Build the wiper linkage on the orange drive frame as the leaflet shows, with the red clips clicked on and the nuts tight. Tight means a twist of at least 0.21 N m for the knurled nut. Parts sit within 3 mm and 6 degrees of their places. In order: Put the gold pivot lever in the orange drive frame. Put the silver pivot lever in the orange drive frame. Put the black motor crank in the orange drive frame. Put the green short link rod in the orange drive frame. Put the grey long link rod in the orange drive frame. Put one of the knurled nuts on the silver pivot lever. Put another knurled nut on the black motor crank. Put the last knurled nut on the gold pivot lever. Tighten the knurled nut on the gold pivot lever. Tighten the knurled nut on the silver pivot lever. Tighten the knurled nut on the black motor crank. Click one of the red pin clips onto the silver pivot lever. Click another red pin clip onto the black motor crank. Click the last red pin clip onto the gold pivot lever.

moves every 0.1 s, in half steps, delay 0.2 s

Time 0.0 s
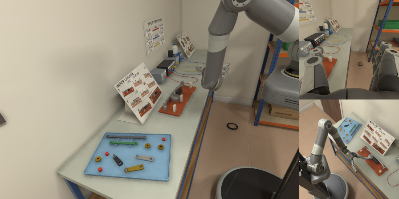C531 R593604503533514593594504466152t500408676i530590678m500590678r470590678e573501407

hold
Ri500503499r500503499
Ri500513494r500513494
Ri500520490r500520490
Ri500528482r500528482
Ri500522485r500522485
Ri500515489r500515489
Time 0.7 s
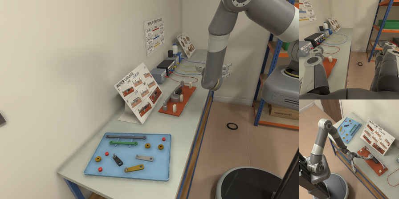C531 R593604503533514593594504466152t500408676i530605671m500590678r470605671e573501407

Ri500507494r500507494
hold
Ri500502498r500502498
Ri500504496r500504496
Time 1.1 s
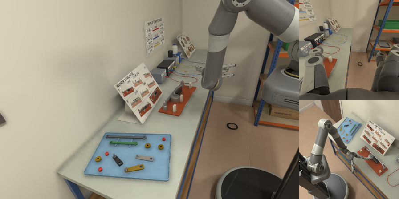C531 R593604503533514593594504466152t500407676i530623658m500590678r470623658e573501407

R501500498500502504500
R501502496501504509500
R503504497499506513500
R504506495499508519500
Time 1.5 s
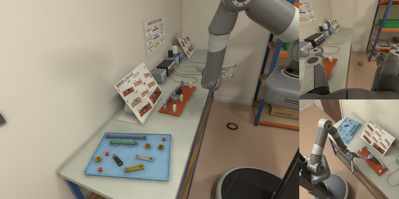C531 R593604503534514593593506465152t500407676i530622659m500590678r470622659e573501408

R503506493499512523500e509486504
R504506489501514529500
R503508486501516535500
R503510486500520539500
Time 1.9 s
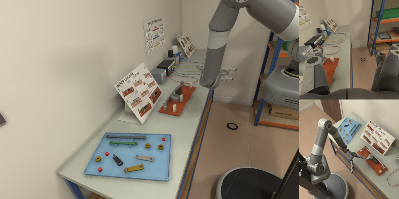C531 R593606502538520590588521458152t500407676i530622659m500590678r470622659e575499409

R502512484500524543500e522476511
R497512480501526546500e521476506
R493512475502528548500
R491512475503532553500
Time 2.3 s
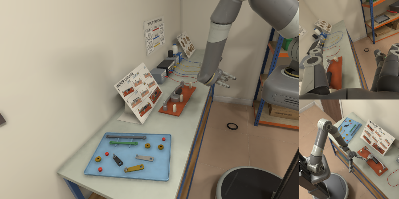C531 R594609498544532584570547446152t500407676i530622659m500590678r470622659e579494411

R487512473503536557500
R482510469502540559500
R475508466502542559500
R470506467504544560500
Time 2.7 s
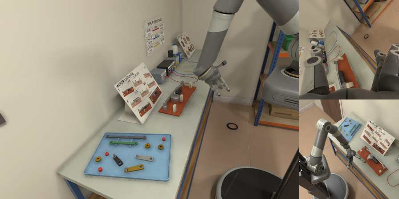C531 R591612491547549573528571435152t500407676i530622659m500590678r470622659e585487415

R465504464503548562500
R458498464501552561500
R452494464501554561500
R448488464501556561500
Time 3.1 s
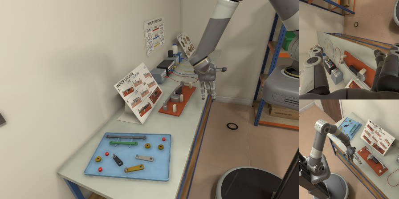C531 R584613483543568559470573438152t500407676i530622659m500590678r470622659e593480418

R443482464500556560500
R439476465496558559500
R435470468495558556500
R435464470494558553500
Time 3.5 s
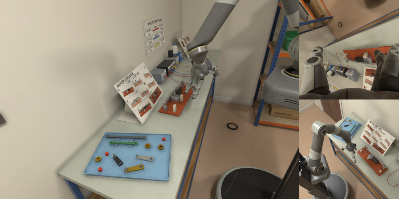C531 R571611474529585544419546465152t500407676i530622659m500590678r470622659e603473419

R434458471492558553500e550476505
R433452473491558550500e550478505
R438448477488556547500e547482502
R439446480486552546500e546482499
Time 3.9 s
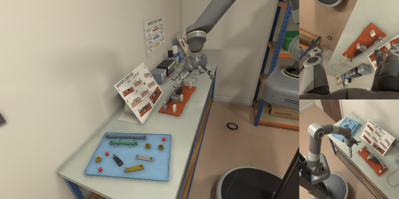C531 R556602467509595531401507507152t500407676i530622659m500590678r470622659e613468419

R441442481487550542500e544484498
R447440483486548540500
R449442486483544536500
R455442488484540535500
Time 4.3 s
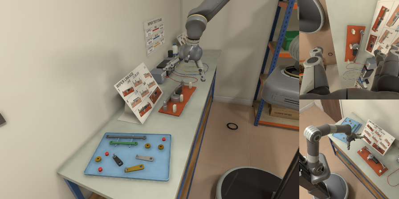C531 R543592463490597524412480543152t500407676i530622659m500590678r470622659e623464419

R461444491485536531500
R467448491485532526500
R471452493486528525500
R474456496487524521500
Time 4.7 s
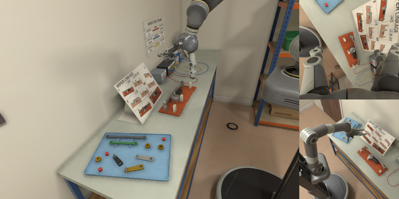C531 R533579460472594519438467571152t500407676i530622659m500590678r470622659e631462417

R478462496489520517500
R483470495491516516500
R488478497493512512500
R494486498495506507500
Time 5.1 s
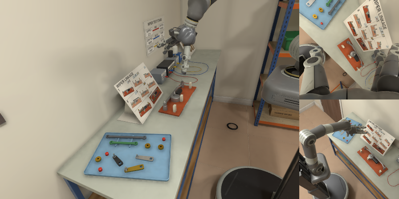C531 R527569459461590517459466585152t500407676i530622659m500590678r470622659e636461416

R496492499499502504500
hold
hold
hold
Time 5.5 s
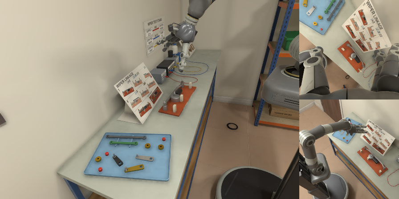C531 R524565458456588516466467588152t500407676i530622659m500590678r470622659e638460415

hold
R499504502
R500510500e501510503
R502520501e503522503
R502528501e502530501
R500534500e500536500
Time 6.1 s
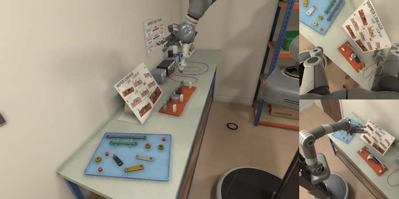C531 R524566458456588516466467588152t500407676i530622659m500590678r470622659e638461415

R498542499e497540501
R500550500e495542502
R502548501e497540501
R502540501e500540500
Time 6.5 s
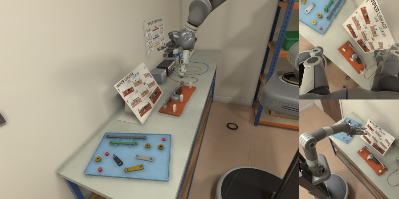C531 R524574458456588516466467588152t500407676i530622659m500590678r470622659e638469416

R500540500e498540499
R500538500e500540500
R500538500e500540500
R500540500e500540500
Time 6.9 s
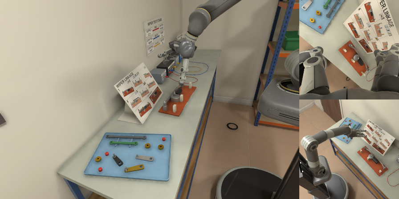C531 R525583458456588516466467588152t500407676i530622659m500590678r470622659e637478416

R500540500e500540500
R500540500e500540500
R500538500e500540500
R502538501e500540500
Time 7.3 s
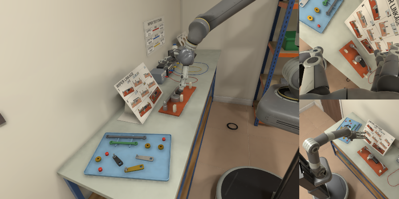C531 R524592458456588516466467588152t500407676i530622659m500590678r470622659e637487416

R502540501e500540500
R500538500e500540500
R500540500e500540500
R500538500e500540500
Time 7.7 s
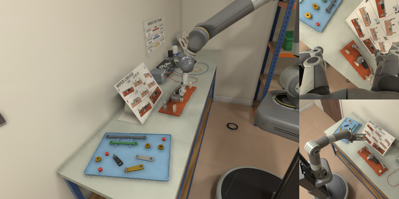C531 R525601458456588516466467588152t500407676i530622659m500590678r470622659e637496416

R500538500e500540500
R500540500e500540500
R500540500e500540500
R500540500e500540500
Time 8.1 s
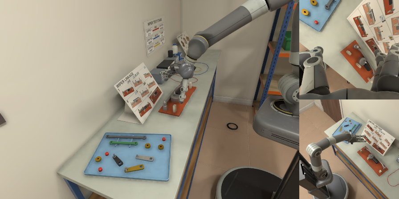C531 R524611458456588516466467588152t500407676i530622659m500590678r470622659e637505416

R500538500e500540500
R500540500e500540500
R502540501e500540500
R502540501e500540500
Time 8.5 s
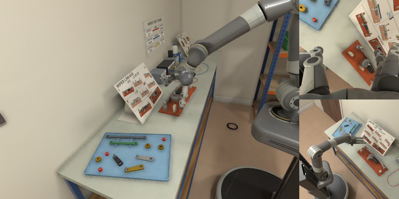C531 R524619458456588516466467588152t500407676i530622659m500590678r470622659e637514416

R500538500e500540500
R500532500e503540499
R500524500e505536498
R500514500e503522499
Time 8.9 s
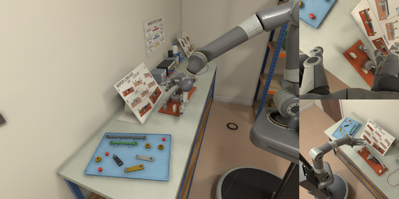C531 R525629458456588516466467588152t500407676i530622659m500590678r470622659e637523416

hold
hold
hold
hold
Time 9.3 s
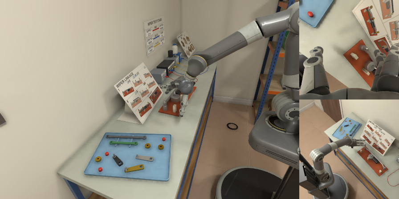C531 R524632458456588516466467588152t500407676i530622659m500590678r470622659e638528415

B500500502
B500500509
B500500519
B500500530
R499500497 B500500540
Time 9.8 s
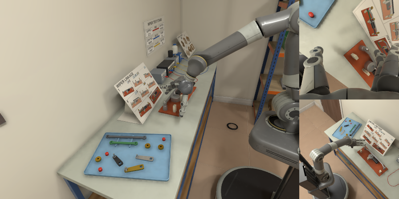C531 R524632457456588516465467588152t500407676i530622659m500590678r470622659e638527415

B500500549
B500500557
R501502498 B500500564
B500500569
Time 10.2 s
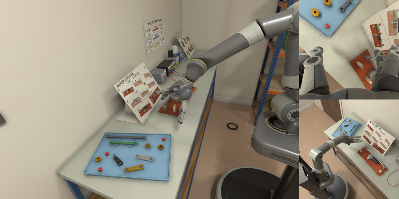C531 R518632440454588511455467583152t500407676i530622659m500590678r470622659e636527412

R501500498 B500500573
B500500576
B500500577
B500500577
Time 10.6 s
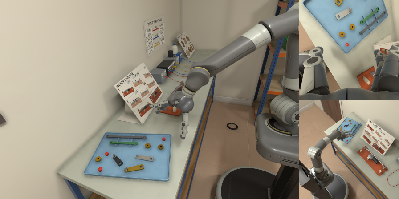C531 R513632412453588502441467574152t500407676i530622659m500590678r470622659e634528406

B500500575
B500500572
B500500567
B500500561
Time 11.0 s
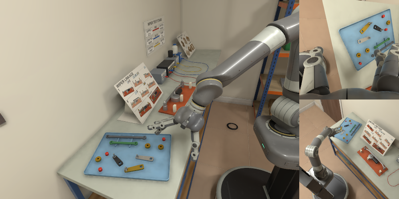C531 R515632372454588490424467555152t500407676i530622659m500590678r470622659e633527398

R499500502 B500500554
B500500545
R499500502 B500500536
R499500502 B500500526
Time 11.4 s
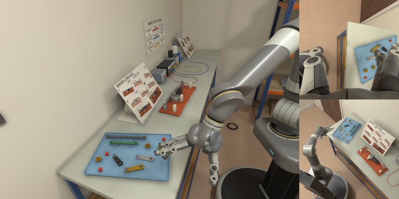C531 R523632344457588481414467539152t500407676i530622659m500590678r470622659e634527393

B500500516
R499500504 B501500504
B510500489
B525499472
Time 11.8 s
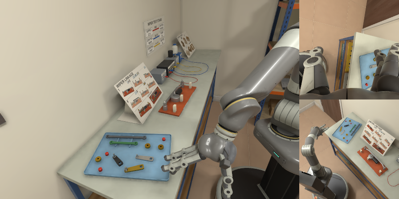C531 R528632332459588478411467532152t500407676i530622659m500590678r470622659e635528390

B539498457
R495504502 B548498448
R499500504 B552498445
B549498446
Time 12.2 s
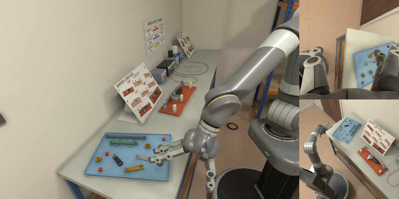C531 R517632340457588480414466537152t500407676i530622659m500590678r470622659e624527392

B539498455
B526499471
R505496498
R505498493
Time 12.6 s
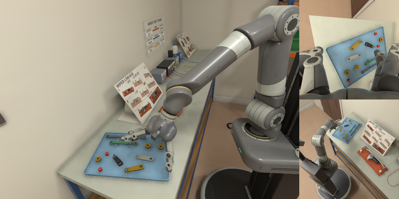C531 R485633368455588488421467552152t500407676i530622659m500590678r470622659e602528398

hold
hold
hold
hold
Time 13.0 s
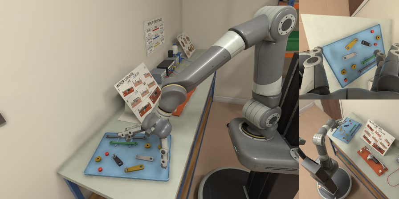C531 R483632370454588488422467553152t500407676i530622659m500590678r470622659e600527399

hold
hold
R493494501507482499500t500505500i500503498m500495500r500503498
R488490504517466496500t500512500m500488500
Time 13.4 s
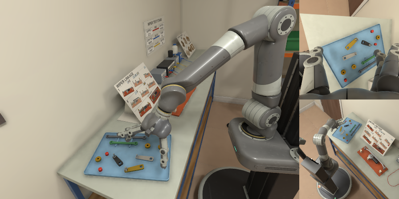C531 R482632370454588488422467553152t500407676i530622659m500590678r470622659e600527399

R483494506519462495500m500489500
R481498505519460495500t500510499m500489499
R481502505517460496500t500508499m500489499
R481506505515460495500t500507500m500489500
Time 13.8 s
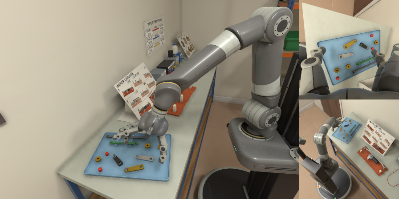C531 R481631370458590488414465537143t500415677i530624658m500581679r470624658e596528399

R481508505515458495500t500507500m500488500
R481508505514458497500t500507500m500487500
R483510506514460497500t500507500m500488500
R485512505512460496500t500508500m500488500
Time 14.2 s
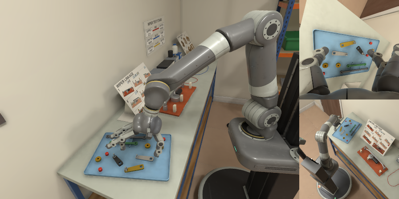C531 R476632372466593488406466498118t500426676i530625657m500567678r470625657e589530399

R485512505512460496500t500508500m500488500
R485512505512458496500t500509499m500488495
R485514505510458496500t500510500m500488490
R485516505509458495500t500510500m500487483
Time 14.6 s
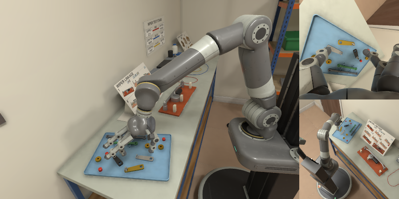C531 R473635373472595488410469469098t500433676i530625657m500554678r470625657e582532399

R486516503509458495500t500510500m500489487
R488514504508458497500t500510500m500489492
R488514502508458497500t500511494m500490498
R490516504508458497500t500512489m500494499
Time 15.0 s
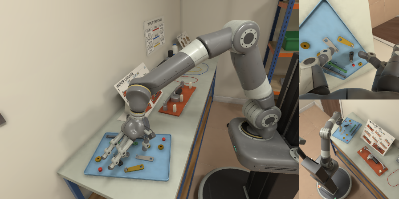C531 R469638374481597487427477436067t500444676i530625657m500534662r470625657e574536400

R490518503506458496500t500512485m500495500
R490518503506458496500t500513486
R490518503503456497500t500510491
R490518503503456497500t500507496
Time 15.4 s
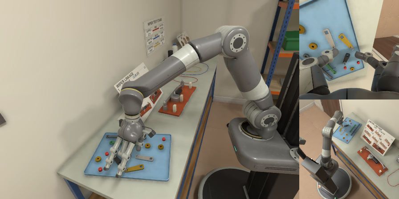C531 R467642374488598488452483414043t500459667i530625657m500526660r470625657e567539402

R492518503502458494500t500505500
R492518503502458494500t500505501
R493518501501456496500t500504500m500498499
R493520501501458498500t500505499i500497503m500495498r500497503
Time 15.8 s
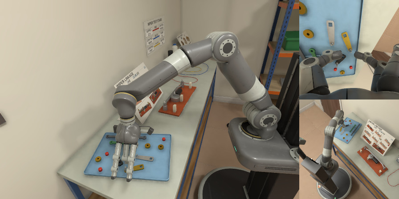C531 R466645375494599487479486403032t500469657i530625657m500524660r470625657e560544404

R496520500499470497500t500500499i500500501m500498499r500500501
R496518500499484497500t500502499i500496503m500495498r500496503
R497510501500492500500t500500501i500501499m500503501r500501499
Ri500502498m500503501r500502498
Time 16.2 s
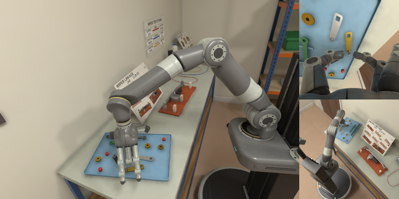C531 R464650375501599487511487401024t500474657i530624658m500521659r470624658e554549406

Ri500503497r500503497
Ri500505496r500505496
R500504500
R501518498500502500500
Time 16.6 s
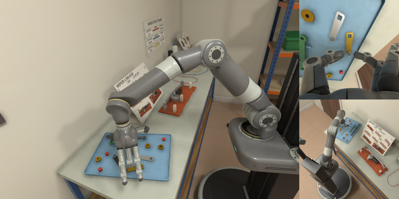C531 R464651375502599487516487402026t500474658i530621660m500523660r470621660e553549406

R501534496
R502544494
R502546494
R500538494
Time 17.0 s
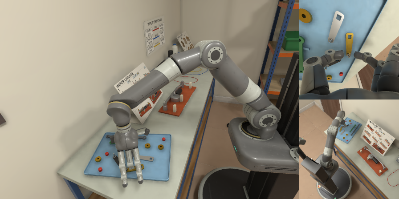C531 R464654375502599487516487402026t500474658i530623658m500523660r470623658e552551406

R500526496
R501514498
R503510499
hold
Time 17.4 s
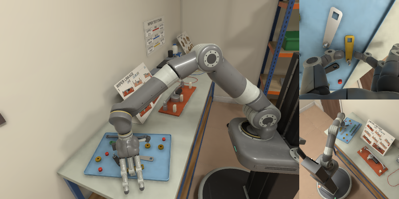C531 R464664374502599487515487402026t500474658i530624658m500523660r470624658e549553406

hold
R500502500t500504500i500501499m500496500r500501499
Rt500505500m500495500
Rt500505500
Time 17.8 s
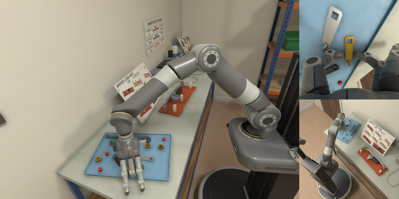C531 R464665374502599487516487402026t500474658i530624658m500523660r470624658e549553406

Rm500495500
Rt500503500m500495500
Rm500495500
Rt500504497i500500499m500490494r500500499
Rt500511493i500497503m500479487r500497503
Rt500517489i500494505m500471479r500494505
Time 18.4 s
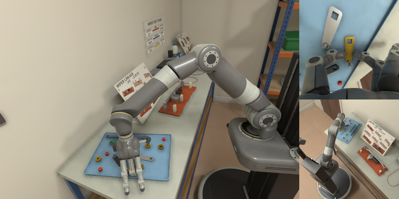C531 R464665374502599487516487402016t500479658i530623659m500518661r470623659e549553406

R500498500i500493506r500493506
R500496500t500519489i500492506m500470479r500492506
R500494500i500493505r500493505
R500492500i500495503r500495503
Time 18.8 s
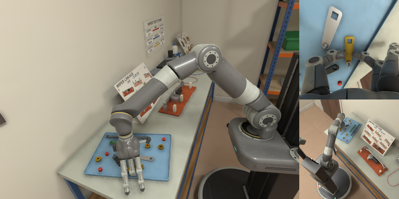C531 R464665374502599487516487402015t500479658i530618663m500517660r470618663e549553406

R500488500
R500484500
R500476500
R500470500
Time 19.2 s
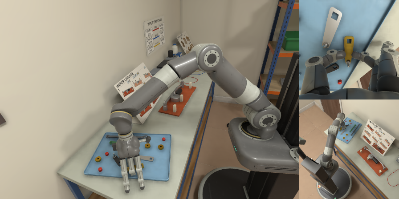C531 R464663374502599487515487402015t500479659i530604673m500517660r470604673e549553406

R500466500
R500468500
R500480500
R499492502
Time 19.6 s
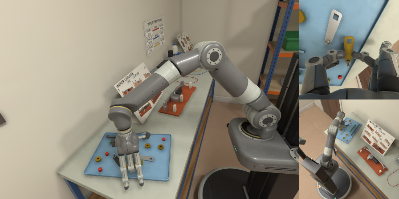C531 R464657373502599487516487402015t500479659i530603674m500517660r470603674e551551406

hold
hold
R516484526500518500500
R532466556500538500500
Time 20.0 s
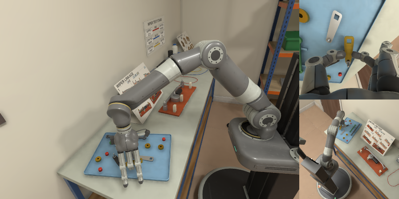C531 R464655374502599487516487402015t500479659i530603674m500517660r470603674e552550406

R545456582502554501500
R552462596503562499500
R554468601501564498500t500520487i500505497m500471481r500505497
R556470607500564500500
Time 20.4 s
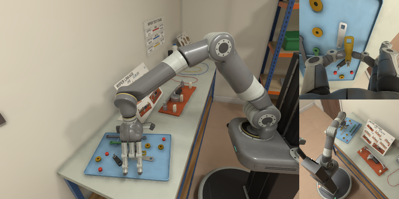C531 R470649385498599488490488401015t500479659i530603674m500517660r470603674e562543408

R556476607503564499500
R557480605503564497500
R556482607503564497500
R556482607501564498500
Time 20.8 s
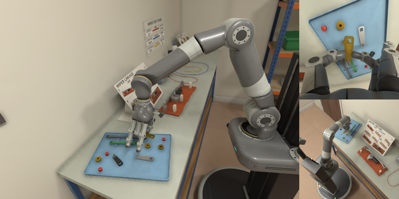C531 R482642408492599491443488418015t500479659i530606671m500517660r470606671e578534410

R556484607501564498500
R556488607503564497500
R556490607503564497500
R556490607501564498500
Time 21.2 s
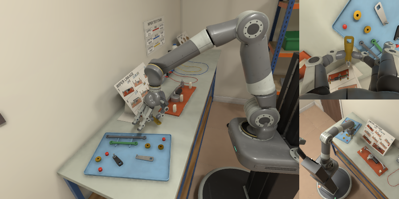C531 R495639432490599496411489456015t500479659i530607671m500517660r470607671e590530411

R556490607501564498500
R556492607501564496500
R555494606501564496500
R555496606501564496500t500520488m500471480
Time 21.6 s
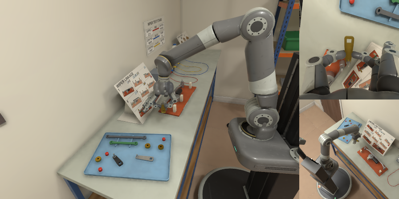C531 R508637456490600501401490505015t500479659i530607671m500517660r470607671e595529413

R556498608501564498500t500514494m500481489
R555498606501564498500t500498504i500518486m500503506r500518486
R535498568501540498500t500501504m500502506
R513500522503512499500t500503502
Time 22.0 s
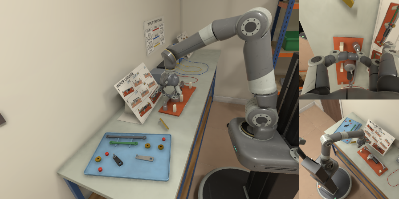C531 R521636480494600505416492553000t500487654i530607671m500505654r470607671e595529417

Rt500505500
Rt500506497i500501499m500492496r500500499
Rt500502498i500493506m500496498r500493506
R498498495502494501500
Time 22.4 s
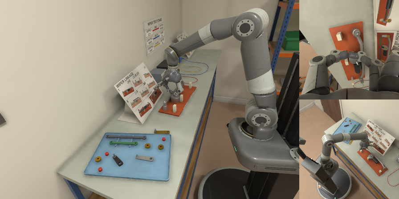C531 R526635489496600507427492568000t500487659i530624657m500507660r470624657e593530419

R486492475507476505500t500498499i500496503m500502500r500497503
R476488454514454512500t500492500i500503497m500510500r500503498
R472492441523444518500t500489501i500506494m500515500r500506495
R471498439530444523500t500490500i500506495
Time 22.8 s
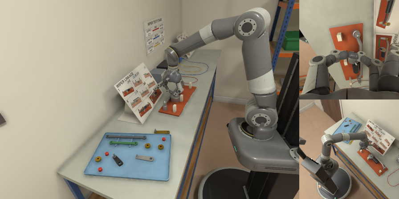C531 R524635487493599509421489561000t500487658i530618663m500507660r470619662e595529417

R469504438532444523500t500494499
R470506436532442523500t500498499
R468508435532440517500
R464512434530438510500
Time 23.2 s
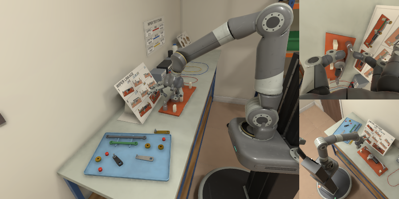C531 R518634475475595520408470524020t500477659i530624657m500520660r470623658e610526408

R460516432525438497500
R460516434519438484500
R458518438509440473500
R461520441502442464500
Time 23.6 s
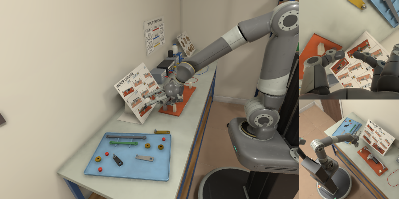C531 R508636459455586524413464466022t500476658i530625657m500522660r470624658e616526405

R461522446497442458500
R464524451494444457500
R465528454490446460500
R468532457491450464500
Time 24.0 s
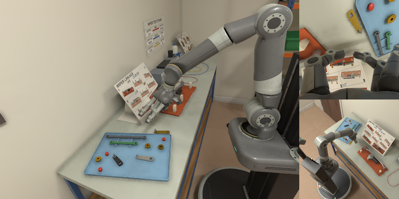C531 R500641445470595510432486428022t500476658i530625657m500522660r470624658e602527408

R475532466491468473500
R482528475493486484500
R492514488496496494500
hold
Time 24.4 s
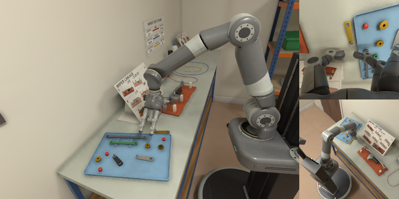C531 R494648436496600498460496409022t500476658i530625657m500522660r470624658e581533412

R502500501500500500500
R502500501
hold
R500504500
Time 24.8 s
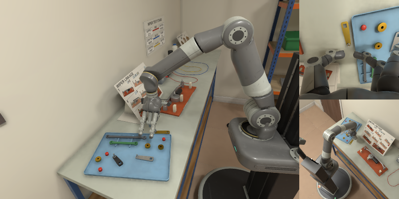C531 R493649434499600496462496408022t500476658i530625657m500522660r470624658e578534412

R500518500500504500500
R501536498
R501546498499504502500
R503546497499504502500
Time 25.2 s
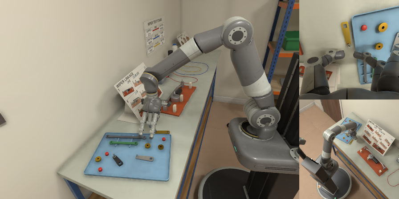C531 R493650434499600496461496408022t500476658i530625657m500522660r470624658e577535413

R503534499
R501524498
R500516500
R500510500
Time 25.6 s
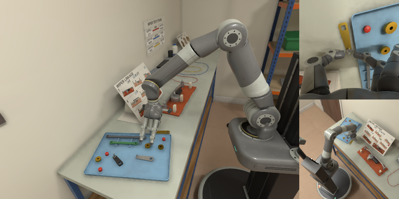C531 R493661434498600496458495409022t500476658i530625657m500522660r470624658e573536413

R500504500
hold
Rt500502500m500499500
Rt500506500m500495500
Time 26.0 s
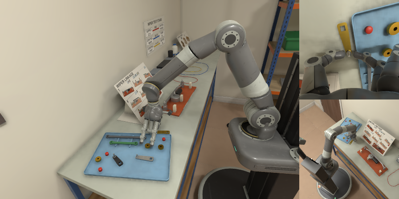C531 R493663433498600496458495409022t500476658i530625657m500522660r470624658e572537414

hold
Rm500495500
Rt500503500m500495500
Rt500503500m500495500
Rt500503500m500495500
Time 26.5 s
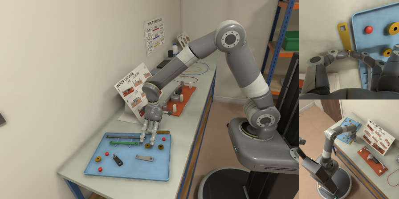C531 R493663433498600496459495409012t500482658i530625657m500517660r470624658e572537414

Rt500504500m500495500
Rt500500499m500499499
Rt500507495i500497502m500488492r500498501
Rt500513491i500494505m500478485r500495504
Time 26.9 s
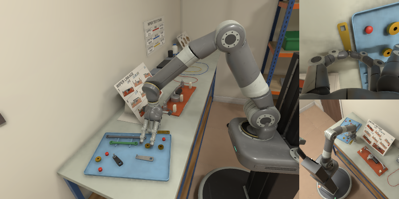C531 R493663434498600496459495409006t500484659i530625657m500513661r470624658e572537414

Rt500517488i500493506m500474481r500492507
Rt500516490i500492506m500475483r500493506
R500498500t500514493i500492506m500479487r500493505
R500494500t500510495i500492506m500483491r500492505
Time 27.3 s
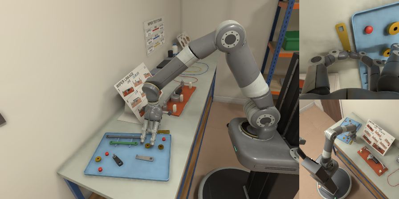C531 R493663433498600496458495409002t500485656i530619662m500510658r470615665e572537414

R500490500t500509495i500492505m500485492
R500486500t500507497i500492505m500488494
R500480500i500492505
R500472500i500492505m500488493r500506496
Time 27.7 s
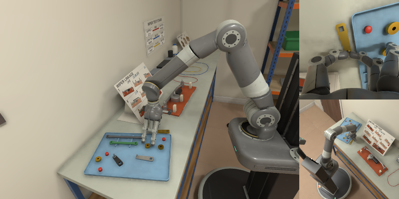C531 R493662433498600496459495409002t500486657i530609669m500511659r470602674e573537414

R500466500t500509495i500492504m500485491
R500462500t500511494m500482489
R500470500t500512492m500479486
Rt500514491i500496501m500477484
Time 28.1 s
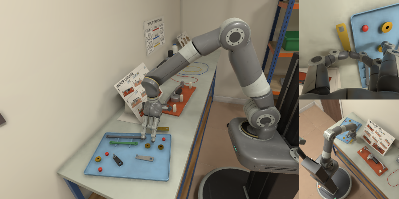C531 R493655433498600496458495409002t500486657i530599674m500511659r470602674e576535413

Rt500516490m500475482
Rt500516489i500498501m500473481
Rt500518489m500472480
R509486514500516500500
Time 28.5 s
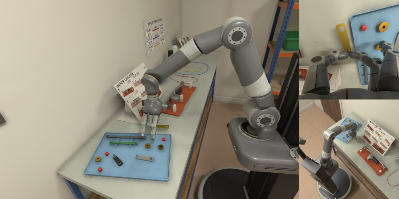C531 R493653433498600496459495409001t500486657i530594676m500510659r470602674e577535413

R523466535500538500500
R536454555500556500500
R545456572498566499500
R549462582498572499500
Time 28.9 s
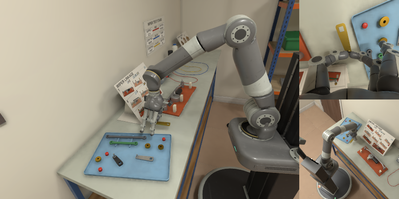C531 R495649437497600496446495416001t500486657i530595676m500511659r470602674e580533412

R553468584500572500500
R555472584500572500500
R555476584500572500500
R553478588500572500500
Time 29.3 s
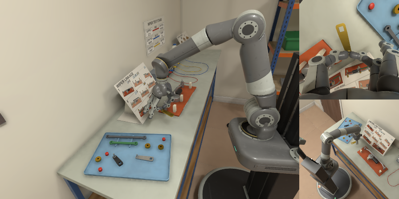C531 R508640457494600498408494462001t500486657i530595676m500511660r470602674e589530413

R553482588500572500500
R554484586500572500500
R554486586500572500500
R554488586500572500500
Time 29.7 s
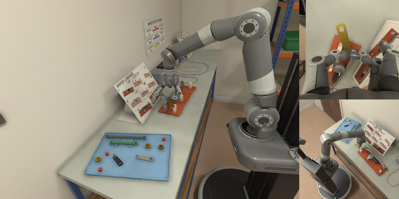C531 R520635476493600501402493518001t500486657i530595676m500511660r470602674e593530415

R553492588503572499500
R553492588503572499500
R554494586502572501500
R556496587502572501500
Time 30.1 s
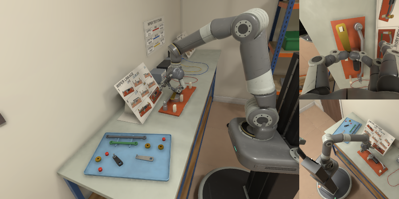C531 R530633493495600504422493563001t500486657i530595676m500511660r470602674e592530418

R553496588502572501500
R553500588502572501500
R553502588503572499500
R555504589503572499500
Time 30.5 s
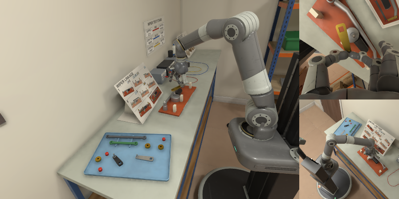C531 R543632513497600507469493595001t500486657i530595676m500511660r470602674e587533424

R553506588502572501500
R553508588502572501500
R553512588503570499500e457548560
R551516583503564499500
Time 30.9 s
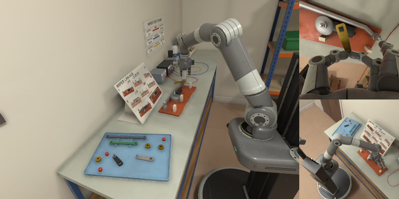C531 R555633533502600507525492597001t500486657i530595676m500511660r470602674e579539435

R547520577503554499500
R541522564503534499500
R529520546502512501500
R516512526
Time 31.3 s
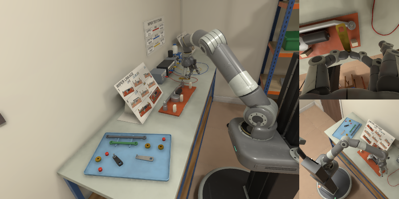C531 R567637553507600506570491570001t500486657i530595676m500511660r470602674e571551450

R505504509
hold
R498498499502500501500
hold
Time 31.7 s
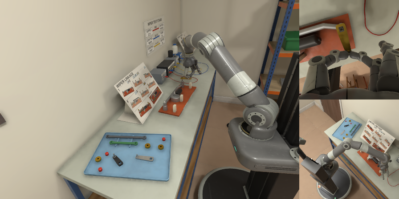C531 R571640558507600506572491569001t500486657i530595676m500511660r470602674e571556457

R501502498
R501506496
R501512496
R501518498
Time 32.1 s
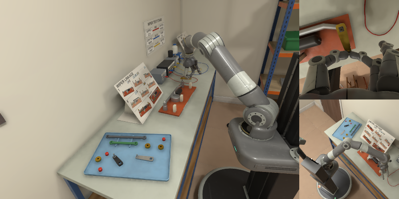C531 R570640558507600506572491568001t500486657i530595676m500511660r470602674e571555456

R500522500
R500522500
R500522500
R500520500
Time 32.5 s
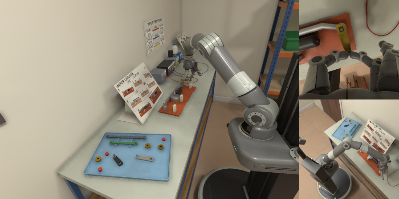C531 R570644558507600506572491569001t500486657i530595676m500511660r470602674e570556456

R500514500
hold
R498504499500502500500
hold
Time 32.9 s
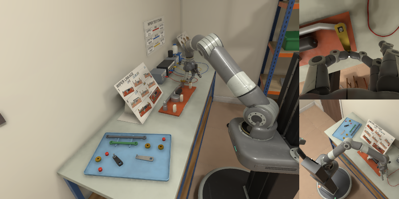C531 R571648558506600507572491569001t500487657i530595676m500511660r470602674e570557457

hold
R498502499500502500500
R497500497500504500500
R497500497500504496500
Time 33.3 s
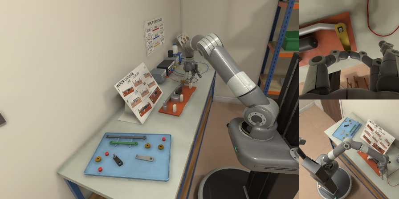C531 R571648558506600507573491568001t500487657i530595676m500511660r470602674e570557457

R498498499495504491500
R498500499495502491500
R500504500
R501504498
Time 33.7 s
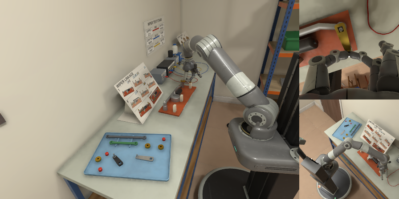C531 R571647557509599505574490566001t500487657i530595676m500511660r470602674e568558457

hold
hold
Rt500512493m500478486r500504498
Rt500504498m500493497r500501499
Rt500499500m500501500r500501500
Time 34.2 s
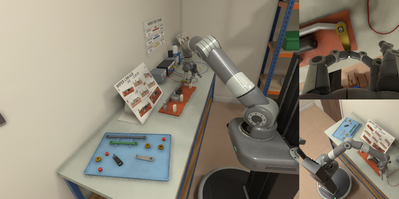C531 R571648557511599504574489566001t500487657i530595676m500511660r470602674e568559458

Rt500498500m500502500r500499501
Rt500496500m500503500r500496503
Rt500495500i500502499m500504499r500498501
R500502500t500489502i500515492m500509500r500511493
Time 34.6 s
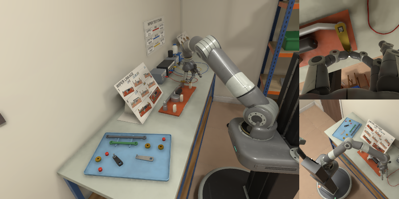C531 R571648557511599504574489566003t500486657i530595676m500513660r470603673e568559458

Rt500488502i500520489r500514491
Ri500520488m500505500r500521485
Rt500498500i500516489
R499492497t500499500i500510492m500502500r500507494
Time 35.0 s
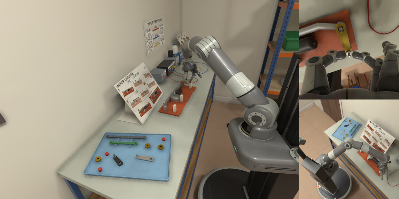C531 R571648557511599504574489566020t500477658i530607670m500520660r470607671e568559458

R496468490500498500500t500501500i500506494r500506494
R487448473500496500500i500504496r500505496
R466450439500492500500
R448466408500490500500
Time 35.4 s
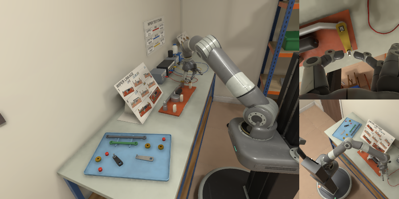C531 R570645556511599504574489566026t500474658i530621661m500523660r470620661e568557456

R440478392500490500500
R443486391500490500500
R442490393497488501500i500505496
R440492392497488501500
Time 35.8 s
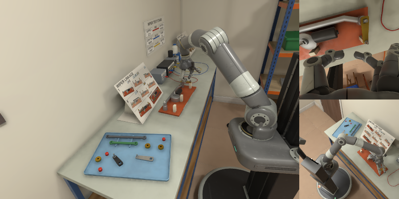C531 R560637538510599506569489571026t500474658i530621660m500523660r470625657e569546439

R441496390498490499500
R441498390498490499500i500501499
R440498392500488500500
R440500392500488500500
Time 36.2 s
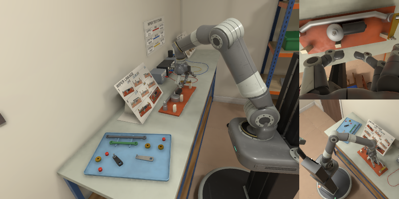C531 R549635518509599507564489576026t500474658i530624657m500523660r470625657e575537422

R441502390497490501500
R440502392497490501500
R442502393498488499500
R443504391500488500500
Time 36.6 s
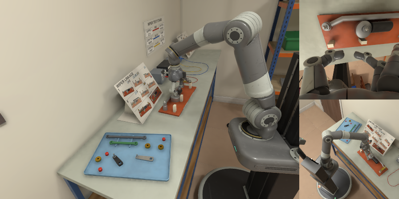C531 R534635490508599508556489582026t500474658i530625657m500523660r470625657e584532410

R441508390500490500500
R442506393499490502500
R441508394499488502500
R442508393500488500500
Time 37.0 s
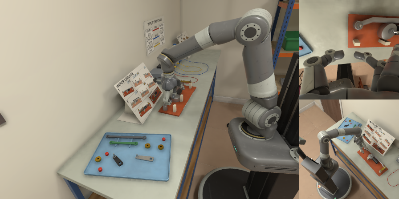C531 R520636466507599510549488586026t500474658i530625657m500523660r470625657e589530404

R442510393500490500500
R442512393499490502500e476510464
R441514394499488502500
R442516393500488500500
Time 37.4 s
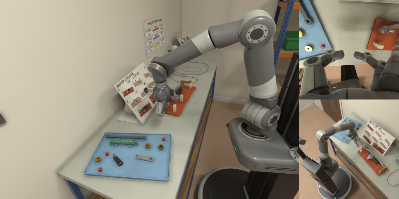C531 R507638442506599511542487590026t500474658i530625657m500523660r470625657e587531399

R443516395500490500500
R443518395499488502500
R443522395499488502500
R444526398499490502500
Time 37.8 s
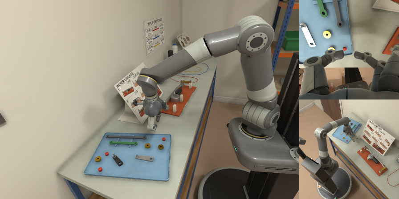C531 R496641421505599512535487593026t500474658i530625657m500523660r470625657e579534390

R449528406499492502500
R458528423499494502500
R467526442
R477520461
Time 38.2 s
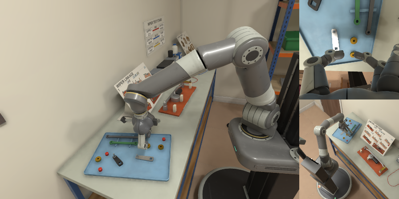C531 R482647396504599513527486595026t500474658i530625657m500523660r470625657e570541380

R490510483
hold
hold
hold
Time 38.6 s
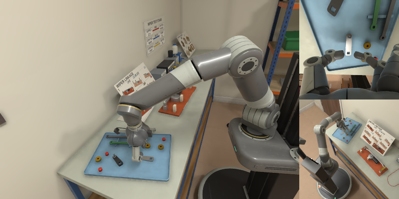C531 R476651386503599513526486596026t500474658i530625657m500523660r470625657e565545376

R501518503
R500536504
R500546504
R502544505
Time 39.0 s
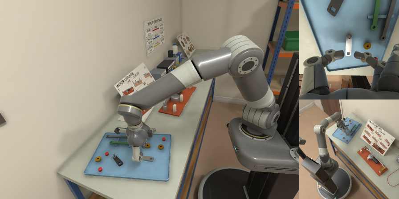C531 R477653386503599513526487596026t500474658i530625657m500523660r470625657e565545376

R502536505
R501526503
R501516503
R502508501
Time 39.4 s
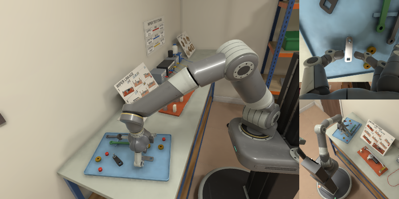C531 R477662387503599513526487596026t500474658i530625657m500523660r470625657e562548375

R500504500
R500502500
hold
Rt500505500m500495500
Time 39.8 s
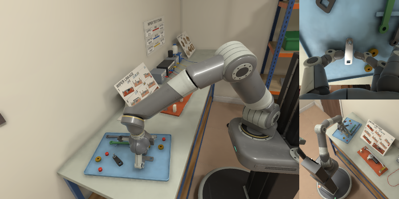C531 R477665388503599513526487596025t500475658i530625657m500523660r470625657e561548374

hold
Rm500495500
Rt500503500m500495500
Rt500498500m500495500
Rt500501498i500499501m500495497
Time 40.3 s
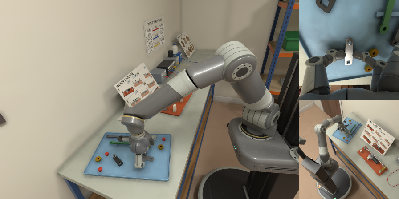C531 R477665388503599513526487596017t500479658i530625657m500519660r470625657e561548374

Rt500508494i500495504m500484490r500497503
Rt500516490i500493506m500476483r500493506
R500498500t500519489i500493506m500473481r500492507
R500496500t500520489i500492506m500471481r500492506
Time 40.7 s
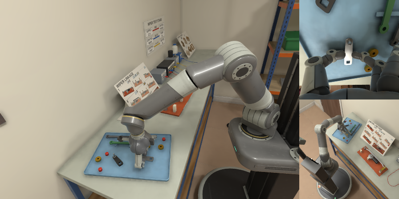C531 R477665388503599513526487596016t500478658i530624658m500517660r470624658e561548374

R500494500i500492506r500492506
R500494500t500520488i500492506r500492506
R500490500i500492505m500470480r500492505
R499486502i500492505r500493504
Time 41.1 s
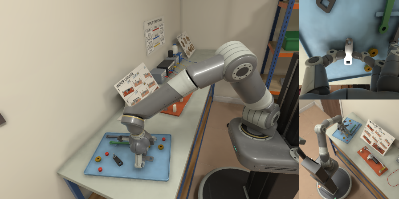C531 R477665388503599513526487596015t500479658i530615665m500517660r470615665e561548374

R500480500
R500474500i500493504r500495503
R500468500i500494503r500493504
R500464500
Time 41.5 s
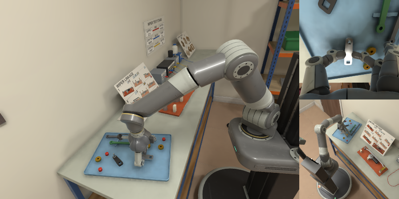C531 R477662388503599513526487596015t500479659i530606671m500517660r470606671e562547375

R500472500i500496502
Ri500496502
R500498500
R500500500
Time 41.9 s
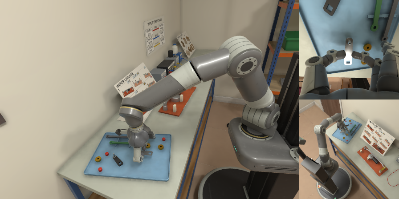C531 R477655388503599512526487596015t500479659i530599674m500517660r470599675e565545376

hold
R507492516500486500500
R519476540498460499500
R529466561497438501500
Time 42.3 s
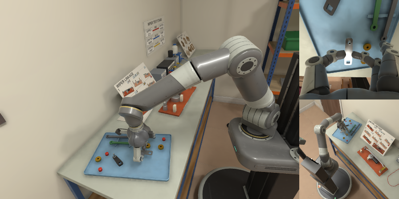C531 R477654388503599513524487596015t500479659i530596676m500517660r470599675e565545376

R534468576497428503500
R537474580497426501500
R538478582497426501500
R536482581498428499500
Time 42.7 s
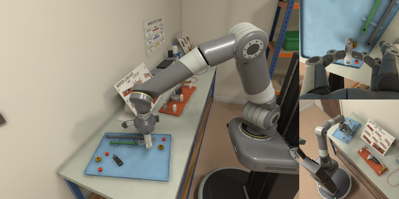C531 R483648402496599511476489597015t500479659i530596676m500517660r470599675e574537386

R535484579498432499500
R533486574498434499500
R532488571498436499500
R532492571499438497500
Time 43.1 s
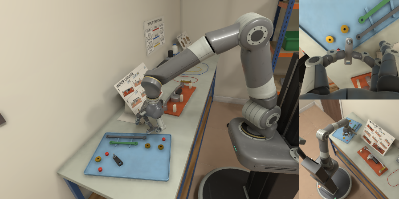C531 R491644420491599505429490570015t500479659i530596676m500517660r470599675e584532398

R530492570499436497500
R530492570497436497500
R531494573497438497500
R531496573498438499500
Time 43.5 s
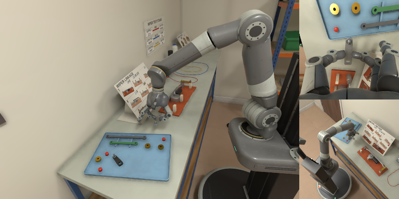C531 R498642435491600499404491528015t500479659i530596676m500517660r470599675e588530405

R530496570498436499500
R530496570499434497500
R531498573501434496500
R532498577501432496500
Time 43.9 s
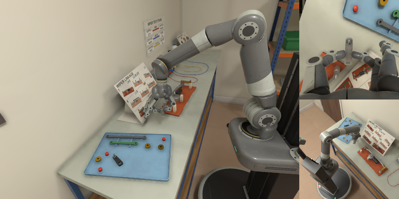C531 R505641449493600493401492485015t500479659i530596676m500517660r470599675e588531410

R534500581500430496500
R534504581500428496500
R533506580501428498500
R528506569501448498500e482512523
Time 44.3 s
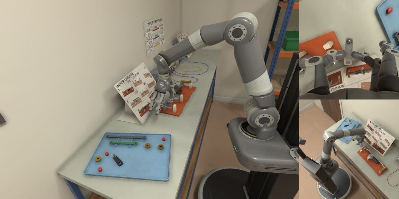C531 R512641466500600491422494437015t500479659i530596676m500517660r470599675e584532417

R525508551501478498500
R513506531t500521486i500499500m500471481r500499500
hold
R501500503
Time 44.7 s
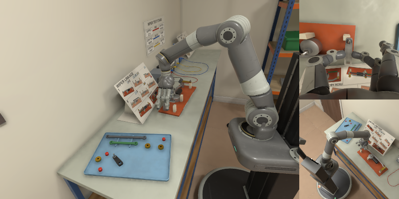C531 R519643482504600491451495413015t500479659i530596676m500517660r470599675e580535423

Rr500497501
hold
R500500500
R499506497499500497500
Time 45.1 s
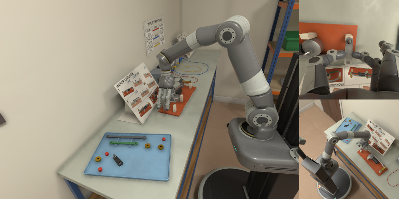C531 R519643483504600492451495413015t500479659i530595676m500517661r470596676e580535423

R499512497500500496500
R498520499
R500522500
R502522501
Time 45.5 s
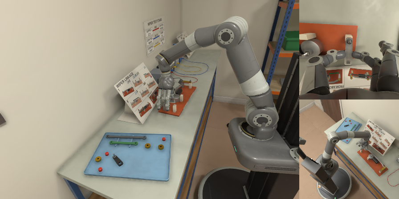C531 R519645482506599492451496413015t500479659i530595676m500517661r470595676e579536424

R500520500
R500516500
R500508500
R500504500500498500500
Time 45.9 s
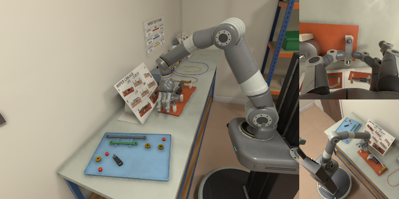C531 R519650483506599492451496413015t500479659i530595676m500517661r470595676e577537425

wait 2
Rt500515491m500478487
Rt500504498m500493497
Rt500499500m500501500
Rt500498500m500502500
Rt500496500m500504500
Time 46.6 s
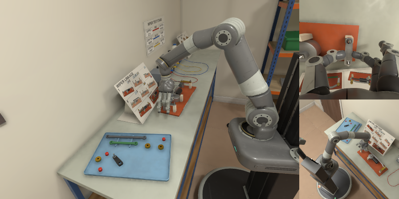C531 R519650483506599492451496413015t500479659i530595676m500517661r470595676e577537425

Rt500495500i500502499m500505500r500502499
Rt500495500i500515492m500506500r500515492
Rt500498500i500517491m500503500r500520489
R500500500i500516490r500520488
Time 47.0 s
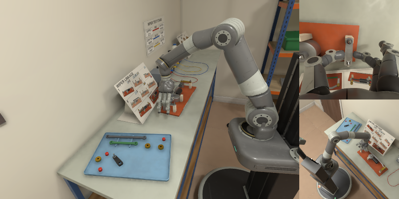C531 R519651483506599492452496413023t500475659i530596676m500521661r470596676e576537425

Ri500516489m500500499r500516489
R497496497t500500499i500513490r500510492
R489474485501502503500r500506494
R476458469503504508500i500503497r500504496
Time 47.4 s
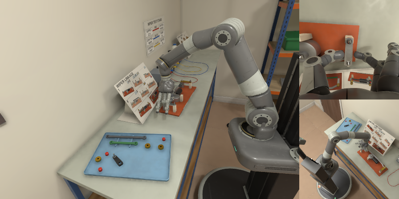C531 R519651482506599492452496413026t500474658i530618663m500523660r470620661e576537425

R452466438511508522500i500504497r500505496
R432486412518512535500i500504496r500503497
R427494402520512542500i500503497r500504496
R427498402516512547500
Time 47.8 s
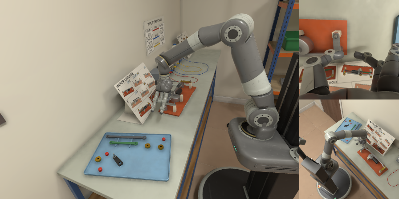C531 R511644473494600498448495415026t500474658i530623659m500523660r470622659e582534419

R425500401509510547500
R424502400504510543500
R421504402497510533500
R420506403489506522500
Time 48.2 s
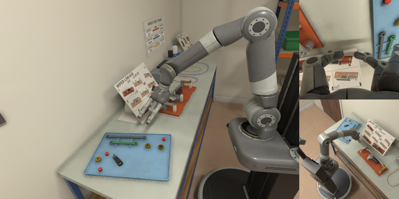C531 R493644451463592510443486419026t500474658i530624657m500523660r470625657e595529410

R418506405482506508500
R416506404477506493500
R416508404475504477500
R418510409474504468500e390544484
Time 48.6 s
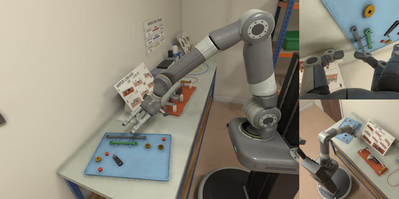C531 R477645433453588506441473424026t500474658i530624657m500523660r470625656e590530407

R424510420477504465500
R432510428479504466500
R438510434483504467500
R443512438486502471500
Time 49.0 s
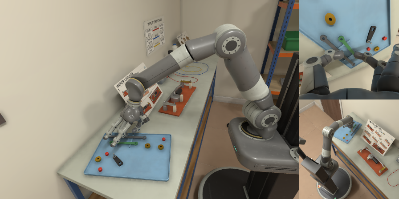C531 R458647410476597489431476432026t500474658i530624657m500523660r470625656e567539404

R446516442489502474500
R454516449490502481500
R464516460494502489500
R479510477498500495500
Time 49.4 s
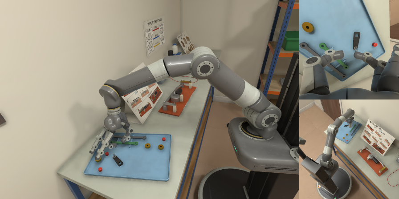C531 R447649398496598481425484436026t500474658i530624657m500523660r470625656e545556402

R491504490
hold
hold
hold
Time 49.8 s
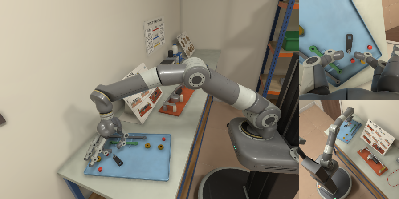C531 R442652392502598479424488436026t500474658i530624657m500523660r470625656e538566401

R500502500
R501516496
R503534493
R502544490
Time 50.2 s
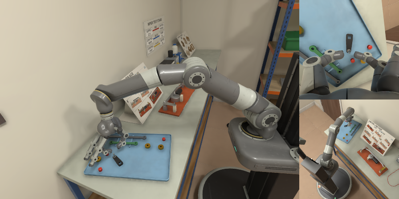C531 R442652392501598478424487436026t500474658i530624657m500523660r470625656e538565401

R499546491
R500536494
R500526494499502502500
R501514496
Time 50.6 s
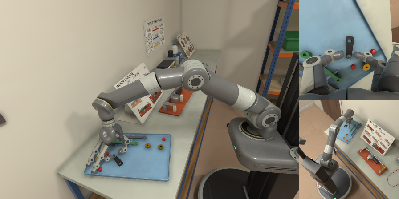C531 R442662390502598479424487436026t500474658i530624657m500523660r470625656e536567400

R501510498
hold
hold
Rt500504500m500496500
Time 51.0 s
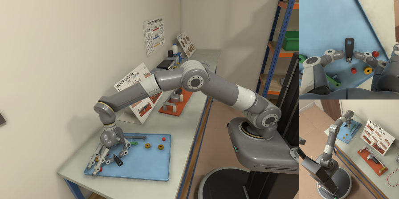C531 R442665389501598478423487437026t500474657i530624657m500523660r470625656e536568400

Rm500495500
hold
Rt500503500m500495500
Rt500503501m500495500
Rm500495500
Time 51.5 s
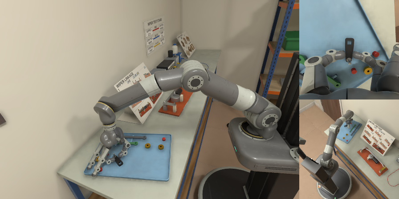C531 R442665389501598478424487437019t500477657i530624657m500519660r470625656e536568400

Rt500501499m500495498r500499501
Rt500508495i500494505m500484491r500495505
Rt500515490i500493506m500474482r500493506
Rt500518489i500493506m500471480r500493506
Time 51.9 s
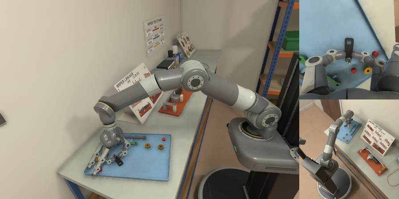C531 R442665389501598478424486437016t500478658i530624657m500517661r470625657e536568400

Rt500519488i500492506m500470479r500492506
R500498500i500492506m500469479r500492506
Ri500492506r500492506
R500496500t500520488i500492505r500492505
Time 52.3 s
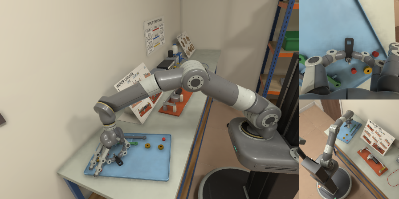C531 R442665389501598478424487437015t500479658i530617664m500517660r470617663e536568400

R500492500i500492505r500492505
R500486500i500492505r500492505
R500482500i500492504r500492504
R502478501
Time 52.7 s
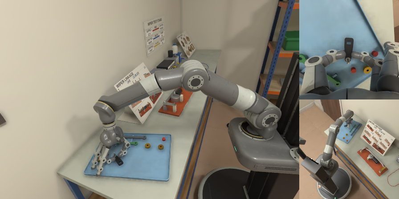C531 R442664389501598478424487437015t500478659i530607670m500516660r470607670e536568400

R502470501
R500464500t500521486i500496502m500471480r500495502
R500466500
R500480500
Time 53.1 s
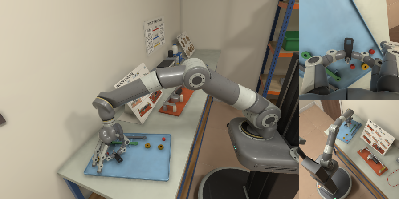C531 R442658389501598478424486437015t500478659i530598675m500516660r470599674e537566400

hold
hold
hold
R517480522501516498500
R537460547501536498500
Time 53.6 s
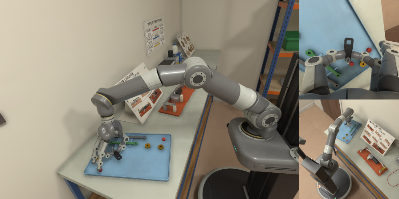C531 R442654389501598478424486437015t500478659i530595676m500516660r470595676e538565400

R556448570500550500500e566428503
R568454583501560498500e575426502
R572462589501562496500
R574468594501562496500
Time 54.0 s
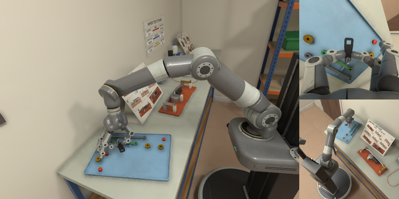C531 R450648398496598479411487457015t500478659i530595676m500516660r470595676e547555401

R576474595501562496500
R575478593501562496500
R575480593501562496500
R576484595501562496500
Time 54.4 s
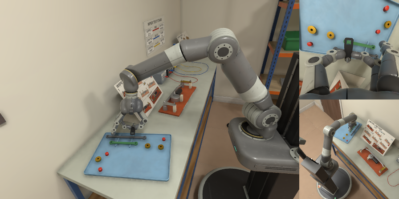C531 R466640419488598483401489505015t500478659i530595676m500516660r470595676e564541403

R576486595500562496500
R575488597500562496500i500499500m500471481
R575492597500562496500
R576494595500564496500
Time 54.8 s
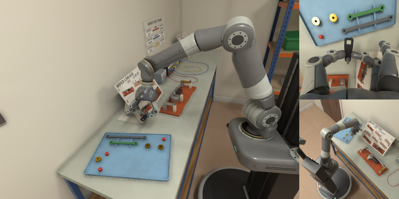C531 R483637440483598490415491551015t500478659i530595676m500516660r470595676e577534405

R574494594500564496500
R574496594500562496500
R575500597499562497500
R573502596499562497500
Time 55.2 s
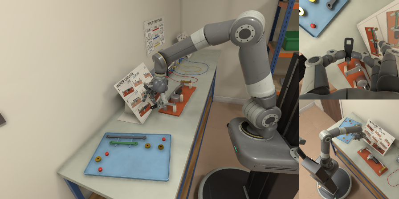C531 R500635461482598497449493586015t500478659i530594676m500516661r470595676e586531408

R574504594499562497500e494504509
R574508594499562497500e486506509
R574512594498562499500e477510514
R572516595500560500500
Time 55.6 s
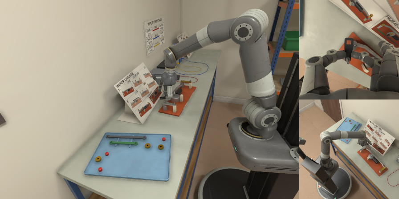C531 R515635480484599503490495599015t500478659i530594676m500516661r470595676e587531410

R565520584500550500500
R557520572500536500500
R542520556501520498500
R528518537
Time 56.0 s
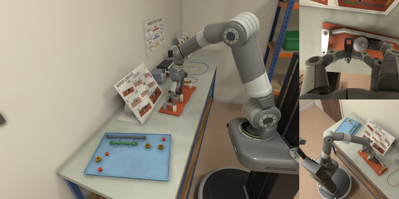C531 R533639503487599508540497592015t500478659i530594676m500516661r470595676e581533415

R513510516
R505502504
hold
R500500500502500501500
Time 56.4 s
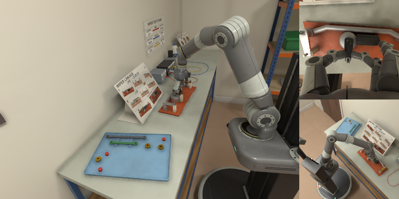C531 R540643512489599509548497588015t500478659i530594676m500516661r470595676e577536420

hold
R500498500
hold
hold
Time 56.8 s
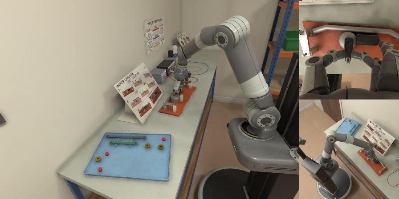C531 R540643512488599510548497588015t500478659i530594676m500516661r470595676e577536419

R499502497502500501500
R500508496504498501500t500521485m500471482
R500516496
R501520498502500501500
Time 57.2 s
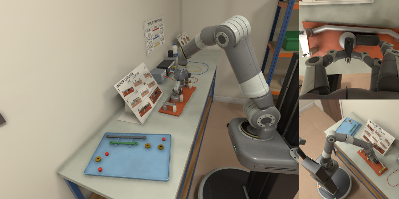C531 R540644512488599511547496588015t500478659i530594676m500516661r470595676e577536419

R500522500
R500520500m500470478
R500518500
R500514500t500513495m500479486
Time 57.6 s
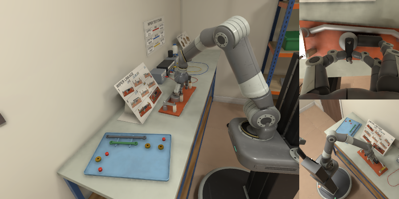C531 R540648512487598512547495588011t500482656i530594676m500516663r470595676e577536419

R500508500
Rt500499506i500530481m500502505r500530481
Rt500500505
Rt500501504
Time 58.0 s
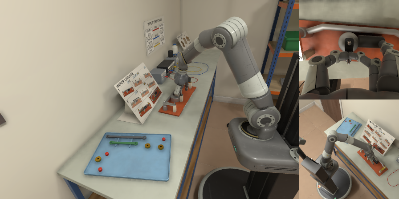C531 R540650512488598512547495588000t500489654i530595676m500505657r470596676e575537420

Rt500496502m500508501
R500502500t500487502m500517500
R500494500t500496501i500501499m500509500
R496466494500498500500t500488502m500512500
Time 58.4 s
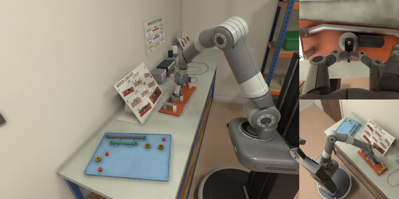C531 R540650512487598512547495588000t500488657i530624658m500510660r470624658e576536420

R488438487502498501500t500493500m500504500
R466428461507496505500t500495500m500502500
R442434434510492506500
R429448418512490509500
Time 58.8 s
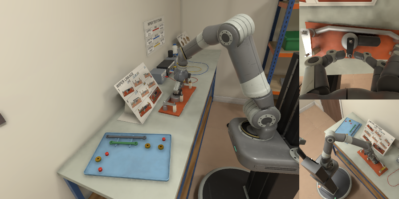C531 R538640510486598514546494588022t500477658i530624657m500523660r470624658e580534417

R423464413511492511500
R422478410510492513500
R419486407509490514500
R419490407506490513500
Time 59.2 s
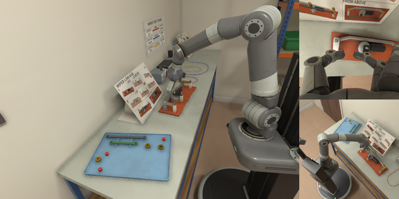C531 R524631494479596520542490590022t500476658i530624657m500522660r470624658e596528408

R420494410502490512500
R418500409498490510500
R418504409497490507500
R418506409497490503500
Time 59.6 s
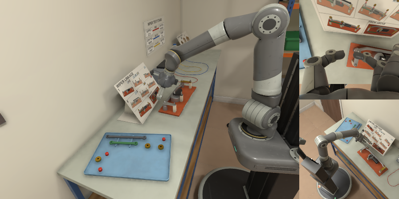C531 R503628471468592523535489593022t500476658i530624657m500521660r470624658e603527407

R418510409496490499500
R417514411495490496500
R417520411495490491500e420526453
R419524412494492487500e412534450
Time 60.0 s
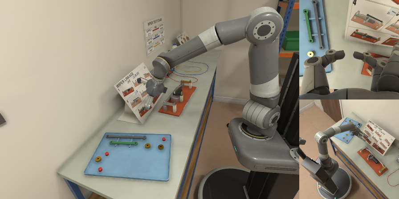C531 R485630451466592518528491595022t500476658i530624657m500521660r470624658e594529401

R417528411497492486500
R418536413500492485500
R423542418500492485500
R432548428499492487500
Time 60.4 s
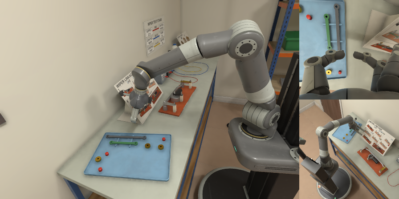C531 R468635433473595514523492597022t500476658i530624657m500521660r470624658e574536390

R443550438499494491500
R460544456500498496500
R476534473501500498500
R489516489
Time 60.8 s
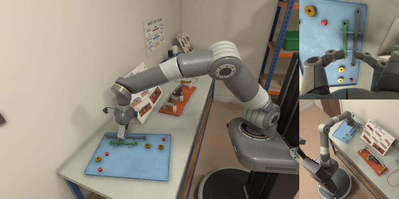C531 R452647415484598514516489598022t500476658i530624657m500521660r470624658e556550383

R497504497
hold
hold
R499516504
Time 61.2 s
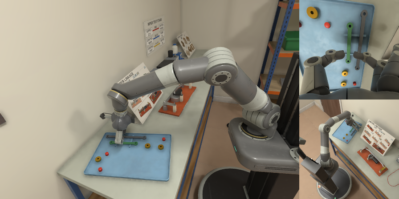C531 R450650413485598514516489598022t500476658i530624657m500521660r470624658e552554381

R495534507
R493546508
R493546506
R497536503
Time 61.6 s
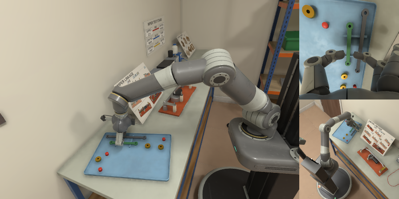C531 R449655414485598514516489598022t500476658i530624657m500521660r470624658e551555381

R497524503
R497516503
R497510503
hold
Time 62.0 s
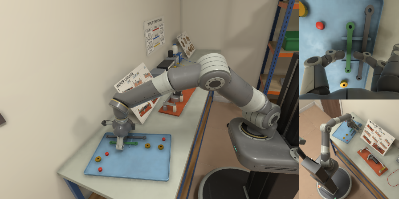C531 R448662414485598514516489598022t500476658i530624657m500521660r470624658e548558381

hold
Rt500506500m500496501
Rt500507500
Rm500495500
Rt500504500m500494500
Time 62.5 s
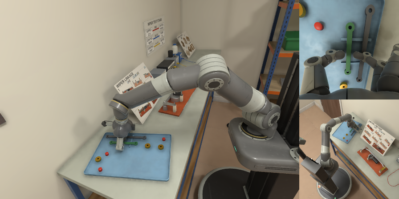C531 R448663415484598514516489598021t500477658i530624657m500521660r470624658e547559381

Rt500503500m500495500
Rt500503500m500495500
Rt500498500m500495500
Rt500502498m500495497r500501499
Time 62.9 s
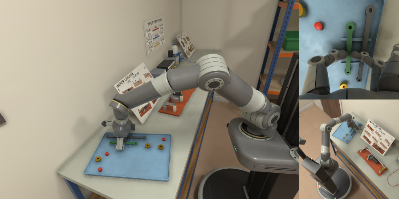C531 R448663415484598514516489598008t500483658i530624657m500514660r470624658e547559381

Rt500509494i500495504m500484490r500498502
Rt500517489i500493506m500476482r500494505
Rt500519488i500493506m500472479r500491508
Rt500520488i500492506m500471479r500491507
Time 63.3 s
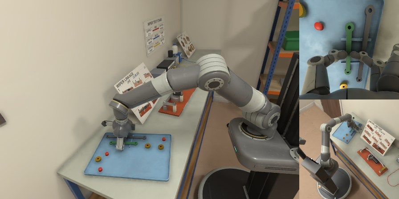C531 R448663415484598514516489598007t500483658i530624658m500512661r470623658e547559381

R502498501t500520487i500492506r500492506
R502494501i500492506r500494504
R500492500i500492505m500470478r500497502
R500488500i500492505
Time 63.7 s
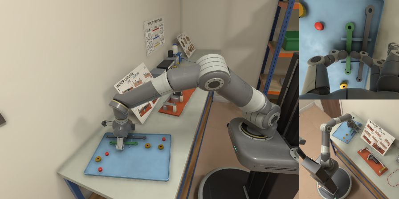C531 R448663415484598514516489598006t500483659i530615665m500513661r470613667e547558381

R500484500i500493504
R499476502i500493504
R500468500
R500464500i500495502
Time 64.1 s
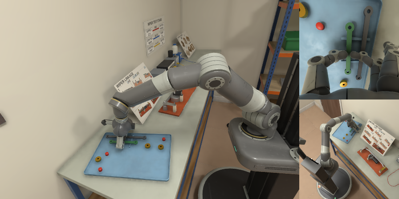C531 R448661415484598514516489598006t500483659i530605672m500513661r470605672e548558381

R500466500
R500480500i500497501
Ri500496502
hold
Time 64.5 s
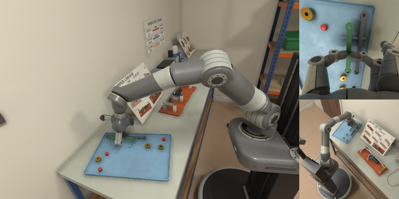C531 R448653415484598514516489598006t500483659i530598675m500513661r470605672e550555382

hold
R531480508498488499500
R563460519498476499500
R591448536497470501500
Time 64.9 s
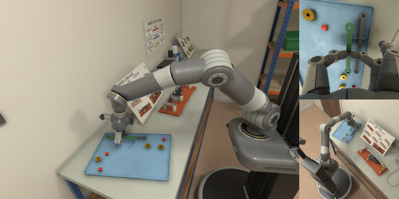C531 R448653415484598514516489598006t500483659i530595677m500513661r470605672e550555382

R604450548497466501500
R606458558496464499500
R607464567497464497500
R604470574497464497500
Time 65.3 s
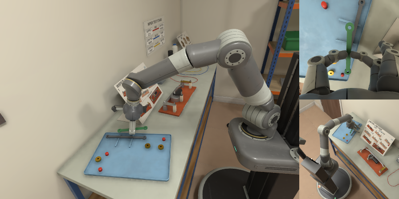C531 R466643422481598509494490599006t500483659i530594677m500513661r470605672e568540390

R602474578497462497500
R601480581498462495500
R598486584498464495500
R594488587499464497500
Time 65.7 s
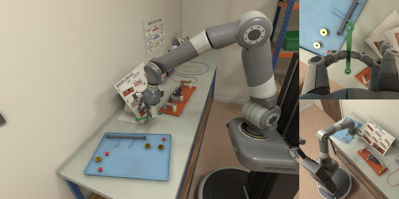C531 R489636437480598501466492594006t500483659i530594677m500513661r470605672e587530402

R593492591499464497500
R591496595498464495500
R586502597498464495500
R580508601498464495500
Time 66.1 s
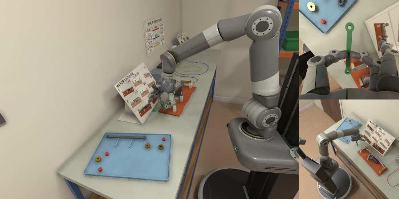C531 R511634456481598494440493580006t500483659i530594677m500513661r470605672e599528408

R575514603500464496500
R559522599499468497500
R544526589499474497500e436524537
R524526568501484498500
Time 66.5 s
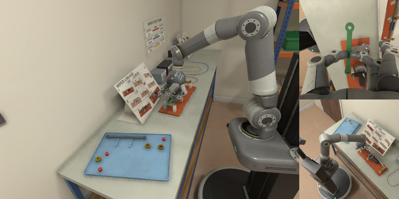C531 R529635478486598488420496560006t500483659i530594677m500513661r470605672e594529414

R507522546
R501512524
R500504506
hold
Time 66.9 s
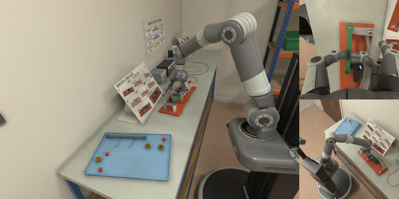C531 R535641493489598486413497549006t500483659i530594677m500513661r470605672e582534421

hold
R503502499
R503508497503502499500
R501514498
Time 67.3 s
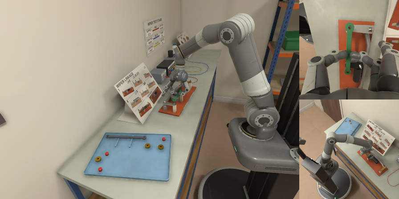C531 R535642494489598486413497549006t500483659i530594677m500513661r470605672e582534422

R501520498
R500522500
R500520500
R500514500
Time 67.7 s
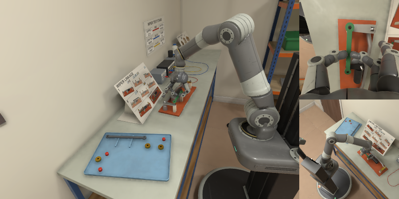C531 R536645494489599488413497550006t500483659i530594677m500513661r470605672e581534422

R500508500
hold
hold
Rt500515490m500477485r500502499
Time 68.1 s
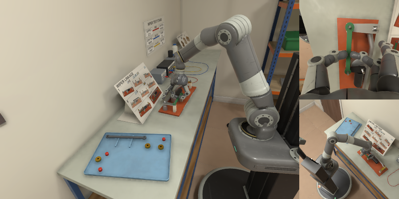C531 R536648494489599487413497550006t500483659i530594677m500513661r470605672e580535422

Rt500505497m500491496r500501500
Rt500499500m500501500
Rt500498500m500502500
Rt500496500m500504500
Rt500494500i500506497m500507500r500504498
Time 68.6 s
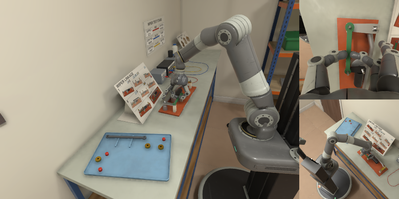C531 R536648494489599487413497550006t500483659i530594677m500513661r470606672e580535422

Rt500492500i500517491m500509500r500511492
Rt500495499i500517491r500510493
Ri500516490m500504499r500511492
Ri500513490r500510492
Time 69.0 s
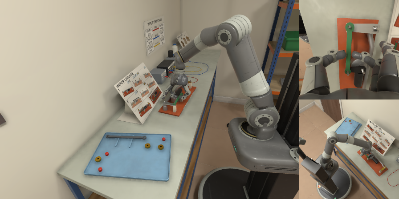C531 R536648494489599488413497550018t500478659i530600674m500519661r470608670e580535422

Ri500511491
Ri500509492r500506495
R503498499t500501500i500506495
R517484490m500499500r500502498
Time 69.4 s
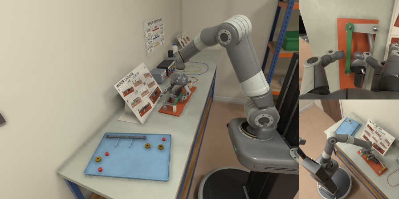C531 R536648494489599488413497550024t500475658i530617663m500523660r470620661e580535422

R530468478502500501500
R534470453507500505500r500502498
R529484432510500506500r500503497
R522490423512500507500
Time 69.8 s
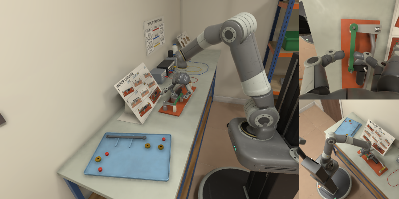C531 R538646492489599488413497550023t500476658i530625657m500522660r470623659e586533420

R494492412513500512500
R463496399514502514500
R438500396513502516500
R425500403509502516500
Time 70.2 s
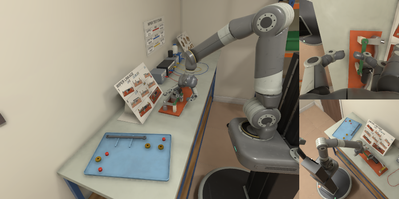C531 R542642475481598497414485549022t500476658i530625657m500522660r470622659e612527411

R415502412502510516500
R406504417496522516500
R401506424489536511500
R397508429483546506500
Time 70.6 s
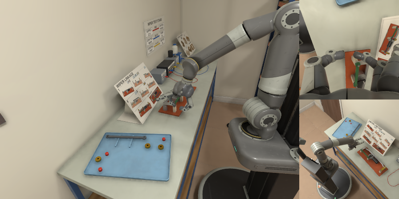C531 R526642453470595506419471552022t500476658i530625657m500522660r470622659e622526408

R390510435480550503500
R386510441482552497500
R383510447484552491500
R381512452487552488500
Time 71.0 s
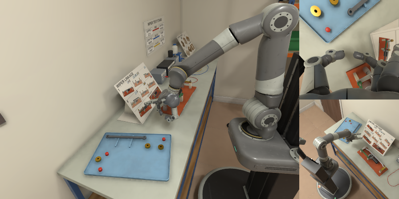C531 R503644437468594506442475577022t500476658i530625657m500522660r470622659e606527406

R385512460493550486500
R390512469497548486500e377554485
R394514479501546487500e385562491
R399514490504546491500
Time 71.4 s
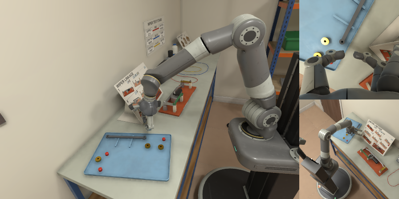C531 R477646427480598508476487596022t500476658i530625657m500522660r470622659e577534402

R413514491504538495500
R434512497505528498500
R460506503504516501500
hold
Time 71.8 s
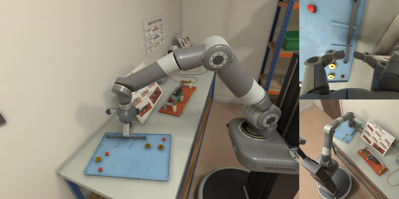C531 R456649423493599515509486599022t500476658i530625657m500522660r470622659e553549398

hold
hold
R500502500
R499516504
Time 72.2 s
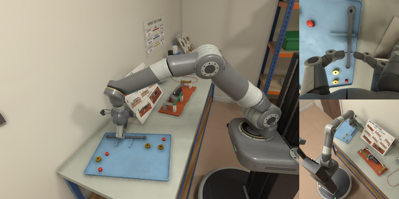C531 R451650423494598517516484597022t500476658i530625657m500522660r470622659e548554397

R497534507
R497546507
R497546507
R498536506
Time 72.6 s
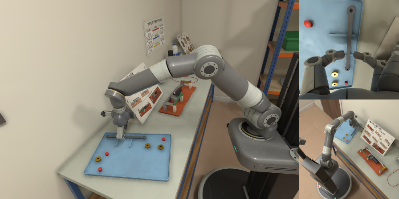C531 R450654424494598517516484598022t500476658i530625657m500522660r470622659e547555397

R498526506
R499514504
R499508502
R500504500
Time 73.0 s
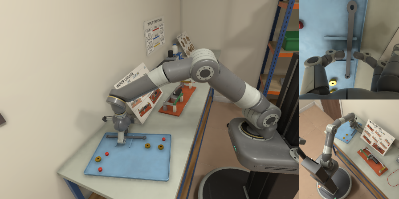C531 R450662425494598517516484598022t500476658i530625657m500522660r470622659e544558398

hold
hold
Rt500504500m500496500r500503498
Rm500495500
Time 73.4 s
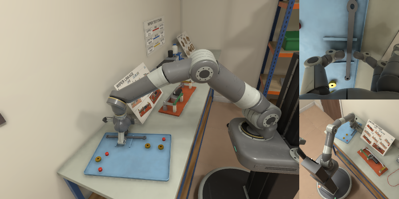C531 R450663426494598517516485598022t500476658i530625657m500522660r470622659e544558398

Rt500504500
Rt500504500m500495500
Rm500495500
Rt500503500m500495500
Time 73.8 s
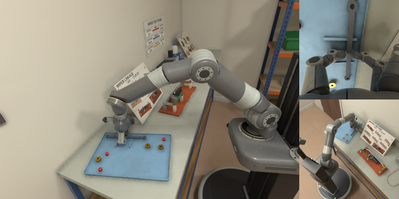C531 R450663426494598517516485598014t500480658i530625657m500517660r470624657e544558398

Rt500504500m500495500
Rt500504500m500501500
Rt500499500m500499500
Rt500506496i500496503m500488493r500497503
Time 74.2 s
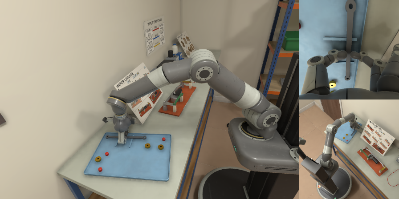C531 R450663426494598517516485598007t500483658i530625657m500513661r470625657e544558398

Rt500512492i500493506m500478486r500493506
Rt500518488i500493506m500471479r500493506
Ri500492506r500492506
Rt500519488i500492506m500470479r500492506
R500498500t500519487i500492506r500492506
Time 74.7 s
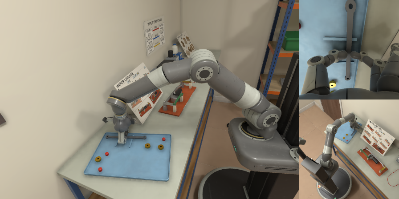C531 R450663426494598517516485598007t500483658i530619661m500513660r470619662e544558398

R500496500i500492505r500492505
R500492500i500492505r500492505
R500486500i500492505r500492505
R500482500i500492505r500492505
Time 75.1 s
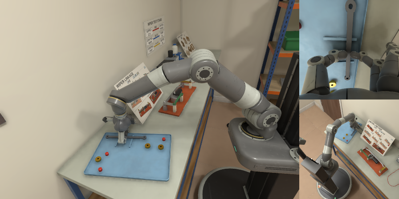C531 R450663426494598517516485598006t500483659i530611667m500512660r470611667e544558398

R500476500i500492504r500492504
R500468500
R500464500
R502466501i500497501r500496501
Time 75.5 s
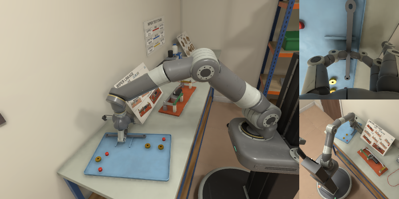C531 R450659426494598517516485598006t500483659i530600674m500512661r470601674e545557398

R500480500
R500492500
hold
hold
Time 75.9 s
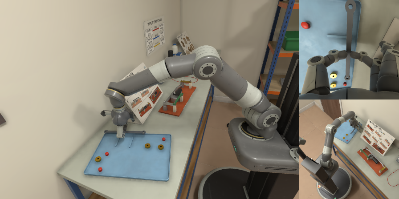C531 R450653426493598517516485598006t500483659i530596676m500512661r470595676e547555398

R537490500500492500500
R575480500500484500500
R605472507497478501500
R617474519496474500500
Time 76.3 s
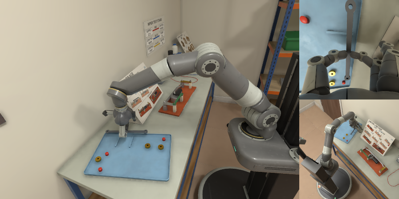C531 R455652426493598516511484598006t500483659i530595676m500512661r470594676e550553398

R620478535496472499500
R620478546499472497500
R616480555497474497500
R612482564497474497500
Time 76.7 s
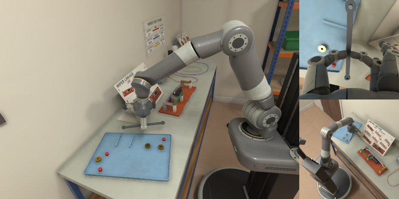C531 R480646431489599513491486599006t500483659i530595676m500512661r470594676e572537402

R607484571497474497500
R604486574497472497500
R602488580497472497500
R598488584497474497500
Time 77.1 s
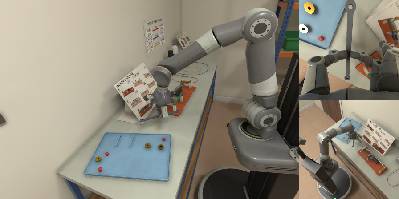C531 R502643443487599509473488596006t500483659i530595676m500512661r470594676e593529407

R594490589497474497500
R589492590498474495500
R585492594500472496500
R582492597499472497500
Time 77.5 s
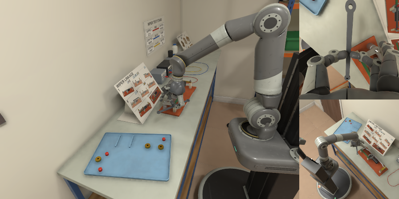C531 R527641464487599503451491587006t500483659i530595676m500512661r470594676e606527409

R578494602499474497500
R572496606499474497500
R566498610500472496500
R560500614500472496500
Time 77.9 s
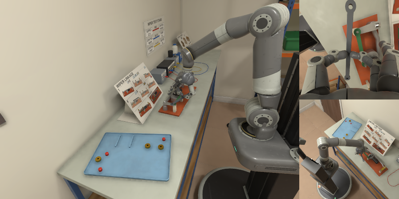C531 R543639483488599500435492576006t500483659i530595676m500512661r470594676e605527413

R548502616499472497500
R537504618499474497500
R522506612501478498500
R507506602501482498500
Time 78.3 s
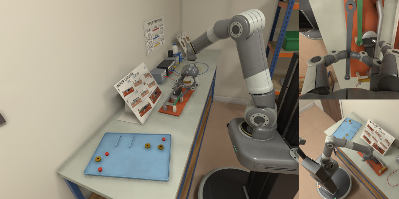C531 R557639511490599495419495558006t500483659i530595676m500512661r470594676e593532425

R495506578
R490506552
R492502525t500520486m500471480
hold
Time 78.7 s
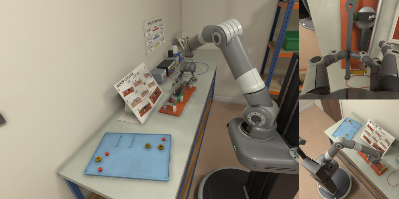C531 R558641531492599493413497549006t500483659i530595676m500512661r470594676e583541443

R500496500
R500498500502500501500
hold
hold
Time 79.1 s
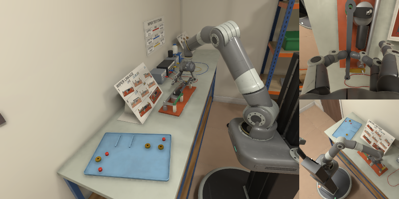C531 R557641533492599494413496549006t500483659i530595676m500512661r470594676e582543445

R499500497502500501500
R500506496504500500500
R500510496
R499514497
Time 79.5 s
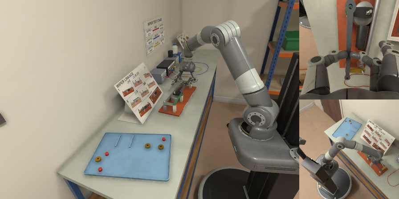C531 R557642533492600495413495549006t500483659i530595676m500512661r470594676e582542445

R500516500
R500516500
R500512500
R500508500
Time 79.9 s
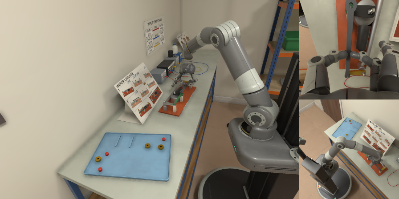C531 R557645533492600496413495549006t500483659i530595676m500512661r470594676e582542444

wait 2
R500502500t500510493m500484490
Rt500501500m500499500
Rt500498500m500501500
Rt500497500m500503500
Rt500495500m500505500
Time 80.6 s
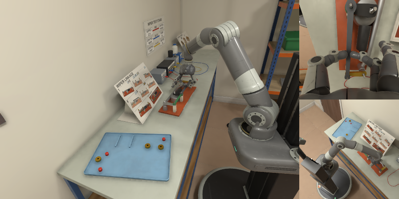C531 R557647533492600496413495549006t500483659i530595676m500512662r470594676e581543445

Rt500492500i500508496m500509500r500509496
Rt500493499i500516491m500509499r500519490
Rt500496499i500517491m500506499r500518490
Ri500516490r500516490
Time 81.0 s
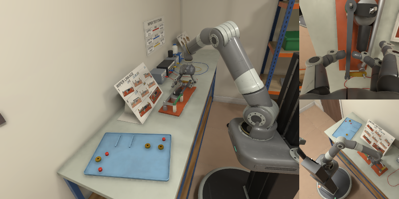C531 R557647533492600496413495549018t500478659i530599674m500519661r470598674e581543445

Ri500514490r500513491
Ri500511491r500511492
Rr500507494
R496488490500496500500t500494500m500506499
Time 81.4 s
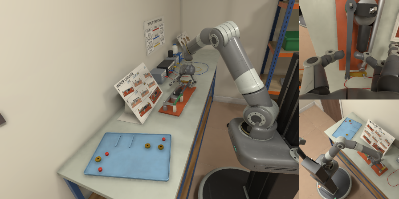C531 R557647533492600496413495549025t500475658i530619662m500523661r470620661e581543445

R491470475502492501500i500502498r500502498
R478464446509484504500m500505500r500503497
R465476410518476509500
R457490388522470511500
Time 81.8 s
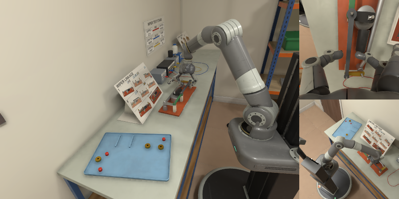C531 R556644530492600496412494546032t500471658i530624658m500527660r470622660e582541442

R454496383526468510500r500504496
R454500384526468510500
R454502383523468512500
R456504383520468510500
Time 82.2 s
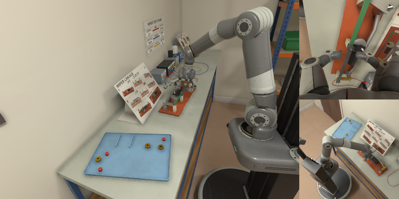C531 R547641508484598511405481524036t500469658i530624657m500529660r470622659e597530421

R454504384518466509500
R454504384514466508500
R456506385511468504500
R455508387507468503500
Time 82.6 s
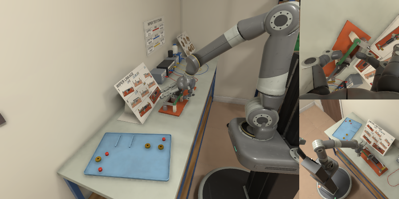C531 R536641482472593522404472496037t500469658i530624657m500529660r470622659e616526408

R452508388504466500500
R452508388501466496500
R453510386501468492500
R451510386502468490500
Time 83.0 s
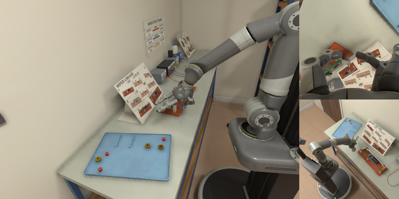C531 R526643457465591520409472469037t500469658i530624657m500529660r470622659e623527403

R450512387503468488500
R450514387504468484500
R450516387507468483500
R453520393508472486500
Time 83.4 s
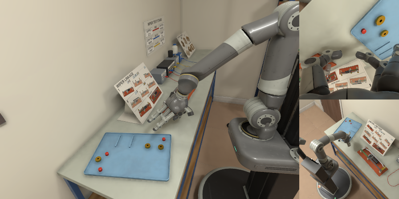C531 R514646428469594514419481444037t500469658i530624657m500529660r470622659e618526403

R459520404508476490500
R468520423505484493500
R477518444501494496500
R487512469
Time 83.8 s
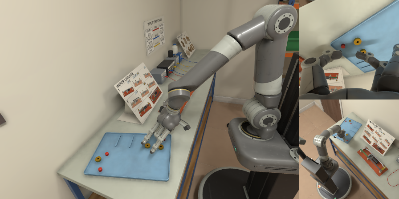C531 R504650406475596515431494428037t500469658i530625657m500529660r470622659e603527403

R494504487
hold
hold
hold
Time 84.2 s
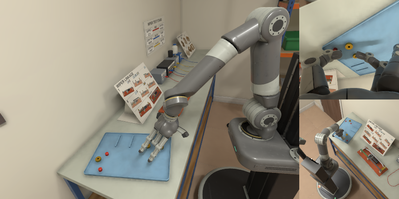C531 R501652400477596515431495428037t500469658i530625657m500529660r470622659e597528402

R496516505
R490536509
R487546510
R488546508
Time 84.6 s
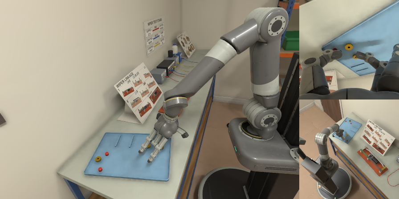C531 R501654400476596515431494428037t500469658i530625657m500529660r470622659e596528402

R493536506
R494524504500500500500
R497514503
R497510503
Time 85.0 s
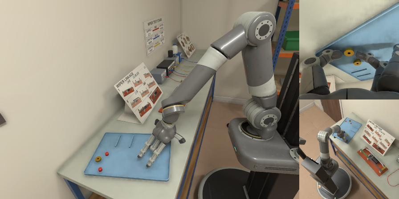C531 R498664402477596515431495428037t500469658i530625657m500529660r470622659e587530402

hold
hold
Rt500504501m500496500r500503497
Rt500510501m500495500
Rm500495500
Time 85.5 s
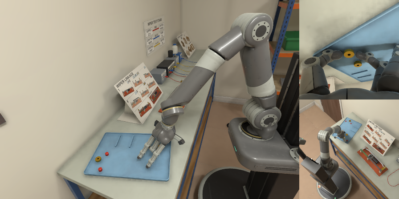C531 R498665402477596515431495428036t500469657i530625657m500529660r470622659e585531402

Rt500503500m500495500r500503497
Rt500499499i500499501m500495498
Rt500505495i500495504m500483491r500500499
Rt500513492i500493506m500474484r500497503
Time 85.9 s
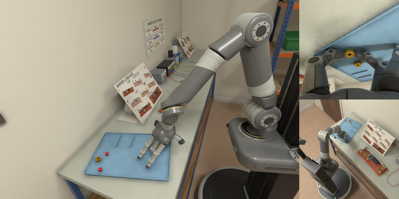C531 R498665402477596515431495428025t500476658i530625657m500525661r470621660e585531402

Rt500516491i500492506m500473484r500494505
Rt500518491i500492506m500473485r500493505
R500494500t500517492i500492506m500476488r500493505
R502486501i500492506r500494504
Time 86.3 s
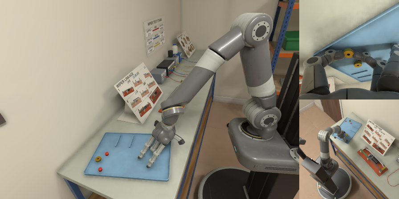C531 R498665402477596515431495428020t500476656i530620661m500519657r470617664e585531402

R502478501t500516492i500492505r500494504
R500470500t500512494i500492505m500479490r500492505
R498460499t500509496i500492505m500484493r500492505
R500458500t500505498i500492505m500490496r500492505
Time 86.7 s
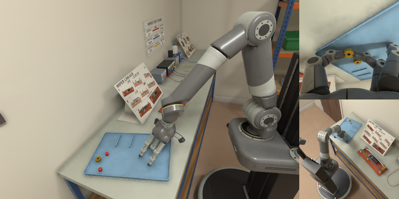C531 R498662402476596515431494428020t500477657i530610668m500520659r470608670e588530403

R500474500t500504499i500492505m500492497r500495502
Ri500491504r500499500
Ri500492504r500502499
R500500500m500492497r500499500
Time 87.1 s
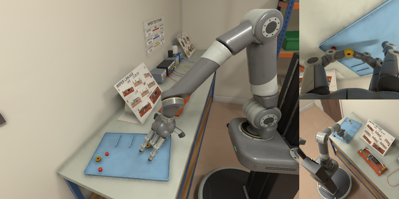C531 R498655402476596515431494428022t500476657i530601673m500521660r470599675e593529403

R502496505t500504498m500493497r500498501
R504482527r500499500
R508466555r500499500
R512460582498502499500t500505498m500492496
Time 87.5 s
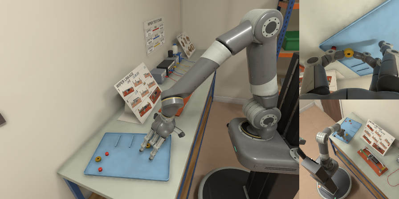C531 R498654403477596515431495427022t500476658i530594677m500521660r470599675e593529403

R515462603497504497500t500506497i500501500m500490495r500498501
R515470614t500507497m500488494r500497501
R516476616499502497500t500509496m500486493
R518478617t500510495m500484492
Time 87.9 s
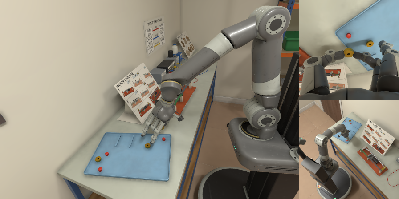C531 R501646423478597514430494429022t500476657i530595677m500521660r470597675e600528405

R518484617498504499500t500511495m500482491
R518488617
R517490619501502498500t500512495m500481491
R518494617501502498500m500482491
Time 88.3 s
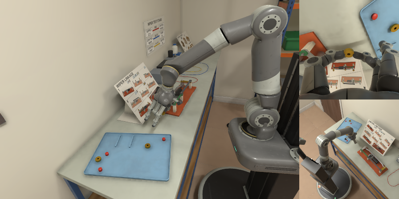C531 R505642449479597513429494430021t500476657i530595677m500520660r470595676e601528408

R517500614499504497500
R517504604t500510495
R513506587500502500500m500483491
R511506565t500510496m500483492
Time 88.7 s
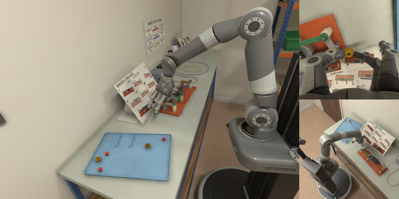C531 R508641472480597512428494431021t500477657i530595677m500521660r470595676e596529415

R508508544t500508496m500486493r500499500
R504504523t500507497i500499500m500487494
Rt500504499m500492497r500498501
Rr500500501
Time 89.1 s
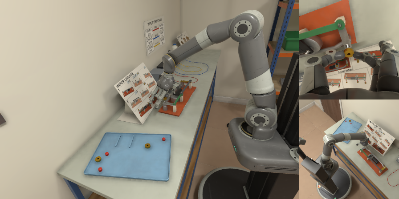C531 R511643487481597512427494432021t500476657i530595677m500521660r470594676e591531421

hold
R500500500t500505498
R501504498498502499500
R503508499496502499500m500493497r500501499
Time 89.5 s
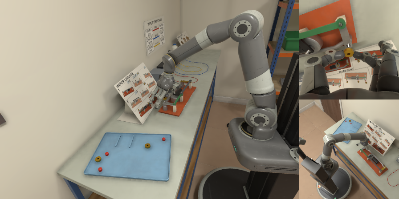C531 R511643488480597512427494432022t500476658i530594677m500521660r470594677e591531421

R503510499
R500512500
R500514500
R500514500
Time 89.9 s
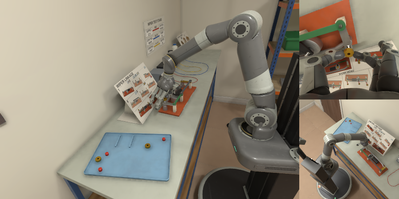C531 R511644487481598511427493432022t500476658i530594677m500521661r470595676e590531422

R501512498
R501508498
hold
hold
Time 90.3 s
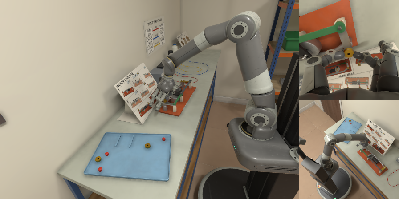C531 R511647487481598511427493432022t500476658i530594677m500521661r470595676e589532422

Rt500506497m500490495
Rm500489494
Rm500491496
Rt500502499m500497499
Rt500499500m500501500
Rt500497500m500502500
Rt500496500m500503500
R500500500t500495500m500504500
Rt500494500i500515492m500506500r500514492
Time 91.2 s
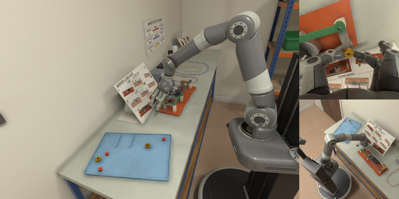C531 R511648487481598511427493432025t500474658i530594677m500523661r470595676e589532423

Rt500496500i500520489m500505499r500519489
Rt500498500i500520488r500520488
Ri500516489r500517488
R501494498i500512491r500511491
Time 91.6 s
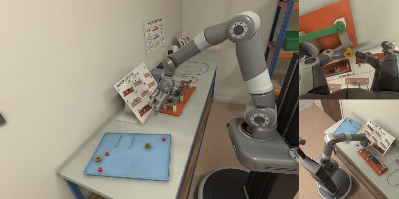C531 R511648487481598511427493432036t500469658i530605671m500528661r470605671e589532423

R498468488503498503500i500508493r500508494
R492444471506496507500i500504496
R482446432514494519500i500502498r500502498
R470462397520492530500i500503497
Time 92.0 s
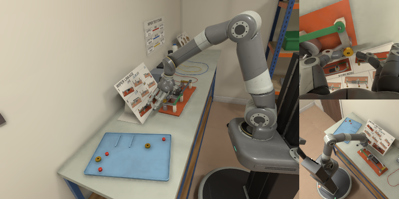C531 R511645487480597511427493432038t500468658i530623659m500529660r470622659e591531421

R467480377520490536500i500503497
R466494374514488536500i500505496r500501499
R463504377506488528500
R461508377499486519500i500505496
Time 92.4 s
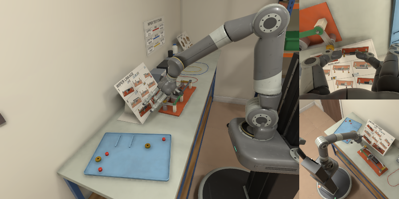C531 R505636466460589522433488427038t500468658i530620661m500529660r470624657e607527408

R460514379492486503500i500504496
R460520380489488489500i500502498
R458528380490488477500
R459536382492490467500
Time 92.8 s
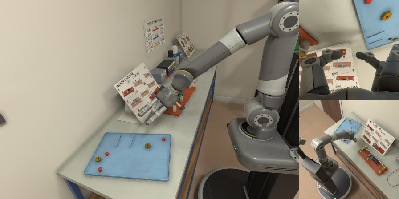C531 R496637439447583518442480421038t500468658i530624658m500529660r470625656e613526404

R462542396496492466500
R466544413500494472500
R478540437501496481500
R488534461500498489500
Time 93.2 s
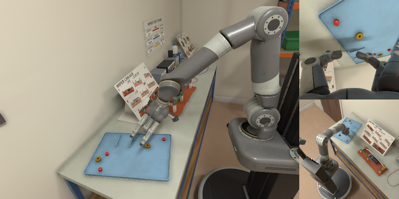C531 R487645414465593511444489418038t500468658i530625657m500529660r470625657e596528406

R494518483
R498504495
hold
hold
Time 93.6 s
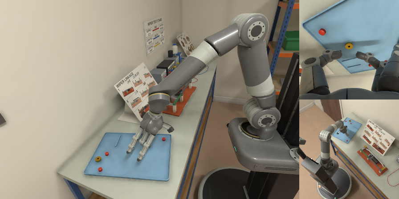C531 R484652404475596511445495417038t500468658i530625657m500529660r470625657e584532406

R495518502
R491536505
R488546508
R489546506
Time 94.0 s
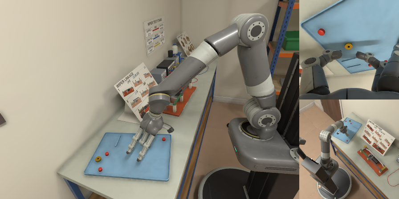C531 R484653404474596511445495417038t500468658i530625657m500529660r470625657e583532406

R490536504
R494524504
R497514503
R499510502
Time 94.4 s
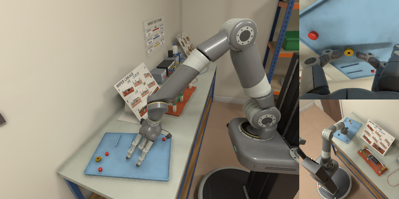C531 R481663405475596511445495417038t500468658i530625657m500529660r470625657e576535407

hold
R498502499
Rt500504500m500496500
Rt500507500m500493500
R500502500t500504499i500497502m500492497r500498503
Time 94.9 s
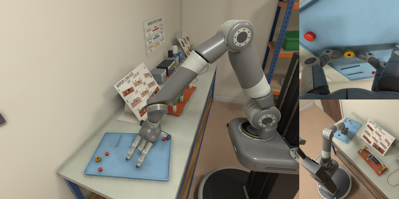C531 R481665406474596511445495417037t500469657i530625657m500529660r470625657e574536407

Rt500510496i500493506m500483492r500495504
Rt500516492i500493506m500475485r500493506
Rt500513494i500492506m500482491r500492506
R500498500t500512495i500492506m500484493r500492506
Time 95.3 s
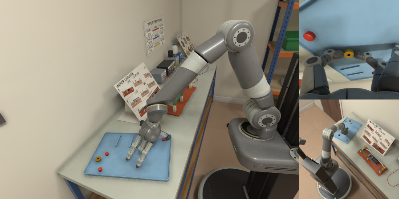C531 R481665406474596511445495417024t500474657i530622659m500521658r470623658e574536407

R500494500t500514494i500492506m500481492r500492506
R501486503t500515493i500492506m500478489r500492505
R499478502t500516492i500492505m500476487r500492505
R500470500t500513493i500492505m500480489r500492505
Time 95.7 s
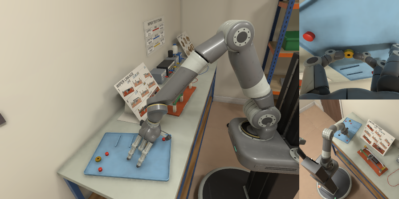C531 R481665406474596510445494417021t500476657i530617663m500520658r470613666e574536407

R500462500t500510495i500492505m500485493r500492505
R500458500t500506497i500492505m500490496r500492505
R500472500t500505498i500492505m500493498r500491504
Ri500491504r500491504
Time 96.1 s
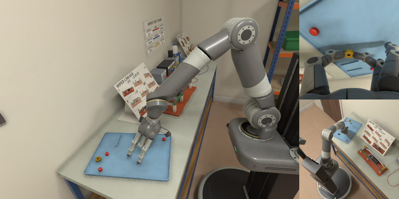C531 R481658406474596511445494417021t500476657i530607670m500520658r470604672e578534407

Rt500505498i500493503
Rr500498501
R503496503t500504498i500498501
R512476524
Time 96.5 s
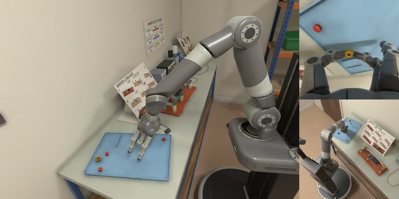C531 R481655406474596511445495417022t500476657i530596675m500521659r470594676e580533407

R523454550
R537446580t500505498m500492496r500501500
R546450600t500507497m500489494
R550458611499502497500t500508496m500487493
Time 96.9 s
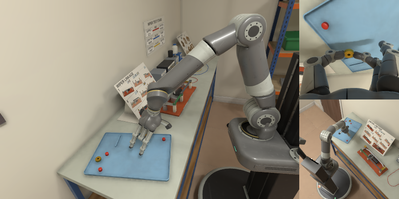C531 R483650412474596511445494417022t500476657i530594676m500521659r470594677e585531408

R552464613t500510495m500485492
R552472613t500511495m500483491
R553478616501502496500t500513494m500481490
R555484617
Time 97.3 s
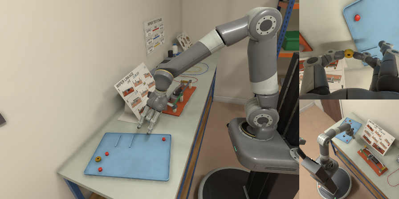C531 R494640435474596510445494417021t500476657i530594676m500520658r470595676e598528409

R553488616t500514494m500478489
R553490616501502498500
R554494619
R554500619m500480490
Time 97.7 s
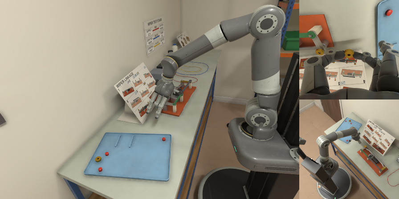C531 R506636461476596511444495417021t500477657i530594676m500520658r470595676e602528411

R555504617501502498500
R553508616t500512495m500481491
R553514616501502498500m500482491
R548522606t500511495
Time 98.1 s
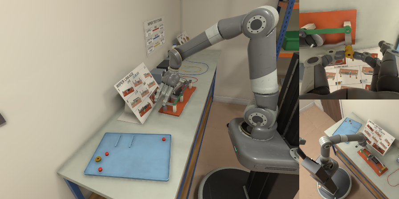C531 R518636487476597510443495418020t500477657i530594676m500520659r470595676e600529418

R542526588
R530524564m500483492
R522520543
R511512522
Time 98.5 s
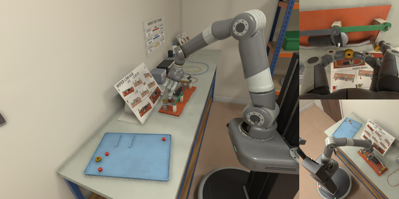C531 R529640510477597510443495418021t500477657i530594676m500520659r470595676e595532429

Rt500507497i500499500m500488495r500499500
Rt500504498m500493497
hold
Ri500501500
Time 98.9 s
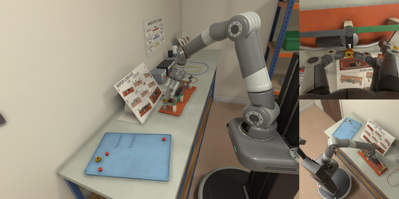C531 R532643516477597511443495418021t500477657i530594677m500521659r470594677e594533433

R499500497t500505498
R500502496503500499500
R501504496m500491496r500501500
R501504498
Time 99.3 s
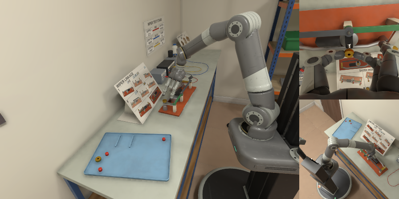C531 R532643516477597511443496418022t500476658i530594676m500521660r470594677e594533433

R500508500
R500512500
R500514500
R500512500
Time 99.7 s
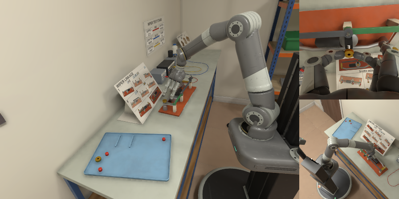C531 R532644516478597512443497418022t500476658i530594676m500521660r470595676e594533432

R500510500
R500508500
hold
hold
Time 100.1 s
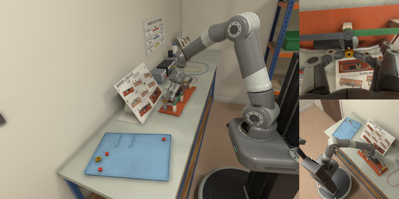C531 R532647516478597512443497418022t500476658i530594676m500521660r470595677e593534433

R500500500
hold
Rt500504498m500493497
Rt500501499m500498499
Rt500499500m500501500
Rt500498500m500502500
Rt500497500m500503500
Rt500495500m500504500
Rt500494500i500515492m500506500r500515492
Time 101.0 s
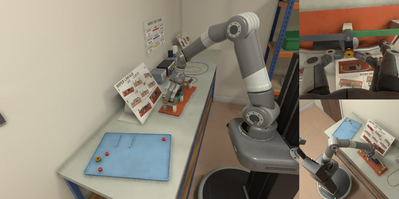C531 R532648516478597512443497418025t500475658i530594677m500523660r470595677e593534433

Rt500496500i500520489r500519489
Ri500523485m500503500r500519489
Ri500516489r500516489
R499496497i500511491r500512491
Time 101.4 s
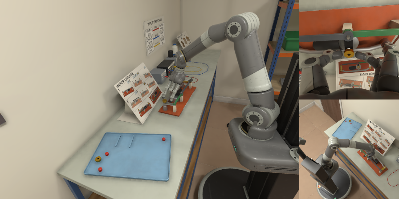C531 R532648516478597512443497418035t500470658i530606671m500528660r470606671e593534434

R493472491502498501500i500506495
R481448477i500502498r500504496
R456450448507496505500r500503497
R432466421512494509500r500503497
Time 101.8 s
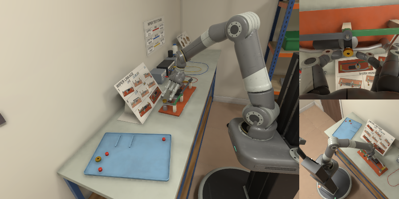C531 R531645515478597512443497418037t500469657i530621660m500529660r470622660e594533432

R425480407514492512500i500505496r500505496
R424486405514492514500
R423492407512492518500r500503497
R421496406512492520500i500501499
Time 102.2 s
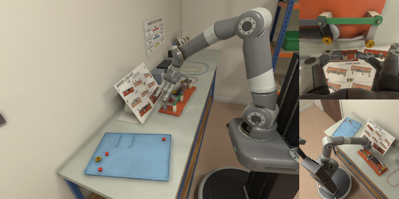C531 R518637500471594519447500415037t500469658i530622660m500529660r470622660e598529421

R423498407510492519500
R421498406505490519500
R421502406501490518500
R422504409500490515500
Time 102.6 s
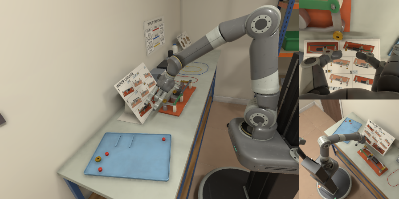C531 R503636482459588525451502413037t500469658i530625657m500529660r470625657e602528413

R421504408497488512500
R420504410494488509500
R420506410492488503500
R421508408492488499500
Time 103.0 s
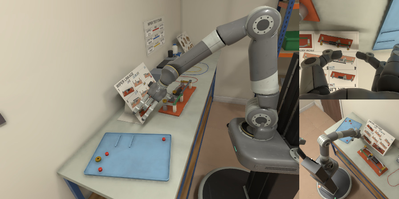C531 R482636458446582522458497409037t500469658i530625657m500529660r470625657e598528412

R421510408491490494500
R418512409493490491500
R418512409493490486500
R418514409493490484500
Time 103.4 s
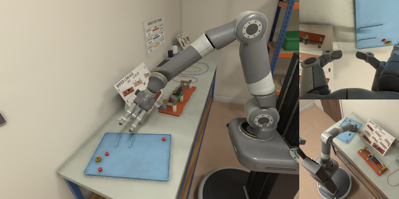C531 R465638438446583512466492406037t500469658i530625657m500529660r470625657e586531412

R419516412494490483500
R419520412497490481500
R420524410499492482500
R422526410499492482500
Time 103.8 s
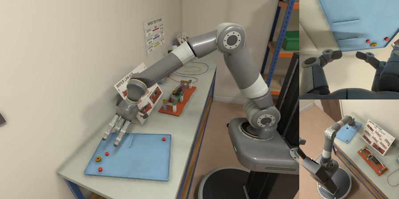C531 R446641417456590505471491405037t500469658i530625657m500529660r470625657e567540411

R429528420499494487500
R439530432499496491500
R455526450500498496500
R470522467501498498500
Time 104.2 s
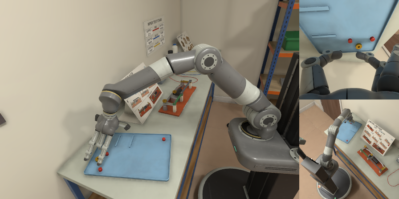C531 R429647398469595502476494403037t500469658i530625657m500529660r470625657e546556405

R484512485
hold
hold
hold
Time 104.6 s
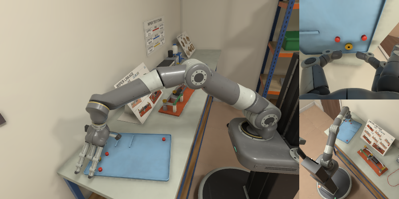C531 R422652390473596502477495403037t500469658i530625657m500529660r470625657e537566400

R493518501
R488536502
R486546503
R486544503
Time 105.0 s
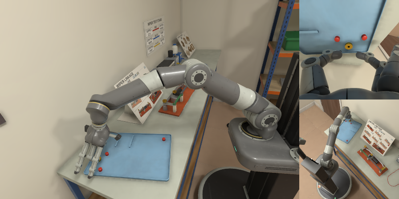C531 R422653390472596502477495403037t500469658i530625657m500529660r470625657e537567400

R488536502
R493526501
R496514500499500502500
R497508501
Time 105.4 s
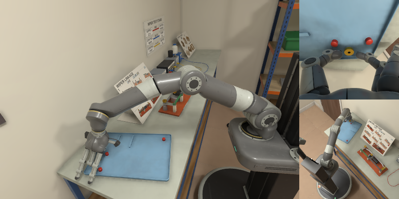C531 R419663390472596502477495403037t500469658i530625657m500529660r470625657e533573400

R498504499
R500502500
hold
Rt500504500m500496500
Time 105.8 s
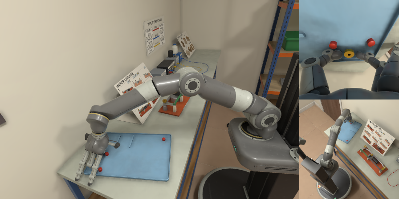C531 R418665390472596501477494403037t500469657i530625657m500529660r470625657e532574401

Rt500507501m500493500
Rt500504499i500497502m500492497r500497502
Rt500510496i500494505m500483492r500493506
Rt500515492i500493506m500476486r500493506
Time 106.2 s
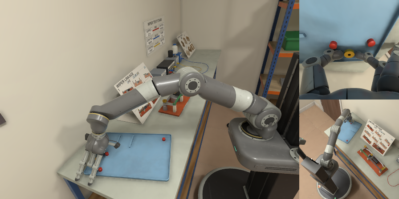C531 R418665390472596501477495403029t500473658i530625657m500525660r470625657e532574401

Rt500515493i500492506m500479489r500492506
R500498500t500514494i500492506m500482492r500492506
R500492500t500510496i500492506m500487496r500492506
R500484500t500509496i500492505m500488496r500492505
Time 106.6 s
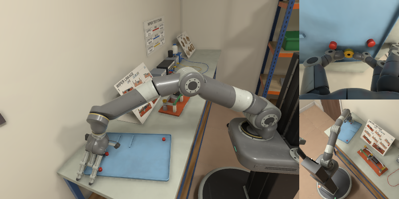C531 R418666390472596501477495403021t500475656i530618663m500519657r470617663e532574401

R500476500t500510495i500492505m500485493r500492505
R500470500t500507497i500492505m500489495r500492505
R499460502t500506498i500492505m500491497r500492505
R500458500t500505498i500492505m500492497r500492504
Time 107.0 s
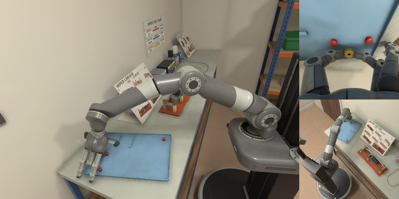C531 R418662390472596501477494403021t500476657i530607670m500521659r470606670e533573401

R500472500i500493503r500493503
Ri500496502r500495502
Rt500505498m500492496r500496502
Ri500497501
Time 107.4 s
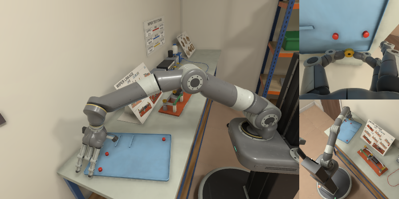C531 R418655390471596501477494403022t500476657i530598675m500521659r470597675e534571400

R503496503500502500500i500498501m500493496
R517476522500506500500i500498501
R534454544500510500500
R551442566498512499500t500508497i500499500m500489495r500501500
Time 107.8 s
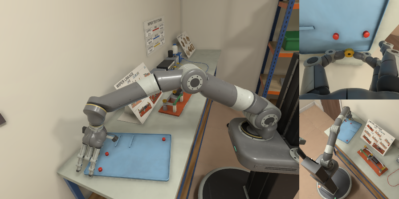C531 R419654391472596502476495403022t500476657i530595676m500521659r470594677e534571400

R561446578498514499500t500510496m500486494
R568452588499516497500t500511496m500483493
R573456592499516497500t500512495m500481491
R573464592501516498500t500513494m500479489
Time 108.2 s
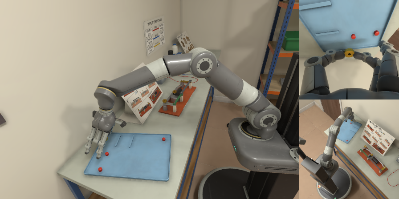C531 R430643407471596504466494406021t500477657i530594676m500521659r470595677e545557406

R572470594501516498500m500478488
R572472594499516497500m500479489
R573476596499518497500t500512494
R575478597499518497500m500480490
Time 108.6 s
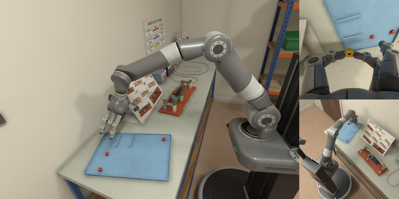C531 R447635427472596507455493411021t500477657i530594676m500521659r470595677e559545412

R574482594501516498500
R573484596501516498500t500511495m500481491
R573486596499516497500t500510495m500483492
R573488596499516497500t500511495m500482491
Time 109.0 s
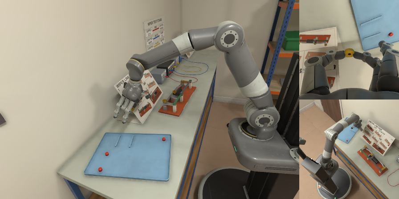C531 R463630449473596510444493418021t500477657i530594676m500521659r470595677e572538416

R575490597499516497500t500508497i500499500m500486494r500499500
R575492597501516498500t500504498i500498501m500492497
R573492596501516498500i500499500
R573494596500516500500
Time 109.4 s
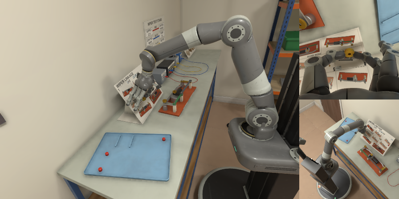C531 R480628470476596512434493425021t500477657i530594676m500521660r470594677e581534419

R575498597500518500500i500501500
R575500597499518497500
R573500596499516497500
R573502596500516500500
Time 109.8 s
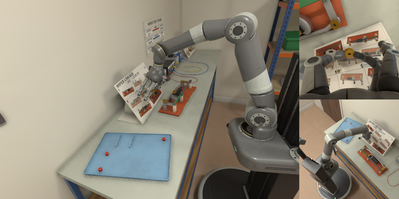C531 R497627492477596515425493434022t500476657i530594677m500522660r470594677e587533423

R575504597500516500500
R575506597500516500500
R573508596500516500500
R574510594501516498500e493512534
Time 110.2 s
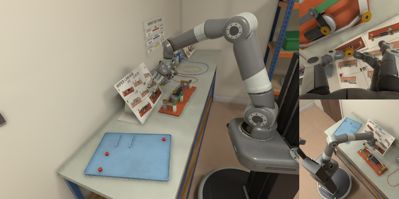C531 R514628514480596517417492444022t500476657i530594677m500522660r470594677e589533428

R575514597503516499500e491516538
R573518596502516501500
R573520596500516500500
R572524594500516500500
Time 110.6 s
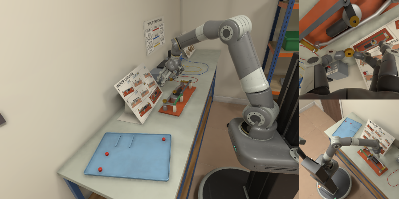C531 R531631535482597519411493454022t500476657i530594677m500522660r470594677e588536437

R571528591500516500500
R564532582502512501500t500505498m500490495
R555534572502508501500
R541530553t500507497i500501499m500488494
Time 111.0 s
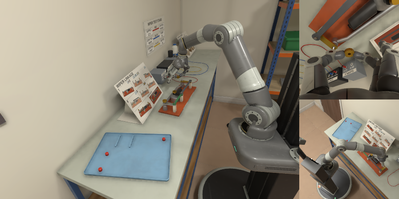C531 R547636556485597520406492466022t500476657i530594677m500522660r470594677e587543450

R528524537t500506498i500500499m500490495
R514512519t500505498m500491496
hold
hold
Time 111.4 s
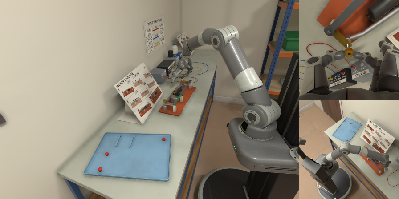C531 R555642566485597520406492468022t500476657i530594676m500521660r470594677e588549460

hold
R501504498
R501508496499500502500
R501512496
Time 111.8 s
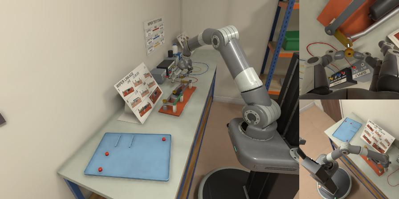C531 R555643567485597521406492468022t500476658i530594676m500521660r470594677e588549460

R503512499
R500512500
R498512499
R498516499t500506498m500490496
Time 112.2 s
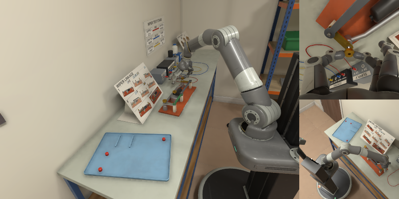C531 R556645566484596521406491468022t500476658i530594676m500521660r470594677e589549460

R498516499t500507497i500501500m500487494
R498516499t500509496m500484493r500501499
Ri500500501r500500499
Rt500506498i500498501m500489495r500499500
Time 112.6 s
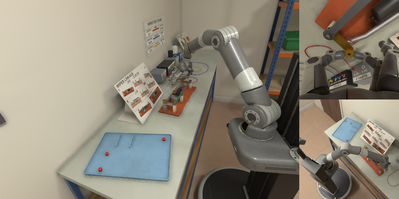C531 R556647566484596521406491468022t500476657i530594676m500521660r470594677e589550461

Rt500507497m500487493
Rt500506498i500499500m500489495
Rt500502499i500501500m500496498r500501500
Rt500499500i500502499m500501500r500501500
Rt500498500m500502500
Rt500497500m500503500
Rt500495500m500504499
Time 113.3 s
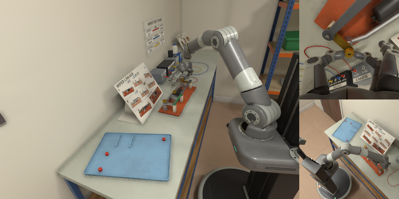C531 R555648567484597521406491468023t500476657i530594676m500522661r470594676e588550461

Rt500493500i500513493m500506499r500514492
Rt500495501i500517491m500504500r500517491
Ri500521487r500517490
Ri500517488r500515490
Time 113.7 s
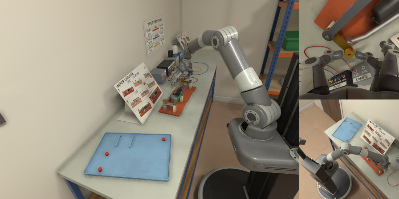C531 R555648566484596521406491468034t500471657i530601673m500528660r470601673e589550461

R500496500r500513490
R500484500i500507495r500510492
R500470500i500504497r500507495
R501462498i500503498
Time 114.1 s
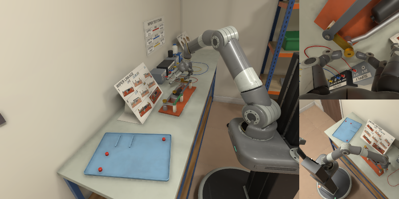C531 R555647566484597521406491468037t500469658i530620660m500529660r470619661e589550461

R500460500
R500474500i500501499
hold
hold
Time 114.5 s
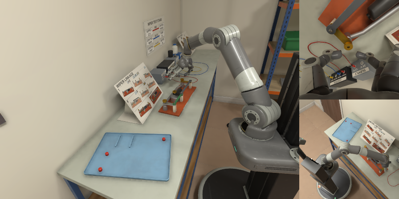C531 R555640566484596521406491468037t500469658i530624657m500529660r470625657e589548459

hold
Rt500493507m500507506
Rt500477517m500526517
Rt500457520m500548519
Rt500448511m500552510
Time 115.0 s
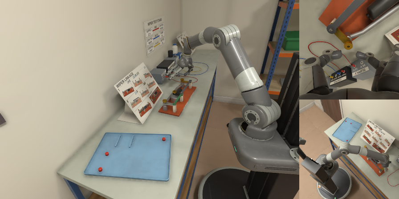C531 R555639566484596521406491468037t500468658i530624657m500529660r470625657e589548459

Rt500464503
Rt500479498m500517498
Rt500490498
hold
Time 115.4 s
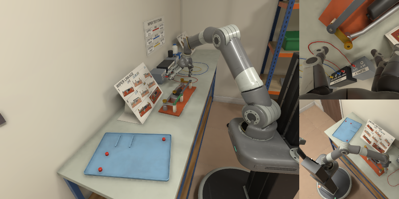C531 R555639566484596521406491468144t500418678i530624657m500585679r470625657e589548459

R500500500500498500500t500502499m500495500
R500498500499492497500t500511499m500487500
R500498500500486496500
R499498502499484493500t500510499m500490499
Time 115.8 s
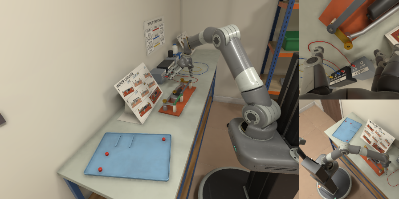C531 R555639566484596521406491467152t500409677i530624657m500590679r470625657e590548459

R500498500499484493500t500508499m500490499
R500498500499484493500t500507500m500489500
R500498500498484495500t500506500m500488500
R500500500498482495500t500507500m500488500
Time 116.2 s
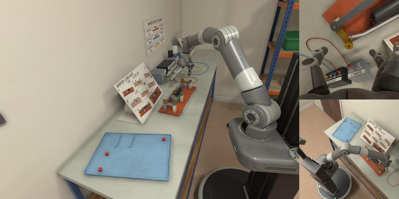C531 R555639566486597518411496455125t500424676i530624657m500572678r470625657e589550461

R500500500499482493500t500507500m500488500
R500498500499484493500t500508500m500488500
R500498500498484495500t500508500m500488500
R500500500496484494500t500509500m500488500
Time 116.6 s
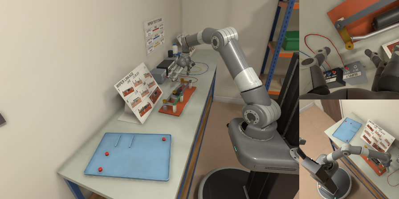C531 R555638566489598515418499443104t500431676i530624657m500558678r470625657e589551463

R500500500496482494500t500509500m500488500
R498498499498482495500t500510500m500488500
R500498500498484495500t500510500m500488500
R500498500498484495500t500509500m500488500
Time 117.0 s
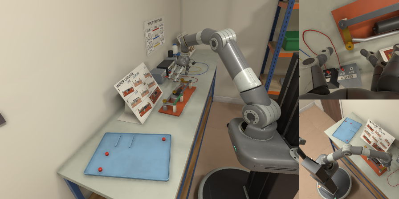C531 R556638566491599511425501434084t500439676i530624657m500546678r470625657e589553465

R500502500498484495500t500510500m500489500
R503500499495484496500t500511500m500495500
R503500499495482496500t500512500m500496500
R500500500498482495500t500512500
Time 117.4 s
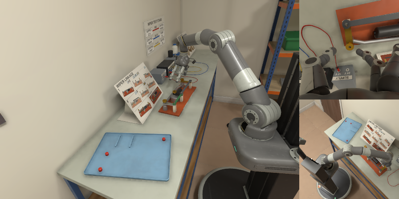C531 R556638566494600508435502424056t500451676i530624657m500530678r470625657e588555467

R498502499498484495500t500512500m500499500
R498500499495484496500t500503499m500496499
R500502500495484496500t500511497i500496504m500482494r500497503
R500502500497482497500t500503500i500501500m500499500r500500499
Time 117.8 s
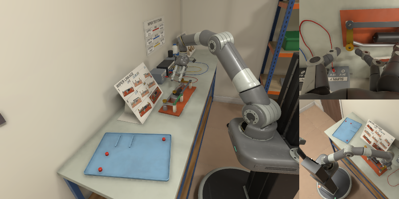C531 R556638566496600505445502416043t500462676i530624657m500528678r470625657e588557469

R501502498497482497500t500510498i500497503m500490497r500498502
R500500500495484496500t500502501i500501498m500510503r500502498
R499500502497486497500t500501501
R498502499i500503497
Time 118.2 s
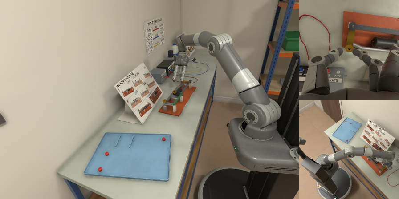C531 R556639566499600502457501410028t500469675i530623658m500520676r470623658e588560471

Ri500503497r500502498
Ri500503497
Ri500503497r500504496
Rt500501500i500505495m500499500r500503497
R500506500i500505496r500504496
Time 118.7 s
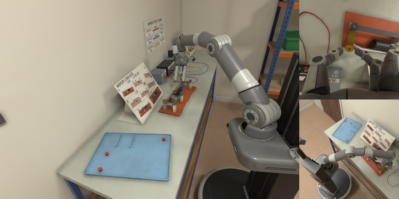C531 R556639566500600500463500407034t500470676i530619662m500528678r470622659e587561472

R500512500
R500518500i500505496
R500520500i500504496
R500516500
R500510500
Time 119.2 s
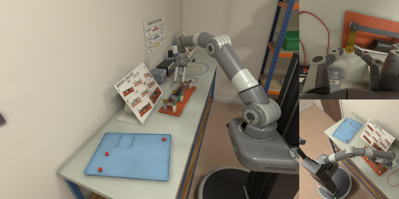C531 R556641566500600500463500407033t500471676i530622659m500527678r470622659e587561472

hold
hold
Rt500504500m500496500r500503497
Rt500505500
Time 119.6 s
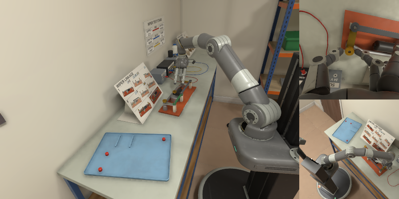C531 R556644566500600500463500407033t500471676i530625657m500527678r470622659e587562473

Rt500503499i500500501m500496499
Rt500511496i500495504m500484494r500500499
R500500500t500517493i500493506m500473489r500497503
Rt500512496i500490509m500481493r500492506
Ri500492506m500481493r500493506
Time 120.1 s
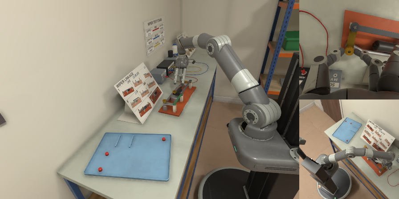C531 R556644566500600500463500407024t500475675i530625657m500523677r470621661e587562473

Ri500494504m500482493r500493505
Ri500495504r500492505
Ri500494504r500492505
hold
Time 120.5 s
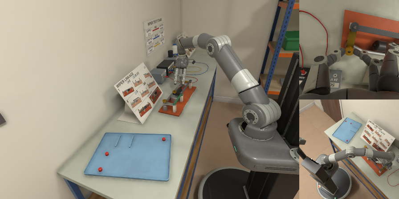C531 R556644566500600500463500407022t500477675i530612667m500522677r470613667e587562473

R500498500500506500500t500510497m500483494r500494503
R500498500500542500500i500498501m500482493
R500498500500582500500t500511496m500481493r500495502
R500498500500598500500i500498501r500495502
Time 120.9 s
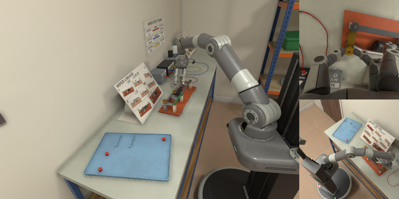C531 R556644566500600500462500407022t500477675i530606671m500522677r470605672e587562473

R500498500500600500500t500512496i500498501m500480493r500495502e474506494
R500498500500600500500
R500500500500600500500i500497501m500481493r500497501
R500500500500600500500t500511497i500497501m500483494
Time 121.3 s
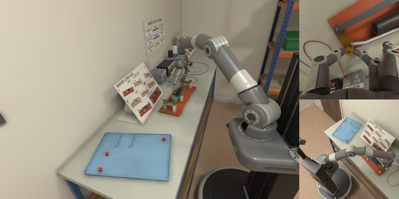C531 R556644566500600500411500455022t500477675i530604673m500522677r470597675e583563471

R500498500500600500500t500510497i500497501m500484495
R500498500500600500500t500509497i500496502m500486495
R500500500500602500500t500509497i500495502m500487495
R500500500500600500500t500508498m500489496
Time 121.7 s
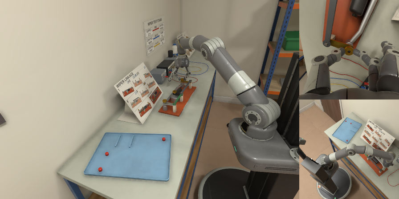C531 R556644566500600500402500522022t500476675i530600674m500521677r470595676e578564470

R498500499500600500500t500507498i500497501m500491497
R498500499500600500500t500506498e471512493
R498500499500600500500m500493497
R498500499500600500500t500506498
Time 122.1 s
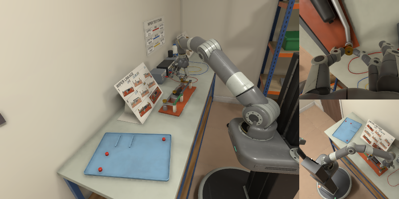C531 R556644566500600500455500589022t500475676i530595676m500521677r470594676e574566469

R500500500500600500500m500494498
R500500500502600501500m500492497
R500498500502600501500t500507498m500490497
R500498500500600500500t500508498
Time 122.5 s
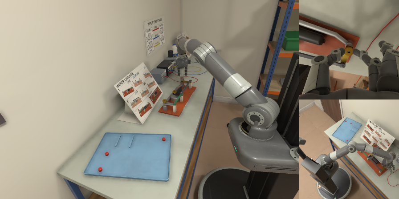C531 R556644566500600500521500598023t500475676i530595676m500521677r470594676e568569468

R500500500500594500500t500506498m500492497e472526500
R500498500500560500500t500502499m500497499
R500498500500518500500t500499500m500501500
R502500501500464500500t500497500m500502500
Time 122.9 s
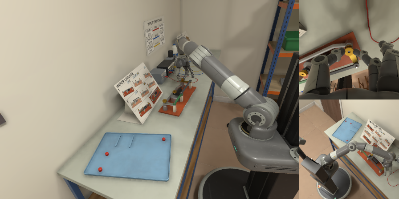C531 R556644566500600500588500547022t500476676i530595676m500521678r470594676e562573467

R500500500500418500500t500496500m500502500
R500498500500400500500
R500500500500398500500i500502499m500501500r500502499
R500500500500398500500
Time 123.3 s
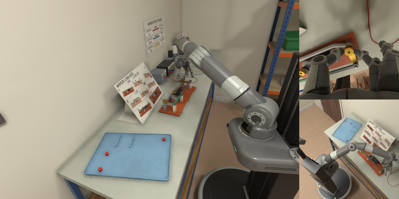C531 R556644566500600500576500565028t500473676i530595676m500524678r470594676e564572467

R500500500500398500500i500514493m500501500r500514493
R501498498500398500500t500499500i500520489m500502500r500520489
R501498498500400500500i500520488r500517490
R500500500500400500500i500514490r500514490
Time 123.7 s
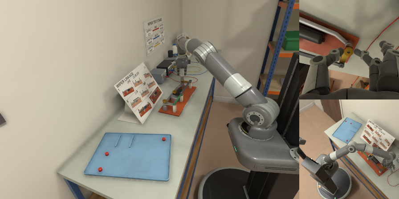C531 R556644566500600500506500600030t500472676i530599674m500525678r470598674e570568468

R500500500500400500500i500509492r500511492
R500498500500400500500i500506494r500509493e516494504
R500498500500400500500i500505496
R500502500500400500500
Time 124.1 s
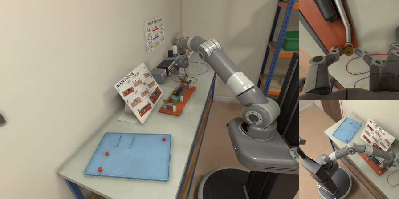C531 R556644566500600500433500575033t500471676i530619662m500527678r470619661e575565469

R502500501500398500500r500503497
R500498500500398500500
R500500500501400498500
R500502500501400498500
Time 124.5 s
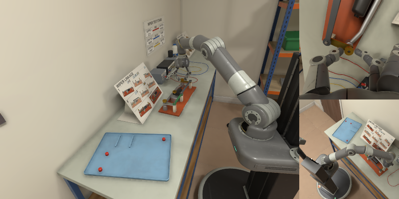C531 R556644566500600500401500515033t500471676i530625657m500527678r470621660e580563471

R500500500500400500500t500504500m500496500r500503497
R500498500500400500500m500495500
R501500498500406500500t500504500
R500500500500444500500m500496499r500503498
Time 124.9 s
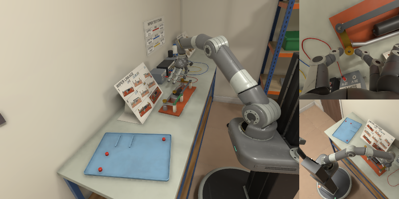C531 R556644566500600500426500433032t500471676i530624657m500526678r470622659e584562472

R502498501500482500500t500507497i500497503m500488495r500499500
Rt500510496i500492506m500482493r500495504
Ri500491508r500492506
Rt500512497i500492506m500480493r500492506
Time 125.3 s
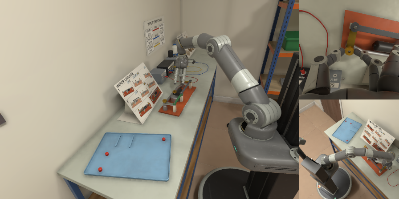C531 R556644566500600500463500407025t500475675i530624657m500523678r470622659e587562473

Rt500512496i500492506m500479492r500492506
R500498500500524500500i500492505r500492505
R500498500500566500500t500511496i500492505m500480493r500492505
R500498500500594500500t500509497i500492505m500483494r500492505
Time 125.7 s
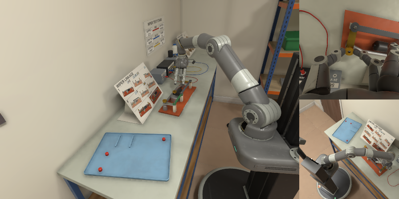C531 R556644566500600500463500407021t500477675i530614666m500522677r470613666e587562473

R500498500500602500500t500508497i500492505m500484494r500492505
R500498500500600500500t500507498i500492504m500486495r500492505
R500498500500600500500m500487496r500494503e473506491
R500498500500602500500t500506498m500488496
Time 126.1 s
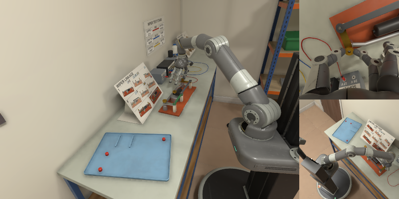C531 R556644566500600500421500439021t500477675i530605671m500522677r470605671e584562472

R500498500500602500500i500496502
R500498500500600500500t500506498m500490496r500498501
R500500500500602500500t500506498m500490497r500497501
R500500500500606500500m500491497
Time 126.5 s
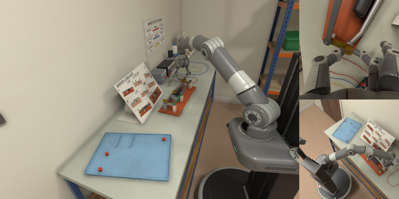C531 R556644566500600500401500514022t500476675i530598675m500521678r470598675e578564471

R498498499500606500500i500499500m500491497
R498498499500606500500
R498500499500606500500
R498500499500606500500
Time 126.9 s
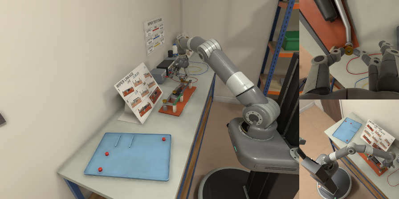C531 R556644566500600499450500587022t500476675i530595676m500521678r470594676e574566469

R498498499500606500500e471516493
R498498499500606500500
R497500501500604500500
R499500502500606500500
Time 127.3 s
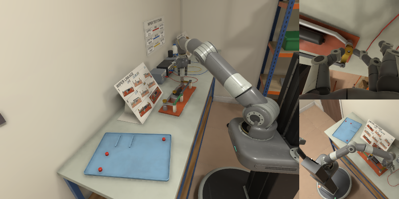C531 R556644566500600499530501595022t500475675i530594676m500521678r470594676e568569468

R500500500501606498500
R499500502501596498500t500504499m500494498
R499498502502560501500t500501500m500498500
R500500500502514501500t500499500m500501500
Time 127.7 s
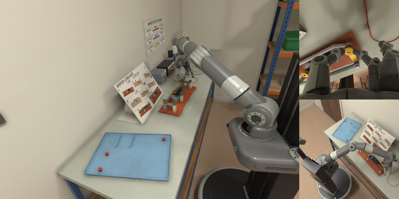C531 R556644566500600500591500542022t500476675i530594676m500521678r470594676e563573467

R500500500500454500500t500497500m500501500e506496500
R500500500498410499500t500496500m500502499
R500500500500394500500t500497500
R501498498500392500500
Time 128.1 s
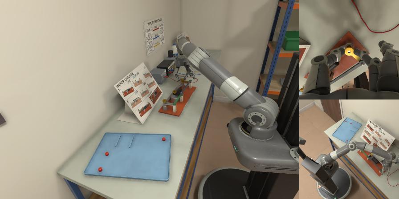C531 R556644566500600500595500532026t500475675i530594676m500524678r470594676e561574467

R501500498500392500500i500502499m500502500r500502499
R500500500500394500500i500515492r500515492
R502500501500394500500i500517491r500520489
R500498500500394500500t500499500i500517490r500520488
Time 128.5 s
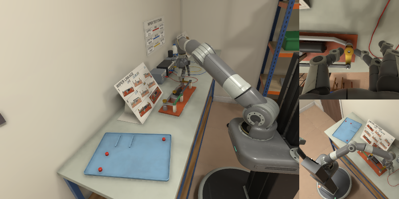C531 R556644566500600500540500592030t500472676i530595676m500525677r470595676e567569468

R500498500500394500500i500515489r500516489
R500500500500394500500i500513490r500511491e517492505
R501500498500396500500i500510492m500501500r500507494
R500500500500398500500
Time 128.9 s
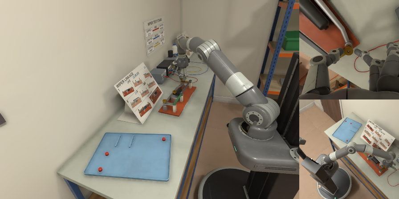C531 R556644566500600500459500591032t500471676i530614665m500526678r470617663e574565469

R502498501500398500500r500502498
R500500500500398500500
R498500499501400498500i500501499
R500500500501400498500
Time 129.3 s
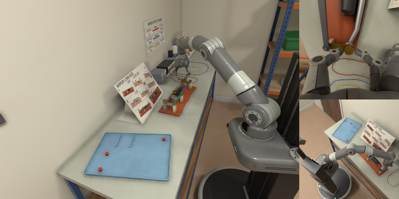C531 R556644566500600500406500533033t500471676i530624658m500527678r470624658e578564470

R500500500500398500500
R500500500500398500500t500501500m500499500
R500498500500400500500t500504500m500496500
R500498500500400500500
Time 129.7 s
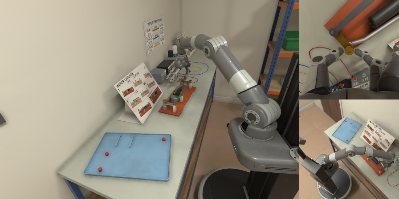C531 R556644566500600500410500456033t500471676i530624657m500527678r470624657e583562472

R500500500500426500500t500504500m500496500
R500500500500468500500t500503499i500499501m500495499r500499501
Rt500509497i500495504m500485495r500494505
Rt500513495i500493506m500478491r500493506
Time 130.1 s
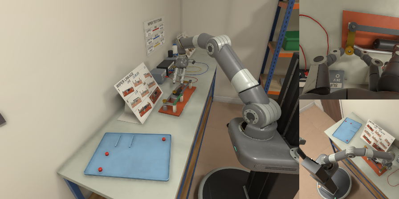C531 R556644566500600500461500408027t500474676i530625657m500524678r470624657e587562473

Ri500492506m500480492r500492506
R502498501500528500500t500512496i500492506m500479492r500492506
R502498501500570500500i500492506m500480493r500492506
R500498500500596500500i500492505r500492505
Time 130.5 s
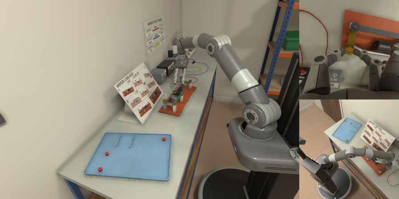C531 R556644566500600500463500407022t500477675i530620661m500522677r470619662e587562473

R501498498500602500500i500492505m500481493r500492505e473504491
R500500500500602500500t500510497i500492505m500482494r500492505
R500500500500600500500t500509497i500492504m500483494r500492505
R501498498500600500500i500492504m500485495r500492505
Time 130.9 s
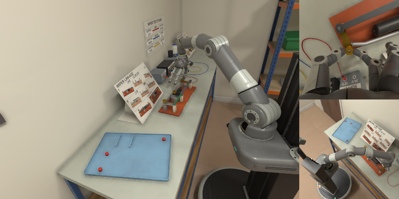C531 R556644566500600500414500449021t500477675i530609668m500522677r470608669e583562472

R500500500500602500500t500508497i500493504m500486495r500492504
R498500499500602500500t500507498m500488496
R498498499500604500500i500495503
R498500499500604500500m500489496r500498501
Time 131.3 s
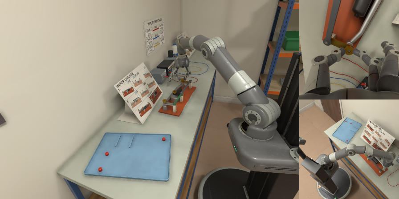C531 R556644566500600500403500525022t500477675i530600673m500521677r470599675e579564470

R500500500500606500500t500507498
R498500499500606500500m500491497
R498500499502606501500r500499500e471512491
R498500499502606501500t500506498m500492497
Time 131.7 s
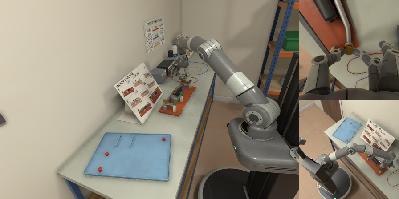C531 R556644566500600500452501588022t500476675i530595676m500521677r470595676e574566469

R498500499500606500500
R497500501500606500500
R500500500500606500500
R500498500502606501500
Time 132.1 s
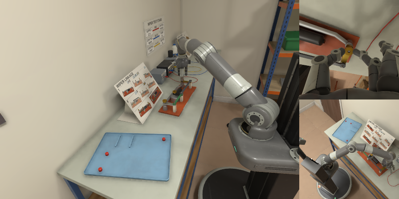C531 R556644566500600500532500595022t500476675i530595676m500521677r470594676e568569468

R500500500502606501500t500508498m500490497e471520497
R499498502500592500500t500505499m500493498
R499500502500554500500t500501500m500498500
R500500500500508500500t500498500m500501500
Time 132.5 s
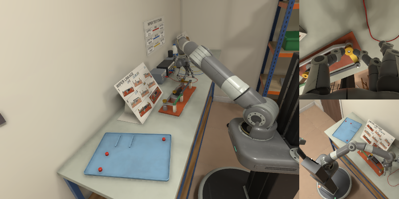C531 R556644566500600500592500540022t500476675i530595676m500521677r470594676e562573467

R500500500500450500500t500497500m500502500
R500500500500408500500t500496500m500502499
R502500501500394500500
R501500498500392500500
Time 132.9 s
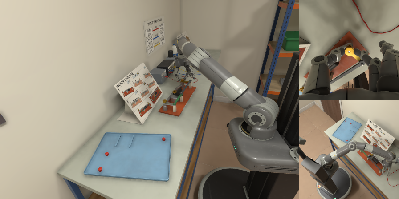C531 R556644566500600500597500525025t500475676i530595676m500524678r470594676e562574467

R500498500500392500500e521484502
R500498500500392500500i500512494m500501500r500513494
R500500500500392500500t500499500i500517491m500502500r500517491
R503500499500394500500i500517490r500520488
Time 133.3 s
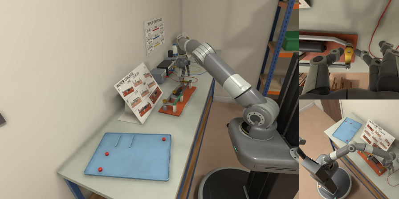C531 R556644566500600500538500592030t500472676i530595676m500525677r470594676e568569468

R501498498500394500500i500516489r500515490
R500498500500394500500i500513490r500513490
R500500500500396500500i500510492m500500501r500509493
R500500500500398500500i500506495
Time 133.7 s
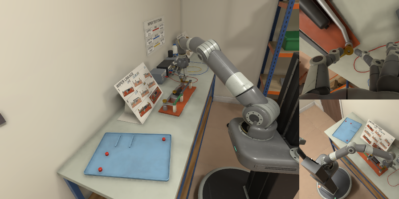C531 R556644566500600500457500590032t500471676i530614666m500527677r470615665e573565469

R500500500500400500500r500503497
R500498500500398500500
R500498500500398500500r500501499e514496503
R500500500500398500500r500504496
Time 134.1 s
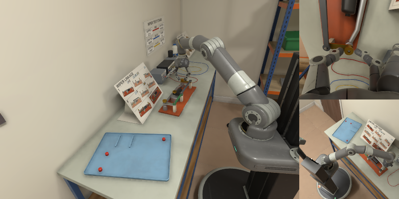C531 R556644566500600500405500531033t500471676i530624658m500527678r470624658e579563470

R500502500501400498500
R500500500500400500500t500502500m500497500r500503497
R500500500500398500500t500505500m500495500
R500500500500400500500t500502500m500497499
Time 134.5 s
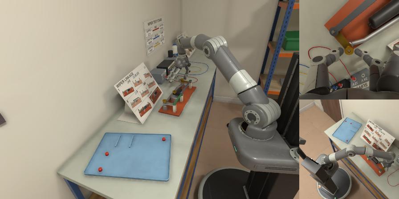C531 R556644566500600500407500463032t500471676i530624657m500527678r470622659e583562472

R500500500500430500500t500510497i500496503m500483494r500501499
R500498500500474500500t500517494i500493506m500472488r500497503
R500498500500496500500t500517493i500493506m500472488r500493506
Rt500512496i500492506m500480493r500491507
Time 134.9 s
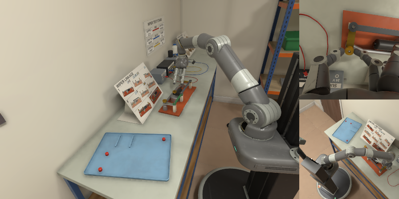C531 R556644566500600500461500408025t500475675i530623658m500523678r470621660e587562473

R502498501500502500500t500509497i500492506m500484494r500491506
R502498501500532500500t500508498i500492506m500484495r500493505
R500498500500574500500i500492505m500485495r500496503
R500498500500596500500t500507498i500492505r500494504
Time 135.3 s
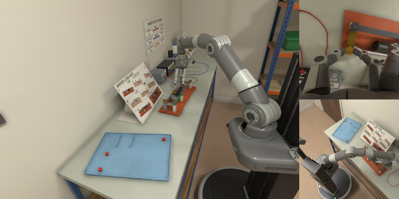C531 R556644566500600500463500407022t500477675i530614666m500522678r470612667e587562473

R500498500500602500500i500493504m500487495r500497502
R500498500500602500500t500505498i500492504m500489496r500499500
R500500500500602500500m500490497r500500499
R500500500500600500500t500504499i500494503m500491497r500499500
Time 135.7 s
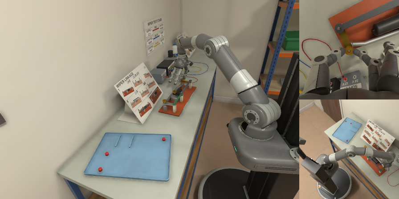C531 R556644566500600500413500450022t500476675i530605671m500521678r470606672e583562472

R501498498500600500500i500495502r500495503
R501498498500602500500r500493504e473508491
R500500500500604500500i500497501
R500500500500606500500m500492497r500497501
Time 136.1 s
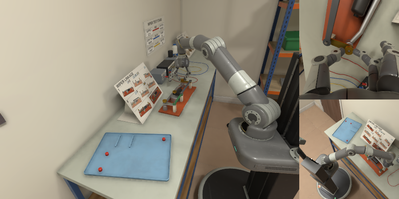C531 R556644566500600500404500526023t500475675i530597675m500521678r470605672e579563471

R500500500500606500500r500498501
R498500499500606500500
R498500499500606500500t500504499i500501500m500494498r500498501
R498500499500606500500r500499500
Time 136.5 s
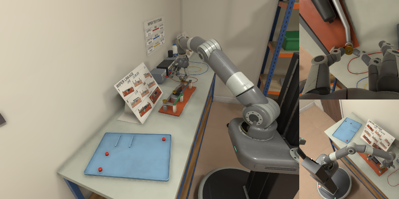C531 R556644566500600500445500583022t500475676i530595676m500521678r470599675e573566469

R498500499502606501500i500502499
R498500499502606501500t500505498e471516493
R500500500500606500500
R500500500500606500500
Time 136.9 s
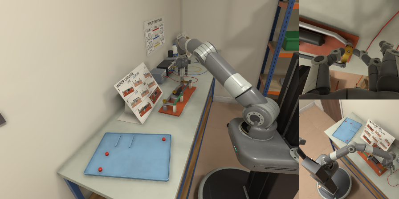C531 R556644566500600500534500594023t500475676i530596676m500521678r470597675e568568468

R500498500500604500500
R500498500500590500500t500503499m500495498
R500500500500552500500t500501500m500499500
R500500500500502500500t500498500m500501500
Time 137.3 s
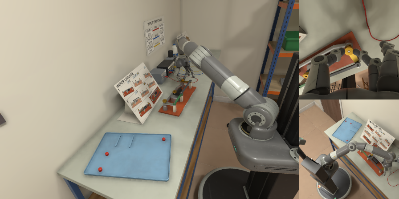C531 R556644566500600500588500548023t500476675i530597675m500521678r470597675e563573467

R500500500500444500500t500497500m500502500
R500500500500404500500t500496500m500502499e517482500
R500498500500392500500
R500500500500392500500m500501500
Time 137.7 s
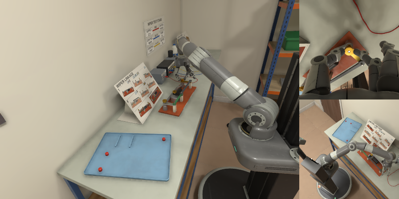C531 R556644566500600500594500535026t500474675i530597675m500524678r470597675e563573467

R500500500500394500500i500503498m500502500r500503498
R501500498500394500500i500514492r500515492
R500498500500392500500i500517490r500519488
R502498501500392500500i500520487r500518488
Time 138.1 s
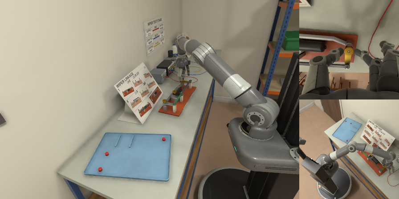C531 R556644566500600500536500593030t500472675i530597675m500525678r470598675e568569468

R500498500500394500500i500515489r500513490
R501500498500394500500i500509493r500509493
R500500500500396500500i500506496r500506495e516494504
R500500500500400500500
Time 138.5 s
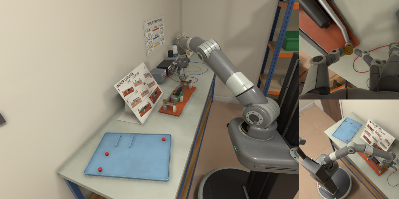C531 R556644566500600500455500589032t500472675i530618662m500526678r470618662e574565469

R498500499500400500500
R500498500500398500500r500501499
R502498501500398500500
R500500500500400500500
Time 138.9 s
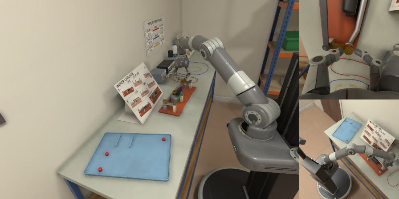C531 R555644566500600500408500539032t500472675i530624657m500526678r470624657e578564470

R500500500500398500500i500500499
R500500500500398500500t500502501m500498501
R500500500500400500500t500504501i500501499m500496501
R500500500500402500500
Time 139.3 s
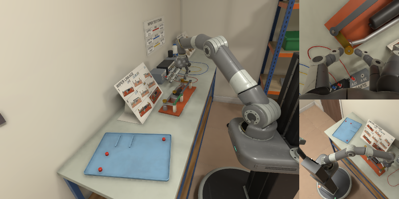C531 R556644566500600500412500452032t500472675i530624658m500526678r470625657e583562472

R500500500500434500500t500505499i500499501m500492498r500499501
R500500500500476500500t500512496i500494505m500482493r500494505
Rt500501500i500500501m500498500r500501500
Rm500499500
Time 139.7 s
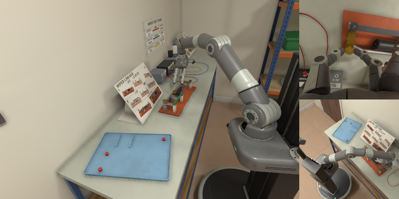C531 R556644566500600500462500408025t500475676i530625657m500523679r470624657e587562473

R502498501500504500500
R500500500500536500500r500501499
R500500500500578500500
R500500500500598500500m500497499
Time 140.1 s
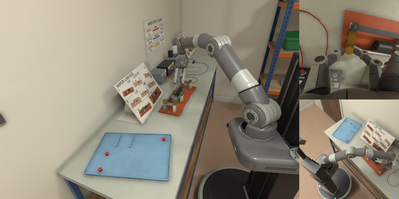C531 R556644566500600500463500407025t500475676i530624658m500523679r470624657e587562473

R500500500500602500500t500501499
R501500498500600500500m500496499
R501500498500600500500t500502499e473504491
R500500500500602500500m500496499
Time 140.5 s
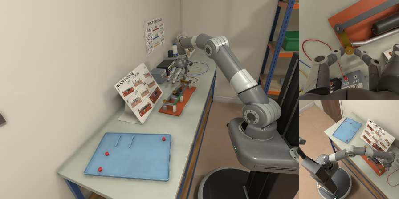C531 R556644566500600500412500452025t500475676i530624657m500524679r470625657e584562472

R500500500500602500500m500495499
R500500500500602500500
R498500499500602500500t500503499
R498500499500604500500m500495498
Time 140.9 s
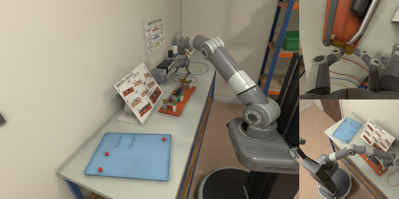C531 R556644566500600500404500529025t500475676i530624657m500523678r470625657e579564470

R498500499500606500500
R498500499500606500500t500504499
R498498499500606500500
R498500499500606500500t500505499
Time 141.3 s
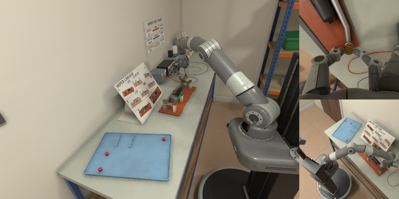C531 R556644566500600500447500585025t500474676i530624657m500522678r470625657e574566469

R498500499500606500500e471518493
R498500499500604500500t500506499
R497500501500604500500m500495499
R499500502502606501500
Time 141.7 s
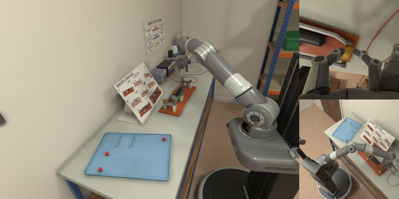C531 R556644566500600500536500593025t500474676i530624657m500522678r470625657e568569468

R500500500502606501500
R500500500500586500500t500499499m500500499
R500500500500548500500t500498499m500501499
R502500501500496500500t500497499
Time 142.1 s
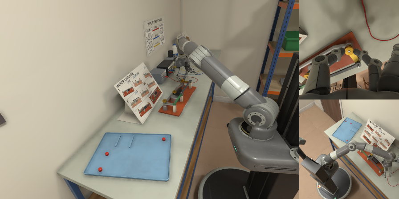C531 R556644566500600500593500537024t500476676i530624657m500523678r470625657e563573467

R502500501500438500500t500497499m500501499e511492504
R502500501500402500500t500497500m500501499
R500500500500394500500m500503500
R500498500500394500500t500498501m500502501
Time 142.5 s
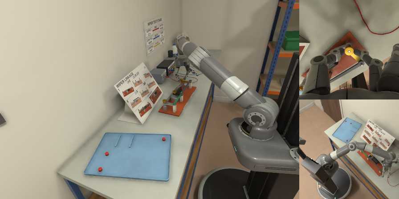C531 R556644566500600500596500529027t500474675i530624657m500524678r470625657e562573467

R500498500500392500500
R501500498500392500500
R501500498500394500500
R500500500500394500500
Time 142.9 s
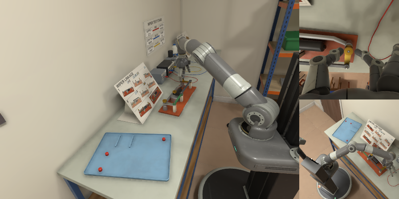C531 R556644566500600500534500594032t500471676i530624657m500527678r470625657e568569468

R500498500500394500500
R500500500500394500500e517492505
R500500500500396500500
R500500500500398500500
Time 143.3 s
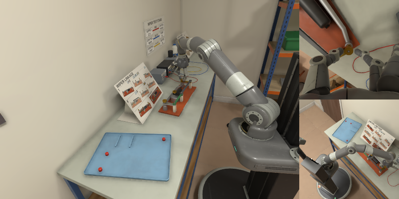C531 R556644566500600500463500593033t500471676i530624657m500527678r470625657e574565469

R500498500500398500500
R500498500500400500500
R500500500500400500500
R501500498500398500500
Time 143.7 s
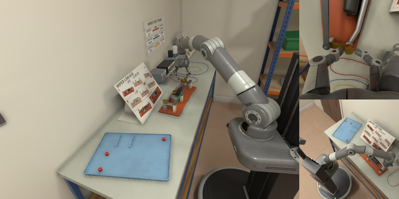C531 R556644566500600500404500527033t500471676i530624657m500527678r470625657e579563471

R501500498500398500500
R500500500500400500500t500504500m500496500
R499500502500400500500t500504499m500494499r500499501
R500500500500404500500t500503500m500498500r500500501
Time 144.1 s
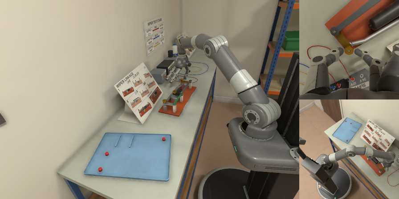C531 R556644566500600500409500459033t500471676i530624657m500527678r470625657e584562472

R500500500500438500500t500506498i500499501m500491497r500498501
R500498500500478500500t500515495i500493506m500476491r500494505
Rt500522491m500466484r500492507
Rt500515494i500492506m500474489r500491507
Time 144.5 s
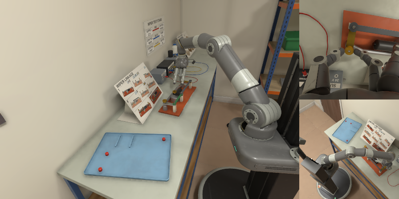C531 R556644566500600500462500407026t500475675i530624657m500523678r470625657e587562473

R502500501500506500500t500510497i500492506m500483494r500493505
R502500501500540500500t500508498i500492506m500485495r500493505
R502502501500580500500t500506499i500492505m500487496r500495503
R500502500500600500500t500505499i500492505m500488496r500495503
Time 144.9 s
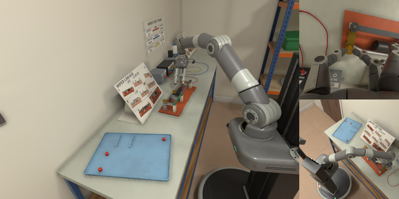C531 R556644566500600500462500407019t500478674i530615665m500521677r470612667e587562473

R500502500500602500500t500504499i500492505m500490497r500497502e473506491
R500502500500602500500t500503499i500492505m500492497r500496502
R500502500500602500500t500502499i500492504m500493498
R500502500500602500500i500496502m500494498r500499500
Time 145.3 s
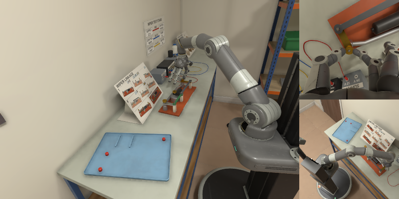C531 R556644566500600500416500445020t500478675i530607670m500521678r470606671e583562472

R500502500500600500500i500499500m500495498r500499500
R500502500500602500500m500494498r500499500
R500502500500604500500t500504499m500493498r500497501
R500502500500606500500t500505499i500498501m500491497r500495502
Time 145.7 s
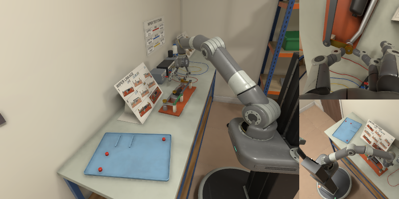C531 R556644566500600500402500521021t500477675i530599675m500521678r470603672e579564470

R500502500500606500500i500497501m500491497r500494503
R498502499500606500500i500496502
R498502499502606501500r500497502e471512491
R498502499502606501500t500504499i500498501m500493498r500498501
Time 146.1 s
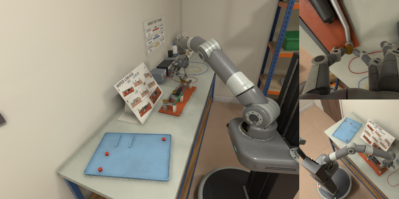C531 R556644566500600500457501590021t500477675i530598675m500521677r470598674e574566469

R498502499500606500500t500503499i500501499m500496499r500501499
R497502501499606502500i500504498r500503498
R497502501502606501500r500504498
R498502499500606500500r500504498
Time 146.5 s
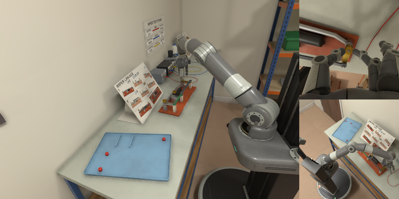C531 R556644566500600500538500593021t500476675i530595676m500520677r470595676e568569468

R498502499500606500500i500502499e471526497
R499502502500584500500t500501500i500501500m500497499r500501500
R498502499500542500500t500499500i500499500m500499500r500498501
R500504500500488500500t500498500m500501500
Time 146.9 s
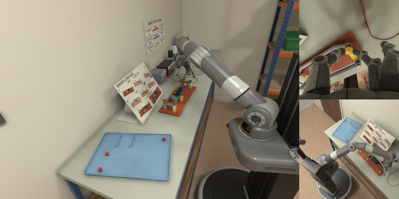C531 R556643566500600500594500534021t500477675i530599674m500521678r470600674e563573467

R500504500500434500500t500496500m500502500
R500502500500402500500t500496500m500503500
R500498500500392500500
R500498500500392500500
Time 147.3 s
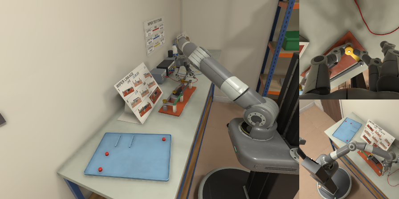C531 R556644566500600500595500530024t500475675i530598674m500522678r470598675e563573467

R500498500500392500500i500506497m500502500r500506497
R500498500500392500500i500513493r500515491
R500500500500394500500i500515491r500520488e520488504
R500500500500394500500t500499500i500515490m500501500r500518488
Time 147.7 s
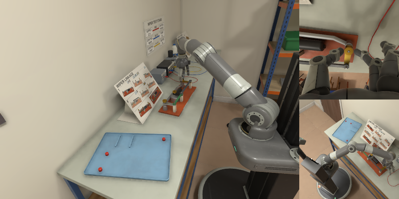C531 R556644566500600500532500595030t500472675i530599674m500525678r470599674e569568468

R500500500500394500500i500512491r500512491
R501498498500394500500i500509493r500507494
R501498498500396500500i500506495
R500500500500398500500i500504497r500503498
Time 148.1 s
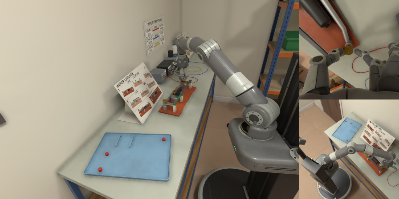C531 R556644566500600500452500587032t500471675i530617663m500526678r470620661e574565469

R500500500498400499500i500503498
R500498500500400500500
R500500500500398500500i500501499
R500500500500398500500
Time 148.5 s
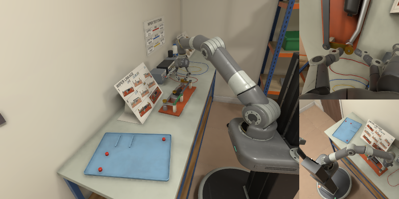C531 R556644566500600500403500525032t500471675i530624658m500527678r470625657e580563471

R500500500500398500500
R500500500500400500500t500504500m500495500e511498504
R500500500500400500500
R498500499500406500500
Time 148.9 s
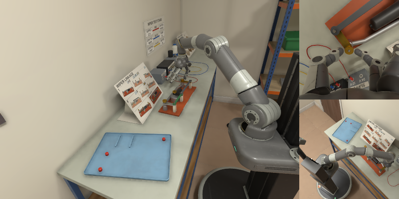C531 R556644566500600500414500448032t500471675i530624657m500527678r470625657e584562472

R502500501500442500500t500501500i500500501m500497499
Rt500506498i500497503m500488496r500497503
R500500500500498500500t500512496i500493506m500479492r500493506
Rt500513495i500493506m500478491r500493506
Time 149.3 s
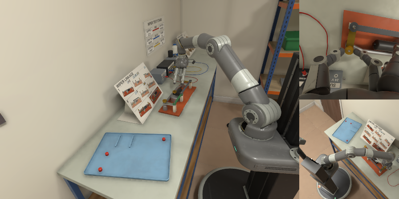C531 R556644566500600500462500407025t500475675i530625656m500523678r470625657e587562473

Rt500510497i500492506m500482493r500492506
R502500501501510498500t500509497i500492506m500484494r500492506
R502500501501546498500t500508498i500492506m500485495r500492506
R502500501500584500500t500507498i500492505m500486495r500492505
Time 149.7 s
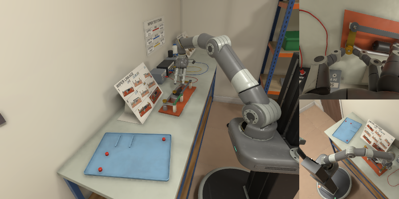C531 R555644566500600500464500407020t500477674i530618663m500520677r470617663e587562473

R502500501500600500500i500492505r500492505
R502500501500602500500t500506499i500492505m500488496r500493504
R502500501500602500500t500505499i500492505r500492504
R500500500500602500500t500504499i500492504m500489497
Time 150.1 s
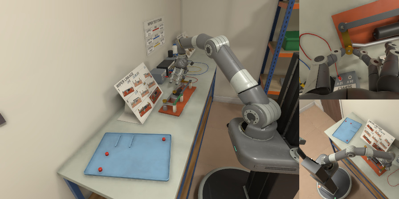C531 R556644566500600500421500439020t500477675i530608670m500521677r470607670e584562472

R500500500500602500500t500503499m500491497r500494503
R500500500500602500500i500496502m500493498r500494503
R501502498500602500500t500502499m500494498r500497501
R501502498500600500500i500502499m500495498r500501499
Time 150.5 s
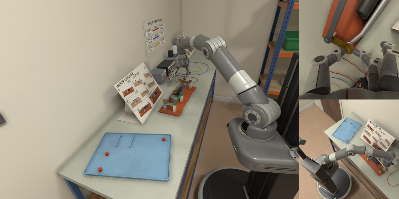C531 R556644566500600500401500514021t500477675i530598675m500520678r470600674e580563471

R500500500500602500500t500501500i500505497m500496499r500506497e473510493
R500500500500604500500t500502499m500495498r500506497
R498502499500606500500t500503499i500502499m500493498r500503499
R500502500500606500500i500501500m500494498
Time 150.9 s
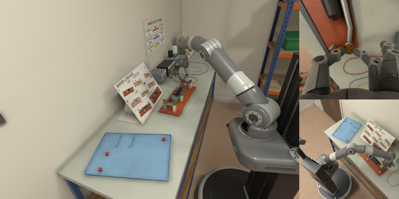C531 R556644566500600500441500581021t500476675i530599674m500521678r470598674e575565470

R500502500500584500500t500502500m500497499
R496504499500544500500t500501500i500499500m500501500r500499500
R498506499503514499500t500498500m500503500
R499510497508502497500t500497500m500504500
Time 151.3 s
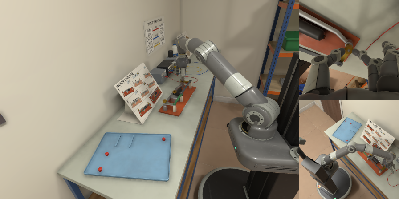C531 R556643566500600500513500599020t500476675i530602673m500519677r470602673e570568469

R499512497509498495500t500496500m500504500
R498508499
R500504500t500499500
Rt500499500i500510494m500502500r500510495
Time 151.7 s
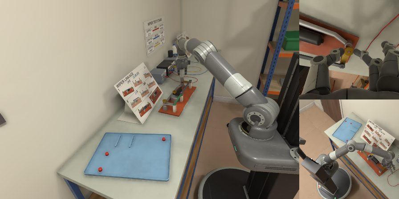C531 R556645566503600504519496598027t500473675i530601673m500524677r470601673e568566466

Ri500517490m500502501r500514492
Rt500503501i500522485m500497501r500522485
Rm500498501
Rt500507498i500505495m500488496r500507494
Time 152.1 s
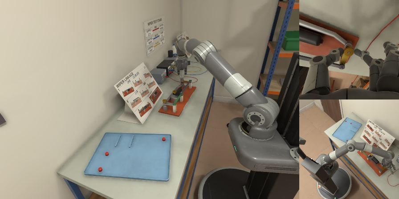C531 R556646566503600504518495598030t500472675i530605671m500525677r470606671e567566465

Rt500503500i500503497m500497500r500503497
Rt500501500m500499500
Rt500512496i500499502m500482494r500502498
Rt500524490i500495504m500465483r500498501
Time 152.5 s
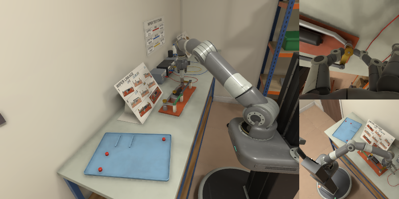C531 R556646566503600504518495598024t500475675i530622659m500522677r470620661e567566465

Rt500530485i500493506m500456475r500494504
R500498500500508500500t500529486i500492506m500458476r500494505
R500498500501542503500t500530486i500492506m500457476r500496503
R500498500503580503500i500492506r500498501
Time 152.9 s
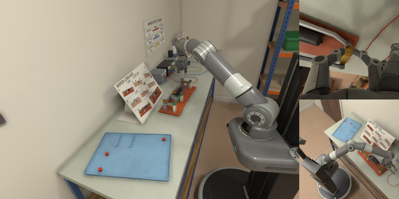C531 R556646566503600504518495598021t500476675i530620661m500520677r470617664e567566465

R500498500503596503500i500492505r500498501e473522493
R500498500503592503500i500492505
R500498500503564503500t500529487i500492505
R500498500501532503500t500522491i500495503m500466484r500503498
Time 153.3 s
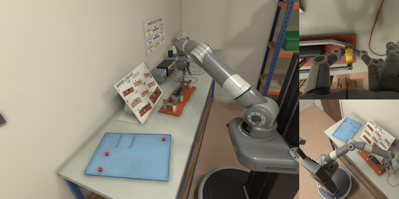C531 R556646566503600504565495576020t500477675i530610668m500520677r470606672e563569465

R500498500500514500500t500508498i500501499m500488496r500502499
Rt500499500i500505497m500501500
Rt500498500m500502500r500502499
Rt500497499m500502499
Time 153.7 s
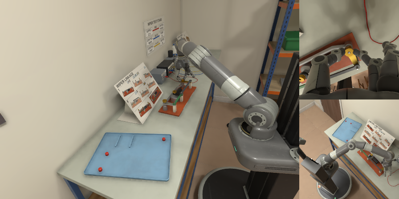C531 R556646566503600504585495552021t500477675i530603672m500521678r470603673e561571464

Rm500501499
Rt500498500i500501499m500502500r500501499
Rm500502500
R501500498500492500500i500503498r500504498
R501500498498454499500i500509494r500511492
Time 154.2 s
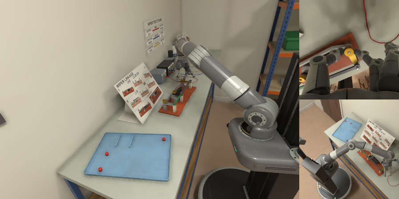C531 R556646566503600504585495552027t500473675i530608669m500524677r470605672e561571464

R500500500497414497500t500499500i500512492m500501500r500512491
R500500500498398495500i500511492m500501501r500507495
R500498500498402495500t500499501i500507494r500514489
R500498500499440497500i500504497r500512490
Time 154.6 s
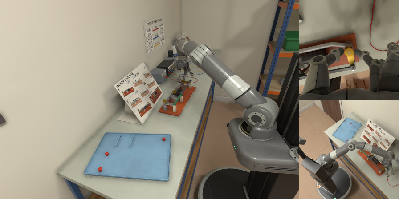C531 R556646566503600504562495578030t500472675i530616664m500526677r470611668e564569465

Ri500502498
Rt500499500i500504497
Rt500504500i500502498m500495500
R501500498498500499500t500505500r500503497
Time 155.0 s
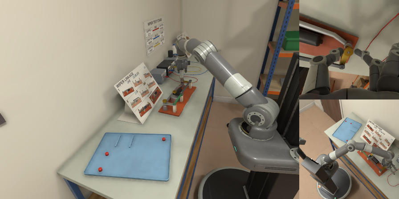C531 R556646566503600505520495598032t500471676i530623659m500527678r470621660e567566465

Rt500505500m500494500
R500500500500500500500t500505500m500494500
Rt500506498i500502498m500491497
Rt500517493i500499501m500474488r500499500
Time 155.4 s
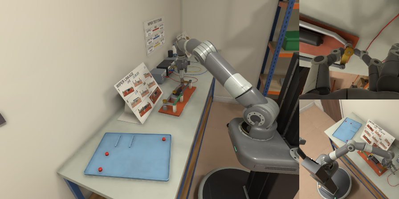C531 R556646566503600504520495598026t500474676i530623659m500523678r470622660e567566465

R500500500500506500500t500527487i500496504m500460478r500496503
R500500500501532503500t500527487i500492506m500460478r500493505
R500498500503558503500t500528487i500491507m500459477r500494504
R500498500501558503500t500529486i500492506m500457476r500497502e480514496
R500498500502542501500i500492505r500499500
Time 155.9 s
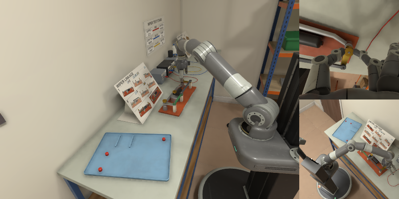C531 R556646566503600504530495595021t500476675i530617664m500521678r470613667e567567465

R505498498500522500500t500528487i500495503m500456475
R508498497500508500500i500496502
Ri500494503r500504497
hold
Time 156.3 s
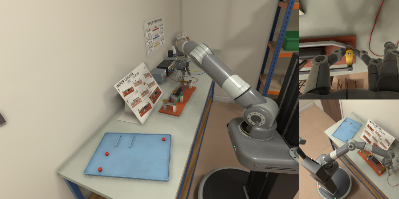C531 R554646566503600505558495581019t500479674i530607670m500521678r470604673e564569465

R509498495500504500500t500526488i500494503
R509498495500516500500i500494503
R509498495500526500500
R509498495500520500500i500495502
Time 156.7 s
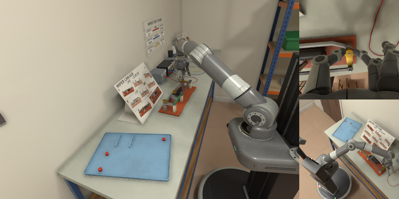C531 R554646566503600505559494580019t500479674i530601673m500520678r470602674e563569465

hold
hold
R509498493498502499500t500520492m500466484r500505497
Rt500507498i500501500m500488496r500502499
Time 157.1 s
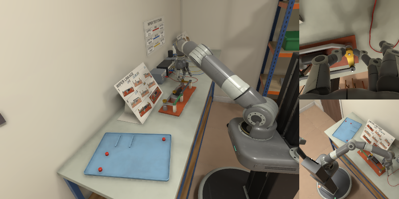C531 R554646567503600505568494573018t500479674i530595676m500520678r470602674e563570464

Rt500499500m500501500r500501500
Rt500498500m500502500
Rt500497499m500502499
Rt500497499m500502499r500498501
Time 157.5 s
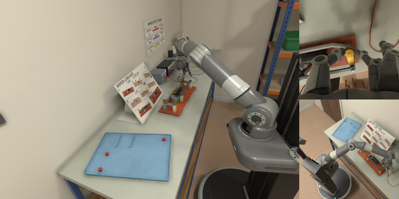C531 R555646566503600505568495573022t500478675i530596676m500523678r470603673e563570465

Rt500495500i500514492m500505500r500511493
Rt500494501i500520488m500504500r500517489
R500494500500498500500i500520487
R497470497500492500500t500498501i500515489r500511491
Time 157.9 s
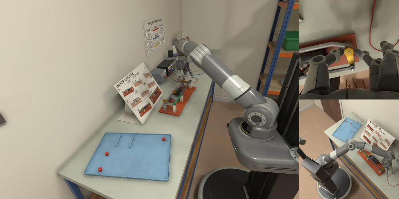C531 R556646566503600505569495572031t500473675i530602673m500526678r470607671e563569464

R494444489504482501500i500511492r500508493
R486440466512462503500i500507494r500505496
R475454445519446506500i500504497r500505496
R467468433527440507500r500505496
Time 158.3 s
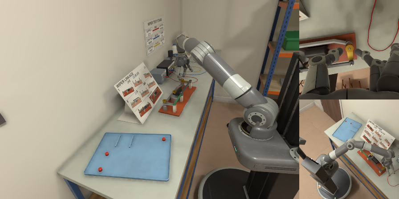C531 R555638564502600508561493579035t500469676i530622659m500528678r470618663e564566462

R468478434533442504500i500501499r500504496
R466484428533442503500
R463488425536438502500
R463490420536436497500i500504497
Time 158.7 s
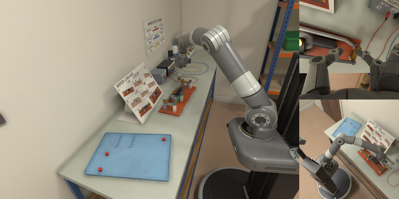C531 R547631550490596527521475595035t500470676i530624658m500528678r470623658e570546439

R462494418533438492500i500503497
R457498418529436486500i500503497
R454500417521434480500
R455502418510434474500
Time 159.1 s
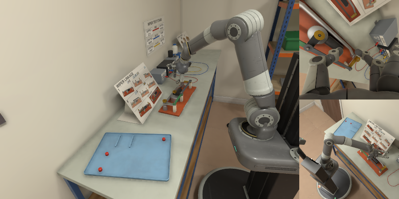C531 R538629532475587543474451583035t500470676i530624658m500528678r470624657e588532420

R455504419502436468500
R454506426493438465500
R457508431487438462500
R458512433483438463500
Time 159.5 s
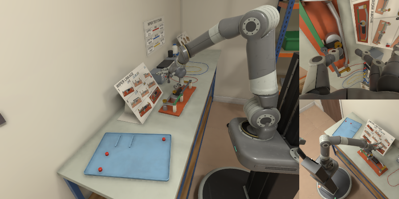C531 R529630516472588538433454557035t500470676i530624657m500528678r470624657e598528414

R458514433478440463500
R459520436477440467500
R461526437478440470500
R468526446481456477500
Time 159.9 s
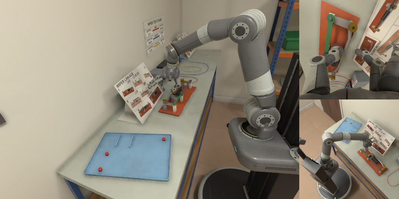C531 R519633498487598514402485514035t500470676i530624657m500528678r470624657e589531416

R475526460486482486500
R486520477492498493500
R493508491
hold
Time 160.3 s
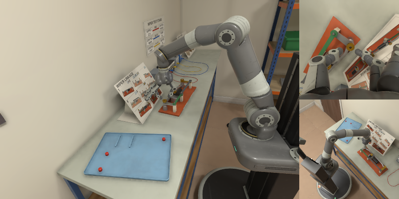C531 R513638487500600501401500488035t500470676i530624657m500528678r470624657e578535419

hold
R499502502500496500500
R499500502500476500500
R499500502500456500500
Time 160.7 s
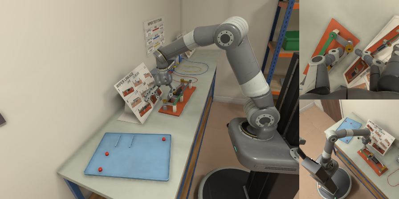C531 R512639487500600500401500489035t500470676i530624657m500528678r470624657e576536419

R499500502500446500500
R499500502500448500500e501500503
R500504500500468500500t500503499i500498501m500495499r500498502
R500512500t500500501i500501500m500500501r500501500
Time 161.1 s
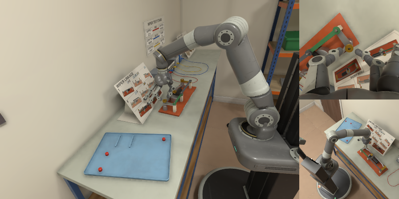C531 R512639487500600500410500456035t500470676i530624657m500528678r470624657e577536421

R502518501t500504499i500499501m500494499r500498502
R502520501t500500501i500502499m500501500r500501499
R500516500m500501500
R500510500t500503501m500501501
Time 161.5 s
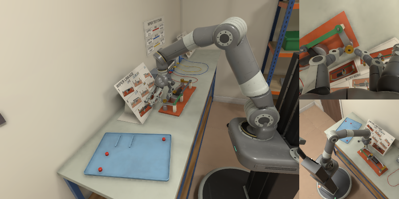C531 R512642487500600500414500448030t500471676i530624657m500525678r470623659e576536421

R500504500t500503499i500499501m500495499r500502498
Rt500513495i500496503m500480493r500499500
Rt500503499i500499500m500497499r500503497
Rt500511497i500498502m500486495r500501499
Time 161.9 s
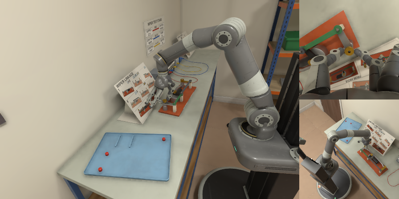C531 R512644487500600500414500448027t500473676i530625657m500524678r470621660e575537421

Rt500517494i500492506m500476490r500499501
R500500500500508500500t500520493i500492506m500471488r500495504
R500500500500544500500t500518493i500492506r500493505
R500498500500582500500t500517494i500492505m500474490r500493505
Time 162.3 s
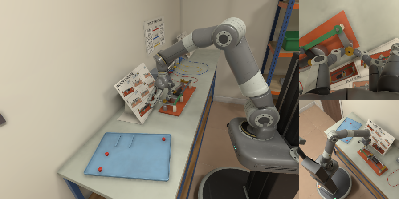C531 R512644487500600500414500449023t500476675i530619662m500522677r470618663e575537421

R500498500500598500500t500515495i500492505m500476491r500494504
R500500500500602500500t500514495i500492505m500478492r500493505
R500500500500602500500t500513496i500492505m500480493r500493504
R500500500500602500500t500512496i500492505m500482493r500496503e480508479
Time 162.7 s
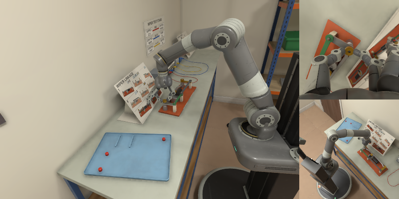C531 R512644487500600500400500509022t500477675i530609668m500522677r470610669e574537419

R500500500500602500500t500511496i500492504m500483494r500499500
R500500500500600500500t500510497i500491504m500485495r500499501
R500500500500600500500r500501499
R500500500500602500500t500509497i500496502m500486495e476512475
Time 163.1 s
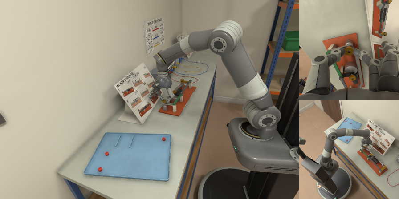C531 R512644487500600500437500577023t500476675i530600674m500522677r470605672e569539415

R500500500500602500500m500487495
R500500500502594501500t500507498m500490497r500504498
R499500502500560500500t500502499i500501500m500497499r500502499
R499500502500518500500t500499500m500501500r500501500
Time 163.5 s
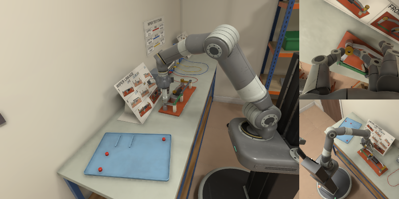C531 R512644487500600500510500600023t500476676i530595676m500522677r470603674e564541410

R499500502500462500500t500498500m500502500
R500500500500414500500t500497500m500503500r500499501
R502500501500396500500t500498500r500498501
R500498500500394500500t500498500i500503498r500501499
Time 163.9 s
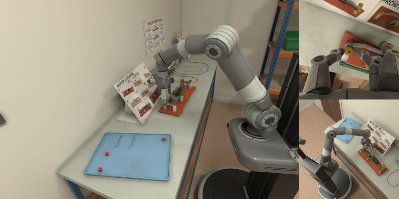C531 R512644487500600500515500599026t500474676i530596676m500524678r470603673e563542409

R500498500500394500500r500502499e519490518
R500500500500394500500i500509495r500507496
R498500499500394500500t500499500i500515491r500513491
R500500500500394500500i500516490m500501500r500509493
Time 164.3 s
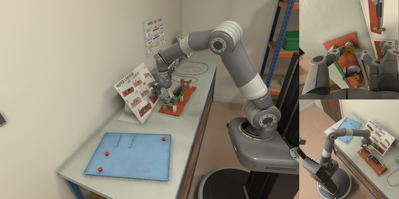C531 R512644487500600500430500572031t500472676i530598674m500526678r470605672e569539415

R502500501500398500500i500514491r500513490
R500500500500400500500i500510493r500511491
R500500500500400500500i500508494
R500500500500400500500i500507495r500508493
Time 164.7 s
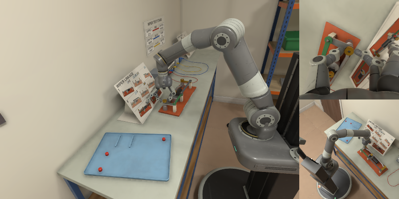C531 R512644487500600500400500499032t500471676i530616664m500527678r470615665e573537419

R500500500500400500500i500505496r500505496
R500498500500400500500i500503498r500505496
R500500500500402500500r500502498
R500500500500402500500t500501500e506500507
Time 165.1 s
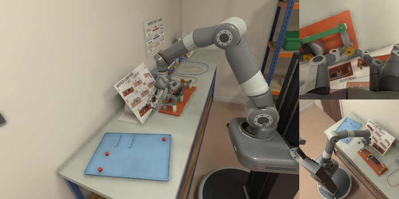C531 R512644487500600500431500428032t500471676i530624658m500527678r470623658e577536423

R500500500500400500500t500505500m500496500
R500500500500400500500
R501500503500424500500m500496500
R500500500500464500500t500503499i500501499m500496499r500502498
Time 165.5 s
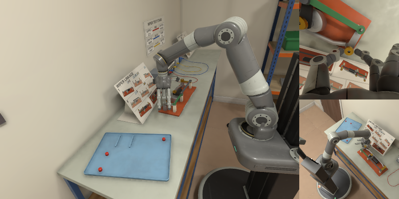C531 R512644487500600500501500400029t500473676i530623658m500525678r470622659e579536425

Rt500508497i500498502m500487496r500499501
Rt500513495i500494505m500480492r500495504
Ri500491507m500481493r500492506
R500498500500524500500t500512496i500491507m500483494r500491507
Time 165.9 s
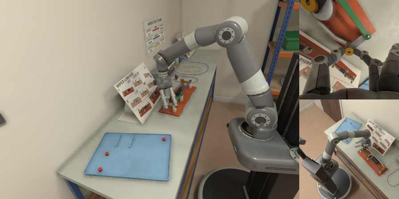C531 R512644487500600500527500404024t500476676i530622660m500523678r470621660e580536426

R500498500500566500500i500494505r500492506
R500498500500592500500i500497502r500492505
R500498500500598500500t500510497m500484495r500494504
R500498500500600500500i500498501m500485495r500495503
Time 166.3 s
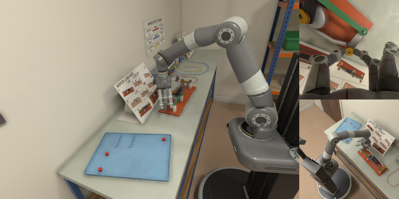C531 R512644487500600500493500400022t500477675i530610669m500522677r470611668e579536426

R500498500500600500500i500497502r500494504
R500500500500600500500t500509497i500496502m500487495r500495503
R500498500500600500500t500508497m500488496e484502481
R500498500500600500500r500499500
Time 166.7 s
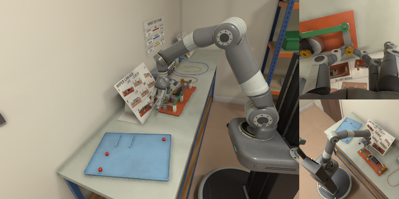C531 R512644487500600500425500433022t500476675i530607671m500522677r470604672e577537423

R500500500500600500500t500507498i500496502m500489497r500499500
R500500500500602500500i500495502r500499500
R500498500500604500500i500495502m500490497r500497501
R500498500500604500500i500495502r500496502
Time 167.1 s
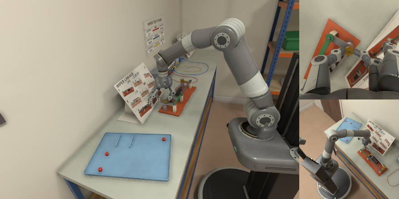C531 R512644487500600500400500495022t500476675i530604672m500522677r470601674e574537419

R500500500500604500500t500507498i500495502m500492497r500496502
R500500500500604500500t500506498m500493497r500496502e476510475
R498500499500604500500m500494498
R498500499500604500500t500505498
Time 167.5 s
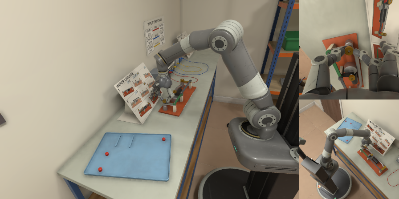C531 R512644487500600500436500577023t500476676i530596675m500521677r470597675e570538416

R500500500500606500500t500507498m500493498
R500498500500596500500t500505498m500495498
R500500500500558500500t500501500m500498500
R498500499500512500500t500499500m500501500
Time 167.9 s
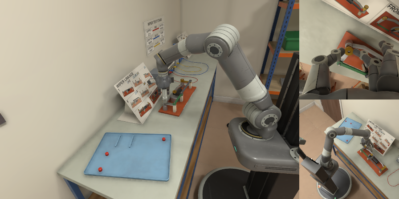C531 R512644487500600500511500599023t500476676i530595676m500522677r470595676e565541410

R500500500500456500500t500497500m500502500
R500500500500412500500t500496500m500503500
R500500500500396500500
R500498500500394500500
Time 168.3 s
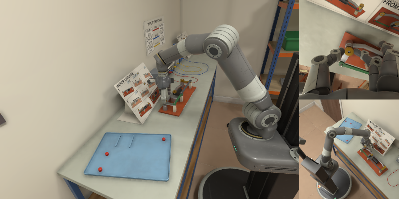C531 R512644487500600500513500599026t500475676i530595676m500524678r470595676e564541410

R500498500500394500500i500509496r500509496
R502500501500394500500t500499500i500519490m500501500r500517491e515494517
R500500500500394500500i500520488r500517490
R498500499500396500500i500516489m500501500r500512492
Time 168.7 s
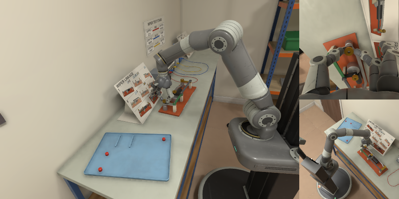C531 R512644487500600500429500570031t500471676i530599674m500526678r470600674e570538415

R501500503500398500500i500513490r500509493
R502500501500400500500r500510492
R500500500500400500500i500506495r500509492
R500500500500400500500r500507494
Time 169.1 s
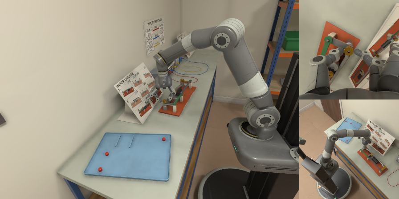C531 R512644487500600500400500497032t500471676i530620661m500527678r470616664e573537419

R500498500500400500500
R500498500500400500500i500501499
R500500500500400500500
R499500502502400501500t500502500m500499500
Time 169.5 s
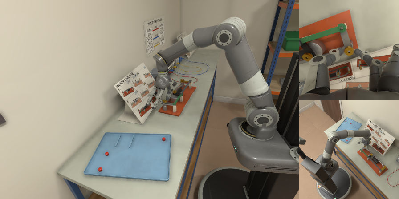C531 R512644487500600499425500434032t500471676i530624657m500527678r470625657e577536423

R500500500500400500500m500497499
R501500498500402500500t500510497i500496503m500485495r500497503
R500500500500428500500t500504499i500500501m500495499r500499500e501500503
R500500500500470500500t500513495i500496504m500481493r500497502
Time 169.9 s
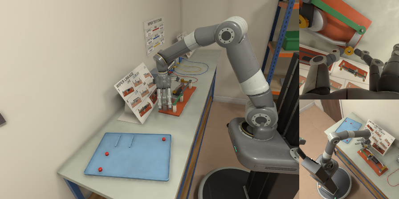C531 R512644487500600500503500400029t500472676i530624657m500525677r470625657e579536426

R499500502500494500500t500520492i500493505m500470487r500493505
Rt500520492m500469486r500492506
Rt500518493i500492506m500471487r500492506
R500498500500528500500t500517494i500492505m500472488r500492506
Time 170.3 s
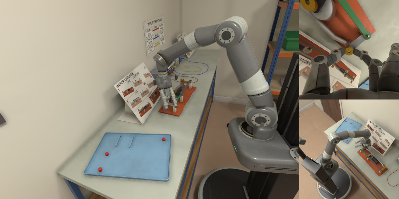C531 R512644487500600500527500404021t500477674i530618662m500521677r470619661e579536426

R500500500500570500500t500516494i500492505m500473489r500492505
R500500500500594500500t500515495i500492505m500474490r500492505
R500498500500600500500i500492505m500475490r500492505
R500500500500600500500t500514495i500492504m500476490r500492504
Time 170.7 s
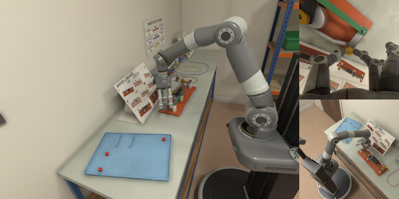C531 R512644487500600500492500400021t500477674i530609668m500521677r470609668e579536425

R500500500500600500500t500514495i500492504m500478491r500492504
R500500500500598500500t500512496i500493504m500480492r500493504
R500500500500598500500m500481493
R500500500500600500500t500511496i500496502r500495503
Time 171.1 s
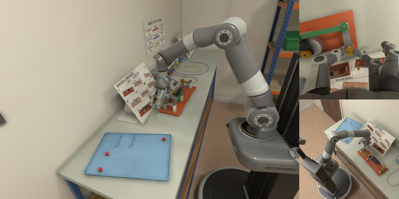C531 R512644487500600500424500435022t500476675i530599673m500521677r470600673e577536423

R500500500500602500500m500482493e482506480
R500500500500604500500
R499500497500604500500t500511497
R500500500500604500500
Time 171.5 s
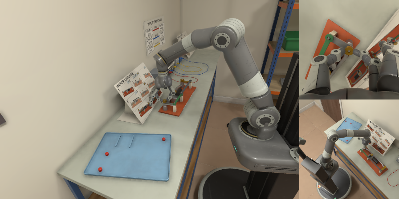C531 R512644487500600500400500508022t500476675i530595676m500521677r470595676e574537420

R498500499500604500500m500483494
R498500499500604500500
R498500499500604500500t500510496m500484494
R498500499500604500500t500510497m500485495e476512473
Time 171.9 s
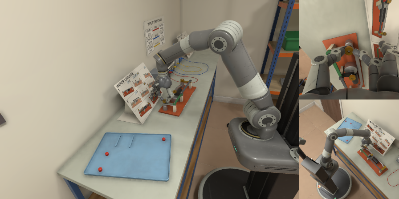C531 R512644487500600500429500571022t500476675i530595676m500521677r470595676e570539416

R498500499500604500500t500509497m500486495
R498500499502592501500t500506498m500491497
R498500499502556501500t500501499m500498499
R498500499500508500500t500499500m500501500
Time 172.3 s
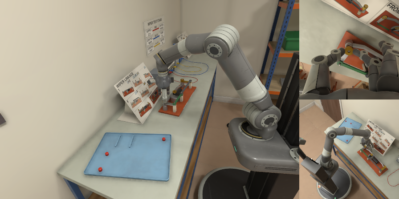C531 R512644487500600500512500599022t500476675i530595676m500521677r470595676e565541411

R497500501500450500500t500497500m500502500
R499500502500408500500t500497500
R502500501500394500500
R500500500500394500500
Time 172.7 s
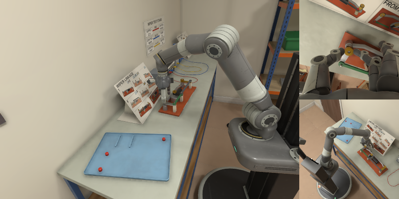C531 R512644487500600500501500600026t500474675i530595676m500524677r470595676e564541410

R500500500500394500500e519490518
R500498500500394500500i500507497m500501500r500507497
R500500500500394500500t500499500i500516491m500502500r500517491
R502500501500396500500i500517491r500519489
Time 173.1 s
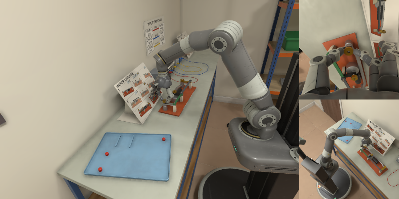C531 R512644487500600500435500576029t500472675i530595676m500524677r470595676e570539415

R502500501500398500500i500515490r500515490
R500500500500398500500i500512492m500501500r500512491
R500500500500400500500i500511492r500510492
R500500500501400498500i500508494m500501501r500508494
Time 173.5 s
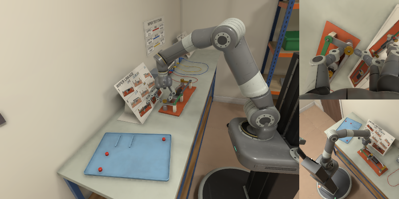C531 R512644487500600500400500494031t500471675i530613666m500526677r470614665e574537420

R500498500501400498500i500505496r500505496
R498498499500402500500
R500500500500402500500i500502498
R500500500500400500500t500502501m500497500r500501498e505500509
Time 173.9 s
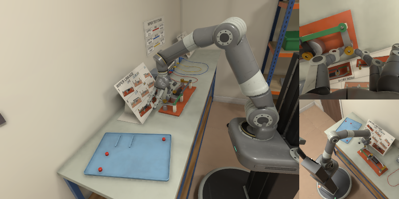C531 R512644487500600500433500425032t500471675i530623658m500527678r470624658e577536423

R500500500500400500500t500504501m500495500
R500500500500402500500
R502500501500432500500t500504499i500502498m500493498r500504497
R500500500500472500500t500502500i500505496m500498500r500507494
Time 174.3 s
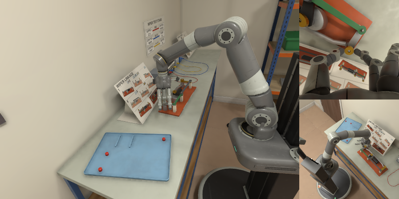C531 R512644487500600500496500400029t500472676i530622660m500525678r470620661e579536425

Rr500505496
Rt500502500i500503497m500497500
Rm500496499
R500500500500532500500t500502499r500501499
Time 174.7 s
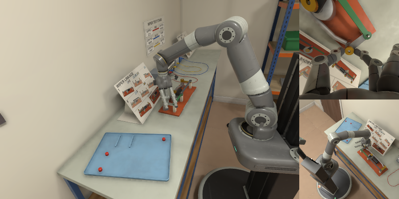C531 R512644487500600500527500404026t500475676i530624658m500524679r470625657e580536426

R500500500500574500500t500503499
R500500500500594500500m500496498
R500500500500598500500m500496498
R500500500500600500500
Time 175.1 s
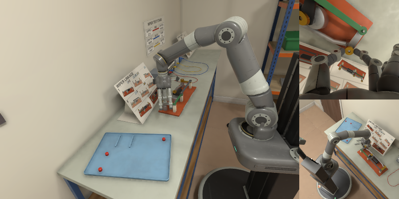C531 R512644487500600500499500400025t500475676i530624657m500523679r470623658e579536426

R500500500500600500500m500496499
R500500500500600500500
R500500500500600500500e483504483
R501500498500600500500t500503499m500496499
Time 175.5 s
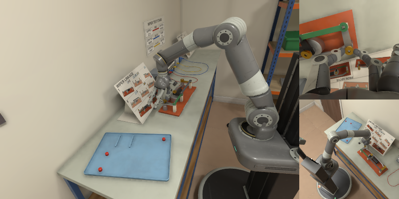C531 R512644487500600500423500436024t500475676i530624657m500522678r470623658e577536423

R501500498500600500500
R500500500499602502500m500496499
R498500499500604500500
R499500497500604500500m500495499
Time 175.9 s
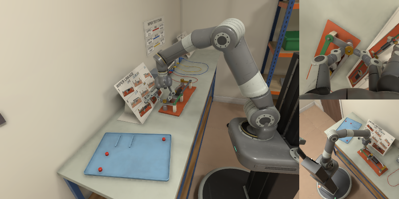C531 R512644487500600500400500510024t500475676i530624657m500522678r470623658e574537420

R498500499500604500500e479508477
R498500499500604500500
R498500499500604500500t500504499
R498500499500604500500
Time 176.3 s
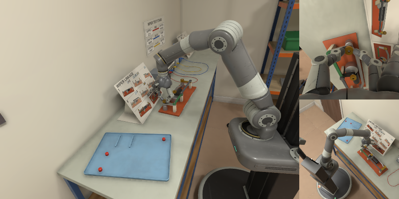C531 R512644487500600500439500579023t500475676i530624657m500522678r470623658e570539416

R498500499500604500500
R498500499502588501500t500498499m500501499
R500500500502550501500m500502499
R500500500500502500500t500497499m500502499
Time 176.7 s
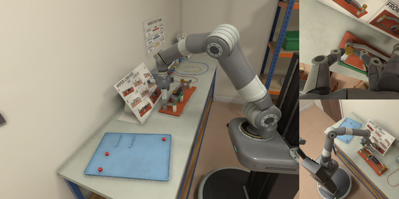C531 R512644487500600500514500599024t500475676i530624657m500522678r470623658e565541411

R500500500500446500500t500497499m500502499
R500500500500406500500t500497500e520488521
R502500501500394500500m500502501
R500500500500394500500t500499501m500502501
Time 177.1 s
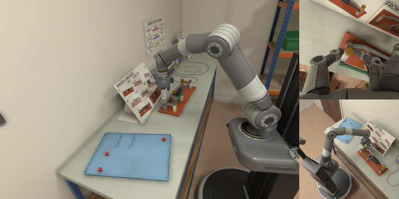C531 R512644487500600500499500600029t500472675i530624657m500525677r470623658e565541411

R502498501500396500500
R502498501500394500500
R500500500500394500500
R500500500500396500500
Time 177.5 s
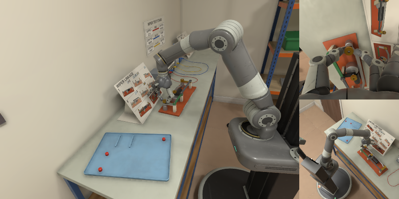C531 R512644487500600500433500574033t500471676i530625657m500527678r470623658e570538416

R500500500500400500500
R500500500500400500500
R499500502500400500500
R499500502500400500500e507500509
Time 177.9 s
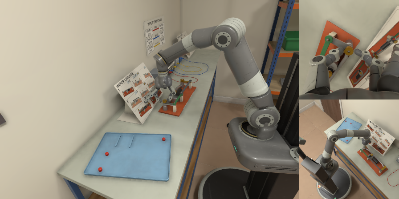C531 R512644487500600500400500493033t500471676i530624657m500527678r470623658e574537420

R500500500501400498500
R500500500500400500500
R500498500500400500500
R502500501500400500500t500503500m500497500
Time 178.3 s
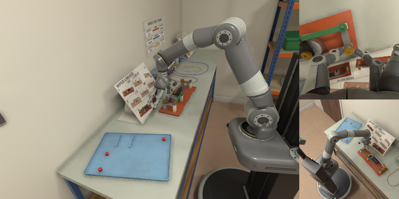C531 R512644487500600500435500424033t500471676i530625657m500527678r470623658e576537423

R500500500500402500500t500505500m500495500
R500500500500404500500t500501500m500498500
R500500500500436500500t500510497i500496503m500486495r500499500
R500500500500476500500t500517494i500493506m500474490r500496504
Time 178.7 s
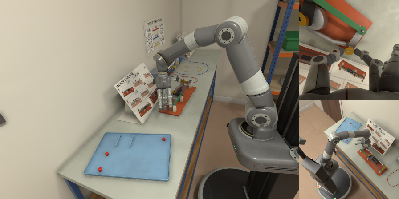C531 R512644487500600500507500400027t500473676i530624657m500524678r470623658e579536426

Rt500515495i500492506m500477491r500492507
Ri500492506r500492506
R500498500500504500500t500512496i500492506m500481493r500492506
R500500500500536500500t500511497i500492505m500482494r500493505
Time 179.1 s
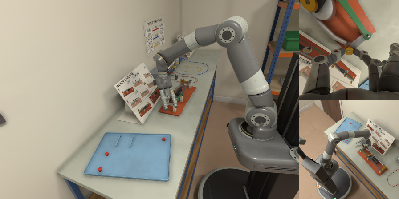C531 R512644487500600500527500404022t500476675i530617663m500521677r470617664e580536427

R500500500500576500500t500508498i500492505m500487496r500493505
R500500500500596500500t500505498i500492505m500491497
R500500500500600500500t500506498i500492505m500490497r500497502
R500500500500600500500i500492505r500500499e485502483
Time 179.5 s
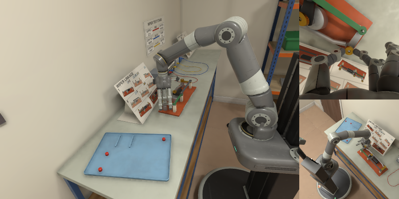C531 R512644487500600500488500401022t500476675i530608669m500522678r470608670e579536426

R500500500500598500500t500507498i500491504m500488496r500501499
R500500500500598500500i500493504r500499500
R500500500500600500500i500495502m500489496r500495503
R500500500500600500500m500490497
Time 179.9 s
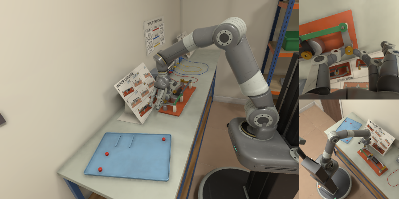C531 R512644487500600500428500430022t500476675i530600674m500521678r470606671e577536423

R500500500500602500500r500495503
R500500500500604500500
R498500499500604500500e482506480
R498500499499604502500
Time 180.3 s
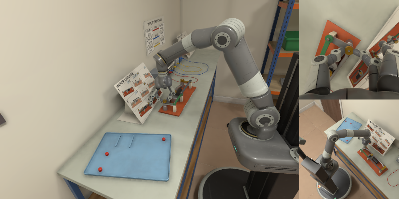C531 R512644487500600500400500501022t500476675i530594676m500521678r470602674e574537420

R498500499499604502500t500506498m500491497
R500500500500604500500m500492497
R498500499500604500500t500505498
R498500499500604500500e474512473
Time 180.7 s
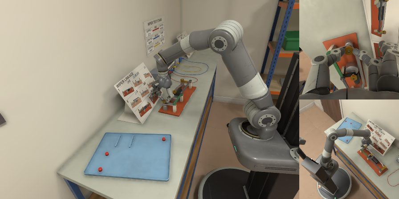C531 R512644487500600500441500580022t500476676i530594676m500521678r470600674e570538416

R500500500500604500500
R500500500500584500500t500503499m500496499
R500500500500546500500t500500501m500499500
R500500500500496500500t500498500m500501500
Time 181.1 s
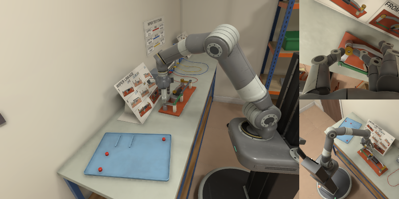C531 R512644487500600500516500599022t500476675i530594676m500521678r470600674e565541411

R500500500500440500500t500497500m500502500
R500500500500404500500t500496500m500503500
R500498500500394500500t500497500
R500500500502394501500
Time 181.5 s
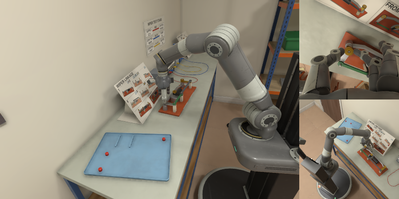C531 R512644487500600500497500600027t500474676i530594676m500524678r470600674e565541411

R502500501500394500500i500513494m500501500r500510494
R502498501500396500500i500517491m500501500r500514491
R500500500500396500500i500517490m500501500r500514491e514494514
R501500498500396500500i500516489m500501500r500512491
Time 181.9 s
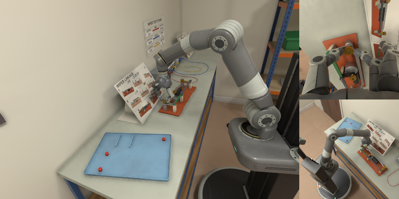C531 R512644487500600500424500565031t500471676i530601673m500526678r470605672e571538416

R500500500500398500500i500514490r500510492
R499500502500400500500i500510492r500505495
R500500500500400500500i500505495r500508493
R500500500500400500500r500505496
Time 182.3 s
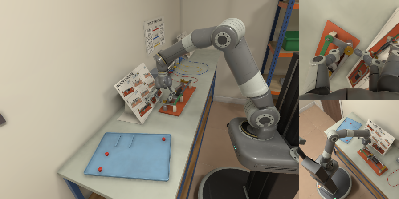C531 R512644487500600500400500490032t500471676i530621660m500527678r470618663e574537420

R502498501500400500500i500502498r500506495
R500500500500400500500
R500500500500402500500r500502498
R500500500500402500500t500504500m500496500
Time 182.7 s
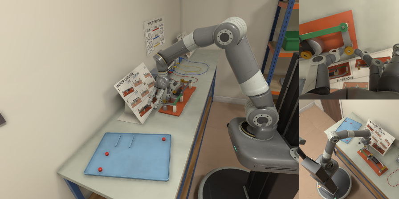C531 R512644487500600500437500423032t500471676i530624657m500527678r470623658e577536423

R500500500500400500500m500495500
R500500500500404500500t500503499i500500501m500495498e504500506
R499500502500440500500t500499500m500498500
R498500499500480500500t500504499i500498502m500491497r500501499
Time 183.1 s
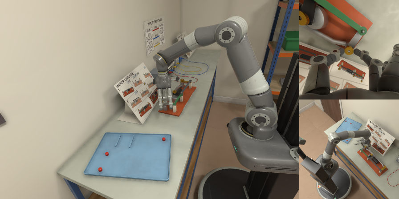C531 R512644487500600500509500400027t500474676i530625657m500524678r470622659e580536426

Rt500510497i500493506m500483494r500498502
Rt500517494i500493506m500473489r500494505
R499500502500506500500t500515495i500492506m500476490r500492506
R499500502500538500500t500513495i500492506m500478491r500491506
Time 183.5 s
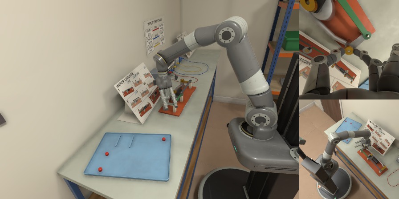C531 R512644487500600500527500404023t500476675i530621660m500522677r470621661e580536427

R499500502500578500500t500511497i500492506m500481493r500494504
R500500500500596500500t500509497i500492505m500482494r500498501
R500500500500600500500i500492505m500484494
R500500500500600500500t500508497i500492505m500485495r500503498
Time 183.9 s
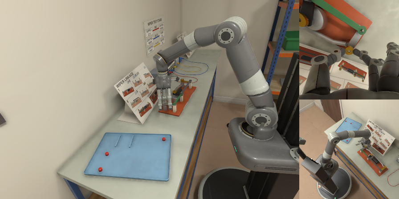C531 R512644487500600500486500401022t500477675i530612667m500521677r470606672e579536426

R500500500500600500500i500492505m500486495
R500500500500600500500t500507498i500492504m500487496
R500500500500600500500
R500500500500600500500i500496502
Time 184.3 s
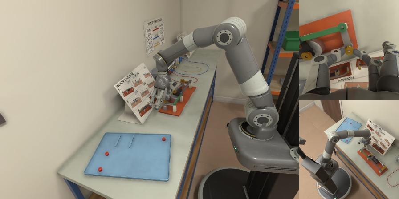C531 R512644487500600500421500439022t500476675i530602673m500521677r470604673e577536423

R500500500500602500500i500496502m500488496e484504481
R500500500500604500500t500507498m500489496
R501500498500604500500m500490497
R501500498500604500500t500506498
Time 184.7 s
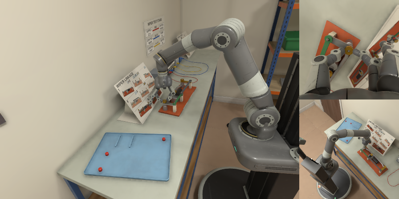C531 R512644487500600500401500514022t500475675i530596676m500521678r470604673e574537420

R499500497500604500500m500491497
R498500499500604500500t500505498
R498500499500604500500m500492497e477510476
R498500499500604500500
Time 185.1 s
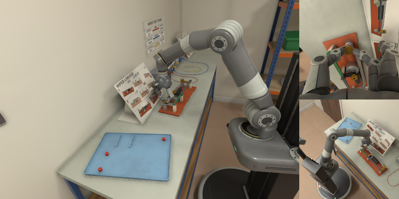C531 R512644487500600500442500581023t500475675i530595677m500521678r470604673e570538416

R499500497500604500500m500491497
R498500499502582501500t500503500m500496499r500502499
R498500499502542501500t500499500m500499500r500501500
R498500499500490500500t500498500m500501500
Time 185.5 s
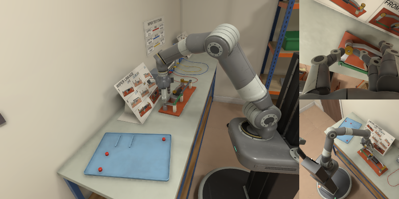C531 R512644487500600500517500599023t500475675i530595677m500521678r470604673e565541411

R498500499500434500500t500497500m500502500
R500500500500402500500t500496500m500502500e522490522
R502500501500394500500t500498500i500502499m500503500r500502499
R500500500500394500500
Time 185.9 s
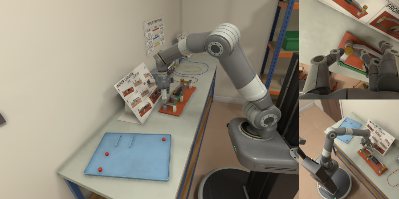C531 R512644487500600500494500600027t500473675i530595677m500524678r470604673e566540411

R502500501500396500500i500508496r500506496
R500498500500396500500i500517490m500501500r500509493
R500500500498394499500t500499500i500519488r500509494
R500500500500396500500i500516489r500510492
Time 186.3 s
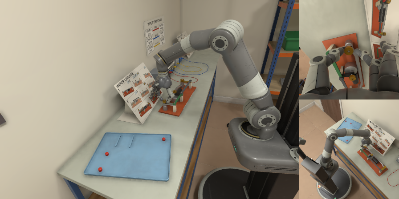C531 R512644487500600500423500564031t500472676i530599674m500526678r470608671e571538416

R500500500500398500500i500513491r500512491
R500498500500398500500i500509493
R499500502500400500500i500506495r500506495
R502500501500402500500r500503497e507498509
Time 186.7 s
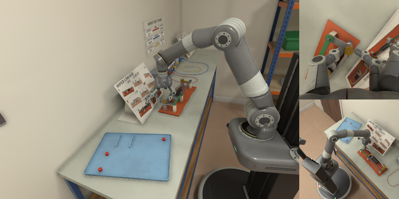C531 R512644487500600500400500498032t500471676i530618662m500526678r470618663e575537420

R500500500500402500500i500505496
R498500499500400500500
R500500500500400500500i500504497
R500500500500400500500t500504500i500501499m500495500
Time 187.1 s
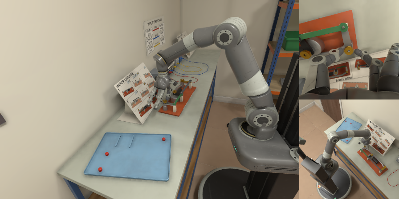C531 R512644487500600500438500422032t500471676i530623659m500526678r470624657e577536423

R500500500500400500500
R500500500500408500500t500504500
R502500501500444500500m500496499r500499501
R500500500500482500500t500506498i500498501m500489496r500495504
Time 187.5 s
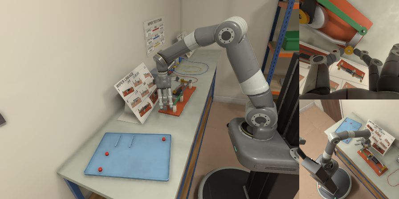C531 R512644487500600500502500400027t500473676i530624658m500523678r470625657e580536426

Rt500510497i500494505m500483494r500493506
Rt500509497i500491507m500484494r500492506
R499498502500508500500i500493505r500492506
R499498502500542500500i500495504r500492506
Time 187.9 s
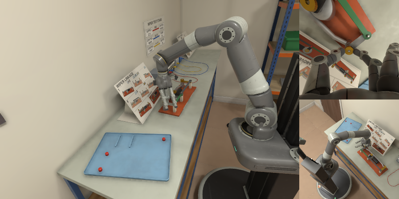C531 R512644487500600500527500404023t500475675i530617664m500522678r470620661e580536427

R500500500500582500500t500507498i500498501m500486496r500492505
R502500501500598500500m500487496r500492505
R502500501500600500500t500506498m500488496r500492505
R500500500500600500500t500505499i500496502m500490497r500492505e485502483
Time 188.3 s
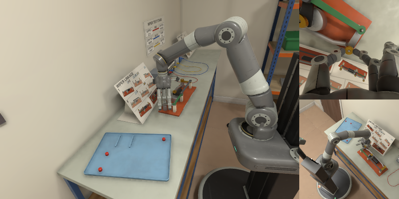C531 R512644487500600500484500401021t500476675i530608670m500521678r470610668e579536426

R500500500500598500500t500504499i500494503m500492497r500492504
R500500500500598500500t500503499i500494504r500492504
R502502501500600500500t500503499i500494503m500494498r500494503
R500502500500600500500i500497501r500498501
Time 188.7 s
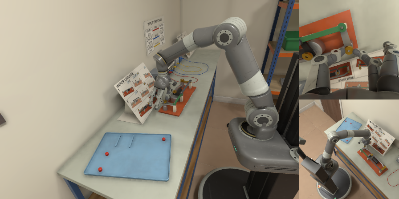C531 R512644487500600500420500440022t500476675i530604672m500521678r470600673e577536423

R500500500500602500500i500501499r500502499
R500500500500604500500i500499500m500493498
R501502498500604500500t500504499m500492498r500501500
R501502498500604500500e480506479
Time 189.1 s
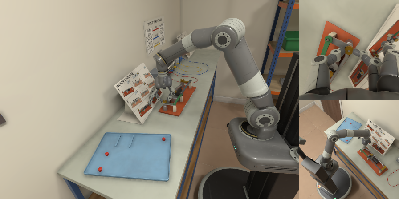C531 R512644487500600500401500515022t500476675i530601673m500521678r470598674e574537420

R500500500500604500500
R498500499500604500500
R501502498499604502500t500503499i500501500m500494498r500501499
R499502497499604502500t500502500i500503498m500496499r500503498
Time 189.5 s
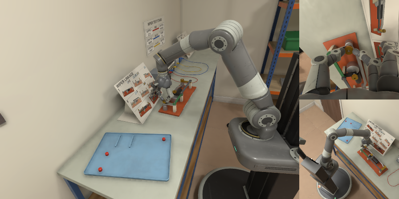C531 R512644487500600500443500582021t500476675i530599674m500520678r470599675e570538416

R498502499500604500500i500505497r500505497e471516471
R498502499500578500500t500501500i500501499m500498500r500502499
R498500499500538500500t500500499i500498501m500499500r500498502
R502500501500484500500t500498500m500501500
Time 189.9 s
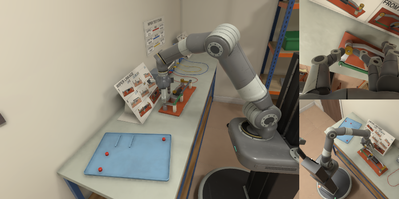C531 R512644487500600500511500599022t500476675i530601673m500521678r470601673e565541411

R501502498500430500500t500497500m500502500
R500500500500400500500t500496500m500503499
R500500500500394500500t500498500r500499500
R500500500500394500500
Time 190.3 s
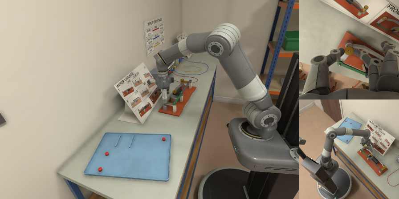C531 R512644487500600500492500600027t500474675i530600674m500524679r470599675e566540411

R502500501500394500500i500509495m500502500r500510494
R501498503500396500500t500499500i500517490r500516490
R500498500500396500500i500519488r500518489
R498500499500396500500i500514490r500515489
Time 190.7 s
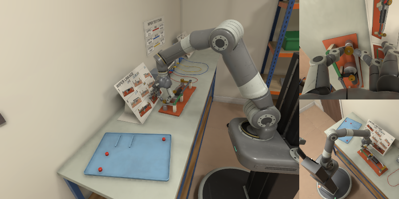C531 R512644487500600500428500569030t500472675i530601673m500525678r470600674e571538417

R500500500500398500500i500509493r500511491
R500500500500398500500i500506495m500501500r500507494
R502500501500400500500e508498507
R502500501500402500500
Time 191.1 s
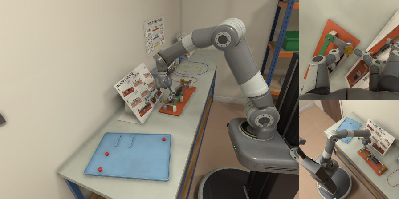C531 R512644487500600500401500486032t500471675i530622659m500526678r470621660e575537421

R498500499500400500500i500501499r500501499
R499498502500400500500
R500500500500400500500
R500500500500400500500t500504500m500496500
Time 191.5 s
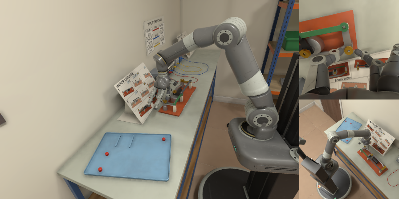C531 R512644487500600500432500426032t500471675i530624658m500527678r470624657e577537423

R500500500500400500500
R500500500500410500500m500496500
R500500500500448500500t500503500i500499501m500495499r500499501
Rt500509497i500495504m500484495r500494505
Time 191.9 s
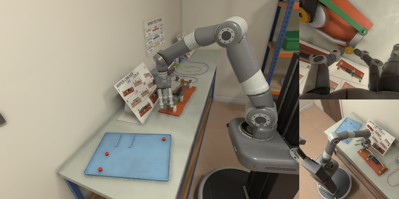C531 R512644487500600500513500401027t500474675i530624657m500524678r470625657e580536426

Rt500516494i500493506m500475490r500493506
Ri500493506r500492506
R501500503500510500500t500513496i500492506m500479492r500492506
R501500503500548500500t500511496i500492506m500482493r500492506
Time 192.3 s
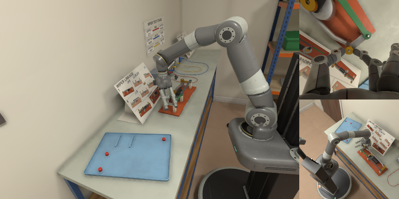C531 R512644487500600500527500404022t500477675i530620661m500522677r470619661e580536427

R500502500500586500500t500510497i500492506m500483494r500492505
R500502500500600500500t500509498i500492505m500484495r500492505
R502500501500602500500t500508498i500492505m500486495r500492505
R500502500500602500500r500492505
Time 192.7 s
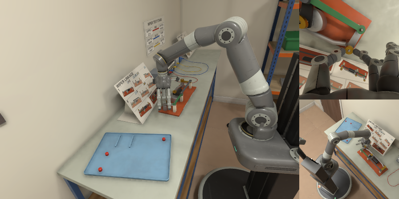C531 R512644487500600500482500402021t500477675i530611668m500522677r470610668e579536426

R500502500500602500500t500506498i500494503m500490496r500492505e483502483
R501502498500602500500t500503499i500497501m500494498
R501502498500600500500i500499500r500499500
R501502498500600500500m500495499r500503498
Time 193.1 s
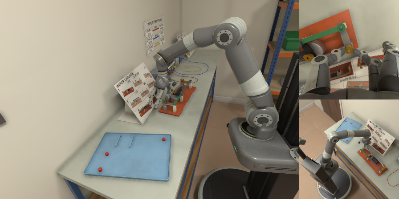C531 R512644487500600500417500444021t500477675i530602673m500521677r470601674e577536423

R501502498500602500500i500503498r500505497
R499502497500602500500i500504498r500506497
R499502497499600502500i500505497r500505497
R499502497499602502500r500504498
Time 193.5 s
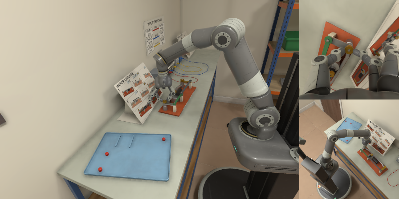C531 R512644487500600500402500519022t500476675i530603672m500521677r470603672e574537420

R499502497498604499500t500504499e477510478
R498502499498606499500t500504499
R498502499500606500500t500504499i500499501r500499500
R500502500500584500500t500502499i500499500m500498499r500499500
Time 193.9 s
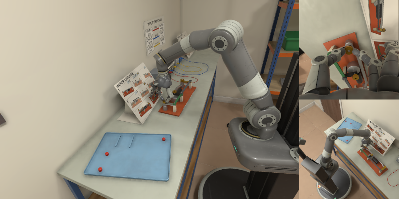C531 R512644487500600500446500584020t500477675i530607669m500520677r470608670e570538416

R500504500500544500500t500499500i500499500m500500501r500501500
R499506497503514499500t500498500i500501500m500501500r500501500
R501510498508502497500t500497500m500503500
R499514497510500497500t500497500m500503499
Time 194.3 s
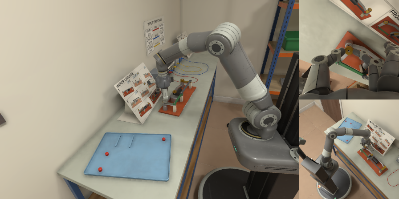C531 R512644487500600500494500600022t500476675i530606670m500521678r470608670e567540412

Rt500498500i500499500m500502500
R500504500m500501500
hold
Rt500504501i500518487m500497501r500517487
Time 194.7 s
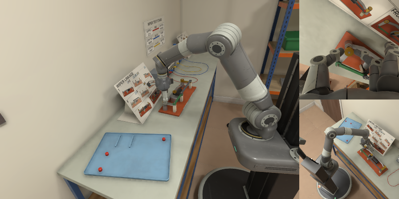C531 R512646487502600505495495600028t500473675i530608670m500525677r470607670e566540410

hold
Rm500496500
Rt500501499m500499499
Rt500512495i500499501m500482493r500498501
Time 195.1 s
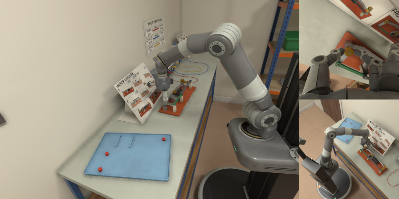C531 R512646487501600505494495600026t500474676i530620661m500524678r470619662e566540410

Rt500523490i500495504m500466484r500493506
Rt500531486i500491508m500456476r500492506
Ri500492507r500492506
R502498501500520500500i500492506m500457476r500492506
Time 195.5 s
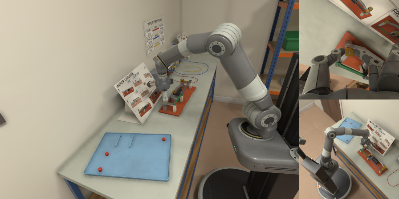C531 R512646487501600505494495600022t500476675i530621660m500521677r470620661e566540410

R502498501501558503500i500492506r500492505
R502498501502584505500i500494504r500492505
R502498501502592505500i500498501r500492505e471518471
R502498501501574503500r500492505
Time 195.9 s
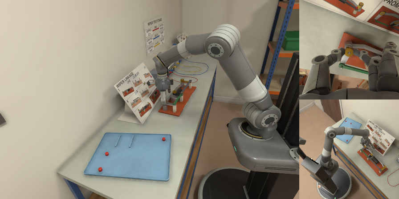C531 R512646487501600505523495597021t500477675i530609670m500521677r470610668e565541409

R503498497500544500500r500492505
R507498494500520500500t500514495i500503498m500477491r500498501
Rt500499500i500503498m500499500r500505497
Rt500497500m500501500
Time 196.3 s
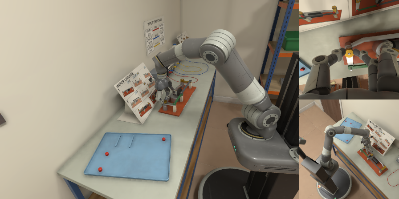C531 R511646488501600505564495577019t500478675i530603673m500521677r470601674e560544404

R506500496t500496500i500503498m500502499
Rt500496500m500502499
Ri500504497r500502499
hold
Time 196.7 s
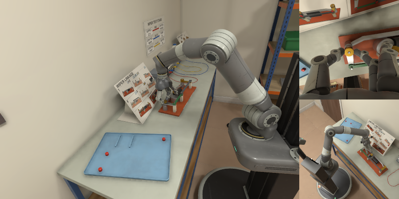C531 R512646487502600505565495576026t500474675i530603674m500524678r470606671e560544404

Ri500508495m500501500r500509494
R500500500500478500500t500499500i500515490m500501500r500512491
R500500500499438497500i500514491m500502501r500513490
R502500501498412495500i500515489r500510492
R500500500498404495500i500510492r500506495
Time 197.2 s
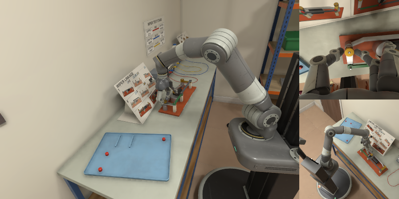C531 R512646487501600505559495580030t500472675i530607671m500525677r470613666e561544404

R498500499499426497500t500499500i500508493r500504497
R500498500501466498500i500505496
Ri500502498
Ri500503497
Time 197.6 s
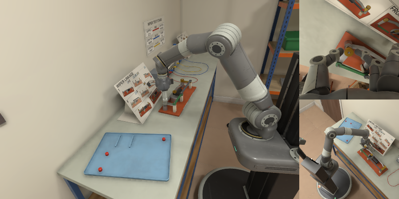C531 R512646487501600505496495600032t500471675i530622659m500527678r470624657e566540410

Rt500508500m500495500
Rt500510500
Rt500504500m500495500
Rt500499500m500495500
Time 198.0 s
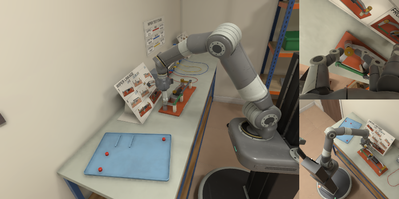C531 R512646487502600505495495600028t500474676i530624657m500525678r470625657e566540410

Rt500506498i500499501m500490497r500499501
Rt500518493i500493506m500474489r500495504
Rt500529487m500460478r500493506
Rt500531485i500492506m500457475r500493506
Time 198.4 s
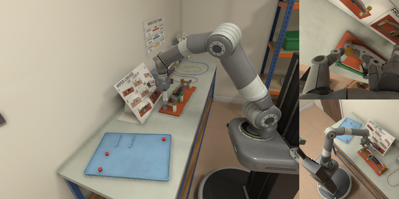C531 R512646487502600505495495600023t500475676i530624657m500522678r470624657e566540410

R500500500499514502500i500492506r500492506
R500498500499540502500t500530486i500492506m500457476r500492506
R500498500501550503500i500492505r500492506
R499498502501542503500i500492505r500492505
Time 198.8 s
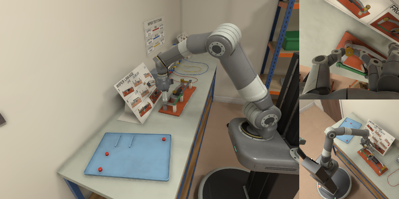C531 R512646487502600505504495600020t500478675i530615665m500521677r470615665e566540410

R500498500499526502500i500492505r500492505
R500498500500512500500i500492505
Ri500492505r500494503
Ri500493504r500495503
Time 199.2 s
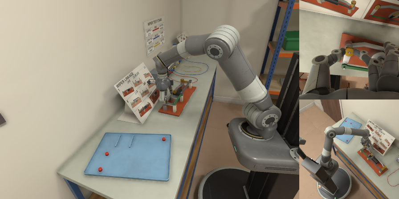C531 R512646487501600505529495596020t500478675i530606670m500521677r470606671e564541408

hold
Ri500498501r500496502
hold
hold
hold
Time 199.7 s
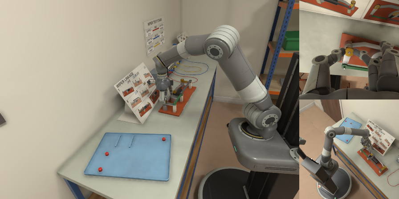C531 R512646487502600505530495595020t500478675i530598676m500521677r470601674e564542408

Rt500515494m500476490
Rt500499500m500499500
Rt500498500m500501500
R502498501t500498500m500502500
Rt500497500m500503500
R500500500t500496500i500508496m500504500r500508496
Rt500495500i500516491m500504500r500516490
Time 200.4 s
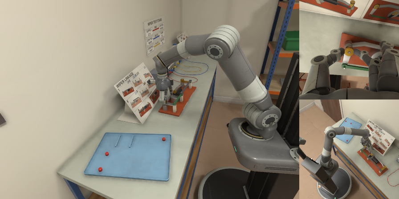C531 R512645487502600505531495595026t500475675i530597676m500524678r470598675e564541408

Rt500497500i500516490r500516490
Ri500512492r500515490
Ri500506495r500513490
R502486501500494500500i500507495r500509492
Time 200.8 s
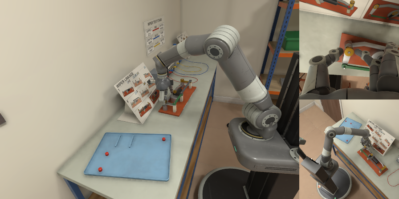C531 R512646487502600505531495595034t500470675i530612667m500527678r470612667e564541408

R503460503500486500500
R508452512498468499500i500505496r500503497
R516466524497444497500i500505496r500503497
R523480535497430497500i500505496r500503497
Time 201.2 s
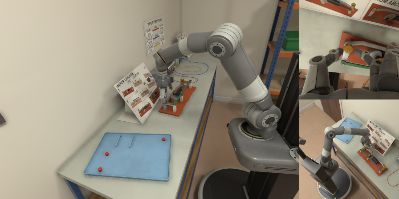C531 R512640487501600505522495597034t500470675i530616664m500528678r470619662e566540408

R528488537497426497500i500505496r500503497
R530492538496424499500i500505495r500503497
R527496539496424499500i500504496
R527498539498424499500i500504496r500505496e509500527
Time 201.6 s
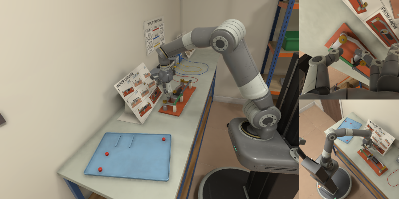C531 R518636495501600503469497595034t500470675i530621661m500528678r470617664e571538415

R528498537498424499500i500503497r500506495
R528500537498426499500
R527502539498426499500r500505496
R527506539498424499500i500503497r500505496
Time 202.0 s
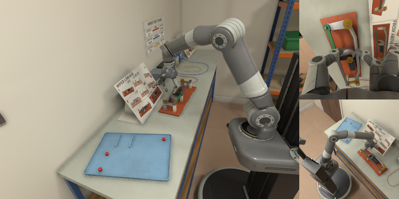C531 R523635502500600502426499567034t500470675i530620661m500528678r470618663e574538421

R528508537498424499500i500503497r500505496
R526510536500434500500i500503497r500503497
R523514533500452500500i500503497
R515512521500472500500
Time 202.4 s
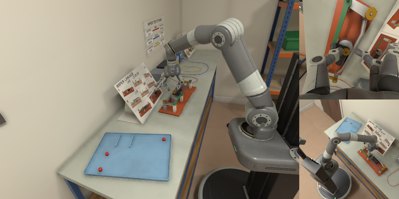C531 R529636511500600500401500514034t500470675i530618663m500528678r470622659e576538429

R505506509500488500500
R502500501
Ri500506495
hold
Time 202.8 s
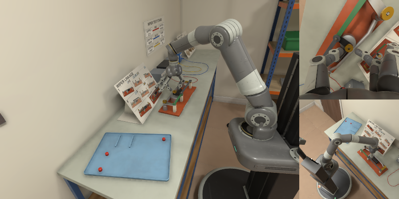C531 R533639516500600500401500489034t500470675i530616665m500528678r470624657e577539433

R500500500500490500500
R502500501500470500500i500505496
R502502501500468500500t500501500i500506494m500497499
R500508500500482500500t500504499i500503497m500492498r500495504
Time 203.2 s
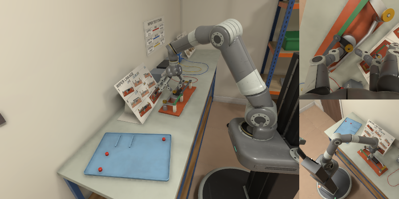C531 R533639516500600500402500482034t500470675i530618663m500528678r470624657e577539433

R500516500500496500500t500501500i500504496m500498500r500500501
R500520500i500503497m500502501r500501499
R500518500t500499501i500503497
R500512500
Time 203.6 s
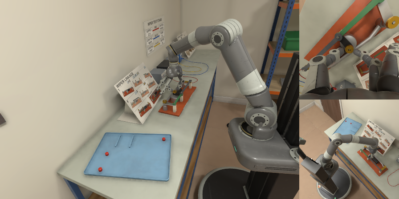C531 R533641516500600500404500471028t500472675i530619662m500523677r470622659e578539434

R500508500t500504500i500507494m500496500
Rt500502499m500496499
Rt500512496i500504496m500481493r500496504
Rt500503500i500503497m500495499r500501500
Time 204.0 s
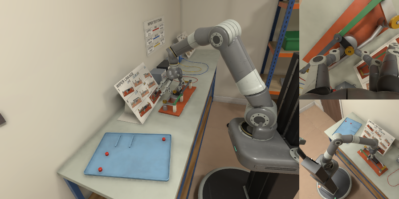C531 R533644516500600500404500471029t500473676i530619662m500525678r470624657e577540434

Rt500510497i500498501m500484494r500495504
Rt500516495i500492506m500474490r500494505
R500498500500524500500t500516494i500492506m500473489r500491507
R500498500500566500500i500492506r500494505
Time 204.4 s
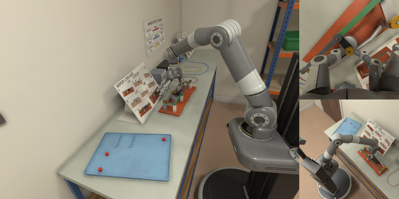C531 R533644516500600500404500471023t500476675i530622659m500522677r470620661e577540434

R502498501500594500500t500514495i500492505m500477491r500495503
R500498500500602500500t500512496i500492505m500480493r500498502e473508483
R500498500500604500500t500511496i500492505m500482493r500498501
R500498500500604500500t500510497i500492505m500483494r500494503
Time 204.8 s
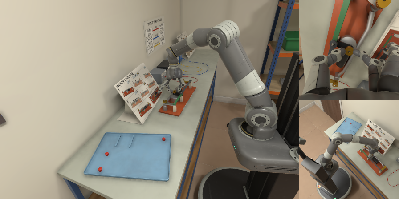C531 R533644516500600500403500524021t500477675i530611667m500521677r470609669e575540433

R500500500500602500500t500509497i500493504m500485495
R500500500500602500500t500508497i500492504m500486495r500494504
R500500500500602500500i500493504m500488496r500493503
R500500500500602500500t500507498i500494503r500494503e464516481
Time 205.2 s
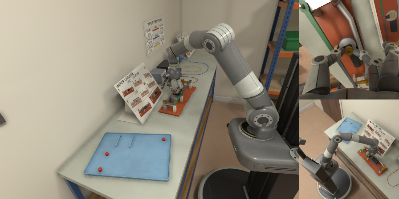C531 R533644516500600500451500587022t500476675i530602672m500521677r470604672e569543429

R500498500500602500500i500495503m500489496r500498501
R500500500500602500500r500496501
R500500500500580500500t500504499i500499500m500494498r500498501
R499500502500542500500t500500499i500502499m500499500r500499500
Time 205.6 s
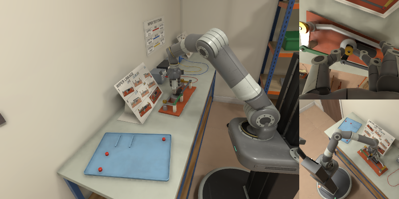C531 R533644516500600500518500598022t500476675i530596675m500521677r470598675e561546425

R499500502500490500500t500499500m500502500r500502499
R502500501500434500500t500497500m500503500
R502498501500402500500
R502498501500392500500t500498500e533482515
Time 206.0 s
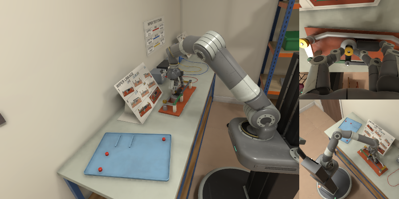C531 R533644516500600500542500591026t500474675i530597675m500523678r470597675e558548424

R500500500500392500500m500501500
R498500499500394500500i500508496m500502500r500508496
R500500500500394500500i500516491r500517490
R500500500502394501500t500499500i500519488r500519488
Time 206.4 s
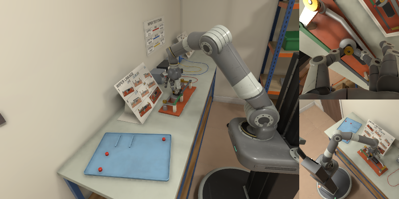C531 R533644516500600500461500592030t500472676i530597675m500525678r470598675e566544428

R501500498500394500500i500517488r500516489
R501498498500394500500i500513491m500501500r500512491
R499500502500396500500i500508494
R500500500500398500500i500505496r500504496
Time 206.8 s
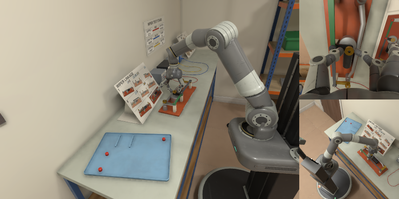C531 R533644515500600500406500534032t500471676i530617663m500526678r470618662e573541432

R500500500500398500500
R502500501500398500500r500501499e514498508
R500498500500400500500
R498500499500400500500
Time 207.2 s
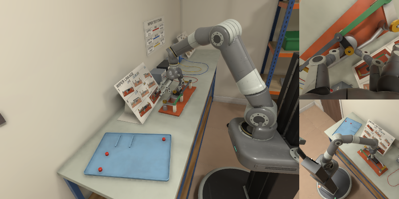C531 R533644516500600500411500455033t500471676i530624658m500527678r470623658e578540435

R500500500500400500500t500504500m500496500
R502500501500400500500
R500500500500410500500t500504500m500496500
R500500500500448500500t500502499m500495498r500499501
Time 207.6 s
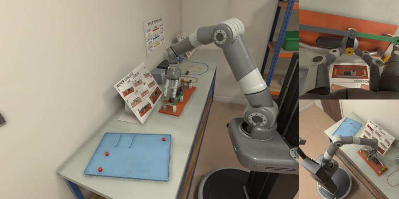C531 R533644516500600500459500409032t500471676i530624657m500527678r470625657e581539437

R500500500500484500500t500510497i500494505m500483495r500495505
R500500500t500517494i500493506m500474490r500493506
Rt500517494i500492506m500474489r500492506
R499498502500510500500t500515495i500492506m500477491r500491507
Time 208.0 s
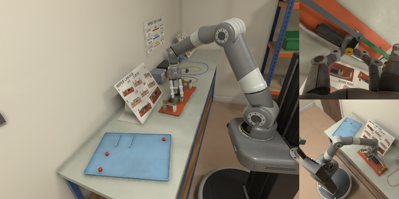C531 R533644515500600500502500400022t500476675i530622660m500522677r470623659e583539438

R500498500500548500500t500512496i500492506m500480493r500494504
R500498500500586500500t500510497i500492505m500483494r500497502
R500500500500600500500t500508497i500492505m500485495
R500500500500600500500t500507498i500492505m500487496r500502499
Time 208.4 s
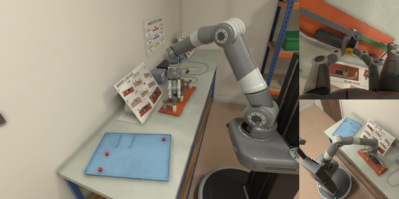C531 R533644516500600500485500401021t500477675i530613666m500522677r470609669e583539438

R499498502500600500500t500506498i500492505m500489496e478504485
R499500502500602500500i500492505
R500500500501602498500t500505499i500494503m500490497r500501499
R502498501500604500500
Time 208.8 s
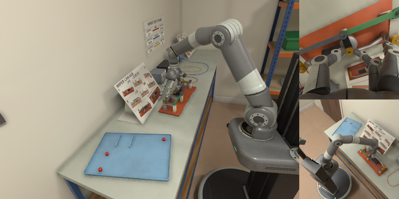C531 R533644515500600500414500448022t500477675i530602673m500522678r470608671e579540435

R501500503500604500500
R501500503500604500500i500497501m500491497r500497502
R501500503500606500500t500504498m500492497r500495503
R502500501500606500500m500493498r500496502e471510482
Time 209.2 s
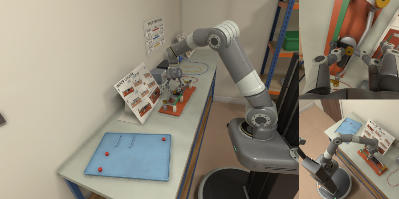C531 R533644515500600500401500516023t500476676i530598675m500522678r470608670e574541433

R502500501500604500500t500504499i500502499m500494498r500499500
R502500501500604500500i500504498m500493498
R502500501500606500500t500506498i500502499m500491497r500498501
R502500501500606500500i500499500r500496502
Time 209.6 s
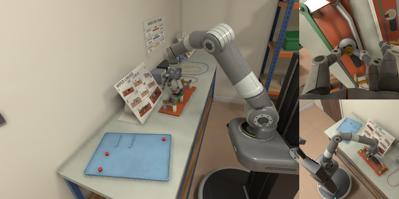C531 R533644515500600500453500588023t500475676i530596676m500522678r470604672e568543429

R502500501500604500500t500506498i500498501m500493497r500495503
R502500501500602500500t500504499m500494498e458524481
R500500500500572500500t500502499i500501500m500498499r500501500
R498500499500528500500t500499500m500501500r500503498
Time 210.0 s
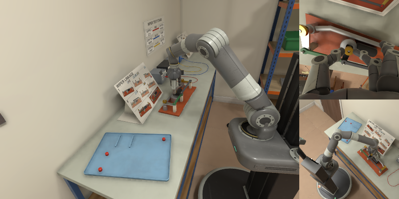C531 R533644516500600500533500594023t500475676i530596675m500521677r470600674e562546425

R500498500500472500500t500498500m500502500
R498500499501420498500t500497500m500503500
R500500500500398500500t500497500m500503500
R500500500500394500500i500503498r500503498
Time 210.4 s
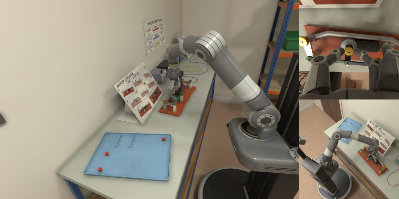C531 R533644516500600500536500593026t500474676i530597675m500523678r470602673e559548424

R500498500500392500500i500509495r500507496
R500498500500392500500i500517490m500501500r500514491
R500500500500394500500i500519488r500515490
R500500500500396500500i500515489m500501500r500513490
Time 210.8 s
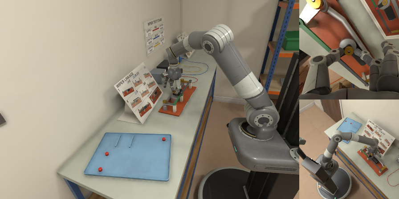C531 R533644516500600500465500594031t500471676i530600674m500526678r470605671e567543428

R500500500500394500500i500511492r500508493e519494512
R500500500500394500500i500507494r500504496
R498500499500396500500r500505496
R500498500500398500500i500502498
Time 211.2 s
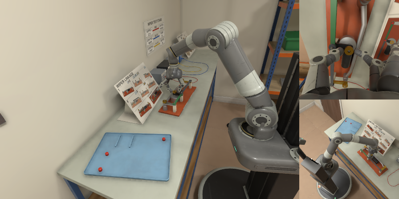C531 R533644516500600500407500538032t500471676i530620661m500527678r470620661e573541432

R500500500500398500500
R500500500500400500500r500504496
R500500500500400500500
R500500500500400500500
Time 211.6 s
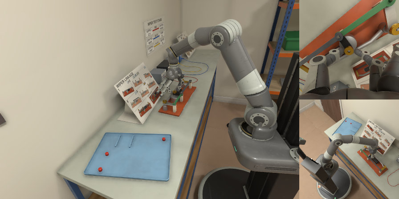C531 R533644516500600500413500450032t500471676i530624657m500527678r470622659e578540435

R500500500501400498500t500505500m500496500r500503497
R500500500500400500500
R500500500500420500500m500496500
R502500501500460500500t500505498i500499501m500493498r500502498
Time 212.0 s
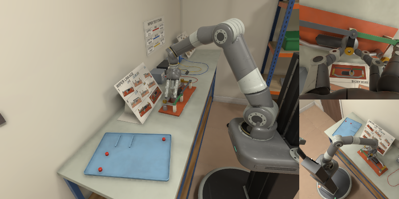C531 R533644515500600500474500403029t500473676i530624657m500525678r470621660e582539437

Rt500510496i500494505m500484494r500499501
Rt500513495i500493506m500479492r500495504
R500498500t500512496i500492506r500493506
R500498500500520500500t500513496i500492506m500479493r500492506
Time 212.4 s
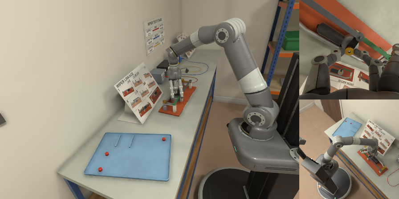C531 R533644516500600500502500400025t500476675i530623658m500523678r470620661e584539439

R500498500500560500500i500492506r500492506
R500498500500592500500t500512496i500492505m500480493r500493505e479502487
R500498500500600500500t500511496i500492505m500481493
R500498500500600500500t500509497i500492505m500484494r500498501
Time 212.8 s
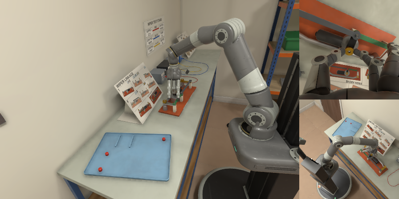C531 R533644516500600500471500404023t500476675i530612667m500523678r470611668e583539438

R500498500500602500500i500492505m500485495
R500498500500602500500t500508497i500492505m500486495
R500498500500602500500i500492504r500497502
R500498500500604500500r500495503
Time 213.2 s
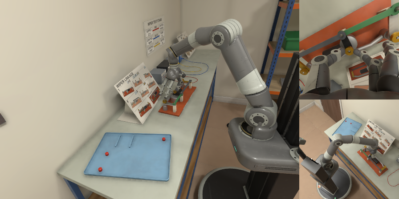C531 R533644516500600500417500445024t500476675i530604672m500523678r470607671e578540435

R498498499500606500500r500496502
R498500499500604500500i500497501e473508483
R500498500500604500500r500498501
R500498500500606500500t500510497m500486495r500496502
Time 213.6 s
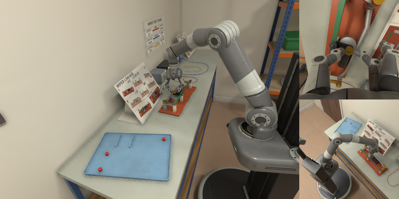C531 R533644516500600500405500532024t500475676i530596676m500522678r470603673e574540433

R500500500500604500500
R500498500500604500500
R500498500500606500500
R500498500500606500500r500498501e463518481
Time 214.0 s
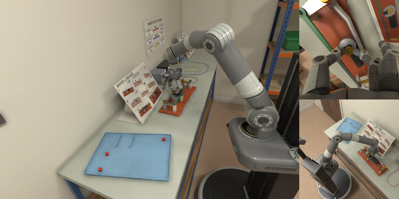C531 R533644516500600500450500587024t500475676i530594676m500522678r470600674e568543429

R500498500500604500500
R497498501500594500500t500507498m500490497
R500498500500560500500t500502499m500497499r500501500
R500498500500514500500t500499500m500501500
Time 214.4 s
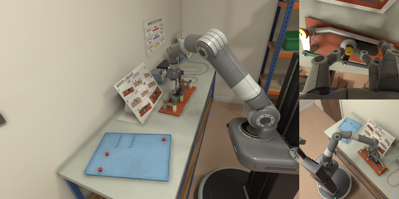C531 R533644515500600500538500593024t500475676i530594676m500522678r470598675e561546425

R500500500500456500500t500497500m500502500
R502500501500410500500t500497500m500502500
R502500501500394500500
R500500500500392500500i500506497r500504497
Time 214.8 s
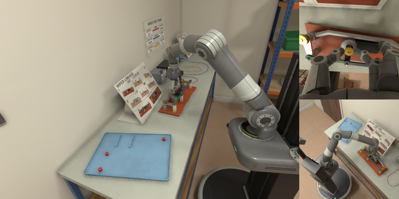C531 R532644515500600500540501592027t500474676i530594676m500524678r470599675e560547425

R500498500502392501500t500499500i500518491m500501500r500514491e529486514
R500498500500394500500t500499500i500520489m500501500r500517488
R500500500500394500500i500517489r500515490
R500500500500394500500i500512491m500501500r500512491
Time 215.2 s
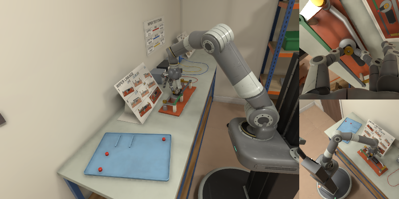C531 R533644516500600500459500591031t500472676i530601673m500526678r470603672e568543429

R501500498500394500500i500510492r500508493
R500500500500394500500i500507494r500506495
R499500502500396500500i500504496
R500500500500398500500
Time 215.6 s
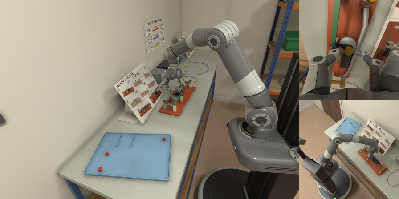C531 R533644515500600500402500522032t500471676i530621660m500527678r470621660e574541432

R501500498500400500500i500502499
R500498500500400500500
R500498500500400500500
R500500500500400500500t500502500m500497500e510498506
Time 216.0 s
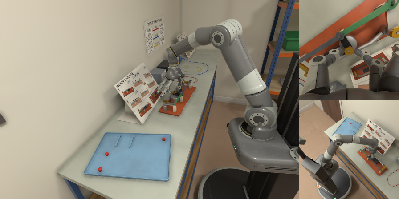C531 R533644515500600500416500445032t500471676i530625657m500527678r470624657e579539436

R500500500500400500500m500496499
R500500500500400500500t500501500m500499500
R500500500500430500500t500504499m500493498
R500500500500474500500t500514495i500496503m500478492r500497503
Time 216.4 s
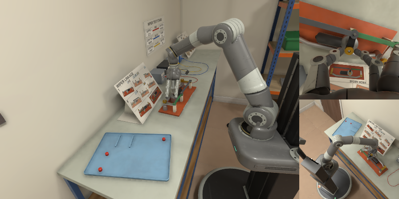C531 R533644515500600500470500405029t500472676i530625657m500525678r470624657e582539437

R498500499500496500500t500503500i500500499m500501500r500500499
Rt500506498i500497502m500489496r500499501
R501500503500502500500t500511496i500493505m500481492r500494505
R500500500500532500500t500512495m500477491r500492506
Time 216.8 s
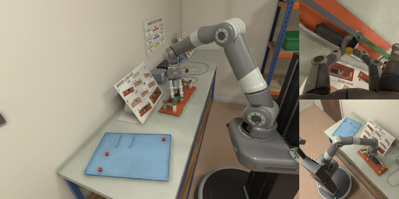C531 R533644515500600500502500400022t500476675i530622659m500521677r470623659e583539439

R500500500500574500500i500492506r500492506
R500500500500596500500t500512496i500492505r500492506
R499500502500600500500i500492505r500492505
R500500500500600500500i500492505r500492505
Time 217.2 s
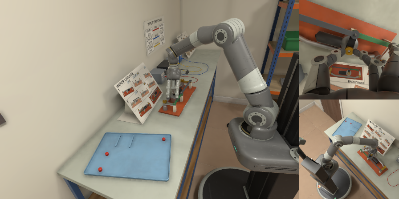C531 R533644515500600500465500406021t500477674i530615664m500521677r470615665e582539438

R500500500500600500500i500494504m500479492r500492505
R500500500500602500500i500494504r500492505
R500500500500604500500t500512496i500494504m500480493r500492505e476506484
R500500500500604500500t500511496i500494504m500481493r500492504
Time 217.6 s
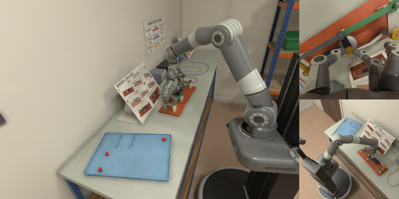C531 R533644516500600500409500458021t500477675i530606670m500521677r470606671e579539436

R500500500500604500500i500493504
R500500500500604500500t500510497i500493503m500483494
R500500500500606500500m500484494r500497501
R500500500500606500500t500509497
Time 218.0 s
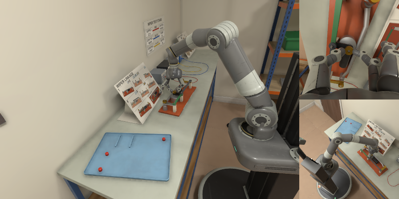C531 R533644516500600500407500538021t500477675i530598675m500520677r470597675e574541432

R500500500500604500500m500485495
R500500500500604500500t500509497m500486495e468512478
R500500500502606501500
R498500499500606500500t500508497m500487495
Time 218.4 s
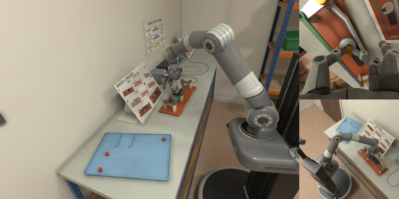C531 R533644516500600500455501589021t500476675i530594676m500520677r470595676e568543429

R498500499500606500500t500508498
R498500499500586500500t500504499m500493498
R498500499500546500500t500501500m500499500
R500500500500494500500t500498500m500501500
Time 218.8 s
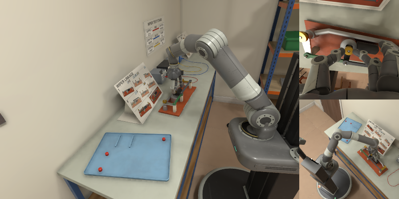C531 R533644516500600500536500593021t500476675i530594676m500520677r470594676e560546425

R500500500500440500500t500497500m500502500
R500502500500404500500t500497500
R500500500500394500500m500501499e533484515
R500500500500392500500t500498500i500502499m500501499r500502499
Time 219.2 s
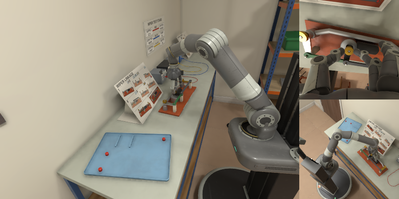C531 R533644515500600500535500594026t500475675i530594676m500523678r470594676e561546425

R500500500500392500500t500499500i500506498m500502500r500506497
R502498501500394500500i500515492r500516492
R500498500500394500500i500517491m500502501r500517491
R500500500500394500500t500499501i500516490r500516490
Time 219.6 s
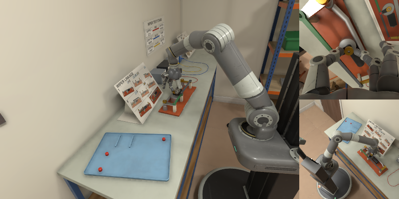C531 R533644516500600500445500583030t500472675i530598674m500525677r470598675e568543429

R500500500500394500500i500514490r500513490
R500500500500396500500i500512491m500501500r500512491
R500500500500398500500
R500500500500400500500i500505496r500505496e513496510
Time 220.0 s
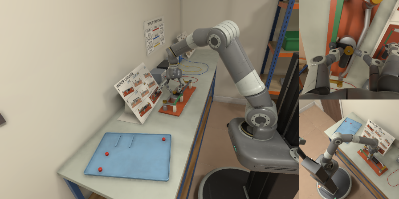C531 R533644516500600500401500515032t500471676i530618663m500526678r470618663e575540433

R500498500500400500500
R500500500500398500500
R502500501500400500500
R500500500500400500500t500505500m500495500
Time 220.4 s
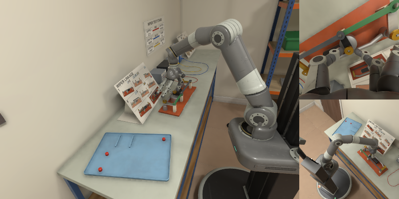C531 R533644515500600500414500449033t500471676i530625657m500527678r470625657e579539435

R498500499500400500500
R500500500500406500500t500503499m500496499
R500500500500442500500t500510497i500497503m500486496r500497503
Rt500514495i500492506m500479492r500492506
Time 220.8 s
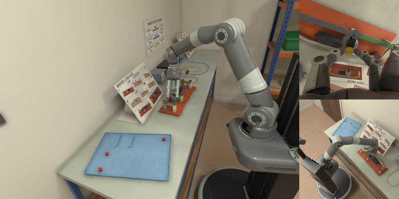C531 R533644516500600500476500403027t500474676i530625657m500524678r470625657e583539438

Rt500512496i500491508m500481493r500491508
Ri500492506m500483494r500492506
R500500500500508500500t500508498i500492506m500487496r500492506
R500500500500544500500t500507498i500492506m500488496r500492506
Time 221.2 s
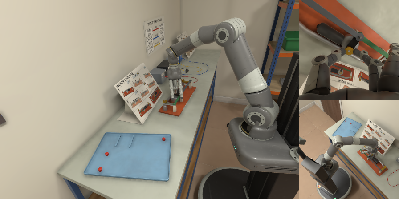C531 R533644515500600500502500400022t500477675i530617663m500522678r470617663e584539439

R500500500500582500500t500506498i500492505m500490497r500492505
R500500500500598500500i500492505m500491497r500492505
R500500500500600500500t500505499i500495503m500492498r500495503e479504487
R500500500500600500500i500495503r500495503
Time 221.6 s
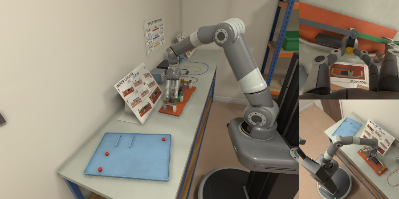C531 R533644516500600500460500408022t500477676i530608670m500522678r470607670e582539438

R500500500500600500500t500504499m500493498
R500500500500602500500i500498501m500494498r500498501
R500500500500604500500t500504499i500500499m500495498r500501499
R500500500500606500500t500503499i500502498r500503498
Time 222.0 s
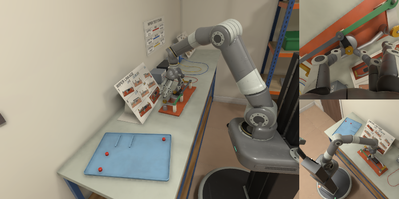C531 R533644516500600500411500455023t500476676i530603673m500522678r470602673e578539435

R500500500499606502500i500504498m500496499e475508486
R500500500499604502500i500505497m500495499r500504497
R498500499500604500500t500504498m500494498
R498500499500604500500i500500499r500501499
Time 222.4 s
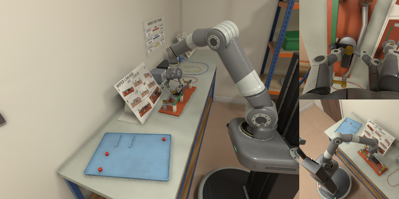C531 R533644516500600500410500544024t500476676i530605671m500523678r470604672e574541432

R500500500500606500500t500504499i500499500
R500500500500606500500t500506498i500499501m500494498r500499501
R498500499500606500500t500508498i500496503m500491497r500495503e463516481
R498500499500606500500i500493504r500493504
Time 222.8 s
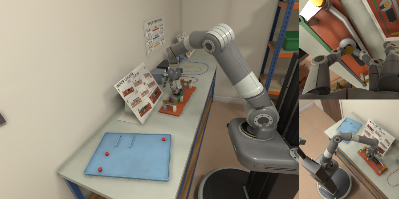C531 R533644516500600500471500596023t500475676i530605670m500522678r470606670e568543429

R498500499500602500500t500507498m500492497
R499500502500574500500t500502499i500499500m500496499r500500499
R499500502500534500500t500499500i500505497m500501500r500505497
R500500500500478500500t500497500m500502500
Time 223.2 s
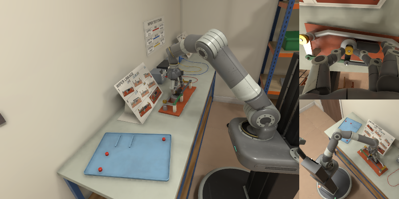C531 R533644515500600500547500588023t500476676i530599674m500522678r470600674e560547425

R500500500500424500500t500497500m500503500
R502500501500398500500t500496500m500503500
R500498500500392500500i500503498r500503499
R500500500500392500500i500511493r500511493e529486514
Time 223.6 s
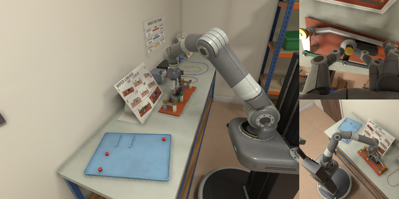C531 R533644516500600500519500598028t500473676i530604671m500524678r470605671e562546426

R500500500500394500500i500515490r500514491
R500500500500394500500i500514490r500513490
R502498501500394500500i500510493r500509492
R500498500500396500500i500506495r500506495
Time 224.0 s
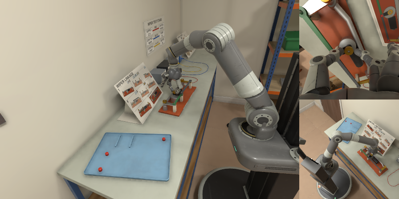C531 R533644515500600500448500586032t500471676i530614666m500526678r470614666e569542430

R500500500500394500500
R500500500500394500500
R500500500500398500500i500501499
R500500500500400500500
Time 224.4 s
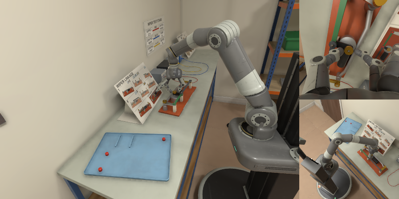C531 R533644516500600500402500520032t500471676i530623658m500526678r470625657e575540433

R500500500500400500500
R500500500500400500500
R500500500500400500500e510500508
R500500500500400500500m500499500
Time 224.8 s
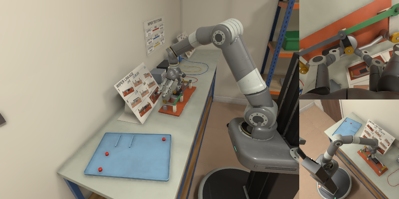C531 R533644516500600500418500443032t500471676i530624657m500526678r470624657e580539436

R500500500500400500500t500507498i500498502m500489497r500499501
R500500500500416500500t500505500i500501500m500495500r500500499
R500500500500456500500t500511497i500497503m500484495r500498501
Rt500518493i500493506m500471487r500495504
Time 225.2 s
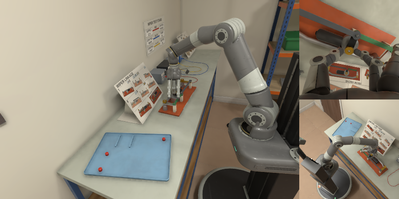C531 R533644515500600500490500401026t500473675i530624658m500523677r470624658e583539438

Rt500516494i500490508m500473488r500493505
Ri500491507m500475490r500494505
R501500503500516500500t500514496i500494504m500478492r500495503
R501500503500556500500t500513496i500497502m500479492r500498501
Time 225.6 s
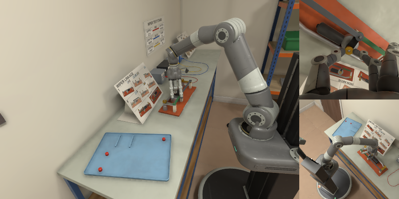C531 R532644515500600500502500400021t500477675i530614666m500521677r470613667e584539439

R502502501500590500500t500511497m500481493r500499501
R502504501500602500500t500505499m500487496
R501508503498604499500m500492498
R501510503498604499500t500499501m500496500
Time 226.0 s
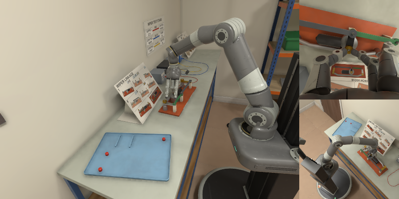C531 R532643515500600500456500410009t500483673i530606672m500515675r470605672e582539437

R502510501501604498500t500497501m500499500
R502510501501604498500t500496502i500505496m500501501r500504497
R502510501498606499500t500496502i500508495m500502501r500507495e473508487
R502510501498608499500t500496502i500510493m500503502r500508494e471508486
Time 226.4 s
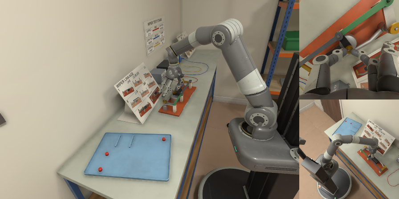C531 R532642516500600501405500469010t500482673i530606672m500515676r470607671e579539435

R500510500500608500500t500496502i500511492m500503502r500510493e474508485
R501510498500608500500i500509493m500504502r500509493e474510485
R501510498500608500500i500507494m500503502r500509493e472510484
R500510500498608499500i500507494m500503502r500507494
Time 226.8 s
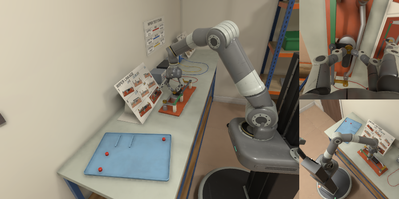C531 R533642516500600500412500548012t500481674i530613667m500515676r470612667e574541432

R500510500498608499500r500506495
R500510500500608500500i500507494r500505496
R499508497500608500500m500504502r500505496
R499508497498608499500i500506495
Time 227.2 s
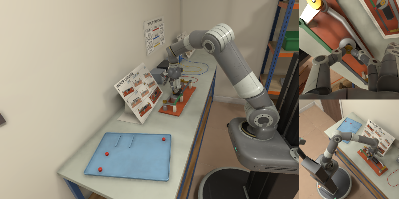C531 R533643516500600500466500594013t500479675i530615665m500515676r470617664e568543429

R498510499498600499500r500502498e458524481
R498508499500564500500t500498500m500505502r500502498
R498508499500520500500t500495500i500505496m500509502r500503497
R500508500500464500500t500493500i500505496m500510502r500505496
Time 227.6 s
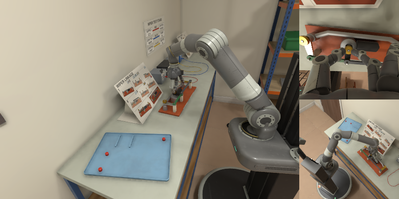C531 R533643516500600500549500587015t500478675i530619662m500516676r470621660e561546425

R500508500498416499500m500511503
R500504500498396499500i500502498m500507501
R500498500500394500500i500502498m500503500
R498498499502394501500
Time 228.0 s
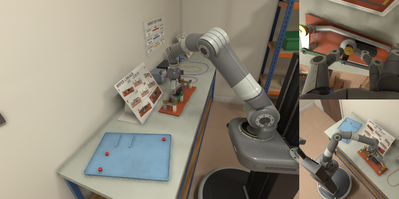C531 R533644516500600500523500597029t500472676i530623659m500525678r470623658e563545426

R501498498500394500500i500503497m500499500
R500500500500394500500
R500500500500394500500e521494513
R500500500500394500500
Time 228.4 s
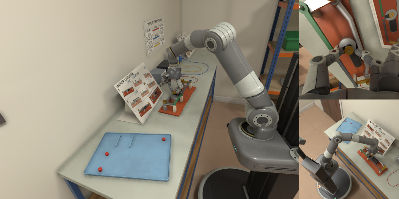C531 R533644516500600500443500582034t500471676i530622659m500528678r470625657e570542430

R498500499500394500500
R502500501500396500500
R500500500498400499500
R500500500500400500500
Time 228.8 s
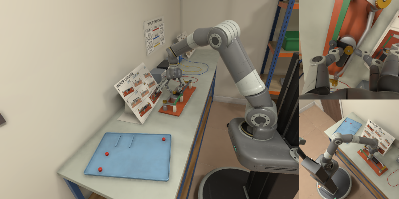C531 R533644516500600500400500503033t500471676i530622659m500527678r470625657e575540433

R500500500500398500500
R501498498500400500500
R500500500500400500500t500501500i500503497m500499500
R500500500500400500500t500504500m500495500
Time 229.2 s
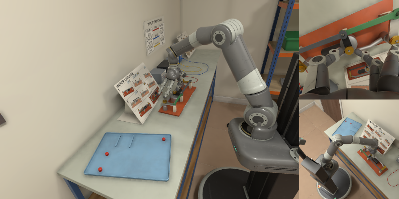C531 R533644516500600500427500431033t500471676i530622659m500527678r470625657e580539436

R500500500500400500500
R500500500500426500500t500504500i500503497
R499500502500470500500t500503499i500502498m500495498r500498501
R499500502500494500500t500508497i500499500m500487495r500495504
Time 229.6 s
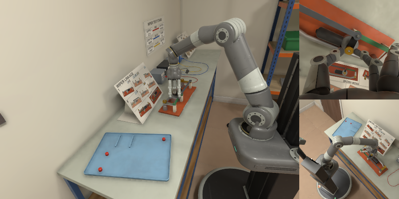C531 R533644515500600500495500400027t500474676i530622660m500524678r470625657e584539439

Rt500512495i500496503m500478491r500493506
R502500501500502500500t500512496i500493505m500478492r500492506
R502500501500528500500t500512496i500494504m500478491r500492506
R501500503500570500500t500513496i500497502m500477491r500492506e483500489
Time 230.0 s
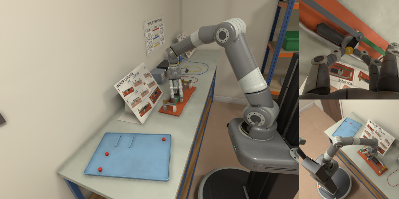C531 R533644515500600500502500400022t500477674i530615665m500522677r470620661e584539439

R502502501500596500500t500509497m500483494r500492505
R501506503500602500500t500502500m500492498r500492505
R500508504500602500500r500492505
R501508503501602498500t500496502i500503498m500497499r500492505
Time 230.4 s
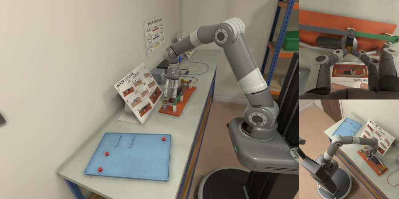C531 R533643515500600500450500414007t500485672i530606672m500515675r470610668e582539437

R501508503498602499500t500493503m500501501r500492505
R503508503498602499500t500492503i500505497m500503501r500495502
R504508501500604500500t500491503i500507495m500505502r500502499
R502508501500606500500t500494503i500509494m500504502r500508495
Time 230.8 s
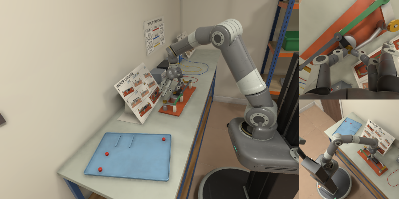C531 R532643515500600500403500474007t500484672i530606672m500515675r470600674e578539435

R502508501500606500500i500508494r500512493
R502508501500606500500t500500501m500499501r500510494e470512484
R503508499498608499500t500502500i500502498m500499501r500504498
R501508498498608499500t500501500i500501499r500499501
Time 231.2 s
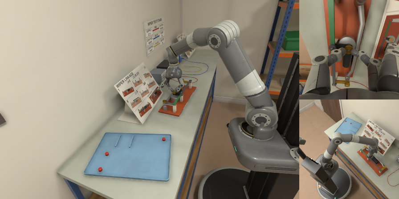C531 R533643516500600500414500551015t500478675i530615665m500516675r470608669e574540432

R500508500498608499500m500501501r500498501
R501508498500608500500t500499501i500504497r500501499
R501508498500608500500i500506495m500502502r500504497
R499508497498606499500i500507495m500503502r500505496e458522481
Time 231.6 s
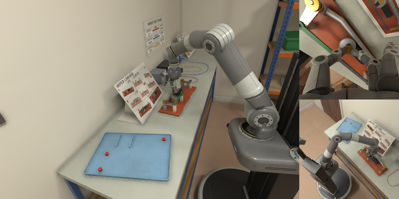C531 R533643516499600500470500595014t500479675i530613667m500516676r470610668e568543429

R498508499498594499500t500499500r500505497
R498508499498558499500t500497500i500505496m500505502r500506496
R499508497498510499500t500495500i500506495m500509502r500508494
R499508497500452500500t500494500i500506495m500510502r500508493
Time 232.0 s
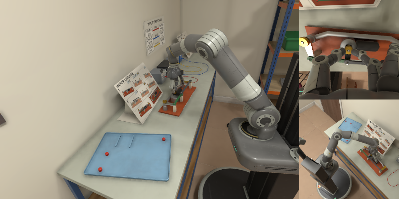C531 R533643516500600500550500586016t500477675i530618663m500516676r470616664e561546425

R499508497500408500500t500495500m500511502
R502500501500394500500m500506501
R502498501500394500500m500502500
R500500500500394500500
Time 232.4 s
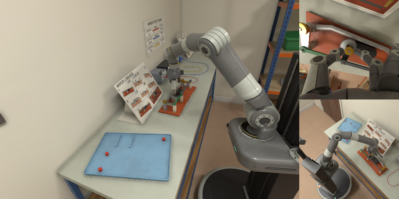C531 R533644515500600500519500598030t500472676i530623658m500525678r470623658e563545426

R500500500500394500500m500499500
R500500500500394500500
R500498500500394500500e518494514
R500498500500394500500
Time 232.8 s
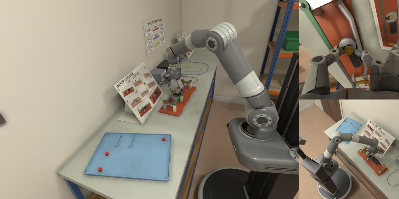C531 R533644516500600500432500573033t500471676i530623658m500527678r470625657e571542430

R500500500500396500500
R500500500500398500500
R500500500500398500500
R500500500500400500500
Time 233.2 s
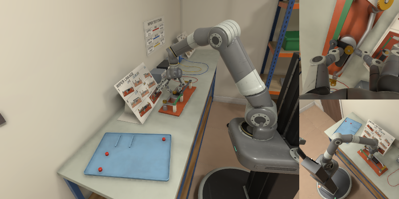C531 R533644516500600500400500510033t500471675i530623658m500527678r470625657e576540433

R500500500500400500500
R500500500500400500500
R500500500501400498500t500503500m500497500
R500500500500400500500t500504500m500495500
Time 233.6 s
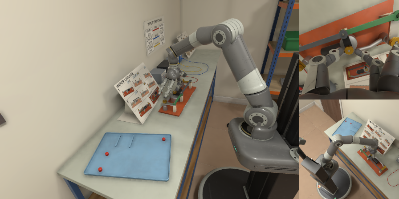C531 R533644516500600500430500429033t500471675i530623658m500527678r470625657e580539436

R500500500500402500500
R502500501500434500500t500501500m500497499
R500500500500476500500t500507498i500499501m500488496r500496504
Rt500513496i500495505m500479492r500493506
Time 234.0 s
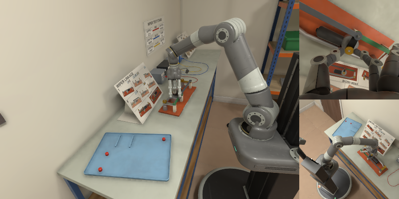C531 R533644515500600500497500400026t500474675i530623658m500524678r470625657e584539439

Ri500491508r500493506
R501500503500504500500i500491507m500480492r500492506
R501500503500534500500t500508497i500492506m500484494r500492506
R500502500500574500500t500503499i500492505m500490497r500492506
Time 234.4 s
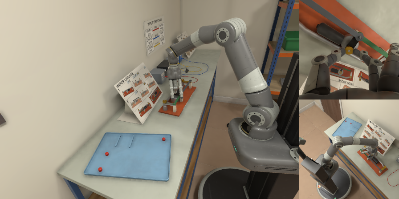C531 R533644515500600500501500400021t500477675i530619662m500521677r470619662e584539439

R502504501500596500500t500499500i500495503m500498500r500492505e479502487
R501506503500600500500t500499501m500498501
R501506503500600500500t500501501i500496502m500496500r500496502
R501506503500602500500t500502500i500494503r500494503
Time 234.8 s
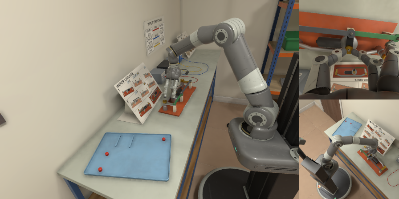C531 R533643515500600500448500415013t500480674i530608669m500517675r470609669e582539437

R501508503498600499500t500501500i500493504m500498500r500493504
R502508501499600497500t500500501m500500501r500495503
R502508501501600498500t500499501i500501500m500501501r500501500
R500508500500600500500t500498501i500505497m500502501r500506497
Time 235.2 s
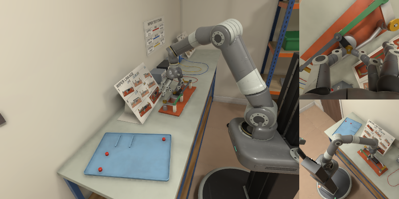C531 R533643515499600500406499466012t500480674i530603672m500516676r470603672e579539435

R500508500500600500500i500508495m500503501r500508495
R500508500498600499500i500509494m500502502r500509494e472510484
R500508500498600499500i500509494r500509494
R500506500500600500500i500508495r500508495
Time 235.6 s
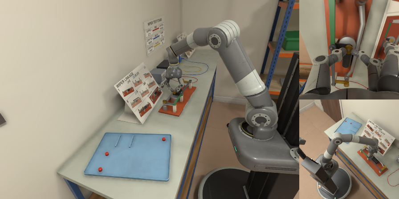C531 R533643516500600500413500550014t500479675i530607670m500517676r470607670e575540433

R501508498500600500500i500506496r500506496
R499506497498598499500
R498506499498570499500i500499501m500499500r500499500
R500506500500532500500i500497502m500499499r500497502
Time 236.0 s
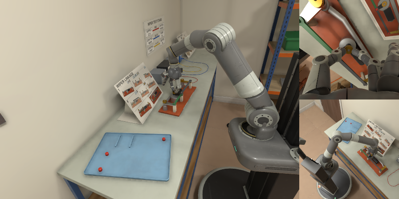C531 R533643516500600500472500596017t500478675i530617664m500519678r470617664e569542429

R501510498504510500500t500499500m500501499
R499514497510504497500t500497500m500502500
R499516497t500496500m500503500
R498516499503500499500t500501500i500510492m500499500r500510492
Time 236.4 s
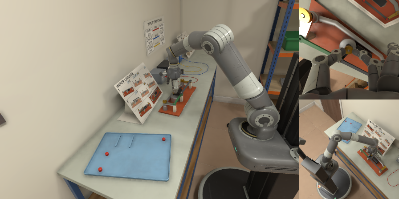C531 R533643516500600501495499600019t500477675i530614665m500519677r470615665e567543427

R500512500t500505499i500508494m500493498r500508494
R501504498503502499500t500508499i500504497m500491498r500504497
R500502500502522501500t500508498i500497503m500490497r500497503
R500502500501550503500t500508498i500496503m500488497r500495504e478512489
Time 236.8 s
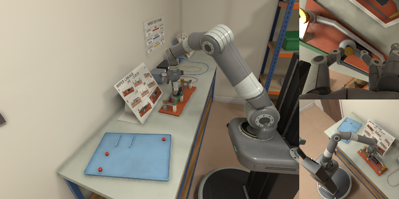C531 R533645515501600505496495600025t500474675i530622660m500522677r470622660e566543426

R500502500501564503500m500487496
R500502500500564504500t500509497i500498501m500487496r500499501
R500500500500546504500t500509497i500496503m500486495r500498501
R500500500500524500500m500487496r500497502
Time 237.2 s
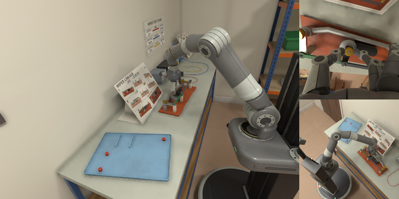C531 R533645515501600505533494594022t500476676i530617663m500521677r470617664e562545423

R500500500500510500500t500503499i500499501m500495498r500499501
Rt500499500i500502498m500501500r500502499
Rt500498500m500502500
Rt500497500m500503500
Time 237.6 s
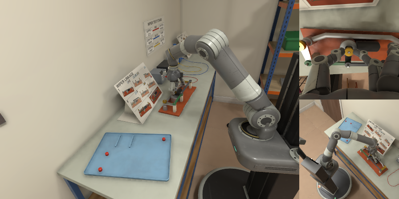C531 R533645515501600505549495587023t500476676i530615665m500522677r470616664e560546422

Rt500497500m500503500
hold
Rt500498500i500504498m500502500r500503497
R500500500500498500500i500506496r500505496
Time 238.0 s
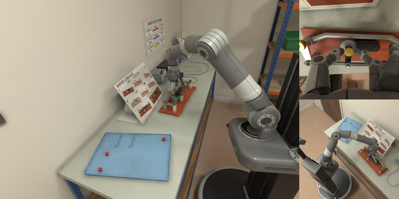C531 R533645515501600505549495587030t500472676i530617663m500525678r470617664e560546422

R500500500499476497500i500506496m500501500
R500500500499448497500i500503497r500508493
R500500500499432497500i500502498r500505496
R501500498500432496500i500503497r500504496
R500500500501456498500r500502498
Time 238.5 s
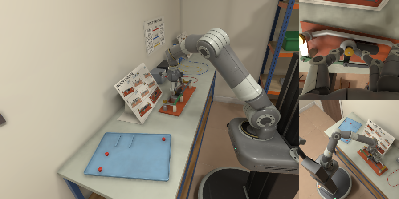C531 R533646516501600505530495595032t500471676i530622659m500526678r470621661e562545424

R500500500500484500500i500505496
hold
Rt500502500i500502498m500498500
Rt500505500m500491500
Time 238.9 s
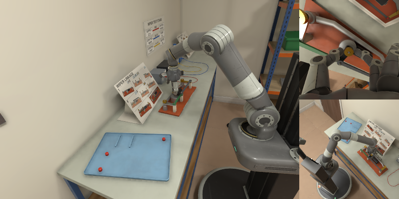C531 R533646515501600505496495600032t500471676i530622660m500526678r470624657e566543425

hold
Rt500505500m500496500
Rt500508497i500498501m500488495r500498502
R500500500t500519492i500494505m500471486r500494505
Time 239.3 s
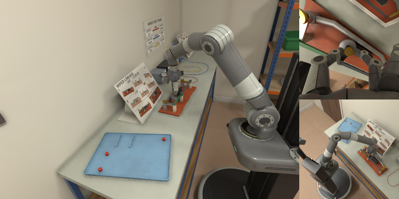C531 R533646515501600505496495600025t500474676i530624657m500522678r470625657e566543425

Rt500529486i500493506m500457476r500493506
R500498500500518500500t500529486i500492506m500457475r500492506
R500498500501538503500t500529487i500492506m500457476r500492506
R500498500501538503500t500529487i500492506r500492506
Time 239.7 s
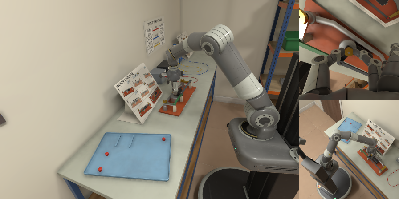C531 R533646515501600505498495600021t500476675i530619662m500521677r470619662e566543425

R502498501499530502500i500492505r500492505
R502498501500518500500i500492505r500492505
Ri500492505r500492505
Ri500492505r500492505
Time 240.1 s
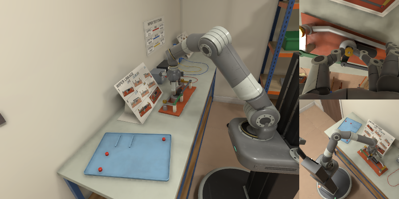C531 R532646515501600505523495597021t500476675i530609669m500521677r470609669e564544424

Ri500492504r500492504
Rt500525489i500495502m500462480r500495502
Rt500511497i500501499m500483494r500501499
Rt500499500i500506497m500500501r500506497
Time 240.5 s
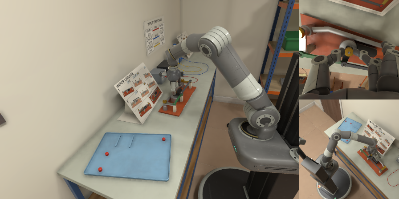C531 R532646515501600505524495597021t500476675i530599674m500521677r470599674e563544424

Rt500498500i500505498m500502500r500505498
Rt500497499m500503499
Rt500497499m500503499
hold
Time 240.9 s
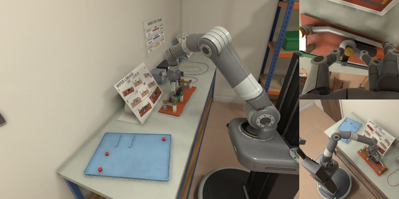C531 R533645516501600505524495597026t500473676i530603672m500523678r470604672e563544424

hold
Rt500499500i500509494m500502500r500509494
R498492499t500499501i500514490m500502501r500514491
R498484499i500515489r500514490
R500478500i500513490m500502501r500512491
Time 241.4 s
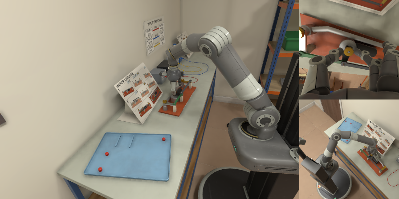C531 R533645516501600505525495597031t500471675i530604672m500525677r470604672e563544424

R500478500m500501500r500508493e500496494
R500484500i500505496
Ri500503498r500503497
hold
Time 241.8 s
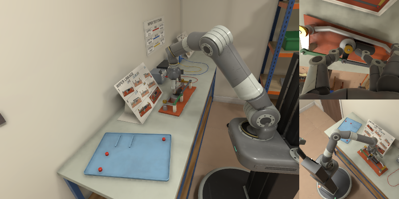C531 R533641516501600505525494597034t500470676i530622659m500528678r470622660e564543423

hold
hold
hold
hold
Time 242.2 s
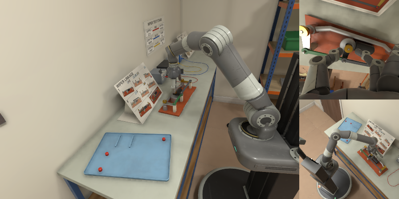C531 R533640515501600505525495597035t500470676i530625657m500528678r470624657e564543423

R500502500
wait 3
Rt500498501m500502501
Rt500486505m500514504
Rt500464506m500536505
Rt500449502m500547501
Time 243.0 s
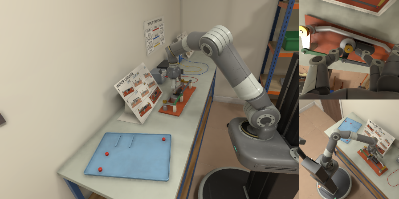C531 R533641515501600505525495597035t500470676i530625657m500528678r470624657e564543423

Rt500453497m500548496
hold
Rt500483495m500516496
Rt500489496
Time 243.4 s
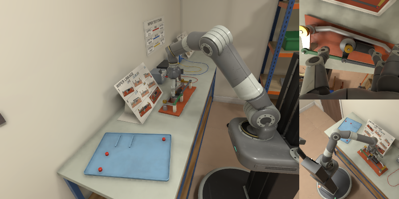C531 R533641515501600505525495597137t500421680i530625657m500581681r470624657e564543423

hold
R499490497t500503499m500494500
R496470488t500511500m500488500
R494448476t500511500m500489500
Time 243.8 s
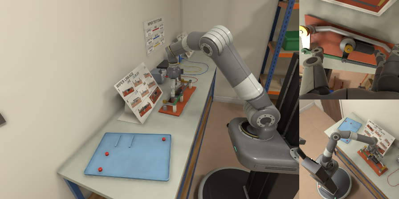C531 R533641515501600505525495597152t500408676i530625657m500590678r470624657e564543423

R490432461t500510499m500490499
R486428449t500508499m500490499
R482434437t500507500m500489500
R479442429t500506500m500488500
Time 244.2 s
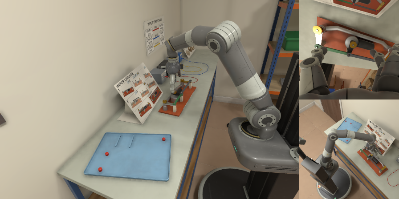C531 R531628509501600506525494597131t500421676i530625657m500575678r470624657e569539418

R477450422t500507500m500488500
R476460415t500507500m500488500
R476470410t500508499m500488500
R476480410498502499500t500508499m500488500
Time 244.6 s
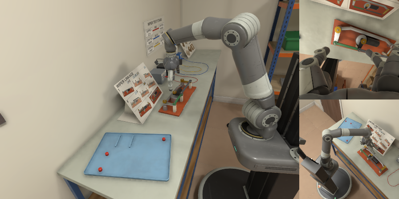C531 R526616493501600506525494597109t500429676i530625657m500561678r470625657e580533409

R474488408500506500500t500509500m500488496
R473496405500512500500t500509500m500488490
R475502406502518501500t500510500m500487484
R474512408504522501500t500510500m500488486
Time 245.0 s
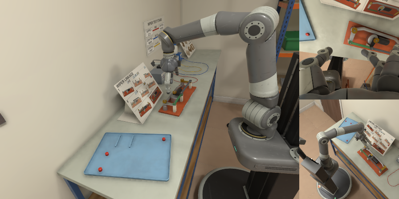C531 R520612473500600507528493596085t500438676i530625657m500546676r470625657e593529405

R474520410503522503500t500510500m500489492
R474526410503522503500t500511493m500490497
R477532413505522504500t500512488m500494499
R478538416505522504500t500512484m500495499
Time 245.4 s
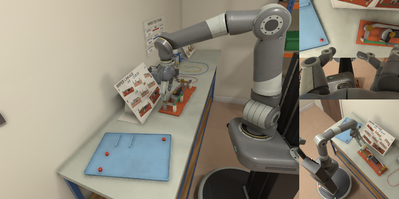C531 R515614455500600509542491590061t500447676i530625657m500532661r470625657e602527404

R478546420505522504500t500512487
R477556422505522504500t500510492m500498500
R481560428504522506500t500507497
R483566435502522505500t500506500e473508461
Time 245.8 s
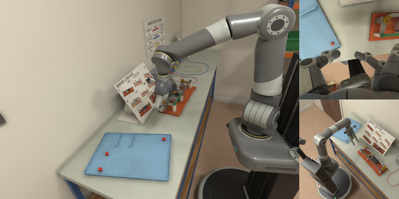C531 R509625434500599515559488580037t500465659i530625657m500525660r470625657e602527402

R484570444502520505500t500505501e465512452
R485570451504520506500t500505500m500499499
R491564464504518506500t500505499i500498502m500495498r500496503
R495552474502514505500t500499500i500500499m500499500r500500501
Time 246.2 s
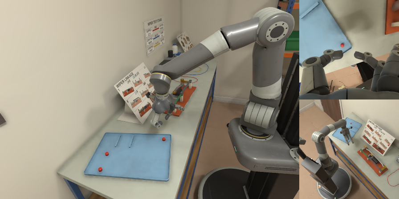C531 R505640420499598518572488568029t500472658i530625657m500524660r470625657e595529393

R496542483500510504500t500500501m500501501r500501499
R497528490500506504500i500502498
R499514497i500503497
R500502500i500503497
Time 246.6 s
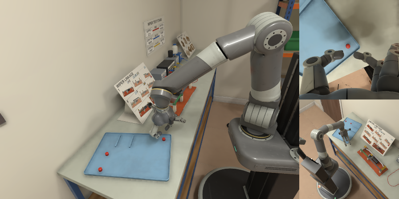C531 R504651415498598520579489560026t500473658i530621661m500523660r470624657e589532386

Rt500500499i500505496
R500498500500500500500i500503497
R500506500
R499522504i500505496
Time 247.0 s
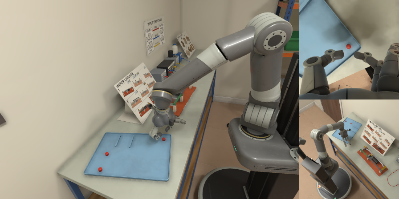C531 R504652414498598520580490560027t500474658i530621660m500524660r470625657e588532385

R500538506i500505496
R501546509
R501544507
R500534506
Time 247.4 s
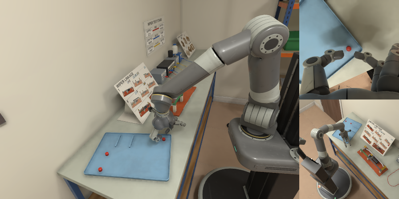C531 R504658415498598520580489560027t500474658i530623658m500524660r470625657e585533383

R499522504
R500512504
R501506503
R500504500
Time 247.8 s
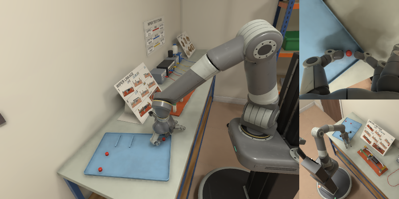C531 R504665417498598520580489560027t500474658i530625657m500524660r470625657e580536381

R500502500
Rt500500501
Rt500506501m500493500
Rt500502500m500498499
Rt500506498i500497503m500490495r500496503
Rt500512494i500494505m500481489r500494505
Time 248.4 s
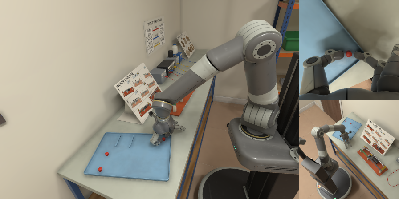C531 R503665417498598520580490560026t500474657i530625657m500524660r470625657e580536381

Rt500518490i500493506m500473483r500492506
Rt500516491i500492506m500478487r500492506
R500498500t500517491i500492506m500477487r500492506
R500492500t500518490i500492506m500476487r500492505
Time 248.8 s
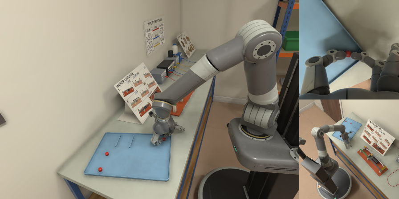C531 R504665417498598520580490560012t500479656i530620661m500515656r470619661e579536381

R500484500t500519490i500492505m500475486r500492505
R500474500t500519489i500492505m500474485r500492505
R500468500t500518490i500492505m500475485r500494504
R500460500t500516490i500492505m500477486r500494504
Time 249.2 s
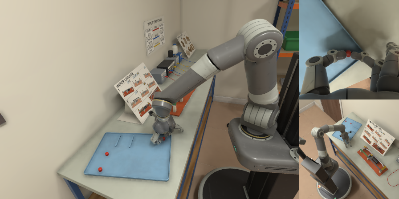C531 R504663417498598520580490560011t500481658i530611668m500514658r470610667e581535381

R500462500t500514491i500492504m500479487r500493504
R500480500t500513492m500481489r500493504
Rt500512492m500482489r500493504
Rt500511493i500496502m500483491r500495503
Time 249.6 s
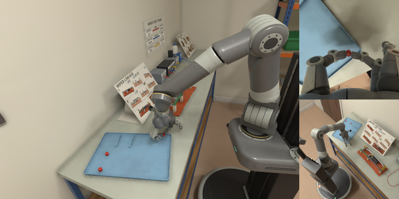C531 R504656417497598520580490560010t500481658i530602673m500515659r470603672e586533384

Rm500484491
R504492510
R514472534500494500500
R526454564500488500500
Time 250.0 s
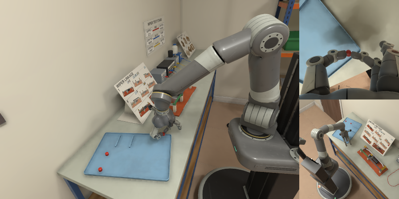C531 R504655417498598520580490560010t500481658i530596676m500515659r470595676e586533384

R536452594500484500500
R542460610500482500500
R546470617503482499500
R547478620503482499500
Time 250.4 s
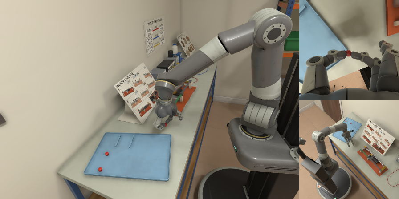C531 R508648427496598520576490565010t500481658i530595677m500515659r470595677e594529394

R545484619503482499500
R546492617502484501500t500510494m500485492
R542498605502484501500
R534504587503488499500
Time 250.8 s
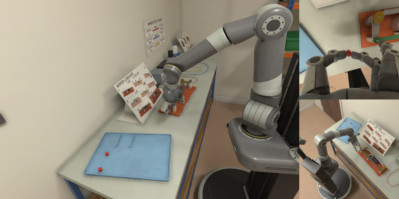C531 R519641457493598520564489576010t500481658i530595677m500515659r470595677e602527404

R523510565503494499500
R514510540
R508504518502500501500
hold
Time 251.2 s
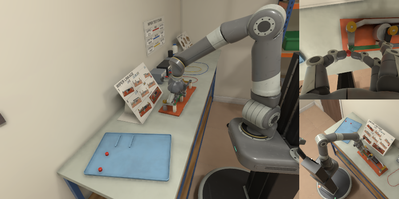C531 R526642475491598519557489581010t500481658i530595677m500515659r470595677e599528406

hold
hold
R496504499501500498500
R496508499501500496500e475504486
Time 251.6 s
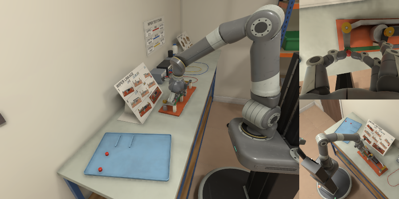C531 R528643479491598520557489582010t500481658i530595677m500515659r470595677e598528406

R496510499501500496500e477504487
R498510499
R501510503
R500510500
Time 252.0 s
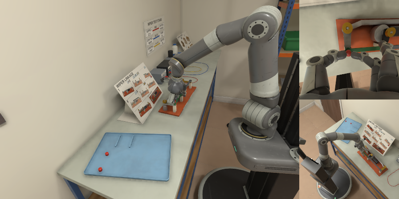C531 R527644478493598521556487582010t500481658i530595677m500515659r470595677e594529404

R501508498
R500506500
hold
Rm500484491
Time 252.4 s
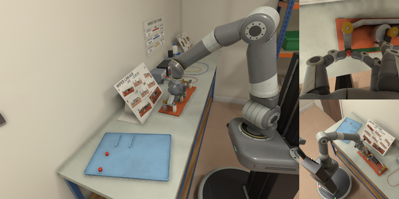C531 R527646478493598521556487582010t500481658i530595677m500515659r470595677e593529403

hold
hold
R500508500
R500512500
R500516500t500511493m500483490
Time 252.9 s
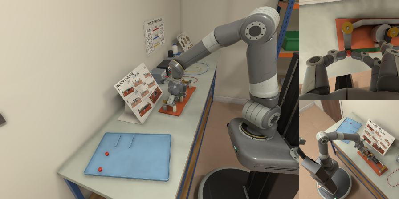C531 R527646478493598521556487582011t500481658i530595677m500515659r470595677e592529403

R500518500t500513493m500480489
Rt500514492m500478488
Rt500516491m500474486
R500506500t500517490m500473484
R500498500
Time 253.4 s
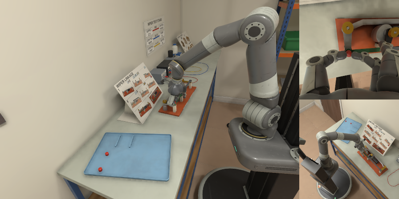C531 R527647478492598521556487582011t500481657i530595677m500516658r470595677e592529403

R500494500
R500490500
Rt500516490m500476485
Rt500514491m500479487
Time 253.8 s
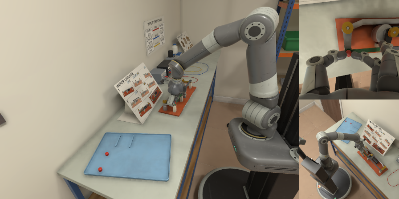C531 R527646478493598520556487582010t500481658i530595677m500515659r470595677e592529403

Rt500512492m500482488
Rt500511493m500484490
Rt500508495m500488493
Rt500503499m500496498
R500494500t500499500m500501500
Rt500497500m500502499
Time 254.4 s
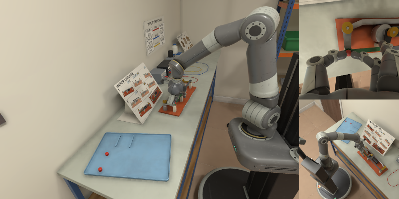C531 R527646478493598521556487582010t500481658i530595677m500515660r470595677e593529404

Rt500496500m500504500
Rt500494500i500504498m500506500r500504498
Rt500493500i500517491m500508500r500516491
Rt500495500i500520488r500522486
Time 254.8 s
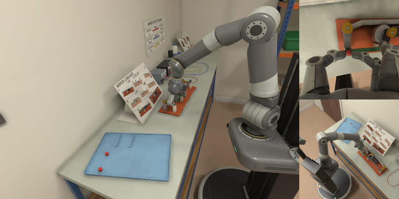C531 R527645479493598521556487582015t500479658i530595677m500517660r470595677e593529404

Ri500520487r500522486
Rt500499500i500513490r500514490
R499496497i500510492r500509493
R487480488i500506495
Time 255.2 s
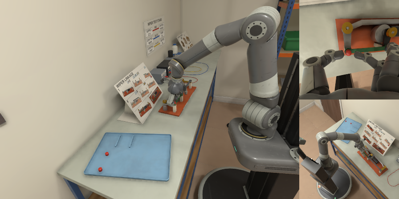C531 R527645478493598521556487582027t500474658i530616664m500524660r470619662e593529404

R473464476501498503500i500504496r500505496
R445470454503494508500
R419486433503494514500r500502498
R408498422501494518500i500501499
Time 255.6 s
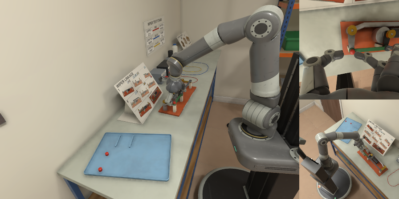C531 R523640475491597521556487582028t500473658i530623658m500524660r470623658e596528404

R408502422501492520500
R410502423500492522500
R408504422498492521500
R408506422497492518500
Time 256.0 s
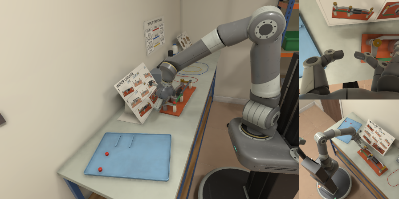C531 R502639458477595522552493585028t500473658i530624657m500524660r470625657e596528401

R408508424495492513500
R408508424494492509500
R405508425494492504500
R406510423494492498500
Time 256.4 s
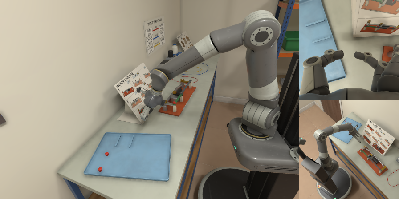C531 R481641440466592518548501588028t500473658i530624657m500524660r470625657e587531394

R406512423495494491500
R403514425496494488500
R405516425497494486500
R411518428498496484500
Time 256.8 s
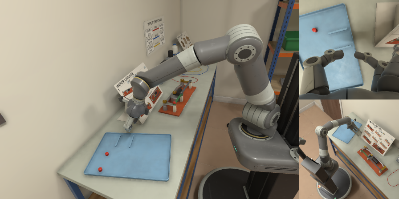C531 R463642425468594514544502590028t500473658i530624657m500524660r470625657e571539386

R414520431500496485500
R418522437499496487500
R427524441499496491500
R444522456500496496500
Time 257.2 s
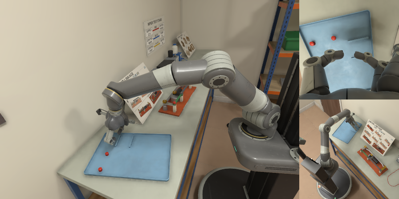C531 R441647407482598512541496591028t500473658i530624657m500524660r470625657e550556379

R461518469499498497500
R478510485
hold
hold
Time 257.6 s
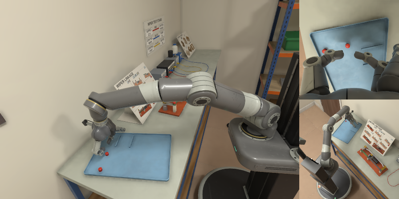C531 R429652398487598512539494592028t500473658i530624657m500524660r470625657e537572379

hold
R497516501
R495534502
R494546504
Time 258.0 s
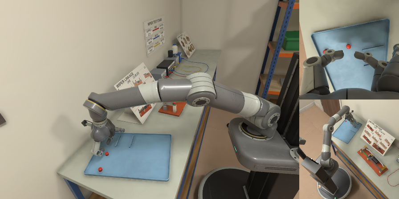C531 R429652398486598511539495592028t500473658i530624657m500524660r470625657e537573379

R496546505
R497538503
R497524503
R499516502
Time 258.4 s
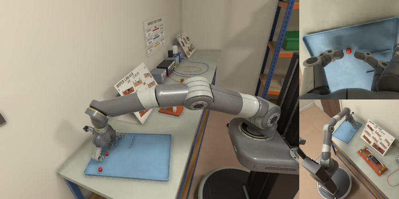C531 R428662399486598511539495592028t500473658i530624657m500524660r470625657e534576379

R500510500
R500504500
hold
Rt500501500
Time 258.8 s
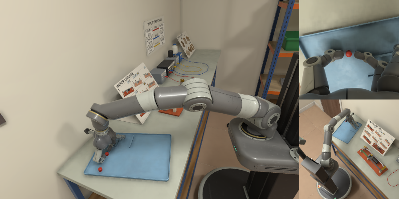C531 R428665399486598511539495592028t500473658i530624657m500524660r470625657e534578379

Rt500504500m500496500
Rt500512500m500489500
Rt500504498i500499502m500493497r500498502
Rt500510494i500496503m500484491r500494505
Rt500515490i500493506m500476484r500493506
Rt500517490i500492506m500475485r500493506
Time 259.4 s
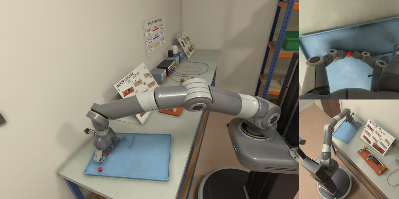C531 R428665399486598511539495592014t500480658i530625657m500518660r470625657e534578379

Ri500492506m500476486r500492506
R500494500t500517491i500492506m500475485r500492506
R500486500500502500500i500492505m500474485r500492506
R498478499i500492505r500492505
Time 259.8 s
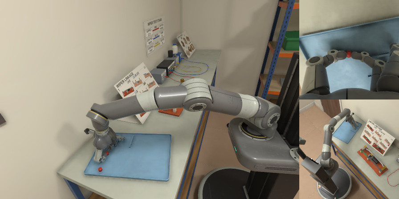C531 R428665399486598511539495592011t500481656i530617663m500515658r470618663e534578379

R500470500i500492505m500475485r500493505
R502462501t500515491i500492505m500476485
R502458501t500514492i500492504m500478487r500496502
R500472500i500492504m500479487r500501499
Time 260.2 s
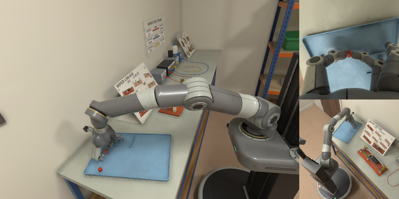C531 R427661399486598512540495592010t500482657i530607670m500515659r470608670e534576379

Rt500513493i500493504m500480488r500502499
Rr500498501
R499500502t500512493m500481489r500497502
R503496503r500499501
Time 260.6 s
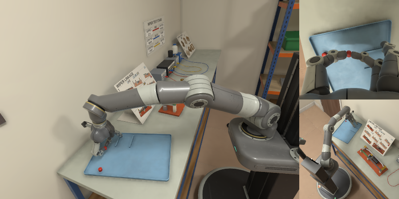C531 R428655399486598511540495592010t500482657i530597675m500515659r470606671e535575380

R520480519r500499500
R542460541t500513493m500481489r500500499
R563448562r500501499
R578452574m500482490r500497501
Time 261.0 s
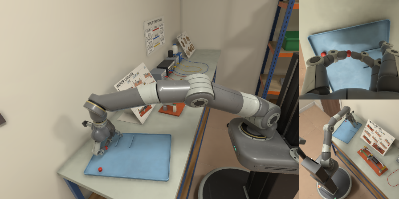C531 R428654400486598511540495592009t500482657i530595676m500515659r470605672e537572380

R585460579501498498500t500512493r500494503
R588466583t500511494m500483490r500495503
R589472585m500483491r500495502e561442520
R589476585t500510494m500484491
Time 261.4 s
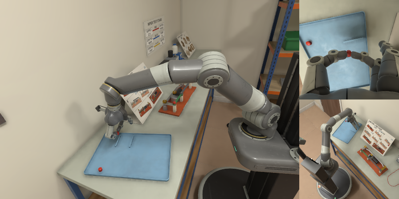C531 R445643416485598511539495592009t500482657i530595676m500515660r470601673e550555384

R587480584
R590482588t500509495m500485492r500498501
R590486588
R591488586503500499500
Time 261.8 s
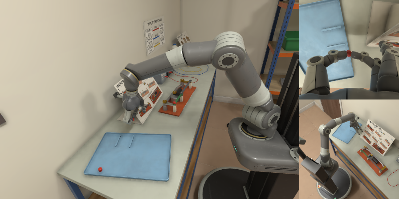C531 R463638432485598511539495592009t500483658i530595676m500515660r470596676e563543390

R589490585m500486492
R589492585
R588494587
R589496585
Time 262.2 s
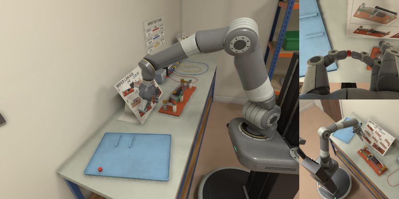C531 R483635452485598512539495592009t500482658i530595676m500515660r470595676e576535398

R591498586500500500500
R591502586
R591504586
R588506587501500498500
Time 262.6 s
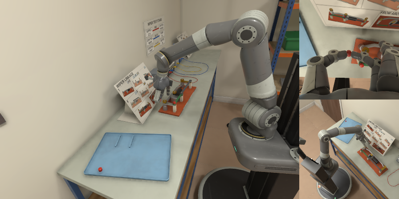C531 R503634471485598512539495592009t500482658i530595676m500515660r470595676e587531405

R589512585
R587516584t500508495
R579518577
R568520566
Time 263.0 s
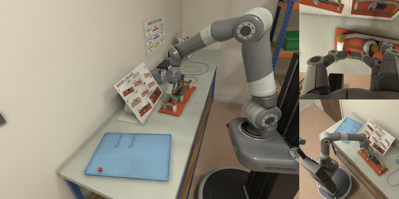C531 R526636493485598512538495592009t500483658i530595676m500515660r470595676e590530411

R552520549
R535518531
R517510516
hold
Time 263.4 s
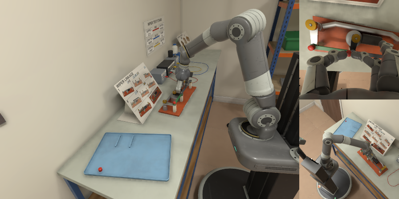C531 R541640507485598512538495592009t500482658i530595676m500515660r470595676e588531417

R500500500
hold
hold
R503500499501500498500
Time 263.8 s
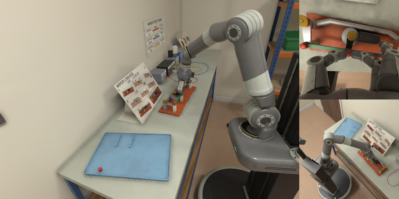C531 R543641509485598512538495592009t500482658i530595676m500515660r470595676e587532418

R505502498501500496500
R503504497501500496500
R501506498
R500508500
R500510500
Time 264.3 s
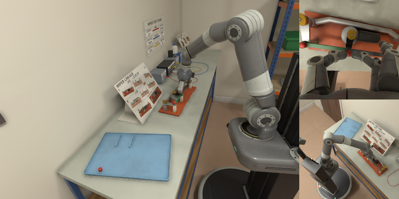C531 R544642509487598513538493592009t500482658i530595676m500515660r470595676e587531417

R500510500
R500510500
R500508500
R501506498
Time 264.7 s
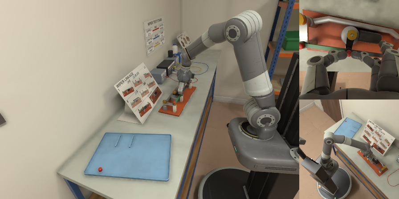C531 R544644509487598513538493592009t500482658i530595676m500515660r470595676e586532418

Rt500509495m500485491
Rm500484491
R500506500t500510495
Rm500483490
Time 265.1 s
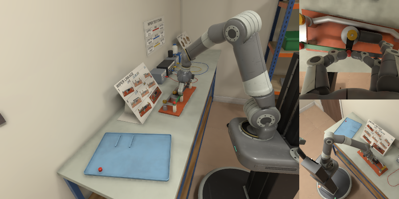C531 R544645509487598513538493592010t500482657i530595676m500515659r470595676e585532418

hold
R500508500
R500512500
R500516500
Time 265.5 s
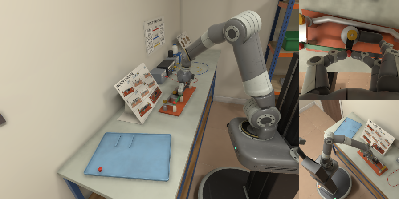C531 R544645509487598513538493592010t500482657i530595676m500515659r470595676e585532418

R500518500
R503516499t500512494m500481490
Rt500514493m500479488
R503508499t500514492m500477487
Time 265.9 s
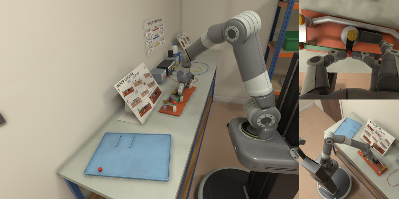C531 R544645509487598513538493592010t500482657i530595676m500515659r470595676e585532418

R503500499t500515492
R503494499
R503492499t500514492m500478487
R502492501t500513492m500479487
Rt500511493m500482489
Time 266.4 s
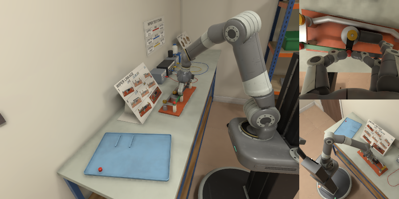C531 R544645509487598513538493592009t500483658i530595676m500515660r470595676e585532418

Rt500509494i500499500m500484490
Rt500508495m500486492
Rt500506496m500490494
Rt500502499i500501500m500497498
Rt500499500m500501500
Rt500498500m500503500
Rt500496500m500504500
Rt500495499m500505500
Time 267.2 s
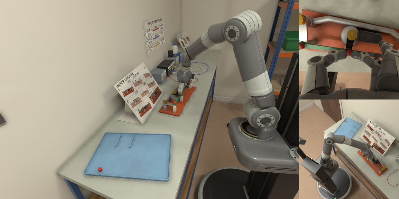C531 R544644509487598513538493592009t500483658i530595676m500515661r470595676e586532418

R499500497t500492499i500514492m500507499r500515492
Ri500517491r500519489
Rt500496500i500517490r500519489
Ri500515489r500516489
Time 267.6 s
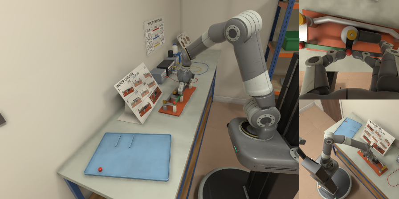C531 R544644509487598513538493592017t500479658i530595676m500519661r470595676e586532418

R499498497i500513490r500512491
R488480487500494500500
R473464470502488501500i500506495r500504496
R448470441507480503500r500503497
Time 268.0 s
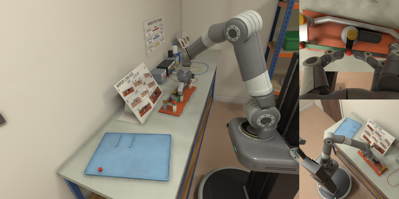C531 R544643509487598513538493592027t500473658i530618662m500524660r470620661e586532417

R427488415513472505500r500503497
R418498403515468510500r500505496
R418500403516466515500
R419502405515466517500r500503497
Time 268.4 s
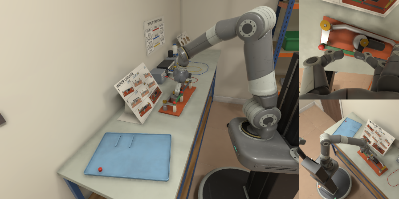C531 R533638496483597516524488596027t500473658i530624657m500524660r470621660e596528412

R418504405517468517500
R418504405516468519500
R420504403512466518500
R419504405510466517500
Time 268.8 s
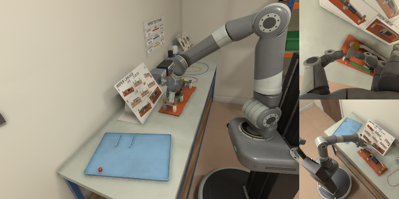C531 R514638475467592522501477597027t500473658i530624657m500524660r470625657e607527409

R417506406509468514500
R419506407507468509500
R419508407505466504500
R416508408503468499500
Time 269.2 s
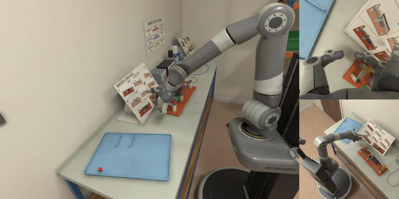C531 R498639456452585521482468593027t500473658i530624657m500524660r470625657e605527407

R414508407500468494500
R414508407500466489500e425522472
R414510409499466487500e418528469
R412510407499466482500
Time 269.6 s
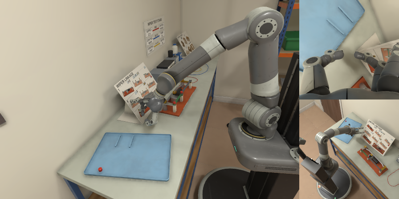C531 R476641433448585510457464583027t500473658i530624657m500524660r470625657e592529402

R412512407500466478500
R414512409498466478500
R418514415498468478500
R424514422497470480500
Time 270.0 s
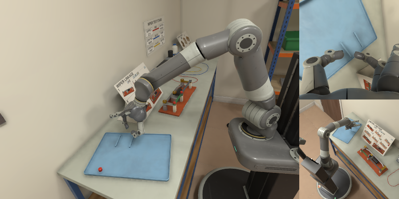C531 R457643412460592498432472568027t500473658i530624657m500524660r470625657e572537395

R428516426499472482500
R434516433498474484500
R439518437496480488500
R444518441497484490500
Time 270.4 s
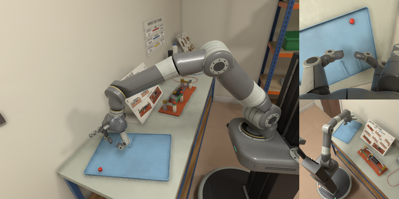C531 R440646393478597490415486550027t500473658i530624657m500524660r470625657e550552391

R455516450498490495500
R465516464
R480508481498500499500
hold
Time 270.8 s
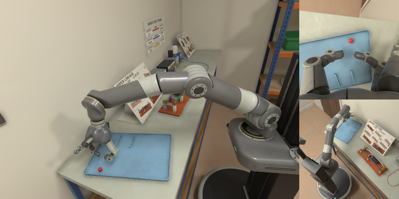C531 R429651380488598486408494539027t500473658i530624657m500524660r470625657e535571390

R498500499499500502500
hold
hold
R499518497
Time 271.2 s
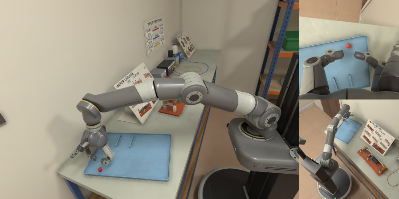C531 R426652378489598486408495539027t500473658i530624657m500524660r470625657e532576389

R498536495
R494548493500502500500
R494546493
R496536494
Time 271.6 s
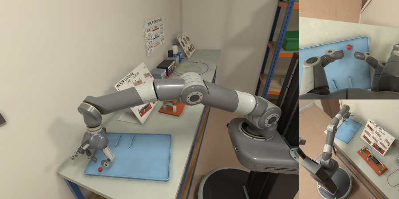C531 R426656377488598486408495539027t500473658i530624657m500524660r470625657e532577389

R497524497
R496514499
R498510499
hold
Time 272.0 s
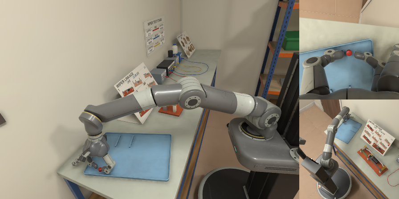C531 R425664375488598486408495540027t500473658i530624657m500524660r470625657e530580388

hold
Rt500504500m500496500
Rt500512500m500489500
Rt500504498i500498502m500493497r500497502
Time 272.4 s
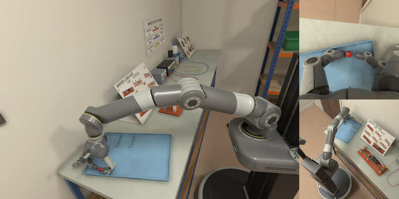C531 R424665375488598486408495540027t500473658i530624657m500524660r470625657e530581388

Rt500510495i500495504m500484491r500493506
Rt500515491i500493506m500476484r500493506
Rt500517491i500492506m500475485r500492506
Ri500492506m500476486r500492506
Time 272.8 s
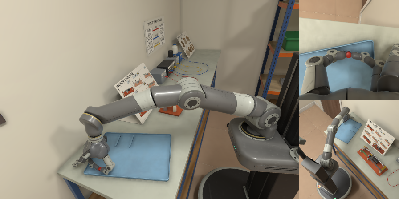C531 R424665375488598486408495540012t500480656i530621660m500515657r470621660e530581388

R500494500t500517491i500492506m500474485r500492506
R500486500t500518490i500492505m500473484r500492505
R502476501t500517490i500492505m500474484r500492505
R502468501t500516490i500492505m500475484r500492505
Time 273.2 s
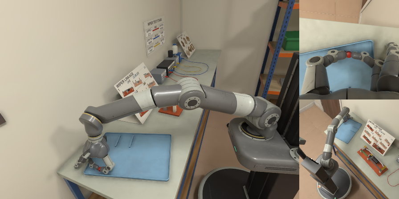C531 R424665375488598486408495540011t500482657i530612667m500516659r470612667e530581388

R500460500t500515491i500492505m500476485r500492505
R500458500t500514492i500492504m500478487r500492504
R499474502t500513492r500493503
Rm500479488r500495502
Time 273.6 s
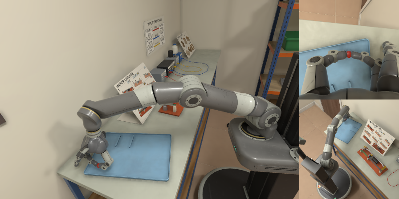C531 R424658375488598486408494540010t500482657i530604672m500516659r470603672e531579388

Rt500513493i500496502m500480488r500496502
Rt500512493r500498501
R504496501500502500500
R519476523500512500500
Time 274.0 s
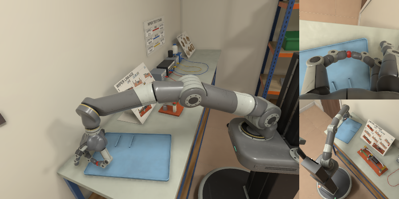C531 R424655376488598486408495540010t500482657i530597676m500516659r470595676e531578389

R538454545500522500500m500481489
R557440568500530500500
R568442583500536500500
R573450592498538499500
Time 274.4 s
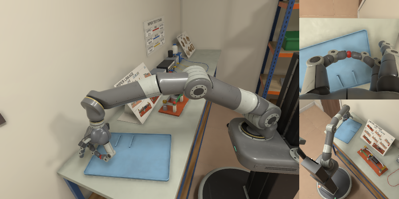C531 R430648382486598487414494550010t500482657i530595677m500516659r470595676e536570389

R576456595499538497500
R577464598501538498500
R578468596501538498500e563448510
R580472597499538497500
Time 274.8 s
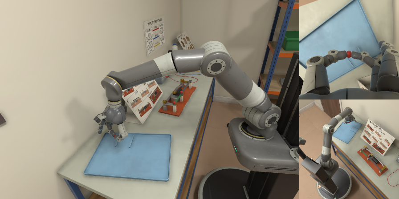C531 R444639400483598490430495571010t500482657i530595677m500516659r470595676e552551393

R577476598501538498500
R576478600501538498500
R579480598501538498500
R578484600501538498500
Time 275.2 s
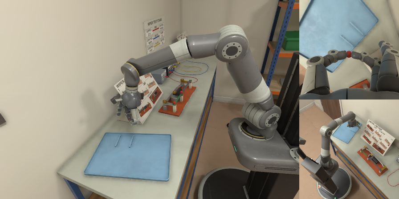C531 R464632424480598496457495590010t500482657i530595677m500516659r470595676e567540397

R579486598499538497500
R579488598499538497500
R580490601501538498500
R579490598501538498500
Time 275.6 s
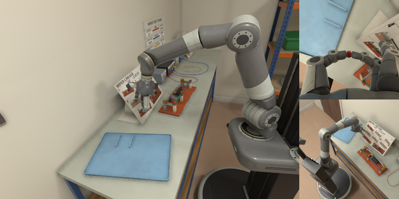C531 R482628446480598500485497599010t500482657i530595677m500516659r470595676e578534401

R577492598501538498500
R576494600501538498500
R578498600501538498500
R579498598500538500500
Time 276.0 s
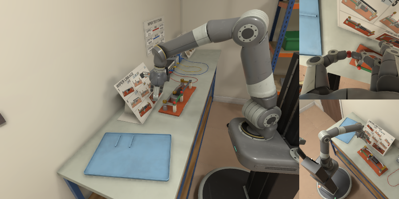C531 R500626469481598506515497599010t500482657i530595677m500516659r470595676e587531406

R579500598500538500500
R581502599503538499500
R578504600503538499500e481506516
R577506598500538500500e470512520
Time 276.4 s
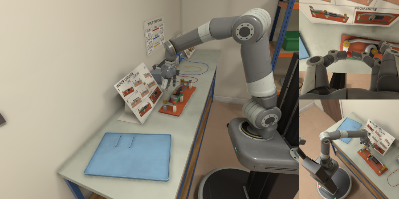C531 R515626488483598510540498592010t500482657i530595677m500516659r470595676e589530410

R579508598500538500500e467514528
R578510600502538501500e465518533
R577512598502538501500
R577516598502538501500
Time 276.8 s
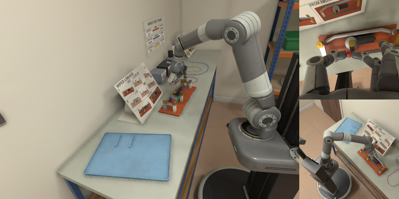C531 R535628513487598515568498573010t500482657i530595677m500516659r470595676e583532415

R577520598502538501500
R577524598502538501500
R574528594502536501500
R569534586503526499500
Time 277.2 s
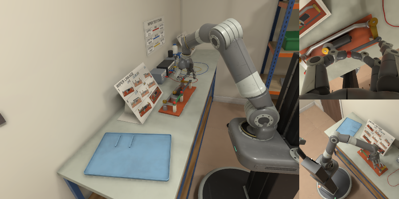C531 R551631533491598517584498553010t500482657i530595677m500516659r470595676e575539426

R560536576503516499500
R544532556502508501500
R532526539
R514514519
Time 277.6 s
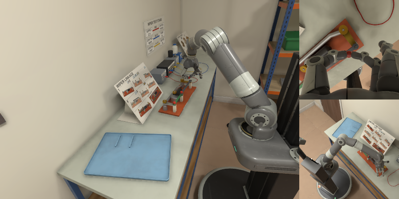C531 R568639554495598519594498534010t500482657i530595677m500516659r470595676e570548443

R502502505
hold
hold
R498504499500502500500
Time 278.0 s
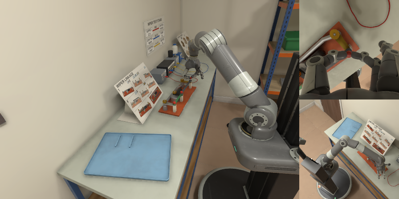C531 R571642557495598519594498534010t500482657i530595677m500516659r470595676e570551448

R499508497
R501510498498502499500
R502510501
R500510500
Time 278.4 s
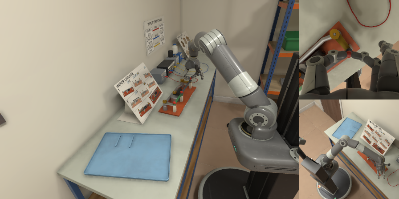C531 R571643557495598519594498533010t500482657i530595677m500516659r470595676e570551448

R500510500
R500508500
R500508500
hold
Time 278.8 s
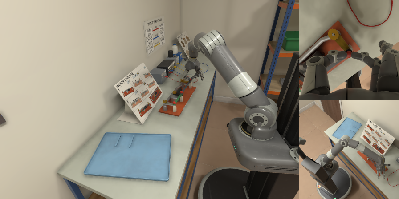C531 R571645557495598519595498532010t500482657i530595677m500516659r470595676e569552449

hold
R499508497
R499512497
R498514499m500480488
R498518499
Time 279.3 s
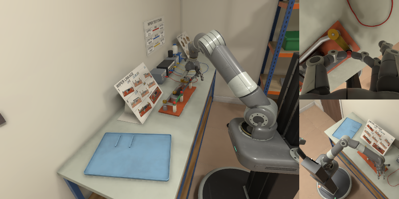C531 R571645557495598519595498532011t500482657i530595677m500516659r470595676e569552449

Rt500514492m500478487
Rt500515492m500476486
R501506498t500516491m500474485
R501498498
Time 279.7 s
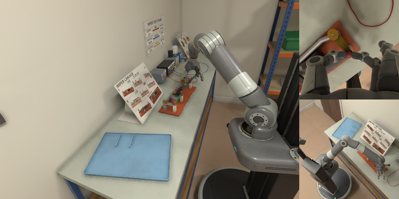C531 R571646557495598519595498532011t500482656i530595677m500516658r470595676e569552449

R501492498m500474484
R499488497m500475484
Rt500515491m500476485
Rt500514492m500478486
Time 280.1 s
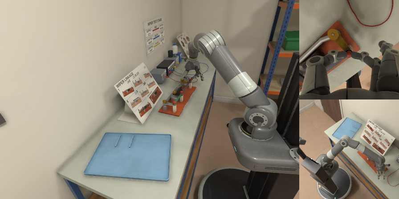C531 R571646557495598518595498532010t500482657i530595677m500515659r470595676e569552449

Rt500512492m500479487
Rt500511493m500481488
Rt500508495m500486492
Rt500503499m500495498
Rt500499500m500501500
Rt500498500m500502500
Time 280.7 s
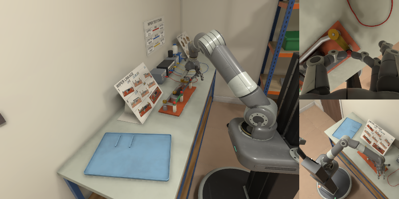C531 R571645557495598518595498532010t500482657i530595677m500516660r470595676e569552449

Rt500496500m500504500
Rt500495500m500505500
Rt500493500i500515492m500507500r500514492
Ri500520488m500505500r500517491
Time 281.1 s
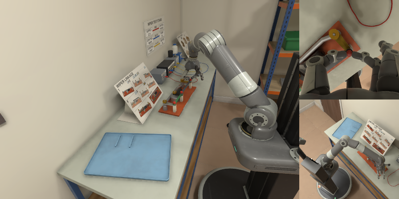C531 R571644557495598519595498532013t500481658i530595677m500517660r470595676e569551449

Ri500521487r500517490
Ri500516489r500515490
R502496501t500497500i500511491m500503500r500513490
R500470500502500501500t500488502i500507494m500511500r500511492
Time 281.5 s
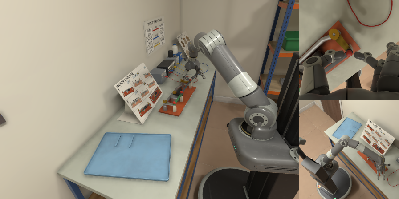C531 R571644557495598519595498532026t500475657i530615665m500524660r470612667e569551449

R500440500506500502500t500485508m500519513
R501414496511500504500t500479518i500505496m500521518
R501398496517500507500r500501499
R501392496519500506500
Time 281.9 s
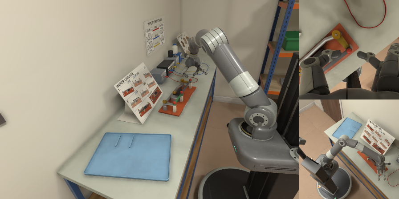C531 R571635557494597522595498532051t500464662i530621661m500538668r470624657e571549446

R501394498517500505500i500501499
R501408498516500504500
R500424500514500503500
R498450499509500504500t500501499
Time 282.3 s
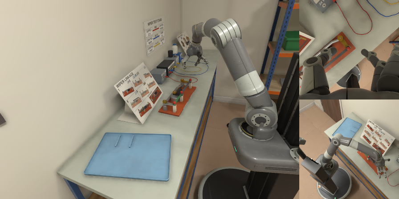C531 R571612557490593535595498532076t500449677i530625657m500548678r470625657e578540435

R500474500
hold
R500498500
hold
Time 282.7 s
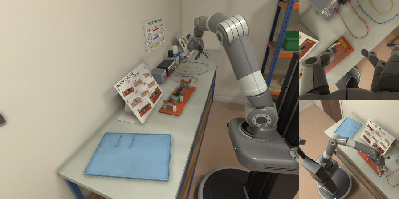C531 R571602557488591540595498532074t500450676i530624657m500548678r470625657e582536430

hold
hold
hold
hold
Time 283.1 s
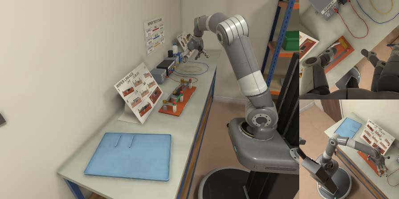C531 R571602557488591540595498532074t500450676i530624657m500548678r470625657e582536430

hold
hold
hold
hold
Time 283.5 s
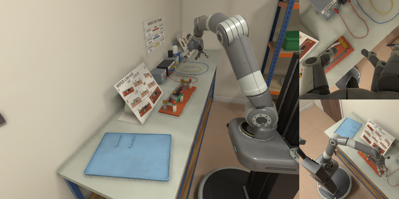C531 R571602557488591540595498532074t500450676i530624657m500548678r470625657e582536430

done
